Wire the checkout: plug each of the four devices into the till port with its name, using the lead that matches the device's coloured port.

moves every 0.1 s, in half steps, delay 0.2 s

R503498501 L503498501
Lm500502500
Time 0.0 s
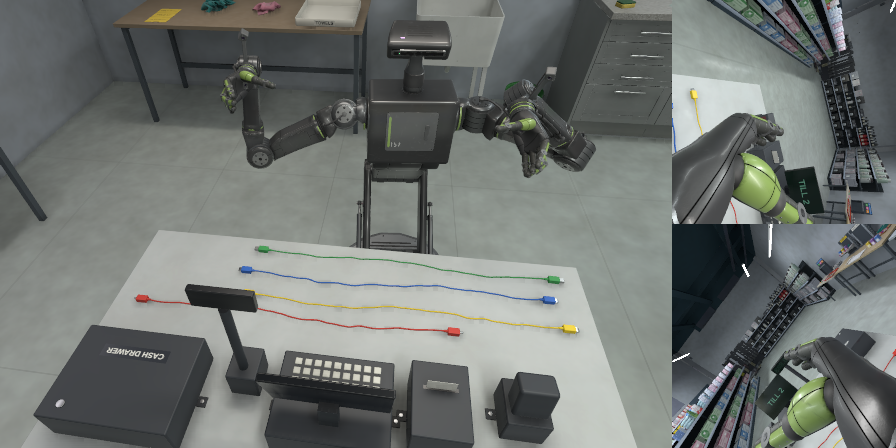C544 R442627512563496422422495437096t515488623i521606624m504606625r487607622l472604602e430707561 L599635454431491428438457565096t515512623i521394624m504394625r487393622l472396602e669681513

Li498500500m500519499r500511501l500502501
Li496500500m500544485r500542494l502524507
Li495500500m502554462r502563467l506554496
Lm502540457r503550448l507560468
Li498500500m502516470l505537455
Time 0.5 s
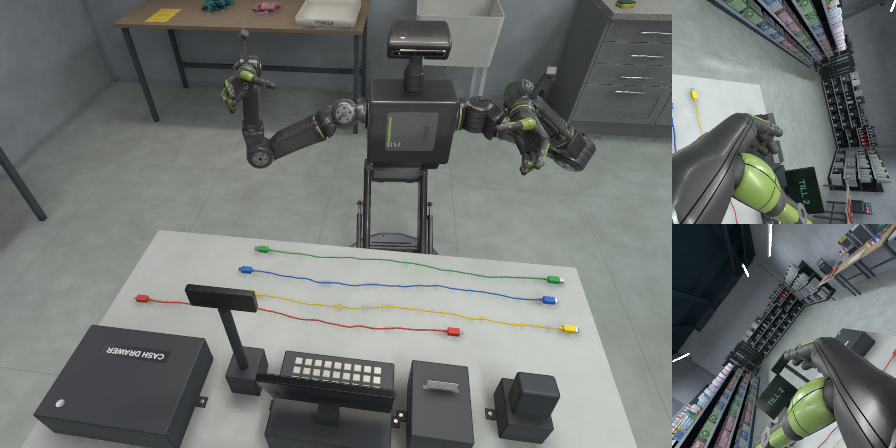C544 R442627512563496422422495437096t515488623i521606624m504606625r487607622l472604602e430707561 L599635454431491428438457565080t515512623i517394624m504440608r488439612l474425609e669681514

Ll501510466
Lm500501494l500500486
Lm500500496r500499495l500499494
Rm500498500 Lm500500497
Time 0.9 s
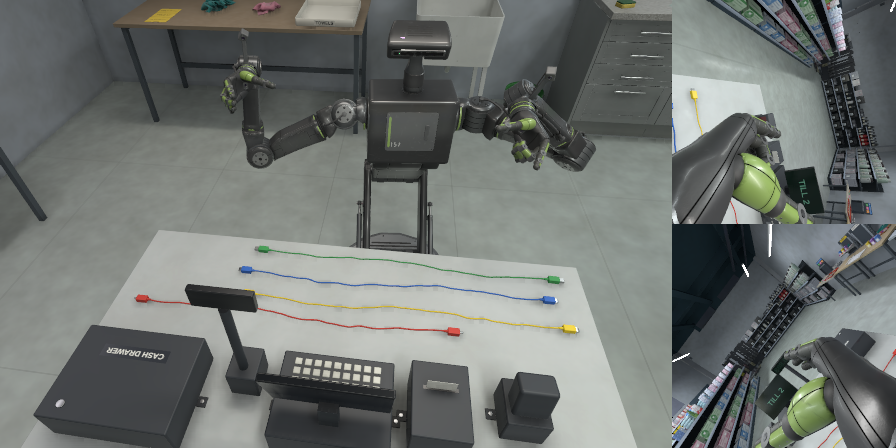C544 R442627512563496422422495437096t515488623i521606624m504606625r487607622l472604602e430707561 L599635454431491428438457565072t515512623i515395624m506456578r490461570l478462563e669681514

Ri498500500m500481499r500489501l500498501 Lr500500498
Ri496500500m500456485r500458494l502476507 Lr500500499
Ri495500500m502445462r502437467l506446496
Rm502460457r503451448l507440468
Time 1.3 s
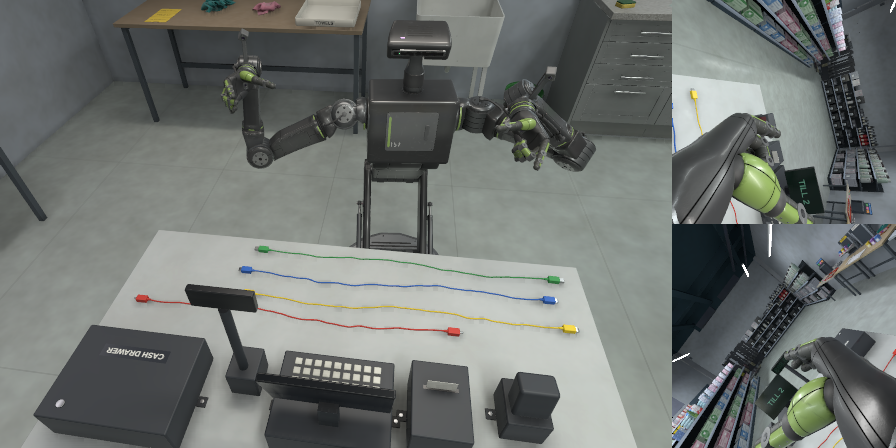C544 R442627512563496422422495437091t515488623i519605624m504583622r487589622l472597606e430707561 L599635454431491428438457565072t515512623i515394624m506456575r490460567l479461560e669681514

Ri498500500m502484470l505463455
Rl501490466
Rm500499494l500500486
Rm500500495r500500495l500501494
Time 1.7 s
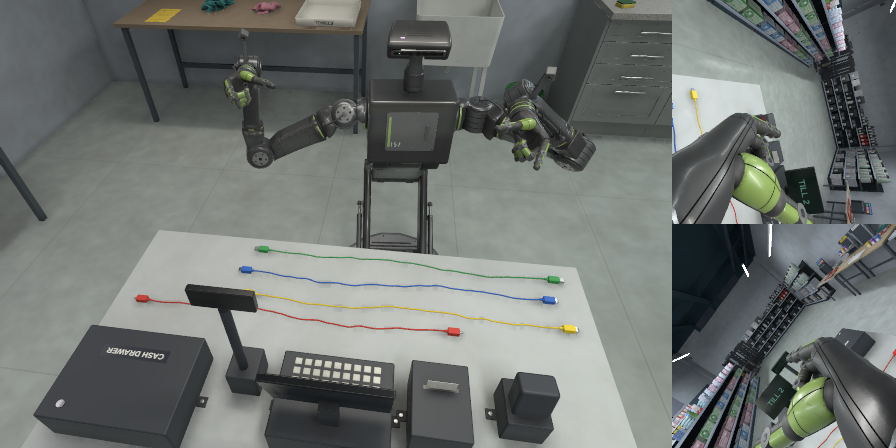C544 R442627512563496422422495437072t515488623i515605624m506544579r490540571l479538566e430707561 L599635454431491428438457565072t515512623i515394624m506456575r490460566l479461560e669681514

B504499499
B515495495
B529490490
B542485487
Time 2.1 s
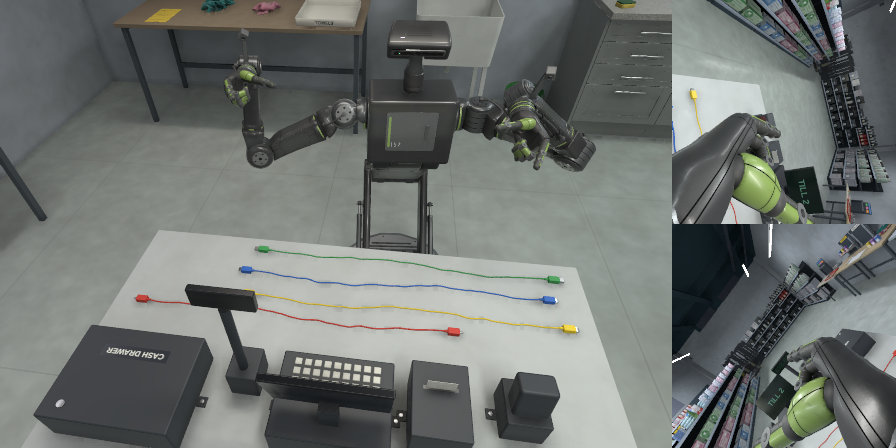C544 R442626512562496422422495438072t515488623i515605624m506544574r490540566l479539560e429707559 L598634453431490429438457566072t515512623i515394624m506456575r490460566l479461560e668681510

B550483485
B553482483
L499498503 B551482484
B544484486
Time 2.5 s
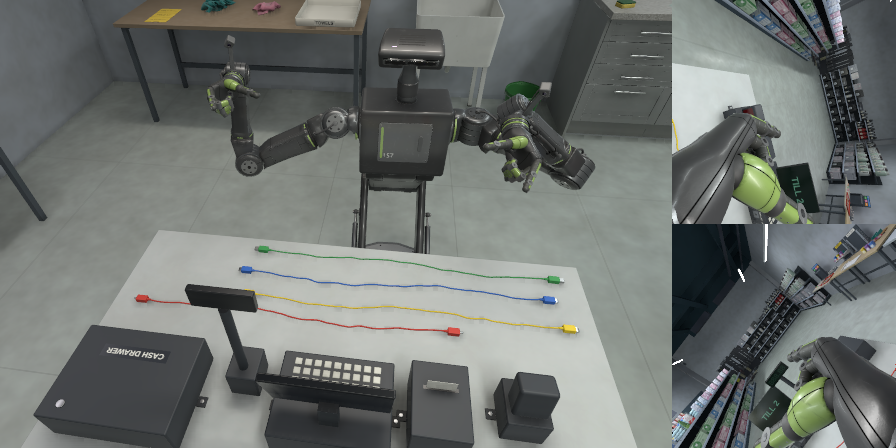C544 R429627495559496419419496441072t515488623i515606624m506544574r490540566l479539560e419707545 L583635429427491432441457568072t515512623i515394624m506456575r490460566l479461560e656681485

B533488489
B520493493
hold
hold
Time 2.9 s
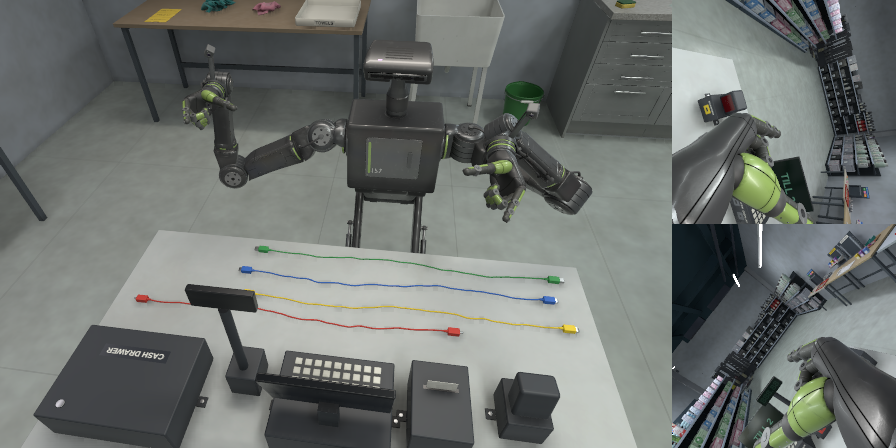C544 R419627484556496417417496444072t515488623i515606624m506544574r490540566l479539560e412707535 L570635413425491435444457570072t515512623i515394624m506456575r490460566l479461560e647681467

hold
hold
hold
hold
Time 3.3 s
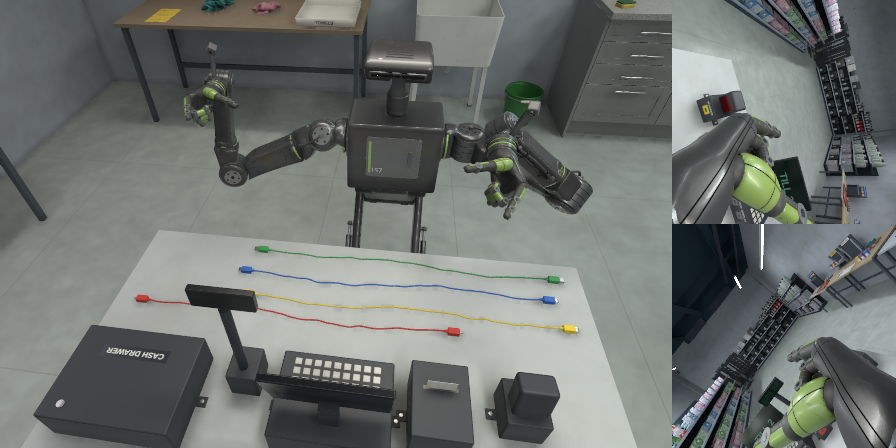C544 R421626486556496417417495444072t515488623i515606624m506544574r490540566l479539560e412707535 L572634415425490434444457571072t515512623i515394624m506456575r490460566l479461560e647681467

hold
hold
hold
hold
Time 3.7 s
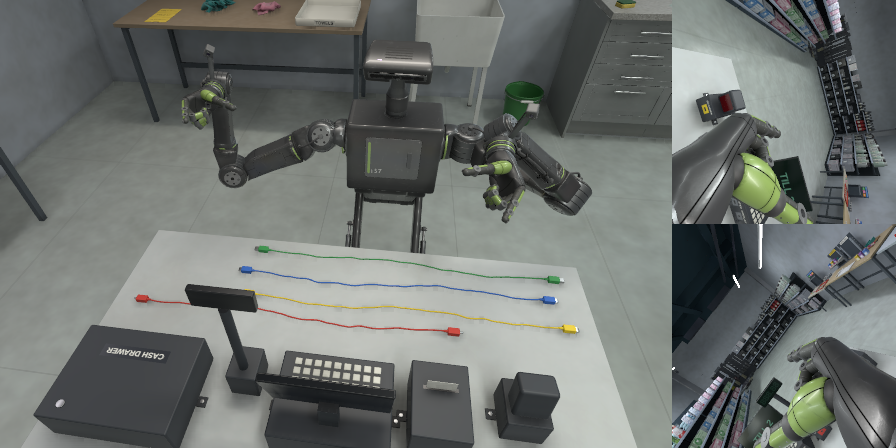C544 R420627485556496417417495444072t515488623i515606624m506544574r490540566l479539560e412707535 L571635414425491434444457571072t515512623i515394624m506456575r490460566l479461560e647681467

hold
L498500501501502502500
L492500502502506504500
L482502504503512505500
L472504507506516508500e496500497
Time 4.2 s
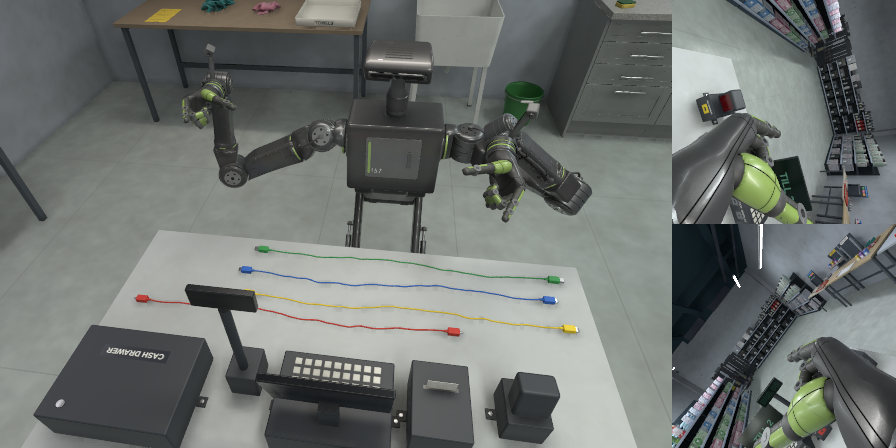C544 R420627485556496417417495444072t515488623i515606624m506544574r490540566l479539560e412707535 L571635414424490435445456571072t515512623i515394624m506456575r490460566l479461560e646681467

L462504509509522514500e500498500
L454504516511526517500e496502497
L450502520514532520500e496502497
L444500527517536525500e496504497
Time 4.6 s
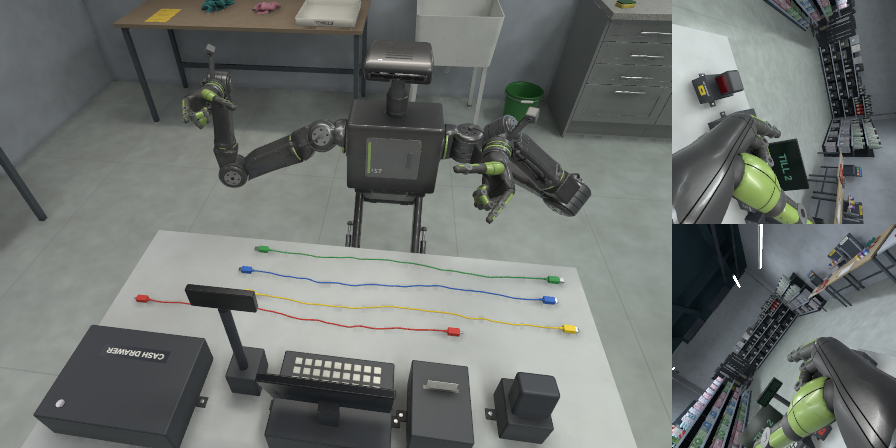C544 R420627485556496417417495444072t515488623i515606624m506544574r490540566l479539560e412707535 L563636416417487446459449575072t515512623i515394624m506456575r490460566l479461560e646681466

L442496532518538529500e493508495
L441490540523542533500e490506494
L442482546528546540500e493508495
L447472550533548544500e490506494
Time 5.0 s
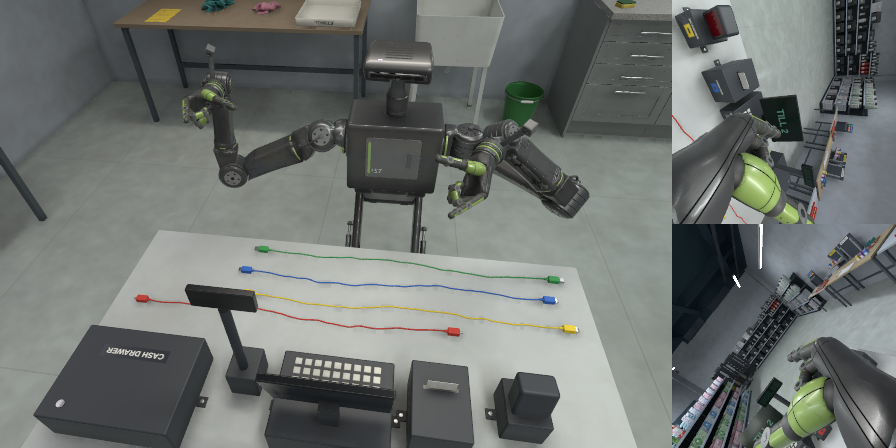C544 R420626485556496417417495444072t515488623i515606624m506544574r490540566l479539560e412707535 L550635423409475468492434574072t515512623i515394624m506456575r490460566l479461560e644683465

L456460552537548549500e490506494
L468452549544548554500e490510494
L481442543548548559500e490512494
L497430530553546563500e488512493
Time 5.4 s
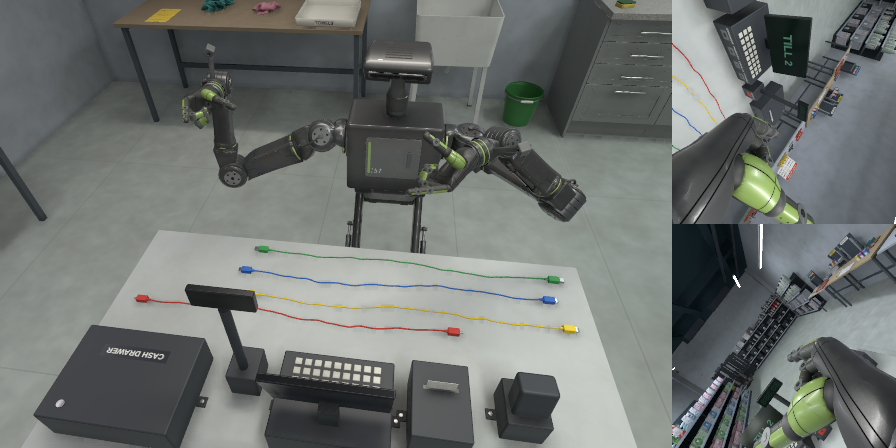C544 R420627485556496417417495444072t515488623i515606624m506544574r490540566l479539560e412707535 L538627435415449490541423549072t515512623i515394624m506456575r490460566l479461560e642684463

L512424516558544565500e488512493
L527424496566542568500e485512492
L537430475571540568500e484518490
L533444457569534564500e480510487
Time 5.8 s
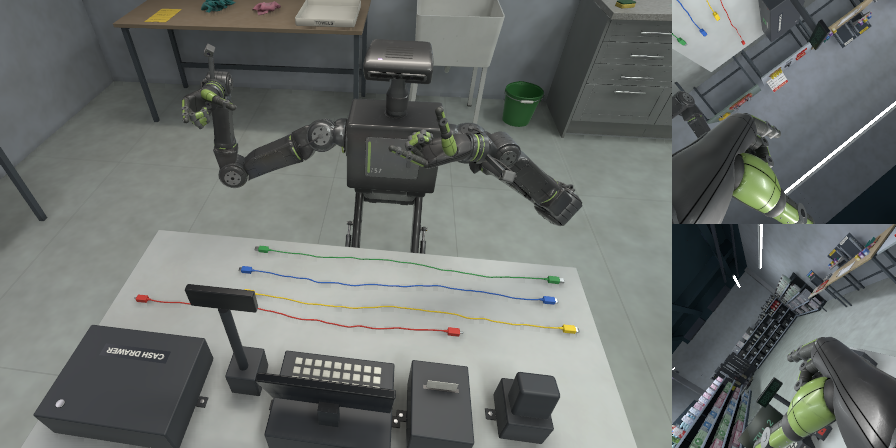C544 R420627485556496417417495444072t515488623i515606624m506544574r490540566l479539560e412707534 L540608440449416482586450489072t515512623i515394624m506456575r490460566l479461560e639686462

L519462447566528559500
L509480436565524555500e474496484
L505500424567518552500e472500483
L502522412572514547500e475494485
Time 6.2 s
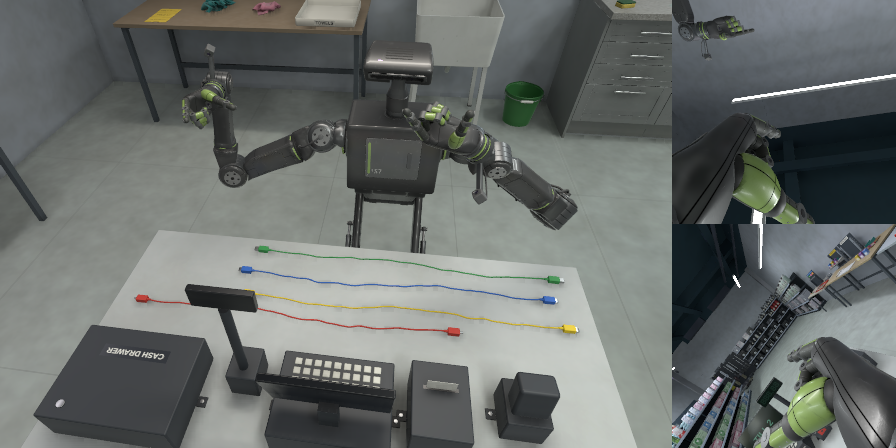C544 R420627485556496417417495444072t515488623i515606624m506544574r490540566l479539560e412707535 L546600429477416450591500458072t515512623i515394624m506456575r490460566l479461560e635686459

L501540411573508545500e476486487
L503558410574502542500e473488486
L500578413574498538500e476488487
L499594420571494532500e474488488
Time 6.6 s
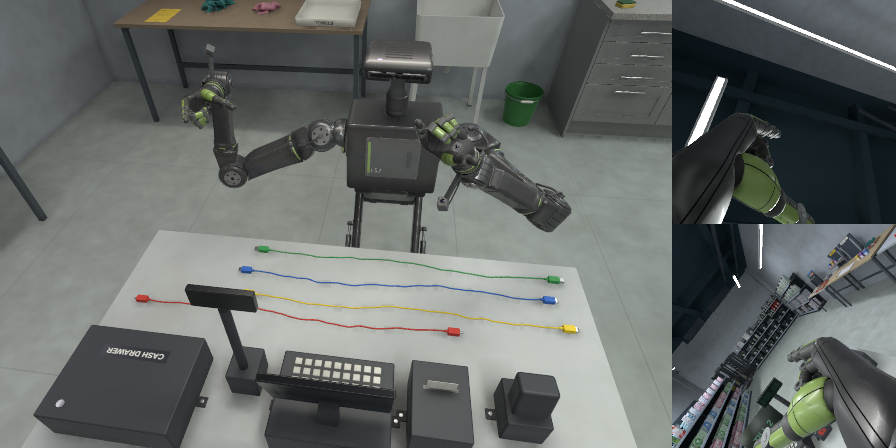C544 R420627485556496417417495444072t515488623i515606624m506544574r490540566l479539560e412707534 L546609405497456410575558469072t515512623i515394624m506456575r490460566l479461560e629685456

L499602434569488529500e474486488
L502614445569484524500e480486490
L505620460565480520500e475486490
L510618475562476514500e478486491
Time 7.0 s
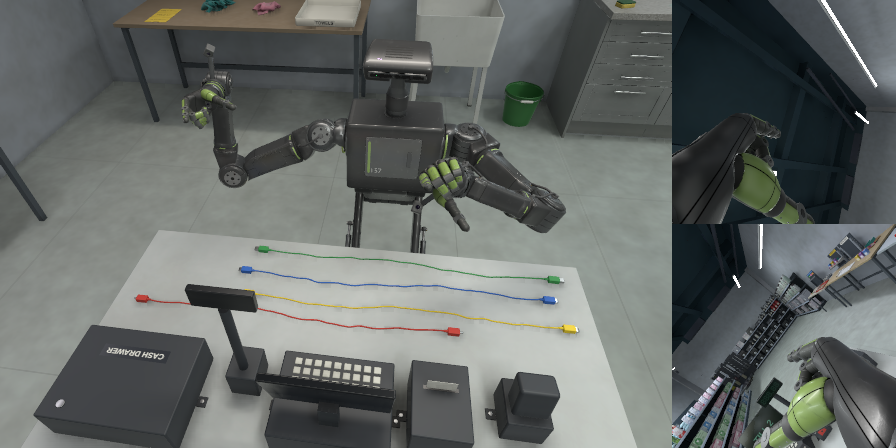C544 R420627485556496417417495444072t515488623i515606624m506544574r490540566l479539560e412707535 L546631390507502400562579506072t515512623i515394624m506456575r490460566l479461560e625682453

L514618487560474509500e480486492
L521626497555470500500e480486492
L529630506555468494500e483490493
L538630515556470491500e488494494
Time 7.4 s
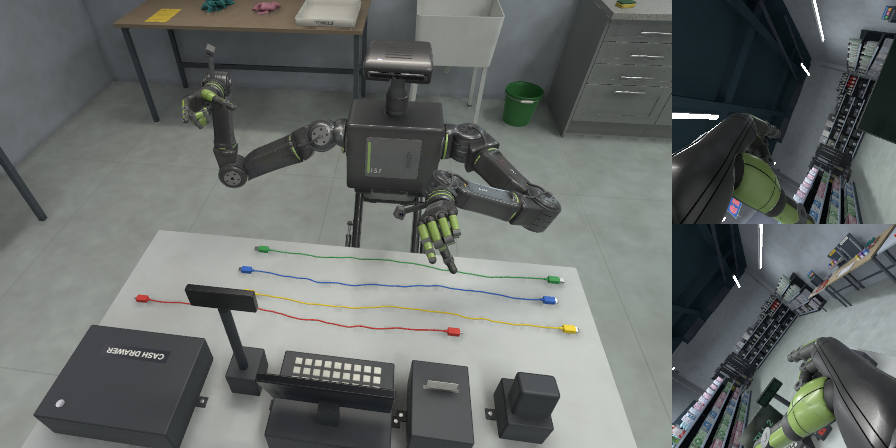C544 R420627485556496417417495444072t515488623i515606624m506544574r490540566l479539560e412707534 L548660385522547415549570552072t515512623i515394624m506456575r490460566l479461560e621680452

L544622523554470487500e491498495
L546606531548472485500e491498495
L542586537544474485500e491498495
L539568539538476486500e491498495
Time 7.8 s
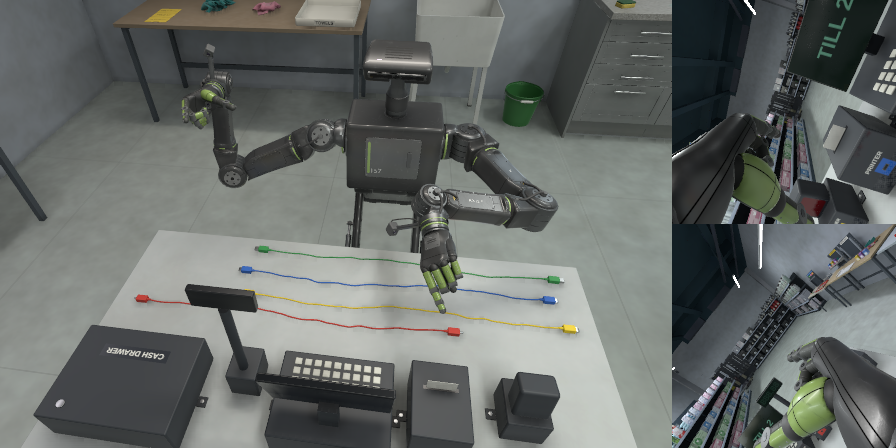C544 R420627485556496417417495444072t515488623i515606624m506544574r490540566l479539560e412707534 L557689390544573448537538585072t515512623i515394624m506456575r490460566l479461560e619679451

L535554536531480487500e491498495
L531542532525484488500e496500497
L524530526520486490500e496500497
L519520520514490493500e495500498
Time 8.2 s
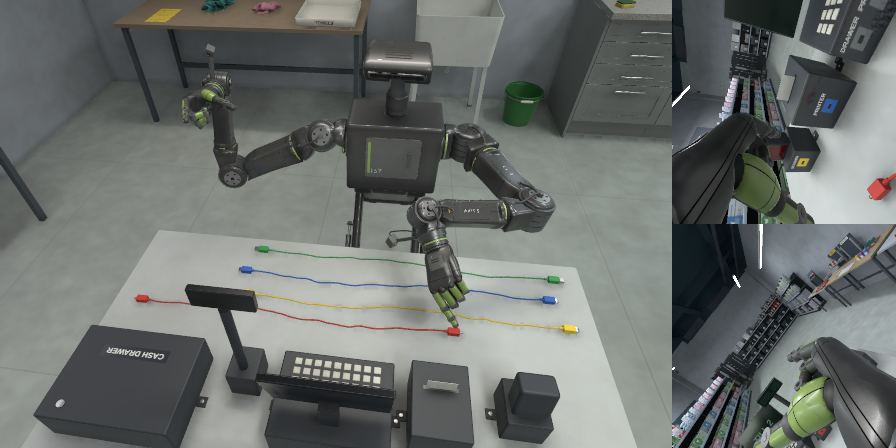C544 R420627485556496417417495444072t515488623i515606624m506544574r490540566l479539560e412707534 L566705399558578477524511596072t515512623i515394624m506456575r490460566l479461560e618679451

L513510514509494496500e496498497
hold
hold
L503498501500500500500
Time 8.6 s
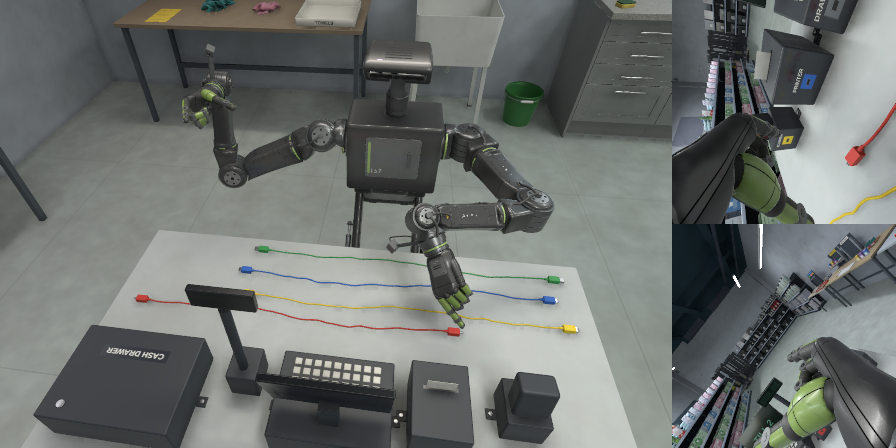C544 R420627485556496417417495444072t515488623i515606624m506544574r490540566l479539560e412707534 L569709403563576488518500598072t515512623i515394624m506456575r490460566l479461560e617679451

hold
hold
L504496503
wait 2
R503500501t500501500i500499500 Lt500499500i500501500
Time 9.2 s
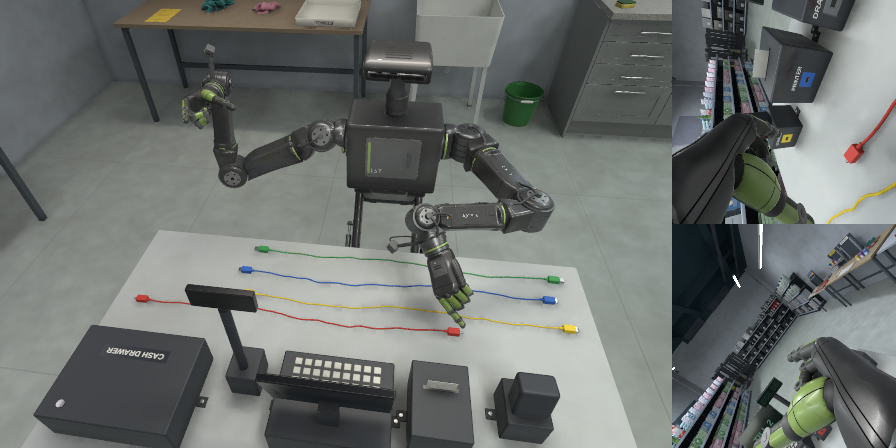C544 R420627485556496417417495444072t515488623i515606624m506544574r490540566l479539560e412707534 L569709403563576488518500598072t515512623i515394624m506456575r490460566l479461560e617679451

R496510495503498505500t500512501i500489501 Lt500488501i500511501
R488520488508498512500t500514501i500487501 L503500501t500488501i500513501e503490501
R481530483514498520500t500514501i500485501 L501502502t500486501i500515501e503486501
R478538477517496525500t500513500i500486500 L501502502t500487500i500514500e503486501
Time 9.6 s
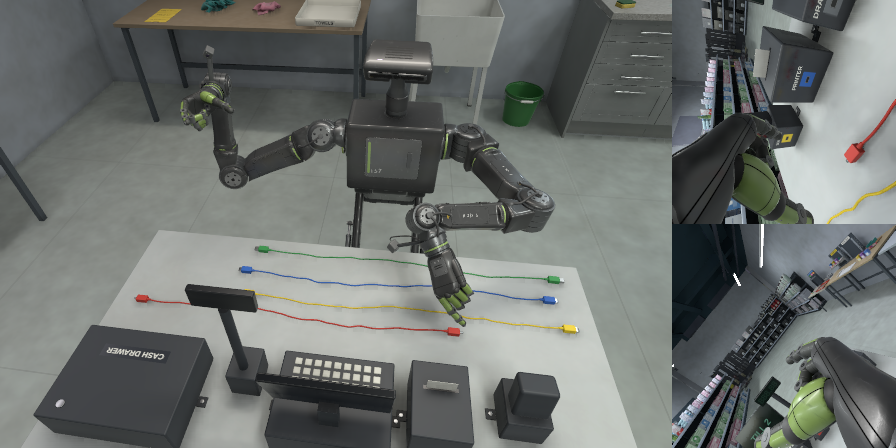C544 R419629484557501418418494443057t515498624i515595625m506544574r490540566l479539560e412708534 L569709403563576488518500598057t515503624i515405625m506456575r490460566l479461560e618678451

R477540476518494529500t500513500i500487500 L501504502t500487500i500513500e503488501
R478540477521494530500t500513500i500488500 L503504501t500487500i500512500e498484501
R478540477521496530500t500511500i500488500 L504506503t500489500i500512500e498486501
R479536479521496530500t500509500i500490500 L502504504t500490500i500510500e500496500
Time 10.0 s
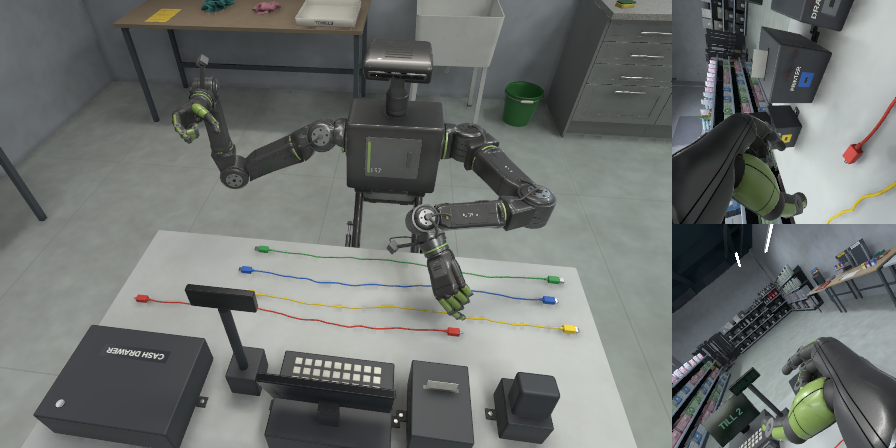C544 R413640478558525422423486438032t515514624i515578625m506544574r490540566l479539560e412708536 L569710403563576488518500598033t515487624i515422625m506456575r490460566l479461560e618675451

R481534478521496530500t500508500i500495500 L501504502t500491500i500505500e497496499
R481538478523496529500t500502500i500497500 L501510502t500501500
R481538478523496529500t500503500 L501510502t500496499i500507499m500500498r500500499l500500499
R481534480521494530500t500503499i500495499l500500499 L501510502t500499500i500502500m500500499r500499500
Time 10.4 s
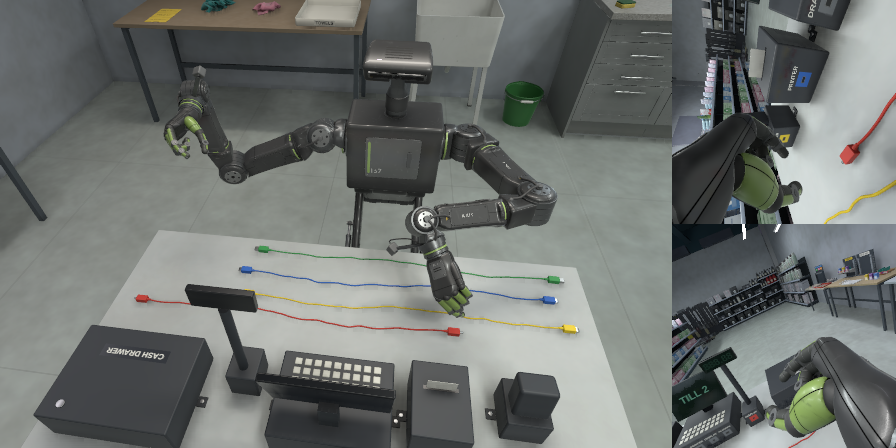C544 R408649473552550430429480433018t515523625i516570625m506544574r490540566l479539560e411705539 L569712403563576488518500598019t515477625i516430625m506456575r490460566l479461560e618674451

R483536479523494529500t500502500i499499500 L502512504t500492499i500505499m500500499r500499499
R482538477523496529500t500504499i500496499r500500499 L501512502t500499500i500501500m500500501r500500501
R482538477522494527500t500499500i500501500r500501500 L503512501i499498500l501500501
R480538476522494527500t500499500l501500500 L503512501
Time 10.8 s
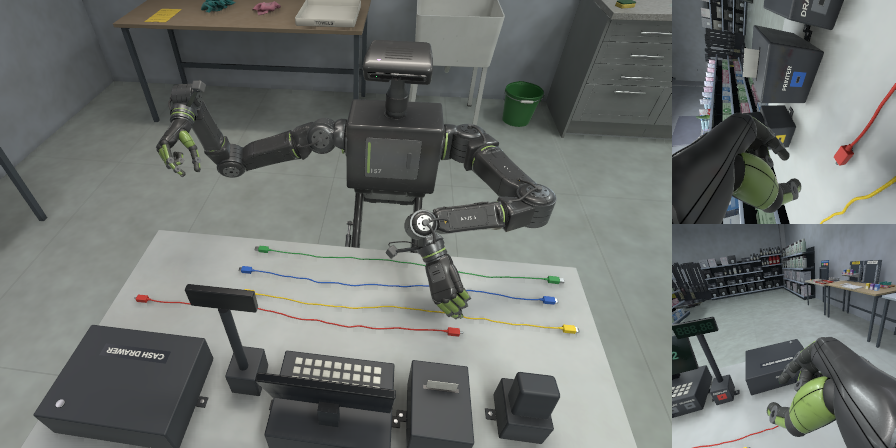C544 R403659468541571443437477426014t515526624i515567625m506544574r490540566l478539559e409700542 L569715403563576488518500598012t515473624i516435625m506456573r490459566l478461559e618676451

R480540476523494529500 L501514502
R479544475520494528500 L501514502
R472560469510492524500 L501514502
R466572463500490522500 L501512502
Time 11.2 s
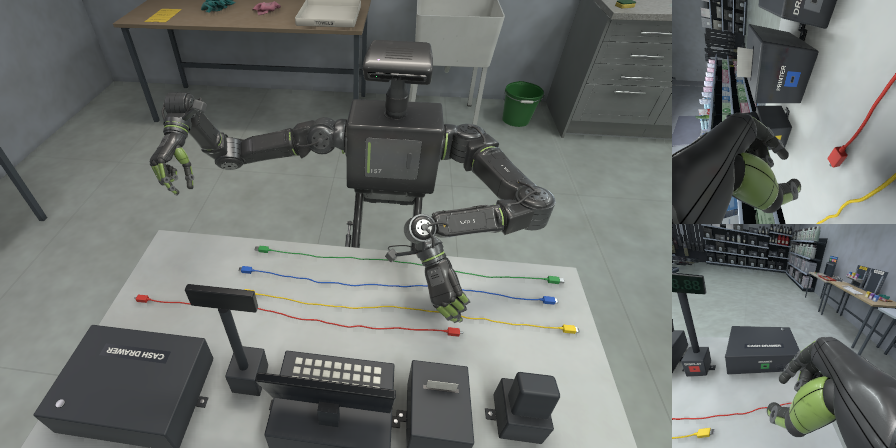C544 R397669463527587459445479419015t515525624i516567625m506544574r490541566l479539559e408695544 L569718403563576488518500598016t515475624i515432625m506456574r490460567l479461560e618678451

R466572463501490526500 L499512503
R469562468508492530500 L501512502
R475554472515494531500e498490510 L504510503501500502500
R478550473518496532500e494474510 L504510503
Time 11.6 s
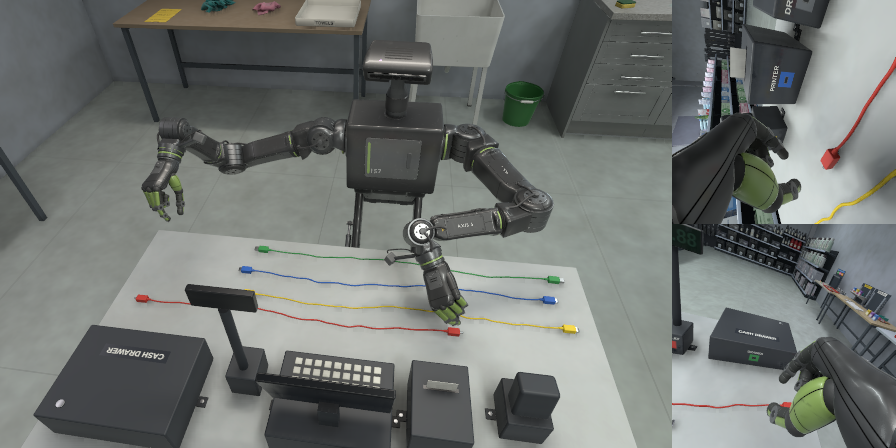C544 R387687454510593465458473414015t515525624i516568625m506544574r490541566l479539559e410701543 L568722403563576488519500598016t515475624i515432625m506456574r490460567l479461560e617680451

R478550473518494532500 L502508504
R477550471518494532500 L501508502
R478548473518496529500 L500508500
R481544474518496527500 L501506502
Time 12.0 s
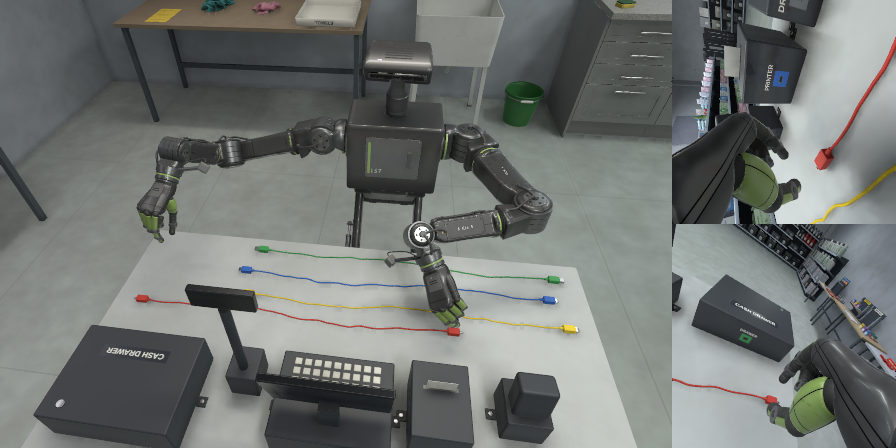C544 R382697449492597478467476409015t515525624i516568625m506544574r490541566l479539559e408695545 L568723403563577488518500598016t515475624i515432625m506456574r490460567l479461560e617681451

R479544475515494526500e497482479 L502504504
R479544475516494528500 L503504501
R481546469517494530500 L500506500
R477546467518494532500 L501506502
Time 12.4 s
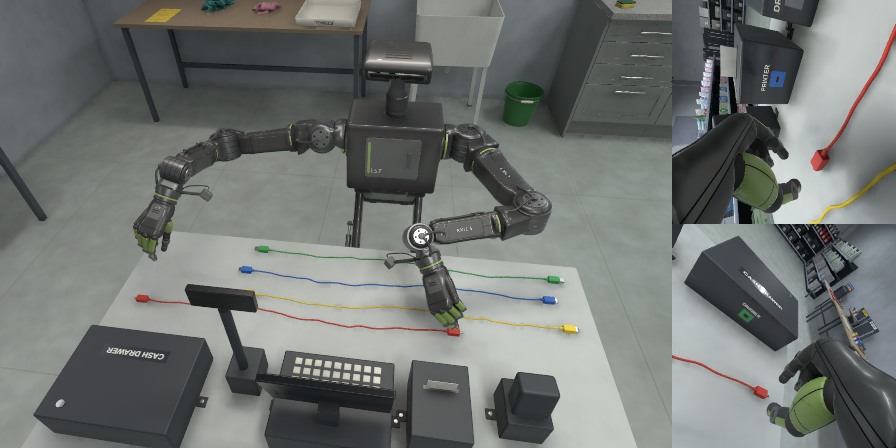C544 R376708443472596490474483405015t515525624i516568625m506544574r490541566l479539559e408691541 L568725403563577488518500598016t515475624i515432625m506456574r490460567l479461560e617682451

R477550467519494531500
R475550467519494531500 L503500501
R476546469517494530500 L503502501
R477538471516494528500
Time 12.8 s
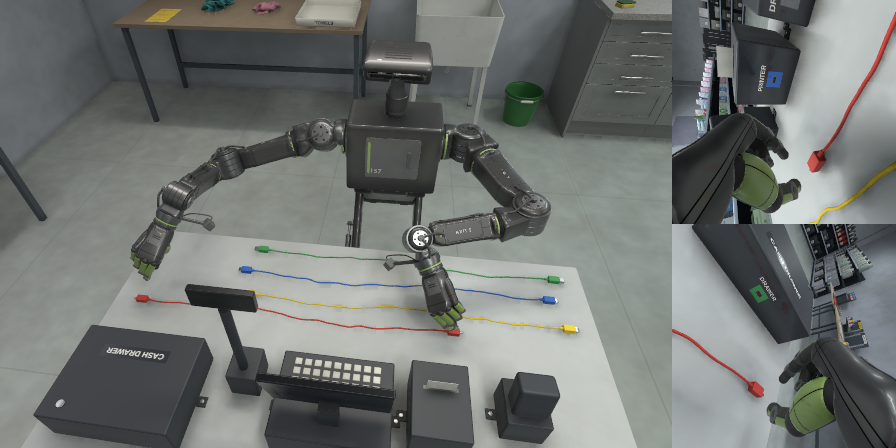C544 R369719436451587503481493402015t515525624i516568625m506544574r490541566l479539559e410699530 L568726403563577488518500598016t515475624i515432625m506456574r490460567l479461560e617682451

R481530478513496523500 L502500504
R486520485508496516500
R493510490503498510500
R498502496
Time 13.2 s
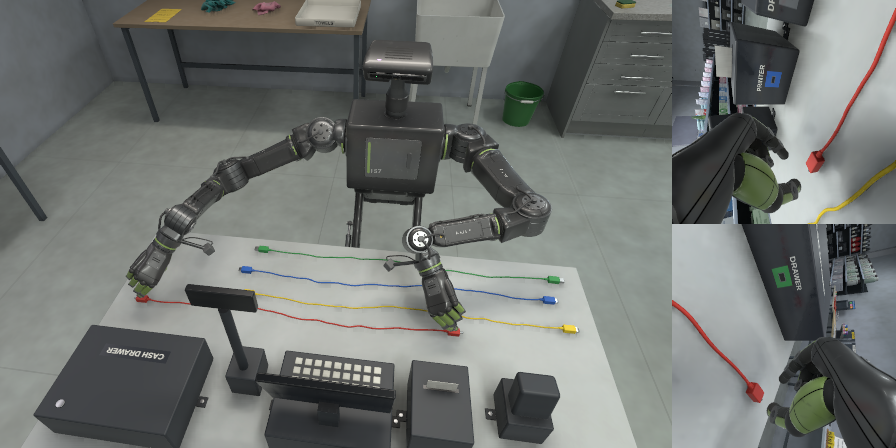C544 R363727431437577509486500401015t515525624i516568625m506544574r490541566l479539559e413703522 L568727403563577488518500598016t515475624i515432625m506456574r490460567l479461560e617682451

R503498501500500500500
hold
hold
hold
hold
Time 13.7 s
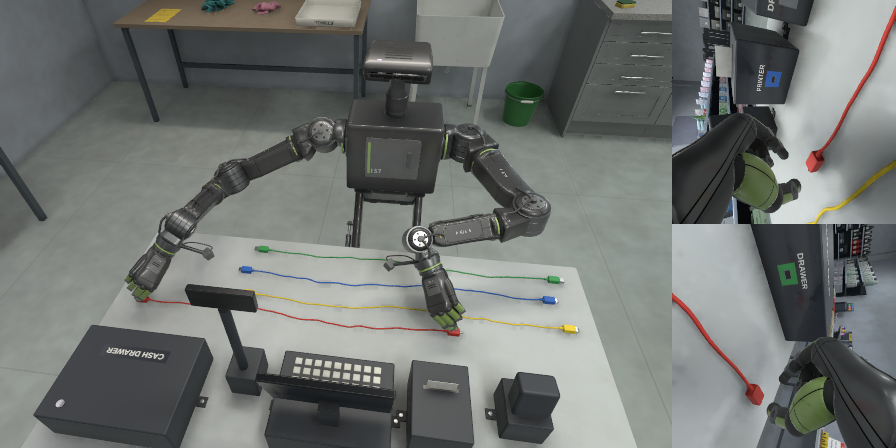C544 R363727430437577509486500401015t515525624i516568625m506544574r490541566l479539559e413704521 L568727403563577488518500598016t515475624i515432625m506456574r490460567l479461560e617682451

R504494503
hold
R502494504
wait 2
R495508504 L499512498500498500500
R490522507 L497526495500496500500
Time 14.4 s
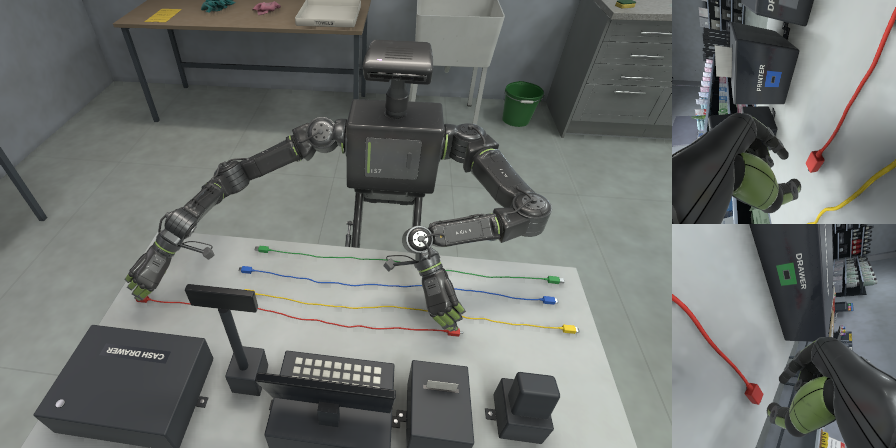C544 R363726431437577509486500401015t515525624i516568625m506544574r490541566l479539559e413704522 L568727403563577488518500598016t515475624i515432625m506456574r490460567l479461560e617682451

R490536507 L497538495500494500500
R495542504t500504500i500497500 L499542498499494498500t500496500i500504500
R501534502 L502534499
R503520501t500504500 L503522501t500496500
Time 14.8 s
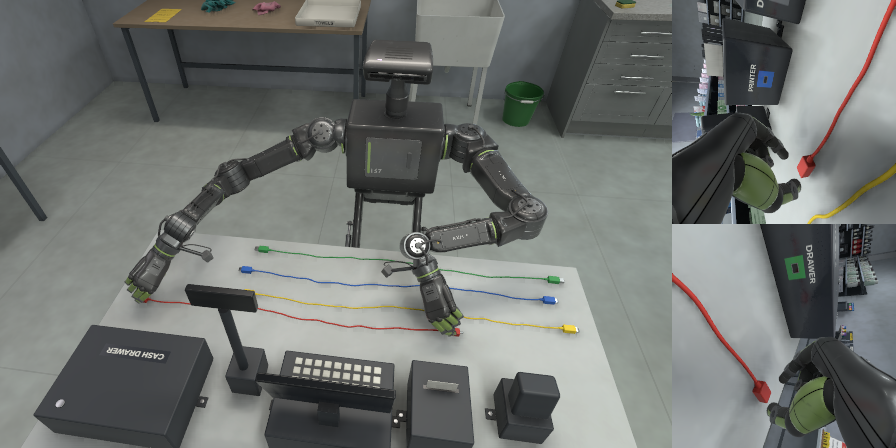C544 R361733432437577509486500401015t515525624i516567625m506544574r490541566l479539559e414706523 L567733402563577491515500599015t515475624i515432625m506456574r490460567l479461560e614687450

Rt500503500i500497500 Lt500496500i500504500
R502502504t500503500
Rt500503500i500496500 L501500502t500497500i500504500
Rt500503500i500496500 Lt500497500i501505500
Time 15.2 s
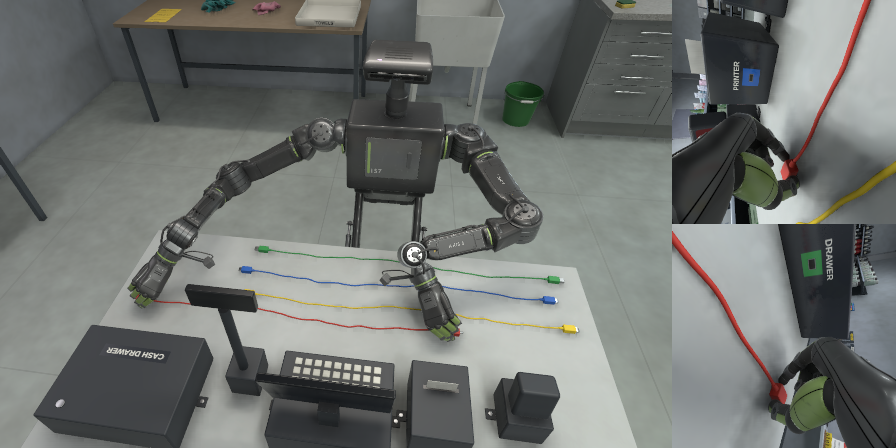C544 R361737431436577509486500401009t515530624i515565625m506544574r490541566l479539559e414707523 L568737402564576491514500599008t515470624i515436625m506456574r490460567l479461560e614688450

Rt500504500i500495500 Lt500501500i500503500
R502500504i500495500 L501500502t500496499i501505498r500500499l500500499
R502494504t501503499i501496499 L501494502t501490497i502510496m500500497r500500497l500500497
R504488503t501508498i502490497m500500498r500500498l500500498 L499486503t501485495i502513495e499486498
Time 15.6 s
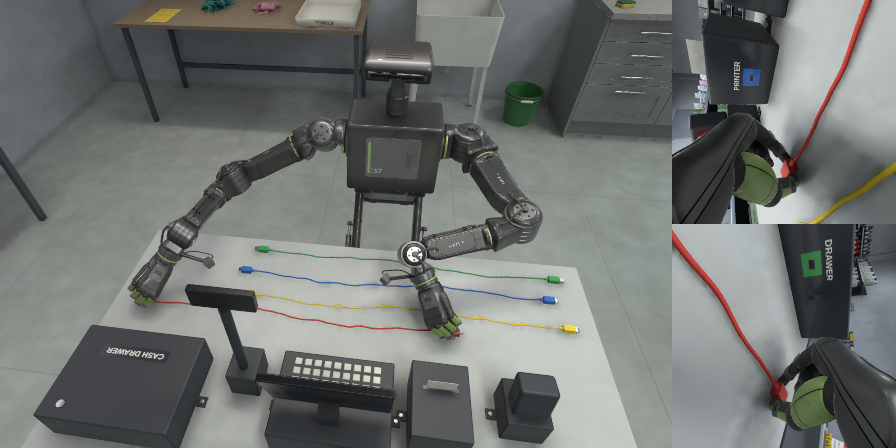C544 R361737431436577509486499401006t515533624i515563626m506544574r490541566l479539559e414707523 L567737402564576491514500599007t515469624i515438626m506456574r490460567l479461560e614688450

R507472501t501511496i502488495m500500497r500500497 L495472503t501490497i501507498m500500497r500500497l501500497
R512462501t501507498i501493498m500500497l501500497 L493464503t500495499i500504499m500500497r500500497l501500497
R512472501t500506498i500496498m500500497r500500497 L495476504t501495499m500500497r500500497
Rm500500497r500500497l500500498 L501490502m500500497r500500497l500500498
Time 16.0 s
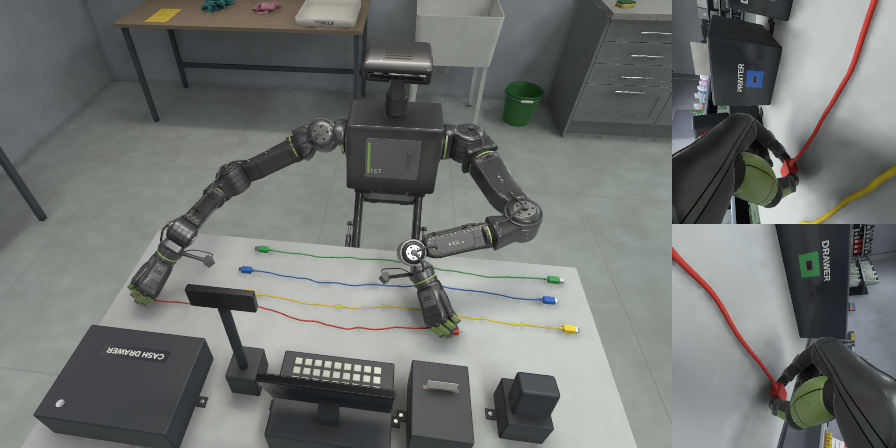C544 R362732431437577509486500401005t515533624i516561625m506544571r490541564l479539557e413705523 L566733402564576491514500599005t515468624i515439625m506456570r490460562l479461556e613685450

R503496501m500500497l500500498 Lm500500497l500499498
Rt501505499m500500497r500500497 L502498499
Ri501494499m500500497l500501498 Lm500500498r499499499l500499499
R511490499500496500500 L495492503500504500500
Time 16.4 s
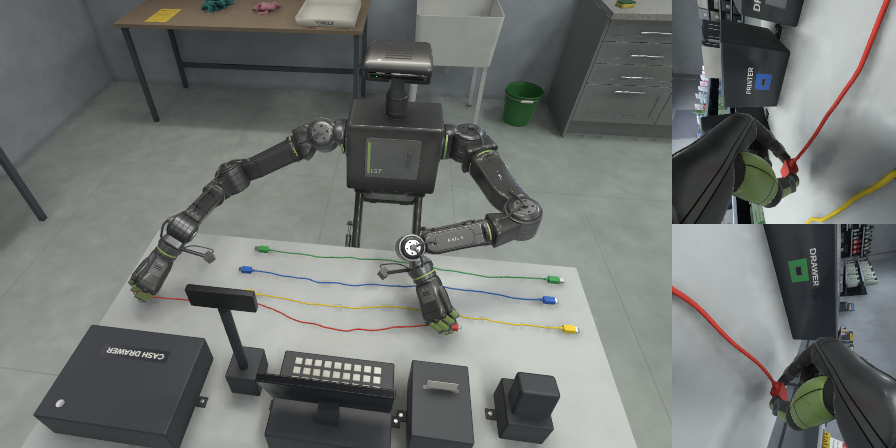C544 R362731431437577509486500401005t515533624i515562625m506544568r491540561l479539555e413705523 L566732402564576491514500599006t515468624i515439625m506456567r491460560l479460554e613685450

R522482496500490500500r499501499 L486484503501510502500
R539476494500480500500 L470476503501518502500r500499499
R556472493500472500500 L458472505500528500500
R565470493499468498500 L447472506500534500500
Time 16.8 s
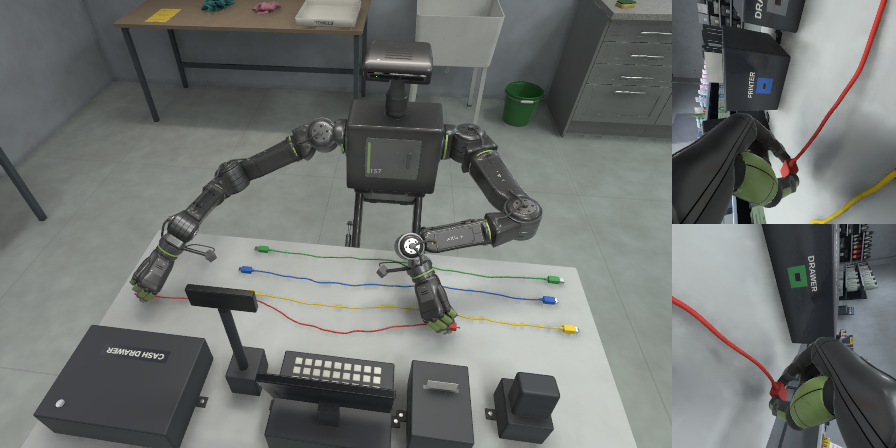C544 R365729430436577506491500400005t515533624i516562625m506544566r490541559l479540553e413704525 L563730402563577488519499598006t515468624i515439625m506456566r490460559l479459553e612684449

R572472492499464498500r500501499l500501500 L444472507500534500500
R573472489499464498500t501507498i501494498m500500499 L444474507501536502500e485480496
R573474489499464498500t501508498i501492498l500501499 L443474506501536502500
R573476489499464498500t501510497i501491497m500501498r500501498 L443476506500536500500m500500499r500499499
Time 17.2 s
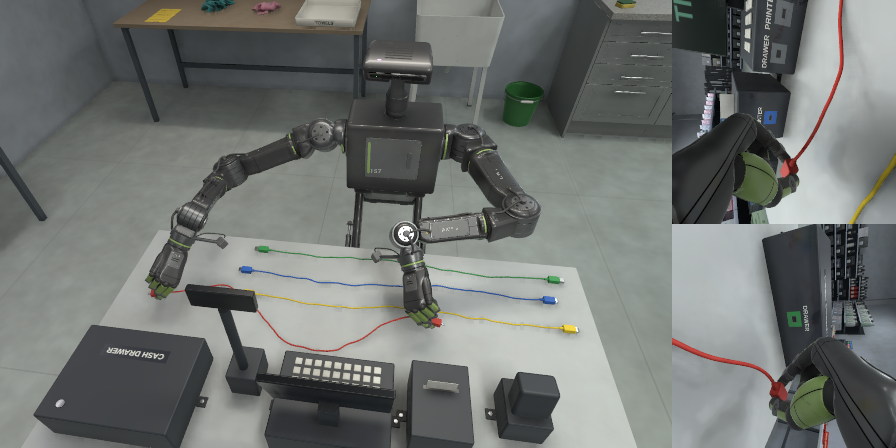C544 R380724427437577489517500401005t515533624i516562625m506544566r490542558l478541553e411701529 L551724403558576473543499590006t515468624i515439625m506456566r490459558l479459553e609680449

R572476487501464497500t501508498i501493498l500500498 L443478506501536502500
R571476486501464497500t501507498i501494498 L442478504501536502500
R573478485499464498500t501508498i501493498 L443478501501536502500
R573478485499464498500t501505499i501495499 L443478501501536502500
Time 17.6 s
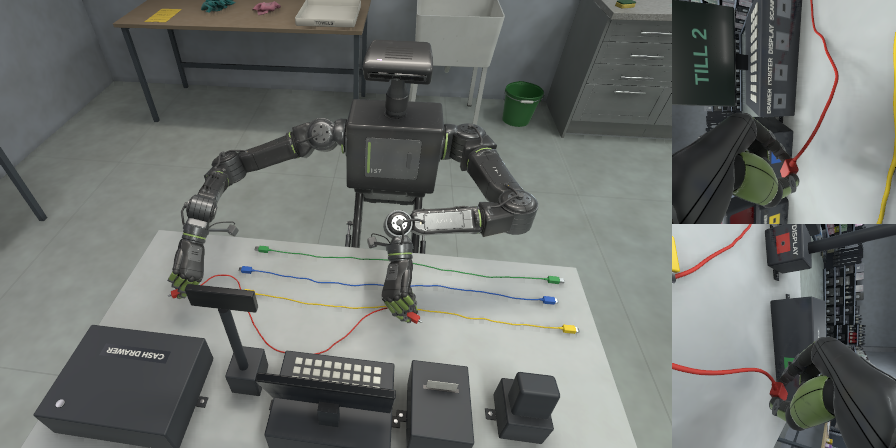C544 R396719424443577473543500410005t515533624i516561625m506545564r490543557l478541551e410700529 L537719403549577458566499575006t515468624i515439625m506456565r490458558l479459553e606678448

R572478483499464498500r500500501l501500501 L442478499500536500500t501493498i501506498e484484499
R571480481499464498500i500495499m500499501 L441480497500536500500l500499499
R570482479499464498500t501506498 L443482497501536502500
R569482478499464498500l500500501 L445482491501536502500t501492498i501507498m500499499r500499499
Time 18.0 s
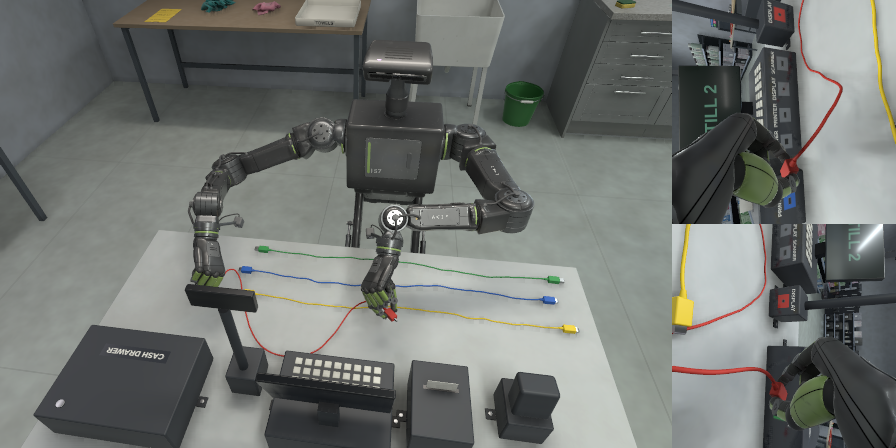C544 R412715419453578458566499425006t515533624i516562625m506545564r490543557l478541551e412702525 L523715402536577447584498554005t515468624i516439625m506456565r490458558l479459553e602675448

R569482473501464497500 L444484489501536502500t501491498i501509498
R567484470500464500500 L444486485501536502500t501489497i501510497m500500498l500500499
R566488466500464500500i501494498 L446490480501538502500t501488496i502512496m500500499r499500499
R559494460499466498500t500505499m500500501 L449496473501538502500t501487496
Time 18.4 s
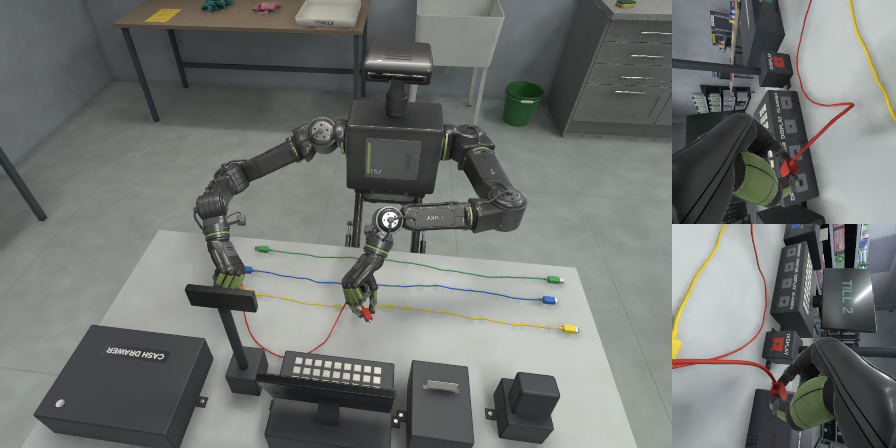C544 R429711412470578446586499450005t515533624i515562626m506544564r490543557l478541552e416704514 L507711399518578439597497525005t515467624i515439625m507455564r490457557l478458552e597675448

R553502454499466498500 L454504469500536500500i502512496
R544514454500466500500 L462516467500534500500
R531524458500470500500t501506498 L472524469501530502500
R521528470500480500500 L482526477499522503500
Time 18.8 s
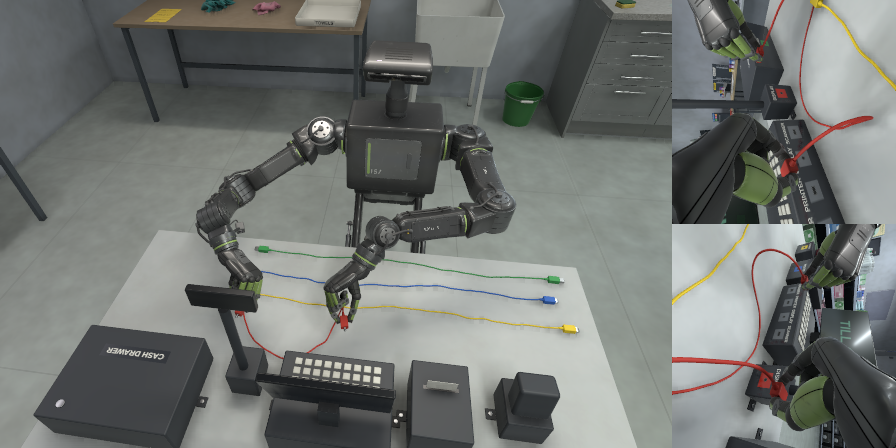C544 R440712403484578440596498471005t515533624i516562625m506544565r490543557l478541552e423705501 L497712393503578438600497501005t515467624i516439625m507455563r489457556l478459551e589678448

R514524482 L489524487498512501500e481518502
R508514494498498501500t501505499 L496514497t501490497i501509497m500500499r500499499e487508502
L499504503t501495499i501505499e494500501
R504500503 Li501504499m500500501r500500501
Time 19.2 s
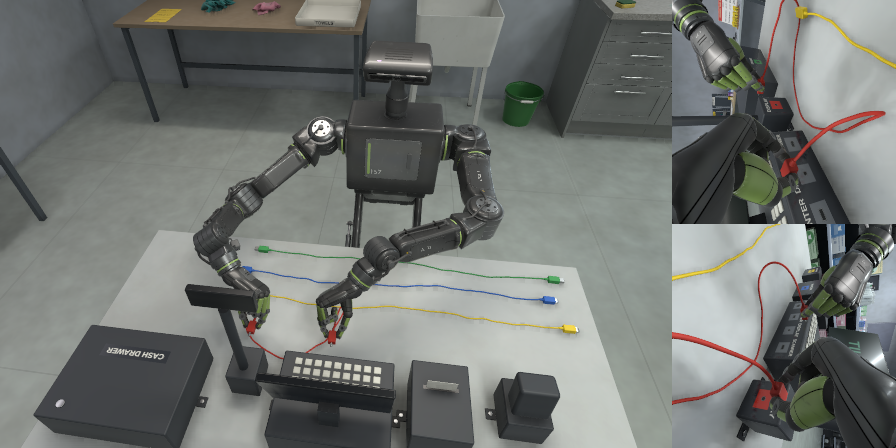C544 R444718396492579439599497483005t515533624i515562625m506544565r490543557l478541552e427706496 L493718388494578438599498488005t515467624i516439625m507455563r489457556l478459551e586682448

Ll501500501
Lm500500502
hold
R501500502 L503502501
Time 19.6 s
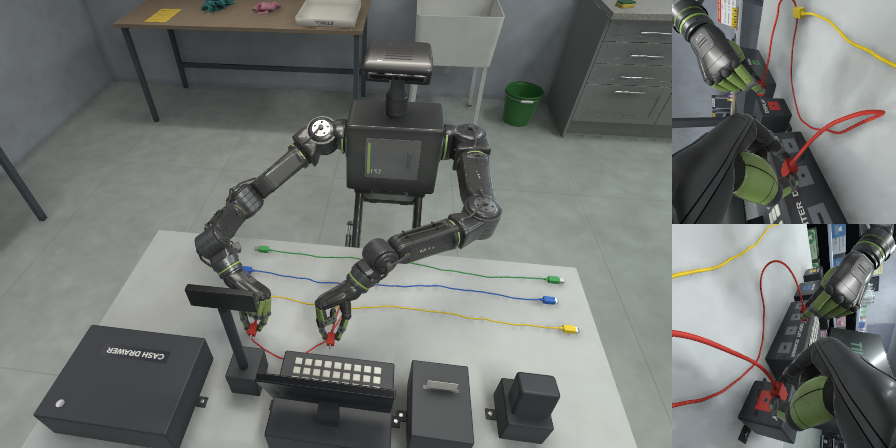C544 R444718396492578438599497484005t515533624i516562625m506544565r490543557l478541552e427706496 L492718388494578438599498488006t516468624i516438625m507455564r490457557l478459552e586681448

R503510501 L500512500498500501500
R504522498 L499522498496502502500
R504532494499498503500 L500532496496502502500
R505534491500498504500 L498538492496500502500
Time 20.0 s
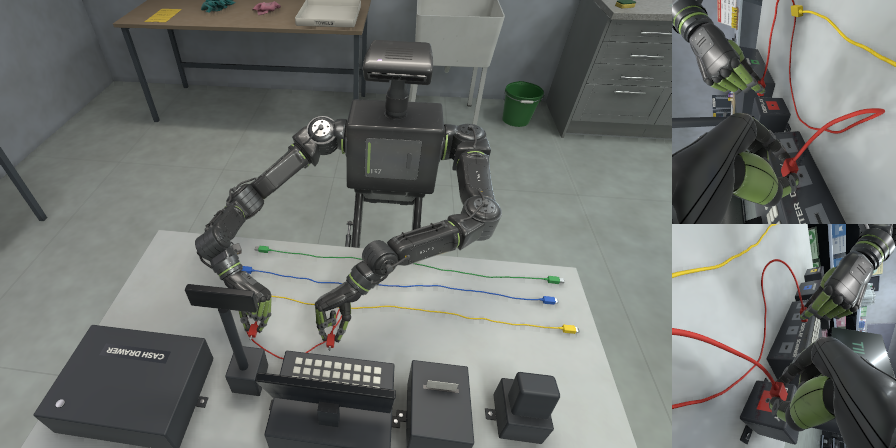C544 R444722396492578438599498484005t515533624i516562625m506544565r490543557l478541552e428707496 L492722387493577437599498487006t516467624i516438625m507455564r490457557l478459552e585683448

R505528491 L498530492495500503500
R504516494499500503500 L499518494
R503506496 L500508496
R503500496
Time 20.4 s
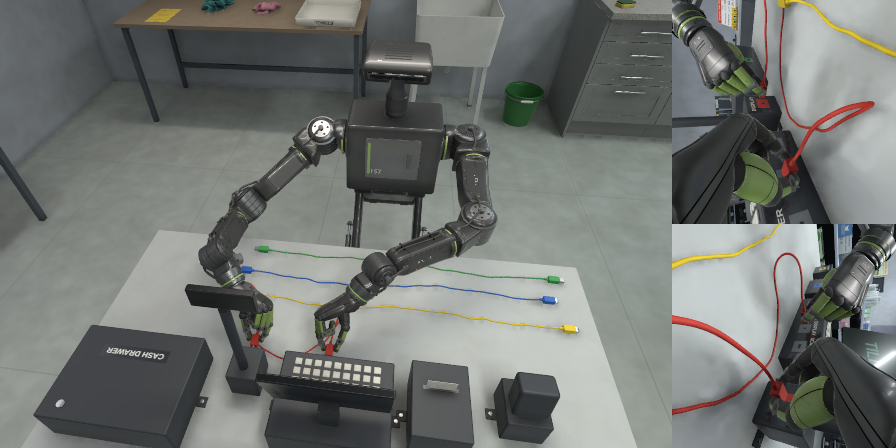C544 R445728394491578438599500485005t515533624i516562625m506544565r490543557l478541552e429709495 L491728385493576435599499487006t516468624i516438625m507455564r490457557l478459552e584688449

L501498502
hold
hold
hold
hold
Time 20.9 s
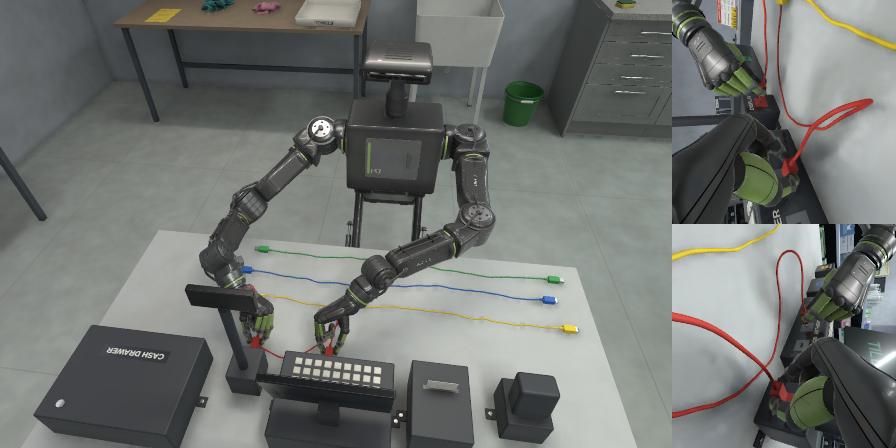C544 R445728393490578438599500485005t515533624i516562625m506544565r490543557l478541552e430709494 L491729385492576435599499487006t516468624i516438625m507455564r490457557l478459552e584688449

hold
L502496504
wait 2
R504498500498502501500 L500498500496500502500
R505498497496502502500 L499500498493500503500
R504498498 L504500498495500503500
R499498498 L506498499
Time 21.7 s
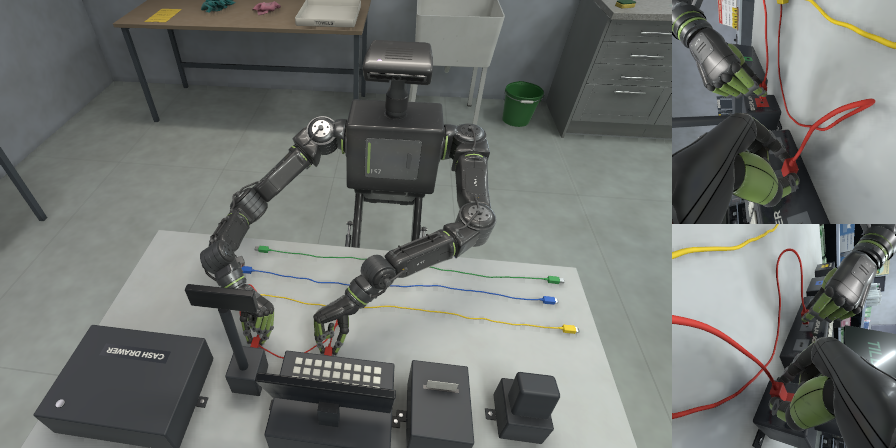C544 R445728392489577437599500484005t515533624i516562625m506544565r490543557l478541552e430710495 L490729385492574433599500487006t516468624i516438625m507455564r490457557l478459552e584689449

R504498498 L502498499
R508496498 L496498500
R504496498 L500498500
R497496499 L506498499
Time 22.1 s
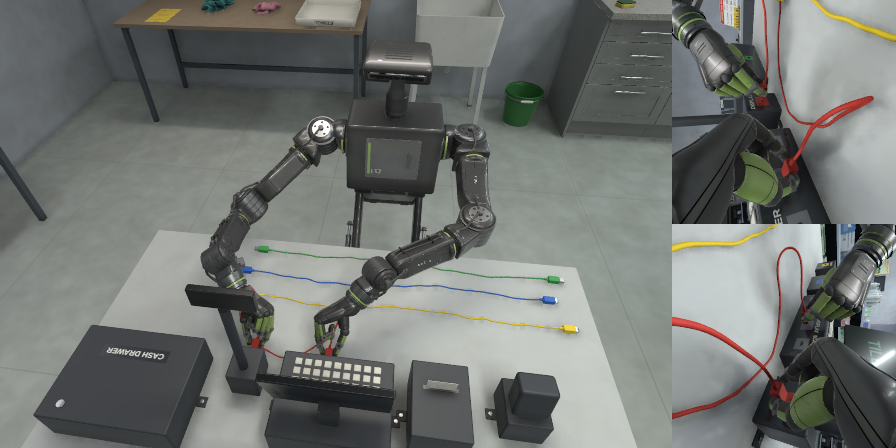C544 R445729392489577437599500484005t515533624i516562625m506544565r490543557l478541552e430710494 L490729384491573432599500487006t516468624i516438625m507455564r490457557l478459552e584689449

R502498499 L504498498
R506498499 L499498498i500506498r500500501l500500501
R504498498 L501498497t500493498i501508498r500501500
R499498498 Lt499491497i501509497m500500499r500500499l500500499
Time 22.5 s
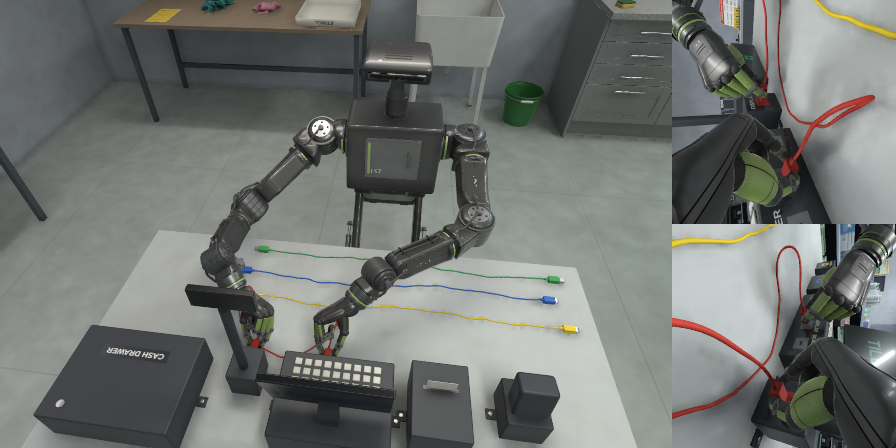C544 R445729391489577437599500484005t515533624i516562625m506544565r490543557l478541552e431710493 L490729384491573432599500487006t517467624i516439625m507455564r490457557l478459552e583689449

L505498497t499490497i501510497
Lt499489496i501511496
Lt499488496i502512496m500500499
Lr500499499
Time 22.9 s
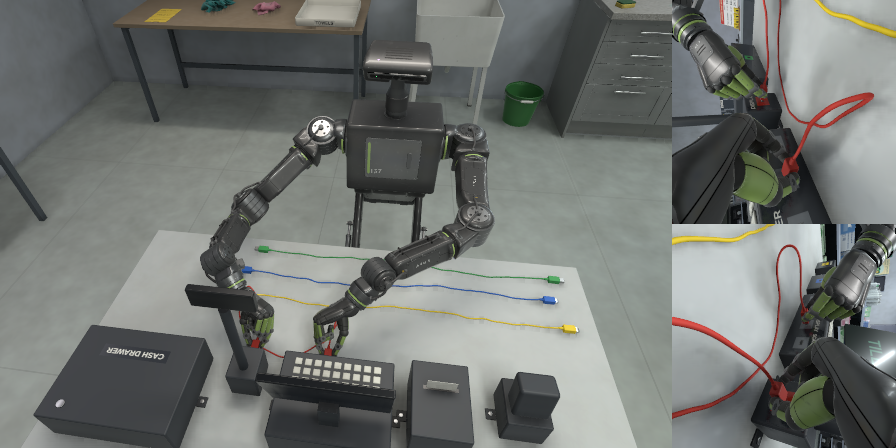C544 R445729391489577437599500484005t516533624i516562625m506544565r490543557l478541552e431709493 L490729383491573432599500487005t517467624i515439625m507455564r490457557l478459551e583689449

Rt500508498i501494499r500499501 Lt500484495i503516495
R500498500t500513496i501489497 L505498497498502501500t502473489i505526489m500500501r500500501
R498498496498498501500t500516495i502485495m500500499r500500499 L506498495498504501500t502467484i506532483r500501500
R497500495498494501500t501519493i503480493l500500499 L508500489500504500500i506533483
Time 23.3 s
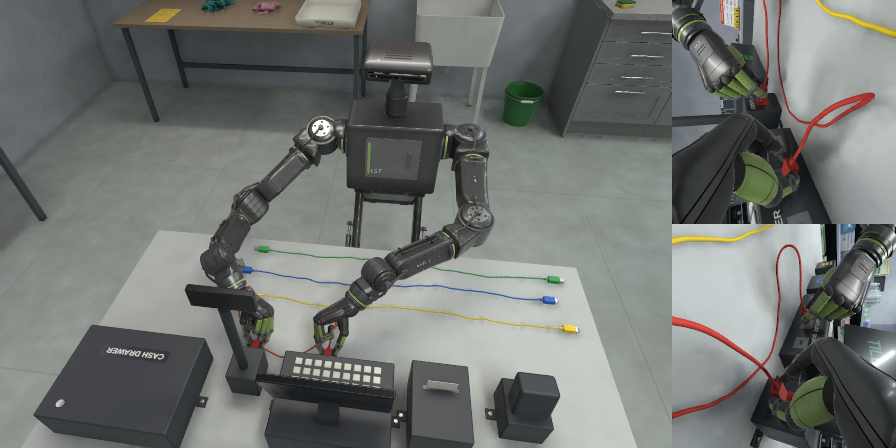C544 R445729391489577437599500484004t515534624i516562625m506544565r490542558l478541552e431709493 L490729383490573432599500486004t517466624i516439625m507455563r490457556l478459551e583689449

R498500492500494500500t502522491i504477490m500501498r500501498 L509500487500506500500t502467484i507534483m500500499r500500499
R497498488501494502500t503525489i505474488 L512500483500506500500
R494496487501494502500t503528487i506471486 L512498479498506501500i506534482
R497496488500496500500t503531485i506468484 L510498480498504501500
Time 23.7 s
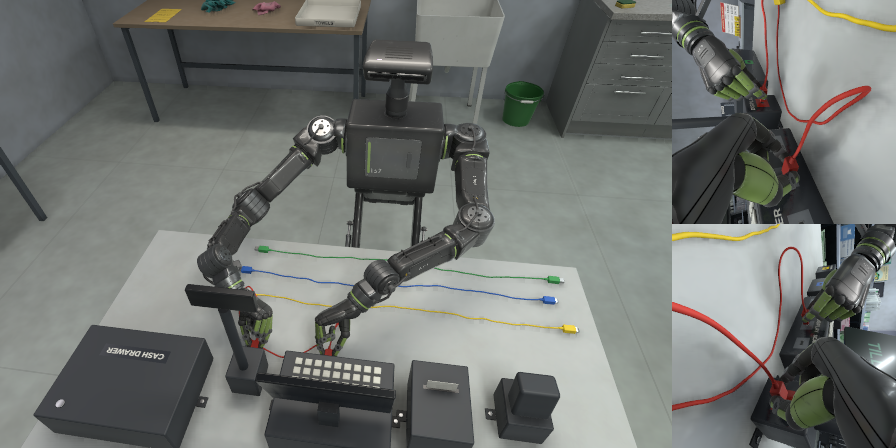C544 R444729390492577436599501488003t515535623i515561625m507545563r490543556l478541552e433708491 L491729383487573433598500481003t517465623i516439625m507455563r490457556l478459551e583690449

R499496489498498501500t503532484i507467483l501501499 L508498480499502498500
R501498488498498501500 L506500479
R503502488 L506502479498500501500
R500502487500498500500 L509504478498500501500
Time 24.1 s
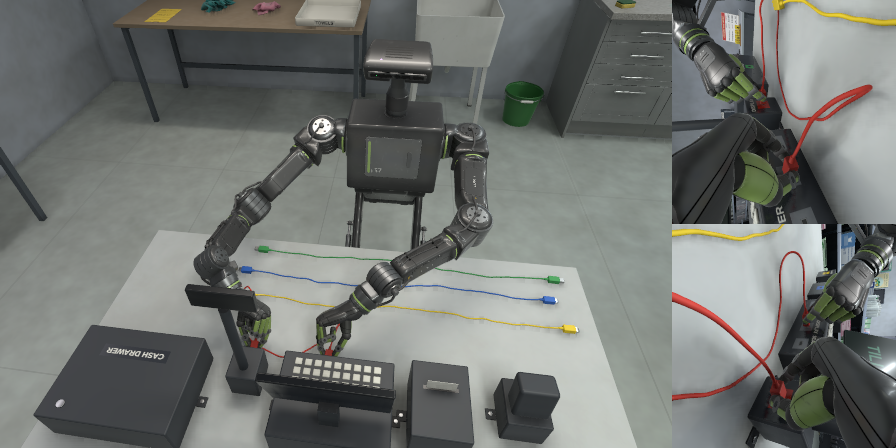C544 R444728389494577436600501492003t516535623i516561625m507545563r490543556l478542551e434707489 L491728382485574434598500478003t518465623i516439625m507455563r490457556l478459551e582691449

R497502486 L511506477
L509504478497500499500
L506504479497498499500
R500502491498506501500 L504504485498492501500
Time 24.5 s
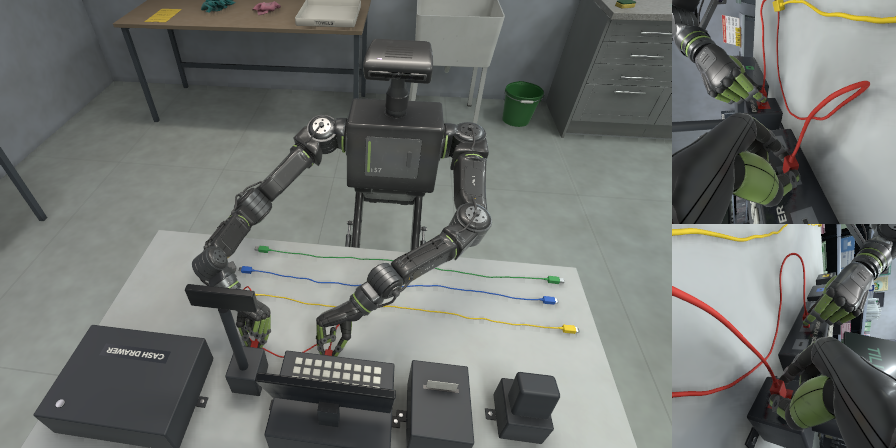C544 R444728389495577437600500493003t517536623i516562625m507545563r490543556l478542551e434706488 L491728382484573434597500476002t519465623i516439625m507455563r490457556l478459551e582691450

R502502495498510501500 L502502490498488501500
R502502495498508501500
L504502489
hold
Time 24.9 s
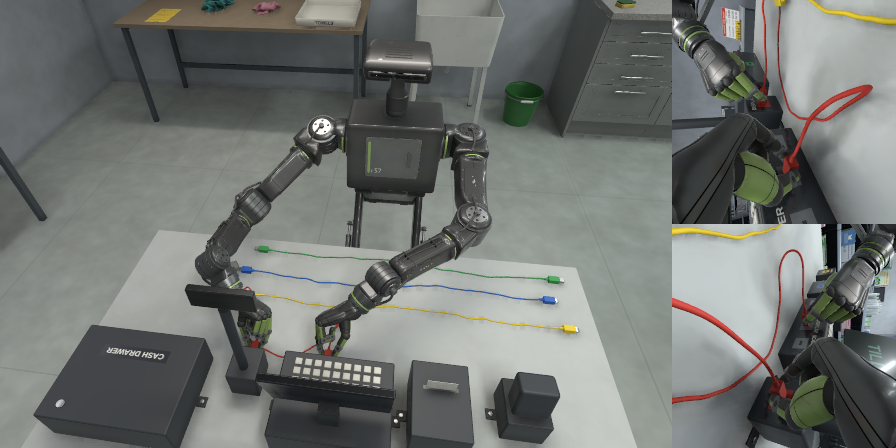C544 R444728389492577436599501489003t517535623i515561625m507545563r490543556l478542551e433708490 L490729382487573433598501481003t519465623i516439625m507455563r490457556l478459551e582690449

hold
Rt501531484 L507504488
L509504487
L508504485
hold
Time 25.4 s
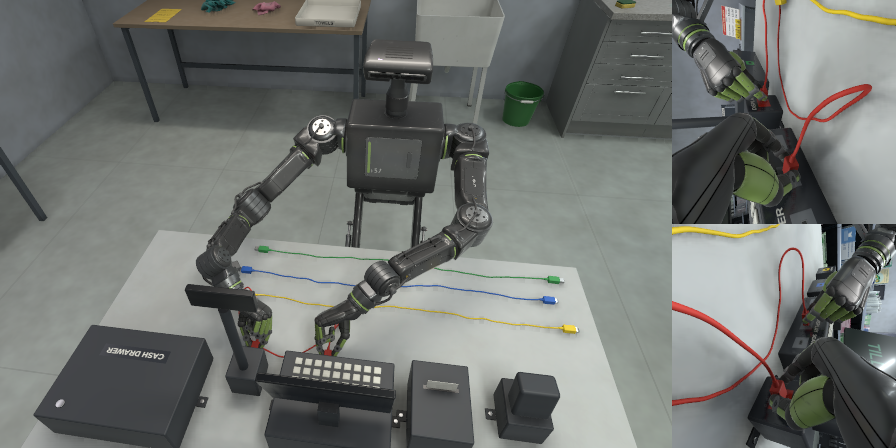C544 R444728389492577436599501489003t517535623i515561625m507545563r490543556l478542551e433708490 L490729382487573433598501481003t519465623i516439625m507455563r490457556l478459551e582691449

R501500497 L505500493e499492498
R503500501 L504498500
R503500501 L503498501
Rt500524490i505474489 Lt501475489i504527488
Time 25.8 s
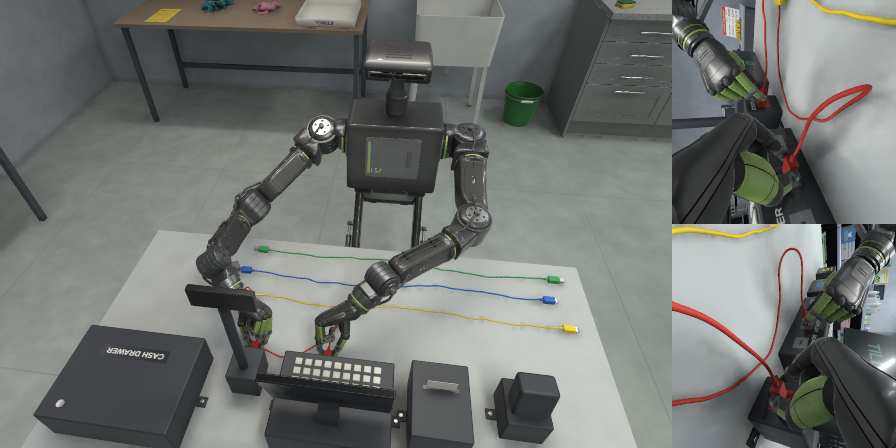C544 R445729389492577436599501488003t516535623i515561625m507545563r490543556l478542551e433708491 L490729382487573433598501481003t518465623i516439625m507455563r490457556l478459551e583689449

R503498501t500509497i502491497 L502498499t500491497i501510497
R504500500t500499500i500501500 L500498500t500501500i499499500
R504500500t500497500i500503500 Lt500503500i499497500
Rt500496500i500505500 Lt500504500i500495500
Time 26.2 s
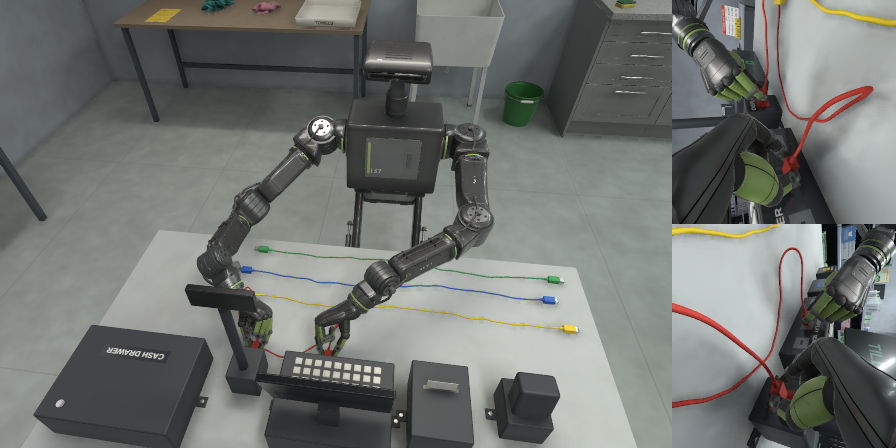C544 R445729389492577436599501488004t516534623i516562625m507545563r490543556l478542551e432708491 L490729382487573433598501482004t518466623i516438625m507455563r490457556l478459551e583689449

Rt499493500i499506500m500498503r500499502l500498504 Lt498508501i500494500m500501505r500500503l500500503
Rt499493501i499503500m500500506r500498506l500499503 Lt497507501i499496500m500501506r500501504l500501503
Rt499496501m500500506r500499504l501498506 Lt497504501m500500506r500502507l501502506
Rm500500505l500499503 Lm499500506r500501504l501501503
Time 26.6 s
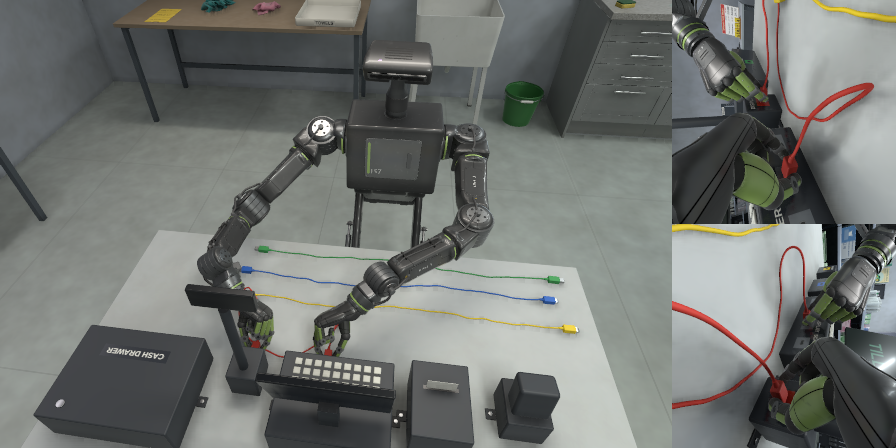C544 R445729389492577436599501488013t516528623i515568625m507544565r490542557l478541553e432708491 L490729382487573433598500482013t517472624i516432626m507456565r490458558l478459552e583689449

Rm500501503r500500502l500500503 Lm500500502r500499503l500500503
Rm500500502l500500502 Lm500500502r500500502l500500502
Rm500500502r500500502 Li500501500m500500502r500500502
Rr500500502l500500501
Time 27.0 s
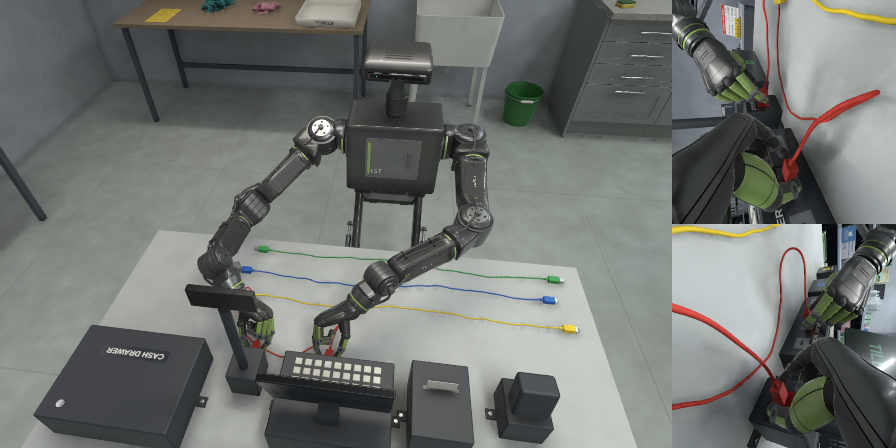C544 R445729389492577436599501488016t515525624i515568625m507544571r490541563l478540558e432708491 L490729382487573433598500482016t515475625i515431626m507456571r490459564l478460558e583689449

R502496504m500500502r500500502l500500501 L502498504m500500502r500501501l501500501
R504498513r500500502 L503496512502500499500m500500502r500501501
R506500522500498500500t500505500i500496500m499500502r500499502l501499501 L506496522505500497500t500494500i500506500r500501501
R508498525 L508496525506500499500
R507498523501498497500t500505500i500496500m500500501 L505496524506500499500t500494500i500506500
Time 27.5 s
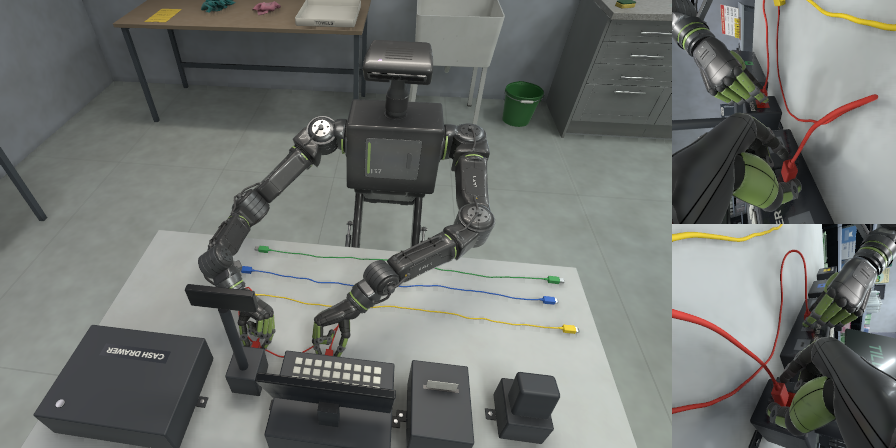C544 R445729391492577436599501489014t515526624i515568625m506544573r490541565l478539559e431710493 L490729384488574434598500482014t515474625i515433626m506457574r490460566l479460559e584689449

R506498517t500504500i501496500e491500509 L504498518t500494500i501506500
R504498509500498500500t500504500i501496500e494496505 L503498510502502499500t500494500i501506500
R502498504t500504500i501496500 Lt500494500i501506500
Rt500504500i500496500 Lt500494500i501506500
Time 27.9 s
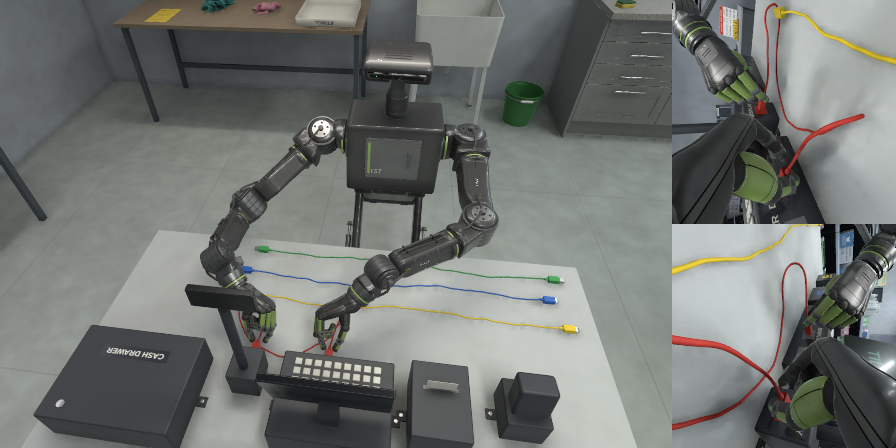C544 R446729395493577436599500490006t515532624i516562625m507544574r490540566l479539559e429710496 L491729388488576436598500481002t515466625i516441626m506457574r490460566l479460559e586688448

Rt500504500i500496500 Lt500494500i501506500
R503496501t500505500i500496500 Lt499498499i500503499
Rt500505500i501495500 L502498499t501486495i502515495m500500498r500500499l500500499
R502496499t500505500i501495500 L502500499t502475490i504525489m500500497r500500497l500500497
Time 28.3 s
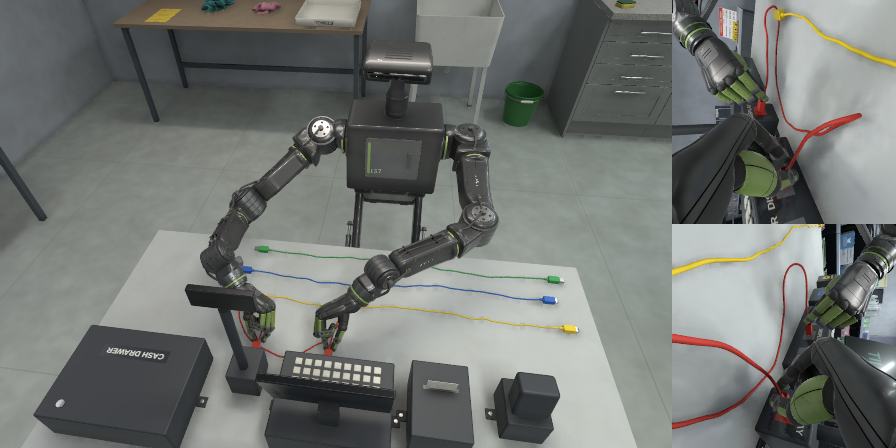C544 R446729395494577436600500490000t515537625i516558625m507544574r490540566l479539559e429710496 L491729388488577437598500481000t516462626i517445627m506457574r490460566l479460559e586688448

R499496498t499501499i500497500 L501502497t503468486i506531485m500500497
R500498496t500512496i501489496m500500499r500500499l500500499 L502502495m500500497r500500497l501500498
R500498491t501522491i503479491m500500497r500500497l500500498 L506500488m500500497r500500497l501499498
R500496487t503531486i506471485l501500497 L506498481m500500497l501499498
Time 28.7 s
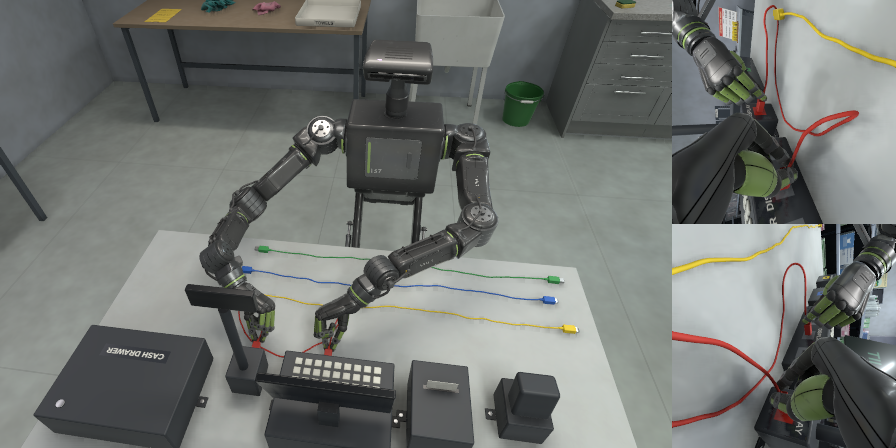C544 R446729395494577436600500490000t516539625i516555626m507544574r490540566l479539559e429710495 L491730388488577437598500481000t516460625i516447626m506457571r490460563l479460556e585689449

R499496485m500500497r500500497 L508498476m500500497r500500497l500500498
R501498484m500500497r500500497l501501497 L509498473498498501500i506530484m500500497l500500498
Rm500500497r500500497 Li506531484m500500497r500499497l500500498
Rm500500497r500500497l500500498
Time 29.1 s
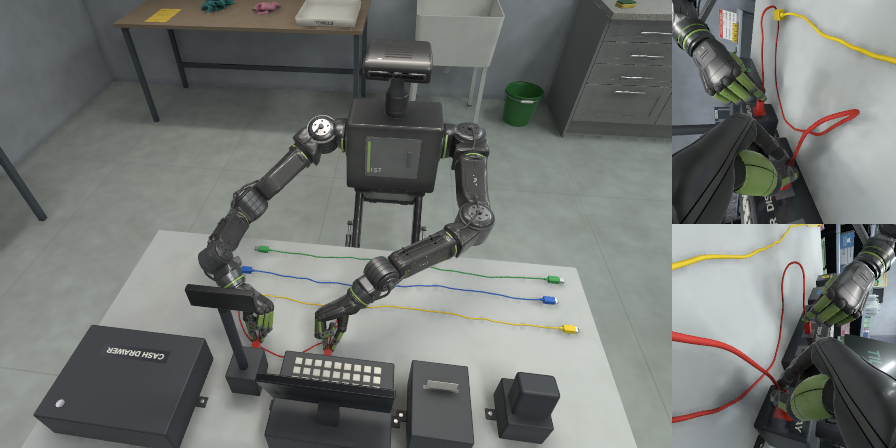C544 R445729394494577436600500490000t516541624i517555626m507544570r491540562l480539556e430709494 L491729387487577437598500480000t518460625i517446626m506456567r490460559l479460554e583690449

Rm500500497r500500497l500500498 Lm500500497l500499498
Lm500499498r499499499
R500500487m500500497r499501498l500501498
R499500485 L511502477
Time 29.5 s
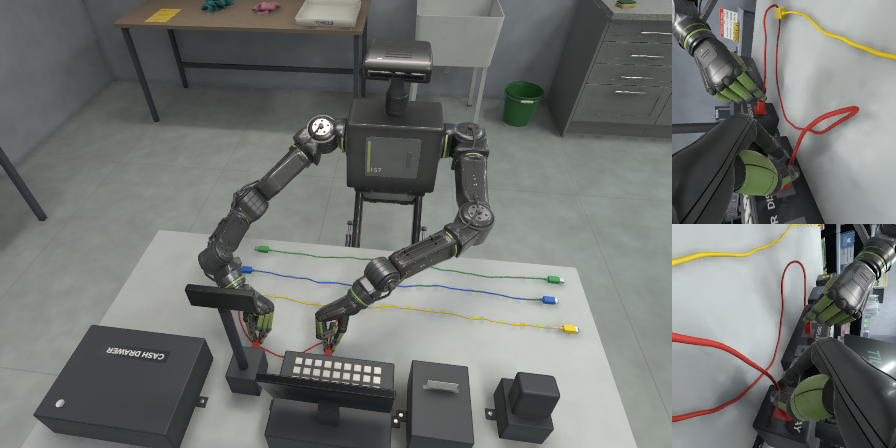C544 R446729394494577437600500490000t517540625i517555626m507544566r491540558l479540553e431709493 L491729387487577437598500480000t519459625i517446626m507456564r490459557l479459551e584690449

R498500483 L512502474m500499499r500499499
R498500479m500501498r500501499l500501499 L515504466
R498498472 L515504462
R498498472 L515504462
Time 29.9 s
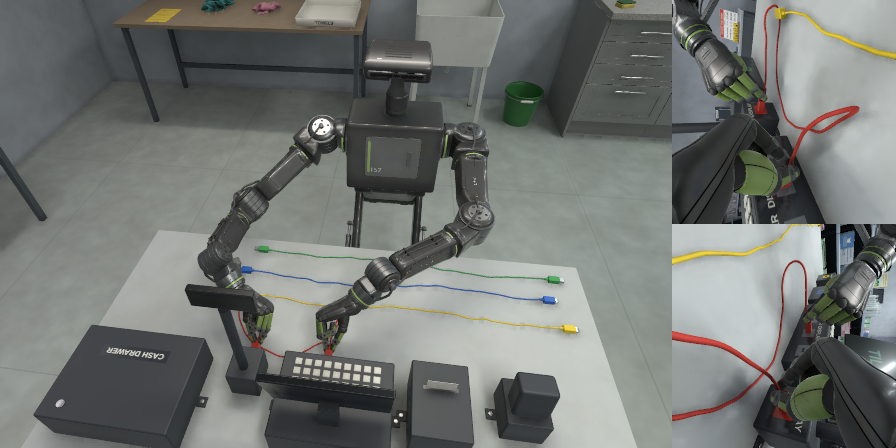C544 R445729393494577437600500491000t517540625i517554626m507544564r490541557l479541552e431709492 L491729386487577437598500480000t520459625i517446626m506455563r490458556l478459551e583690449

Rr500502499 L513502467
R498496479 L509500473
R499494485t501529486 L505496482i505531484r500499500
R501494493t500519491i503482491m500500502r500499502l500500501 L503496492t498481491i503521490m500501503r500500501l500500501
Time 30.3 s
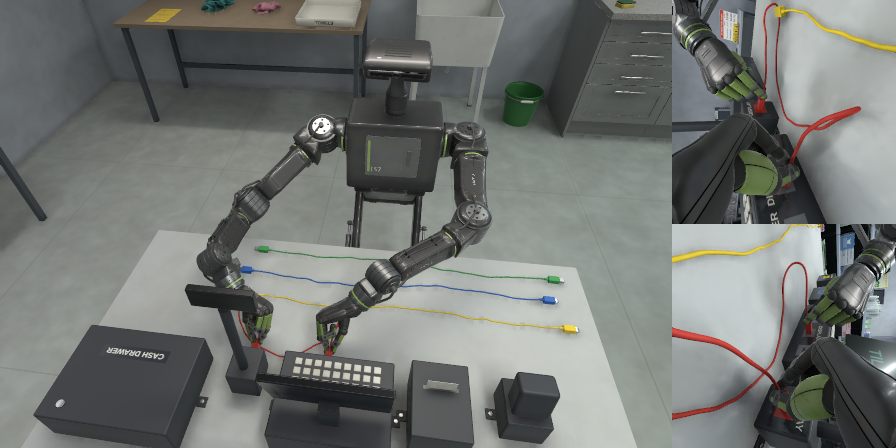C544 R445729393494578437600500491000t517540625i517554625m507545563r490543556l478541551e432708492 L491729385487577438598500480000t520459625i517446626m506455562r490458556l478459551e582690449

R502494499t499500498i500500498m500499503r500499504l500499503 L502496499t496500497i500501497m500501506r500501503l501502505
R502492499t498487500i499513500m500499509r500497507l501498507 L503494501t495514499i498487499m500502509r500502508
R502490499t498485500i499516501m500499505r500498507l500499504 L504492503t495516500i497485499m500501508r500501505l501502507
R502482504t498485500i498517501 L504482505t495517501i497484500m500500506e504484498
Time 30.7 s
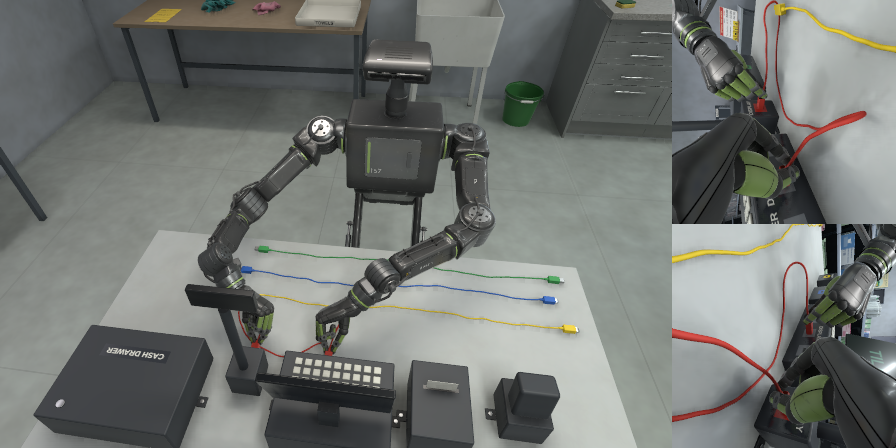C544 R445730393494577437600500491000t517536624i517555624m507544567r490541560l478540555e430709494 L491730385488577437598500481000t519462623i517444625m506456569r490459560l479460555e584690449

R503474510t499493500i499506501m500500502l500500502 L504474509t498507501i498490500m500500502r500500502l500500503
R500460513t500499500i499500500r500500502 L504460513t500501500i500499500m500500501
R499450512t500502500i500498500 L505450511t501498500i501503500r500500502
R501452506m499500502l500500501 L505454506r500500502
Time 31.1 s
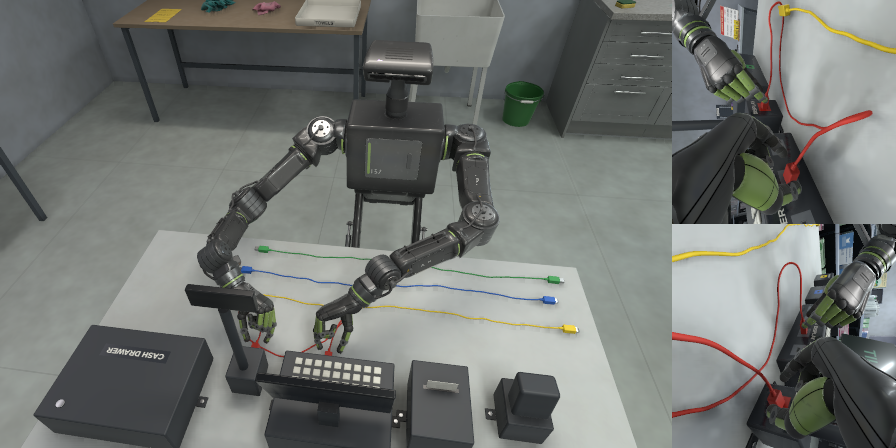C544 R445723394494577436600500490018t515524624i515570625m507544572r490540566l478540558e429708494 L491723387488576437598500481018t515476624i515429625m507457574r490459564l479461560e586686448

R502464504 L504466505
R501482502m500500502 L504482503
hold
Rm500500501
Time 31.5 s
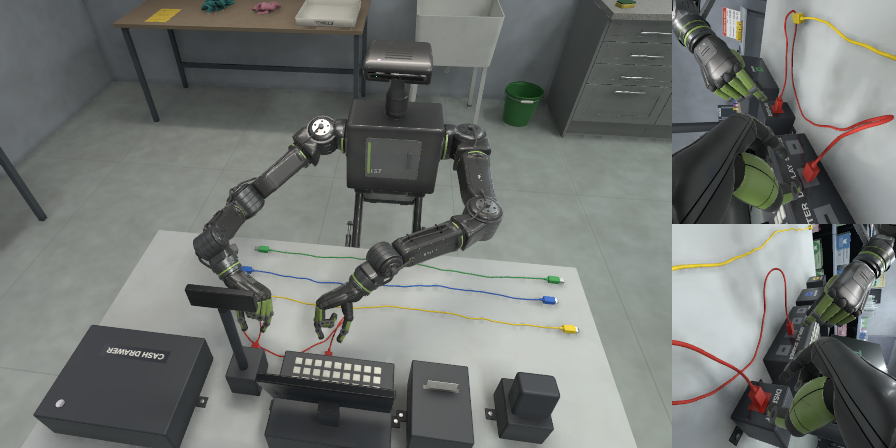C544 R445717395494577436600500490016t515525624i515569625m506543573r490540566l478540559e428705494 L492717387488576437598500481016t515475624i515431625m507457574r490459566l479461560e587682448

hold
L504496505
R504498509500506500500 L521498506500496500500
R507500514500512500500 L544500508500490500500
R508500521503520501500 L573500509502480499500
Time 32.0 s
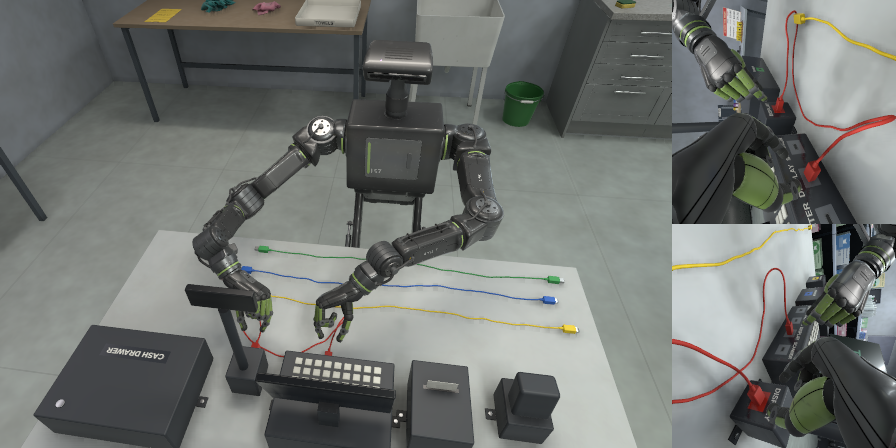C544 R445717395493577436599500490016t515525624i515569625m506543574r490540566l478540559e428705495 L492717388488576437598500482016t515475624i515431625m507457574r490459566l479461560e588682448

R510500524506528499500 L595500512506470499500e579484502
R510500526507532497500 L606500513509466500500e583482506
R511502528509532496500 L608500512512466501500
R509502527511532495500 L608500512513466500500
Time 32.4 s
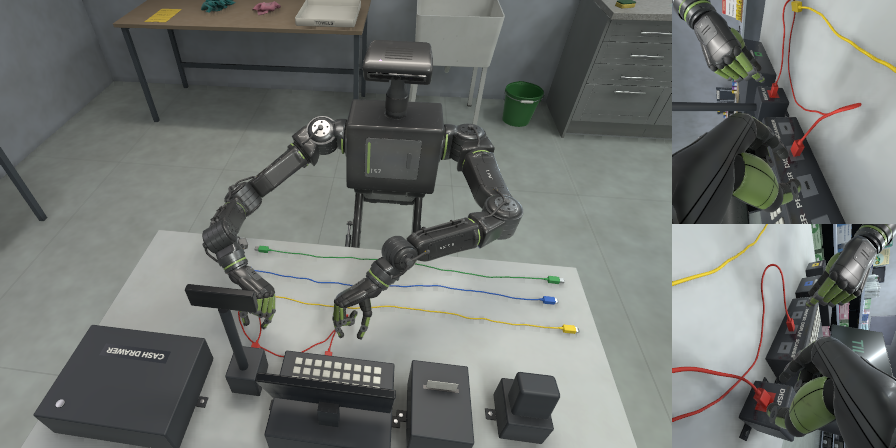C544 R446718400481579442595500469016t515525624i515569625m506543574r490540566l478540559e424707501 L513718390501579438600500502016t515475624i515431625m507457574r490459566l479461560e605679448

R508500525513532494500 L605498511514466502500
R508502525513532494500 L605500511514466502500
R508502525513532494500 L608500512515466504500
R507500528510532493500 L608498512512468503500e571494532
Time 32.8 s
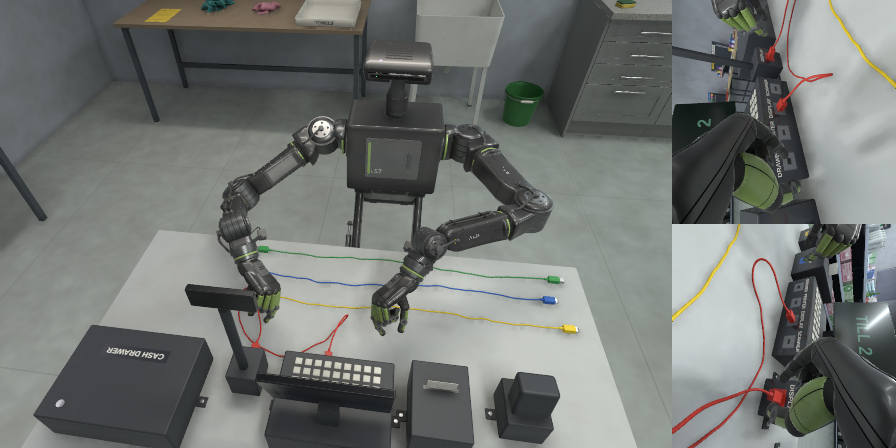C544 R447719405473584453586500450016t515525624i515569625m506543574r490540566l478540559e422707504 L533718392513584447597501525016t515475624i515431625m507457574r490459566l479461560e622679452

R507500528508534494500 L608498512510468502500e565492533
R507502528505534496500 L608498512506466504500e562496537
R509504527503534496500 L608500512504466503500
R509506529502534499500 L608502512502466499500
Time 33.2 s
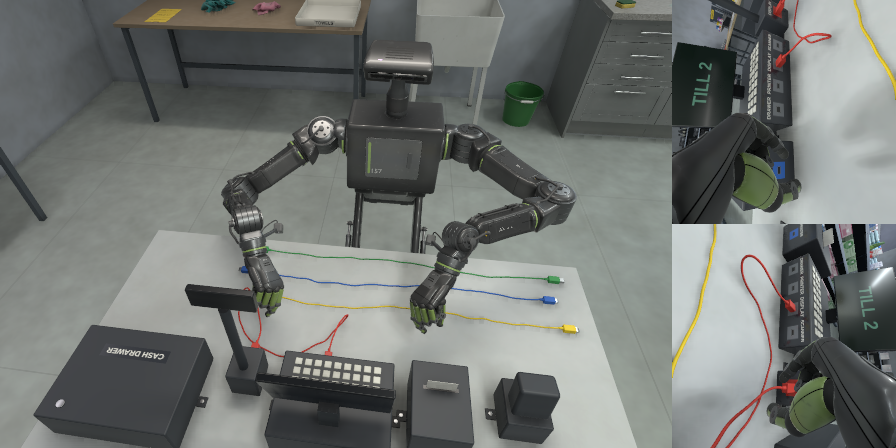C544 R448720412467588467571500429016t515525624i515569625m506543574r490540566l478540559e421707506 L558718395522588459588500548016t515475624i515431625m507457574r490459566l479461560e638678460

R509502529499534503500 L606500513498466496500
R508504530497534508500 L606502513495466494500
R507506528496534511500 L605504511494466492500
R508506525494532512500 L605504511492466488500
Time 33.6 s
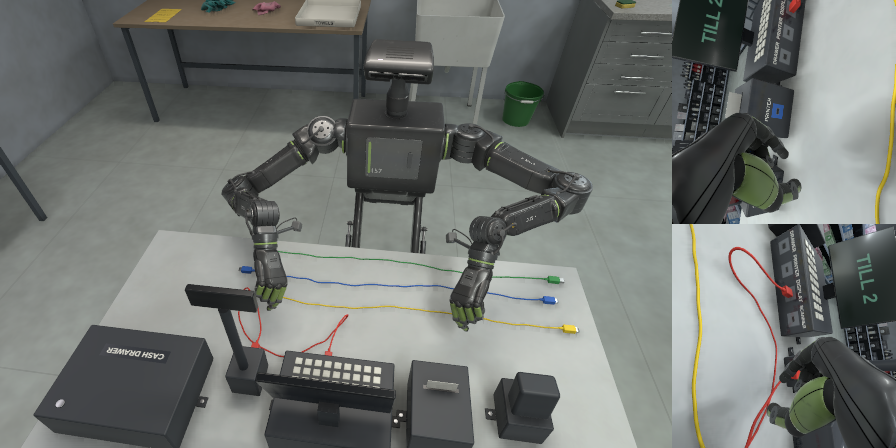C544 R449721418459588477550500413016t515525624i515569625m506543574r490540566l478540559e421709508 L582719397532588466572501569016t515475624i515431625m507457574r490459566l479461560e651679471

R510506524495532513500 L604506514491466486500e534500539
R508506525495532513500e513506480 L604508514494468487500e530498539
R508504525497532512500 L604510512494468487500e526500536
R508506525498532514500 L604512512494466487500
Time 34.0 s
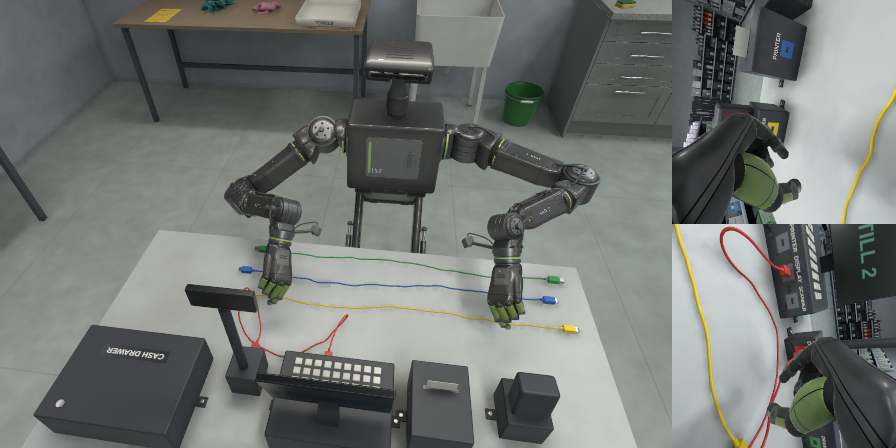C544 R450723424446583485526500404016t515525624i515569625m506543574r490540566l478540559e423712505 L606721400547583471552500586016t515475624i515431625m507457574r490459566l479461560e659679480

R505510524499532512500 L603514510495466489500
R504508522500530509500 L596516509498468492500
R504508518501526506500 L582518509499474494500
R503506514501518502500 L562514508498482496500
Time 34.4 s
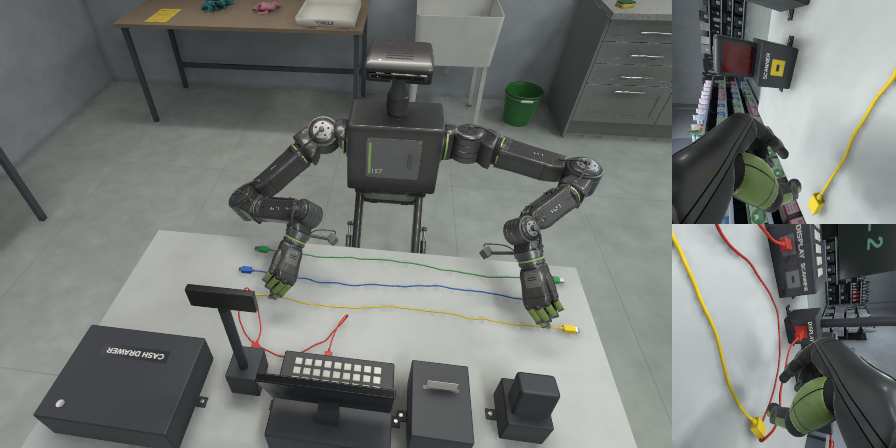C544 R451725429437578499502500400016t515525624i515569625m506543574r490540566l478540559e428714500 L630724402560578482529501596016t515475624i515431625m507457574r490459566l479461560e664681487

R501506511501512502500 L538508506499488498500
L517502503
R497500504
hold
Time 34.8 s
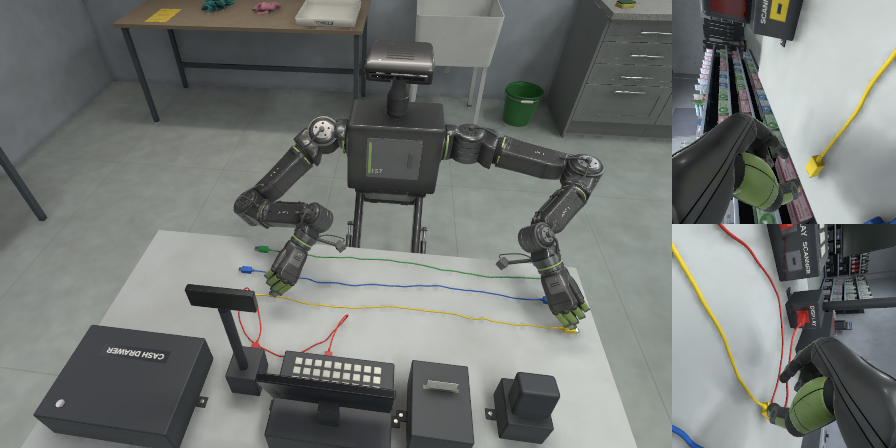C544 R452727432436576507489500401016t515525624i515569625m506543574r490540566l478540559e431715497 L642727404563577489516500599016t515475624i515431625m507457574r490459566l479461560e665681491

hold
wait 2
R498500501 L496496502
R496500502 L495496503
R495500503
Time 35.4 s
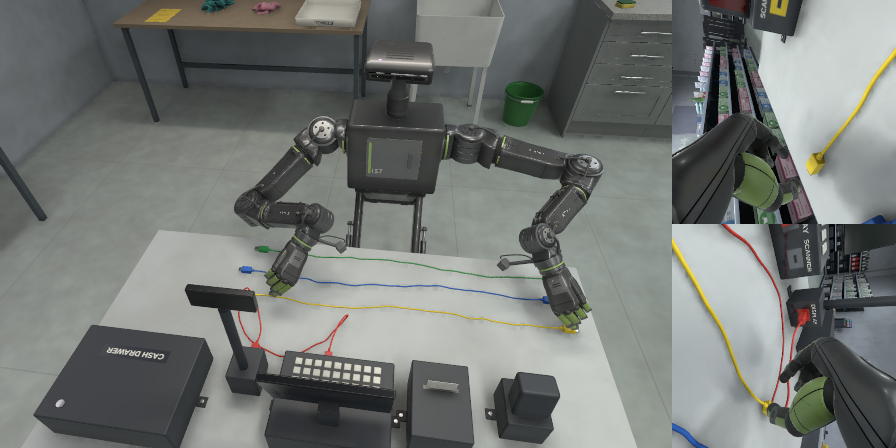C544 R452727432436576507489500401016t515525624i515569625m506543574r490540566l478540559e431715498 L642727404563577489516500599016t515475624i515431625m507457574r490459566l479461560e665682490

hold
hold
hold
L499510498
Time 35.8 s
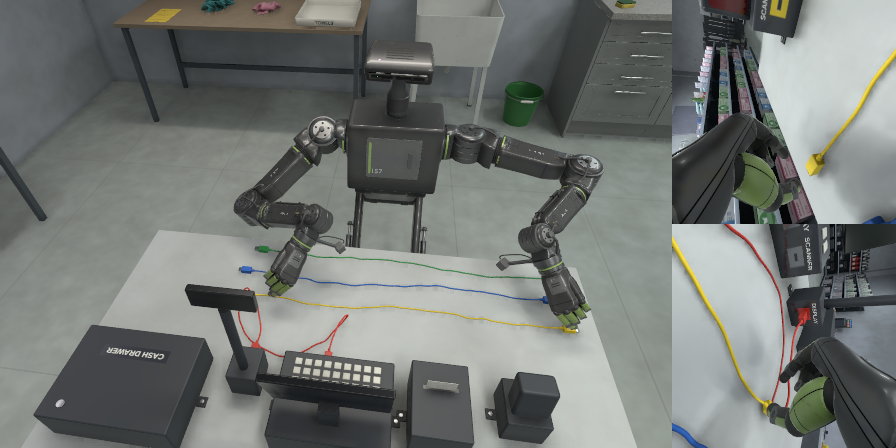C544 R451727432436576507489500401016t515525624i515569625m506543574r490540566l478540559e430715498 L641727404563577489516500599016t515475624i515431625m507457574r490459566l479461560e665682490

L499524498
L498538501500498500500
L498542501t500496500i500503500
L501534502
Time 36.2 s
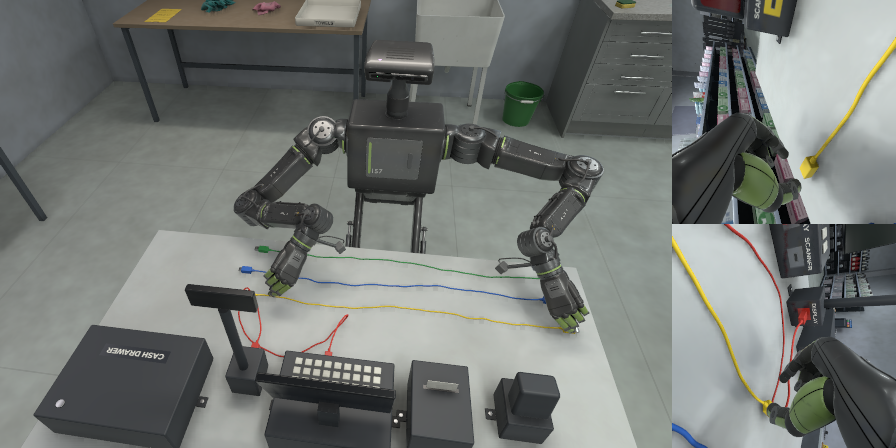C544 R451727432436576507489500401016t515525624i515569625m506543574r490540566l478540559e430715498 L641732403563577490516500599016t515475624i515431625m507457574r490459566l479461560e665683489

L499520503t500496500
Lt500496500i500503500
Lt500496500
L498500501t501496500i500503500
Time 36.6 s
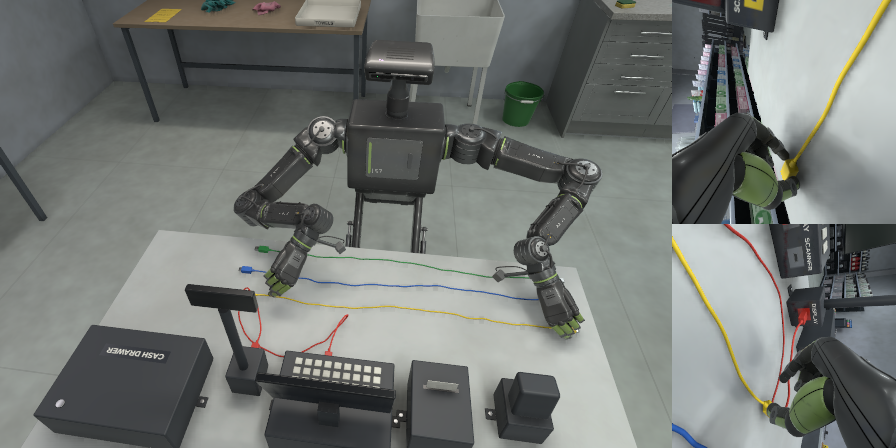C544 R451727432436576507489500401016t515525624i515569625m506543574r490540566l478540559e430715498 L641737403563577490515500599010t515471624i515434625m507457574r490459566l479461560e664684489

Lt500496500i500504500
Lt500495500
L499498503t501495500i501505500
L499492503t501497499i501504499
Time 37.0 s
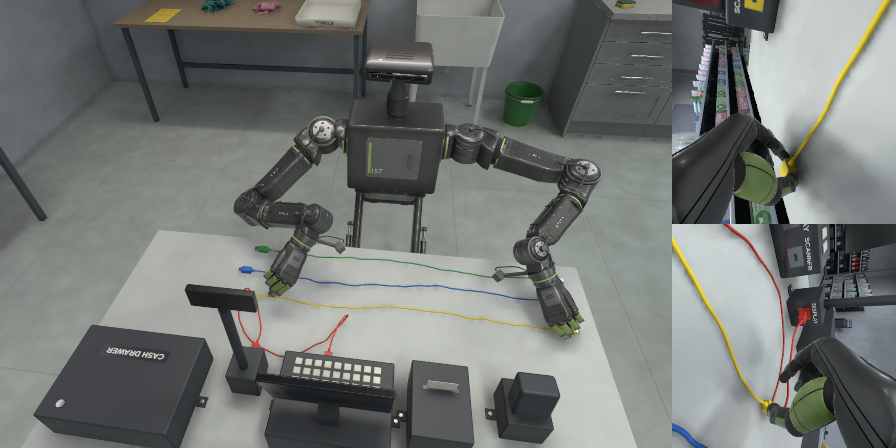C544 R451727432436576507489500401016t515525624i515569625m506543574r490540566l478540559e430715498 L641737403563577490515501599005t514467625i515436626m507457574r490459566l479461560e664684489

L499486503t501492497i501509497m500500498r500500498l500500498
L493472503t502488496i502512496m500500497r500500497e497486495
L488464503t501492497i501507498m500500497l501500497
L490474503t501494498i501505499m500500497r500500497
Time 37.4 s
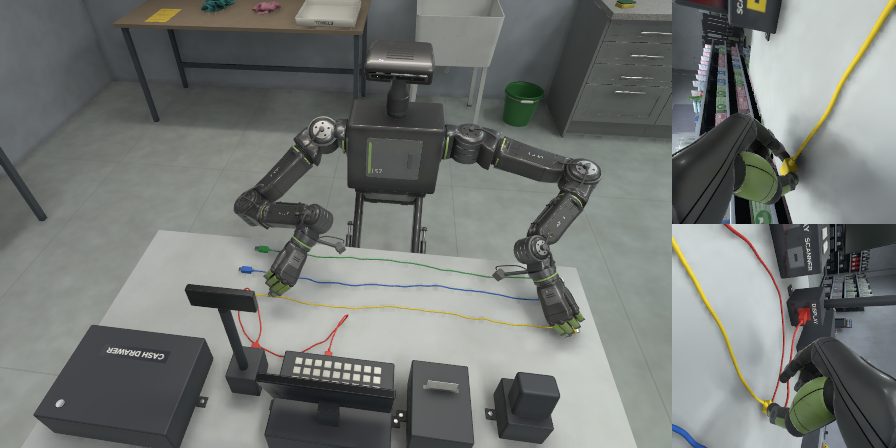C544 R452727432436576507489500401016t515525624i515569625m506543574r490540566l478540559e430715498 L641735403563577490515500599004t515466624i515438625m507457572r490459564l479461558e664683489

L495490503502500499500m500500497r500500497l501499497
Lm500500497r500500497
Lm500500497r500500497l500500498
Lm500500497r500499498l500499498
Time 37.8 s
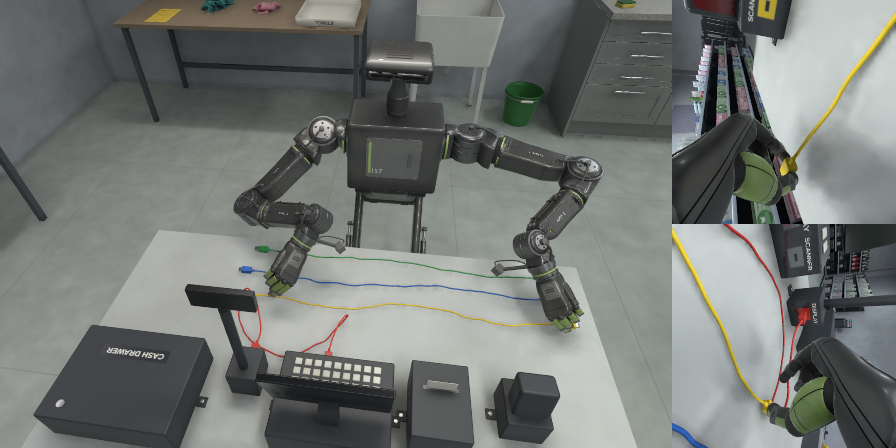C544 R451727432436576507489500401016t515525624i515569625m506543574r490540566l478540559e430715498 L639732403564577490515500599004t515466624i516437625m507456569r490459561l479460555e664682488

hold
L507496501
L518496500
L534498497
L553498494
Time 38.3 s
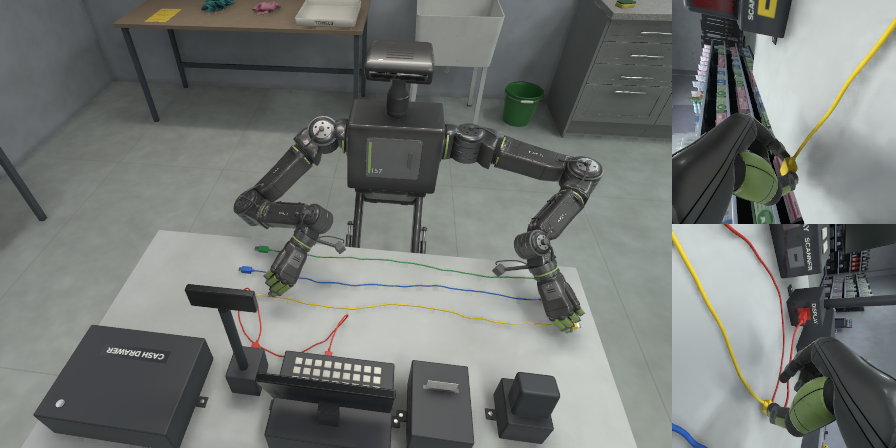C544 R451727432436576507489500401016t515525624i515569625m506543574r490540566l478540559e430715498 L641732403563577490515500599004t515466624i516437625m507456566r491459559l479459553e664682489

L564498494
L561496493498500501500
L548496494
L532496498
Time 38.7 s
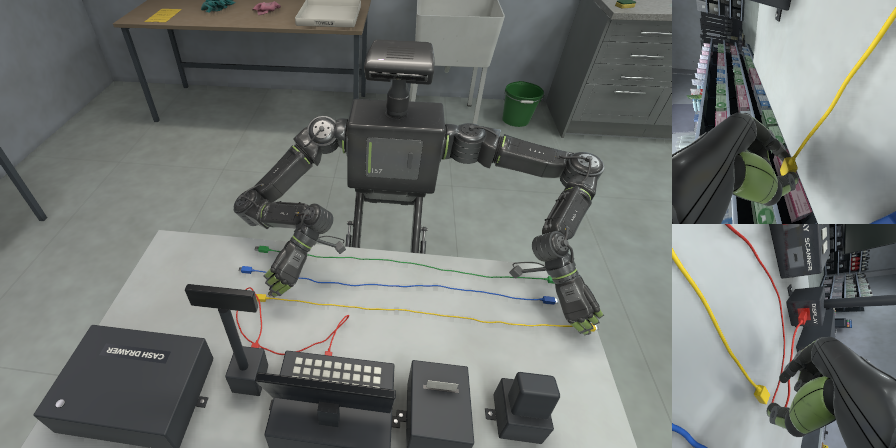C544 R452727432436576507489500401016t515525624i515569625m506543574r490540566l478540559e430715498 L654732401563577490515500599004t515466624i516437625m507456566r491459559l479459553e667682494

L516496501
L505496502
hold
hold
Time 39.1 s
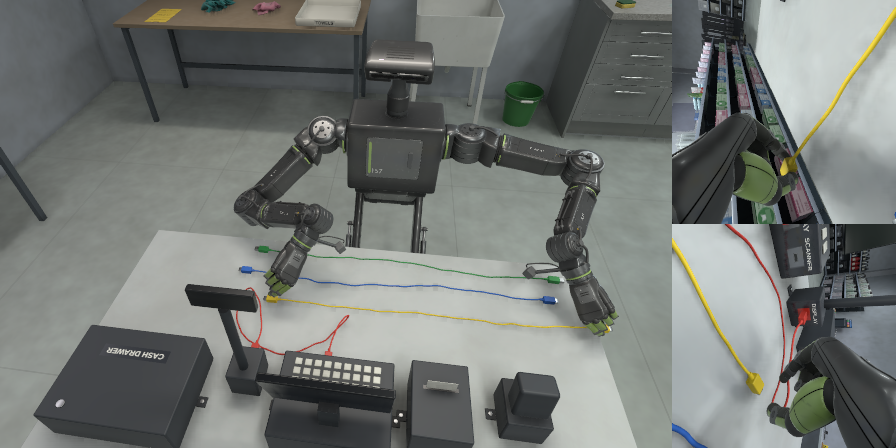C544 R451727432436576507489500401016t515525624i515569625m506543574r490540566l478540559e430715498 L659732401563577490515500599004t515466624i516437625m507456566r491459559l479459553e668682496

R500510496499500498500
R499524489
R497538490 L498498501
R498544496t500504500i500496500
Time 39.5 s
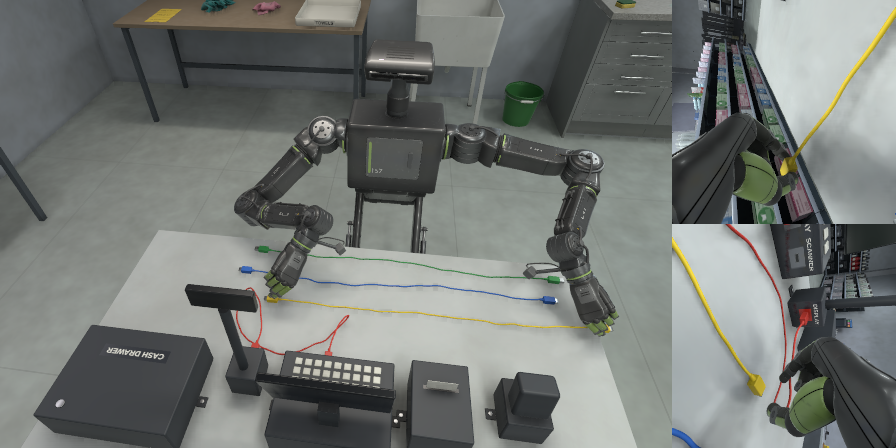C544 R452729431436577507489500401016t515525624i515569625m506543574r490540566l478540559e431716498 L659732401563577490515500599004t515466624i516437625m507456566r491459559l479459553e668682496

R498536501
R498522501t500504500i500496500
R498510501t500504500i500495500
hold
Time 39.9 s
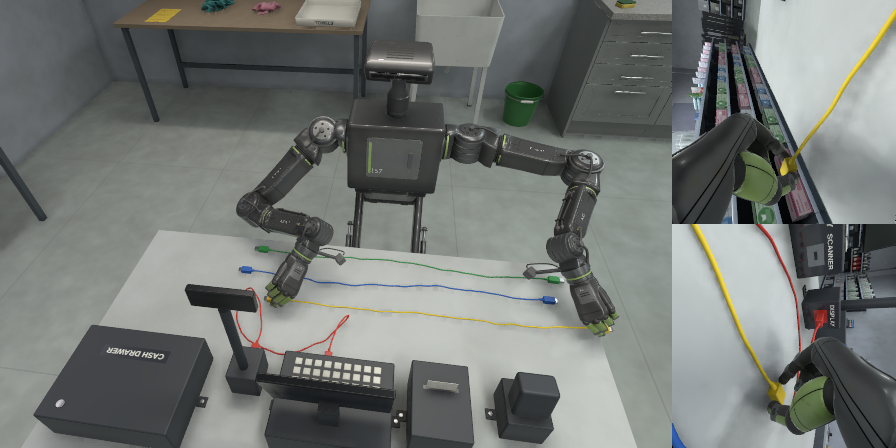C544 R451737430436577507489500401011t515529624i515565625m506543574r490540566l478540559e431719501 L659732401563577490515500599004t515466624i516437625m507456566r491459559l479459553e668682496

Rt501504500i501495500 Lt500495499m500499499r499499499
Rt500504500i501494500
Rt500504500i501493499
R497502504t501501500i501495499
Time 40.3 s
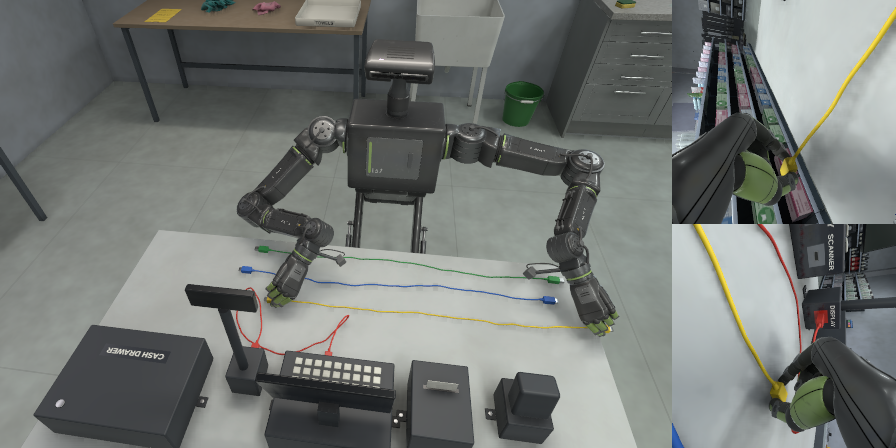C544 R452737430436576506489499401006t515532624i515563626m506543574r490540566l478540559e431719500 L659732401563577490515500599005t515466624i516437625m507456565r490458558l479459553e668682496

R498498505t501506498i502490497m500500499r500501498l501500499
R500490504t501512496i502485495m500500497r500500497l501500497
R505474502t501515495i502485495r500500497
R509464500t501510497i502491497m500500497r500500497l501500498
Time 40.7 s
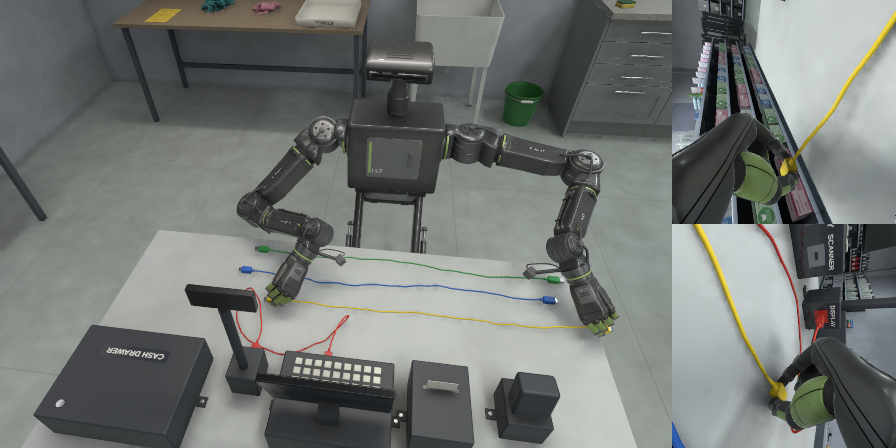C544 R452736430436577507489500401005t515532624i516561626m506543573r490540565l479540558e431719500 L659732400563577490515500599005t515466624i516437625m507455565r490458558l479459553e668682496

R507474501t501506498i501494498m500500497r500500497l500500498
Rm500500497r500500497l500500498
Rm500500497r500500497l500500498
Rm500500497r500501498l500501498
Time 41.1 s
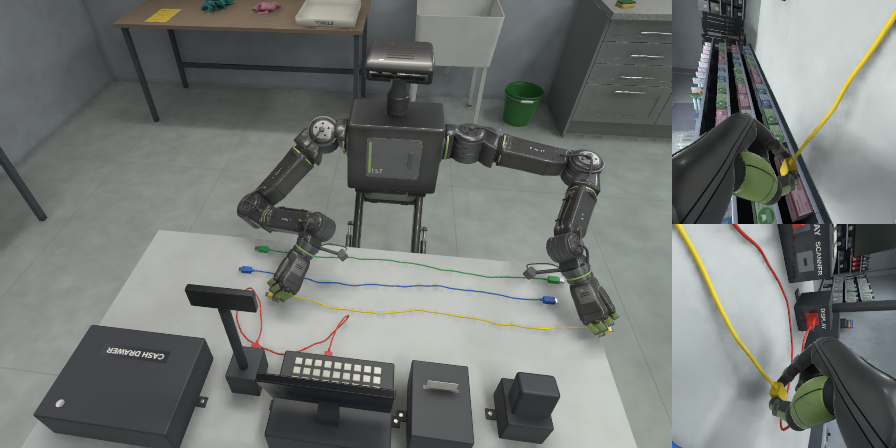C544 R453732430436577507489500401005t515532624i516561626m506544569r491540561l479540555e432718498 L659732400563577490515500599005t515466624i516437625m507455565r490458558l479459553e668682496

L496496502
R502492499500496500500 L491490500500506500500
R505484496500488500500m500501499r499501499 L481480498500514500500
R509478491499480498500 L470472497500522500500
R512474488499472498500 L458468496500530500500
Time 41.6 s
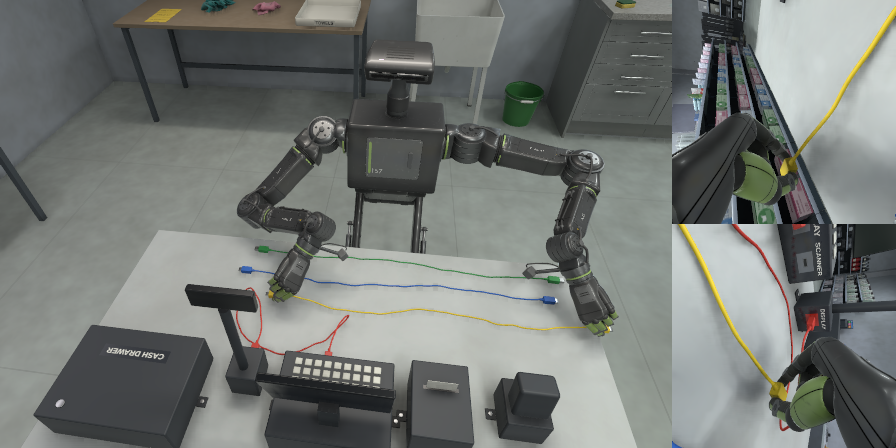C544 R454731429436577505492500400005t515532624i516561626m506544566r491541559l479541553e432717498 L658731400563577488519500598005t515466624i516437625m507455565r490458558l479459553e668681496

R517472485497468499500 L451470495500534500500
R518472482497466499500 L450472493500536500500
R519474480499466498500 L450472493501536502500
R519474480499466498500t501507498 L448472494501536502500
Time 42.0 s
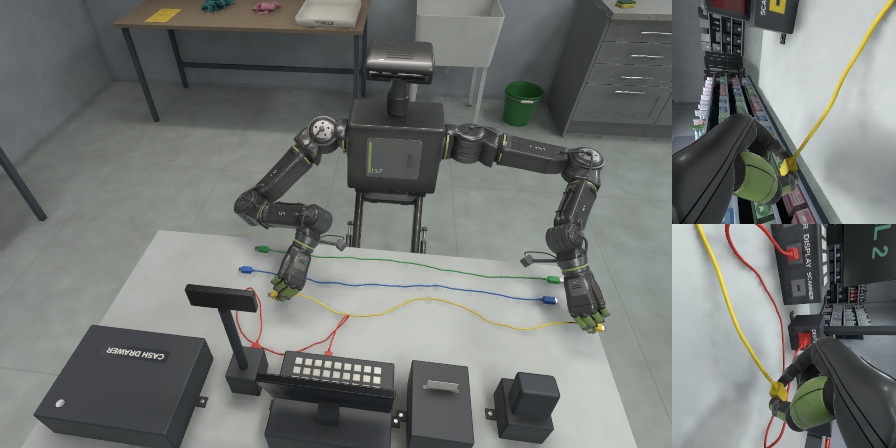C544 R457725425437577491513499401006t515532624i516561626m506545566r490541558l478541553e430714498 L648725398559577474540499591005t515466624i516437625m507455565r490458558l479459553e669680498

R517476481499466498500 L447474492500536500500
R518478478497466499500m500500499e487482504 L449476491500538500500
R517478476497466499500t501508498i501492498r500501499l500501499 L448476490500538500500
R517478476499466498500t501507498i501493498 L450476489501536502500t501494498i500507498
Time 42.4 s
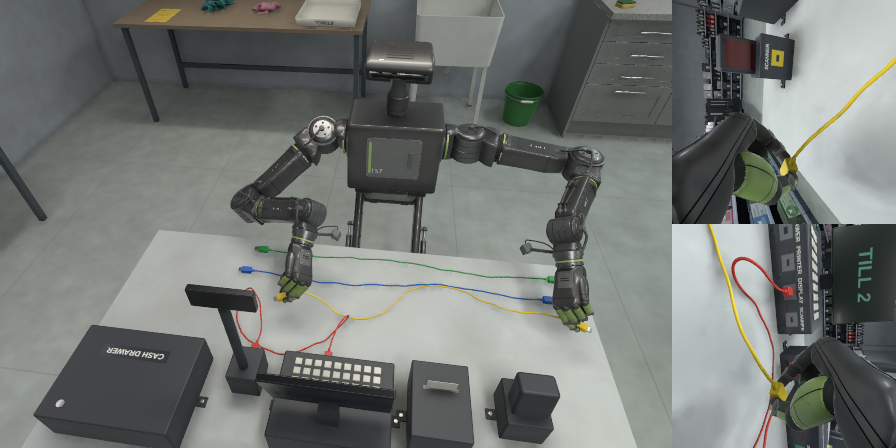C544 R462720419442577474539499408006t515532624i516561626m506545566r490541558l478541553e427711499 L637720396549577460564499577005t515466624i516437625m507455565r490458558l479459553e668680497

R517480476499466498500t500508498i501492498m500500499r500501499 L449478487501536502500i500506498l500500499
R516482474499466498500t501510497i502490497m500500498r500501499e497494499 L450478484500536500500e489490477
R514484473500464500500t501511497i502489497l500500499e496488497 L450480484500536500500e487488473
R513484472497464499500t501513496i502487496r500501499 L451480482500536500500i501506498
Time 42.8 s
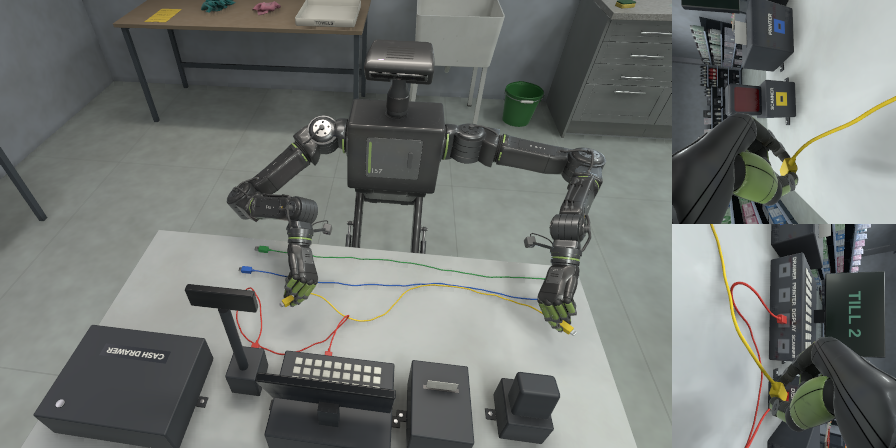C544 R466716413451577460561498421005t515532624i515561626m506545564r490542557l478542552e426708499 L625715392536577448583499556005t515466624i515437625m507455565r490458558l478459552e666678493

R512486470497466499500t502514496i502486495 L452484479500538500500t501492498i501508498m500500499r500500499
R511488468499466498500r500500499 L453486476501538502500t501494498i501506498
R510492466499466498500 L455490471501536502500t501492498i501507498r500499499
R506496466497466499500 L456494468500536500500t501495499i501505499
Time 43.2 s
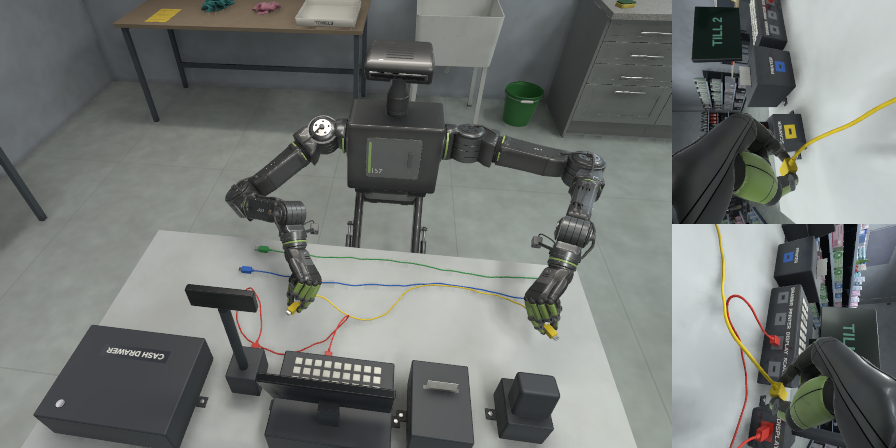C544 R470713405463577448580498440005t515533624i516560626m507545563r490543556l478542551e426706497 L614712387520578440595499531005t515466624i515437625m507455564r490458557l478459552e662678486

R503502465497466499500 L460502464500536500500t501494499i501506499
R501508466497468499500 L466508463500536500500m500500501
R502514472498470501500 L473516467500534500500r500501501
R504516480498474501500t501512496i501489496 L479524475500528500500
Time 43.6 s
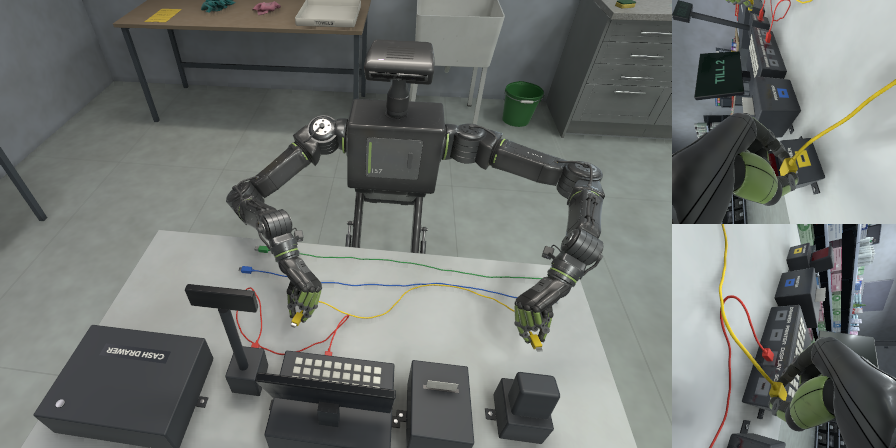C544 R472713397479577439593497463005t515533624i516560625m507545563r490543556l478542551e429705493 L604712379503578438600499504005t515466624i516437625m507456564r490457557l478459552e654680474

R506516488500482500500t501508498i501493498 L485526483497518499500l500500501
R504516494500490500500t501506498i501495498r500500501 L489522492497510499500
R504508498m500500501l501500501 L493510499
R501502502r500499501
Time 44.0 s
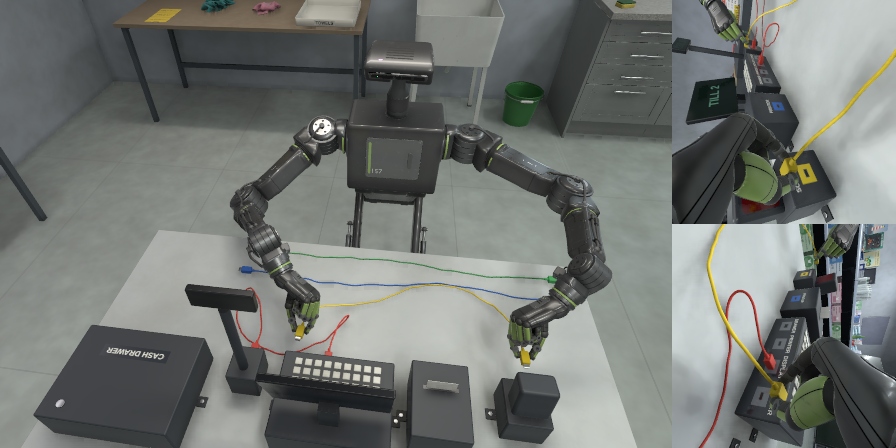C544 R474717392489577437598496479005t515533624i516561626m507545563r490543556l478542551e431706491 L600718373492578438599499486005t515466624i515437625m507456565r490458558l478459552e648683468

Rm500500502 L499498503500500500500
hold
R499500503
R500508500500498500500 L498508501
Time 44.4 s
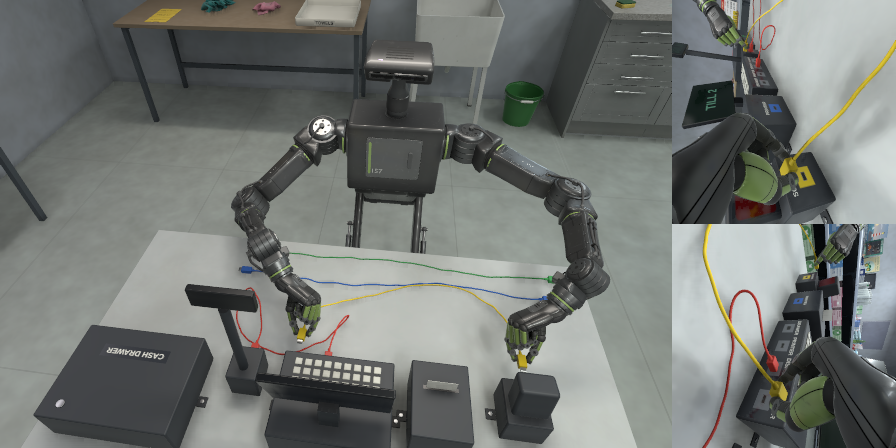C544 R474718392490576436598496480005t516533624i516562625m507545565r490542557l478542552e432706491 L599719373491578438599499484005t515466624i515437625m507456565r490458558l478459553e647684468

R499520498501498502500 L497520499
R501532493503496501500 L497530495500498500500
R501538488503496501500 L497536493e490512494
R500532487501496502500 L497530495503498501500e488506490
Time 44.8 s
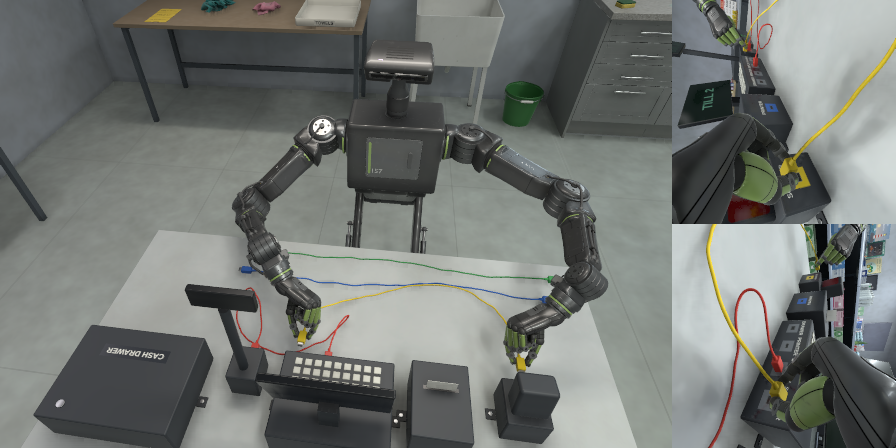C544 R474723391491577437598497482005t516533624i516562625m507545565r490542557l478542552e433708490 L599723372491578438599499485005t515466624i515437625m507456565r490458558l478459553e647686467

R499520489501498502500 L497520495
R499508494501498502500 L496508497
R500500496 L496502497
hold
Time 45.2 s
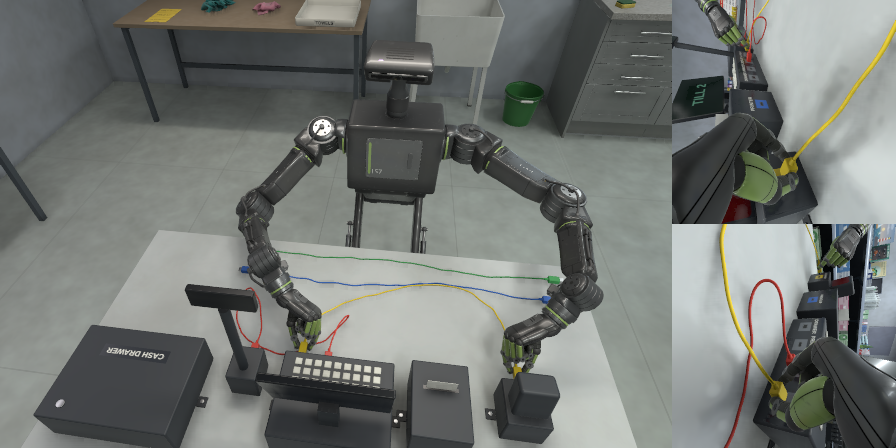C544 R474729388491578438599499484005t516533624i516562625m507545565r490542557l478542552e435709488 L598729370492579439599500486005t515466624i515437625m507456565r490458558l478459553e645687466

hold
hold
R499498503
hold
L502496504
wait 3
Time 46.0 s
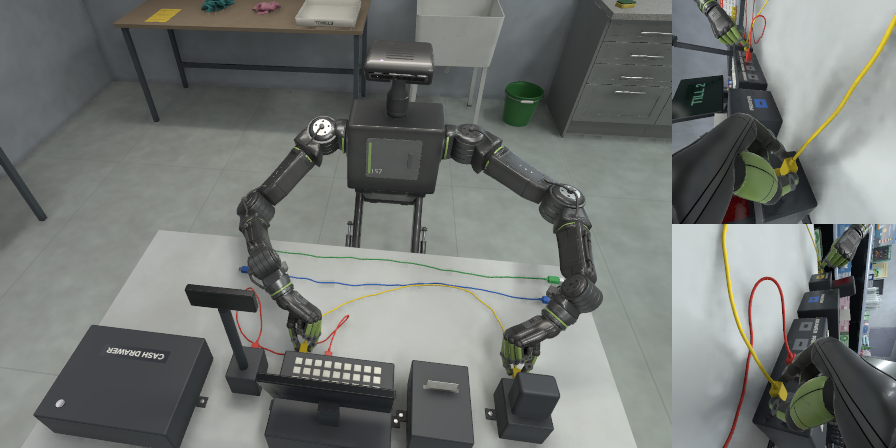C544 R474728388491578438599499484005t516533624i516562625m507545565r490542557l478542552e436709488 L599729370492579439599500486005t515466624i515437625m507456565r490458558l478459553e644687465

R502498499 L496498500498498501500
R504498498498502501500 L493498499
R499498498 L497498499497498499500
R496500500 L499498498
R500498500 L497498499
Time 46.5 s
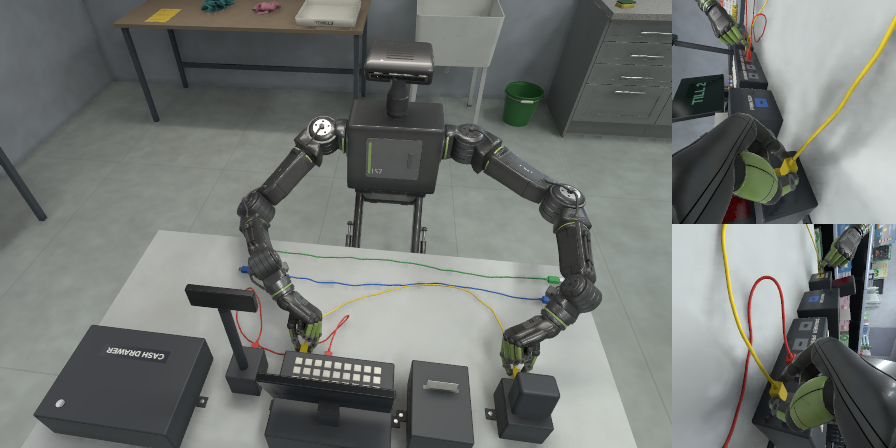C544 R475728387490577437599499484005t516533624i516562625m507545565r490542557l478542552e436709488 L598729370492578438599500487005t515466624i515437625m507456565r490458558l478459553e644687465

R504498498 L494498501
R499498498 L498498501
R496498500 L504498498
R498498501 L500498500
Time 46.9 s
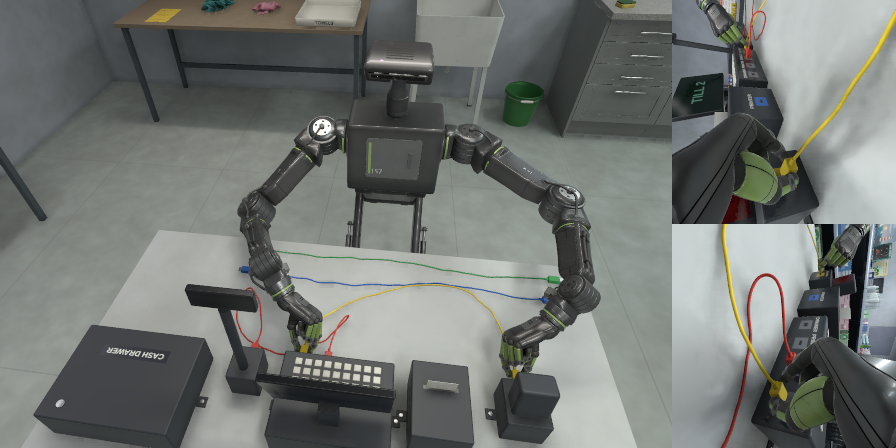C544 R475729386490577437599499484005t516533624i516562625m507545565r490542557l478542552e437709487 L597729369492578438599499487005t515466624i515437625m507456565r490458558l478459553e644687465

R502498499 L494498501
R501498497 L497496499
R496498497 L501496497
Rt499507498i500492498
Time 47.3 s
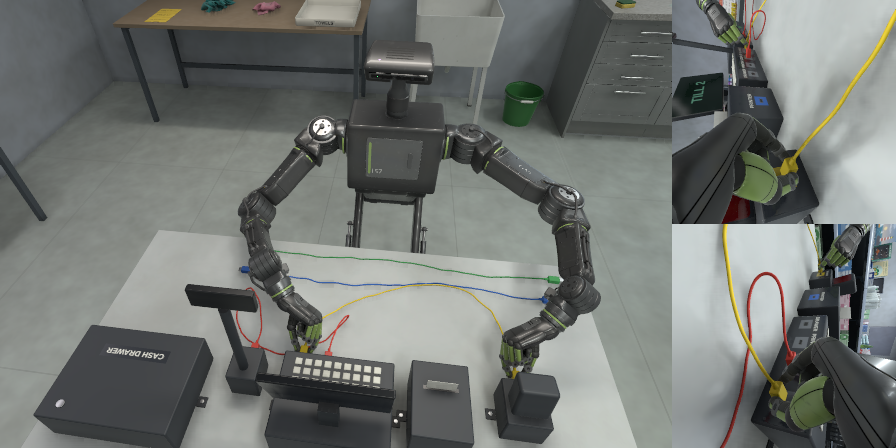C544 R475729386490577437599499484005t516533624i516562625m507545565r490542557l478542552e437709487 L597729369492578438599500487005t516466625i516437625m507456565r490458558l478459553e643688465

Rt500508498i501490498m500500499r500501500 Li501507498
Rt500510497i501489497r500501499 Lt499493498i501508498r500499499l501500499
Rt500511497i501488496m500500498l500500499 Lt499491497i501510497m500500499
Rt501516495i503483494m500500499 Lt500487495i502514495
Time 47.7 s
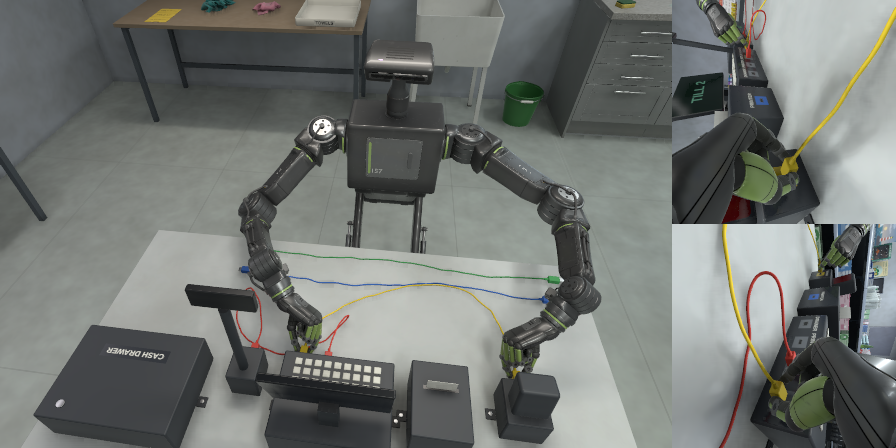C544 R474729386490577437599499484005t516533624i516561626m507545564r490543557l478542552e437709487 L598729368492578438599500487005t516466624i516437625m507456565r490458558l478459553e643688464

R496500500500498500500t502527489i505473488l501500500 L499500498500502500500t502477491i504524490
R495500498500496500500t504534484i507467483 L498500496t504466484i507533483
R496502495500494500500i506466482 L497500495500504500500r500500499
R494502492498494501500t503533484l499500500 L500500491500506500500t504466483i507533483l500499499
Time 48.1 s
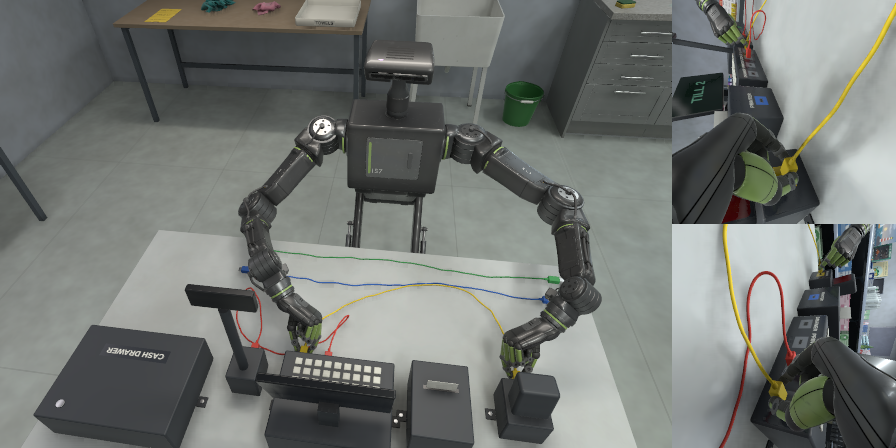C544 R474729386491577437599499485004t516534624i516561625m507545563r490543556l479542551e437708486 L598729368492578438599500486003t515465624i516438625m507456564r490457557l479459552e642688464

R490500489498494501500 L501500488498508501500t503466483m499499499
R488496488500494500500 L502496486498506501500
R491494486 L499496485500504500500
R493496486498498501500 L497496486
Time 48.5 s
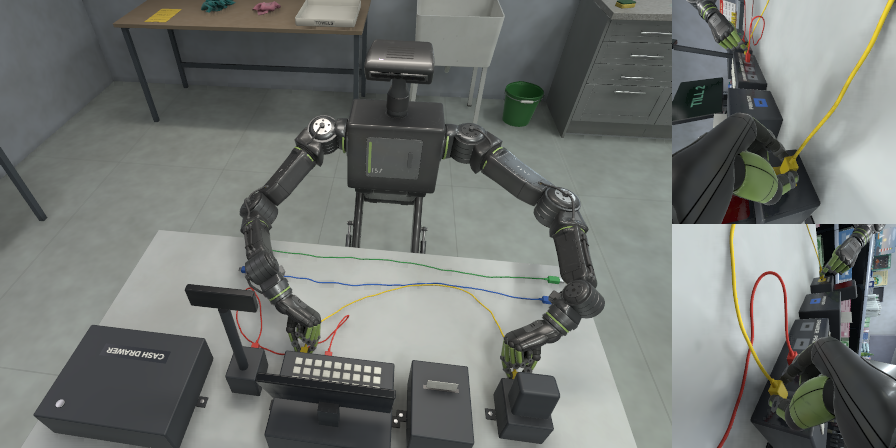C544 R474729385495577437600499490003t517535623i516561625m507545563r490543556l478542551e439708485 L598729368488578439598500481002t516464624i515438625m506455563r490457556l478458551e639688462

R495500485 L496500487497502499500
R495502485498500501500 L496502487
R493504486498500501500 L497502486498502501500
R490502485 Lt501468484
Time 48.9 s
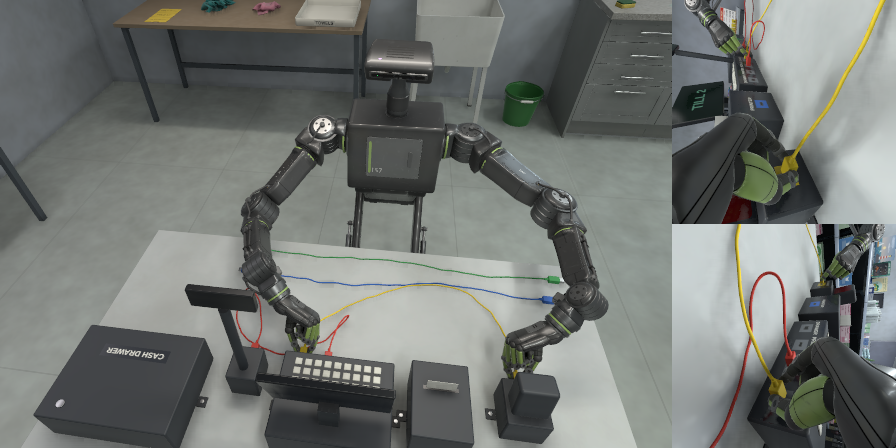C544 R474728385496578437600500493003t519535623i516561625m507545563r490543556l478542551e440707484 L598729367487578439598500479003t517464624i515438625m506455563r490457556l478458551e637688460

R490502485500500500500t499532485m500500499 L497502484
hold
R494502487498506501500 L497500488499494498500
R497502493497512499500 L497500493499488498500
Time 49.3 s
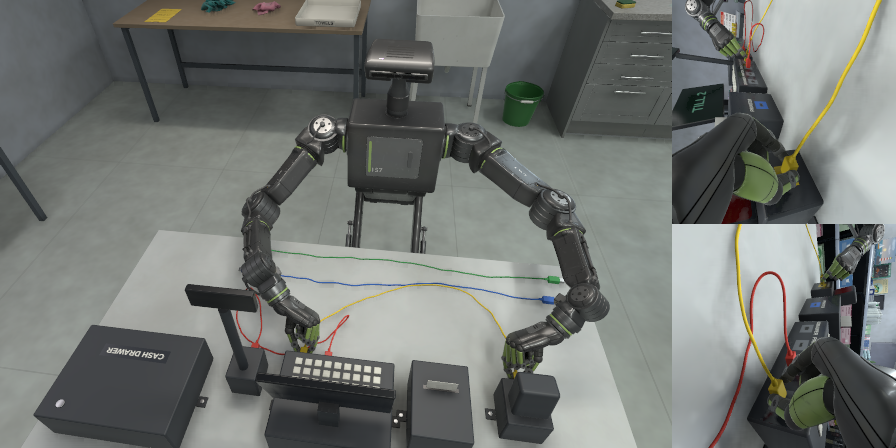C544 R474729385497578437600500494003t519535623i516561625m507545563r490543556l478542551e440707483 L598729367486578440597500477003t517464624i515438625m506455563r490457556l478458551e636688460

L497500493
L498500492498496501500t500468484i507534482
L498500492
hold
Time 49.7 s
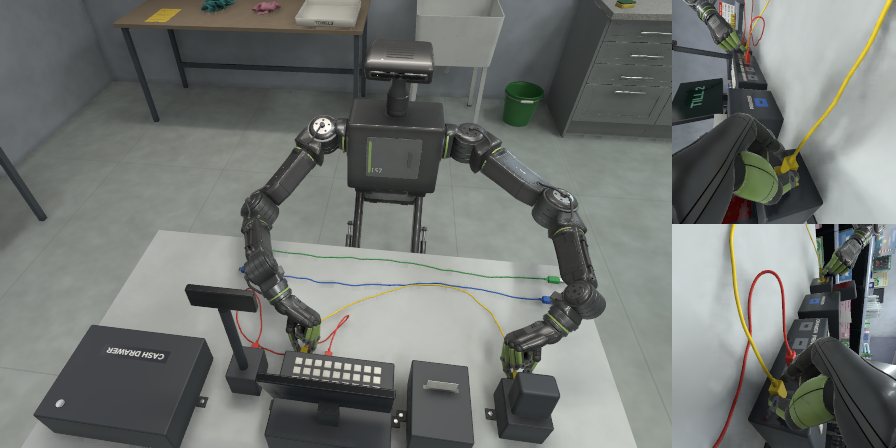C544 R474729385494578437599499489003t518535623i516561625m507545562r490543556l478542551e439708484 L597729367489579439598499482003t517464624i515438625m506455563r490457556l478458551e639688461

R494500492 L498500492
R494500496 L500500496
R496500502t499532484i507465481 L500500500
L501500502
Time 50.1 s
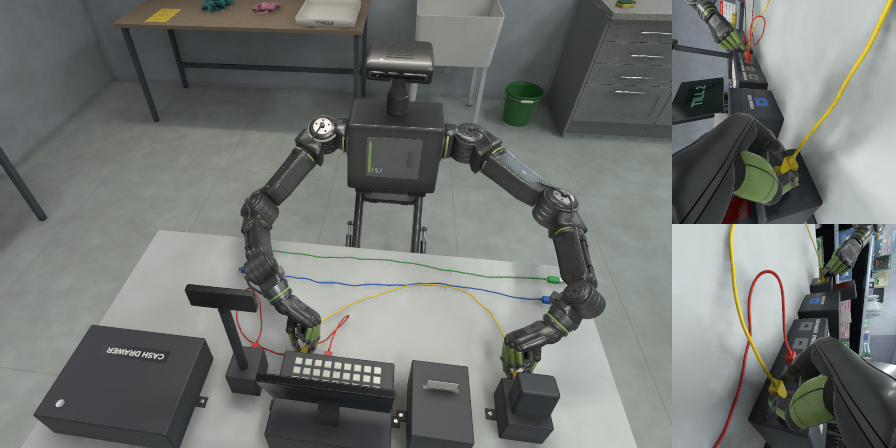C544 R474729385494578437599499489003t518535623i516561625m507545562r490543556l478542551e439708485 L598729367489578439598500483003t516464624i516438625m506455563r490457556l478458551e639688462

R498498501t499525489i505472487 Lt500475489i505527488
R500498500t500509497i502490497 L498498501t500491497i501510497
Rt501499500i500501500 L496498500t501501500i500499500
Rt501497500i499503500 Lt501503500i500497500
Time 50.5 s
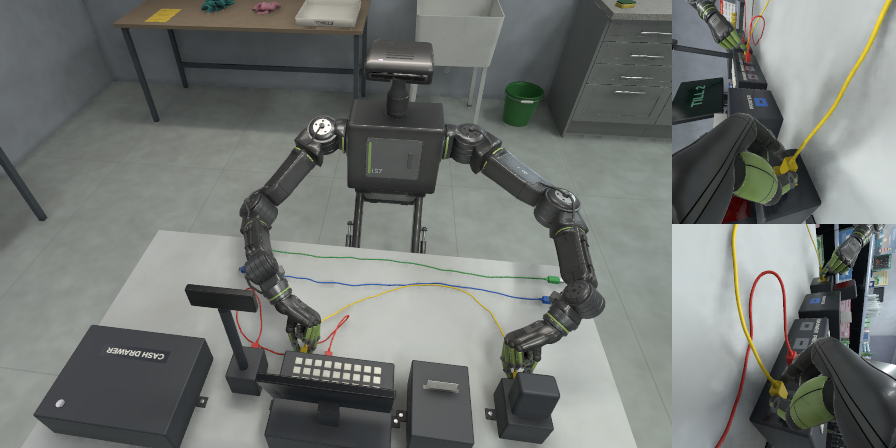C544 R474729385493577437599499489004t516534623i516561625m507545562r490543556l478542551e438708485 L597729367490578439598500483004t515466624i515438625m506455563r490457556l478458551e640688462

R500498500t500496500i499505500 Lt500504500i500495500
Rt499493500i499506499m500499505r500499502l501498502 Lt499509500i500493500m500502504r500501502l500502504
Rt499494501i500504500m500499506r500497504l500499503 Lt499507500i500495500m500501504r500502507l500501503
Rt499496501i500502500m500500506r500498506l501498506 Li500499500m500502508r500502506l501502505
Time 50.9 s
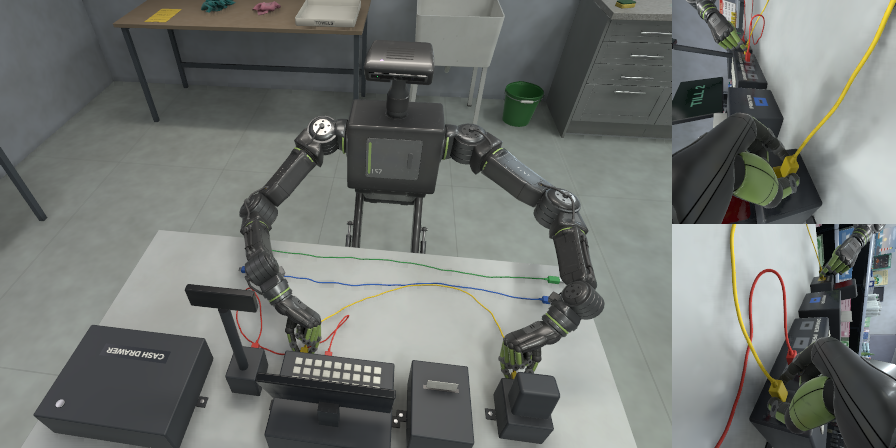C544 R474729384493577437599499489013t516528624i515567625m507544565r490542558l478540552e438708485 L597729367490578439599500483014t515473624i515431625m506456565r490458558l478459553e640688462

Rm500501504r500499503 L500498504t500501500m500500506r500501503l500500503
Rt499500500m500501504r500500502l500500503 Lm500500503r500500502l500500503
Rm500500502r500500502l500500502 Lm500500502r500500502l500500502
Rm499500502 Lm500500502r500500502
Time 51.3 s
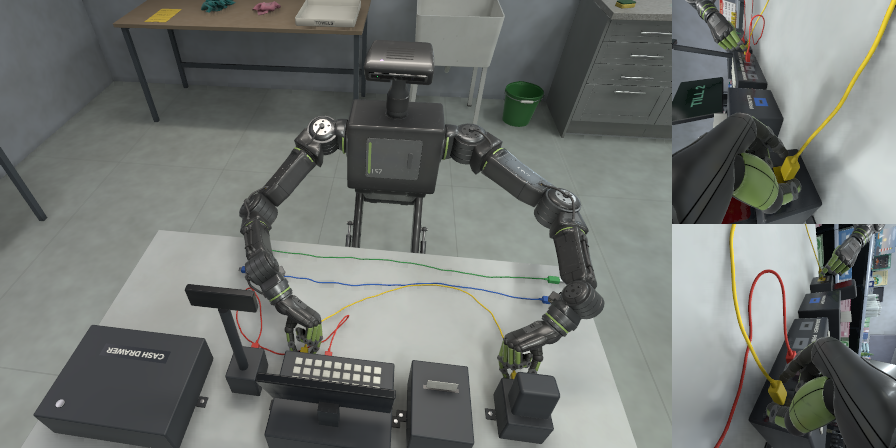C544 R474729385493577437599499489016t516525624i515569625m507544570r490540562l478539557e438708485 L597729367490578438599500483016t515475624i515431625m506457571r490460563l478460557e641688463

Rm499500502r500500502 Lr500500502l500500501
R500498504r500500502l501500501 Lm500499502l500500501
R502500513m500500502r500500502 L501498511498502501500
R502500521498498501500t500505500i500495500 L502500521t500496500i500503500l501501501
R504500527 L501502526498502501500
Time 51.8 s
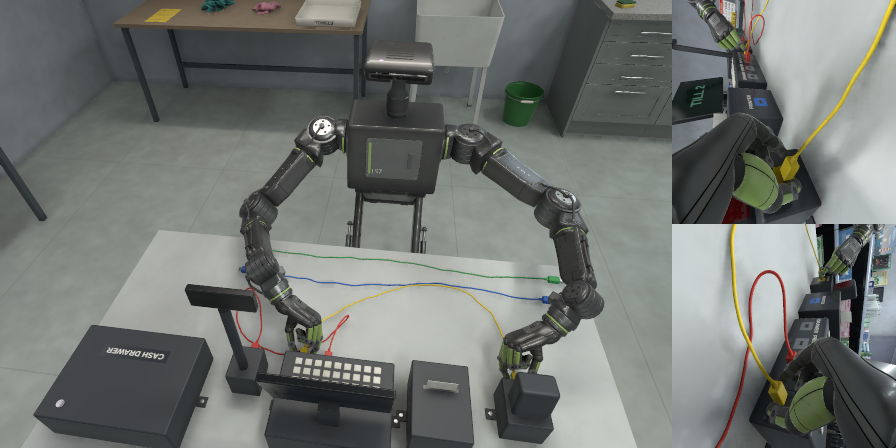C544 R475729386493577437599499489016t515525624i515569625m506544573r490540565l479539559e438709486 L597730368489578438598500482016t515475624i515431625m506456574r490460566l478460559e641689463

R503502525i500495500m500500501 L501502524496502502500i500503500
R502502517t500504500i500495500 L498500519t500497500i500503500
R500500509t500504500i500495500 Lt500497500i500503500e505492502
Rt500504500i501495500e498496501 Lt500497500i500504500
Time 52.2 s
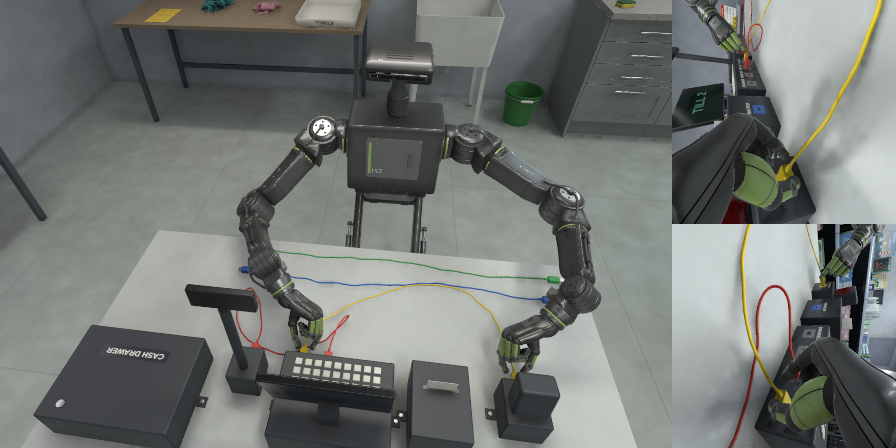C544 R475730390493577436599500490006t515531624i515562626m506544574r490540566l479539560e435710490 L597730373488577437598500481010t515470624i516435625m506456574r490460566l479461559e646690467

Rt500504500i501495500 Lt500497500i500504500
Rt500504500i501495500 Lt500497500i500504500
Rt500504500i500495500 Lt500497500i500504500
R500496500t500504500i500495500 L501496502t500497500i500504500
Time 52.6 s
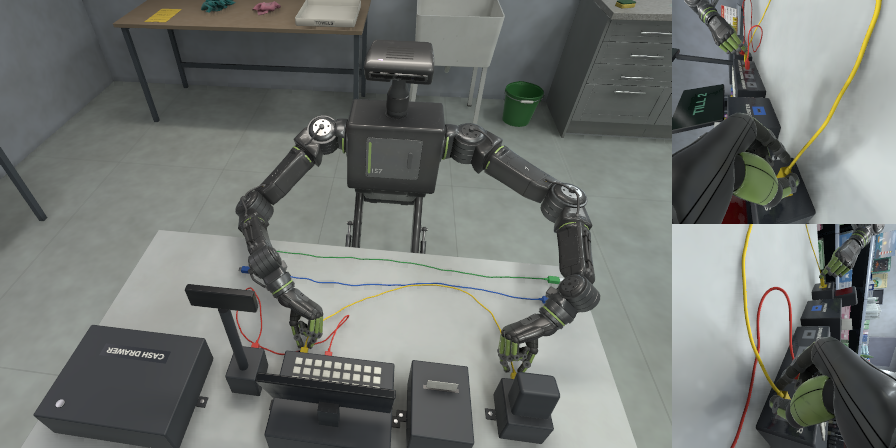C544 R475730390493577436599500490000t515536624i516557626m506544575r490540566l479539560e434710490 L597730372488577437598500481004t515467624i516439625m506456574r490460566l479461559e646688467

Rt500501500i500498500 L500494500t499497500i500504500
R499496498t500512496i502487495m500500498r500500499l500500499 L499492498t499499500i500504500
R496496497t502524491i505475489m500500497r500500497l500500497 L500494496t500502500i501504500
R497496493t503532486i506471485m500500497 L501496493i501505500
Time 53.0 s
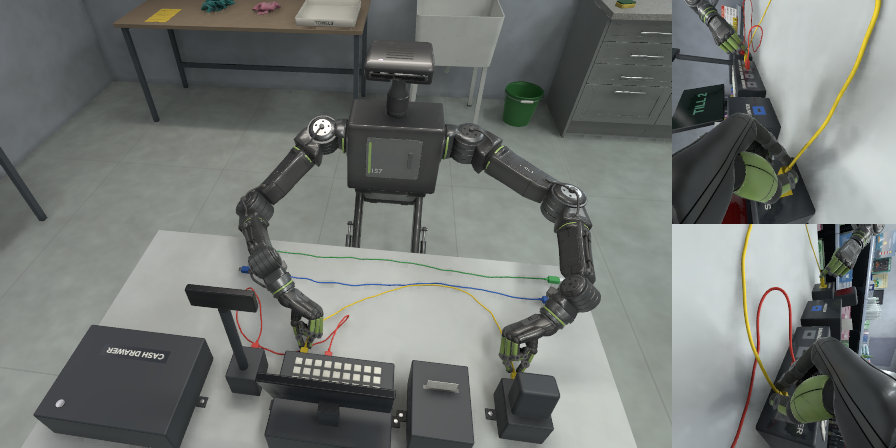C544 R475730390494577436599500490000t516536625i516552626m506544573r490540565l479539559e435710489 L598730372488577437598500481000t515464624i516444626m506456574r490460566l479461559e646688467

R496496487i506471485m500500497r500500497l501500497 L497496490i501505500
R495496485t502530486m500500497r500500497l501501498 L496496487t500490497i501509496m500500499r500500499l500500499
R494498483m500500497l501501498 L497498484t501479493i503517491m500500497r500500497l500500498
R492498484m500500497r500500497l500500498 Lt502470488i505525486l501500497
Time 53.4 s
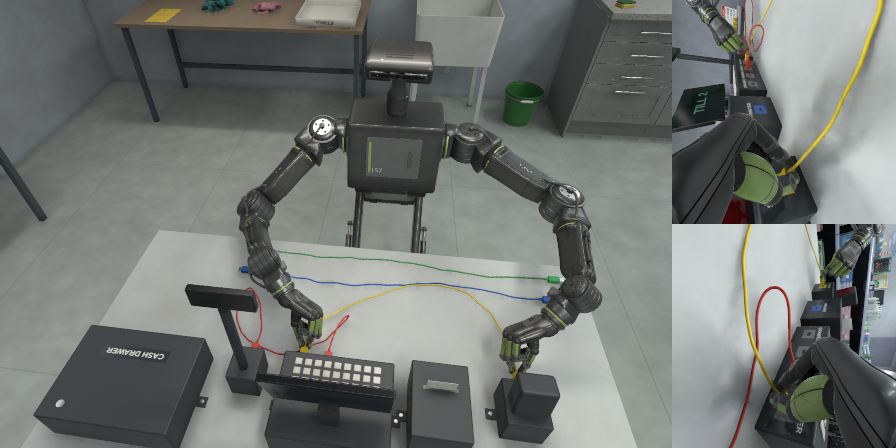C544 R475729390494577437600500490000t517539625i517553626m506544570r490540562l479539556e436709488 L598729371487577438598501481000t517466624i517448626m506456574r490460566l479461559e644688465

R492498484 Lm500500497r500500497
Rm500500497r500501497l500500498 Lm500500497r500500497l501499497
Lm500500497r500500497
Rm500500497l500501498 Lm500500497r500500497l500500498
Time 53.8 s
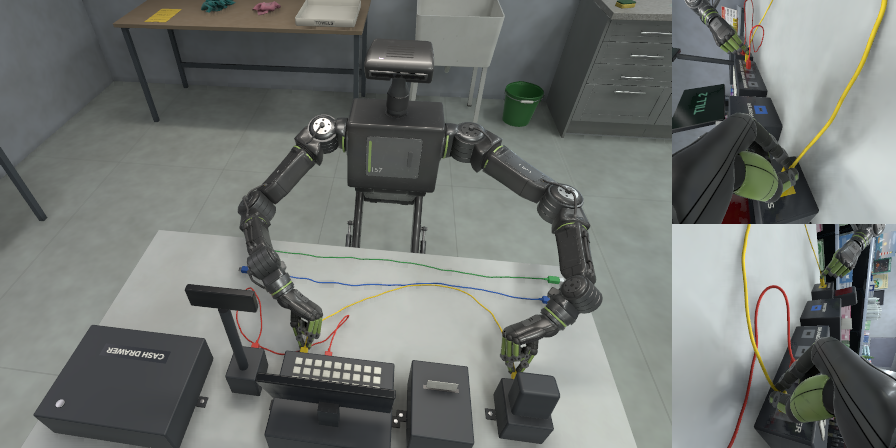C544 R475729389494577437600500490000t518539625i517553626m506544567r491540559l479540553e436709488 L597729371487577438598500481000t517462624i516447625m506456570r490460562l479461556e643688465

Rr499501498 L501502488m500500497r500500497l500500498
L499504489
Rm500501499r499501499l500501499 L499504485i505528486m500500497r500499498l500499498
R492498484 L499504480
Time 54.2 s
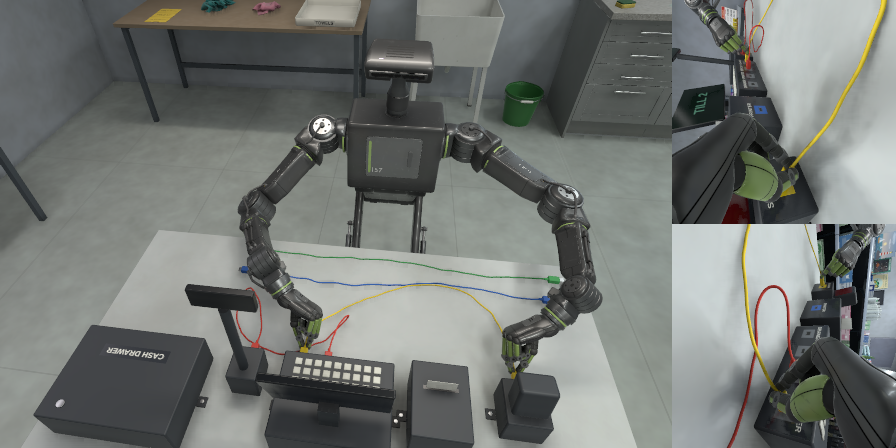C544 R475729389494577437600500490000t518539625i517553626m506544564r490542556l478541551e436709488 L597730371487577438598500481000t517462624i516447625m506456566r490460558l479460553e644688465

R492498479 L499502474
R491500478 L497500470t500473488m500499498r499499499l500499499
R491498478 L497500470
hold
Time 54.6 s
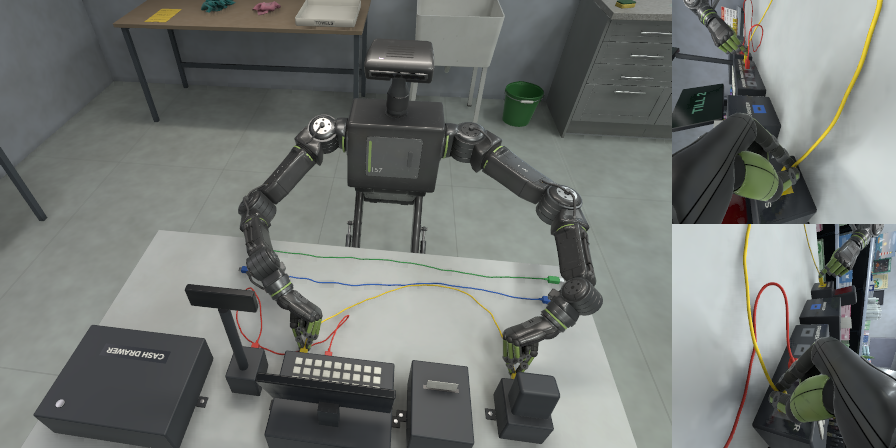C544 R475729388494577437600500491000t518539625i517553626m506545563r490542556l478542551e437709487 L598730371487578438598500480000t519462624i518447626m506456564r490459557l479459552e642689464

R494498483 L498498477i504528485r500499499
R495498489t500528487i506470485r500501500 L499498485
R497498495t499519491i504480490m500499502r500500502l500499501 L500496491496498500500t498482493i502518491m500501503r500500501l500500501
R498498501t497501498i500499498m500500506r500498506l501498506 L503500501t497499498i500499498m500502507r500501503l501501503
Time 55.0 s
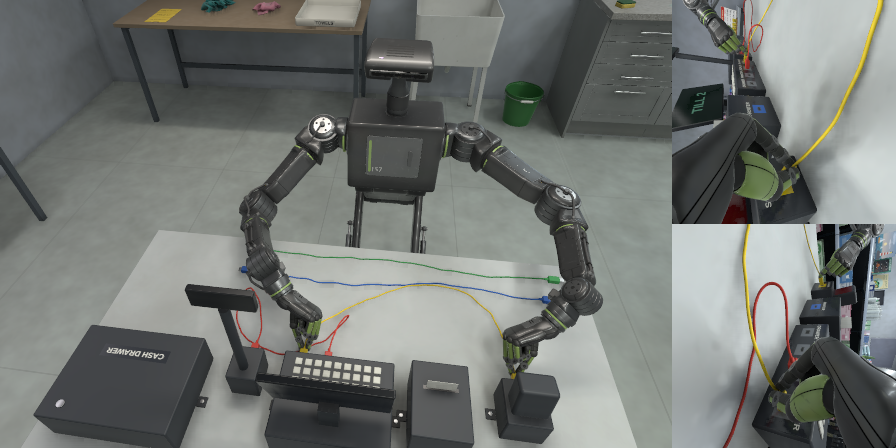C544 R475729388494577437600500490000t518539624i517554626m506545563r490542556l478542551e437708487 L597730370487577438598501481000t519462624i517447626m506455563r490458556l478459551e642689464

R498496501t497488500i499513499m500498507l501498505 L501500502t496511501i498486500m500501507r500502508l501502507
R499494503t497485500i499514499m500499508r500499507 L499498503t497514501i498485500r500501505l500501504
R497484508t497485501i499515500l500500502 L501488506t496516501i497484500m500500502
R497476512t499493500i499507500r500500502 L503476510i499494500m500500502r500500502l500500502
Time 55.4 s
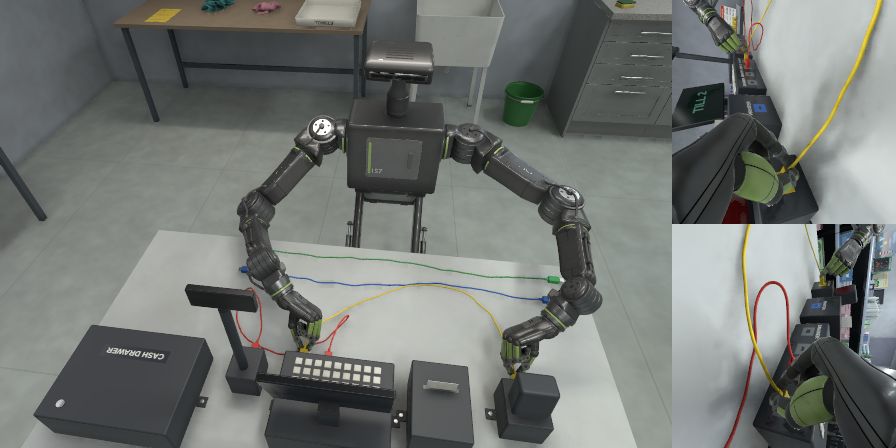C544 R475729388494577436599500490008t516530624i516563625m506543571r490540563l479539556e436709488 L597730370488577437598500481008t517469624i516436625m506456570r490460563l479460557e644688465

R497460512t500499500i500501500m500500501r500500502l500500502 L503458512t499502500i500499500m500500502
R498450510t500502500i500498500m500500501r500500501 L503450510t500498500i500502500m500500502r500500502
R499454507l501500502 L503454507i500502500m500500502r500500502l500500501
R500466504 L500466504m500500502
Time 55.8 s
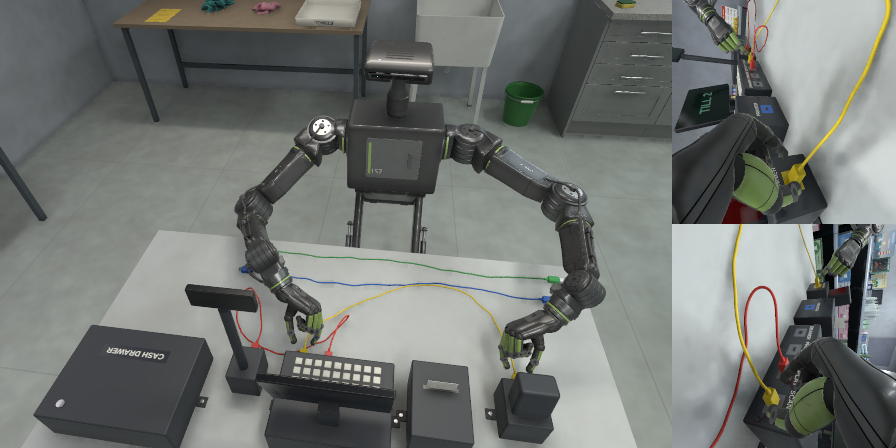C544 R474721390493577436599500490017t515524624i515569625m506543574r490540566l478539558e434706488 L598722372488576437598500481018t515477624i515430625m506457572r490460565l478460558e646686467

R499482503 L499480503
hold
hold
hold
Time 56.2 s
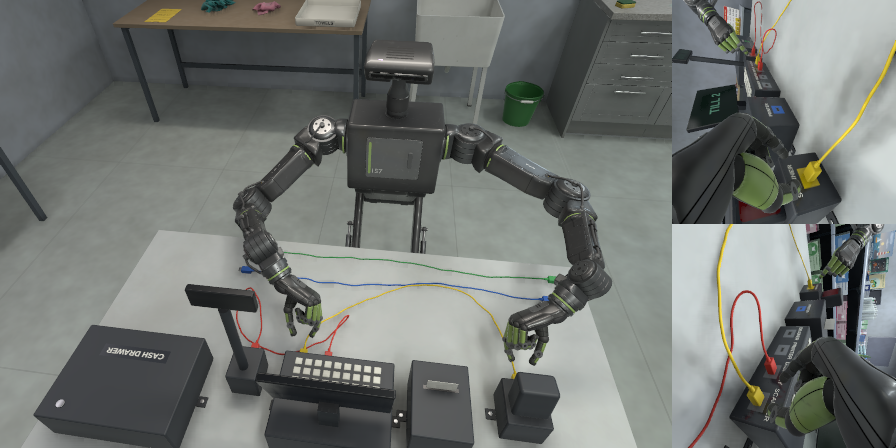C544 R474717390494577436599500490016t515525624i515569625m506543574r490540566l479539559e434704488 L599718372488577437598500481016t515475624i515431625m506457574r490460566l478460559e647684467

R493500512500504500500 L505498511500494500500
R485500525500512500500 L512500521502486499500
R477500535502520499500 L518500532504478498500
R473502544505528497500 L520498537504472500500
R470500548508532498500 L524500540507468501500
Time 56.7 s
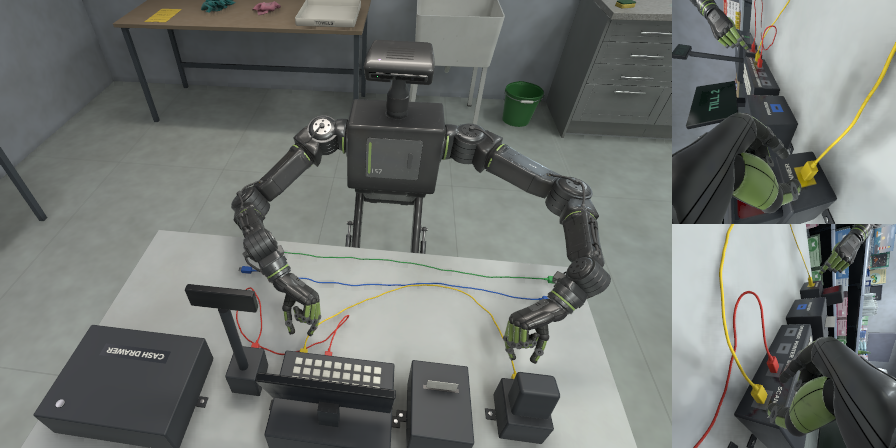C544 R471717395488577438598500481016t515525624i515569625m506543574r490540566l479539559e430705492 L601719376495578437600500491016t515475624i515431625m506457574r490460566l478460559e652683472

R470500548510532497500 L524500540511466499500
R469500546511530495500 L523500538513466500500e526480532
R468500544513530494500e475488530 L523498538512468503500e521480530
R468498544514532493500 L523498538513468505500
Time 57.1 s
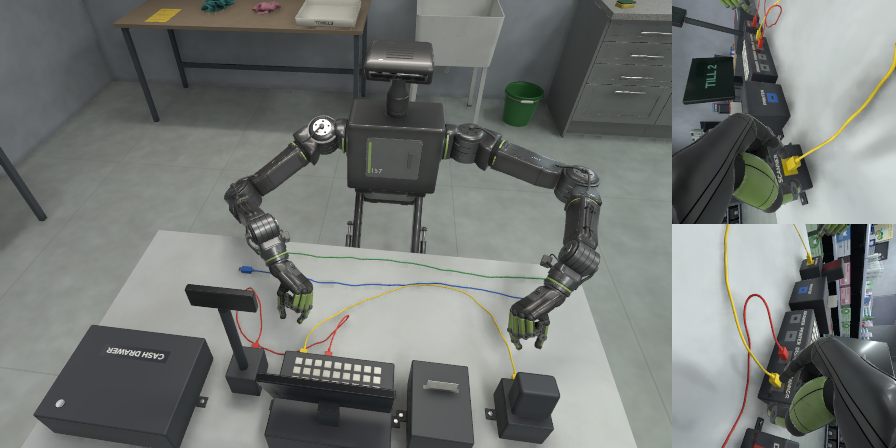C544 R465718404477581446592500461016t515525624i515569625m506543574r490540566l479539559e423705501 L607719383508581442599500513016t515475624i515431625m506457574r490460566l478460559e659680480

R469498546512532492500 L525498539513466505500
R469498546510532493500 L525498539512466503500
R467500547510534493500 L526498541511466504500
R466500550506534495500 L526498541506464504500
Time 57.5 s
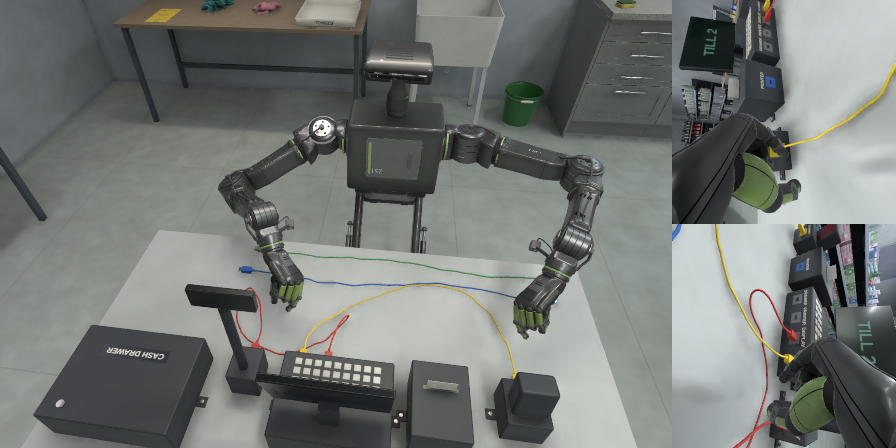C544 R458718414470587460580499440016t515525624i515569625m506543574r490540566l479539559e418702508 L613719392519587454593500537016t515475624i515431625m506457574r490460566l478460559e664678487

R466500550504534498500 L526500541504464503500
R467502551501534502500 L527502542502466499500
R468502549499534503500 L527502542498466496500
R468502549496532506500 L525502541495464494500
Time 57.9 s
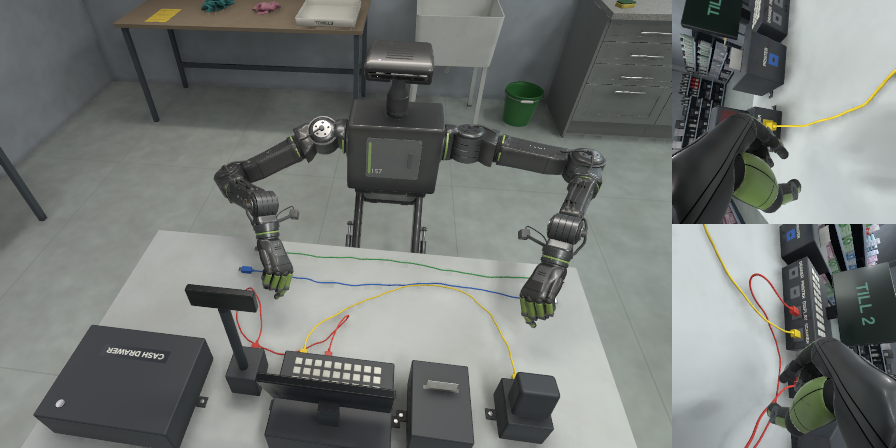C544 R451719426464589472561500421016t515525624i515569625m506543574r490540566l479539559e413700517 L619720401528589463580500560016t515475624i515431625m506457574r490460566l478460559e668678495

R470504548495532509500 L524504540494464492500
R472506547496532511500 L524506540493466490500
R471506545497532512500 L523506538492468488500
R471508545495532513500 L525506537492468488500
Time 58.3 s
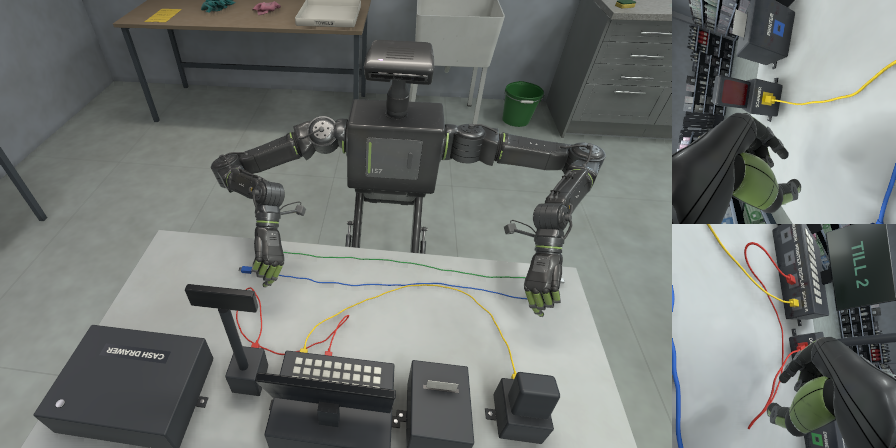C544 R444720436453586479540500408016t515525624i515569625m506543574r490540566l479539559e410697525 L625721410541586469561500579016t515475624i515431625m506457574r490460566l478460559e670679502

R471510545498532514500 L525508537494466487500
R471514545500532513500 L525512537497466488500
R470516543499532512500 L521512534497466490500
R472518538500530509500 L519512531498468492500
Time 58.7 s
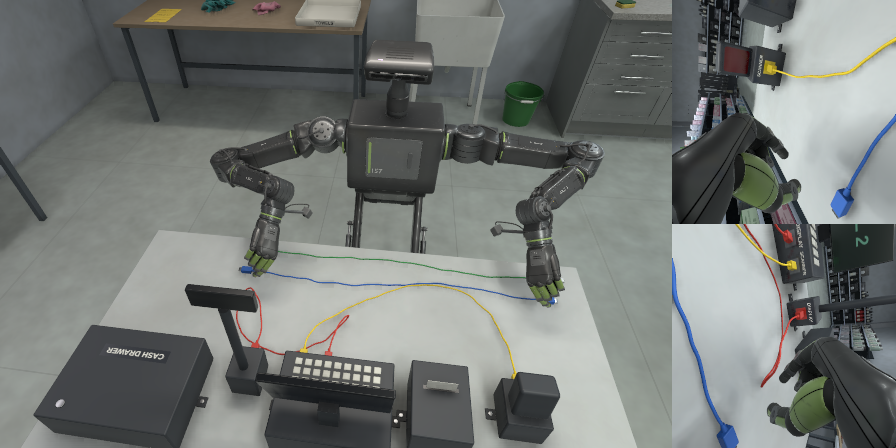C544 R436722448440579492513500401016t515525624i515569625m506543574r490540566l479539559e410697529 L632723419557579478536500593016t515475624i515431625m506457574r490460566l478460559e671680503

R477518531500526504500 L518514527499474494500
R483516524501518502500 L515514522500480496500
R489510519503512501500 L510510515499488498500
R494504510 L505504506500494500500
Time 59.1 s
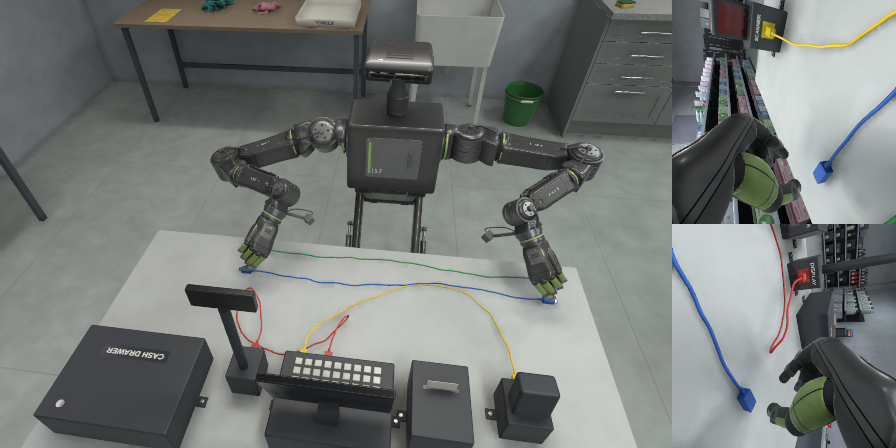C544 R431726455436577503495499400016t515525624i515569625m506543574r490540566l479539559e409697531 L636726425563577488518500598016t515475624i515431625m506457574r490460566l478460559e670680502

hold
hold
hold
hold
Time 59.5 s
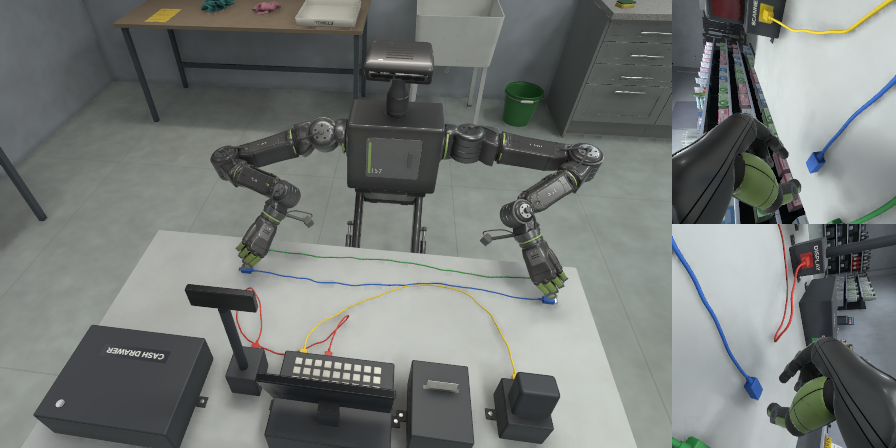C544 R430727457436577506491500400016t515525624i515569625m506543574r490540566l479539559e409697532 L637727427564577491514500599016t515475624i515431625m506457574r490460566l478460559e670680502

hold
hold
R502500499 L500500500
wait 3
R498510501498502501500 L497510499500502500500
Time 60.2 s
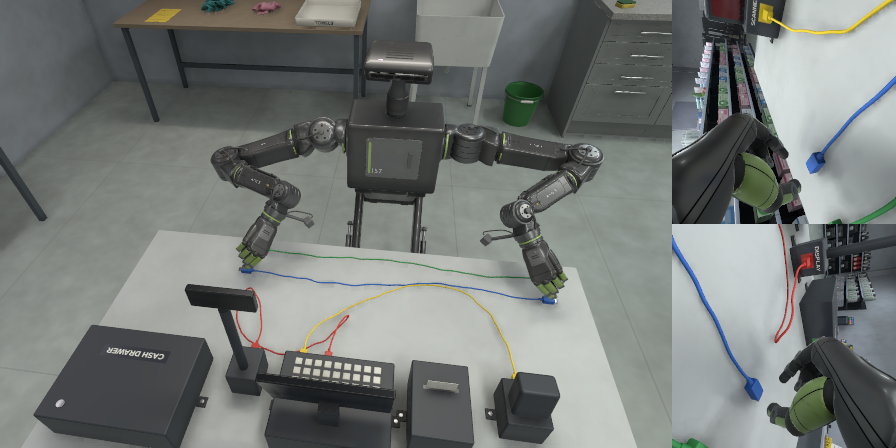C544 R430727457436577506491500400016t515525624i515569625m506543574r490540566l479539559e409697531 L637727426564577491514500599016t515475624i515431625m506457574r490460566l478460559e670680502

R497524499498506501500 L495524498500504500500
R499538498500508500500 L496538500500506500500
R500542500500508500500t500504500i500496500 L498542501500506500500t500496500i500504500
R500532500 L500534500
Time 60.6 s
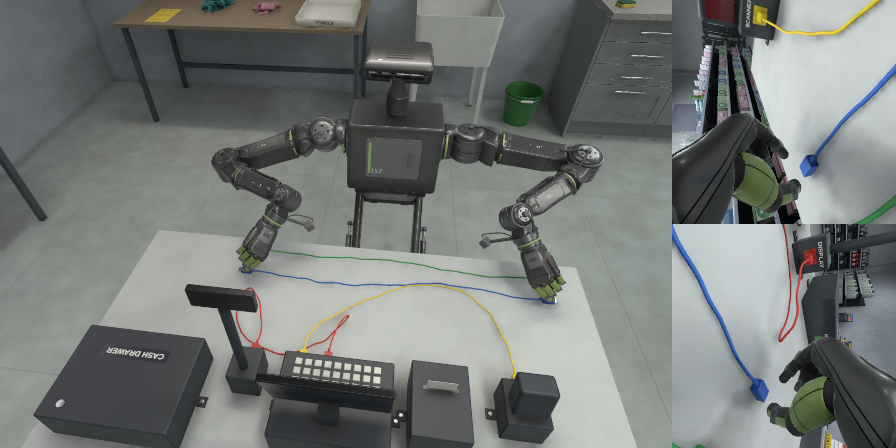C544 R430733456436577508487500401015t515525624i515568625m506543574r490540566l479539559e410700531 L636734426563577489517500598016t515475624i515431625m506457574r490460566l478460559e670681501

R501520502t500504500i500496500 L500520500t500496500i500504500
R501510502t500504500i500496500 L499510503t500496500i500504500
Rt500504500i500496500 Lt500496500i500504500
R498502501t500504500i500495500 Lt500496500i500505500
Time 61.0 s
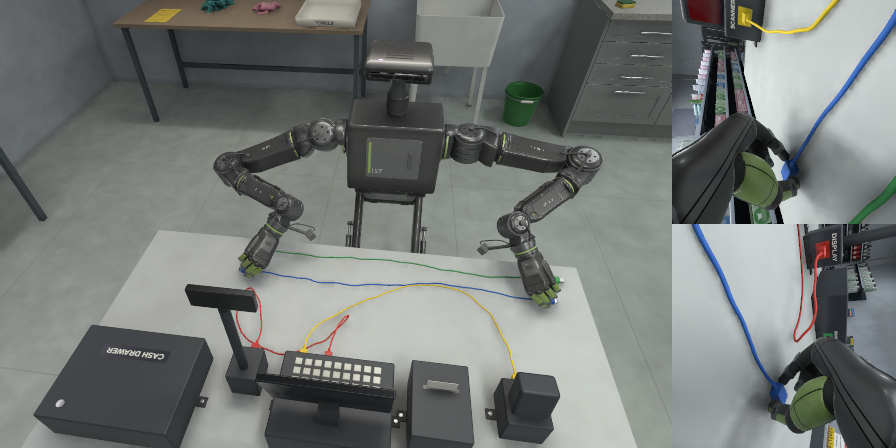C544 R430737456436576509485499401009t514530624i515565625m506543574r490540566l479539559e411702530 L636738426563577488518500598009t515470624i515435625m506457574r490460566l478460559e670682501

Rt501504500i501494500 L500500500t500496500i501506500
Rt501502500i501493500 Lt500498500i501507500
R499500503t501504499i501494498m500500499 L501500502t501497499i501505498
R499496503t501510497i502489496m500500497r500500497l500500498 L501494502t501491497i502510496m500500498r500500498l501500499
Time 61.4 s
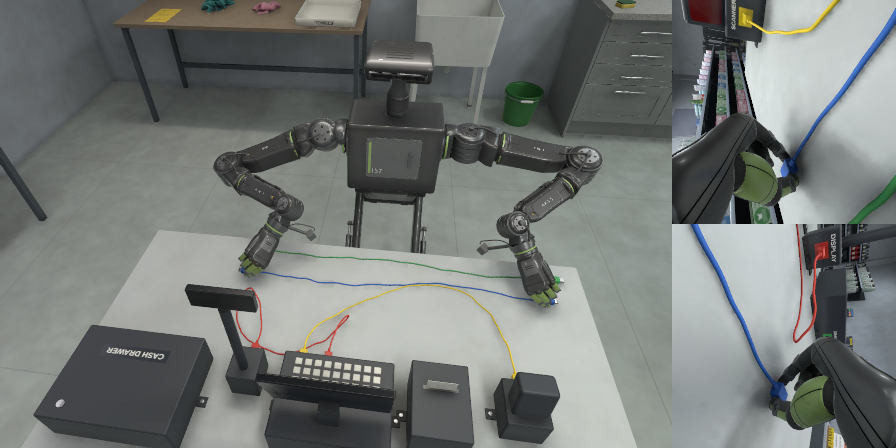C544 R430737456436577508486499401006t515532625i515563627m506543574r490540566l479539559e411702530 L636737426563577488518500598006t515468625i515438627m506457574r490460566l478460559e670682501

R501488502t501515495i502485494 L499486503t501485495i502514494m500500497r500500497l501500497
R506472499t501513496i502489496m500500497r500500497l501500497 L492472502t501489497i501509497m500500497r500500497
R510466497t501508498i501494498m500500497r500500497 L488466503t501494498i501505499m500500497r500500497l501500498e499488494
R508476498t501506498i501495498m500500497l501501498 L492476502m500500497r500500497l500500498
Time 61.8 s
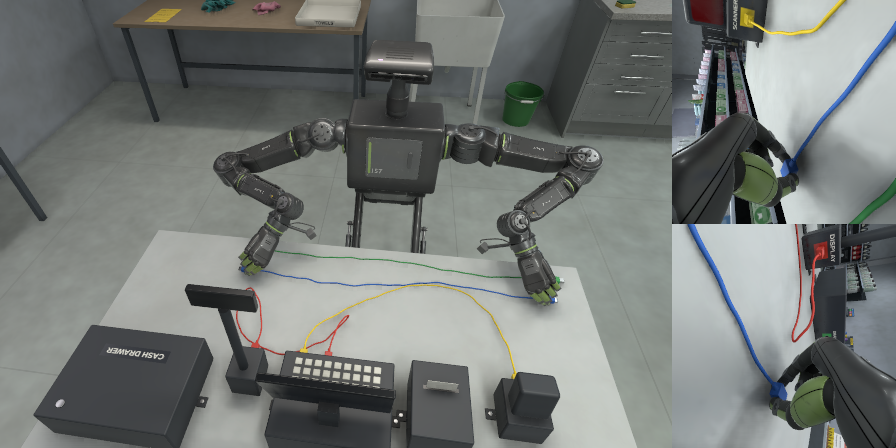C544 R430734456436577509486499401004t515533624i515561625m506544571r490540563l479539557e411702530 L635735426563577489518500598004t515467624i515439625m506456571r490460563l479460557e670682501

Rm500500497r500500497l500500498 Lm500500497r500500497l500500498
Rm500500497l500500498 Lm500500497l500500498
Rm500500497r500501498l500501498
L498496501500502500500m500500497r500499499l500499499
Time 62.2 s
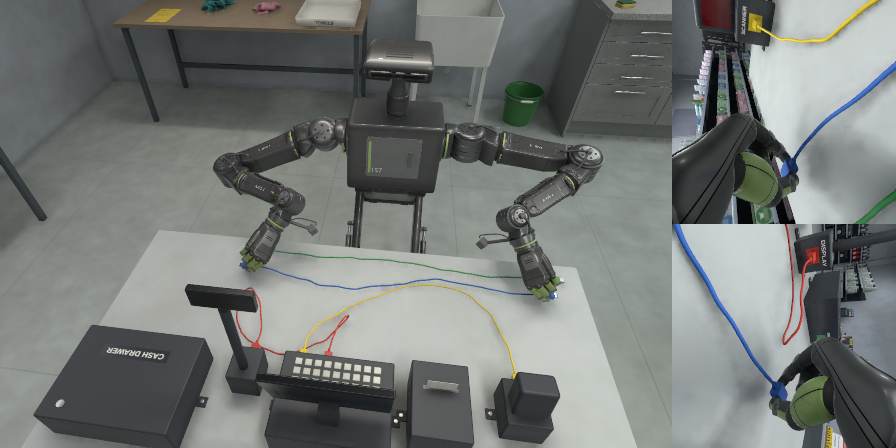C544 R432731456436577509486500401005t515533624i516562625m506544568r490540560l479540554e411702528 L634732426563577489518500598005t515467624i516438626m507456568r490460560l479460554e669681500

R510490493500494500500 L489490496500506500500
R523482484500486500500r500501499 L476482492500512500500
R541474474500478500500 L459474484500522500500r499499499
R552472466500470500500 L446470480498530501500
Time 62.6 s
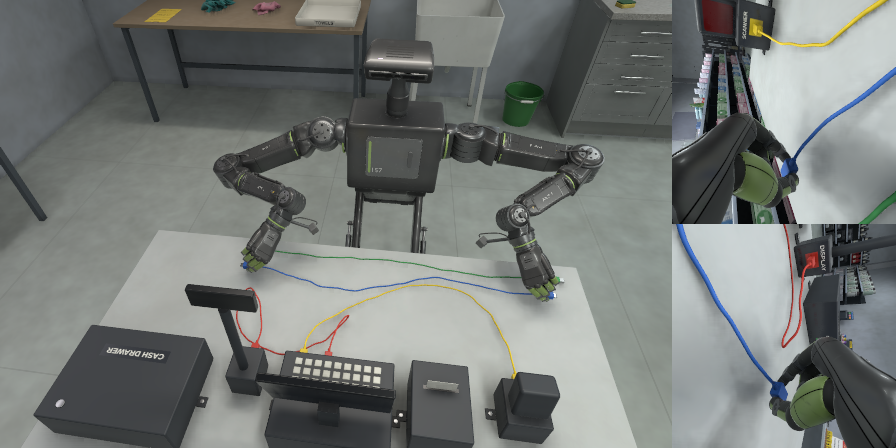C544 R434729454436577506491500400005t515533624i516562625m507544566r490541559l479541553e412702526 L632730425563577486523500597005t515467624i516438626m507456565r490459559l478459553e669680499

R561472461499466498500 L436472478498534501500
R565472460499464498500 L431474478500536500500
R565474460499464498500e515504457 L431474476501536502500
R564476458497464499500e514502460 L432474475501536502500e487488473
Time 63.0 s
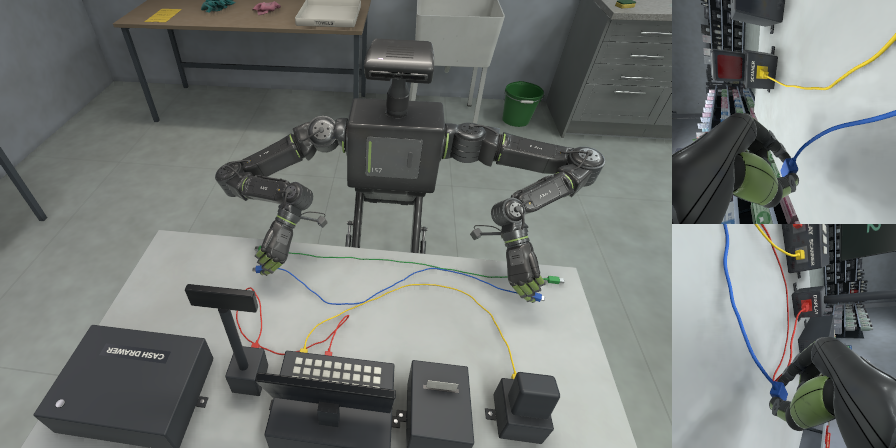C544 R447724445437577490515500401005t515533624i516562625m507544566r490542558l479541553e415705518 L618724420557576470546500589005t515467624i516438626m507456565r490458558l478459553e667680495

R566476457497464499500 L434474474500536500500e487482473
R564476458499464498500 L432476475498536501500t501493498i501508497m500499500r500499499l500500499
R563478456499464498500 L432480475499536503500t501491498i501509497m500499499r500499498l500499499
R563480456499462498500i501493498 L433478472501536502500t501490497i501510497l500499498
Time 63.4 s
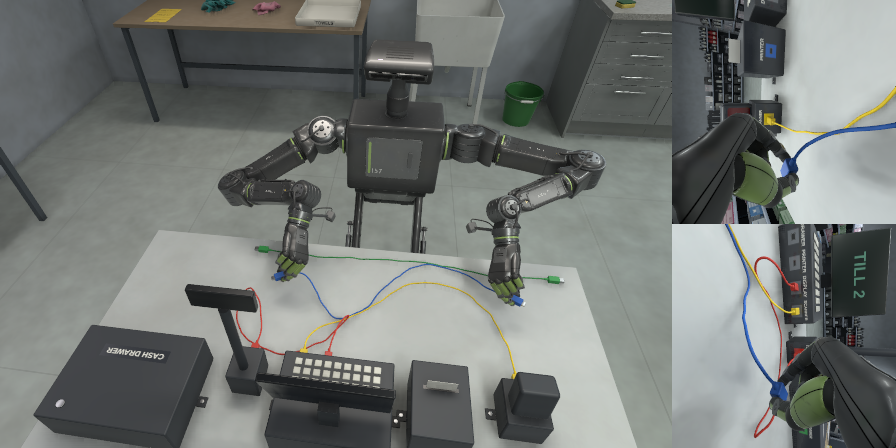C544 R461719434442577473541499409005t515533624i516562625m507544566r490542558l479541553e419705508 L603719413547577456569500573005t515467624i516439626m507456565r490458558l478459553e664677488

R562480454497462499500t501508498i501492498m500501499r500501499l500500499 L435480471500536500500t501491498i501508498m500500498
R560480453497464499500t501510497i501490497m500501498r500501498 L434480470498536501500t501490497i501510497r500499499
R560480453499464498500t501511497i502489497l500501498 L435480467499536503500t501488497i502512497
R559482452499464498500t501513496i502488496m500500498 L437482466499536503500t501487496i502513496
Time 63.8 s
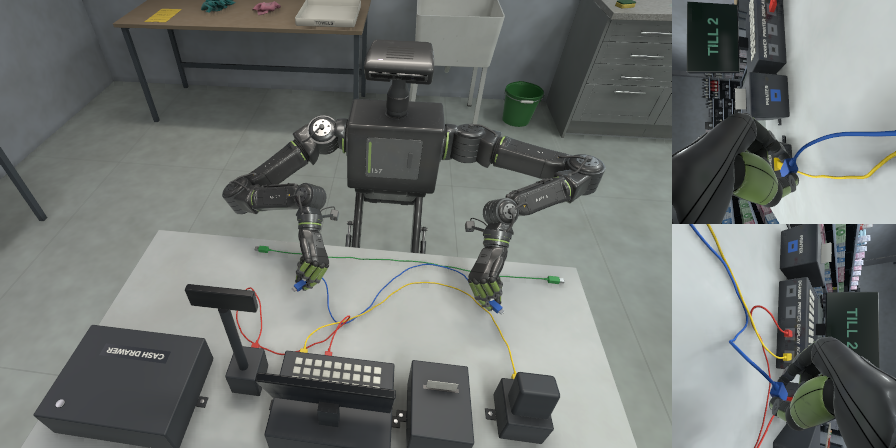C544 R476715423452577458565499424005t515533624i515561625m507545565r490542558l478541552e425706499 L587715406533577445586500551005t515467624i515439625m507455563r490457556l478458551e659676480

R555484449497464499500t501514496i502487496 L438484463498536501500i502514495
R553486445497464499500r499501499 L439486461500536500500
R553488443499464498500 L440488458501536502500t502486496e461486461
R549492441499464498500 L442492455499536503500
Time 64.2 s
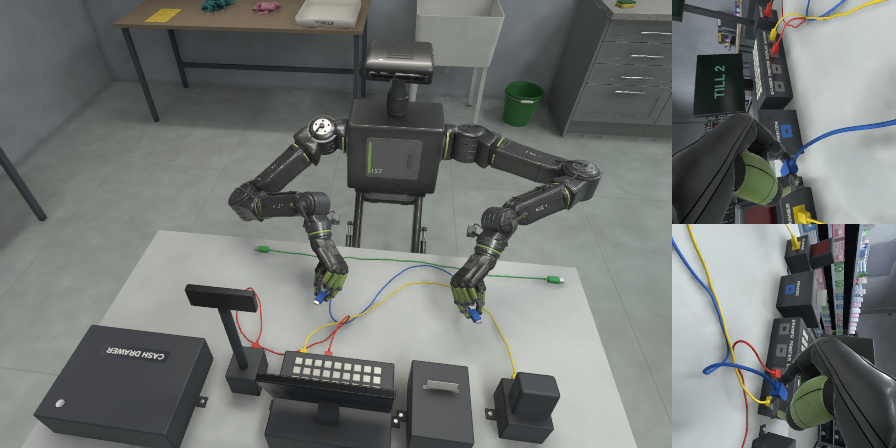C544 R489712410466577446584498445004t514534624i516561625m507545563r490543556l478542551e431705490 L573712397516577438597500526005t515467624i515439625m507455563r490457556l478458551e652674472

R543496437497464499500 L448498452498536501500
R537504435497464499500 L451506450498536501500
R528518442497468499500 L459518453498532501500
R519528453497474499500 L468528462498528501500
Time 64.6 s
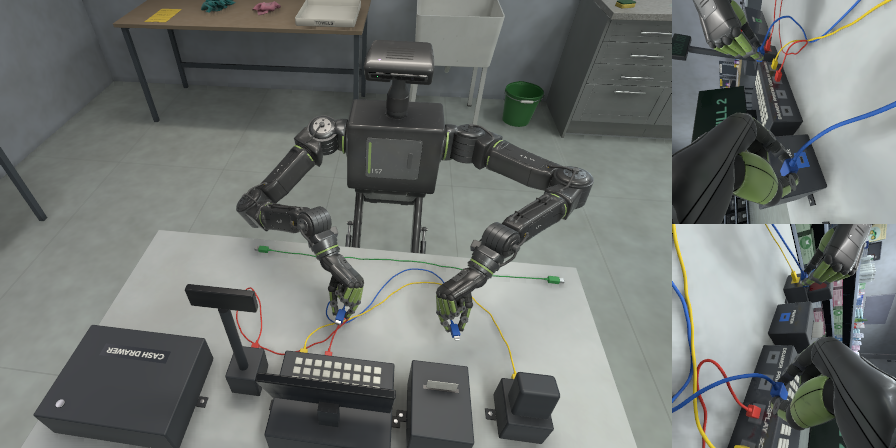C544 R499712396483577439595498470004t514534624i516562625m507545563r490543556l478542551e440703482 L560712386499577436600501499005t515467624i515439625m507455563r490457556l478458551e642674463

R514530469500484500500 L478528477498518501500
R511524486500492500500 L486522489500508500500
R505512497t502511497i501488497 L493512499t501488496i502511496
Rt502507498i501493498 Lt501493498i501506498
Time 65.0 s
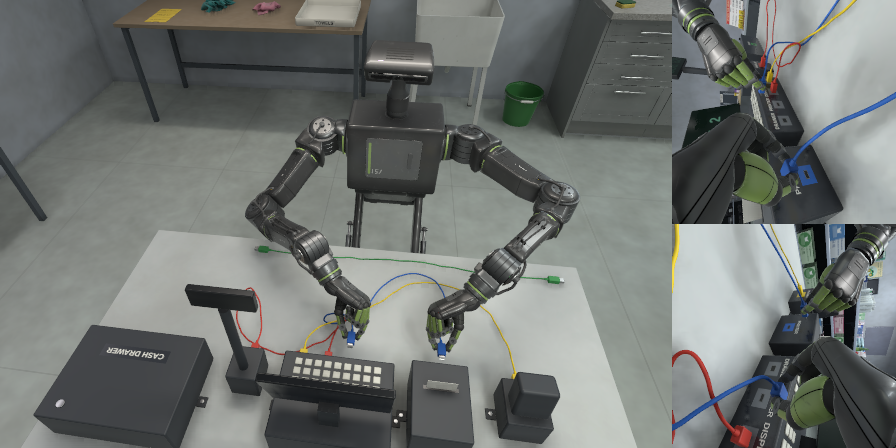C544 R503718387492577437599497483004t514534624i516562625m507545563r490543556l478542551e445704478 L555718379490577437599502485004t515467624i515439625m507455563r490457556l478458551e635680458

Rt502505498i501494498m500500501r500500501 Lt501494498i501505498m500500501
Rr500499501l500499501 Lr500501501l501500501
Rm500500502 Lm500500502
Rr500499501 Ll501501501
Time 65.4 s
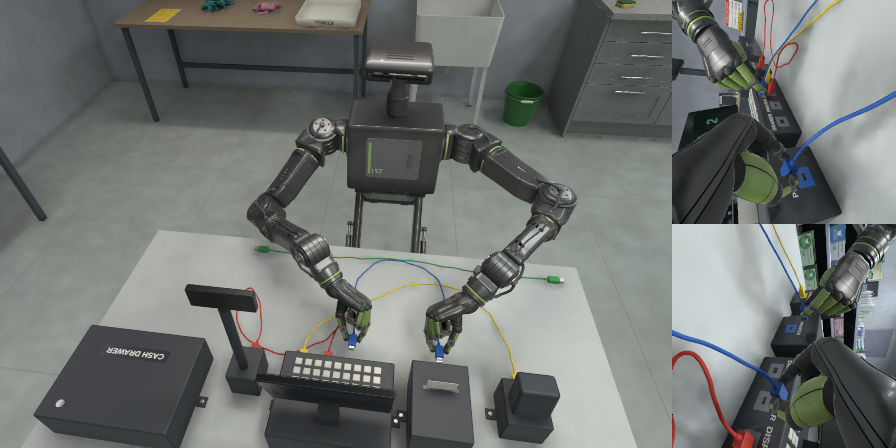C544 R504718387492577437599497484005t515533624i515562625m507545563r490543557l478542551e445704478 L554719379489577437599501485005t516467624i516438625m507455563r490457556l478458551e634681458

hold
R497496504 L500496504
hold
hold
hold
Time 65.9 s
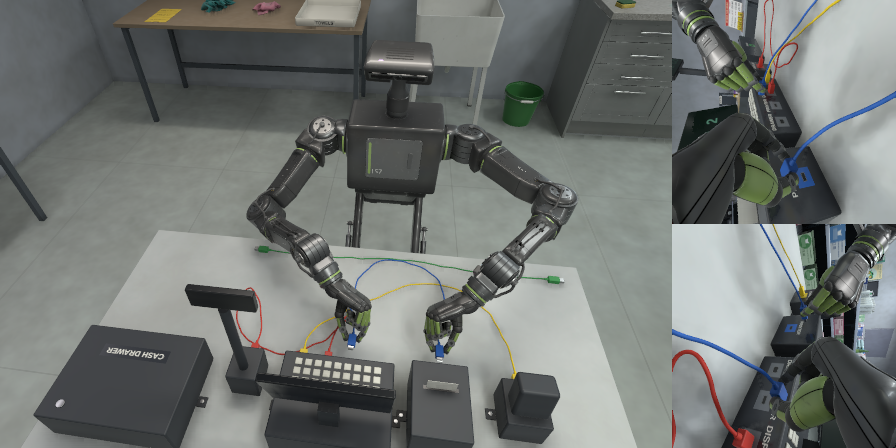C544 R503718388492577437599497484005t516533624i515562625m507544565r490542558l478541552e445704479 L554719380490577437599501485005t516467624i516438625m507455565r490458557l479459552e634681458

R500508500 L498508501
R501522497501498502500 L497520499499500498500
R503534492 L495532494
R503538488499498503500 L495536489501498497500e482514491
R502532486500498504500 L496532491501498497500e486508494
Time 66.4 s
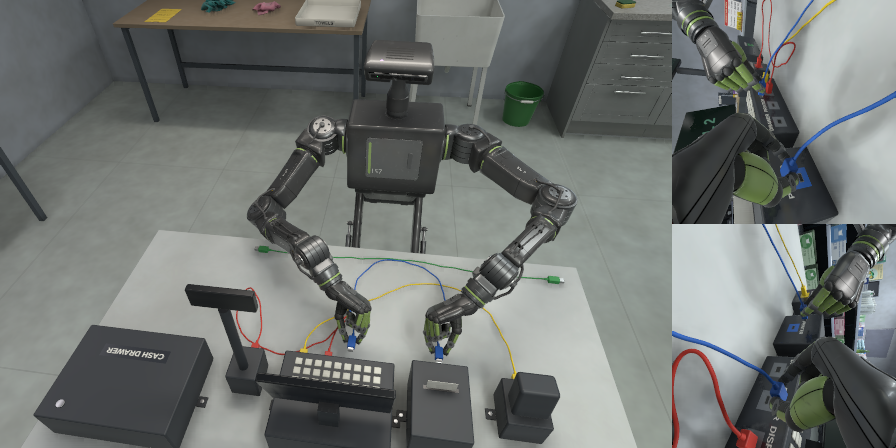C544 R504723386492577437599498484005t516533624i515562625m507544565r490542558l478541552e446706478 L554723379490577437599501485005t516467624i516438625m507455565r490458557l479459552e633683458

R501520488501498502500t500506499l501500501 L497520493
R501510493500498500500 L497508495
R501502497 L496500497
R500498500
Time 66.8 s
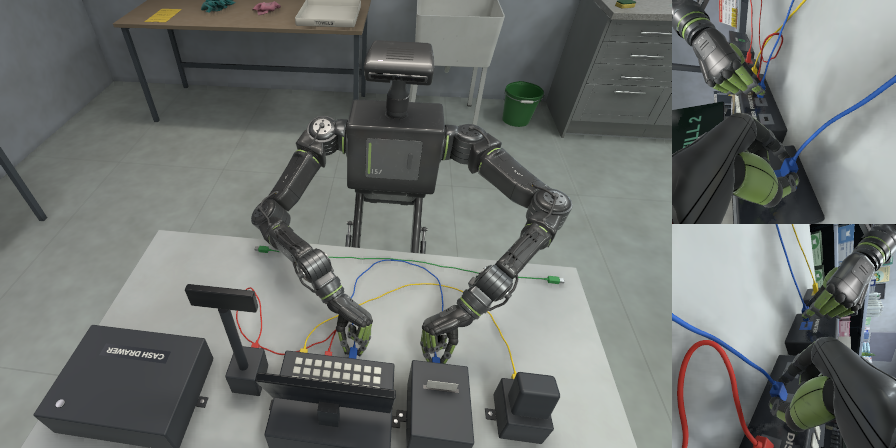C544 R504729383492578437599500486005t515533624i515562625m507544565r490542558l478541553e449708478 L553729376492578438599499486005t516467624i516438625m507455565r490458557l479459552e631684456

hold
hold
hold
R503498501498502501500 L497498499
R504498500496502502500 L496498497502502499500
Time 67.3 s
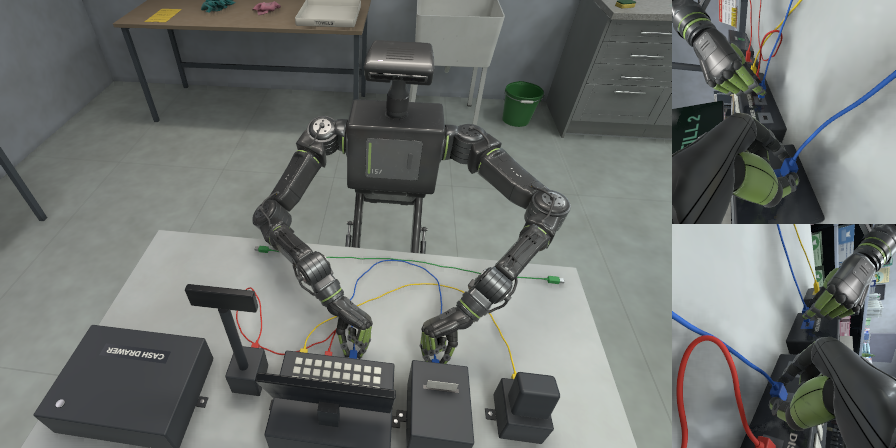C544 R504729383492578437599499486005t515533624i515562625m507544565r490542558l478541553e449708477 L553729376491578437599500486005t516467624i516438625m507455565r490458557l479459552e630684456

R502500499496502502500 L499498498
R495498498 L502498499500500500500
R499498498 L500500500
R504498498 L496498500
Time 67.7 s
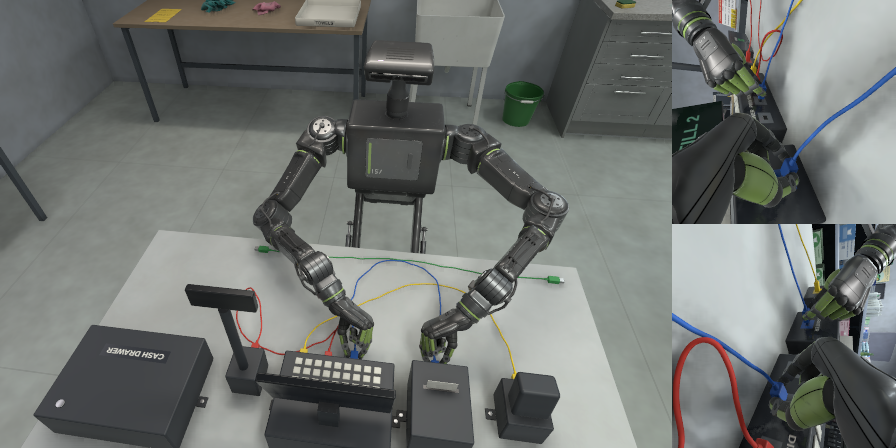C544 R504729382490576436599500485005t515533624i515562625m507544565r490542558l478541553e449708477 L553729375491578438599499485005t516467624i516438625m507455565r490458557l479459552e629685456

R502498499 L497498499
R496498500 L501498497
R497498499 L499498498t499495499i501506499r500500501l500500501
R501498497t499508498 L495498498t499493498i501508498
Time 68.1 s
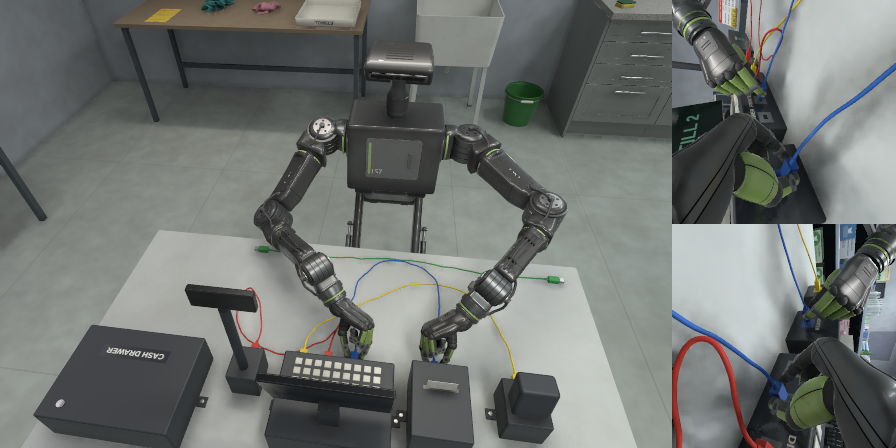C544 R504729382490576436599500485005t516533624i516562625m507544565r490542558l478541553e450708477 L553729375491578438599500485005t516467624i516438625m507455565r490458557l479459552e629685455

R501498497t499509497i501493498l500500499 L496498497t499492498i501509498m500500499r500499499l500499500
R496498497t499510497i501491498m500500499r500501499l500501499 L501498497t499490497i501511497l500499499
Rt499511496i501489497r500501498 L503498496t499488497i501512497
Rt500512496i502487496l500501499 Lt500487496i502513496m500500499r500500499l500500499
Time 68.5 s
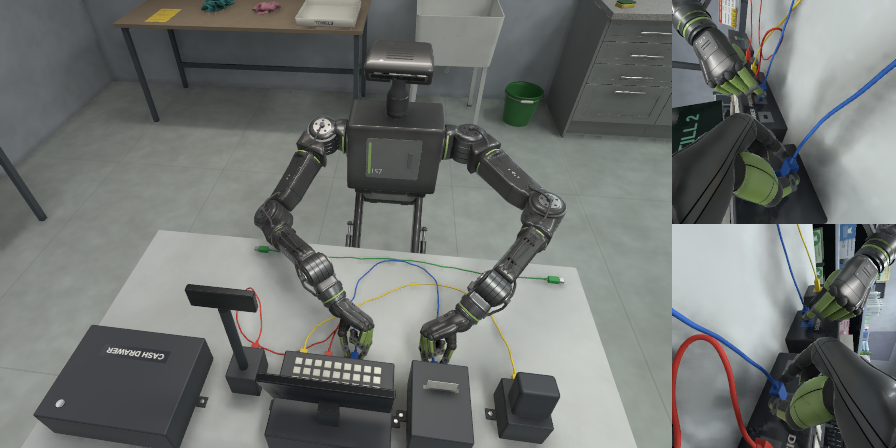C544 R504729381490576436599500485005t516533624i516562625m507544565r490542558l478541552e450708477 L552729374491578438599500485005t516467624i516439625m507455564r490457558l478459552e628685455

Rt500513496i503486496m500501499 Lt500487496i502514496
hold
hold
hold
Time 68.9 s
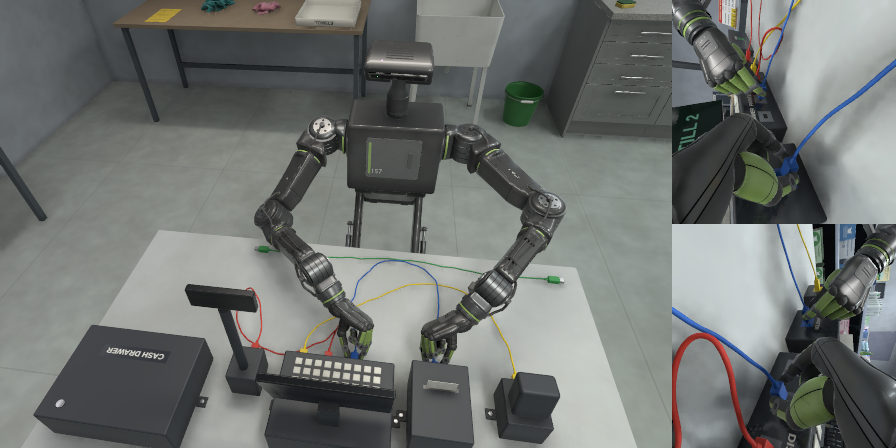C544 R504729381490576436599500485004t516534624i516562626m507545563r490543556l478542551e450708477 L552729374491578438599500485004t516466624i515439626m507455563r490457556l478458551e628685455

R497498499500498500500t500517494i501483493 L502498499498502501500t500484494i503518493
R496500497500496500500t502528488i504472487m500499501r500500501l501499501 L503500496498504501500t502473488i506528487m500500501
R495500494500496500500t504534484i506467483 L503500492500504500500t503467483i507534482
R493502490500494500500t504534483r500500499 L504500489500506500500t503466483
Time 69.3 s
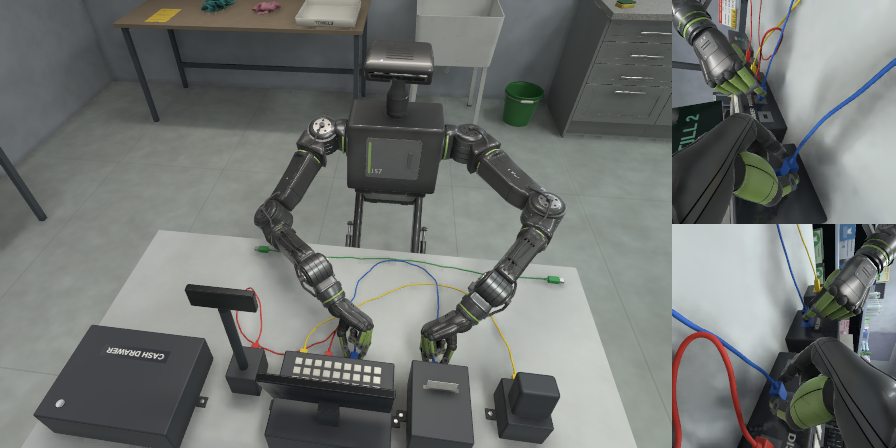C544 R504729381491576436599500486004t515534624i516561625m507545563r490543556l478542551e450708477 L552729374490578438599500484004t516466624i515439625m507455563r490457556l478458551e628686455

R489500487498494501500i507467483m500501499r500500499l500501499 L505498487498506501500i507534482m500499499
R489498487498494501500t503534483 L506496484498506501500
R491496486500496500500 L506494484
R493496486500498500500 L501496484499502498500
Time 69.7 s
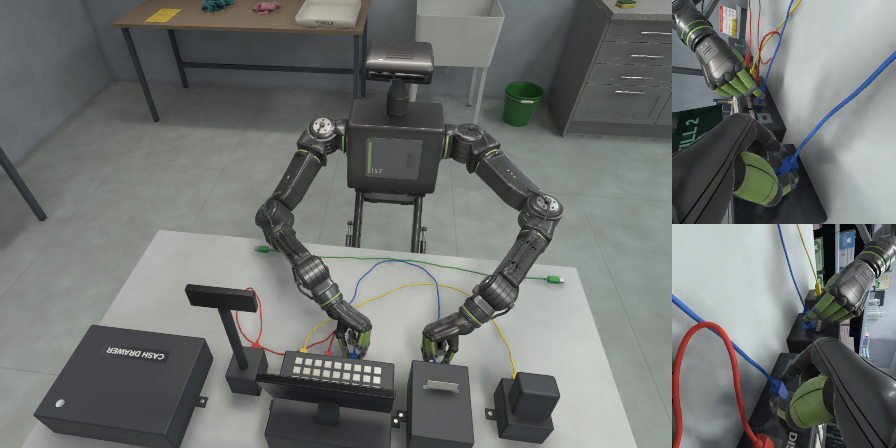C544 R504729381494576436600500491003t516535623i515561625m507545563r490543556l478542551e451707476 L553729373487578439598500479003t516465623i516439625m507455563r490457556l478458551e626688454

R495498485498498501500 L499498485
R495502485 L498502487498502501500
R492502488 L501502488
R491502491498500501500t501533483i507466482 L502500490
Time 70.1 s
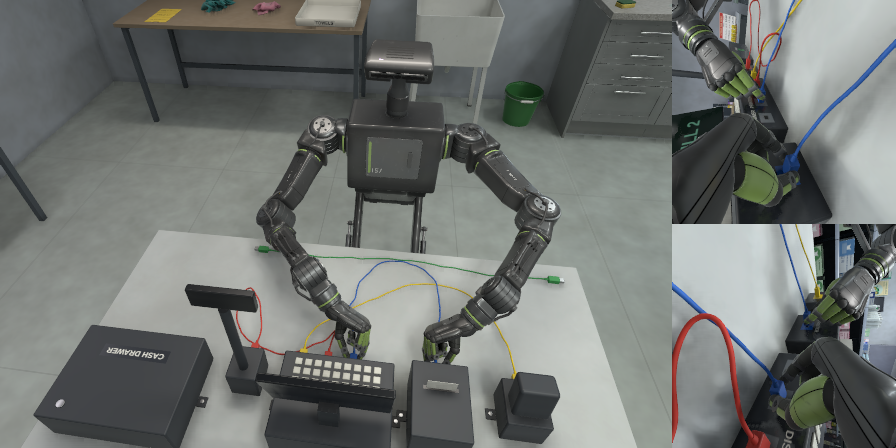C544 R504729379496577436600500494003t517535623i515561625m507545563r490543556l478542551e452706475 L553729372486578440597500477003t517465623i516439625m507455563r490457556l478458551e624688454

L502498490499500498500
R495500489 L500500491
R497500493500506500500 L498500496498494501500
R499500498500510500500t500533484 L498500501498490501500
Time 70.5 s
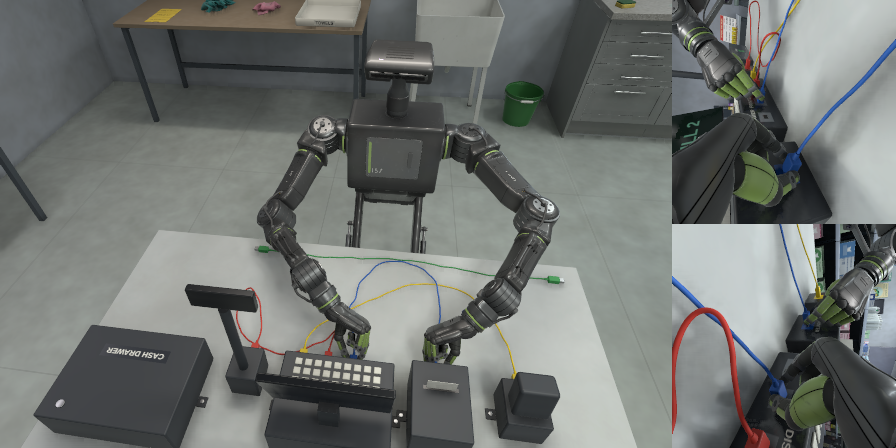C544 R503729379496576436600500494003t517535623i516561625m507545563r490543556l478542551e453706475 L553729372485578440597500476003t517465623i516439625m507455563r490457556l478458551e624688453

R499500498498508501500 L498498501500492500500t500467484
hold
hold
hold
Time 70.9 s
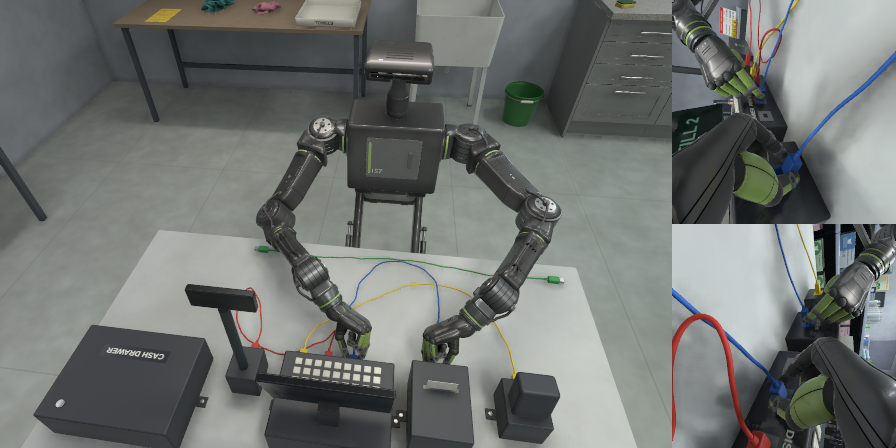C544 R504729379493576436599500490003t516535623i516561625m507545563r490543556l478542551e452707475 L552729372488578439598500480003t517465624i516439625m507455563r490457556l478458551e625687454

hold
L501496497
L501494497
L500494496
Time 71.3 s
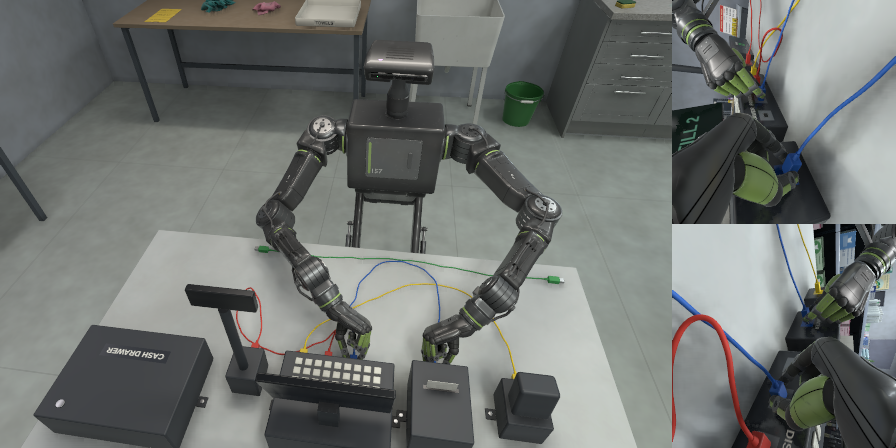C544 R504729379493576436599500490003t516535624i516561625m507545563r490543556l478542551e452707475 L552729372488578439598500480003t516465624i516439625m507455563r490457556l478458551e625687454

L500496496
L499498498
L499498503
L499498503
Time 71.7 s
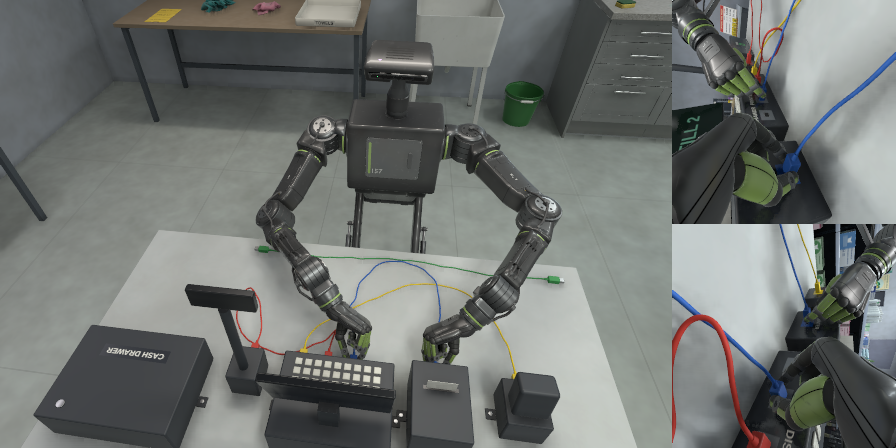C544 R504729379493576436599500490003t516535624i516561625m507545563r490543556l478542551e452707476 L552729372488579439598500480003t516465623i516439625m507455563r490457556l478458551e625687454

Lt501474489i505527487
L498496501t500491497i502510497
Lt500501500i500499500
L497498499t500503500i499497500
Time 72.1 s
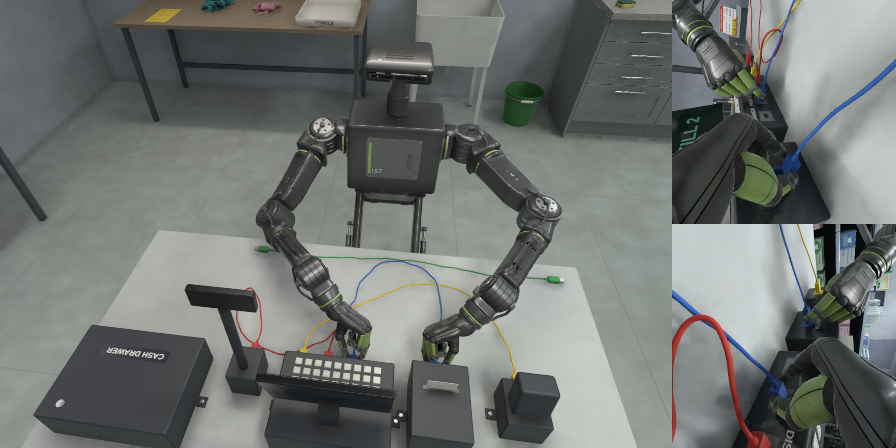C544 R504729379493576436599500490003t516535624i516561625m507545563r490543556l478542551e452707476 L552729373488578439598500480004t516466624i516439625m507455563r490457556l478458551e626687454

L497498499t500504500i499495500
Rt500533484 Lt499508500i499493500m500502503r500501502l501502502
Li500496500m500501504r500502506l501502503
Lt500504501m499501508r500502506l501502506
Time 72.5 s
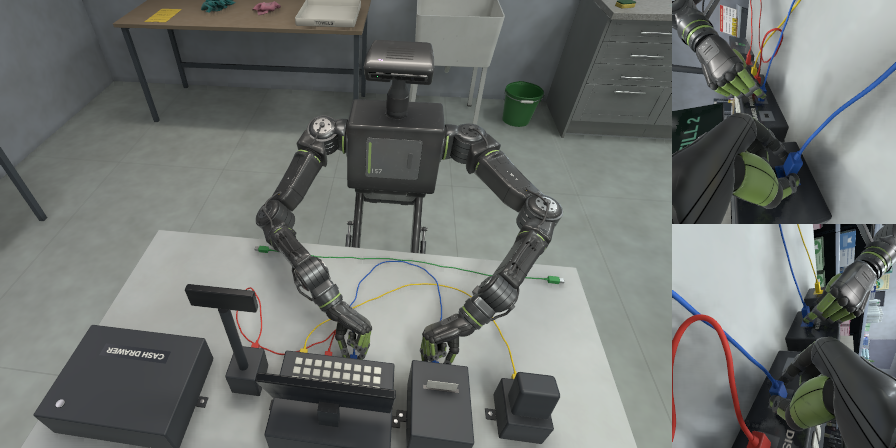C544 R504729379493576436599500490003t516535624i516561625m507545563r490543556l478542551e452707476 L552729372488578439598500481010t516470624i515434626m507455563r490457556l478458551e626687454

Lm499501507r500501503
Lm500500503r500500502l500500503
Lm500500502r500500502l500500502
Lm500500502
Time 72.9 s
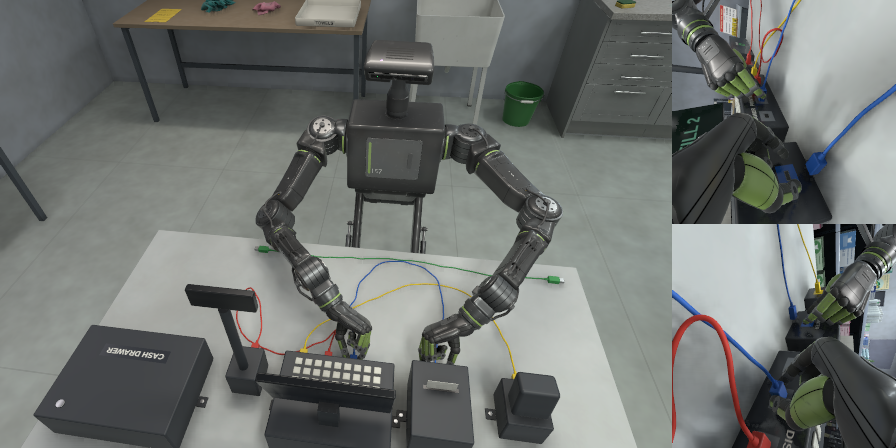C544 R504729380493576436599500490003t516535624i516561625m507545563r490543556l478542551e452707476 L552729372488578439598500481016t515475625i515431626m506457571r490459563l478461558e626687454

Lm500500502r500500502l500500502
L499498503m500500502r500500502
L501494511497496499500
L503488521496494500500e525482510
L502490523496494500500
L501494520498494501500
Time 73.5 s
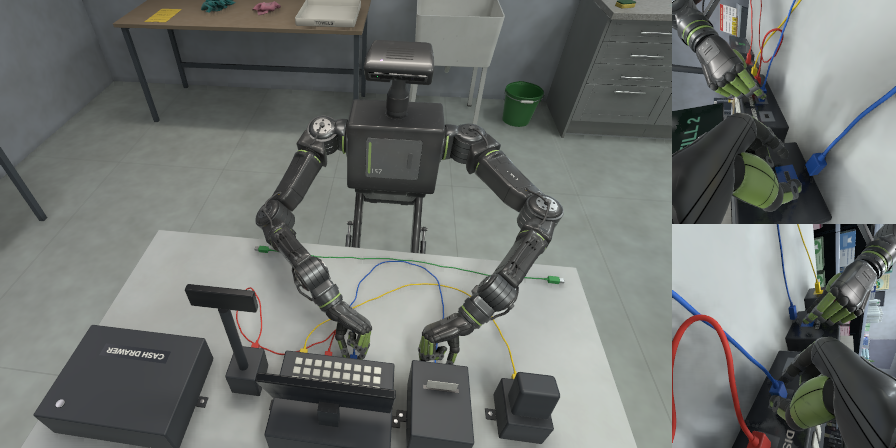C544 R504729380493576436599500490003t516535624i516561625m507545563r490543556l478542551e452707476 L552728374489578438598500482016t515475625i515431626m506457574r490460566l478461560e629685455

L500500513500496500500
hold
hold
hold
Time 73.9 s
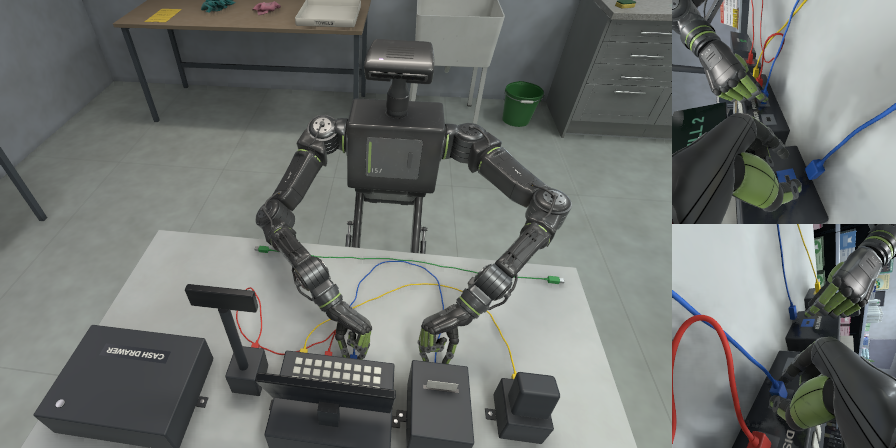C544 R504729380493576436599500490003t516535623i516561625m507545563r490543556l478542551e452706476 L553727377491576436599500486016t515475625i515431626m506457574r490459566l478461560e631684456

L503508496500506500500
L505522493500510500500
L506536495500512500500
L503542496498512501500t500493500i500506500
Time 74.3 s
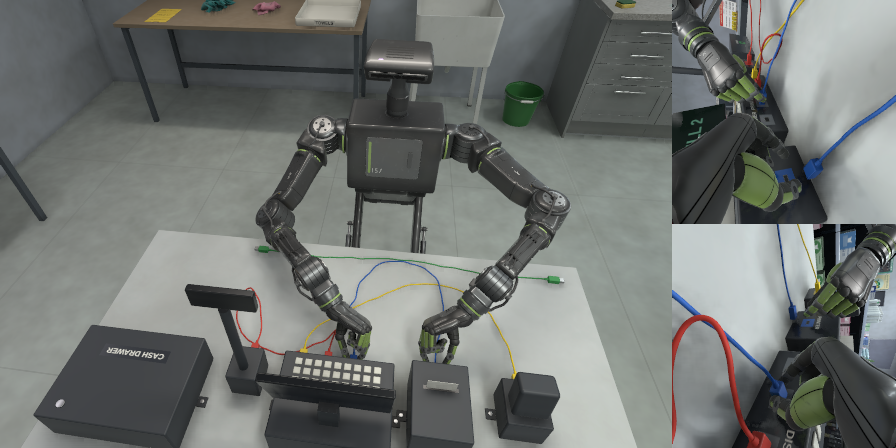C544 R504729380493576436599500490003t516535623i516561625m507545563r490543556l478542551e452706476 L553730376489577437598500482016t515475625i515431626m506457574r490459566l478461560e630686456

L500534500500508500500
L500520500t500494500i500506500
L500508500t499494500i500506500
Lt500494500i501506500
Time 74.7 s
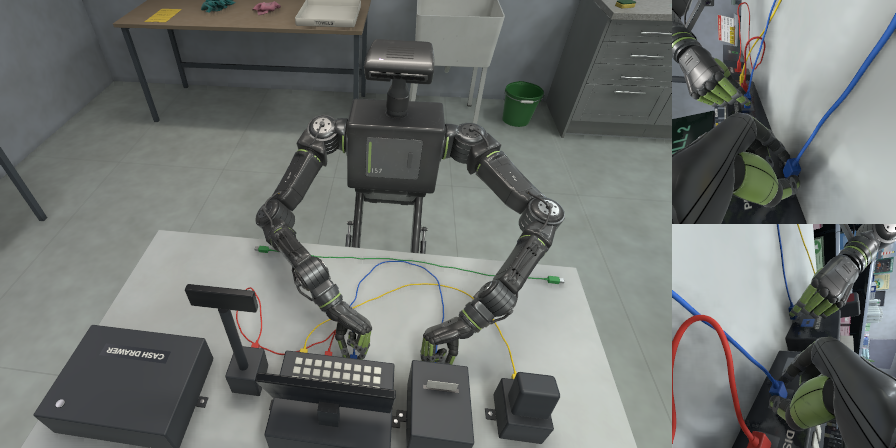C544 R504729380493576436599500490003t516535623i516561625m507545563r490543556l478542551e452706476 L554737375485577437597500476007t515469625i515437626m506457574r490459566l478461560e629692456

Rt499533484 L499502503500500500500t501496499i501504499
L501502502t502491496i502509496m500500498r500500498l501500498
Lt502486494i502514494m500500497r500500497
L501500502t501485495i502515495m500500497r500500497l501499497
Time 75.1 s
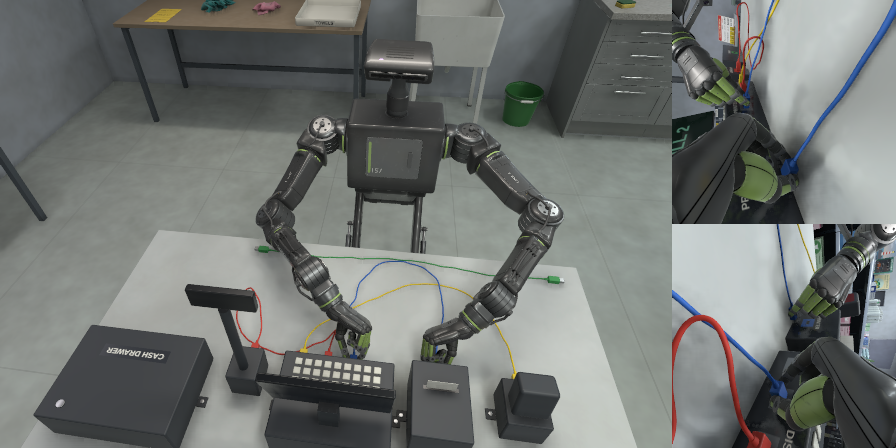C544 R504729380493576436599500490003t515535623i516561625m507545563r490543556l478542551e452706476 L554737375485576437597500476005t515467625i516438626m506457573r490459565l478461559e629692456

L501494502m500500497r500500497
L500484504t501488496i502512496m500500497r500500497l501500498
L502472508t501492498i501508498m500500497r500500497l500500498
L503466510t501494498i501506498m500500497r500500497l500500498e513480505
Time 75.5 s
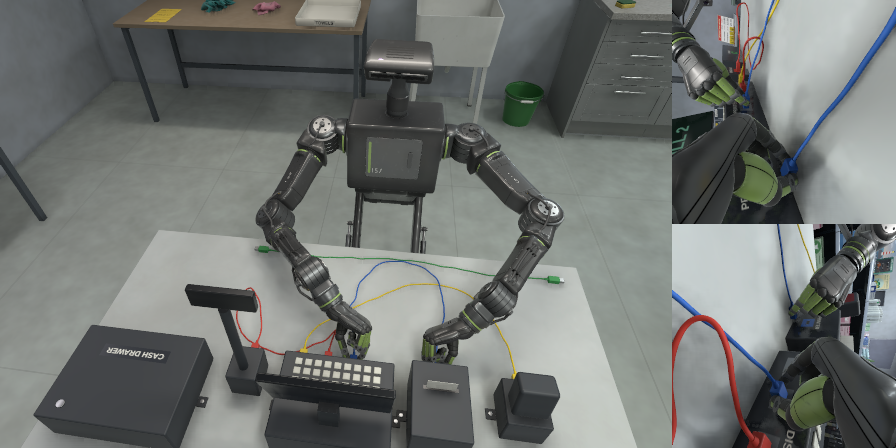C544 R504729380493576436599500490003t515535623i516561625m507545563r490543556l478542551e452706476 L554736376485577437597500476004t515467624i515439625m507457569r490459562l479460556e629691457

L500474509m500500497l500500498e507484501
Lr500499498l500499498e503490501
Lm500499498
hold
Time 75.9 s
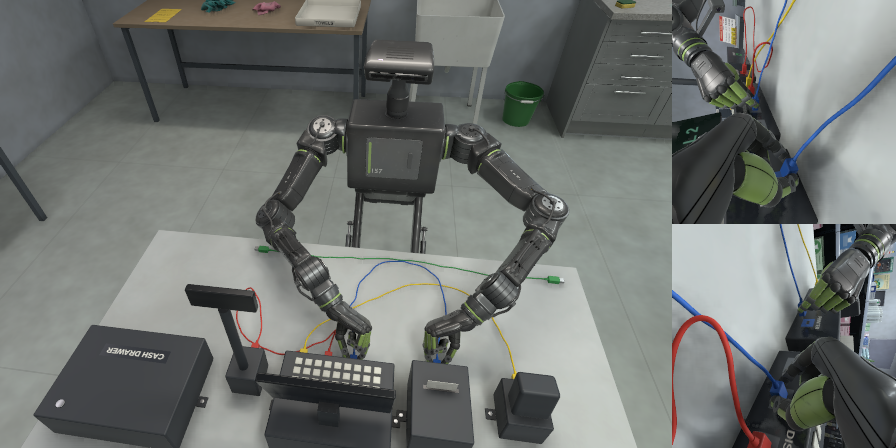C544 R504729380493576436599500490003t515535623i516561625m507545563r490543556l478542551e452707476 L554732377485576437597500476005t515468624i516439625m507456566r490459559l479460553e631688457

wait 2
L500484504500498500500
L501466506503494501500
L502446513503490501500
L502440517503488501500
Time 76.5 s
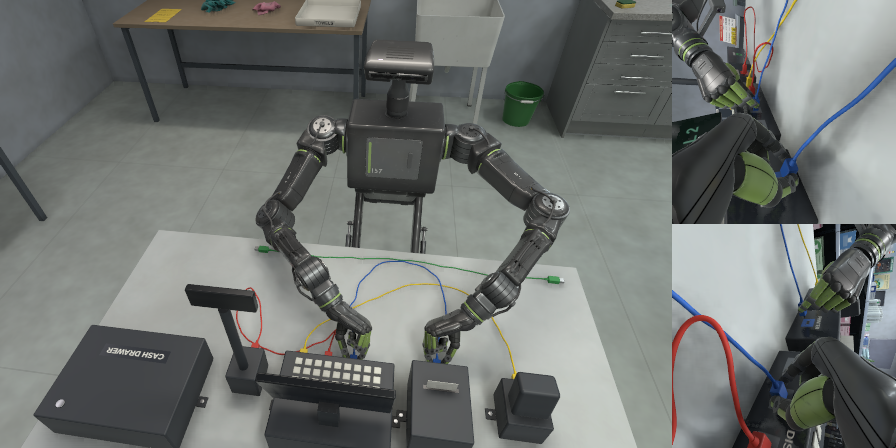C544 R504729380493576436599500490003t515535623i516561625m507545563r490543556l478542551e452707476 L554730378486577437597500477005t515468624i516439625m507455565r490459558l479459553e632686457

L500454509503488501500
L497476499
L496490497
hold
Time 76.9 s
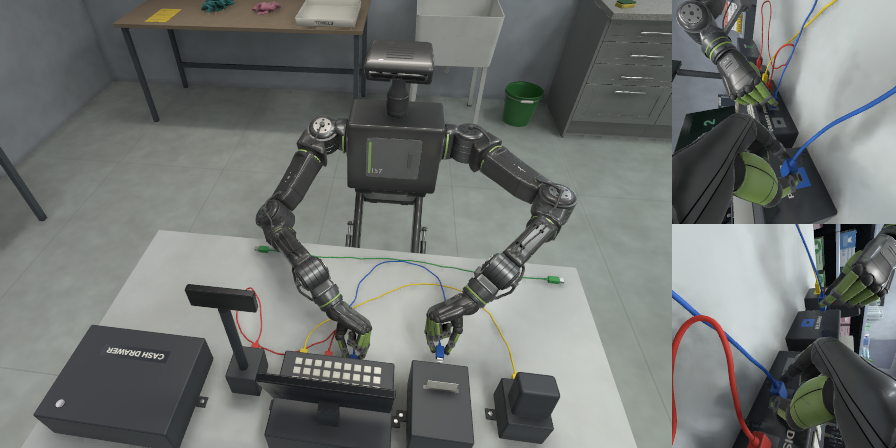C544 R504729380493576436599500490003t515535623i516561625m507545563r490543556l478542551e452707476 L555719380490578438599501486005t515468624i516439625m507455565r490459558l479459553e634680458

L500498500500498500500
hold
hold
L498510501
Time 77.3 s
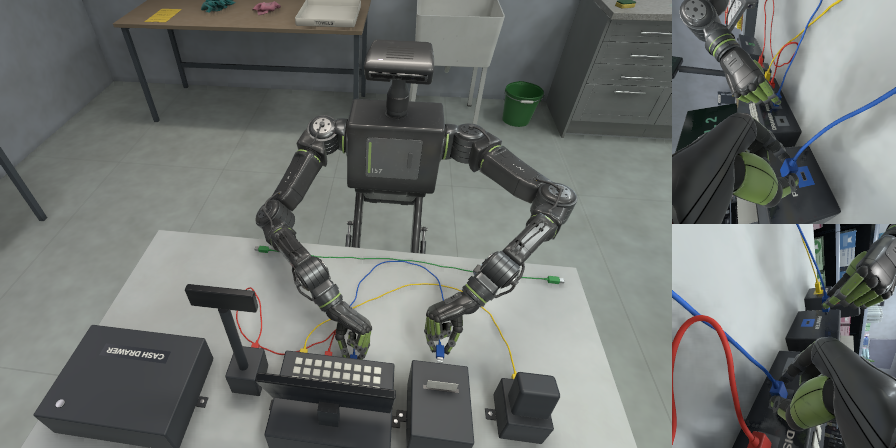C544 R504729380493576436599500490003t515535623i516561625m507545563r490543556l478542551e452707476 L555719379491578438599501487005t515468624i516439625m507455565r490459558l479459553e634680458

L497522499
Ri507465481 L495532494
L493536490498498501500e488512493
L494532492
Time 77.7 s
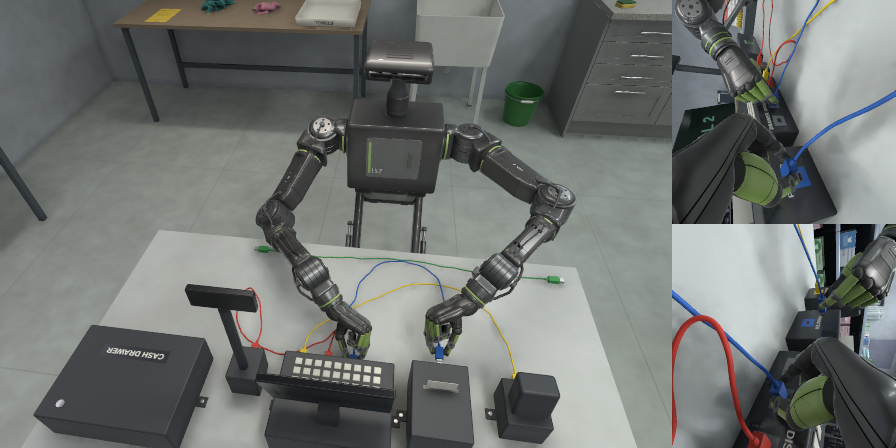C544 R504729380493576436599500490003t515535623i516561625m507545563r490543556l478542551e452707476 L554722379491578438599501487005t515468624i516439625m507455565r490459558l479459553e633683457

L495520494
L497510495
L497502495
hold
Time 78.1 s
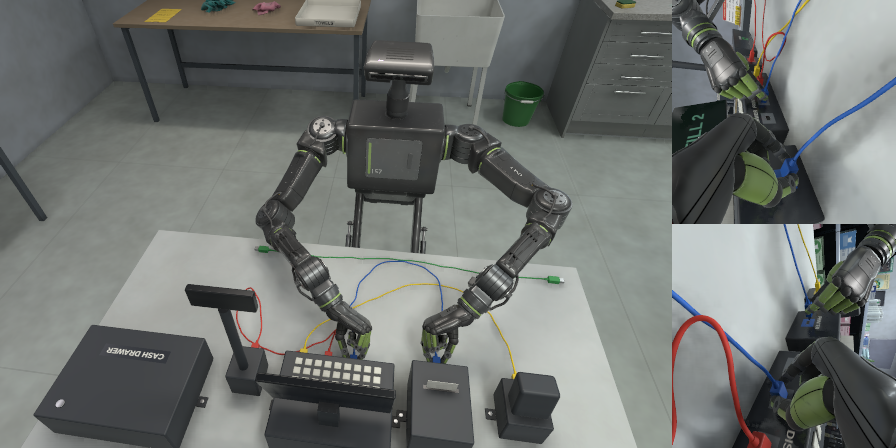C544 R504729380493576436599500490003t515535623i516561625m507545563r490543556l478542551e452707476 L553729377491578438599502487005t515468624i516439625m507455565r490459558l479459553e631685456

hold
hold
L497498499501498502500
L495500498
L497500499
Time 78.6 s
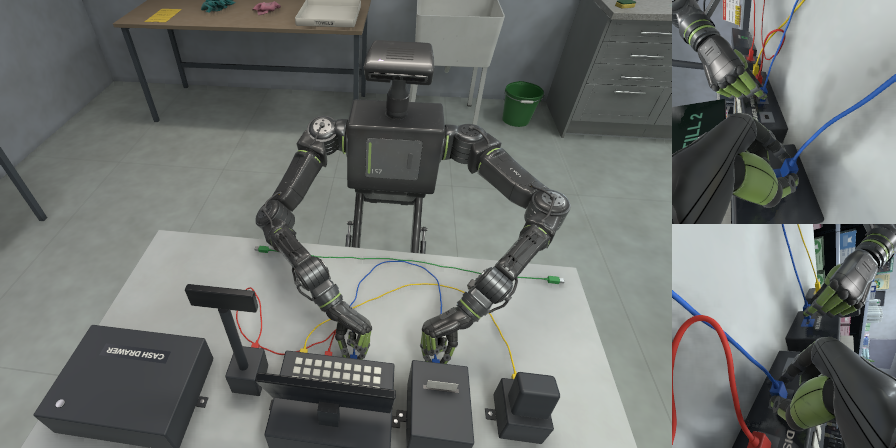C544 R504729380493576436599500490003t515535623i516561625m507545563r490543556l478542551e452707476 L553729376491578438599502487005t515468624i516439625m507455565r490459558l479459553e630685456

L502498499
L499498498
L495500498
L497500499
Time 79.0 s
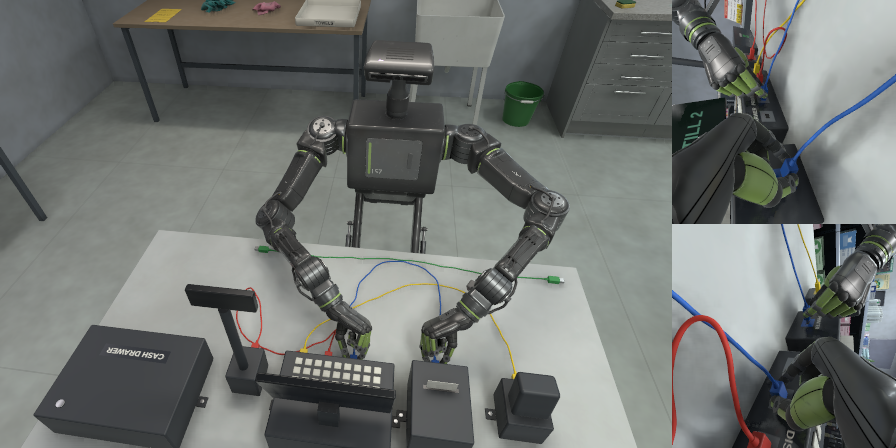C544 R504729380493576436599500490003t515535623i516561625m507545563r490543556l478542551e452707476 L553729375491578438599502488005t515468624i516439625m507455565r490459558l479459553e630685456

L504498498
L501498497
L496498497
hold
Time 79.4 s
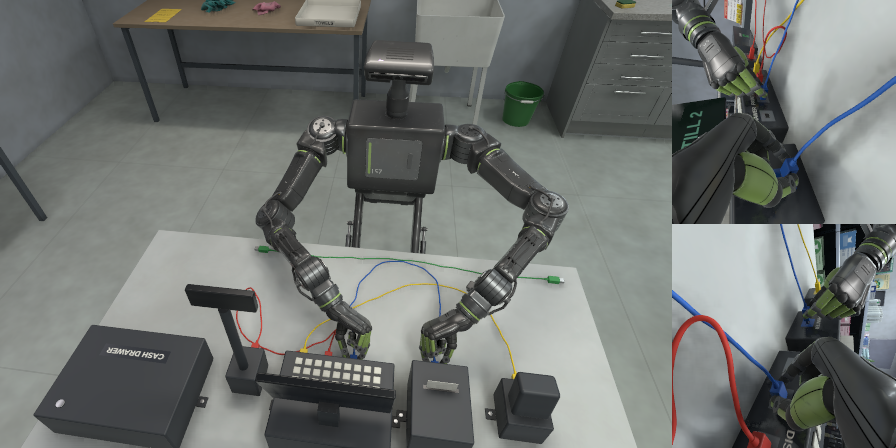C544 R504729380493576436599500490003t515535623i516561625m507545563r490543556l478542551e452707476 L553729375491578438599502488005t515467624i516439625m507455565r490459558l479459553e629685456

L501498497t501492498i501508498r499499500
Lt500491498i501509498m500500499r499499499l500499499
Lt500489497i501511497
L501498497500500500500t501488497i502512496m500500499r500499498l500499499
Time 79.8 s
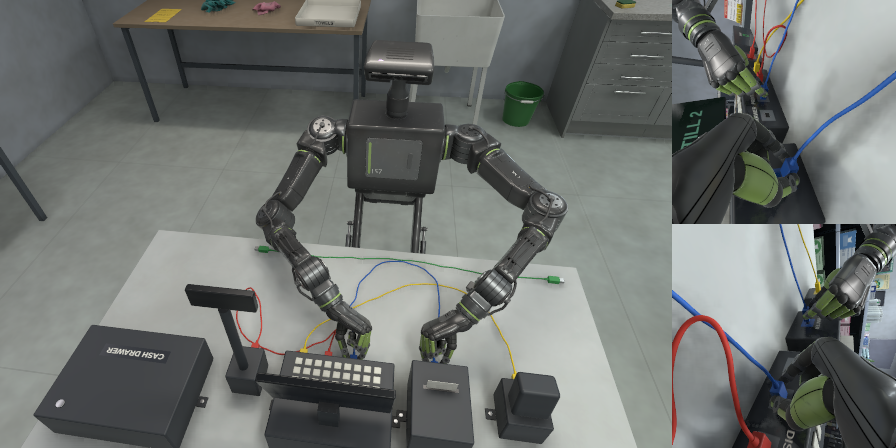C544 R504729380493576436599500489003t515535623i516561625m507545563r490543556l478542551e452707476 L552729374491578438599502488005t516467624i516439625m507455565r490458558l479459553e629686455

Lt500487496i502514495l500500499
Lt500486496m500499499
hold
Lt502476491i504523490r500500501
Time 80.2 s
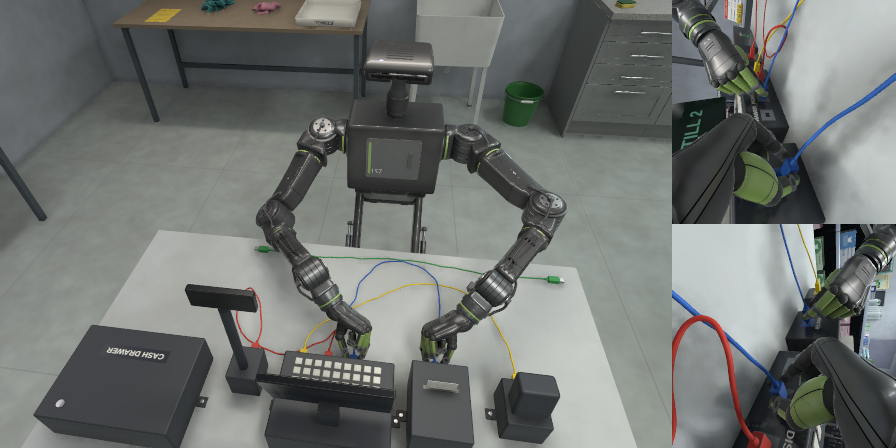C544 R504729380493576436599500489003t515535623i516561625m507545563r490543556l478542551e452707476 L552729374491578438599503488005t516467624i516440625m507455564r490457556l478458551e629686455

L504500498500502500500t504466484i507533483m500501501
L505500496500506500500t503465483i505534482m500501500
L503502492500508500500t504465483r500500499
L503500488498506501500
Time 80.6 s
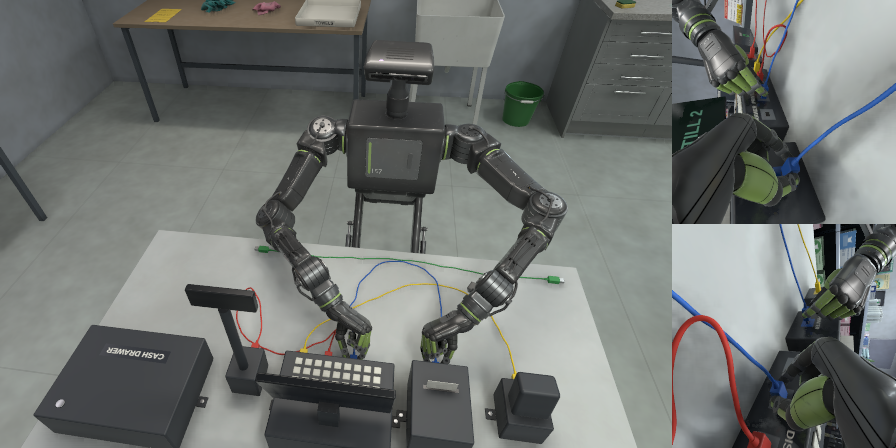C544 R504729380493576436599500489003t515535623i516561625m507545563r490543556l478542551e452707476 L553729374490578438599503487003t515466624i518440625m507455563r490457557l478458551e629686455

L504496485498506501500
L504494485
L501492484497502499500
L499494485497502499500
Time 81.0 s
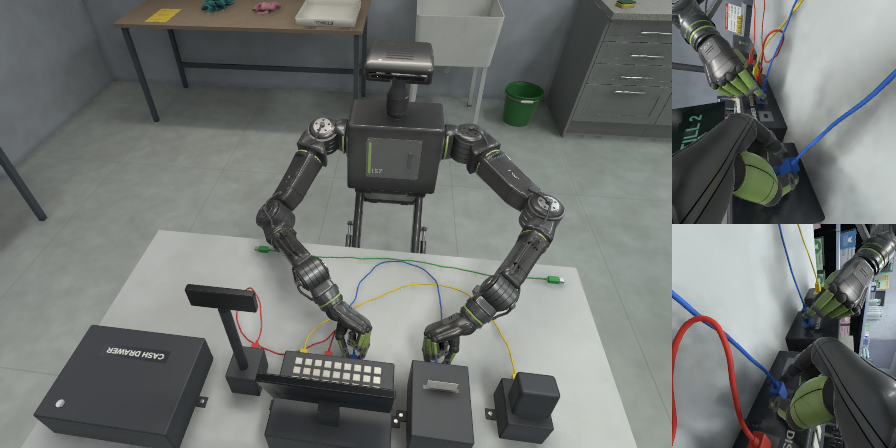C544 R504729380493576436599500489003t515535623i516561625m507545563r490543556l478542551e452707475 L553729373486578439598503481003t516466624i517440625m507455563r490457556l478458551e627688455

L498498483498502501500
L501500484
L503500483
L503498483497500499500
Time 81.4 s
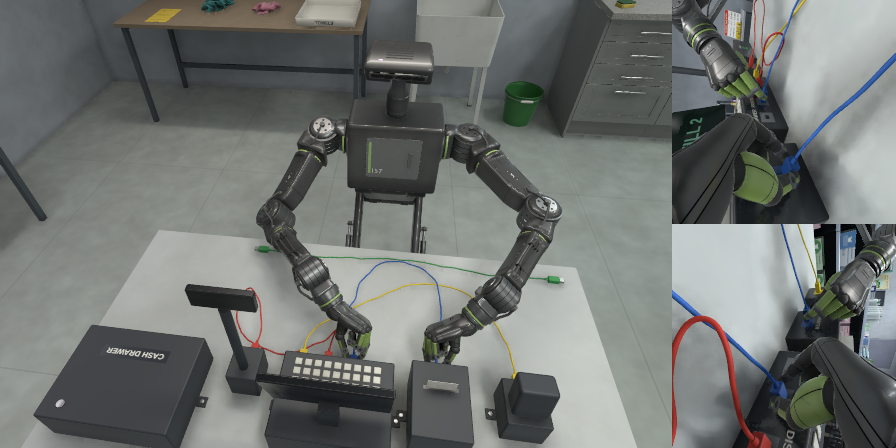C544 R504729380493576436599500489003t515535623i516561625m507545563r490543556l478542551e452707475 L553729373485579440598503478003t518466624i517440625m507455563r490457556l478458551e626688454

hold
L500498487497494499500
L498500492498488501500
L499500494498490501500
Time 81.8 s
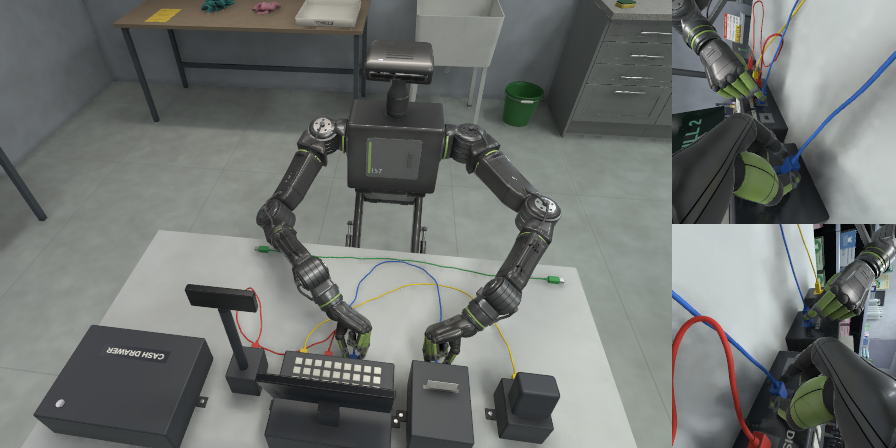C544 R504729380493576436599500489003t515535623i516561625m507545563r490543556l478542551e452707475 L553729373485579440598502478003t518466624i517440625m507455563r490457556l478458551e626688454

hold
hold
L500496491
L500494491
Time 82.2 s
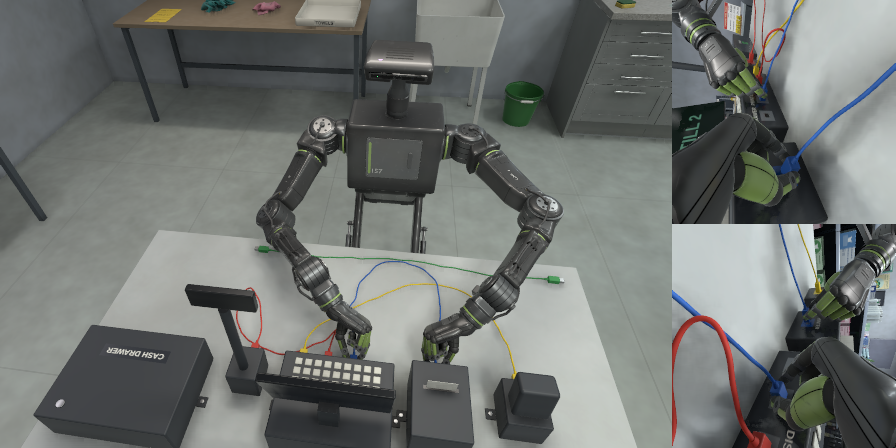C544 R504729380493576436599500489003t515535623i516561625m507545563r490543556l478542551e452707475 L553729373487579439598502482003t518466624i517440625m507456563r490457556l478458551e627688455

L499494489
L499496489
L499498494
L500500500
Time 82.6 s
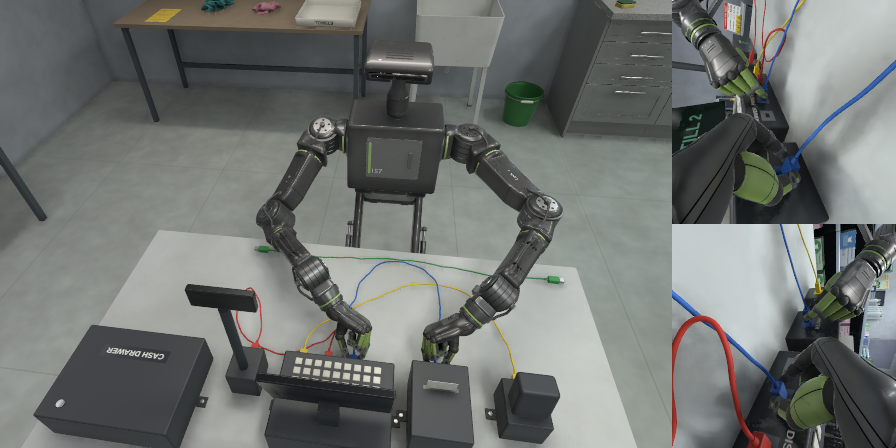C544 R504729380493576436599500489003t515535623i516561625m507545563r490543556l478542551e452707475 L552729373487579440598502482003t518466624i517440625m507456563r490457556l478458551e626687454

L499500503
Lt501473489i504527488
Lt501490497i501510497
L497498499t501501500i500499500
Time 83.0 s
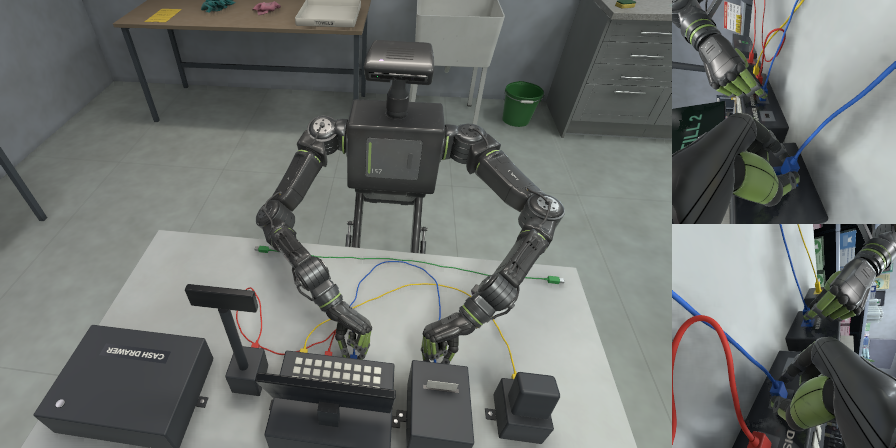C544 R504729380493577436599500489003t515535623i516561625m507545563r490543556l478542551e452707475 L552729373488578439599502483003t517466624i516440625m507456563r490457556l478458551e627687455

Lt501503500i500497500
Lt500504500i500495500
Lt500503500
Li500499500
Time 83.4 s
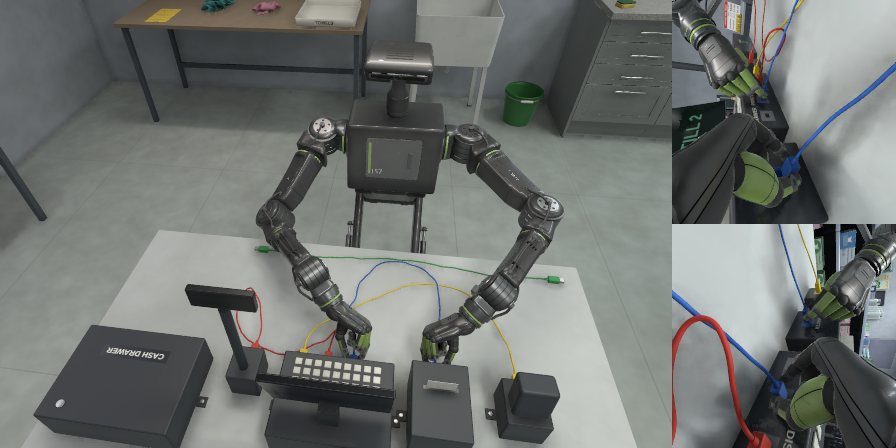C544 R504729380493576436599500489003t515535623i516561625m507545563r490543556l478542551e452707476 L552729373488578439599502483009t518470624i516436625m507456563r490457556l478458551e627687455

Lt499502500m500501504r500500503l501502502
Lt498504500i499498500m500500506r500501504l501503503
Lm500500506r500503504l501502505
Lt498502500r500501505
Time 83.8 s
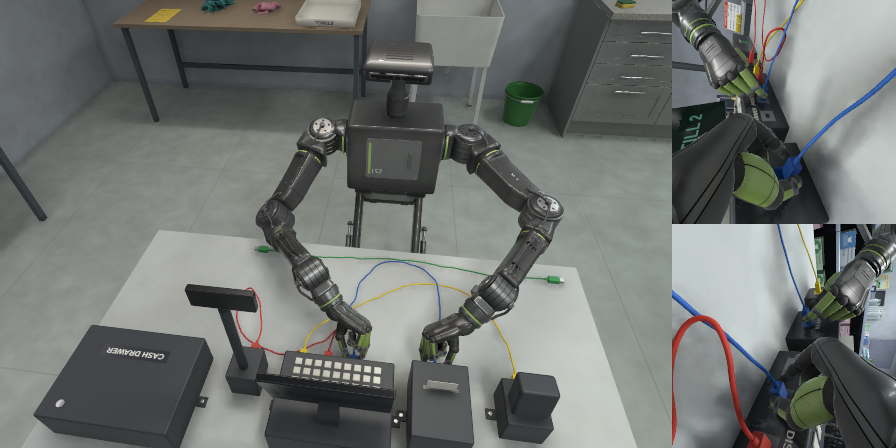C544 R504729380493576436599500489003t515535623i516561625m507545563r490543556l478542551e452707476 L552729373488578439599502483012t517472624i516434626m507456567r490458559l478460553e627687455

Lm499500502r500501505l500500503
Lm499500502r500500504
Lm500500502l500500502
Lm500500502r500500502
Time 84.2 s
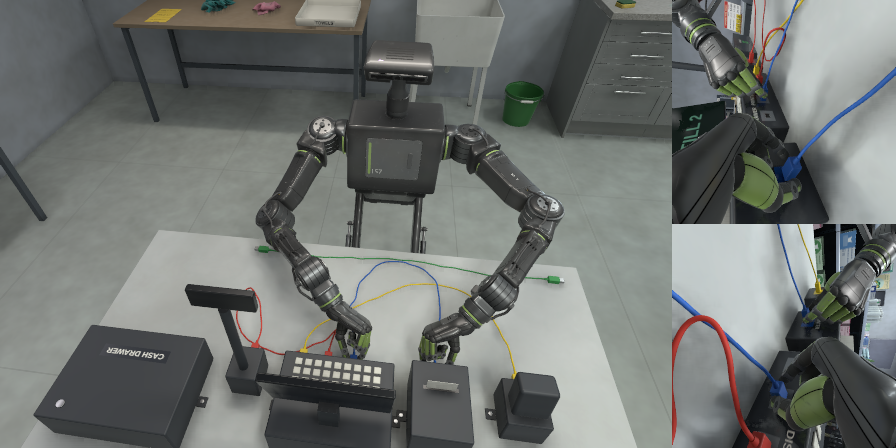C544 R504729380493576436599500489003t515535623i516561625m507545563r490543556l478542551e452707476 L552729373488578439599502483015t515475624i515432626m506456571r490460565l478461557e627687455

Lm500500502r500500501l501500502
Lm500500502
Rt499531486i506466482 L499498503m500500502
R498498501t499529486i506468483 L501502511497500499500
R500498504t499528487i506469484 L502504521496502497500t500495500i500506500e517492507
R499498507t499527488i505470485 L501504526
Rt499527489i505471486 L501502526497502499500i500506500
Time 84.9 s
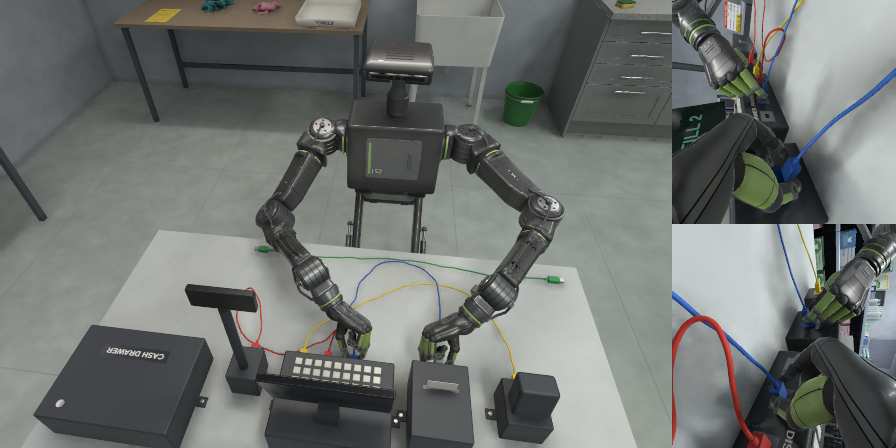C544 R504729380493576436599500489004t515535623i516561625m507545563r490543556l478542551e451707476 L553730374488578438598502483015t515474624i515432626m506456574r490460566l479461559e629687456

R501496506t500526489 L502502521497502499500t500496500i501506500
Li501506500
R500498504i505472487 Lt500496500i501506500
R499498503t500526489i504472487 Lt499496500i500506500
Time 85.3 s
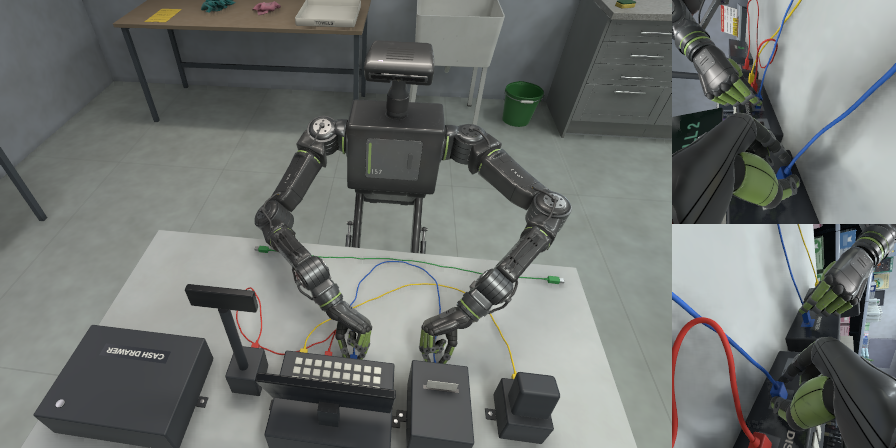C544 R504729380493576436599500489004t514534624i516561625m507545563r490543556l478542551e451707476 L553731378488577437598500481005t515469624i516440626m506456574r490460566l479461559e632686457

Lt499496500i500506499
Lt500496500
L498496501t500499500
L498494501t501489497i502512496m500500499r500500499l500500499
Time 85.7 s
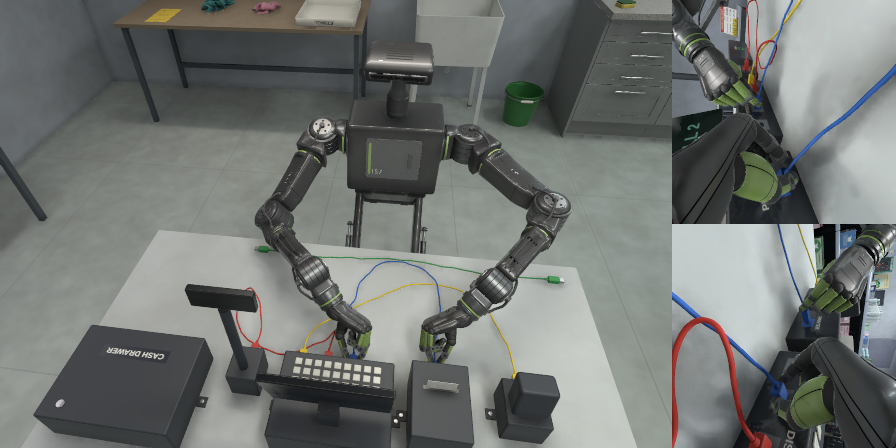C544 R504729380493576436599500489004t514534624i517561625m507545563r490543556l478542551e451707476 L553731378488577437598500481000t515465625i516446626m506456574r490460566l479461559e632686457

L497490499t502479491i504523490m500500497r500500497l500500498
L498490496t503472487i506529485l501500497
L500492491t503472487m500500497r500500497
L500494487m500500497r500500497l501499497
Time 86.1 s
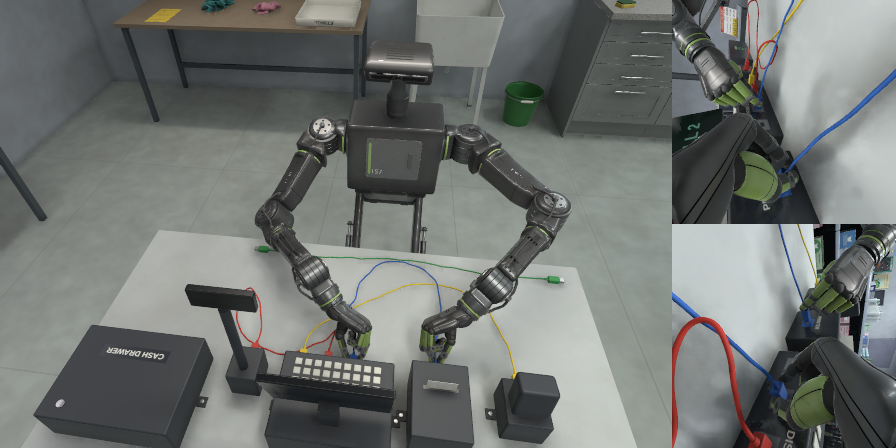C544 R504729380493576436599500489004t514534624i517561625m507545563r490543556l478542551e451707476 L553730378488577437598500481000t516463624i517448625m506456572r490460564l479461558e632686457

Rt501525490 L500496482m500500497r500500497
L501496479m500500497r500500497l500500498
L502496481m500500497r500500497l500500498
hold
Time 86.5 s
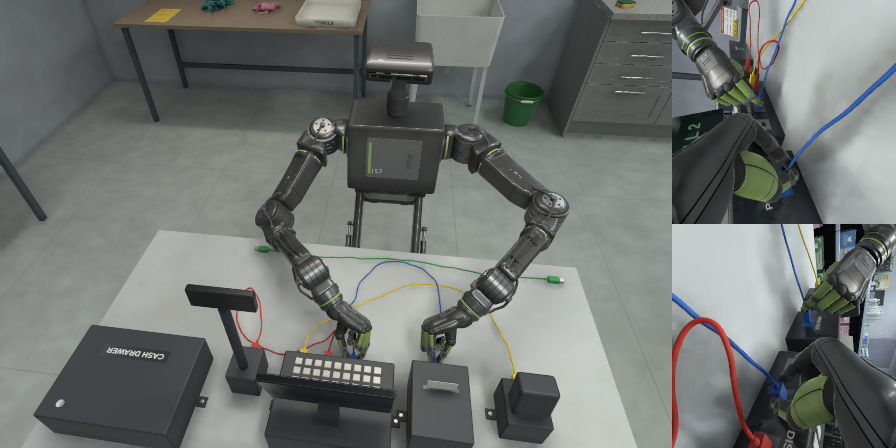C544 R504729380493576435599500489004t514534624i517561625m507545563r490543556l478542551e451707476 L553730378488578438598500481000t518462624i517448626m506456568r490460561l479460555e630687456

Lm500500497r500499498l500499498
hold
L503494483
L504494480m500499498r499499499l500499499
L505492478
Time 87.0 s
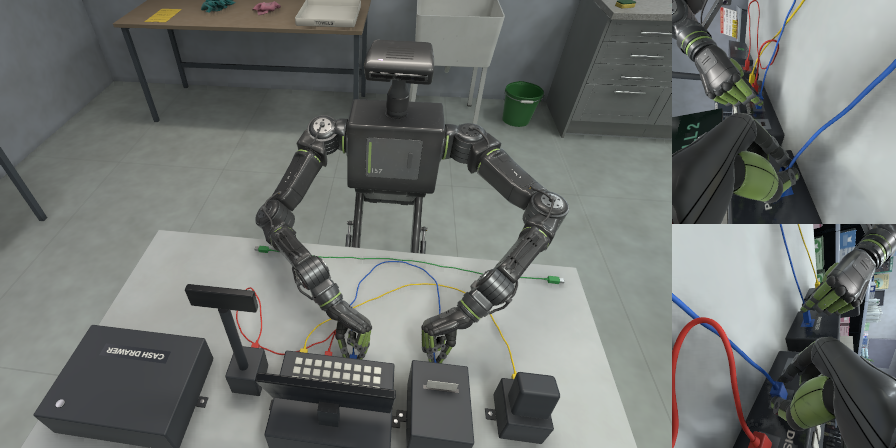C544 R504729380493576435599500489004t514534624i517561625m507545563r490543556l478542551e451707476 L553730377487578438598500480000t518462624i517448626m506456564r491459558l479460552e630687456

L504492471
Rt502526489i504473487 L503494470i505529485r500499499
L505492473
L505492473
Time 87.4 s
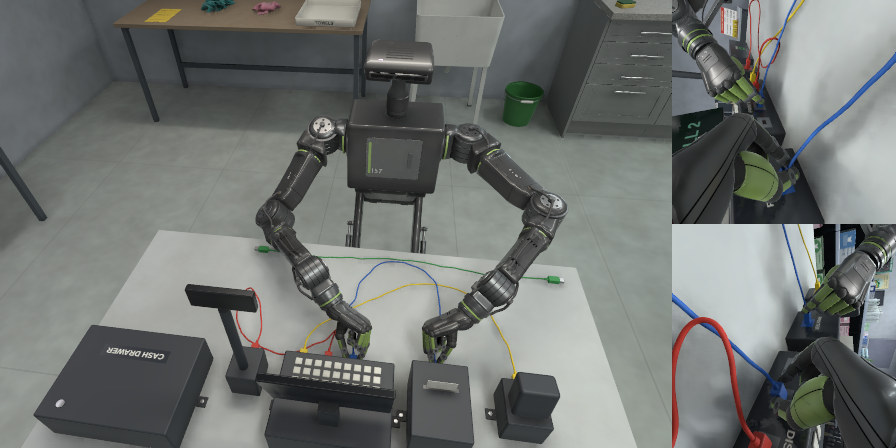C544 R504729380493576435599500489004t514534624i517561625m507545563r490543556l478542551e451707476 L552730376487578439598500480000t519462624i517448626m506455563r490459557l478459551e629687456

L503494479
Rt502520493i504479492 L503496488t499475489r500499500l500499500
R500496500t500507498i501493498 L502496495t498483493i503519491m500501503r500500501l500500501
Rt500499500i499501500 L501496502t496500499i499500498m500501506r500501503l501502505
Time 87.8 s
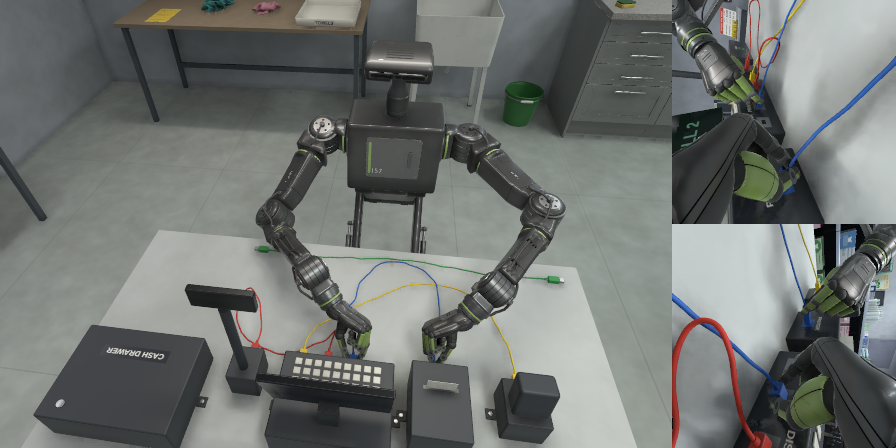C544 R504729380493576435599500489004t514534624i516561625m507545562r490543556l478542551e451707476 L552730376487578439598500480000t520462623i518448626m506455563r490458556l478459551e629687456

R499496503t499497500i498503500 L501496502t496511501i498486500m500501510r500502508
R499494507t499495500i499505500 L499492503t497513501i499484500r500501505l501502506
R500486518500500500500t500492500i500507500m500499505r500500503l500498503 L501484506t496514501i498483500m500500505l500501504
R501478529t501495500i500504500m500498507r500499504l500499503e481492507 L503476510t498508500i499492500r500500502l500500503
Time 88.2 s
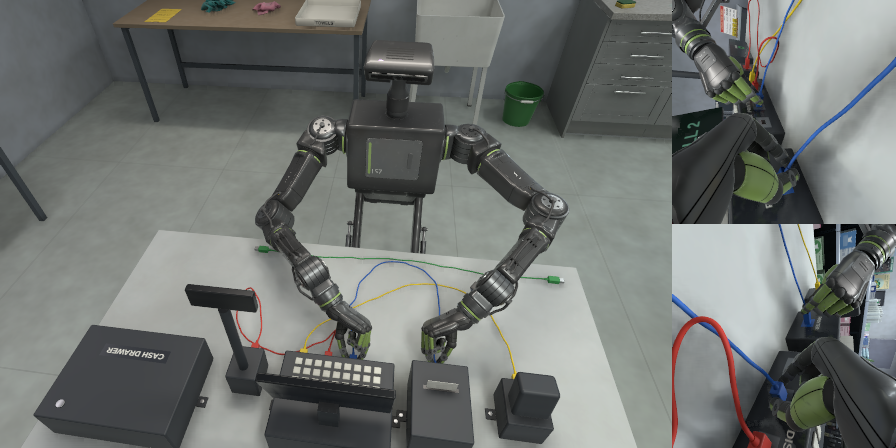C544 R504729380493576436599501489008t514531624i515564626m507545562r490543556l478542551e451707476 L553730376488577437598500481003t517467624i516442625m506457571r490459562l479460556e631687456

R501464529m500497506r500498507l501498505e480484505 L503462512t500501500i500499500
R502454521m500500503l501499503 L503450510r500500502
R500458513m499500502r500500503 L501456506i500502500r500500502e503474501
R500466509m499500502r500500502l500500502 L502466504t500499500
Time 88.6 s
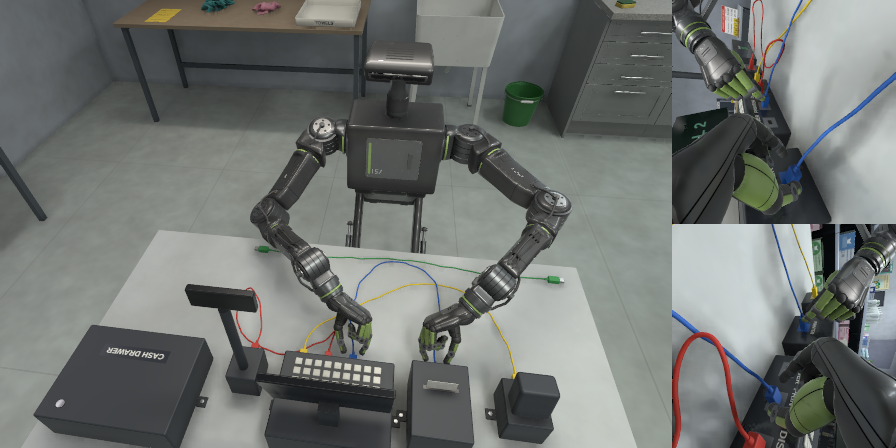C544 R504723385493576436599501489015t515525624i515569626m507543569r490541562l478540555e447704477 L553724378488577437598500481018t515476624i515430625m506456574r490459564l479461559e633683457

R500482504m500499503r500500502 L501480502
Rm500500502l500500502
Rm500500502r500499501
Rm500501502l501500501
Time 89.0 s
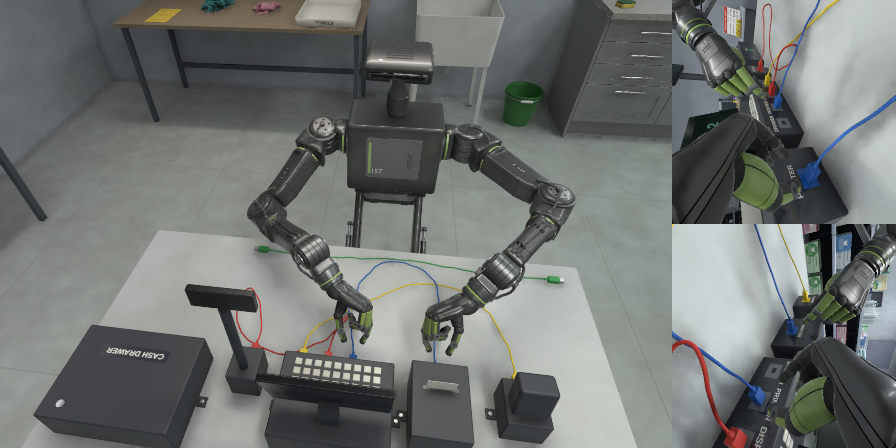C544 R504718386493576436599501489015t515525624i515569626m506542572r490541565l478540558e446702477 L554718378488577437598500481016t515475624i515431625m506457574r490459566l479461559e633680457

R500496504t500496500i500504500r500500501 L500496504t500504500i500496500
R498490514l500500501 L504490513
R498482528502500499500 L509482527t500503500i500497500
R496468546506502499500 L516468546505498497500
R496456564513502498500 L521456561513498498500
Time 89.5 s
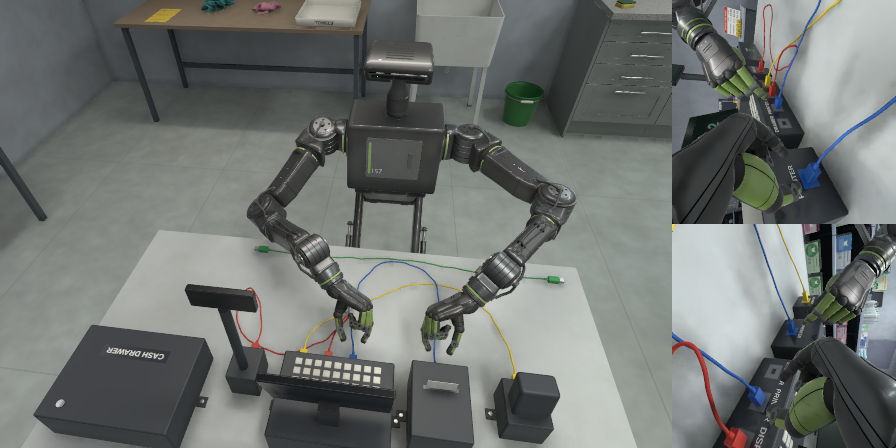C544 R504717388493576436599501489021t515522624i515572626m506543574r490540566l479540559e444702478 L554717380488577437598500481021t515478624i515428625m506456574r490459566l479461559e635679459

R494448574516502497500 L525450570516498497500
R492448575521504497500 L526450572521496497500e530462525
R493454568519504498500 L522452563519496498500e524468522
R494460556516502497500 L519460553516498497500e517480516
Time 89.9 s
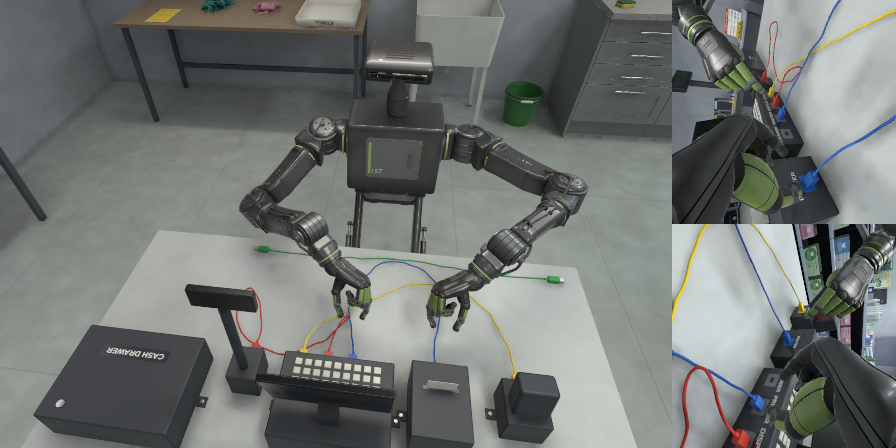C544 R503708402493582443599500488021t515521624i515573626m506543574r490540566l478540559e438698481 L559708393490582444599500483021t515479624i515428625m506456574r490459566l479461559e643672464

R497472539513502498500 L514472538512498497500e513486514
R499484525 L510484524506498499500
R500490513504500500500 L503490512
L500496504502500499500
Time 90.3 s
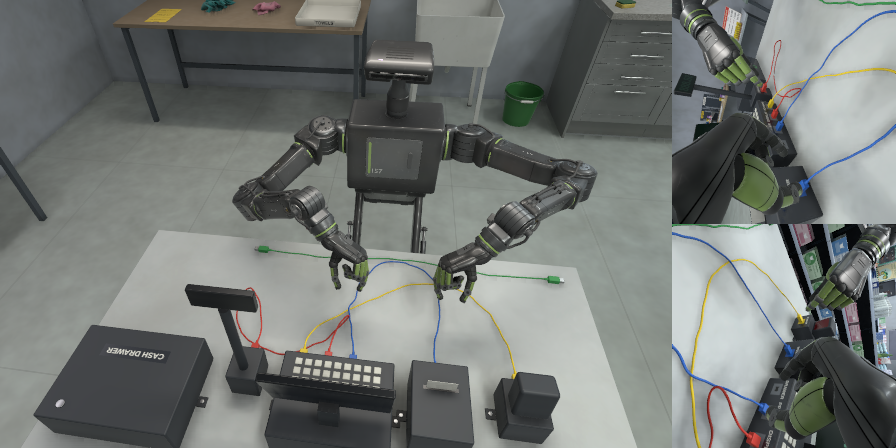C544 R502701413493588452599500486021t515521624i515573626m506543574r490540566l478540559e436694482 L563701404493588453599500485021t515479624i515428625m506456574r490459566l479461559e647669468

R499498503
hold
B499500500
B491503500
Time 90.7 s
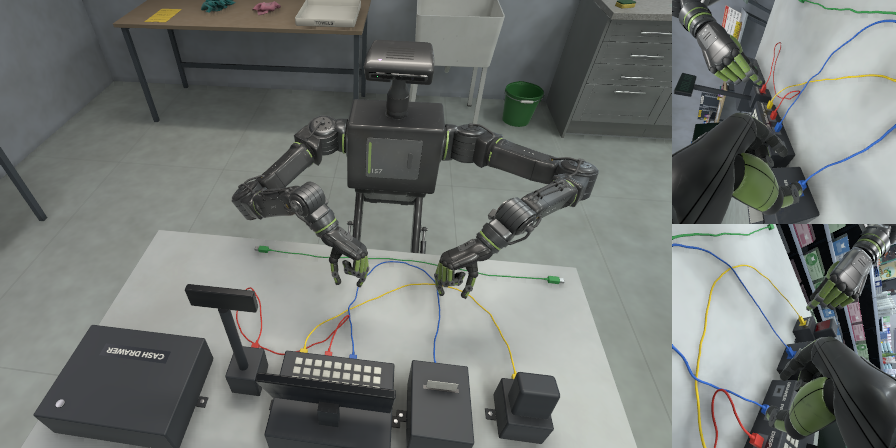C544 R502700414493588454599500486021t515521624i515573626m506543574r490540566l478540559e436694482 L564700405493588454599500486021t515479624i515428625m506456574r490459566l479461559e647669468

B476507499
B462510498
B455512498
B456512499
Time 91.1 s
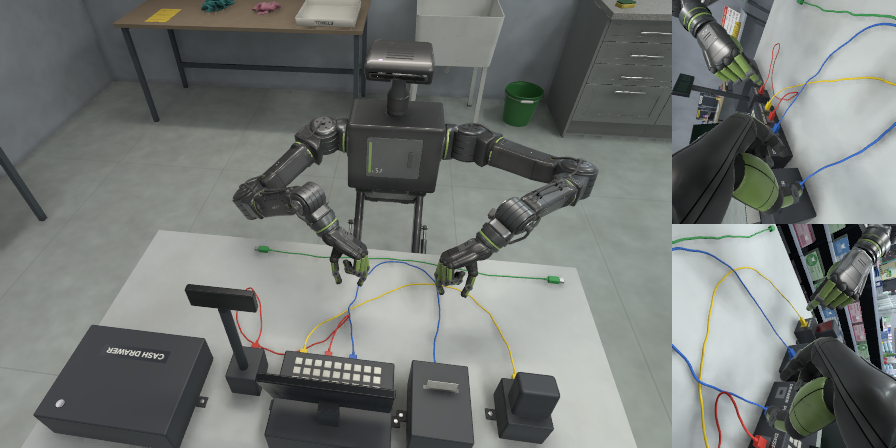C544 R504701419493589455599500486021t515521624i515573626m506543574r490540566l478540559e439694491 L565701409493589454599500485021t515479624i515428625m506456574r490459566l479461559e651668477

L499500498 B466510499
B482505499
hold
hold
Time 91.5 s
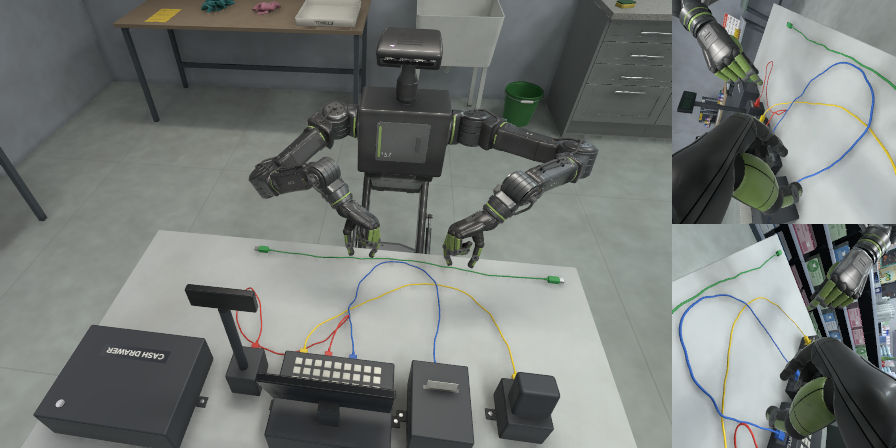C544 R512699439492588453599501485021t515521624i515573626m506543574r490540566l478540559e446694506 L573699429493588453599500485021t515479624i515428625m506456574r490459566l479461559e656669490

hold
hold
hold
hold
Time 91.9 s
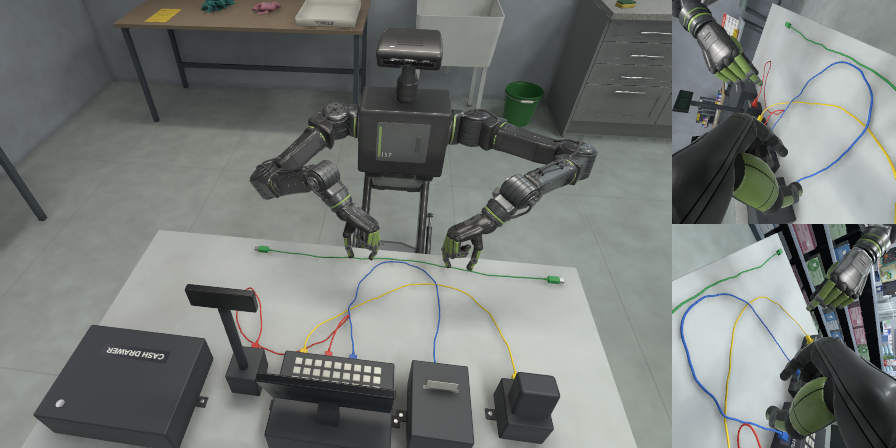C544 R510701436493589454599500485021t515521624i515573626m506543574r490540566l478540559e445694505 L572701426493589454599500485021t515479624i515428625m506456574r490459566l479461559e656669490

hold
hold
hold
R497498504t500501500i500498500 L502498504t500498500i500501500
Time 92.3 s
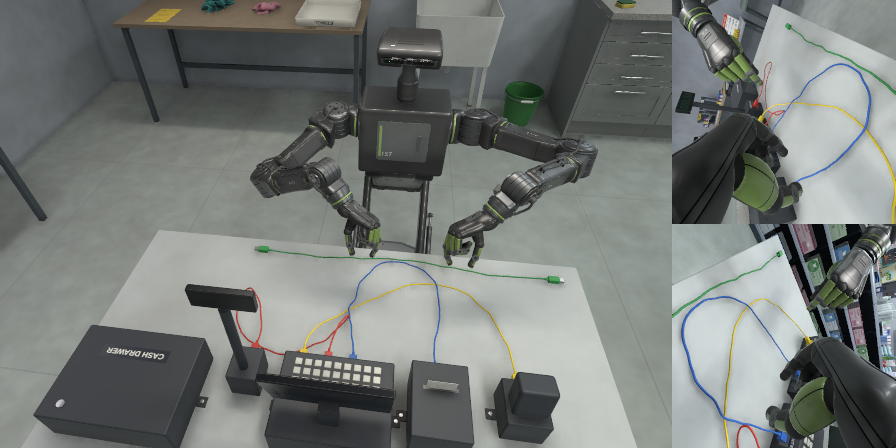C544 R511700437493588454599500485021t515521624i515573626m506543574r490540566l478540559e445694505 L572700427493588454599500485021t515479624i515428625m506456574r490459566l479461559e656669490

R487500511498506501500t500503500i500497500 L512500507500494500500t500497500i500502500
R476506518498514501500t501507499i501493499m500500498r500500498l501500499 L524506508497486499500t501492499i501507499m500500499r500500498l500500499
R463512525499522503500t500501500i500498499m499500500r500500499l501499500 L537512513496478497500t500498500i500502500m499500500r500501500l501500500
R454516529499530503500t500506499i500493498m500500499r500500499l501500499 L547514515498470496500t500494499i500506499m500500499r500500499l500500499
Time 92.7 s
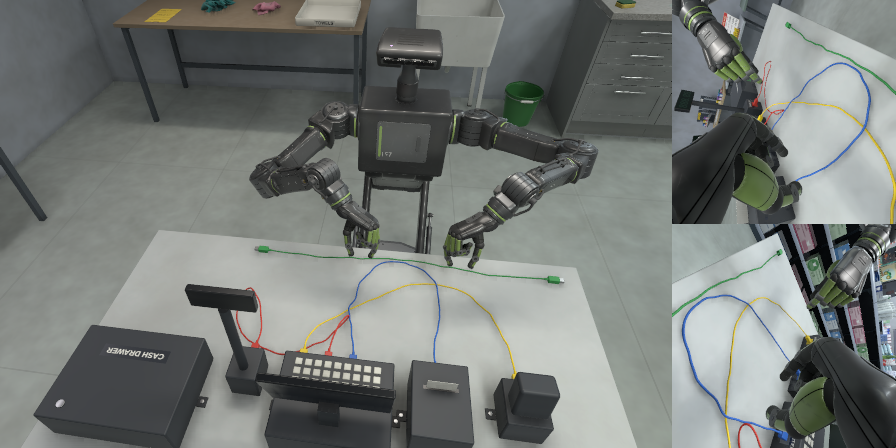C544 R509701438491588454598501482019t515523624i515570626m506543574r490540566l478540559e443695508 L574701428495588454599500488019t515476624i515429625m506456574r490459566l479461559e658669492

R447516532499534503500t500499500i499500500m500500501r500500501l500500501 L552514515498466496500t500499500i500501500m500500501r500500501l500500501
R444516532499536503500t500505499i500495499m500500499r500500499l500500499 L554516516498464496500t500493499i500507499m500500499r500500499l500500499
R442516532501536502500t501509498i501491498m500500497r500500497l500500497 L557516517501464497500t500503501i500498501m500500501r500500501l500500501
R444516532504536500500t500500501i500501501m500500501r500500501l500500501 L558516514502464499500i499497501
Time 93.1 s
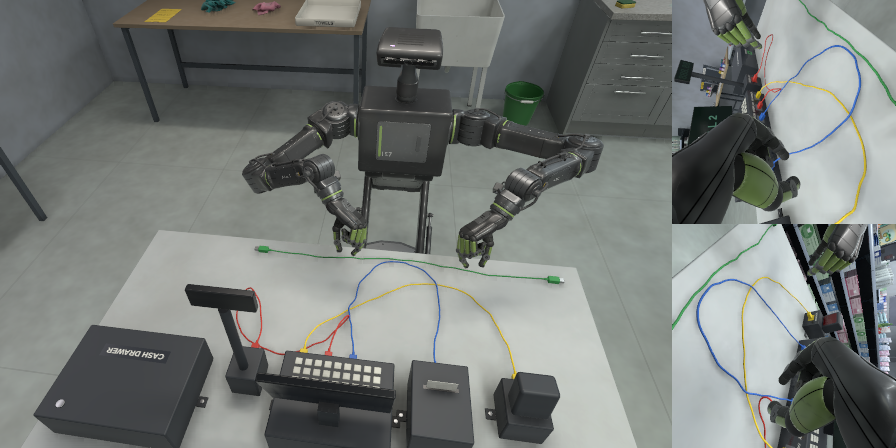C544 R496705445477587457590502456012t515527623i515566624m506543573r490540565l479539559e435696517 L587705431509587452599497515010t515471624i516435625m506457573r490460565l479461559e666670500

R443516530504536500500t499495502i499506502r500500502l500500502 L558516514504464500500
R443516530504536500500t499493502l500500502 L558516514504464500500
R442516532504536498500 L558514514504464500500
R442516532502536499500 L556514515503464501500
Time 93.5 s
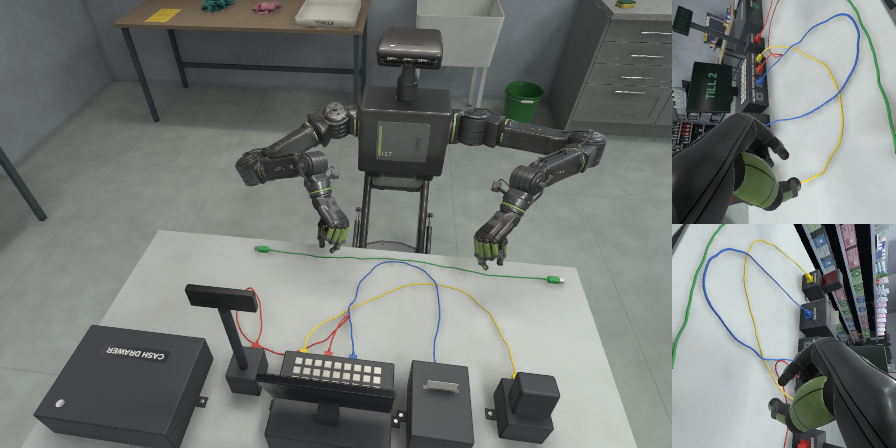C544 R484709452466588467574504433013t515527624i515567625m506543574r490540566l479539559e429696526 L601709434522589459591497541015t515474625i515432626m506457574r490460566l478461560e672672508

R444516532500536500500 L556516515500464500500
R444516532500536500500 L557516512499464498500
R444518532499536503500 L555518513497466495500
R443518530496536506500 L555518513495466494500
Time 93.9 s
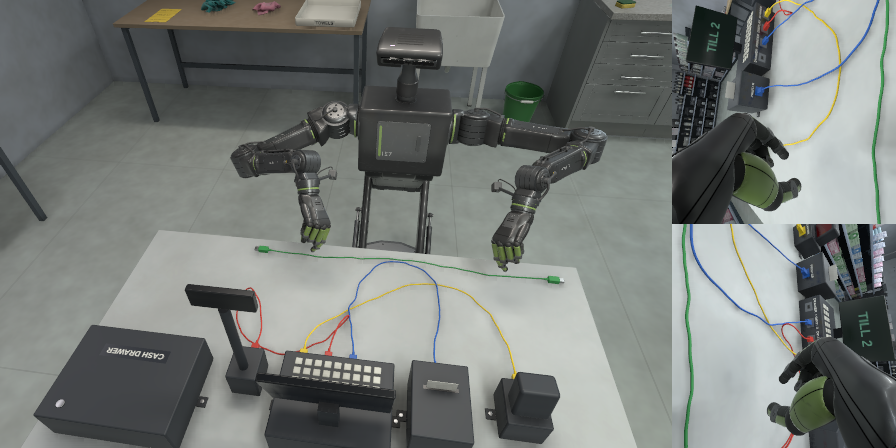C544 R472712459460589477556503417015t515526625i515568625m506543574r490540566l479539559e424695536 L612713436530589466579497562015t515474625i515432626m506457574r490460566l478461560e676674515

R446518531495536509500 L553518514492466493500
R450518529496534511500 L552518515491466491500
R451520528495534513500 L551520513492466488500
R450522529496534515500 L550520511492466488500
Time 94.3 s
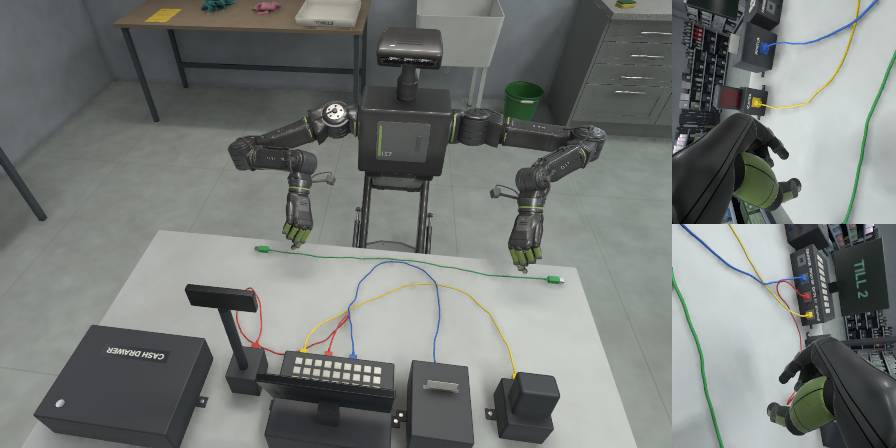C544 R458717466450586488528503404015t515526625i515568625m506543574r490540566l479539559e421695543 L626717440544585472557498582015t515474625i515432626m506457574r490460566l478461560e678677520

R450524526496532515500 L548522512491468486500
R450524526498532514500 L548524512493468486500
R456526524499530512500 L545524509495470489500e496500497
R460522519498528510500 L539520508497474493500e496498497
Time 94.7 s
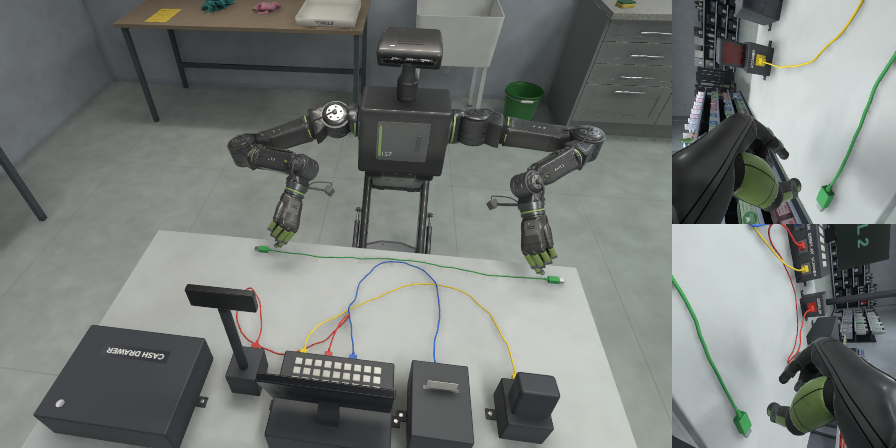C544 R448721472440580498506501400015t515526625i515568625m506543574r490540566l479539559e420696547 L637722442556580479537499593015t515474625i515432626m506457574r490460566l478461560e679678522

R470518517498520505500 L529516506497480495500e501500497
R479514512499512503500 L521514506498488496500
R488506508501506502500 L509506505499494498500
hold
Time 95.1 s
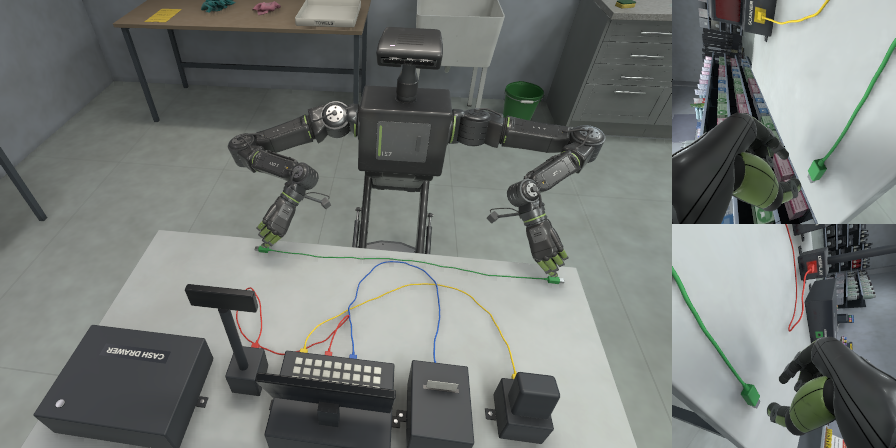C544 R441726476437577508488500401015t515526625i515568625m506543574r490540566l479539559e420696549 L645726444563577487520500598015t515474625i515432626m506457574r490460566l478461560e679678521

L500498500
hold
hold
hold
R500500500
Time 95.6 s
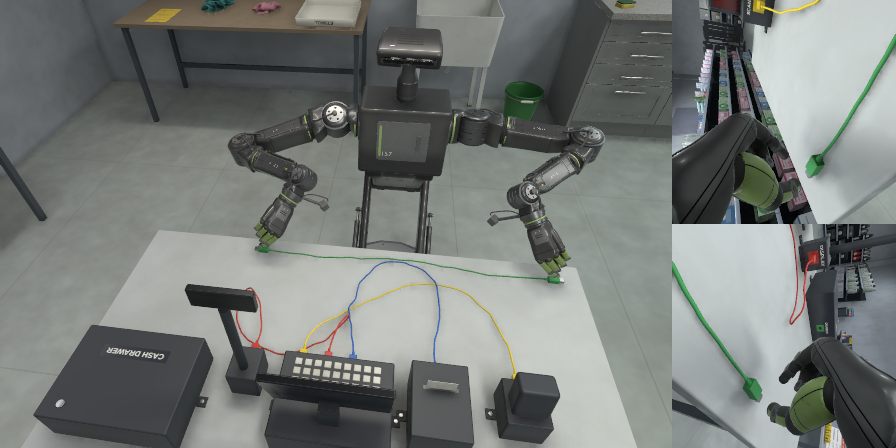C544 R440727477436577509486500401015t515526625i515568625m506543574r490540566l479539559e420696549 L645727444563576488518500598015t515474625i515432626m506457574r490460566l478461560e679678521

R502500499
hold
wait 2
R496512502500502500500 L500512500
R495526503500504500500 L502526499500498500500
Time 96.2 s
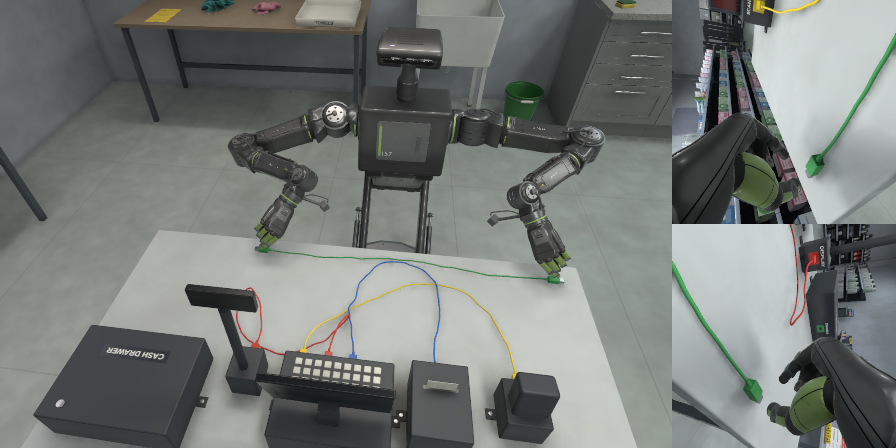C544 R440727477436577509486500401015t515526625i515568625m506543574r490540566l479539559e420697549 L645727444563576488518500598015t515474625i515432626m506457574r490460566l478461560e679678521

R496538502500504500500 L502536499
R497542499498504501500t500507500i500495500 L500542500498498501500t500493500i501506500
R498536501 L500534500
R501522502499502498500t500506500i500494500 L500520500t500494500i501506500
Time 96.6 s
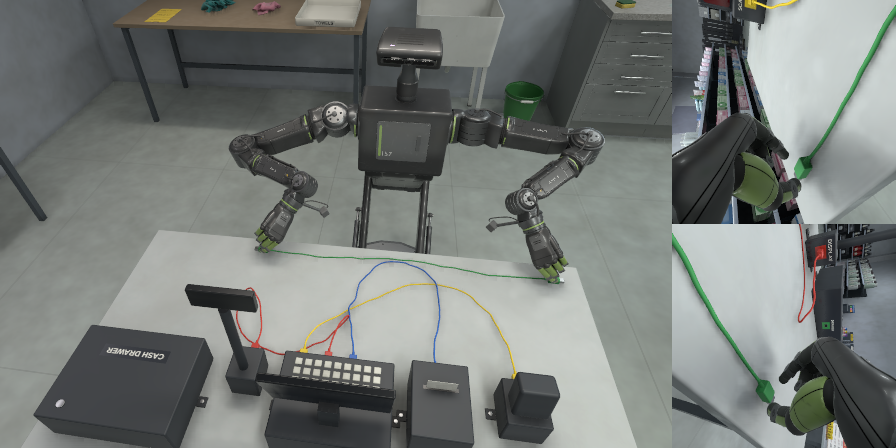C544 R439735476436576511483500401013t515527625i515567626m506543574r490540566l479539559e420699550 L646735443563576489517500599013t515473625i515433626m506457574r490460566l478461560e678680519

R501508502t500505500i500494500 L500508500t500495500i500506500
Rt501505500i501494500 Lt500498499i500502499
Rt501503499i501495499 Lt501493498i501507498m500500499r500500499l500500499
Rt501508497i502490496m500500498r500500498l500500499 Lt501488496i502512496m500500497r500500497l501500497
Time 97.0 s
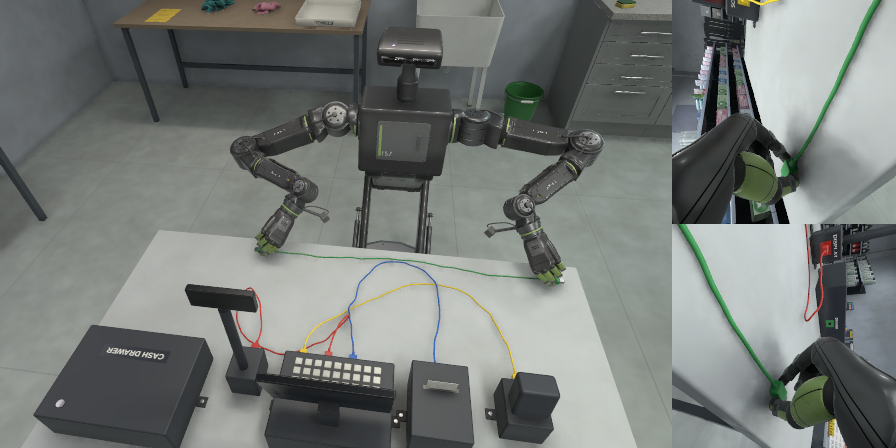C544 R439737476437577511482499402005t514533625i515563627m506543574r490540566l479539559e421700550 L646737443563577488517501599006t515468625i515438626m506457574r490460566l478461560e678680519

Rt502513495i503485494m500500497r500500497l501500497 Lt501485495i502515495
Rt502514495i503484494m500500497r500500497 L499498503m500500497r500500497l501499497
R502500504m500500497r500500497l501501497 L499494503m500500497r500500497l501500497
R504490503m500500497r500500497e498492496 L496486502t502489497i502513496m500500497r500500497l500500498
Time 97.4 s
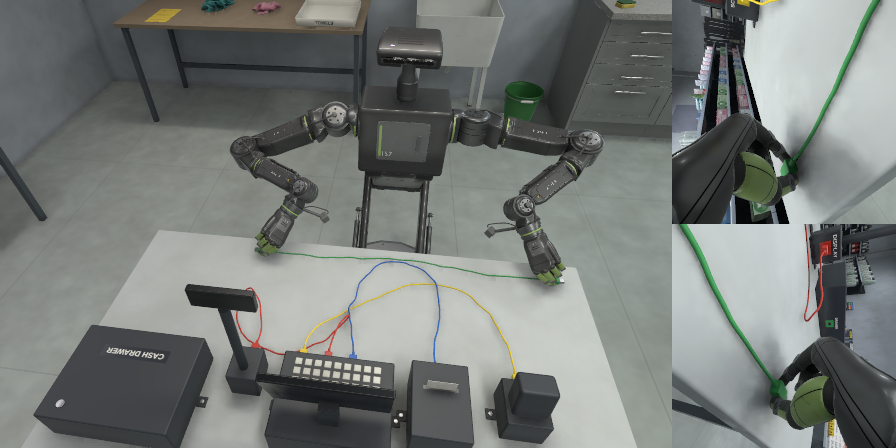C544 R439737476437577511482499402003t515534624i515562625m506543571r490540563l479539557e421700550 L646737443563577489517501599004t515466624i515439625m506456571r490460563l479460556e678680519

R507476501m500500497r500500497l500500498e501490488 L492472502t501493498i501509497m500500497r500500497l500500498
R509466500t500509498i501489497m500500497r500500497l500500498 L489464501t501494499i501507498m500500497r500500497l500500498
R508476498t500505499i500493498m500500497l500500498 L493476503m500500497r500499498l500499498
Ri501493498m500500497r500501498l500501498 L496490502t501493498
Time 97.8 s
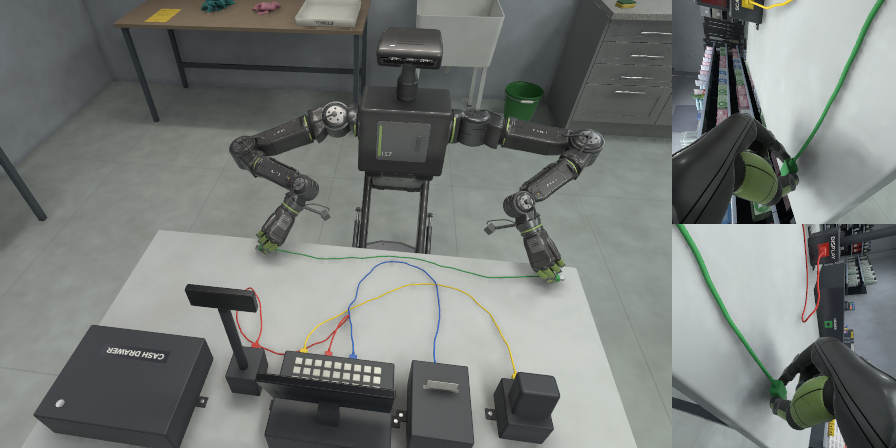C544 R440733476437577511482500402004t515534624i516562625m506544568r490540560l479540554e421699548 L645733444563577489517501599005t515467624i515439625m507456567r491460559l479460554e678680519

Rm500501498 Lr499498499
Rt501507498r499501499
R499498503
B505494500
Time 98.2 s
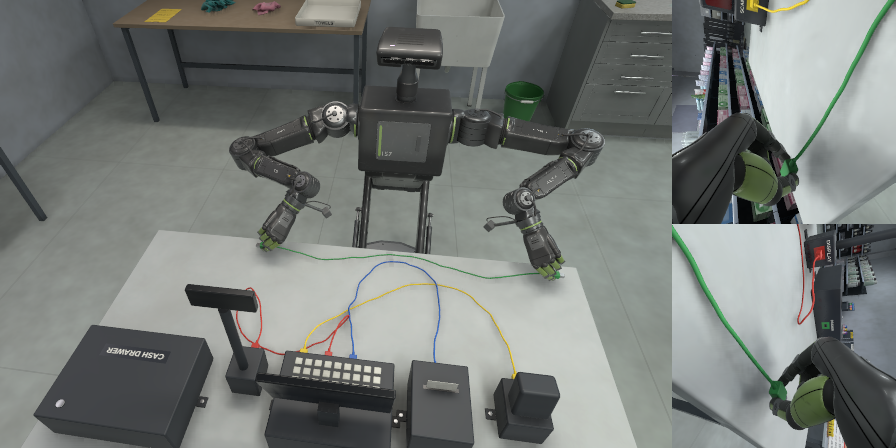C544 R441732476437577511482500402005t514533624i516561625m507544565r490541558l479541552e421699547 L644732444563577489517501599005t515467624i515439625m507456566r490458558l479459553e678679519

B513485500
R494502496500500500500 L495498498502500499500 B521474500
B529465500
B535458500
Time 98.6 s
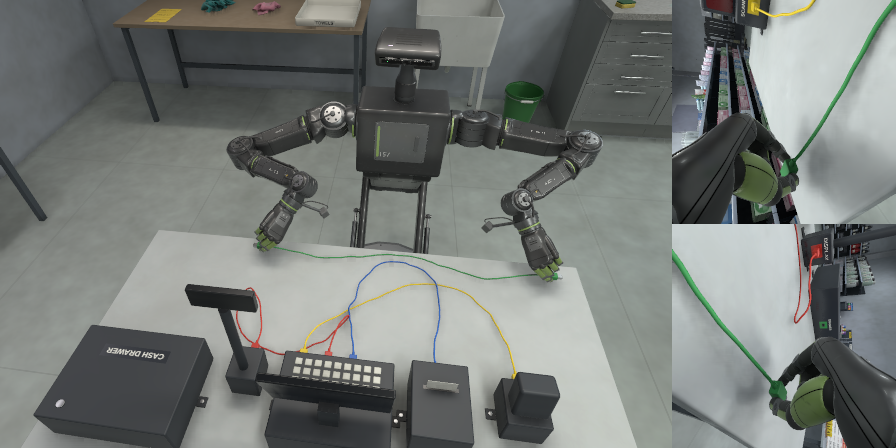C544 R433731471437577511482499402005t515533624i516562625m507545565r490541558l478541552e414699544 L636732439563577489517500599005t515468624i515439625m507456566r490458558l479459553e671679514

B538454500
B538453500
B537455500
B534460500
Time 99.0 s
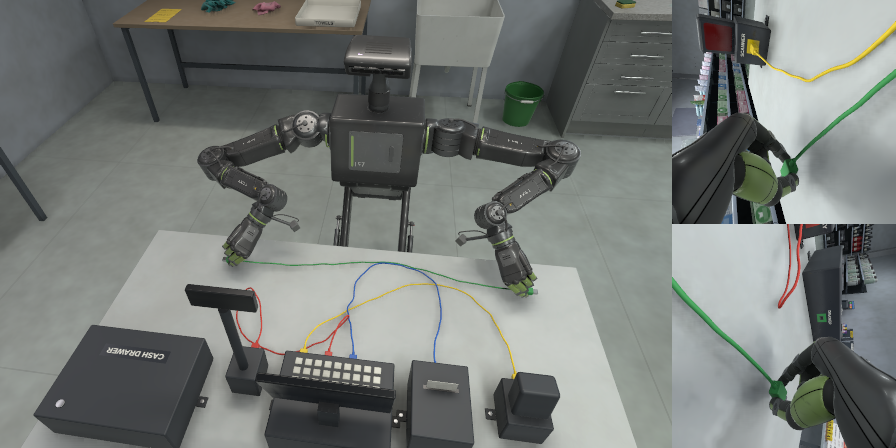C544 R412732459437577511482500402005t515533624i516562625m507545565r490541558l478541552e392699530 L615732426563577489517500599005t515468624i515439625m507456566r490458558l479459553e649679501

B528467500
B521475500
B512485500
hold
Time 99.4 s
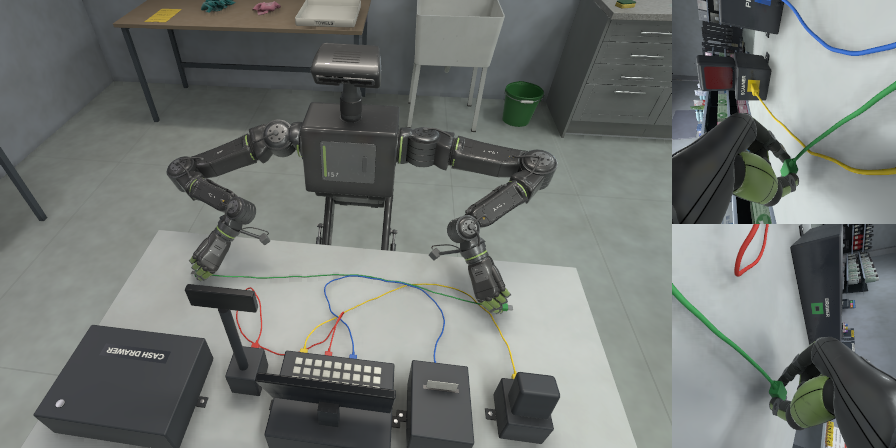C544 R395732448437577511482500402005t515533624i516562625m507545565r490541558l478541552e375699520 L598732415564576489517500599005t515468624i515439625m507456566r490458558l479459553e632679491

hold
hold
hold
hold
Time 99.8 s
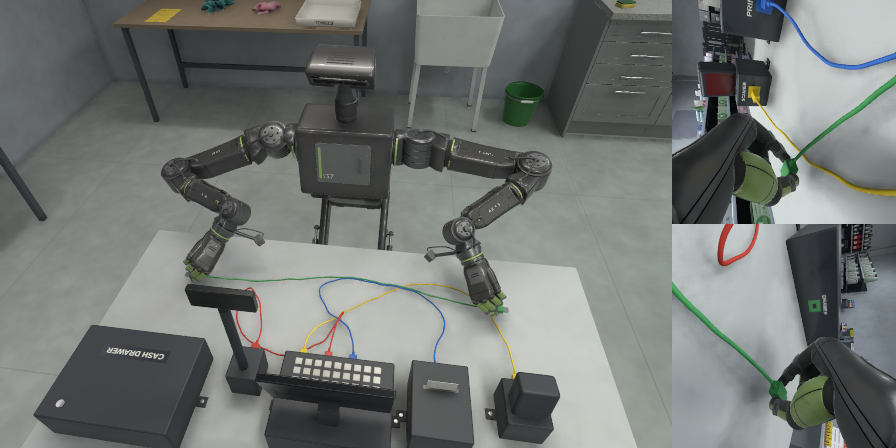C544 R395731448437577511482499402005t515533624i516562625m507545565r490541558l478541552e374699519 L598732416563577489517500599005t515468624i515439625m507456566r490458558l479459553e631679491

hold
hold
hold
R499490498500494500500 L491490500500506500500
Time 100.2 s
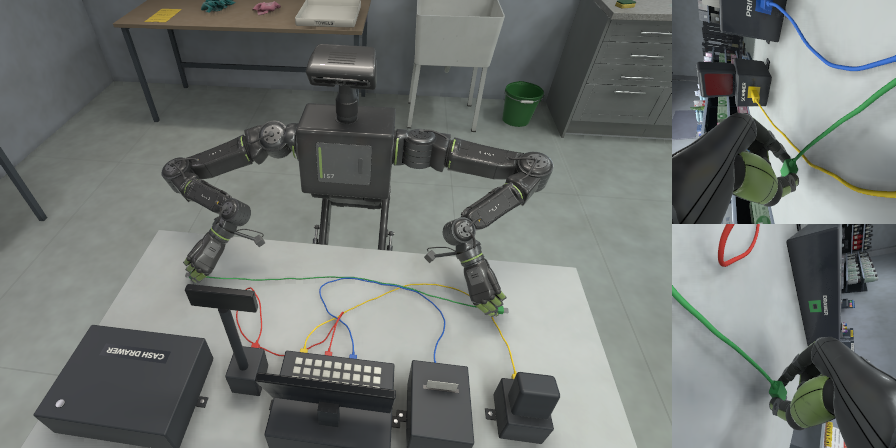C544 R394732448437577511482500402005t515533624i516562625m507545565r490541558l478541552e374699519 L597732415563577489517500599005t515468624i515439625m507456566r490458558l479459553e631679490

R497482493500486500500 L478482495500512500500
R494476487500478500500 L462474494500522500500
R494472483499470498500 L448472494500530500500
R491472478499466498500 L441470493500534500500
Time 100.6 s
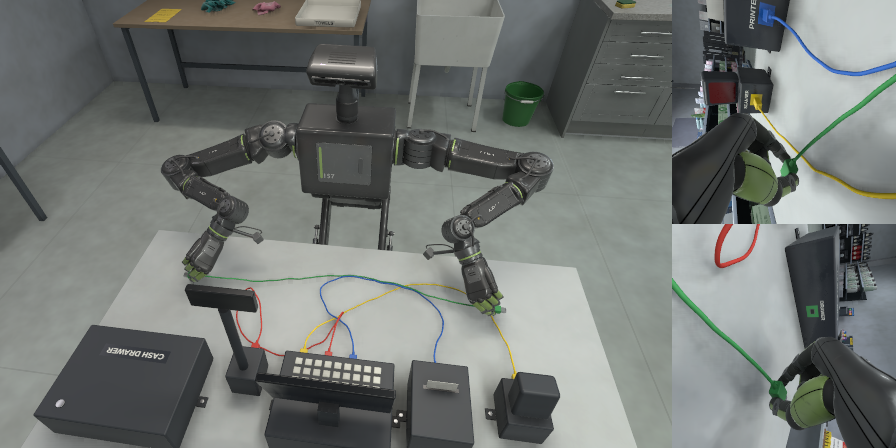C544 R393728445436577503495500400005t515533624i516562625m507545565r490541558l478541552e373696522 L591728414562577482529500596005t515468624i515439625m507456566r490458558l479459553e631679489

R489472477499464498500t502508498r500501500 L438470492500536500500
R488472475499464498500t502509498i501492498r500501499 L437474493501536502500
R489474472499464498500t502511497i501490497m500500499l500501499 L436476491501536502500
R486476471500464500500t501512496i501488496m500500498r500501499 L438476490500536500500
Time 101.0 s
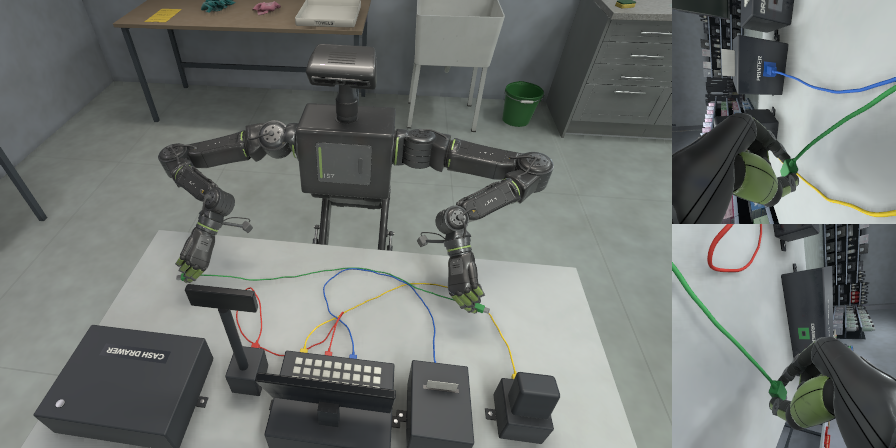C544 R391723439437577488519500402005t515533624i516562625m507545565r490542558l478541552e371690529 L579723412556577468551499586005t515468624i515439625m507456566r490458558l479459553e630678487

R486476471498464501500t501513496i502487496r500501499 L438476488500536500500
R486478471497464499500t501514495i502485495r500501499 L438478488501536502500e489486481
R486480471499464498500 L438480488501534502500t500492498e487486477
R485480469499464498500 L439480485500534500500t500493498m500499499e486486476
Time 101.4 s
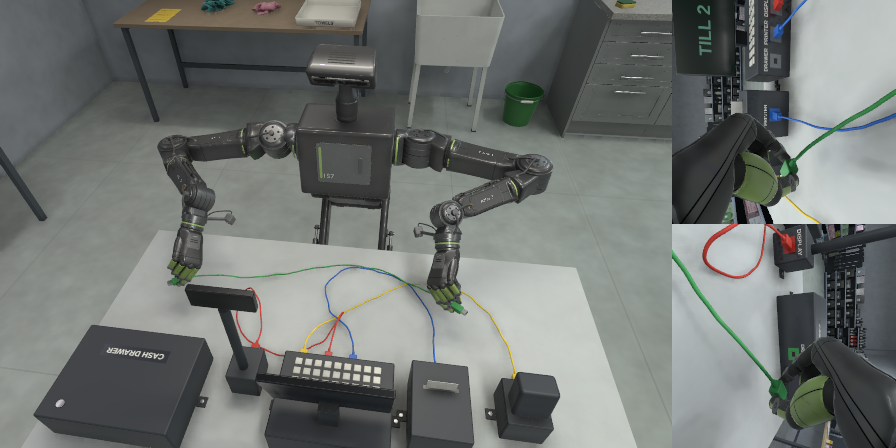C544 R388718432443577471545500411004t515534624i515562625m507545563r490543557l478542551e370686533 L564718408545577454572499569005t515468624i515439625m507456566r490458558l479459553e627675483

R484482468500464500500 L438482483500536500500
R484484468500464500500 L439482480501536502500t500492498
R485484465498466501500 L440482478501536502500t501490497i502509497l500499499
R485486465498466501500 L442484477500536500500t501489497i502510497m500500499r500499499
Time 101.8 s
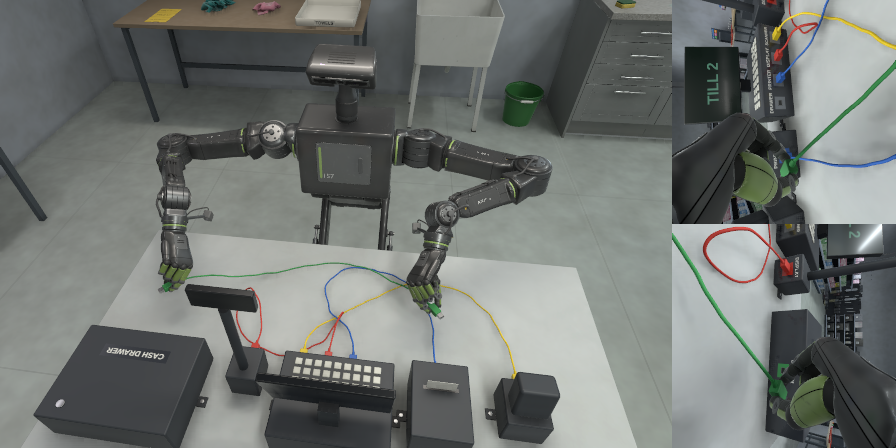C544 R385715424454578458567500426004t515534624i515562625m507545563r490543556l478542551e370685532 L550714404531577444588498547005t514467624i515439625m507455565r490458558l479459553e623673477

R485488465500464500500t501511496i502487496 L441486475500536500500t502488496i502512496
R487492464500464500500t501513496i502486496 L443488470499536503500t502486496i502513496m500500499r500499499l500500499
R487498464498464501500t501512496i502488496 L446492466499536503500t502485495i502514495m500500499
R489502463498464501500t500507498i501492498l500500499 L452500461500536500500r500500499
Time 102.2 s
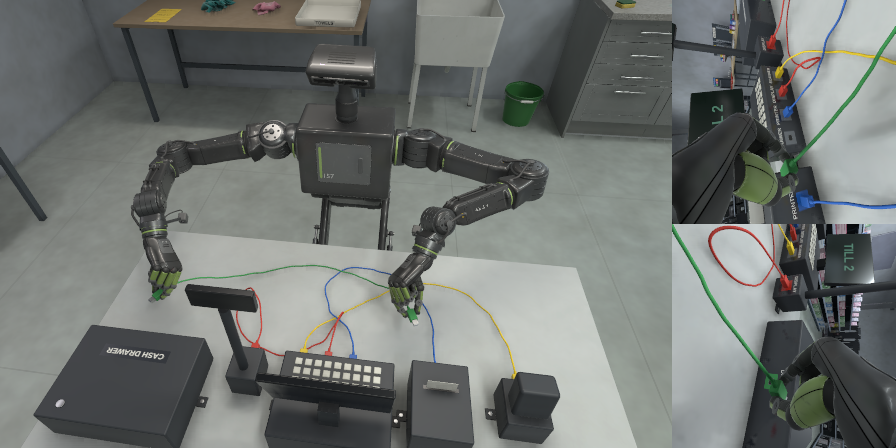C544 R382713416467578447585499447004t515534624i515561625m507545563r490543556l478542551e371689524 L536711398515577438598498521005t515467624i516439625m507455564r490457557l478458552e618671469

R492508466500464500500t500506499i501493498l501500500 L458508458500536500500
R498512472500466500500m500500501r500500501l501499501 L466520461500532500500t502486496
R501516479501472502500m500500502r500499501 L475526467500528500500e472514474
R506518486499482503500e511504468 L484528481500518500500
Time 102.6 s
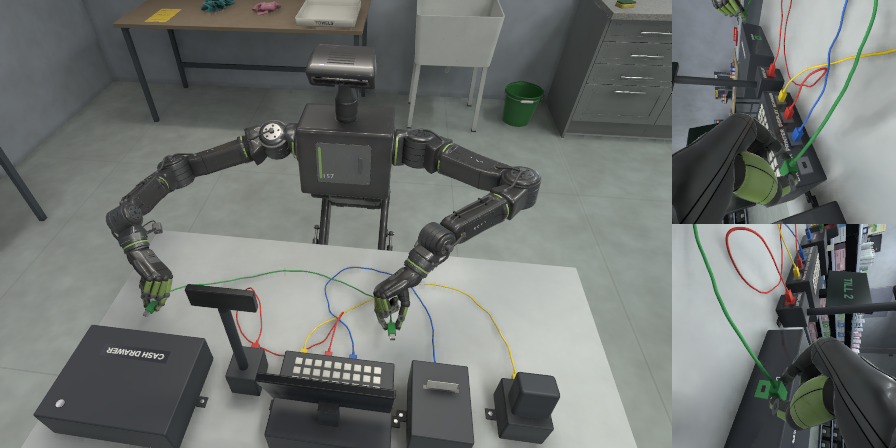C544 R381715408483578439596498471005t515533624i515562626m507545563r490543556l478542551e375694512 L525714388499578437600498496004t515467624i516439625m507455563r490457556l478459551e610672461

R507516492498490501500 L489522492498508501500t502488496i501512496
R504508498500494500500 L495512498t501492498i500508498
Lt501494498i500506498
Lm500500501r500500501l501500501
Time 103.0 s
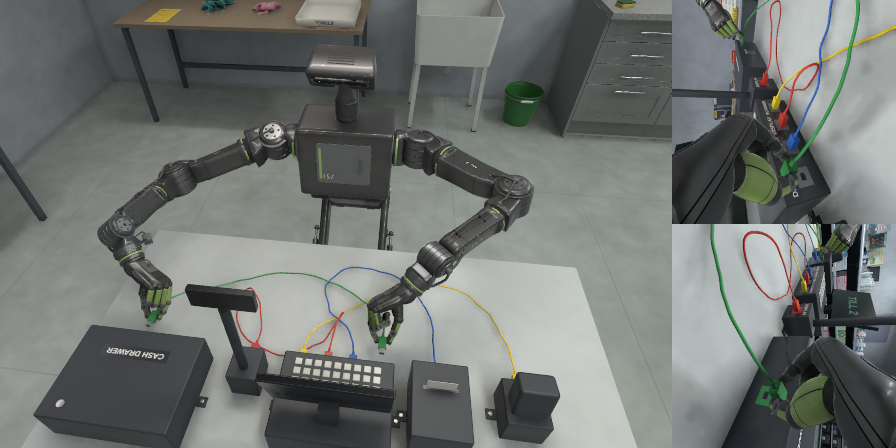C544 R382719405489578438598499481005t515533625i515562625m507544565r490542557l479541552e377695508 L522719385493577437599498487005t515467624i515439625m507455563r490457556l478459551e606674458

Li501507498
R503496501 Lm500500502
hold
R504496503
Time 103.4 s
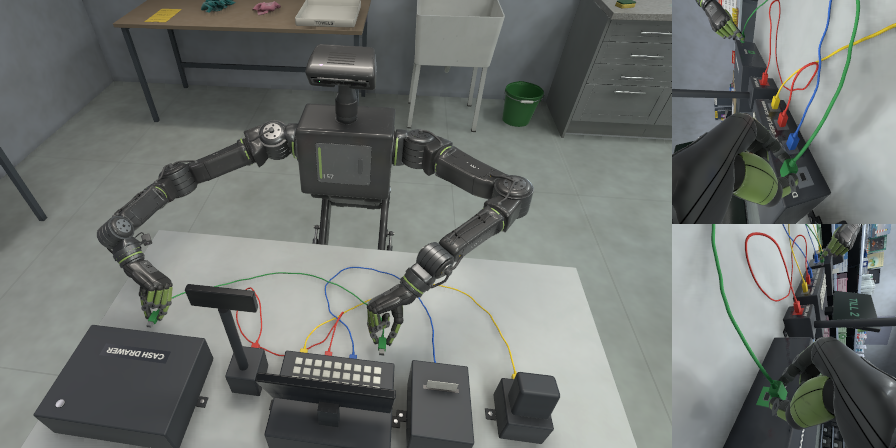C544 R382719405489578438598499482005t515533625i515562625m507544565r490542557l479541552e377695507 L522719385493577437599498487005t515467624i515439625m507455564r490457557l479459552e606674458

R504494503 L504498503
hold
hold
hold
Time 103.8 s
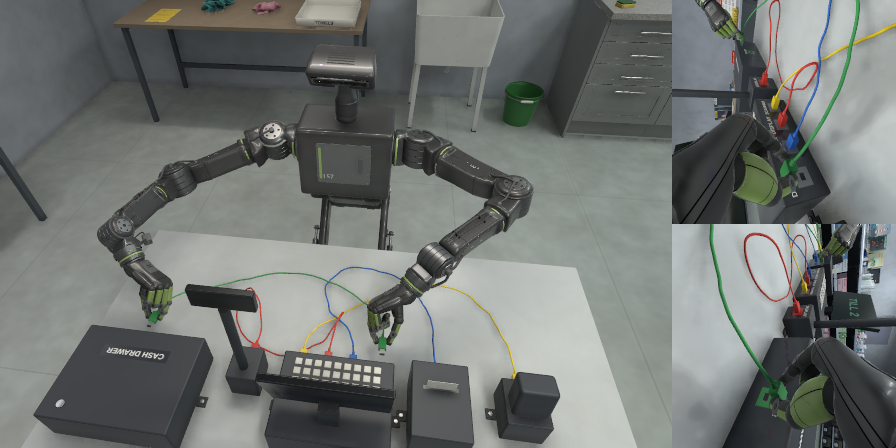C544 R382718405489578438598499482005t515533625i515562625m507544565r490542557l479541552e377694507 L522719385493577437599498487005t515467624i515438625m507455565r490457557l479459552e607674458

R504508500 L500510500501500502500
R505520497501500502500 L499522498
R508530494502500504500 L499532494501502502500
R506536490502500504500 L497536490502502504500
R506530490502500504500 L497532490
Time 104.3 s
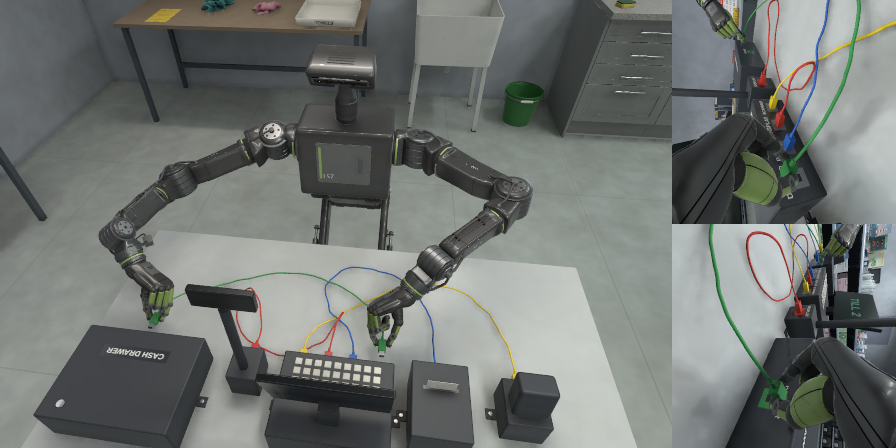C544 R383721404489578438598500482005t515533625i515562625m507544565r490542557l479541552e377696507 L522722384493578437599499487005t515467624i515438625m507455565r490457557l479459552e606677458

R505518493 L497520493501502502500
R502508495499498503500 L497508495
R503502496 L499502498500500500500
R504498498500500500500 L502498499
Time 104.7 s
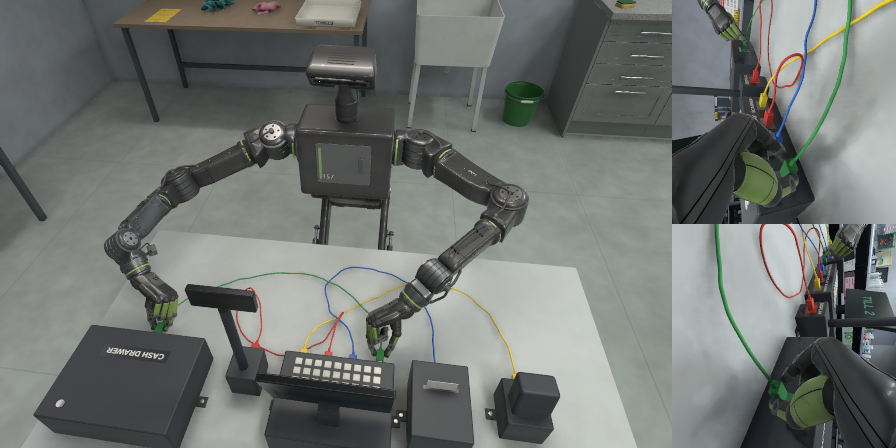C544 R383728402487578439598502482005t515533625i515562625m507544565r490542557l479541552e379698505 L521729382490578439599501486005t515467624i515438625m507455565r490457557l479459552e604681456

R503496501
hold
hold
R504496500498500501500 L498498501
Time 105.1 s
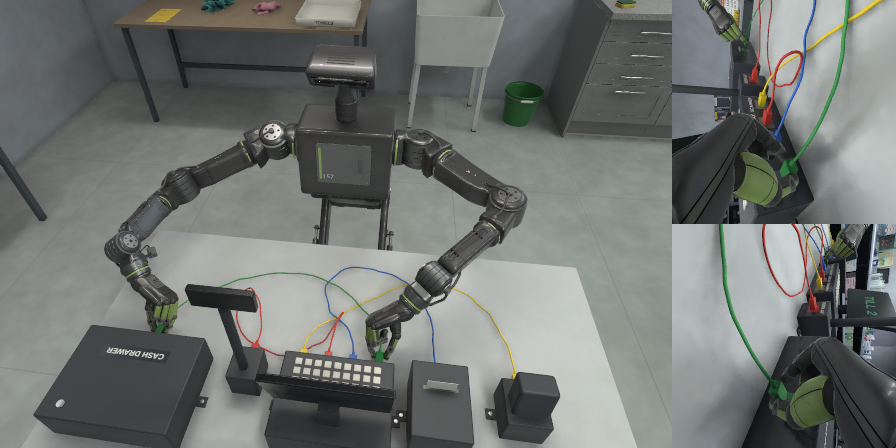C544 R384728401487578439598502482005t515533625i515562625m507544565r490542557l479541552e379698504 L521729382491578439599501486005t515467624i515438625m507455565r490457557l479459552e604681456

R505496497496500502500 L496500497498500501500
R501498497 L501500497
R497500499t499507498r500500501l500500501 L504498498
R502498499 L500498500
R506496499 L496500500
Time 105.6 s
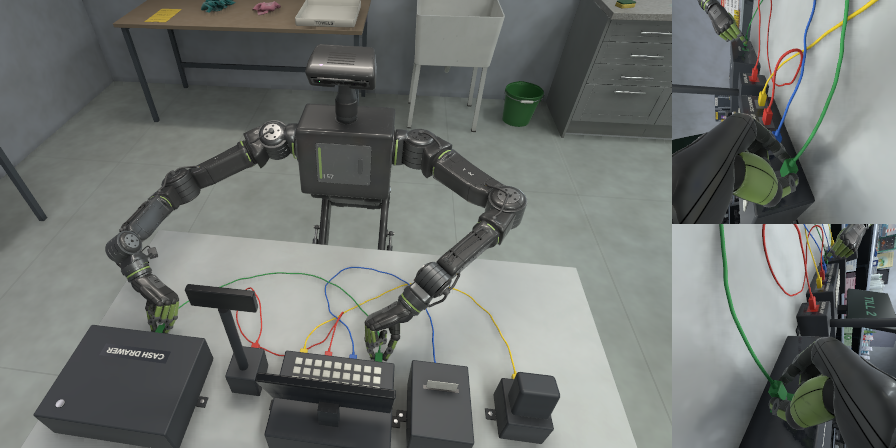C544 R384728401487577438598503482005t515533625i515562625m507544565r490542557l479541552e379698504 L521729381490578438599501486005t515467624i515438625m507455565r490457557l479459552e603681456

R502498499 L500500500
R497498499 L506498499
R500496500 L504498498
R506496499 L497498499
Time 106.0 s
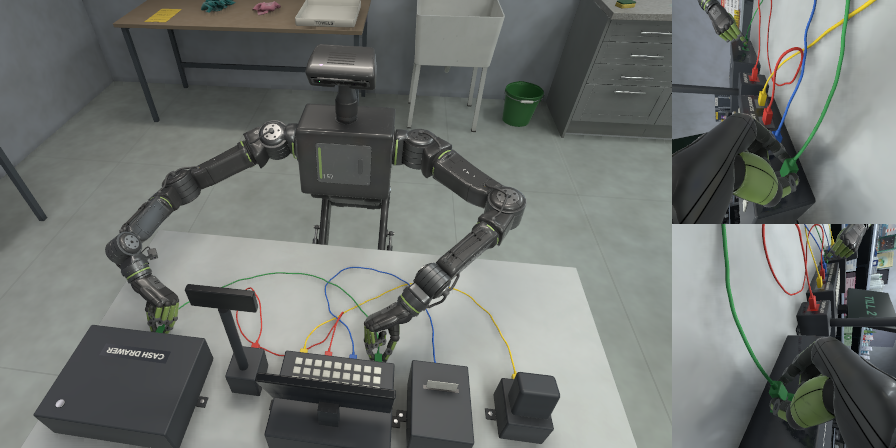C544 R384728400487577438598503482005t514533624i515562626m507544565r490542558l478541553e379698503 L520729380490578438599501486005t515467624i515438625m507455565r490457557l479459552e603681455

R504498498 L499498498
R499498498 L503498496
Lt499493499i501508498r500501501l500500501
Lt499492498i502510497m500500499r500501500
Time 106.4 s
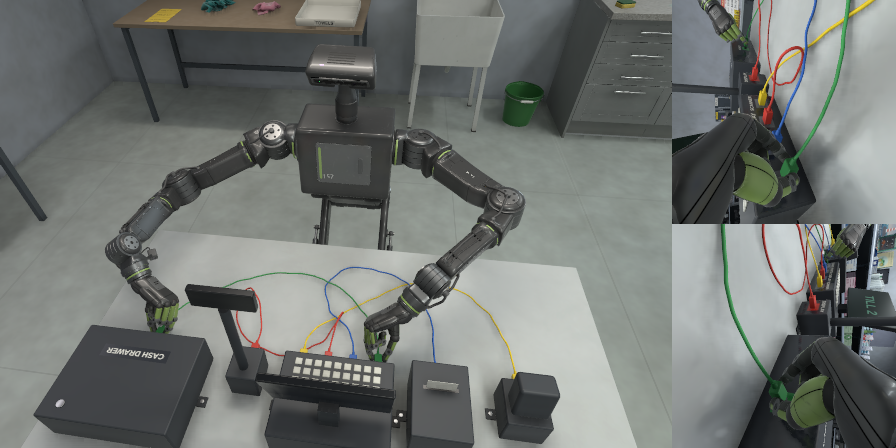C544 R384728400487577438598503482005t514533624i515562625m507544565r490542558l478541553e380698503 L520729380490578438599501486005t516467624i515438625m507455565r490457557l479459552e602681455

Lt499490498i502511497r500500499l500500499
Lt499488496i502512496m500500498
R502496499t501509498i501492498m500500501 Lt500484494i502517494m500500499l500500499
R500498496500498500500t501514496i502487496 L502498495t501473489i504527488m499500500l500500501
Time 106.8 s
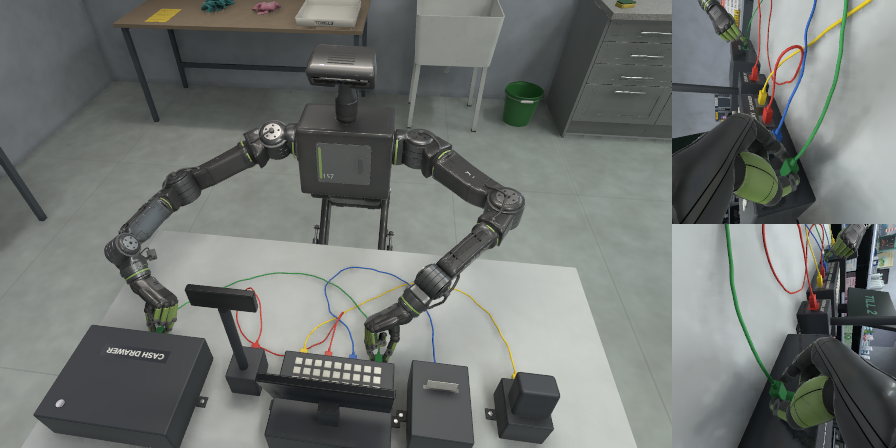C544 R384728400487577438598502482005t514533624i515562625m507544565r490542558l478541553e380698502 L520729380490578438599501486005t516467624i516439625m507455564r490458557l478459552e602682455

R498500492500496500500t502517494i503483494m500500499r500500499l500500499 L505498491500504500500t503465484i507534482
R498500487500494500500t502520492i504479492r500501498 L506498488500506500500t503465483i507535481l501500500
R498502487498494501500t501523491i504476490l500501499 L502500486499506503500m500500499
R496500487499494503500t501526489i504472488m500501499l500501499 L505500482498506501500r500499499l500500499
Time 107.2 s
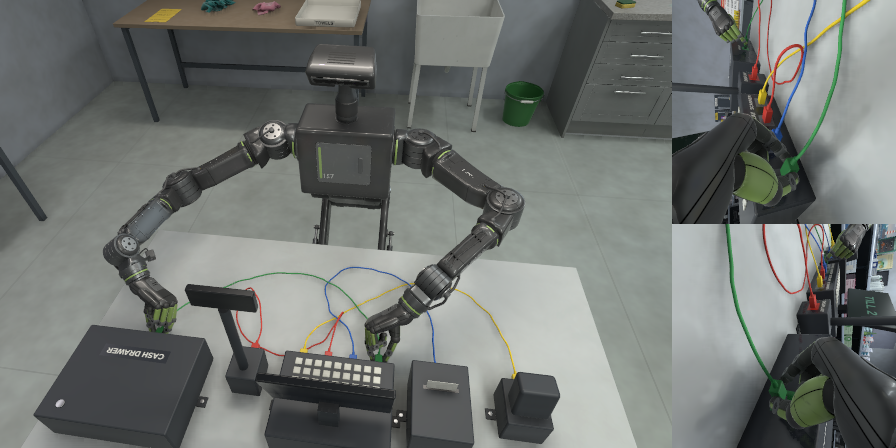C544 R383728399489577438599502485004t516534624i516561626m507544564r490542557l478541552e381698500 L520729379489578439599501483003t516466624i516440625m506455564r490458557l478459552e602683455

R493498486501494502500t501529487i505469485 L506496484498506501500
R496496487500496500500t502532484i506466482 L505494482498504501500
R500496487498498501500t502533483i506465481m500500499 L502496481498502501500
R502498486498498501500r500500499 L500498482498502501500
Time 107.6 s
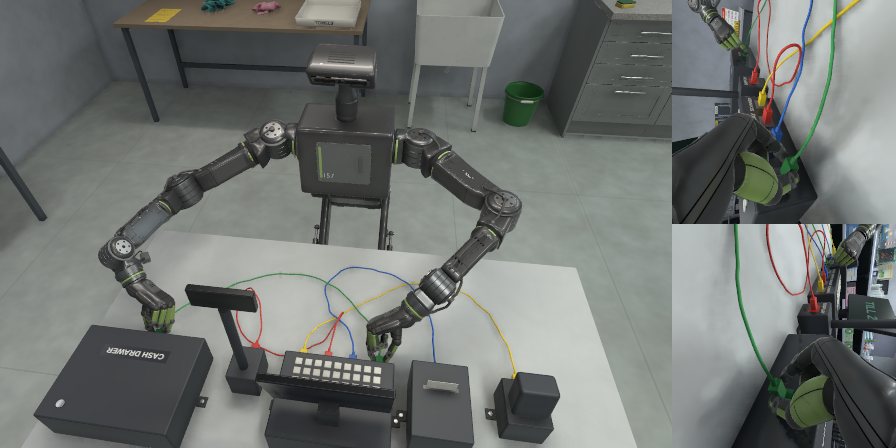C544 R383728398491578437599503489003t517535624i516561625m507545563r490543557l478542551e383698496 L521729378486578439598502479003t517465624i516439625m506455563r490457556l478459551e601684454

R502500486t501533484 L500502482498502501500
R499500485498498501500 L502502481t500467483i507535481
R497500484 L504500480498500501500
L503500479
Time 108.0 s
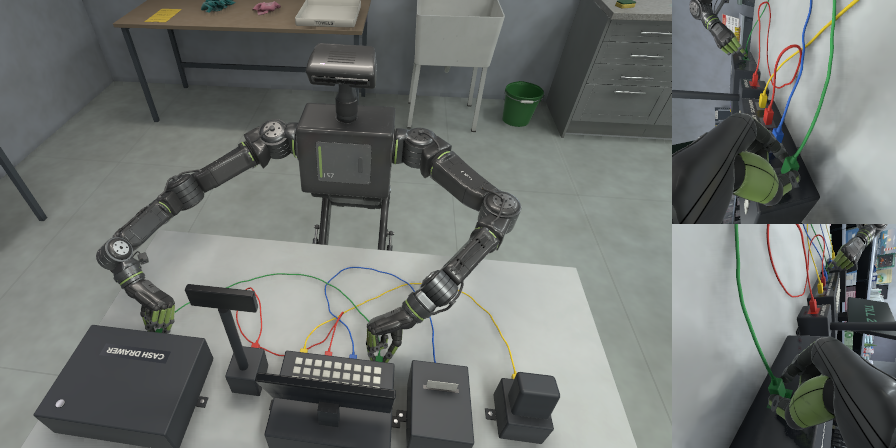C544 R383728397492577437600503491003t518535624i516561625m507545563r490543556l478542551e384697495 L520729378484578440597502477003t518465624i516439625m506455563r490457556l478459551e600685454

Rt499533484
R498502487498506501500 L500502487497494499500t502466484
R500502491498512501500 L499502489497488499500e502482499
R500500491 L500500491
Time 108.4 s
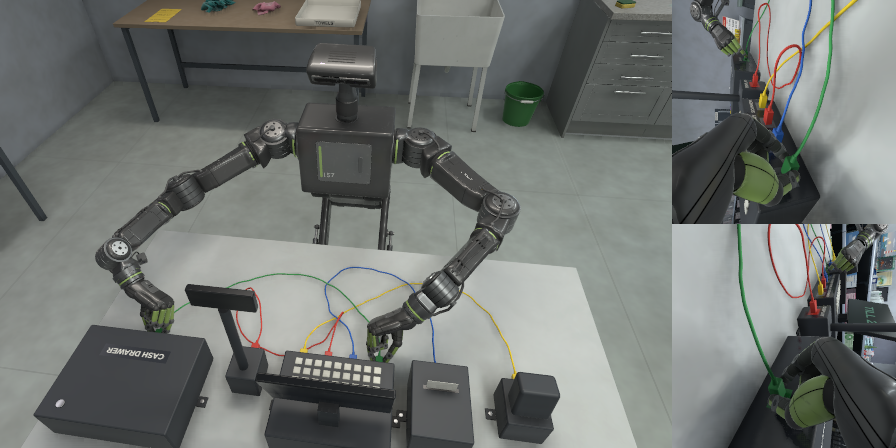C544 R383728397493577437600503492003t518535624i516561625m507545563r490543556l478542551e384697495 L520729378484578440597502476003t518465623i516439625m506455563r490457556l478459551e600685454

R498500492 L502500490
hold
hold
R500500496 L502500495
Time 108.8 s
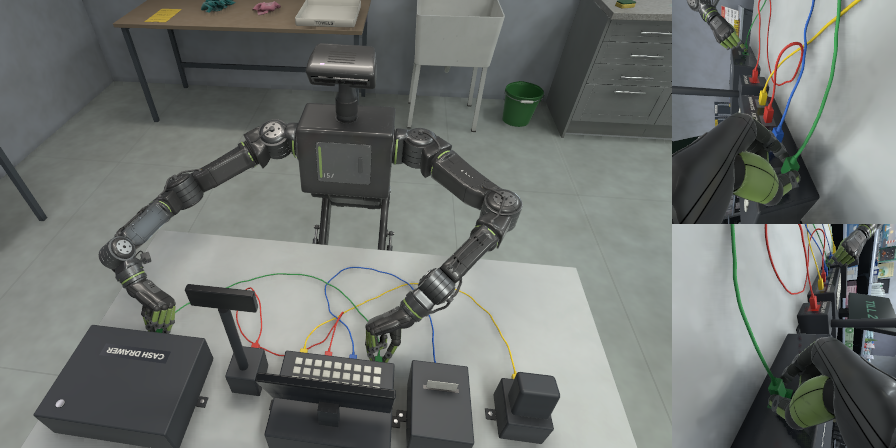C544 R383728397490577437599503488003t517535624i516561625m507545563r490543556l478542551e383698497 L520729378487578439598501481003t518465624i516439625m506455563r490457556l478459551e600683454

R502500499 L503500501
R503500501
Rt499526489i505472487 Lt502473488i505527488
Rt500509497i502490497 L503498501t500490497i501510497
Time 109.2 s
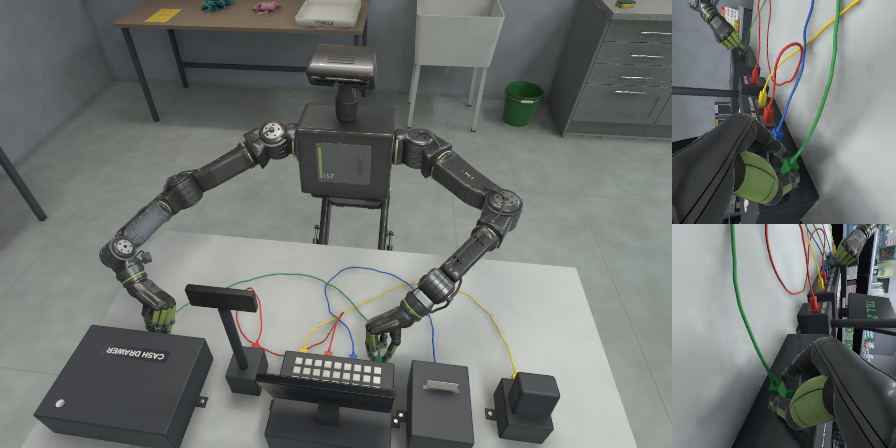C544 R383728398489577437599503487003t516535624i516561625m507545563r490543556l478542551e382698498 L520729378487578439598501481003t517465624i516439625m506455563r490457556l478459551e601683454

R504500498t501499500i500501500 Lt500501500i500499500
Rt500497500i499503500 Lt501503500i501497500
Rt500496500i499505500 Lt501505500i501496500
R503498501t499492500i500507500m500499505r500498504l501498502 Lt499509500i500493500m500501505r500502503l501501504
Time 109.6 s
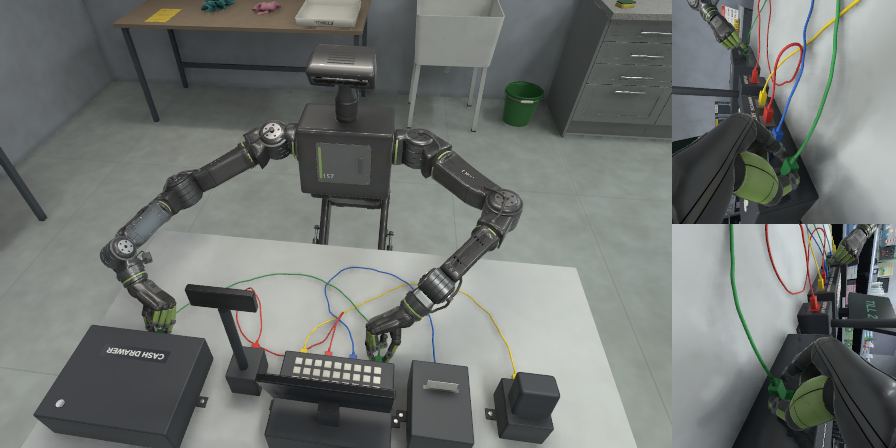C544 R383728397489577437599503487007t517532624i516563625m507545563r490543556l478542551e382698499 L520729378487578439598501481006t517467624i516437626m506455563r490457556l478459551e601683454

Rt499493500i500504500m500499504r500499504l500499503 L501498502t498507500i499495500m500501506l500501503
Rt499496500m500500506r500498507l501498505 Lt498503500i499498500m500500506r500502506l501502506
Rt499499500m499500506 Lm500500503l500500503
Rm499500506r500500503l500500502 Lm500500502l500500503
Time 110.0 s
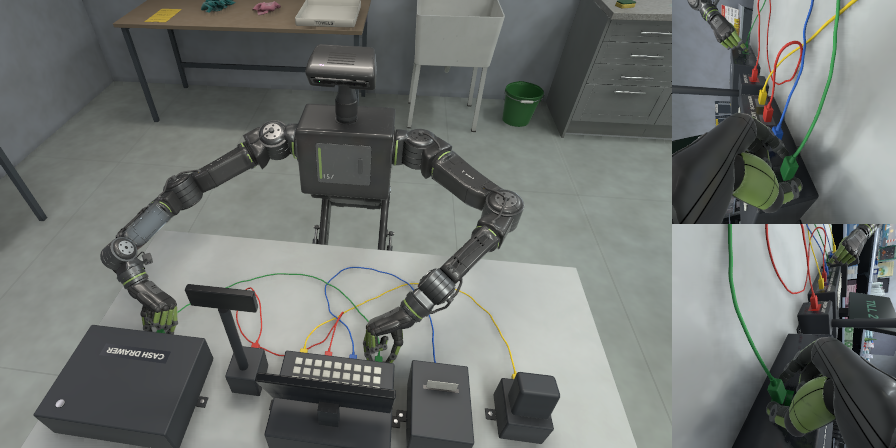C544 R384729397489577437599503487016t516525624i515569625m507544567r490541561l478540554e382698499 L520729378487578439598501481016t516475624i515431626m506456568r490459560l478460555e601683454

Rm500500502r500500502l500500502 Lm500500502r500500502l500500502
Rm500500502r500500502l501499502 Lm500500502r500500502
Rl501499503 Lm500500502r500500502
Rr500500501 Lm500500502r500500502l501500501
Rm500500501 Lm500500502
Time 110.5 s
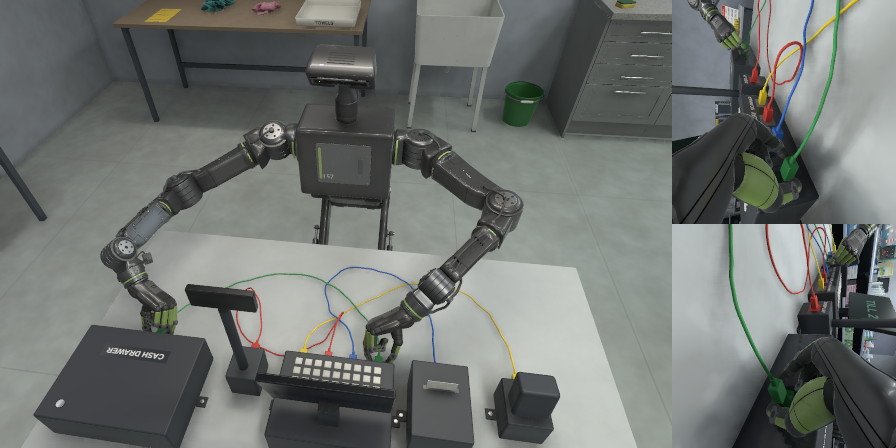C544 R384729397489577437599503487016t515525624i515569625m506544573r490540566l479539560e382698499 L520729378487578439598501481016t516475624i515431626m506457573r490459565l479460559e601683454

Lm500500502
R502498504
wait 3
R504498513499498498500 L502500513
R507500523498498496500t500504500i500495500 L502500521498500501500t500496500i500506500
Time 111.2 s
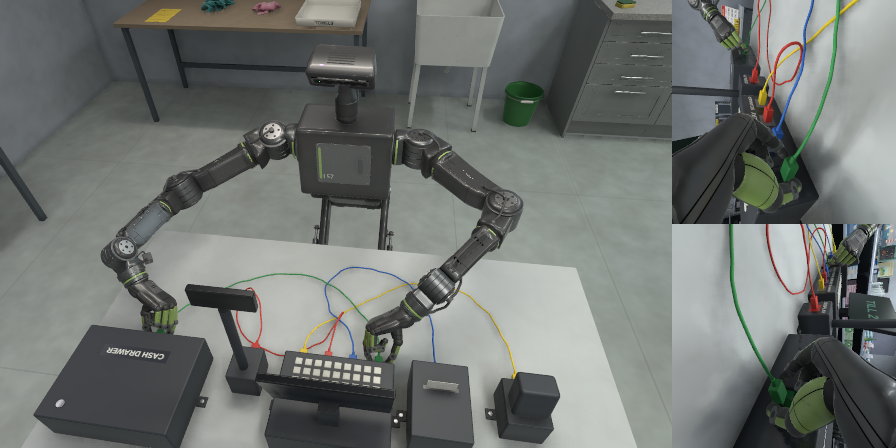C544 R384729398489577437599503487016t515525624i515569625m506544574r490540566l479539560e382698499 L520729378487578439598501481016t516475624i515431626m506457574r490459565l479460559e601683454

R507500528498498496500 L503500525497500499500
R507498528498496496500t500504500i500495500 L502500523497500499500t499496500i500506500
R507498519t500503500i500495500 L502500517t499497500i500506500
R503498510t499503500i500495500 L502500508t500497500i501506500
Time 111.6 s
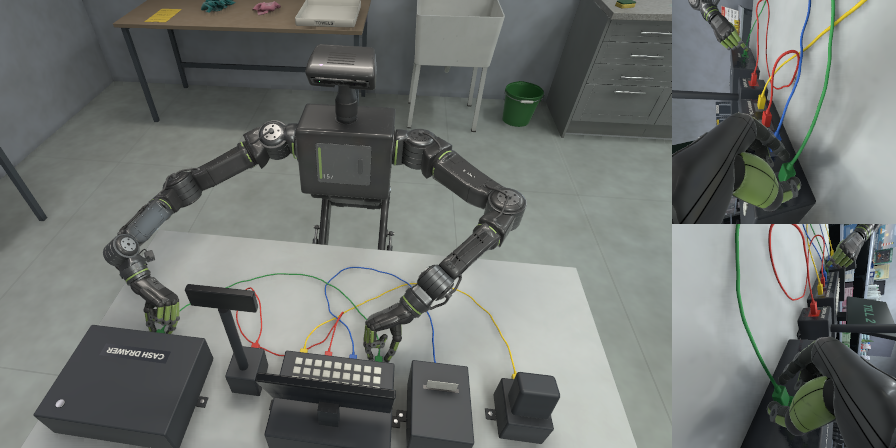C544 R385729402492577436599501489011t515528624i516565626m506544574r490540566l479539560e379700505 L520730382488577438598500481010t516471624i515436626m506457574r490459565l479460559e604682456

Rt499503500i500494500 Lt500497500i501507499
R503498501t500503500i501494500 Lt500496500i501507500
Rt500504500i501494500 Lt500496500
Rt500504500i501494499 Lt500496500i501505499
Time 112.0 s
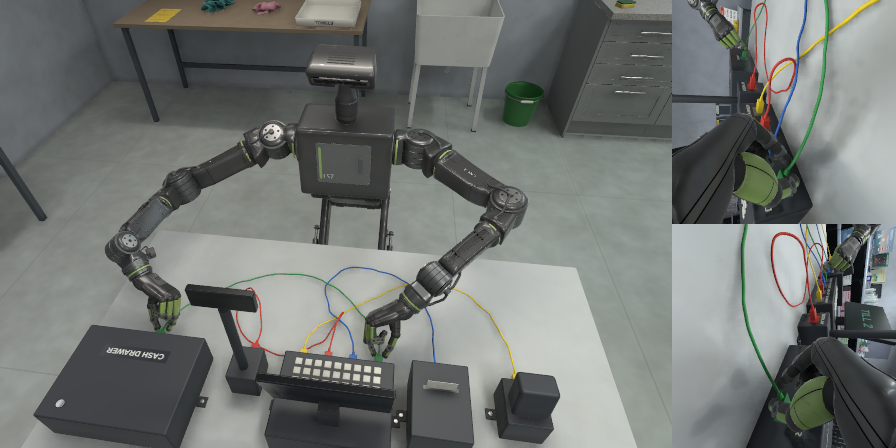C544 R385729404493576436599500490004t515532624i516558626m506544574r490540566l479539560e379700506 L520730383487577437598500481002t515468624i516444625m506457574r490459565l479460559e605682457

R500498500t500504500i500495499 L503496501t500496500i500504499
Rt500504500i500498500 L504496498t500499500i500503499
R499496498t501509497i502490496m500500499l500500499 L505496497t501491497i502512496m500500499r500500499l500500499
R497496495t502520493i504478491m500500497r500500497l500500498 L505496496t502481493i504521491m500500497r500500497l500500497
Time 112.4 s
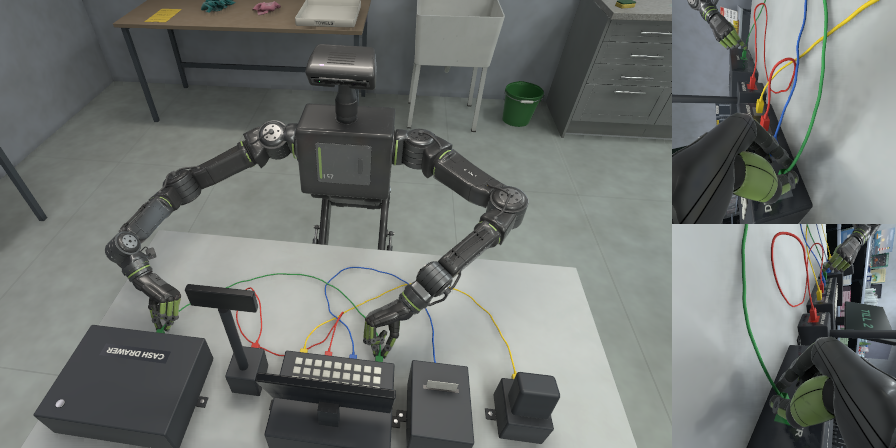C544 R385729404493577436599500490000t515535624i516553626m506544574r490540566l479539560e379700505 L520730383487577437598500481000t515464625i516447626m506457574r490459565l479460559e605682457

R498496492t503528487i506470485l501500497 L504498489t503473488i506529485
R500496487m500500497r500500497 L504498485t503473488m500500497r500500497l501500497
R500496482m500500497r500500497l501501497 L504496480m500500497r500500497
R499498480m500500497 L502498477m500500497l501499498
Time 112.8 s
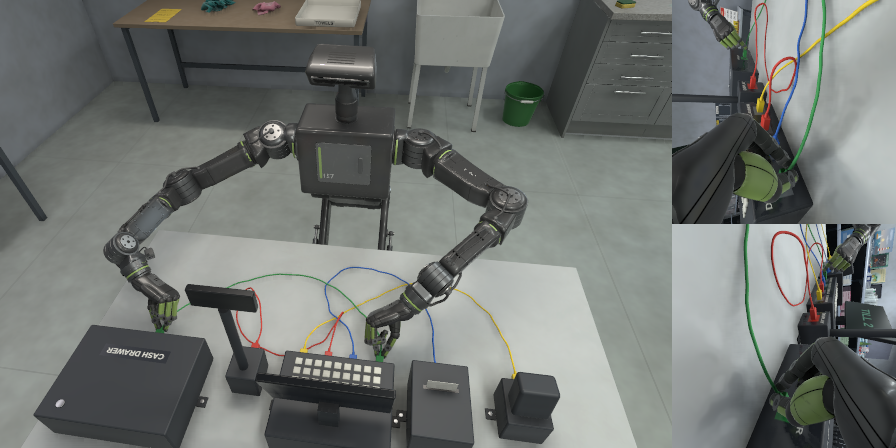C544 R384729403493577436599500490000t516537624i517552626m506544571r490540563l479539557e380700504 L521730383487577438598501481000t516463624i517449625m506457571r490459563l479460557e604683456

Rm500500497r500500497l500500498 L502498477i505528485m500500497r500500497l500500498
R500500482m500500497r500500497l500500498
L503498479496498500500t502473488i505528485m500500497r500499497l500500498
Rm500500497r499501498l500501498
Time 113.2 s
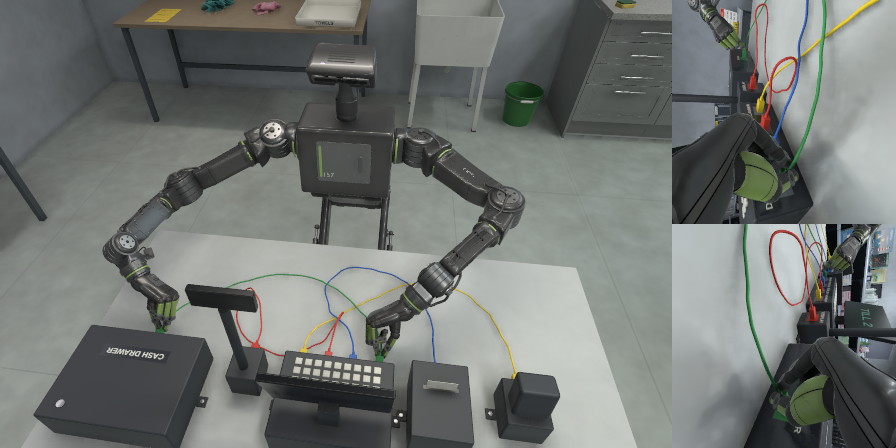C544 R384729403493577436599500490000t517538624i517552626m506544567r491540560l479539554e380700502 L521730383487578438598501480000t516463624i518450625m506457567r491460559l479460554e603683456

Lm500500497r499499498l500499498
hold
Rm500501498r500501499l500501499 L502500486
L499500489m500498499r500498499l500499499
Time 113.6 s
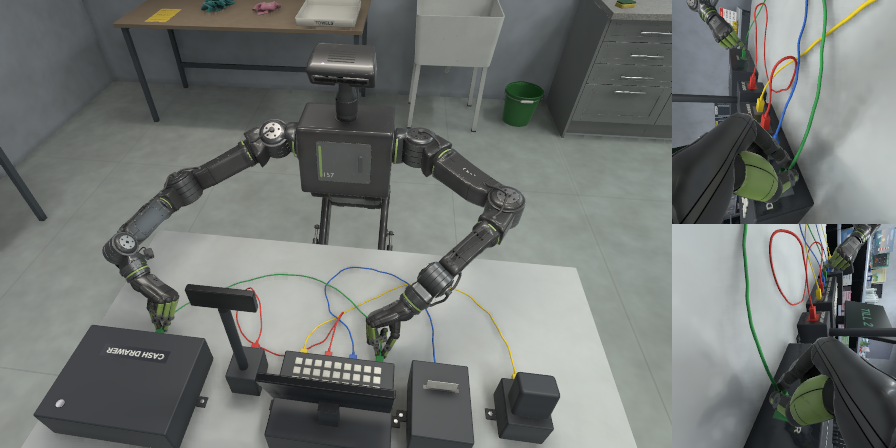C544 R384729403493577437599500490000t517538623i517552626m506544564r490541557l479540552e380700502 L521730383488577438598500480000t517463624i518450625m506456564r490459557l479459552e603683456

R502502481 L497500486
Rr500501499l500501499 L499500480
R501500475 L500498473
R501500470 L500498467
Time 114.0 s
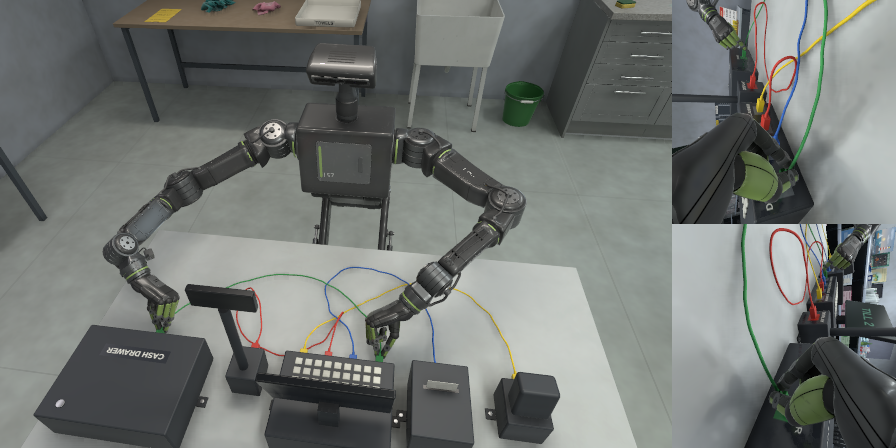C544 R385729402493577437599500490000t518538623i517552626m506545562r490542556l478542551e381700502 L520730383488577438598500481000t517463624i518450625m506455563r490457556l478458551e603683456

R501500470 L500498469e490498494
L500496473e493492495
R502498481e500494496 L500494478
R501496488 L501494484
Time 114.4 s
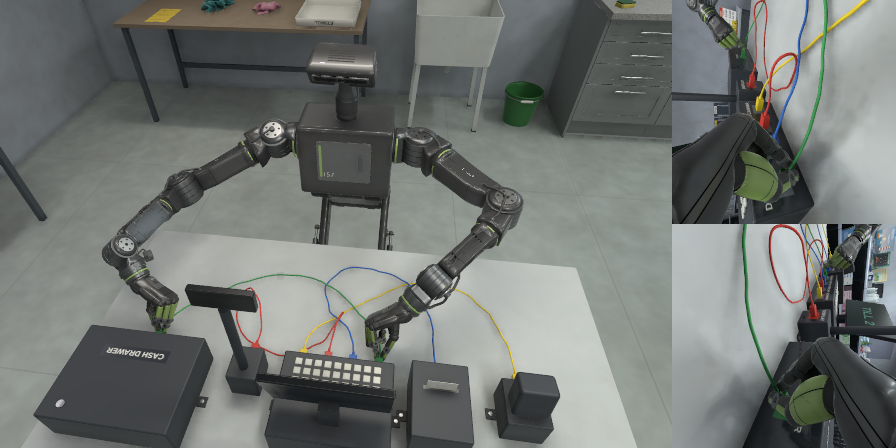C544 R384729401493577437599500490000t519538624i517552626m506545562r490542556l478542551e382700500 L520730382488578438598500480000t517464624i518451625m506455563r490457556l478458551e602682455

R500496496t498518493i503481491m500499503r500500502l500499501 L502494490t500481492i502517491m500501503r500501502l500501501
R501494502t497501498i500501498m500498507r500498506l501498505 L503494496t499498498i499497499m500502507r500502506l501502505
R502494504t496489501i498515500m500500508l501497506 L503494501t498510500i498483500m500500508r500501506l501502508
R504492505t496487501i497517500m500501507r500499507l501498506 L501490502t497513501i497482500m500501508r500502507
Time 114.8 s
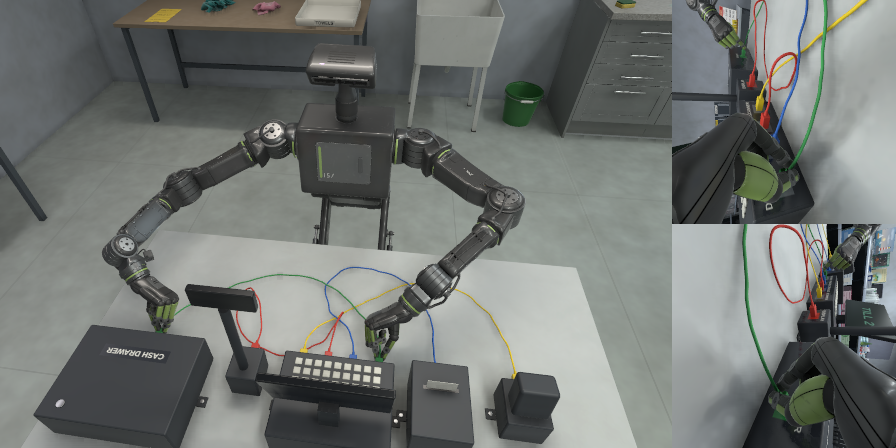C544 R384729401493577436599500490000t519537624i518553626m506544566r490542558l478541552e380699502 L520730381488577437598500481000t517463624i518449625m506456566r490458558l478460552e603682456

R503484507t495486501i497517500m500500502 L503480505t498513501i497482500m500500505r500501505
R499476512t496491500i499507500m500500502r500500502 L505476511i498494500r500501503l500500502
R499460512t499498500i500501500m500500502r500500502l500500501 L505464511t500501500
R500450509t501502500l500500501 L504452509i500502500
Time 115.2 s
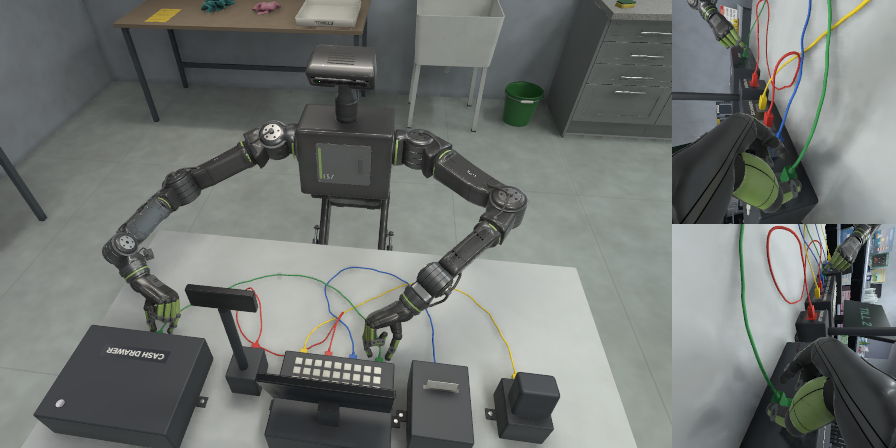C544 R384727402493577436599500490019t514523624i515570625m506544572r490541565l479539558e379698504 L520727382488576437598500481018t515476624i515430625m506456574r490460565l479461559e604680456

R501454506i500498500m500500502r500500501 L505454506t500498500i500502500
R500466504t501502500 L504466505
R501480502 L502482504
L501494502
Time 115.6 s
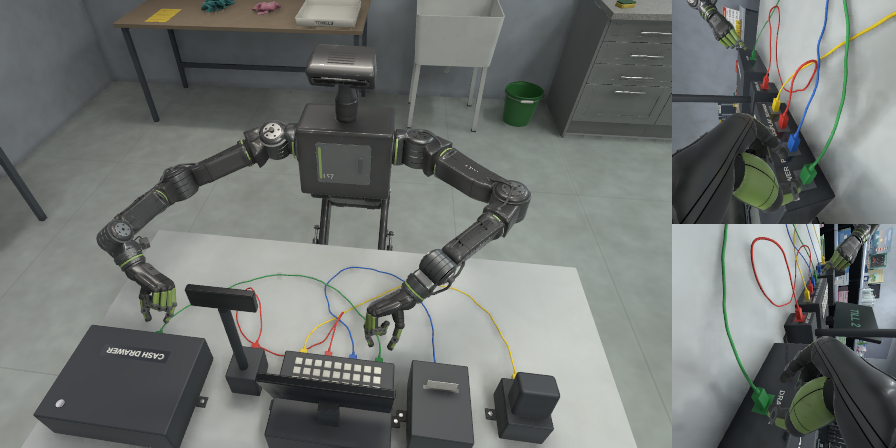C544 R384718404493576436599500490017t515525624i515569625m506544574r490540566l479539559e378695504 L521718383488576437598500481016t515475624i515431625m506456574r490460566l479461560e605677457

hold
hold
R500490513t500496500i500503500 L504490513t500504500i500496500
R499480530 L510482526
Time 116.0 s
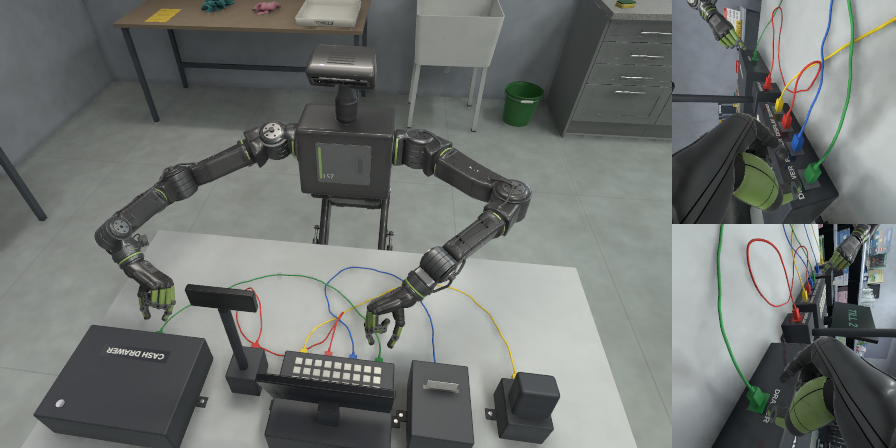C544 R384717404493577436599500490016t515525624i515569625m506544574r490540566l479539559e378695504 L521718383488577437598500481016t515475624i515432625m506456574r490460566l479461560e605677457

R498468550506500499500i500503500 L520468546506498499500e523480520
R497456563513502498500 L525456561514498497500e529468528
R497448572516504497500 L527450569519496498500
R496448575521504497500 L528450571519496498500
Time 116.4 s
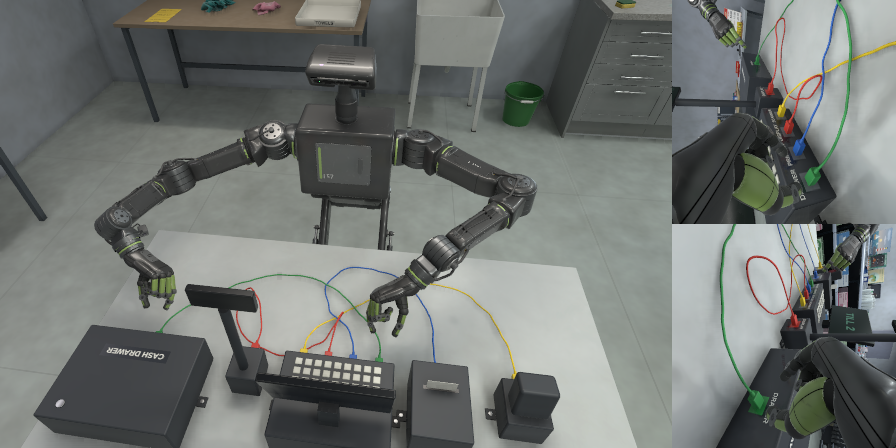C544 R383711413493579440599500489022t515521624i515572625m506544574r490540566l479539559e375692511 L524712392489580440598500482022t515479624i515428625m506456574r490460566l479461560e611672462

R496452566519504498500 L526454563518496496500
R498460555514502497500 L521462552516498497500
R498472541511502499500 L514472538511498499500
R499482525506502499500 L511482523506498499500
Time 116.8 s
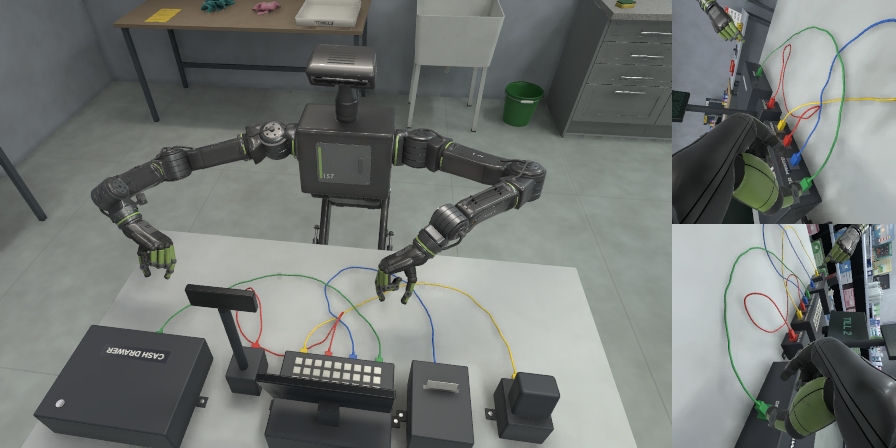C544 R382702428493587450599500486022t515521624i515572625m506544574r490540566l479539559e372687519 L530702406492587451599500485022t515479624i515428625m506456574r490460566l479461560e616668468

R502490513 L506490513
R502496504502500499500
R501498502
hold
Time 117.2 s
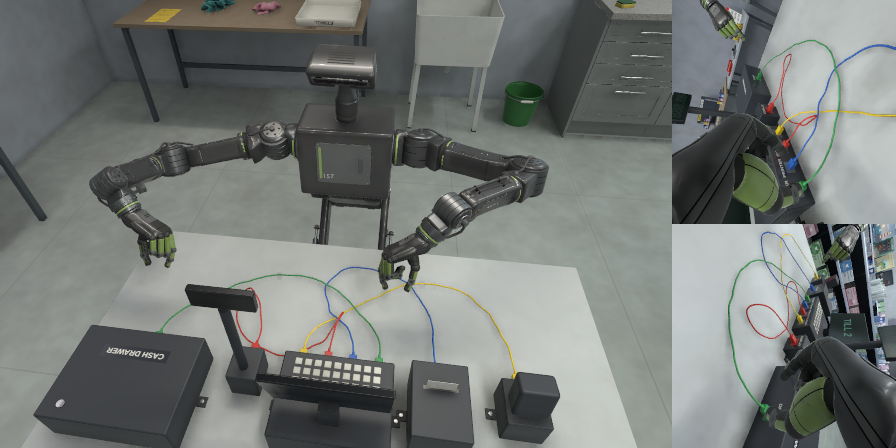C544 R382700432493588453599500485022t515521624i515572625m506544574r490540566l479539559e372686520 L531700410493588453599500486022t515479624i515428625m506456574r490460566l479461560e617667470

hold
hold
hold
hold
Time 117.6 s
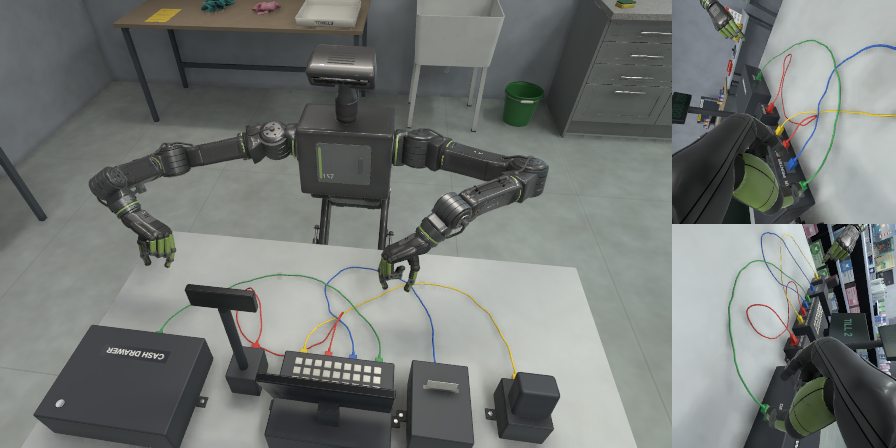C544 R382700432493588453599500485022t515521624i515572625m506544574r490540566l479539559e372686520 L531700410493588453599500486022t515479624i515428625m506456574r490460566l479461560e617667470

hold
hold
hold
hold
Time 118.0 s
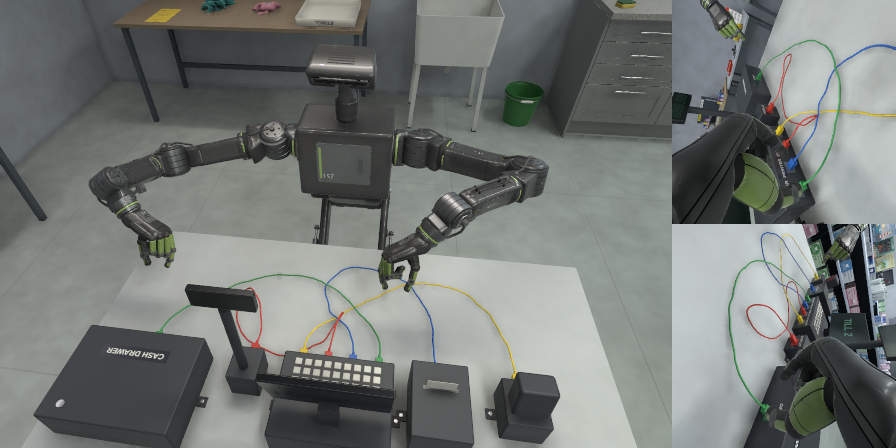C544 R382700432493588453599500485022t515521624i515572625m506544574r490540566l479539559e372686520 L531700409493588453599500486022t515479624i515428625m506456574r490460566l479461560e617667470

done
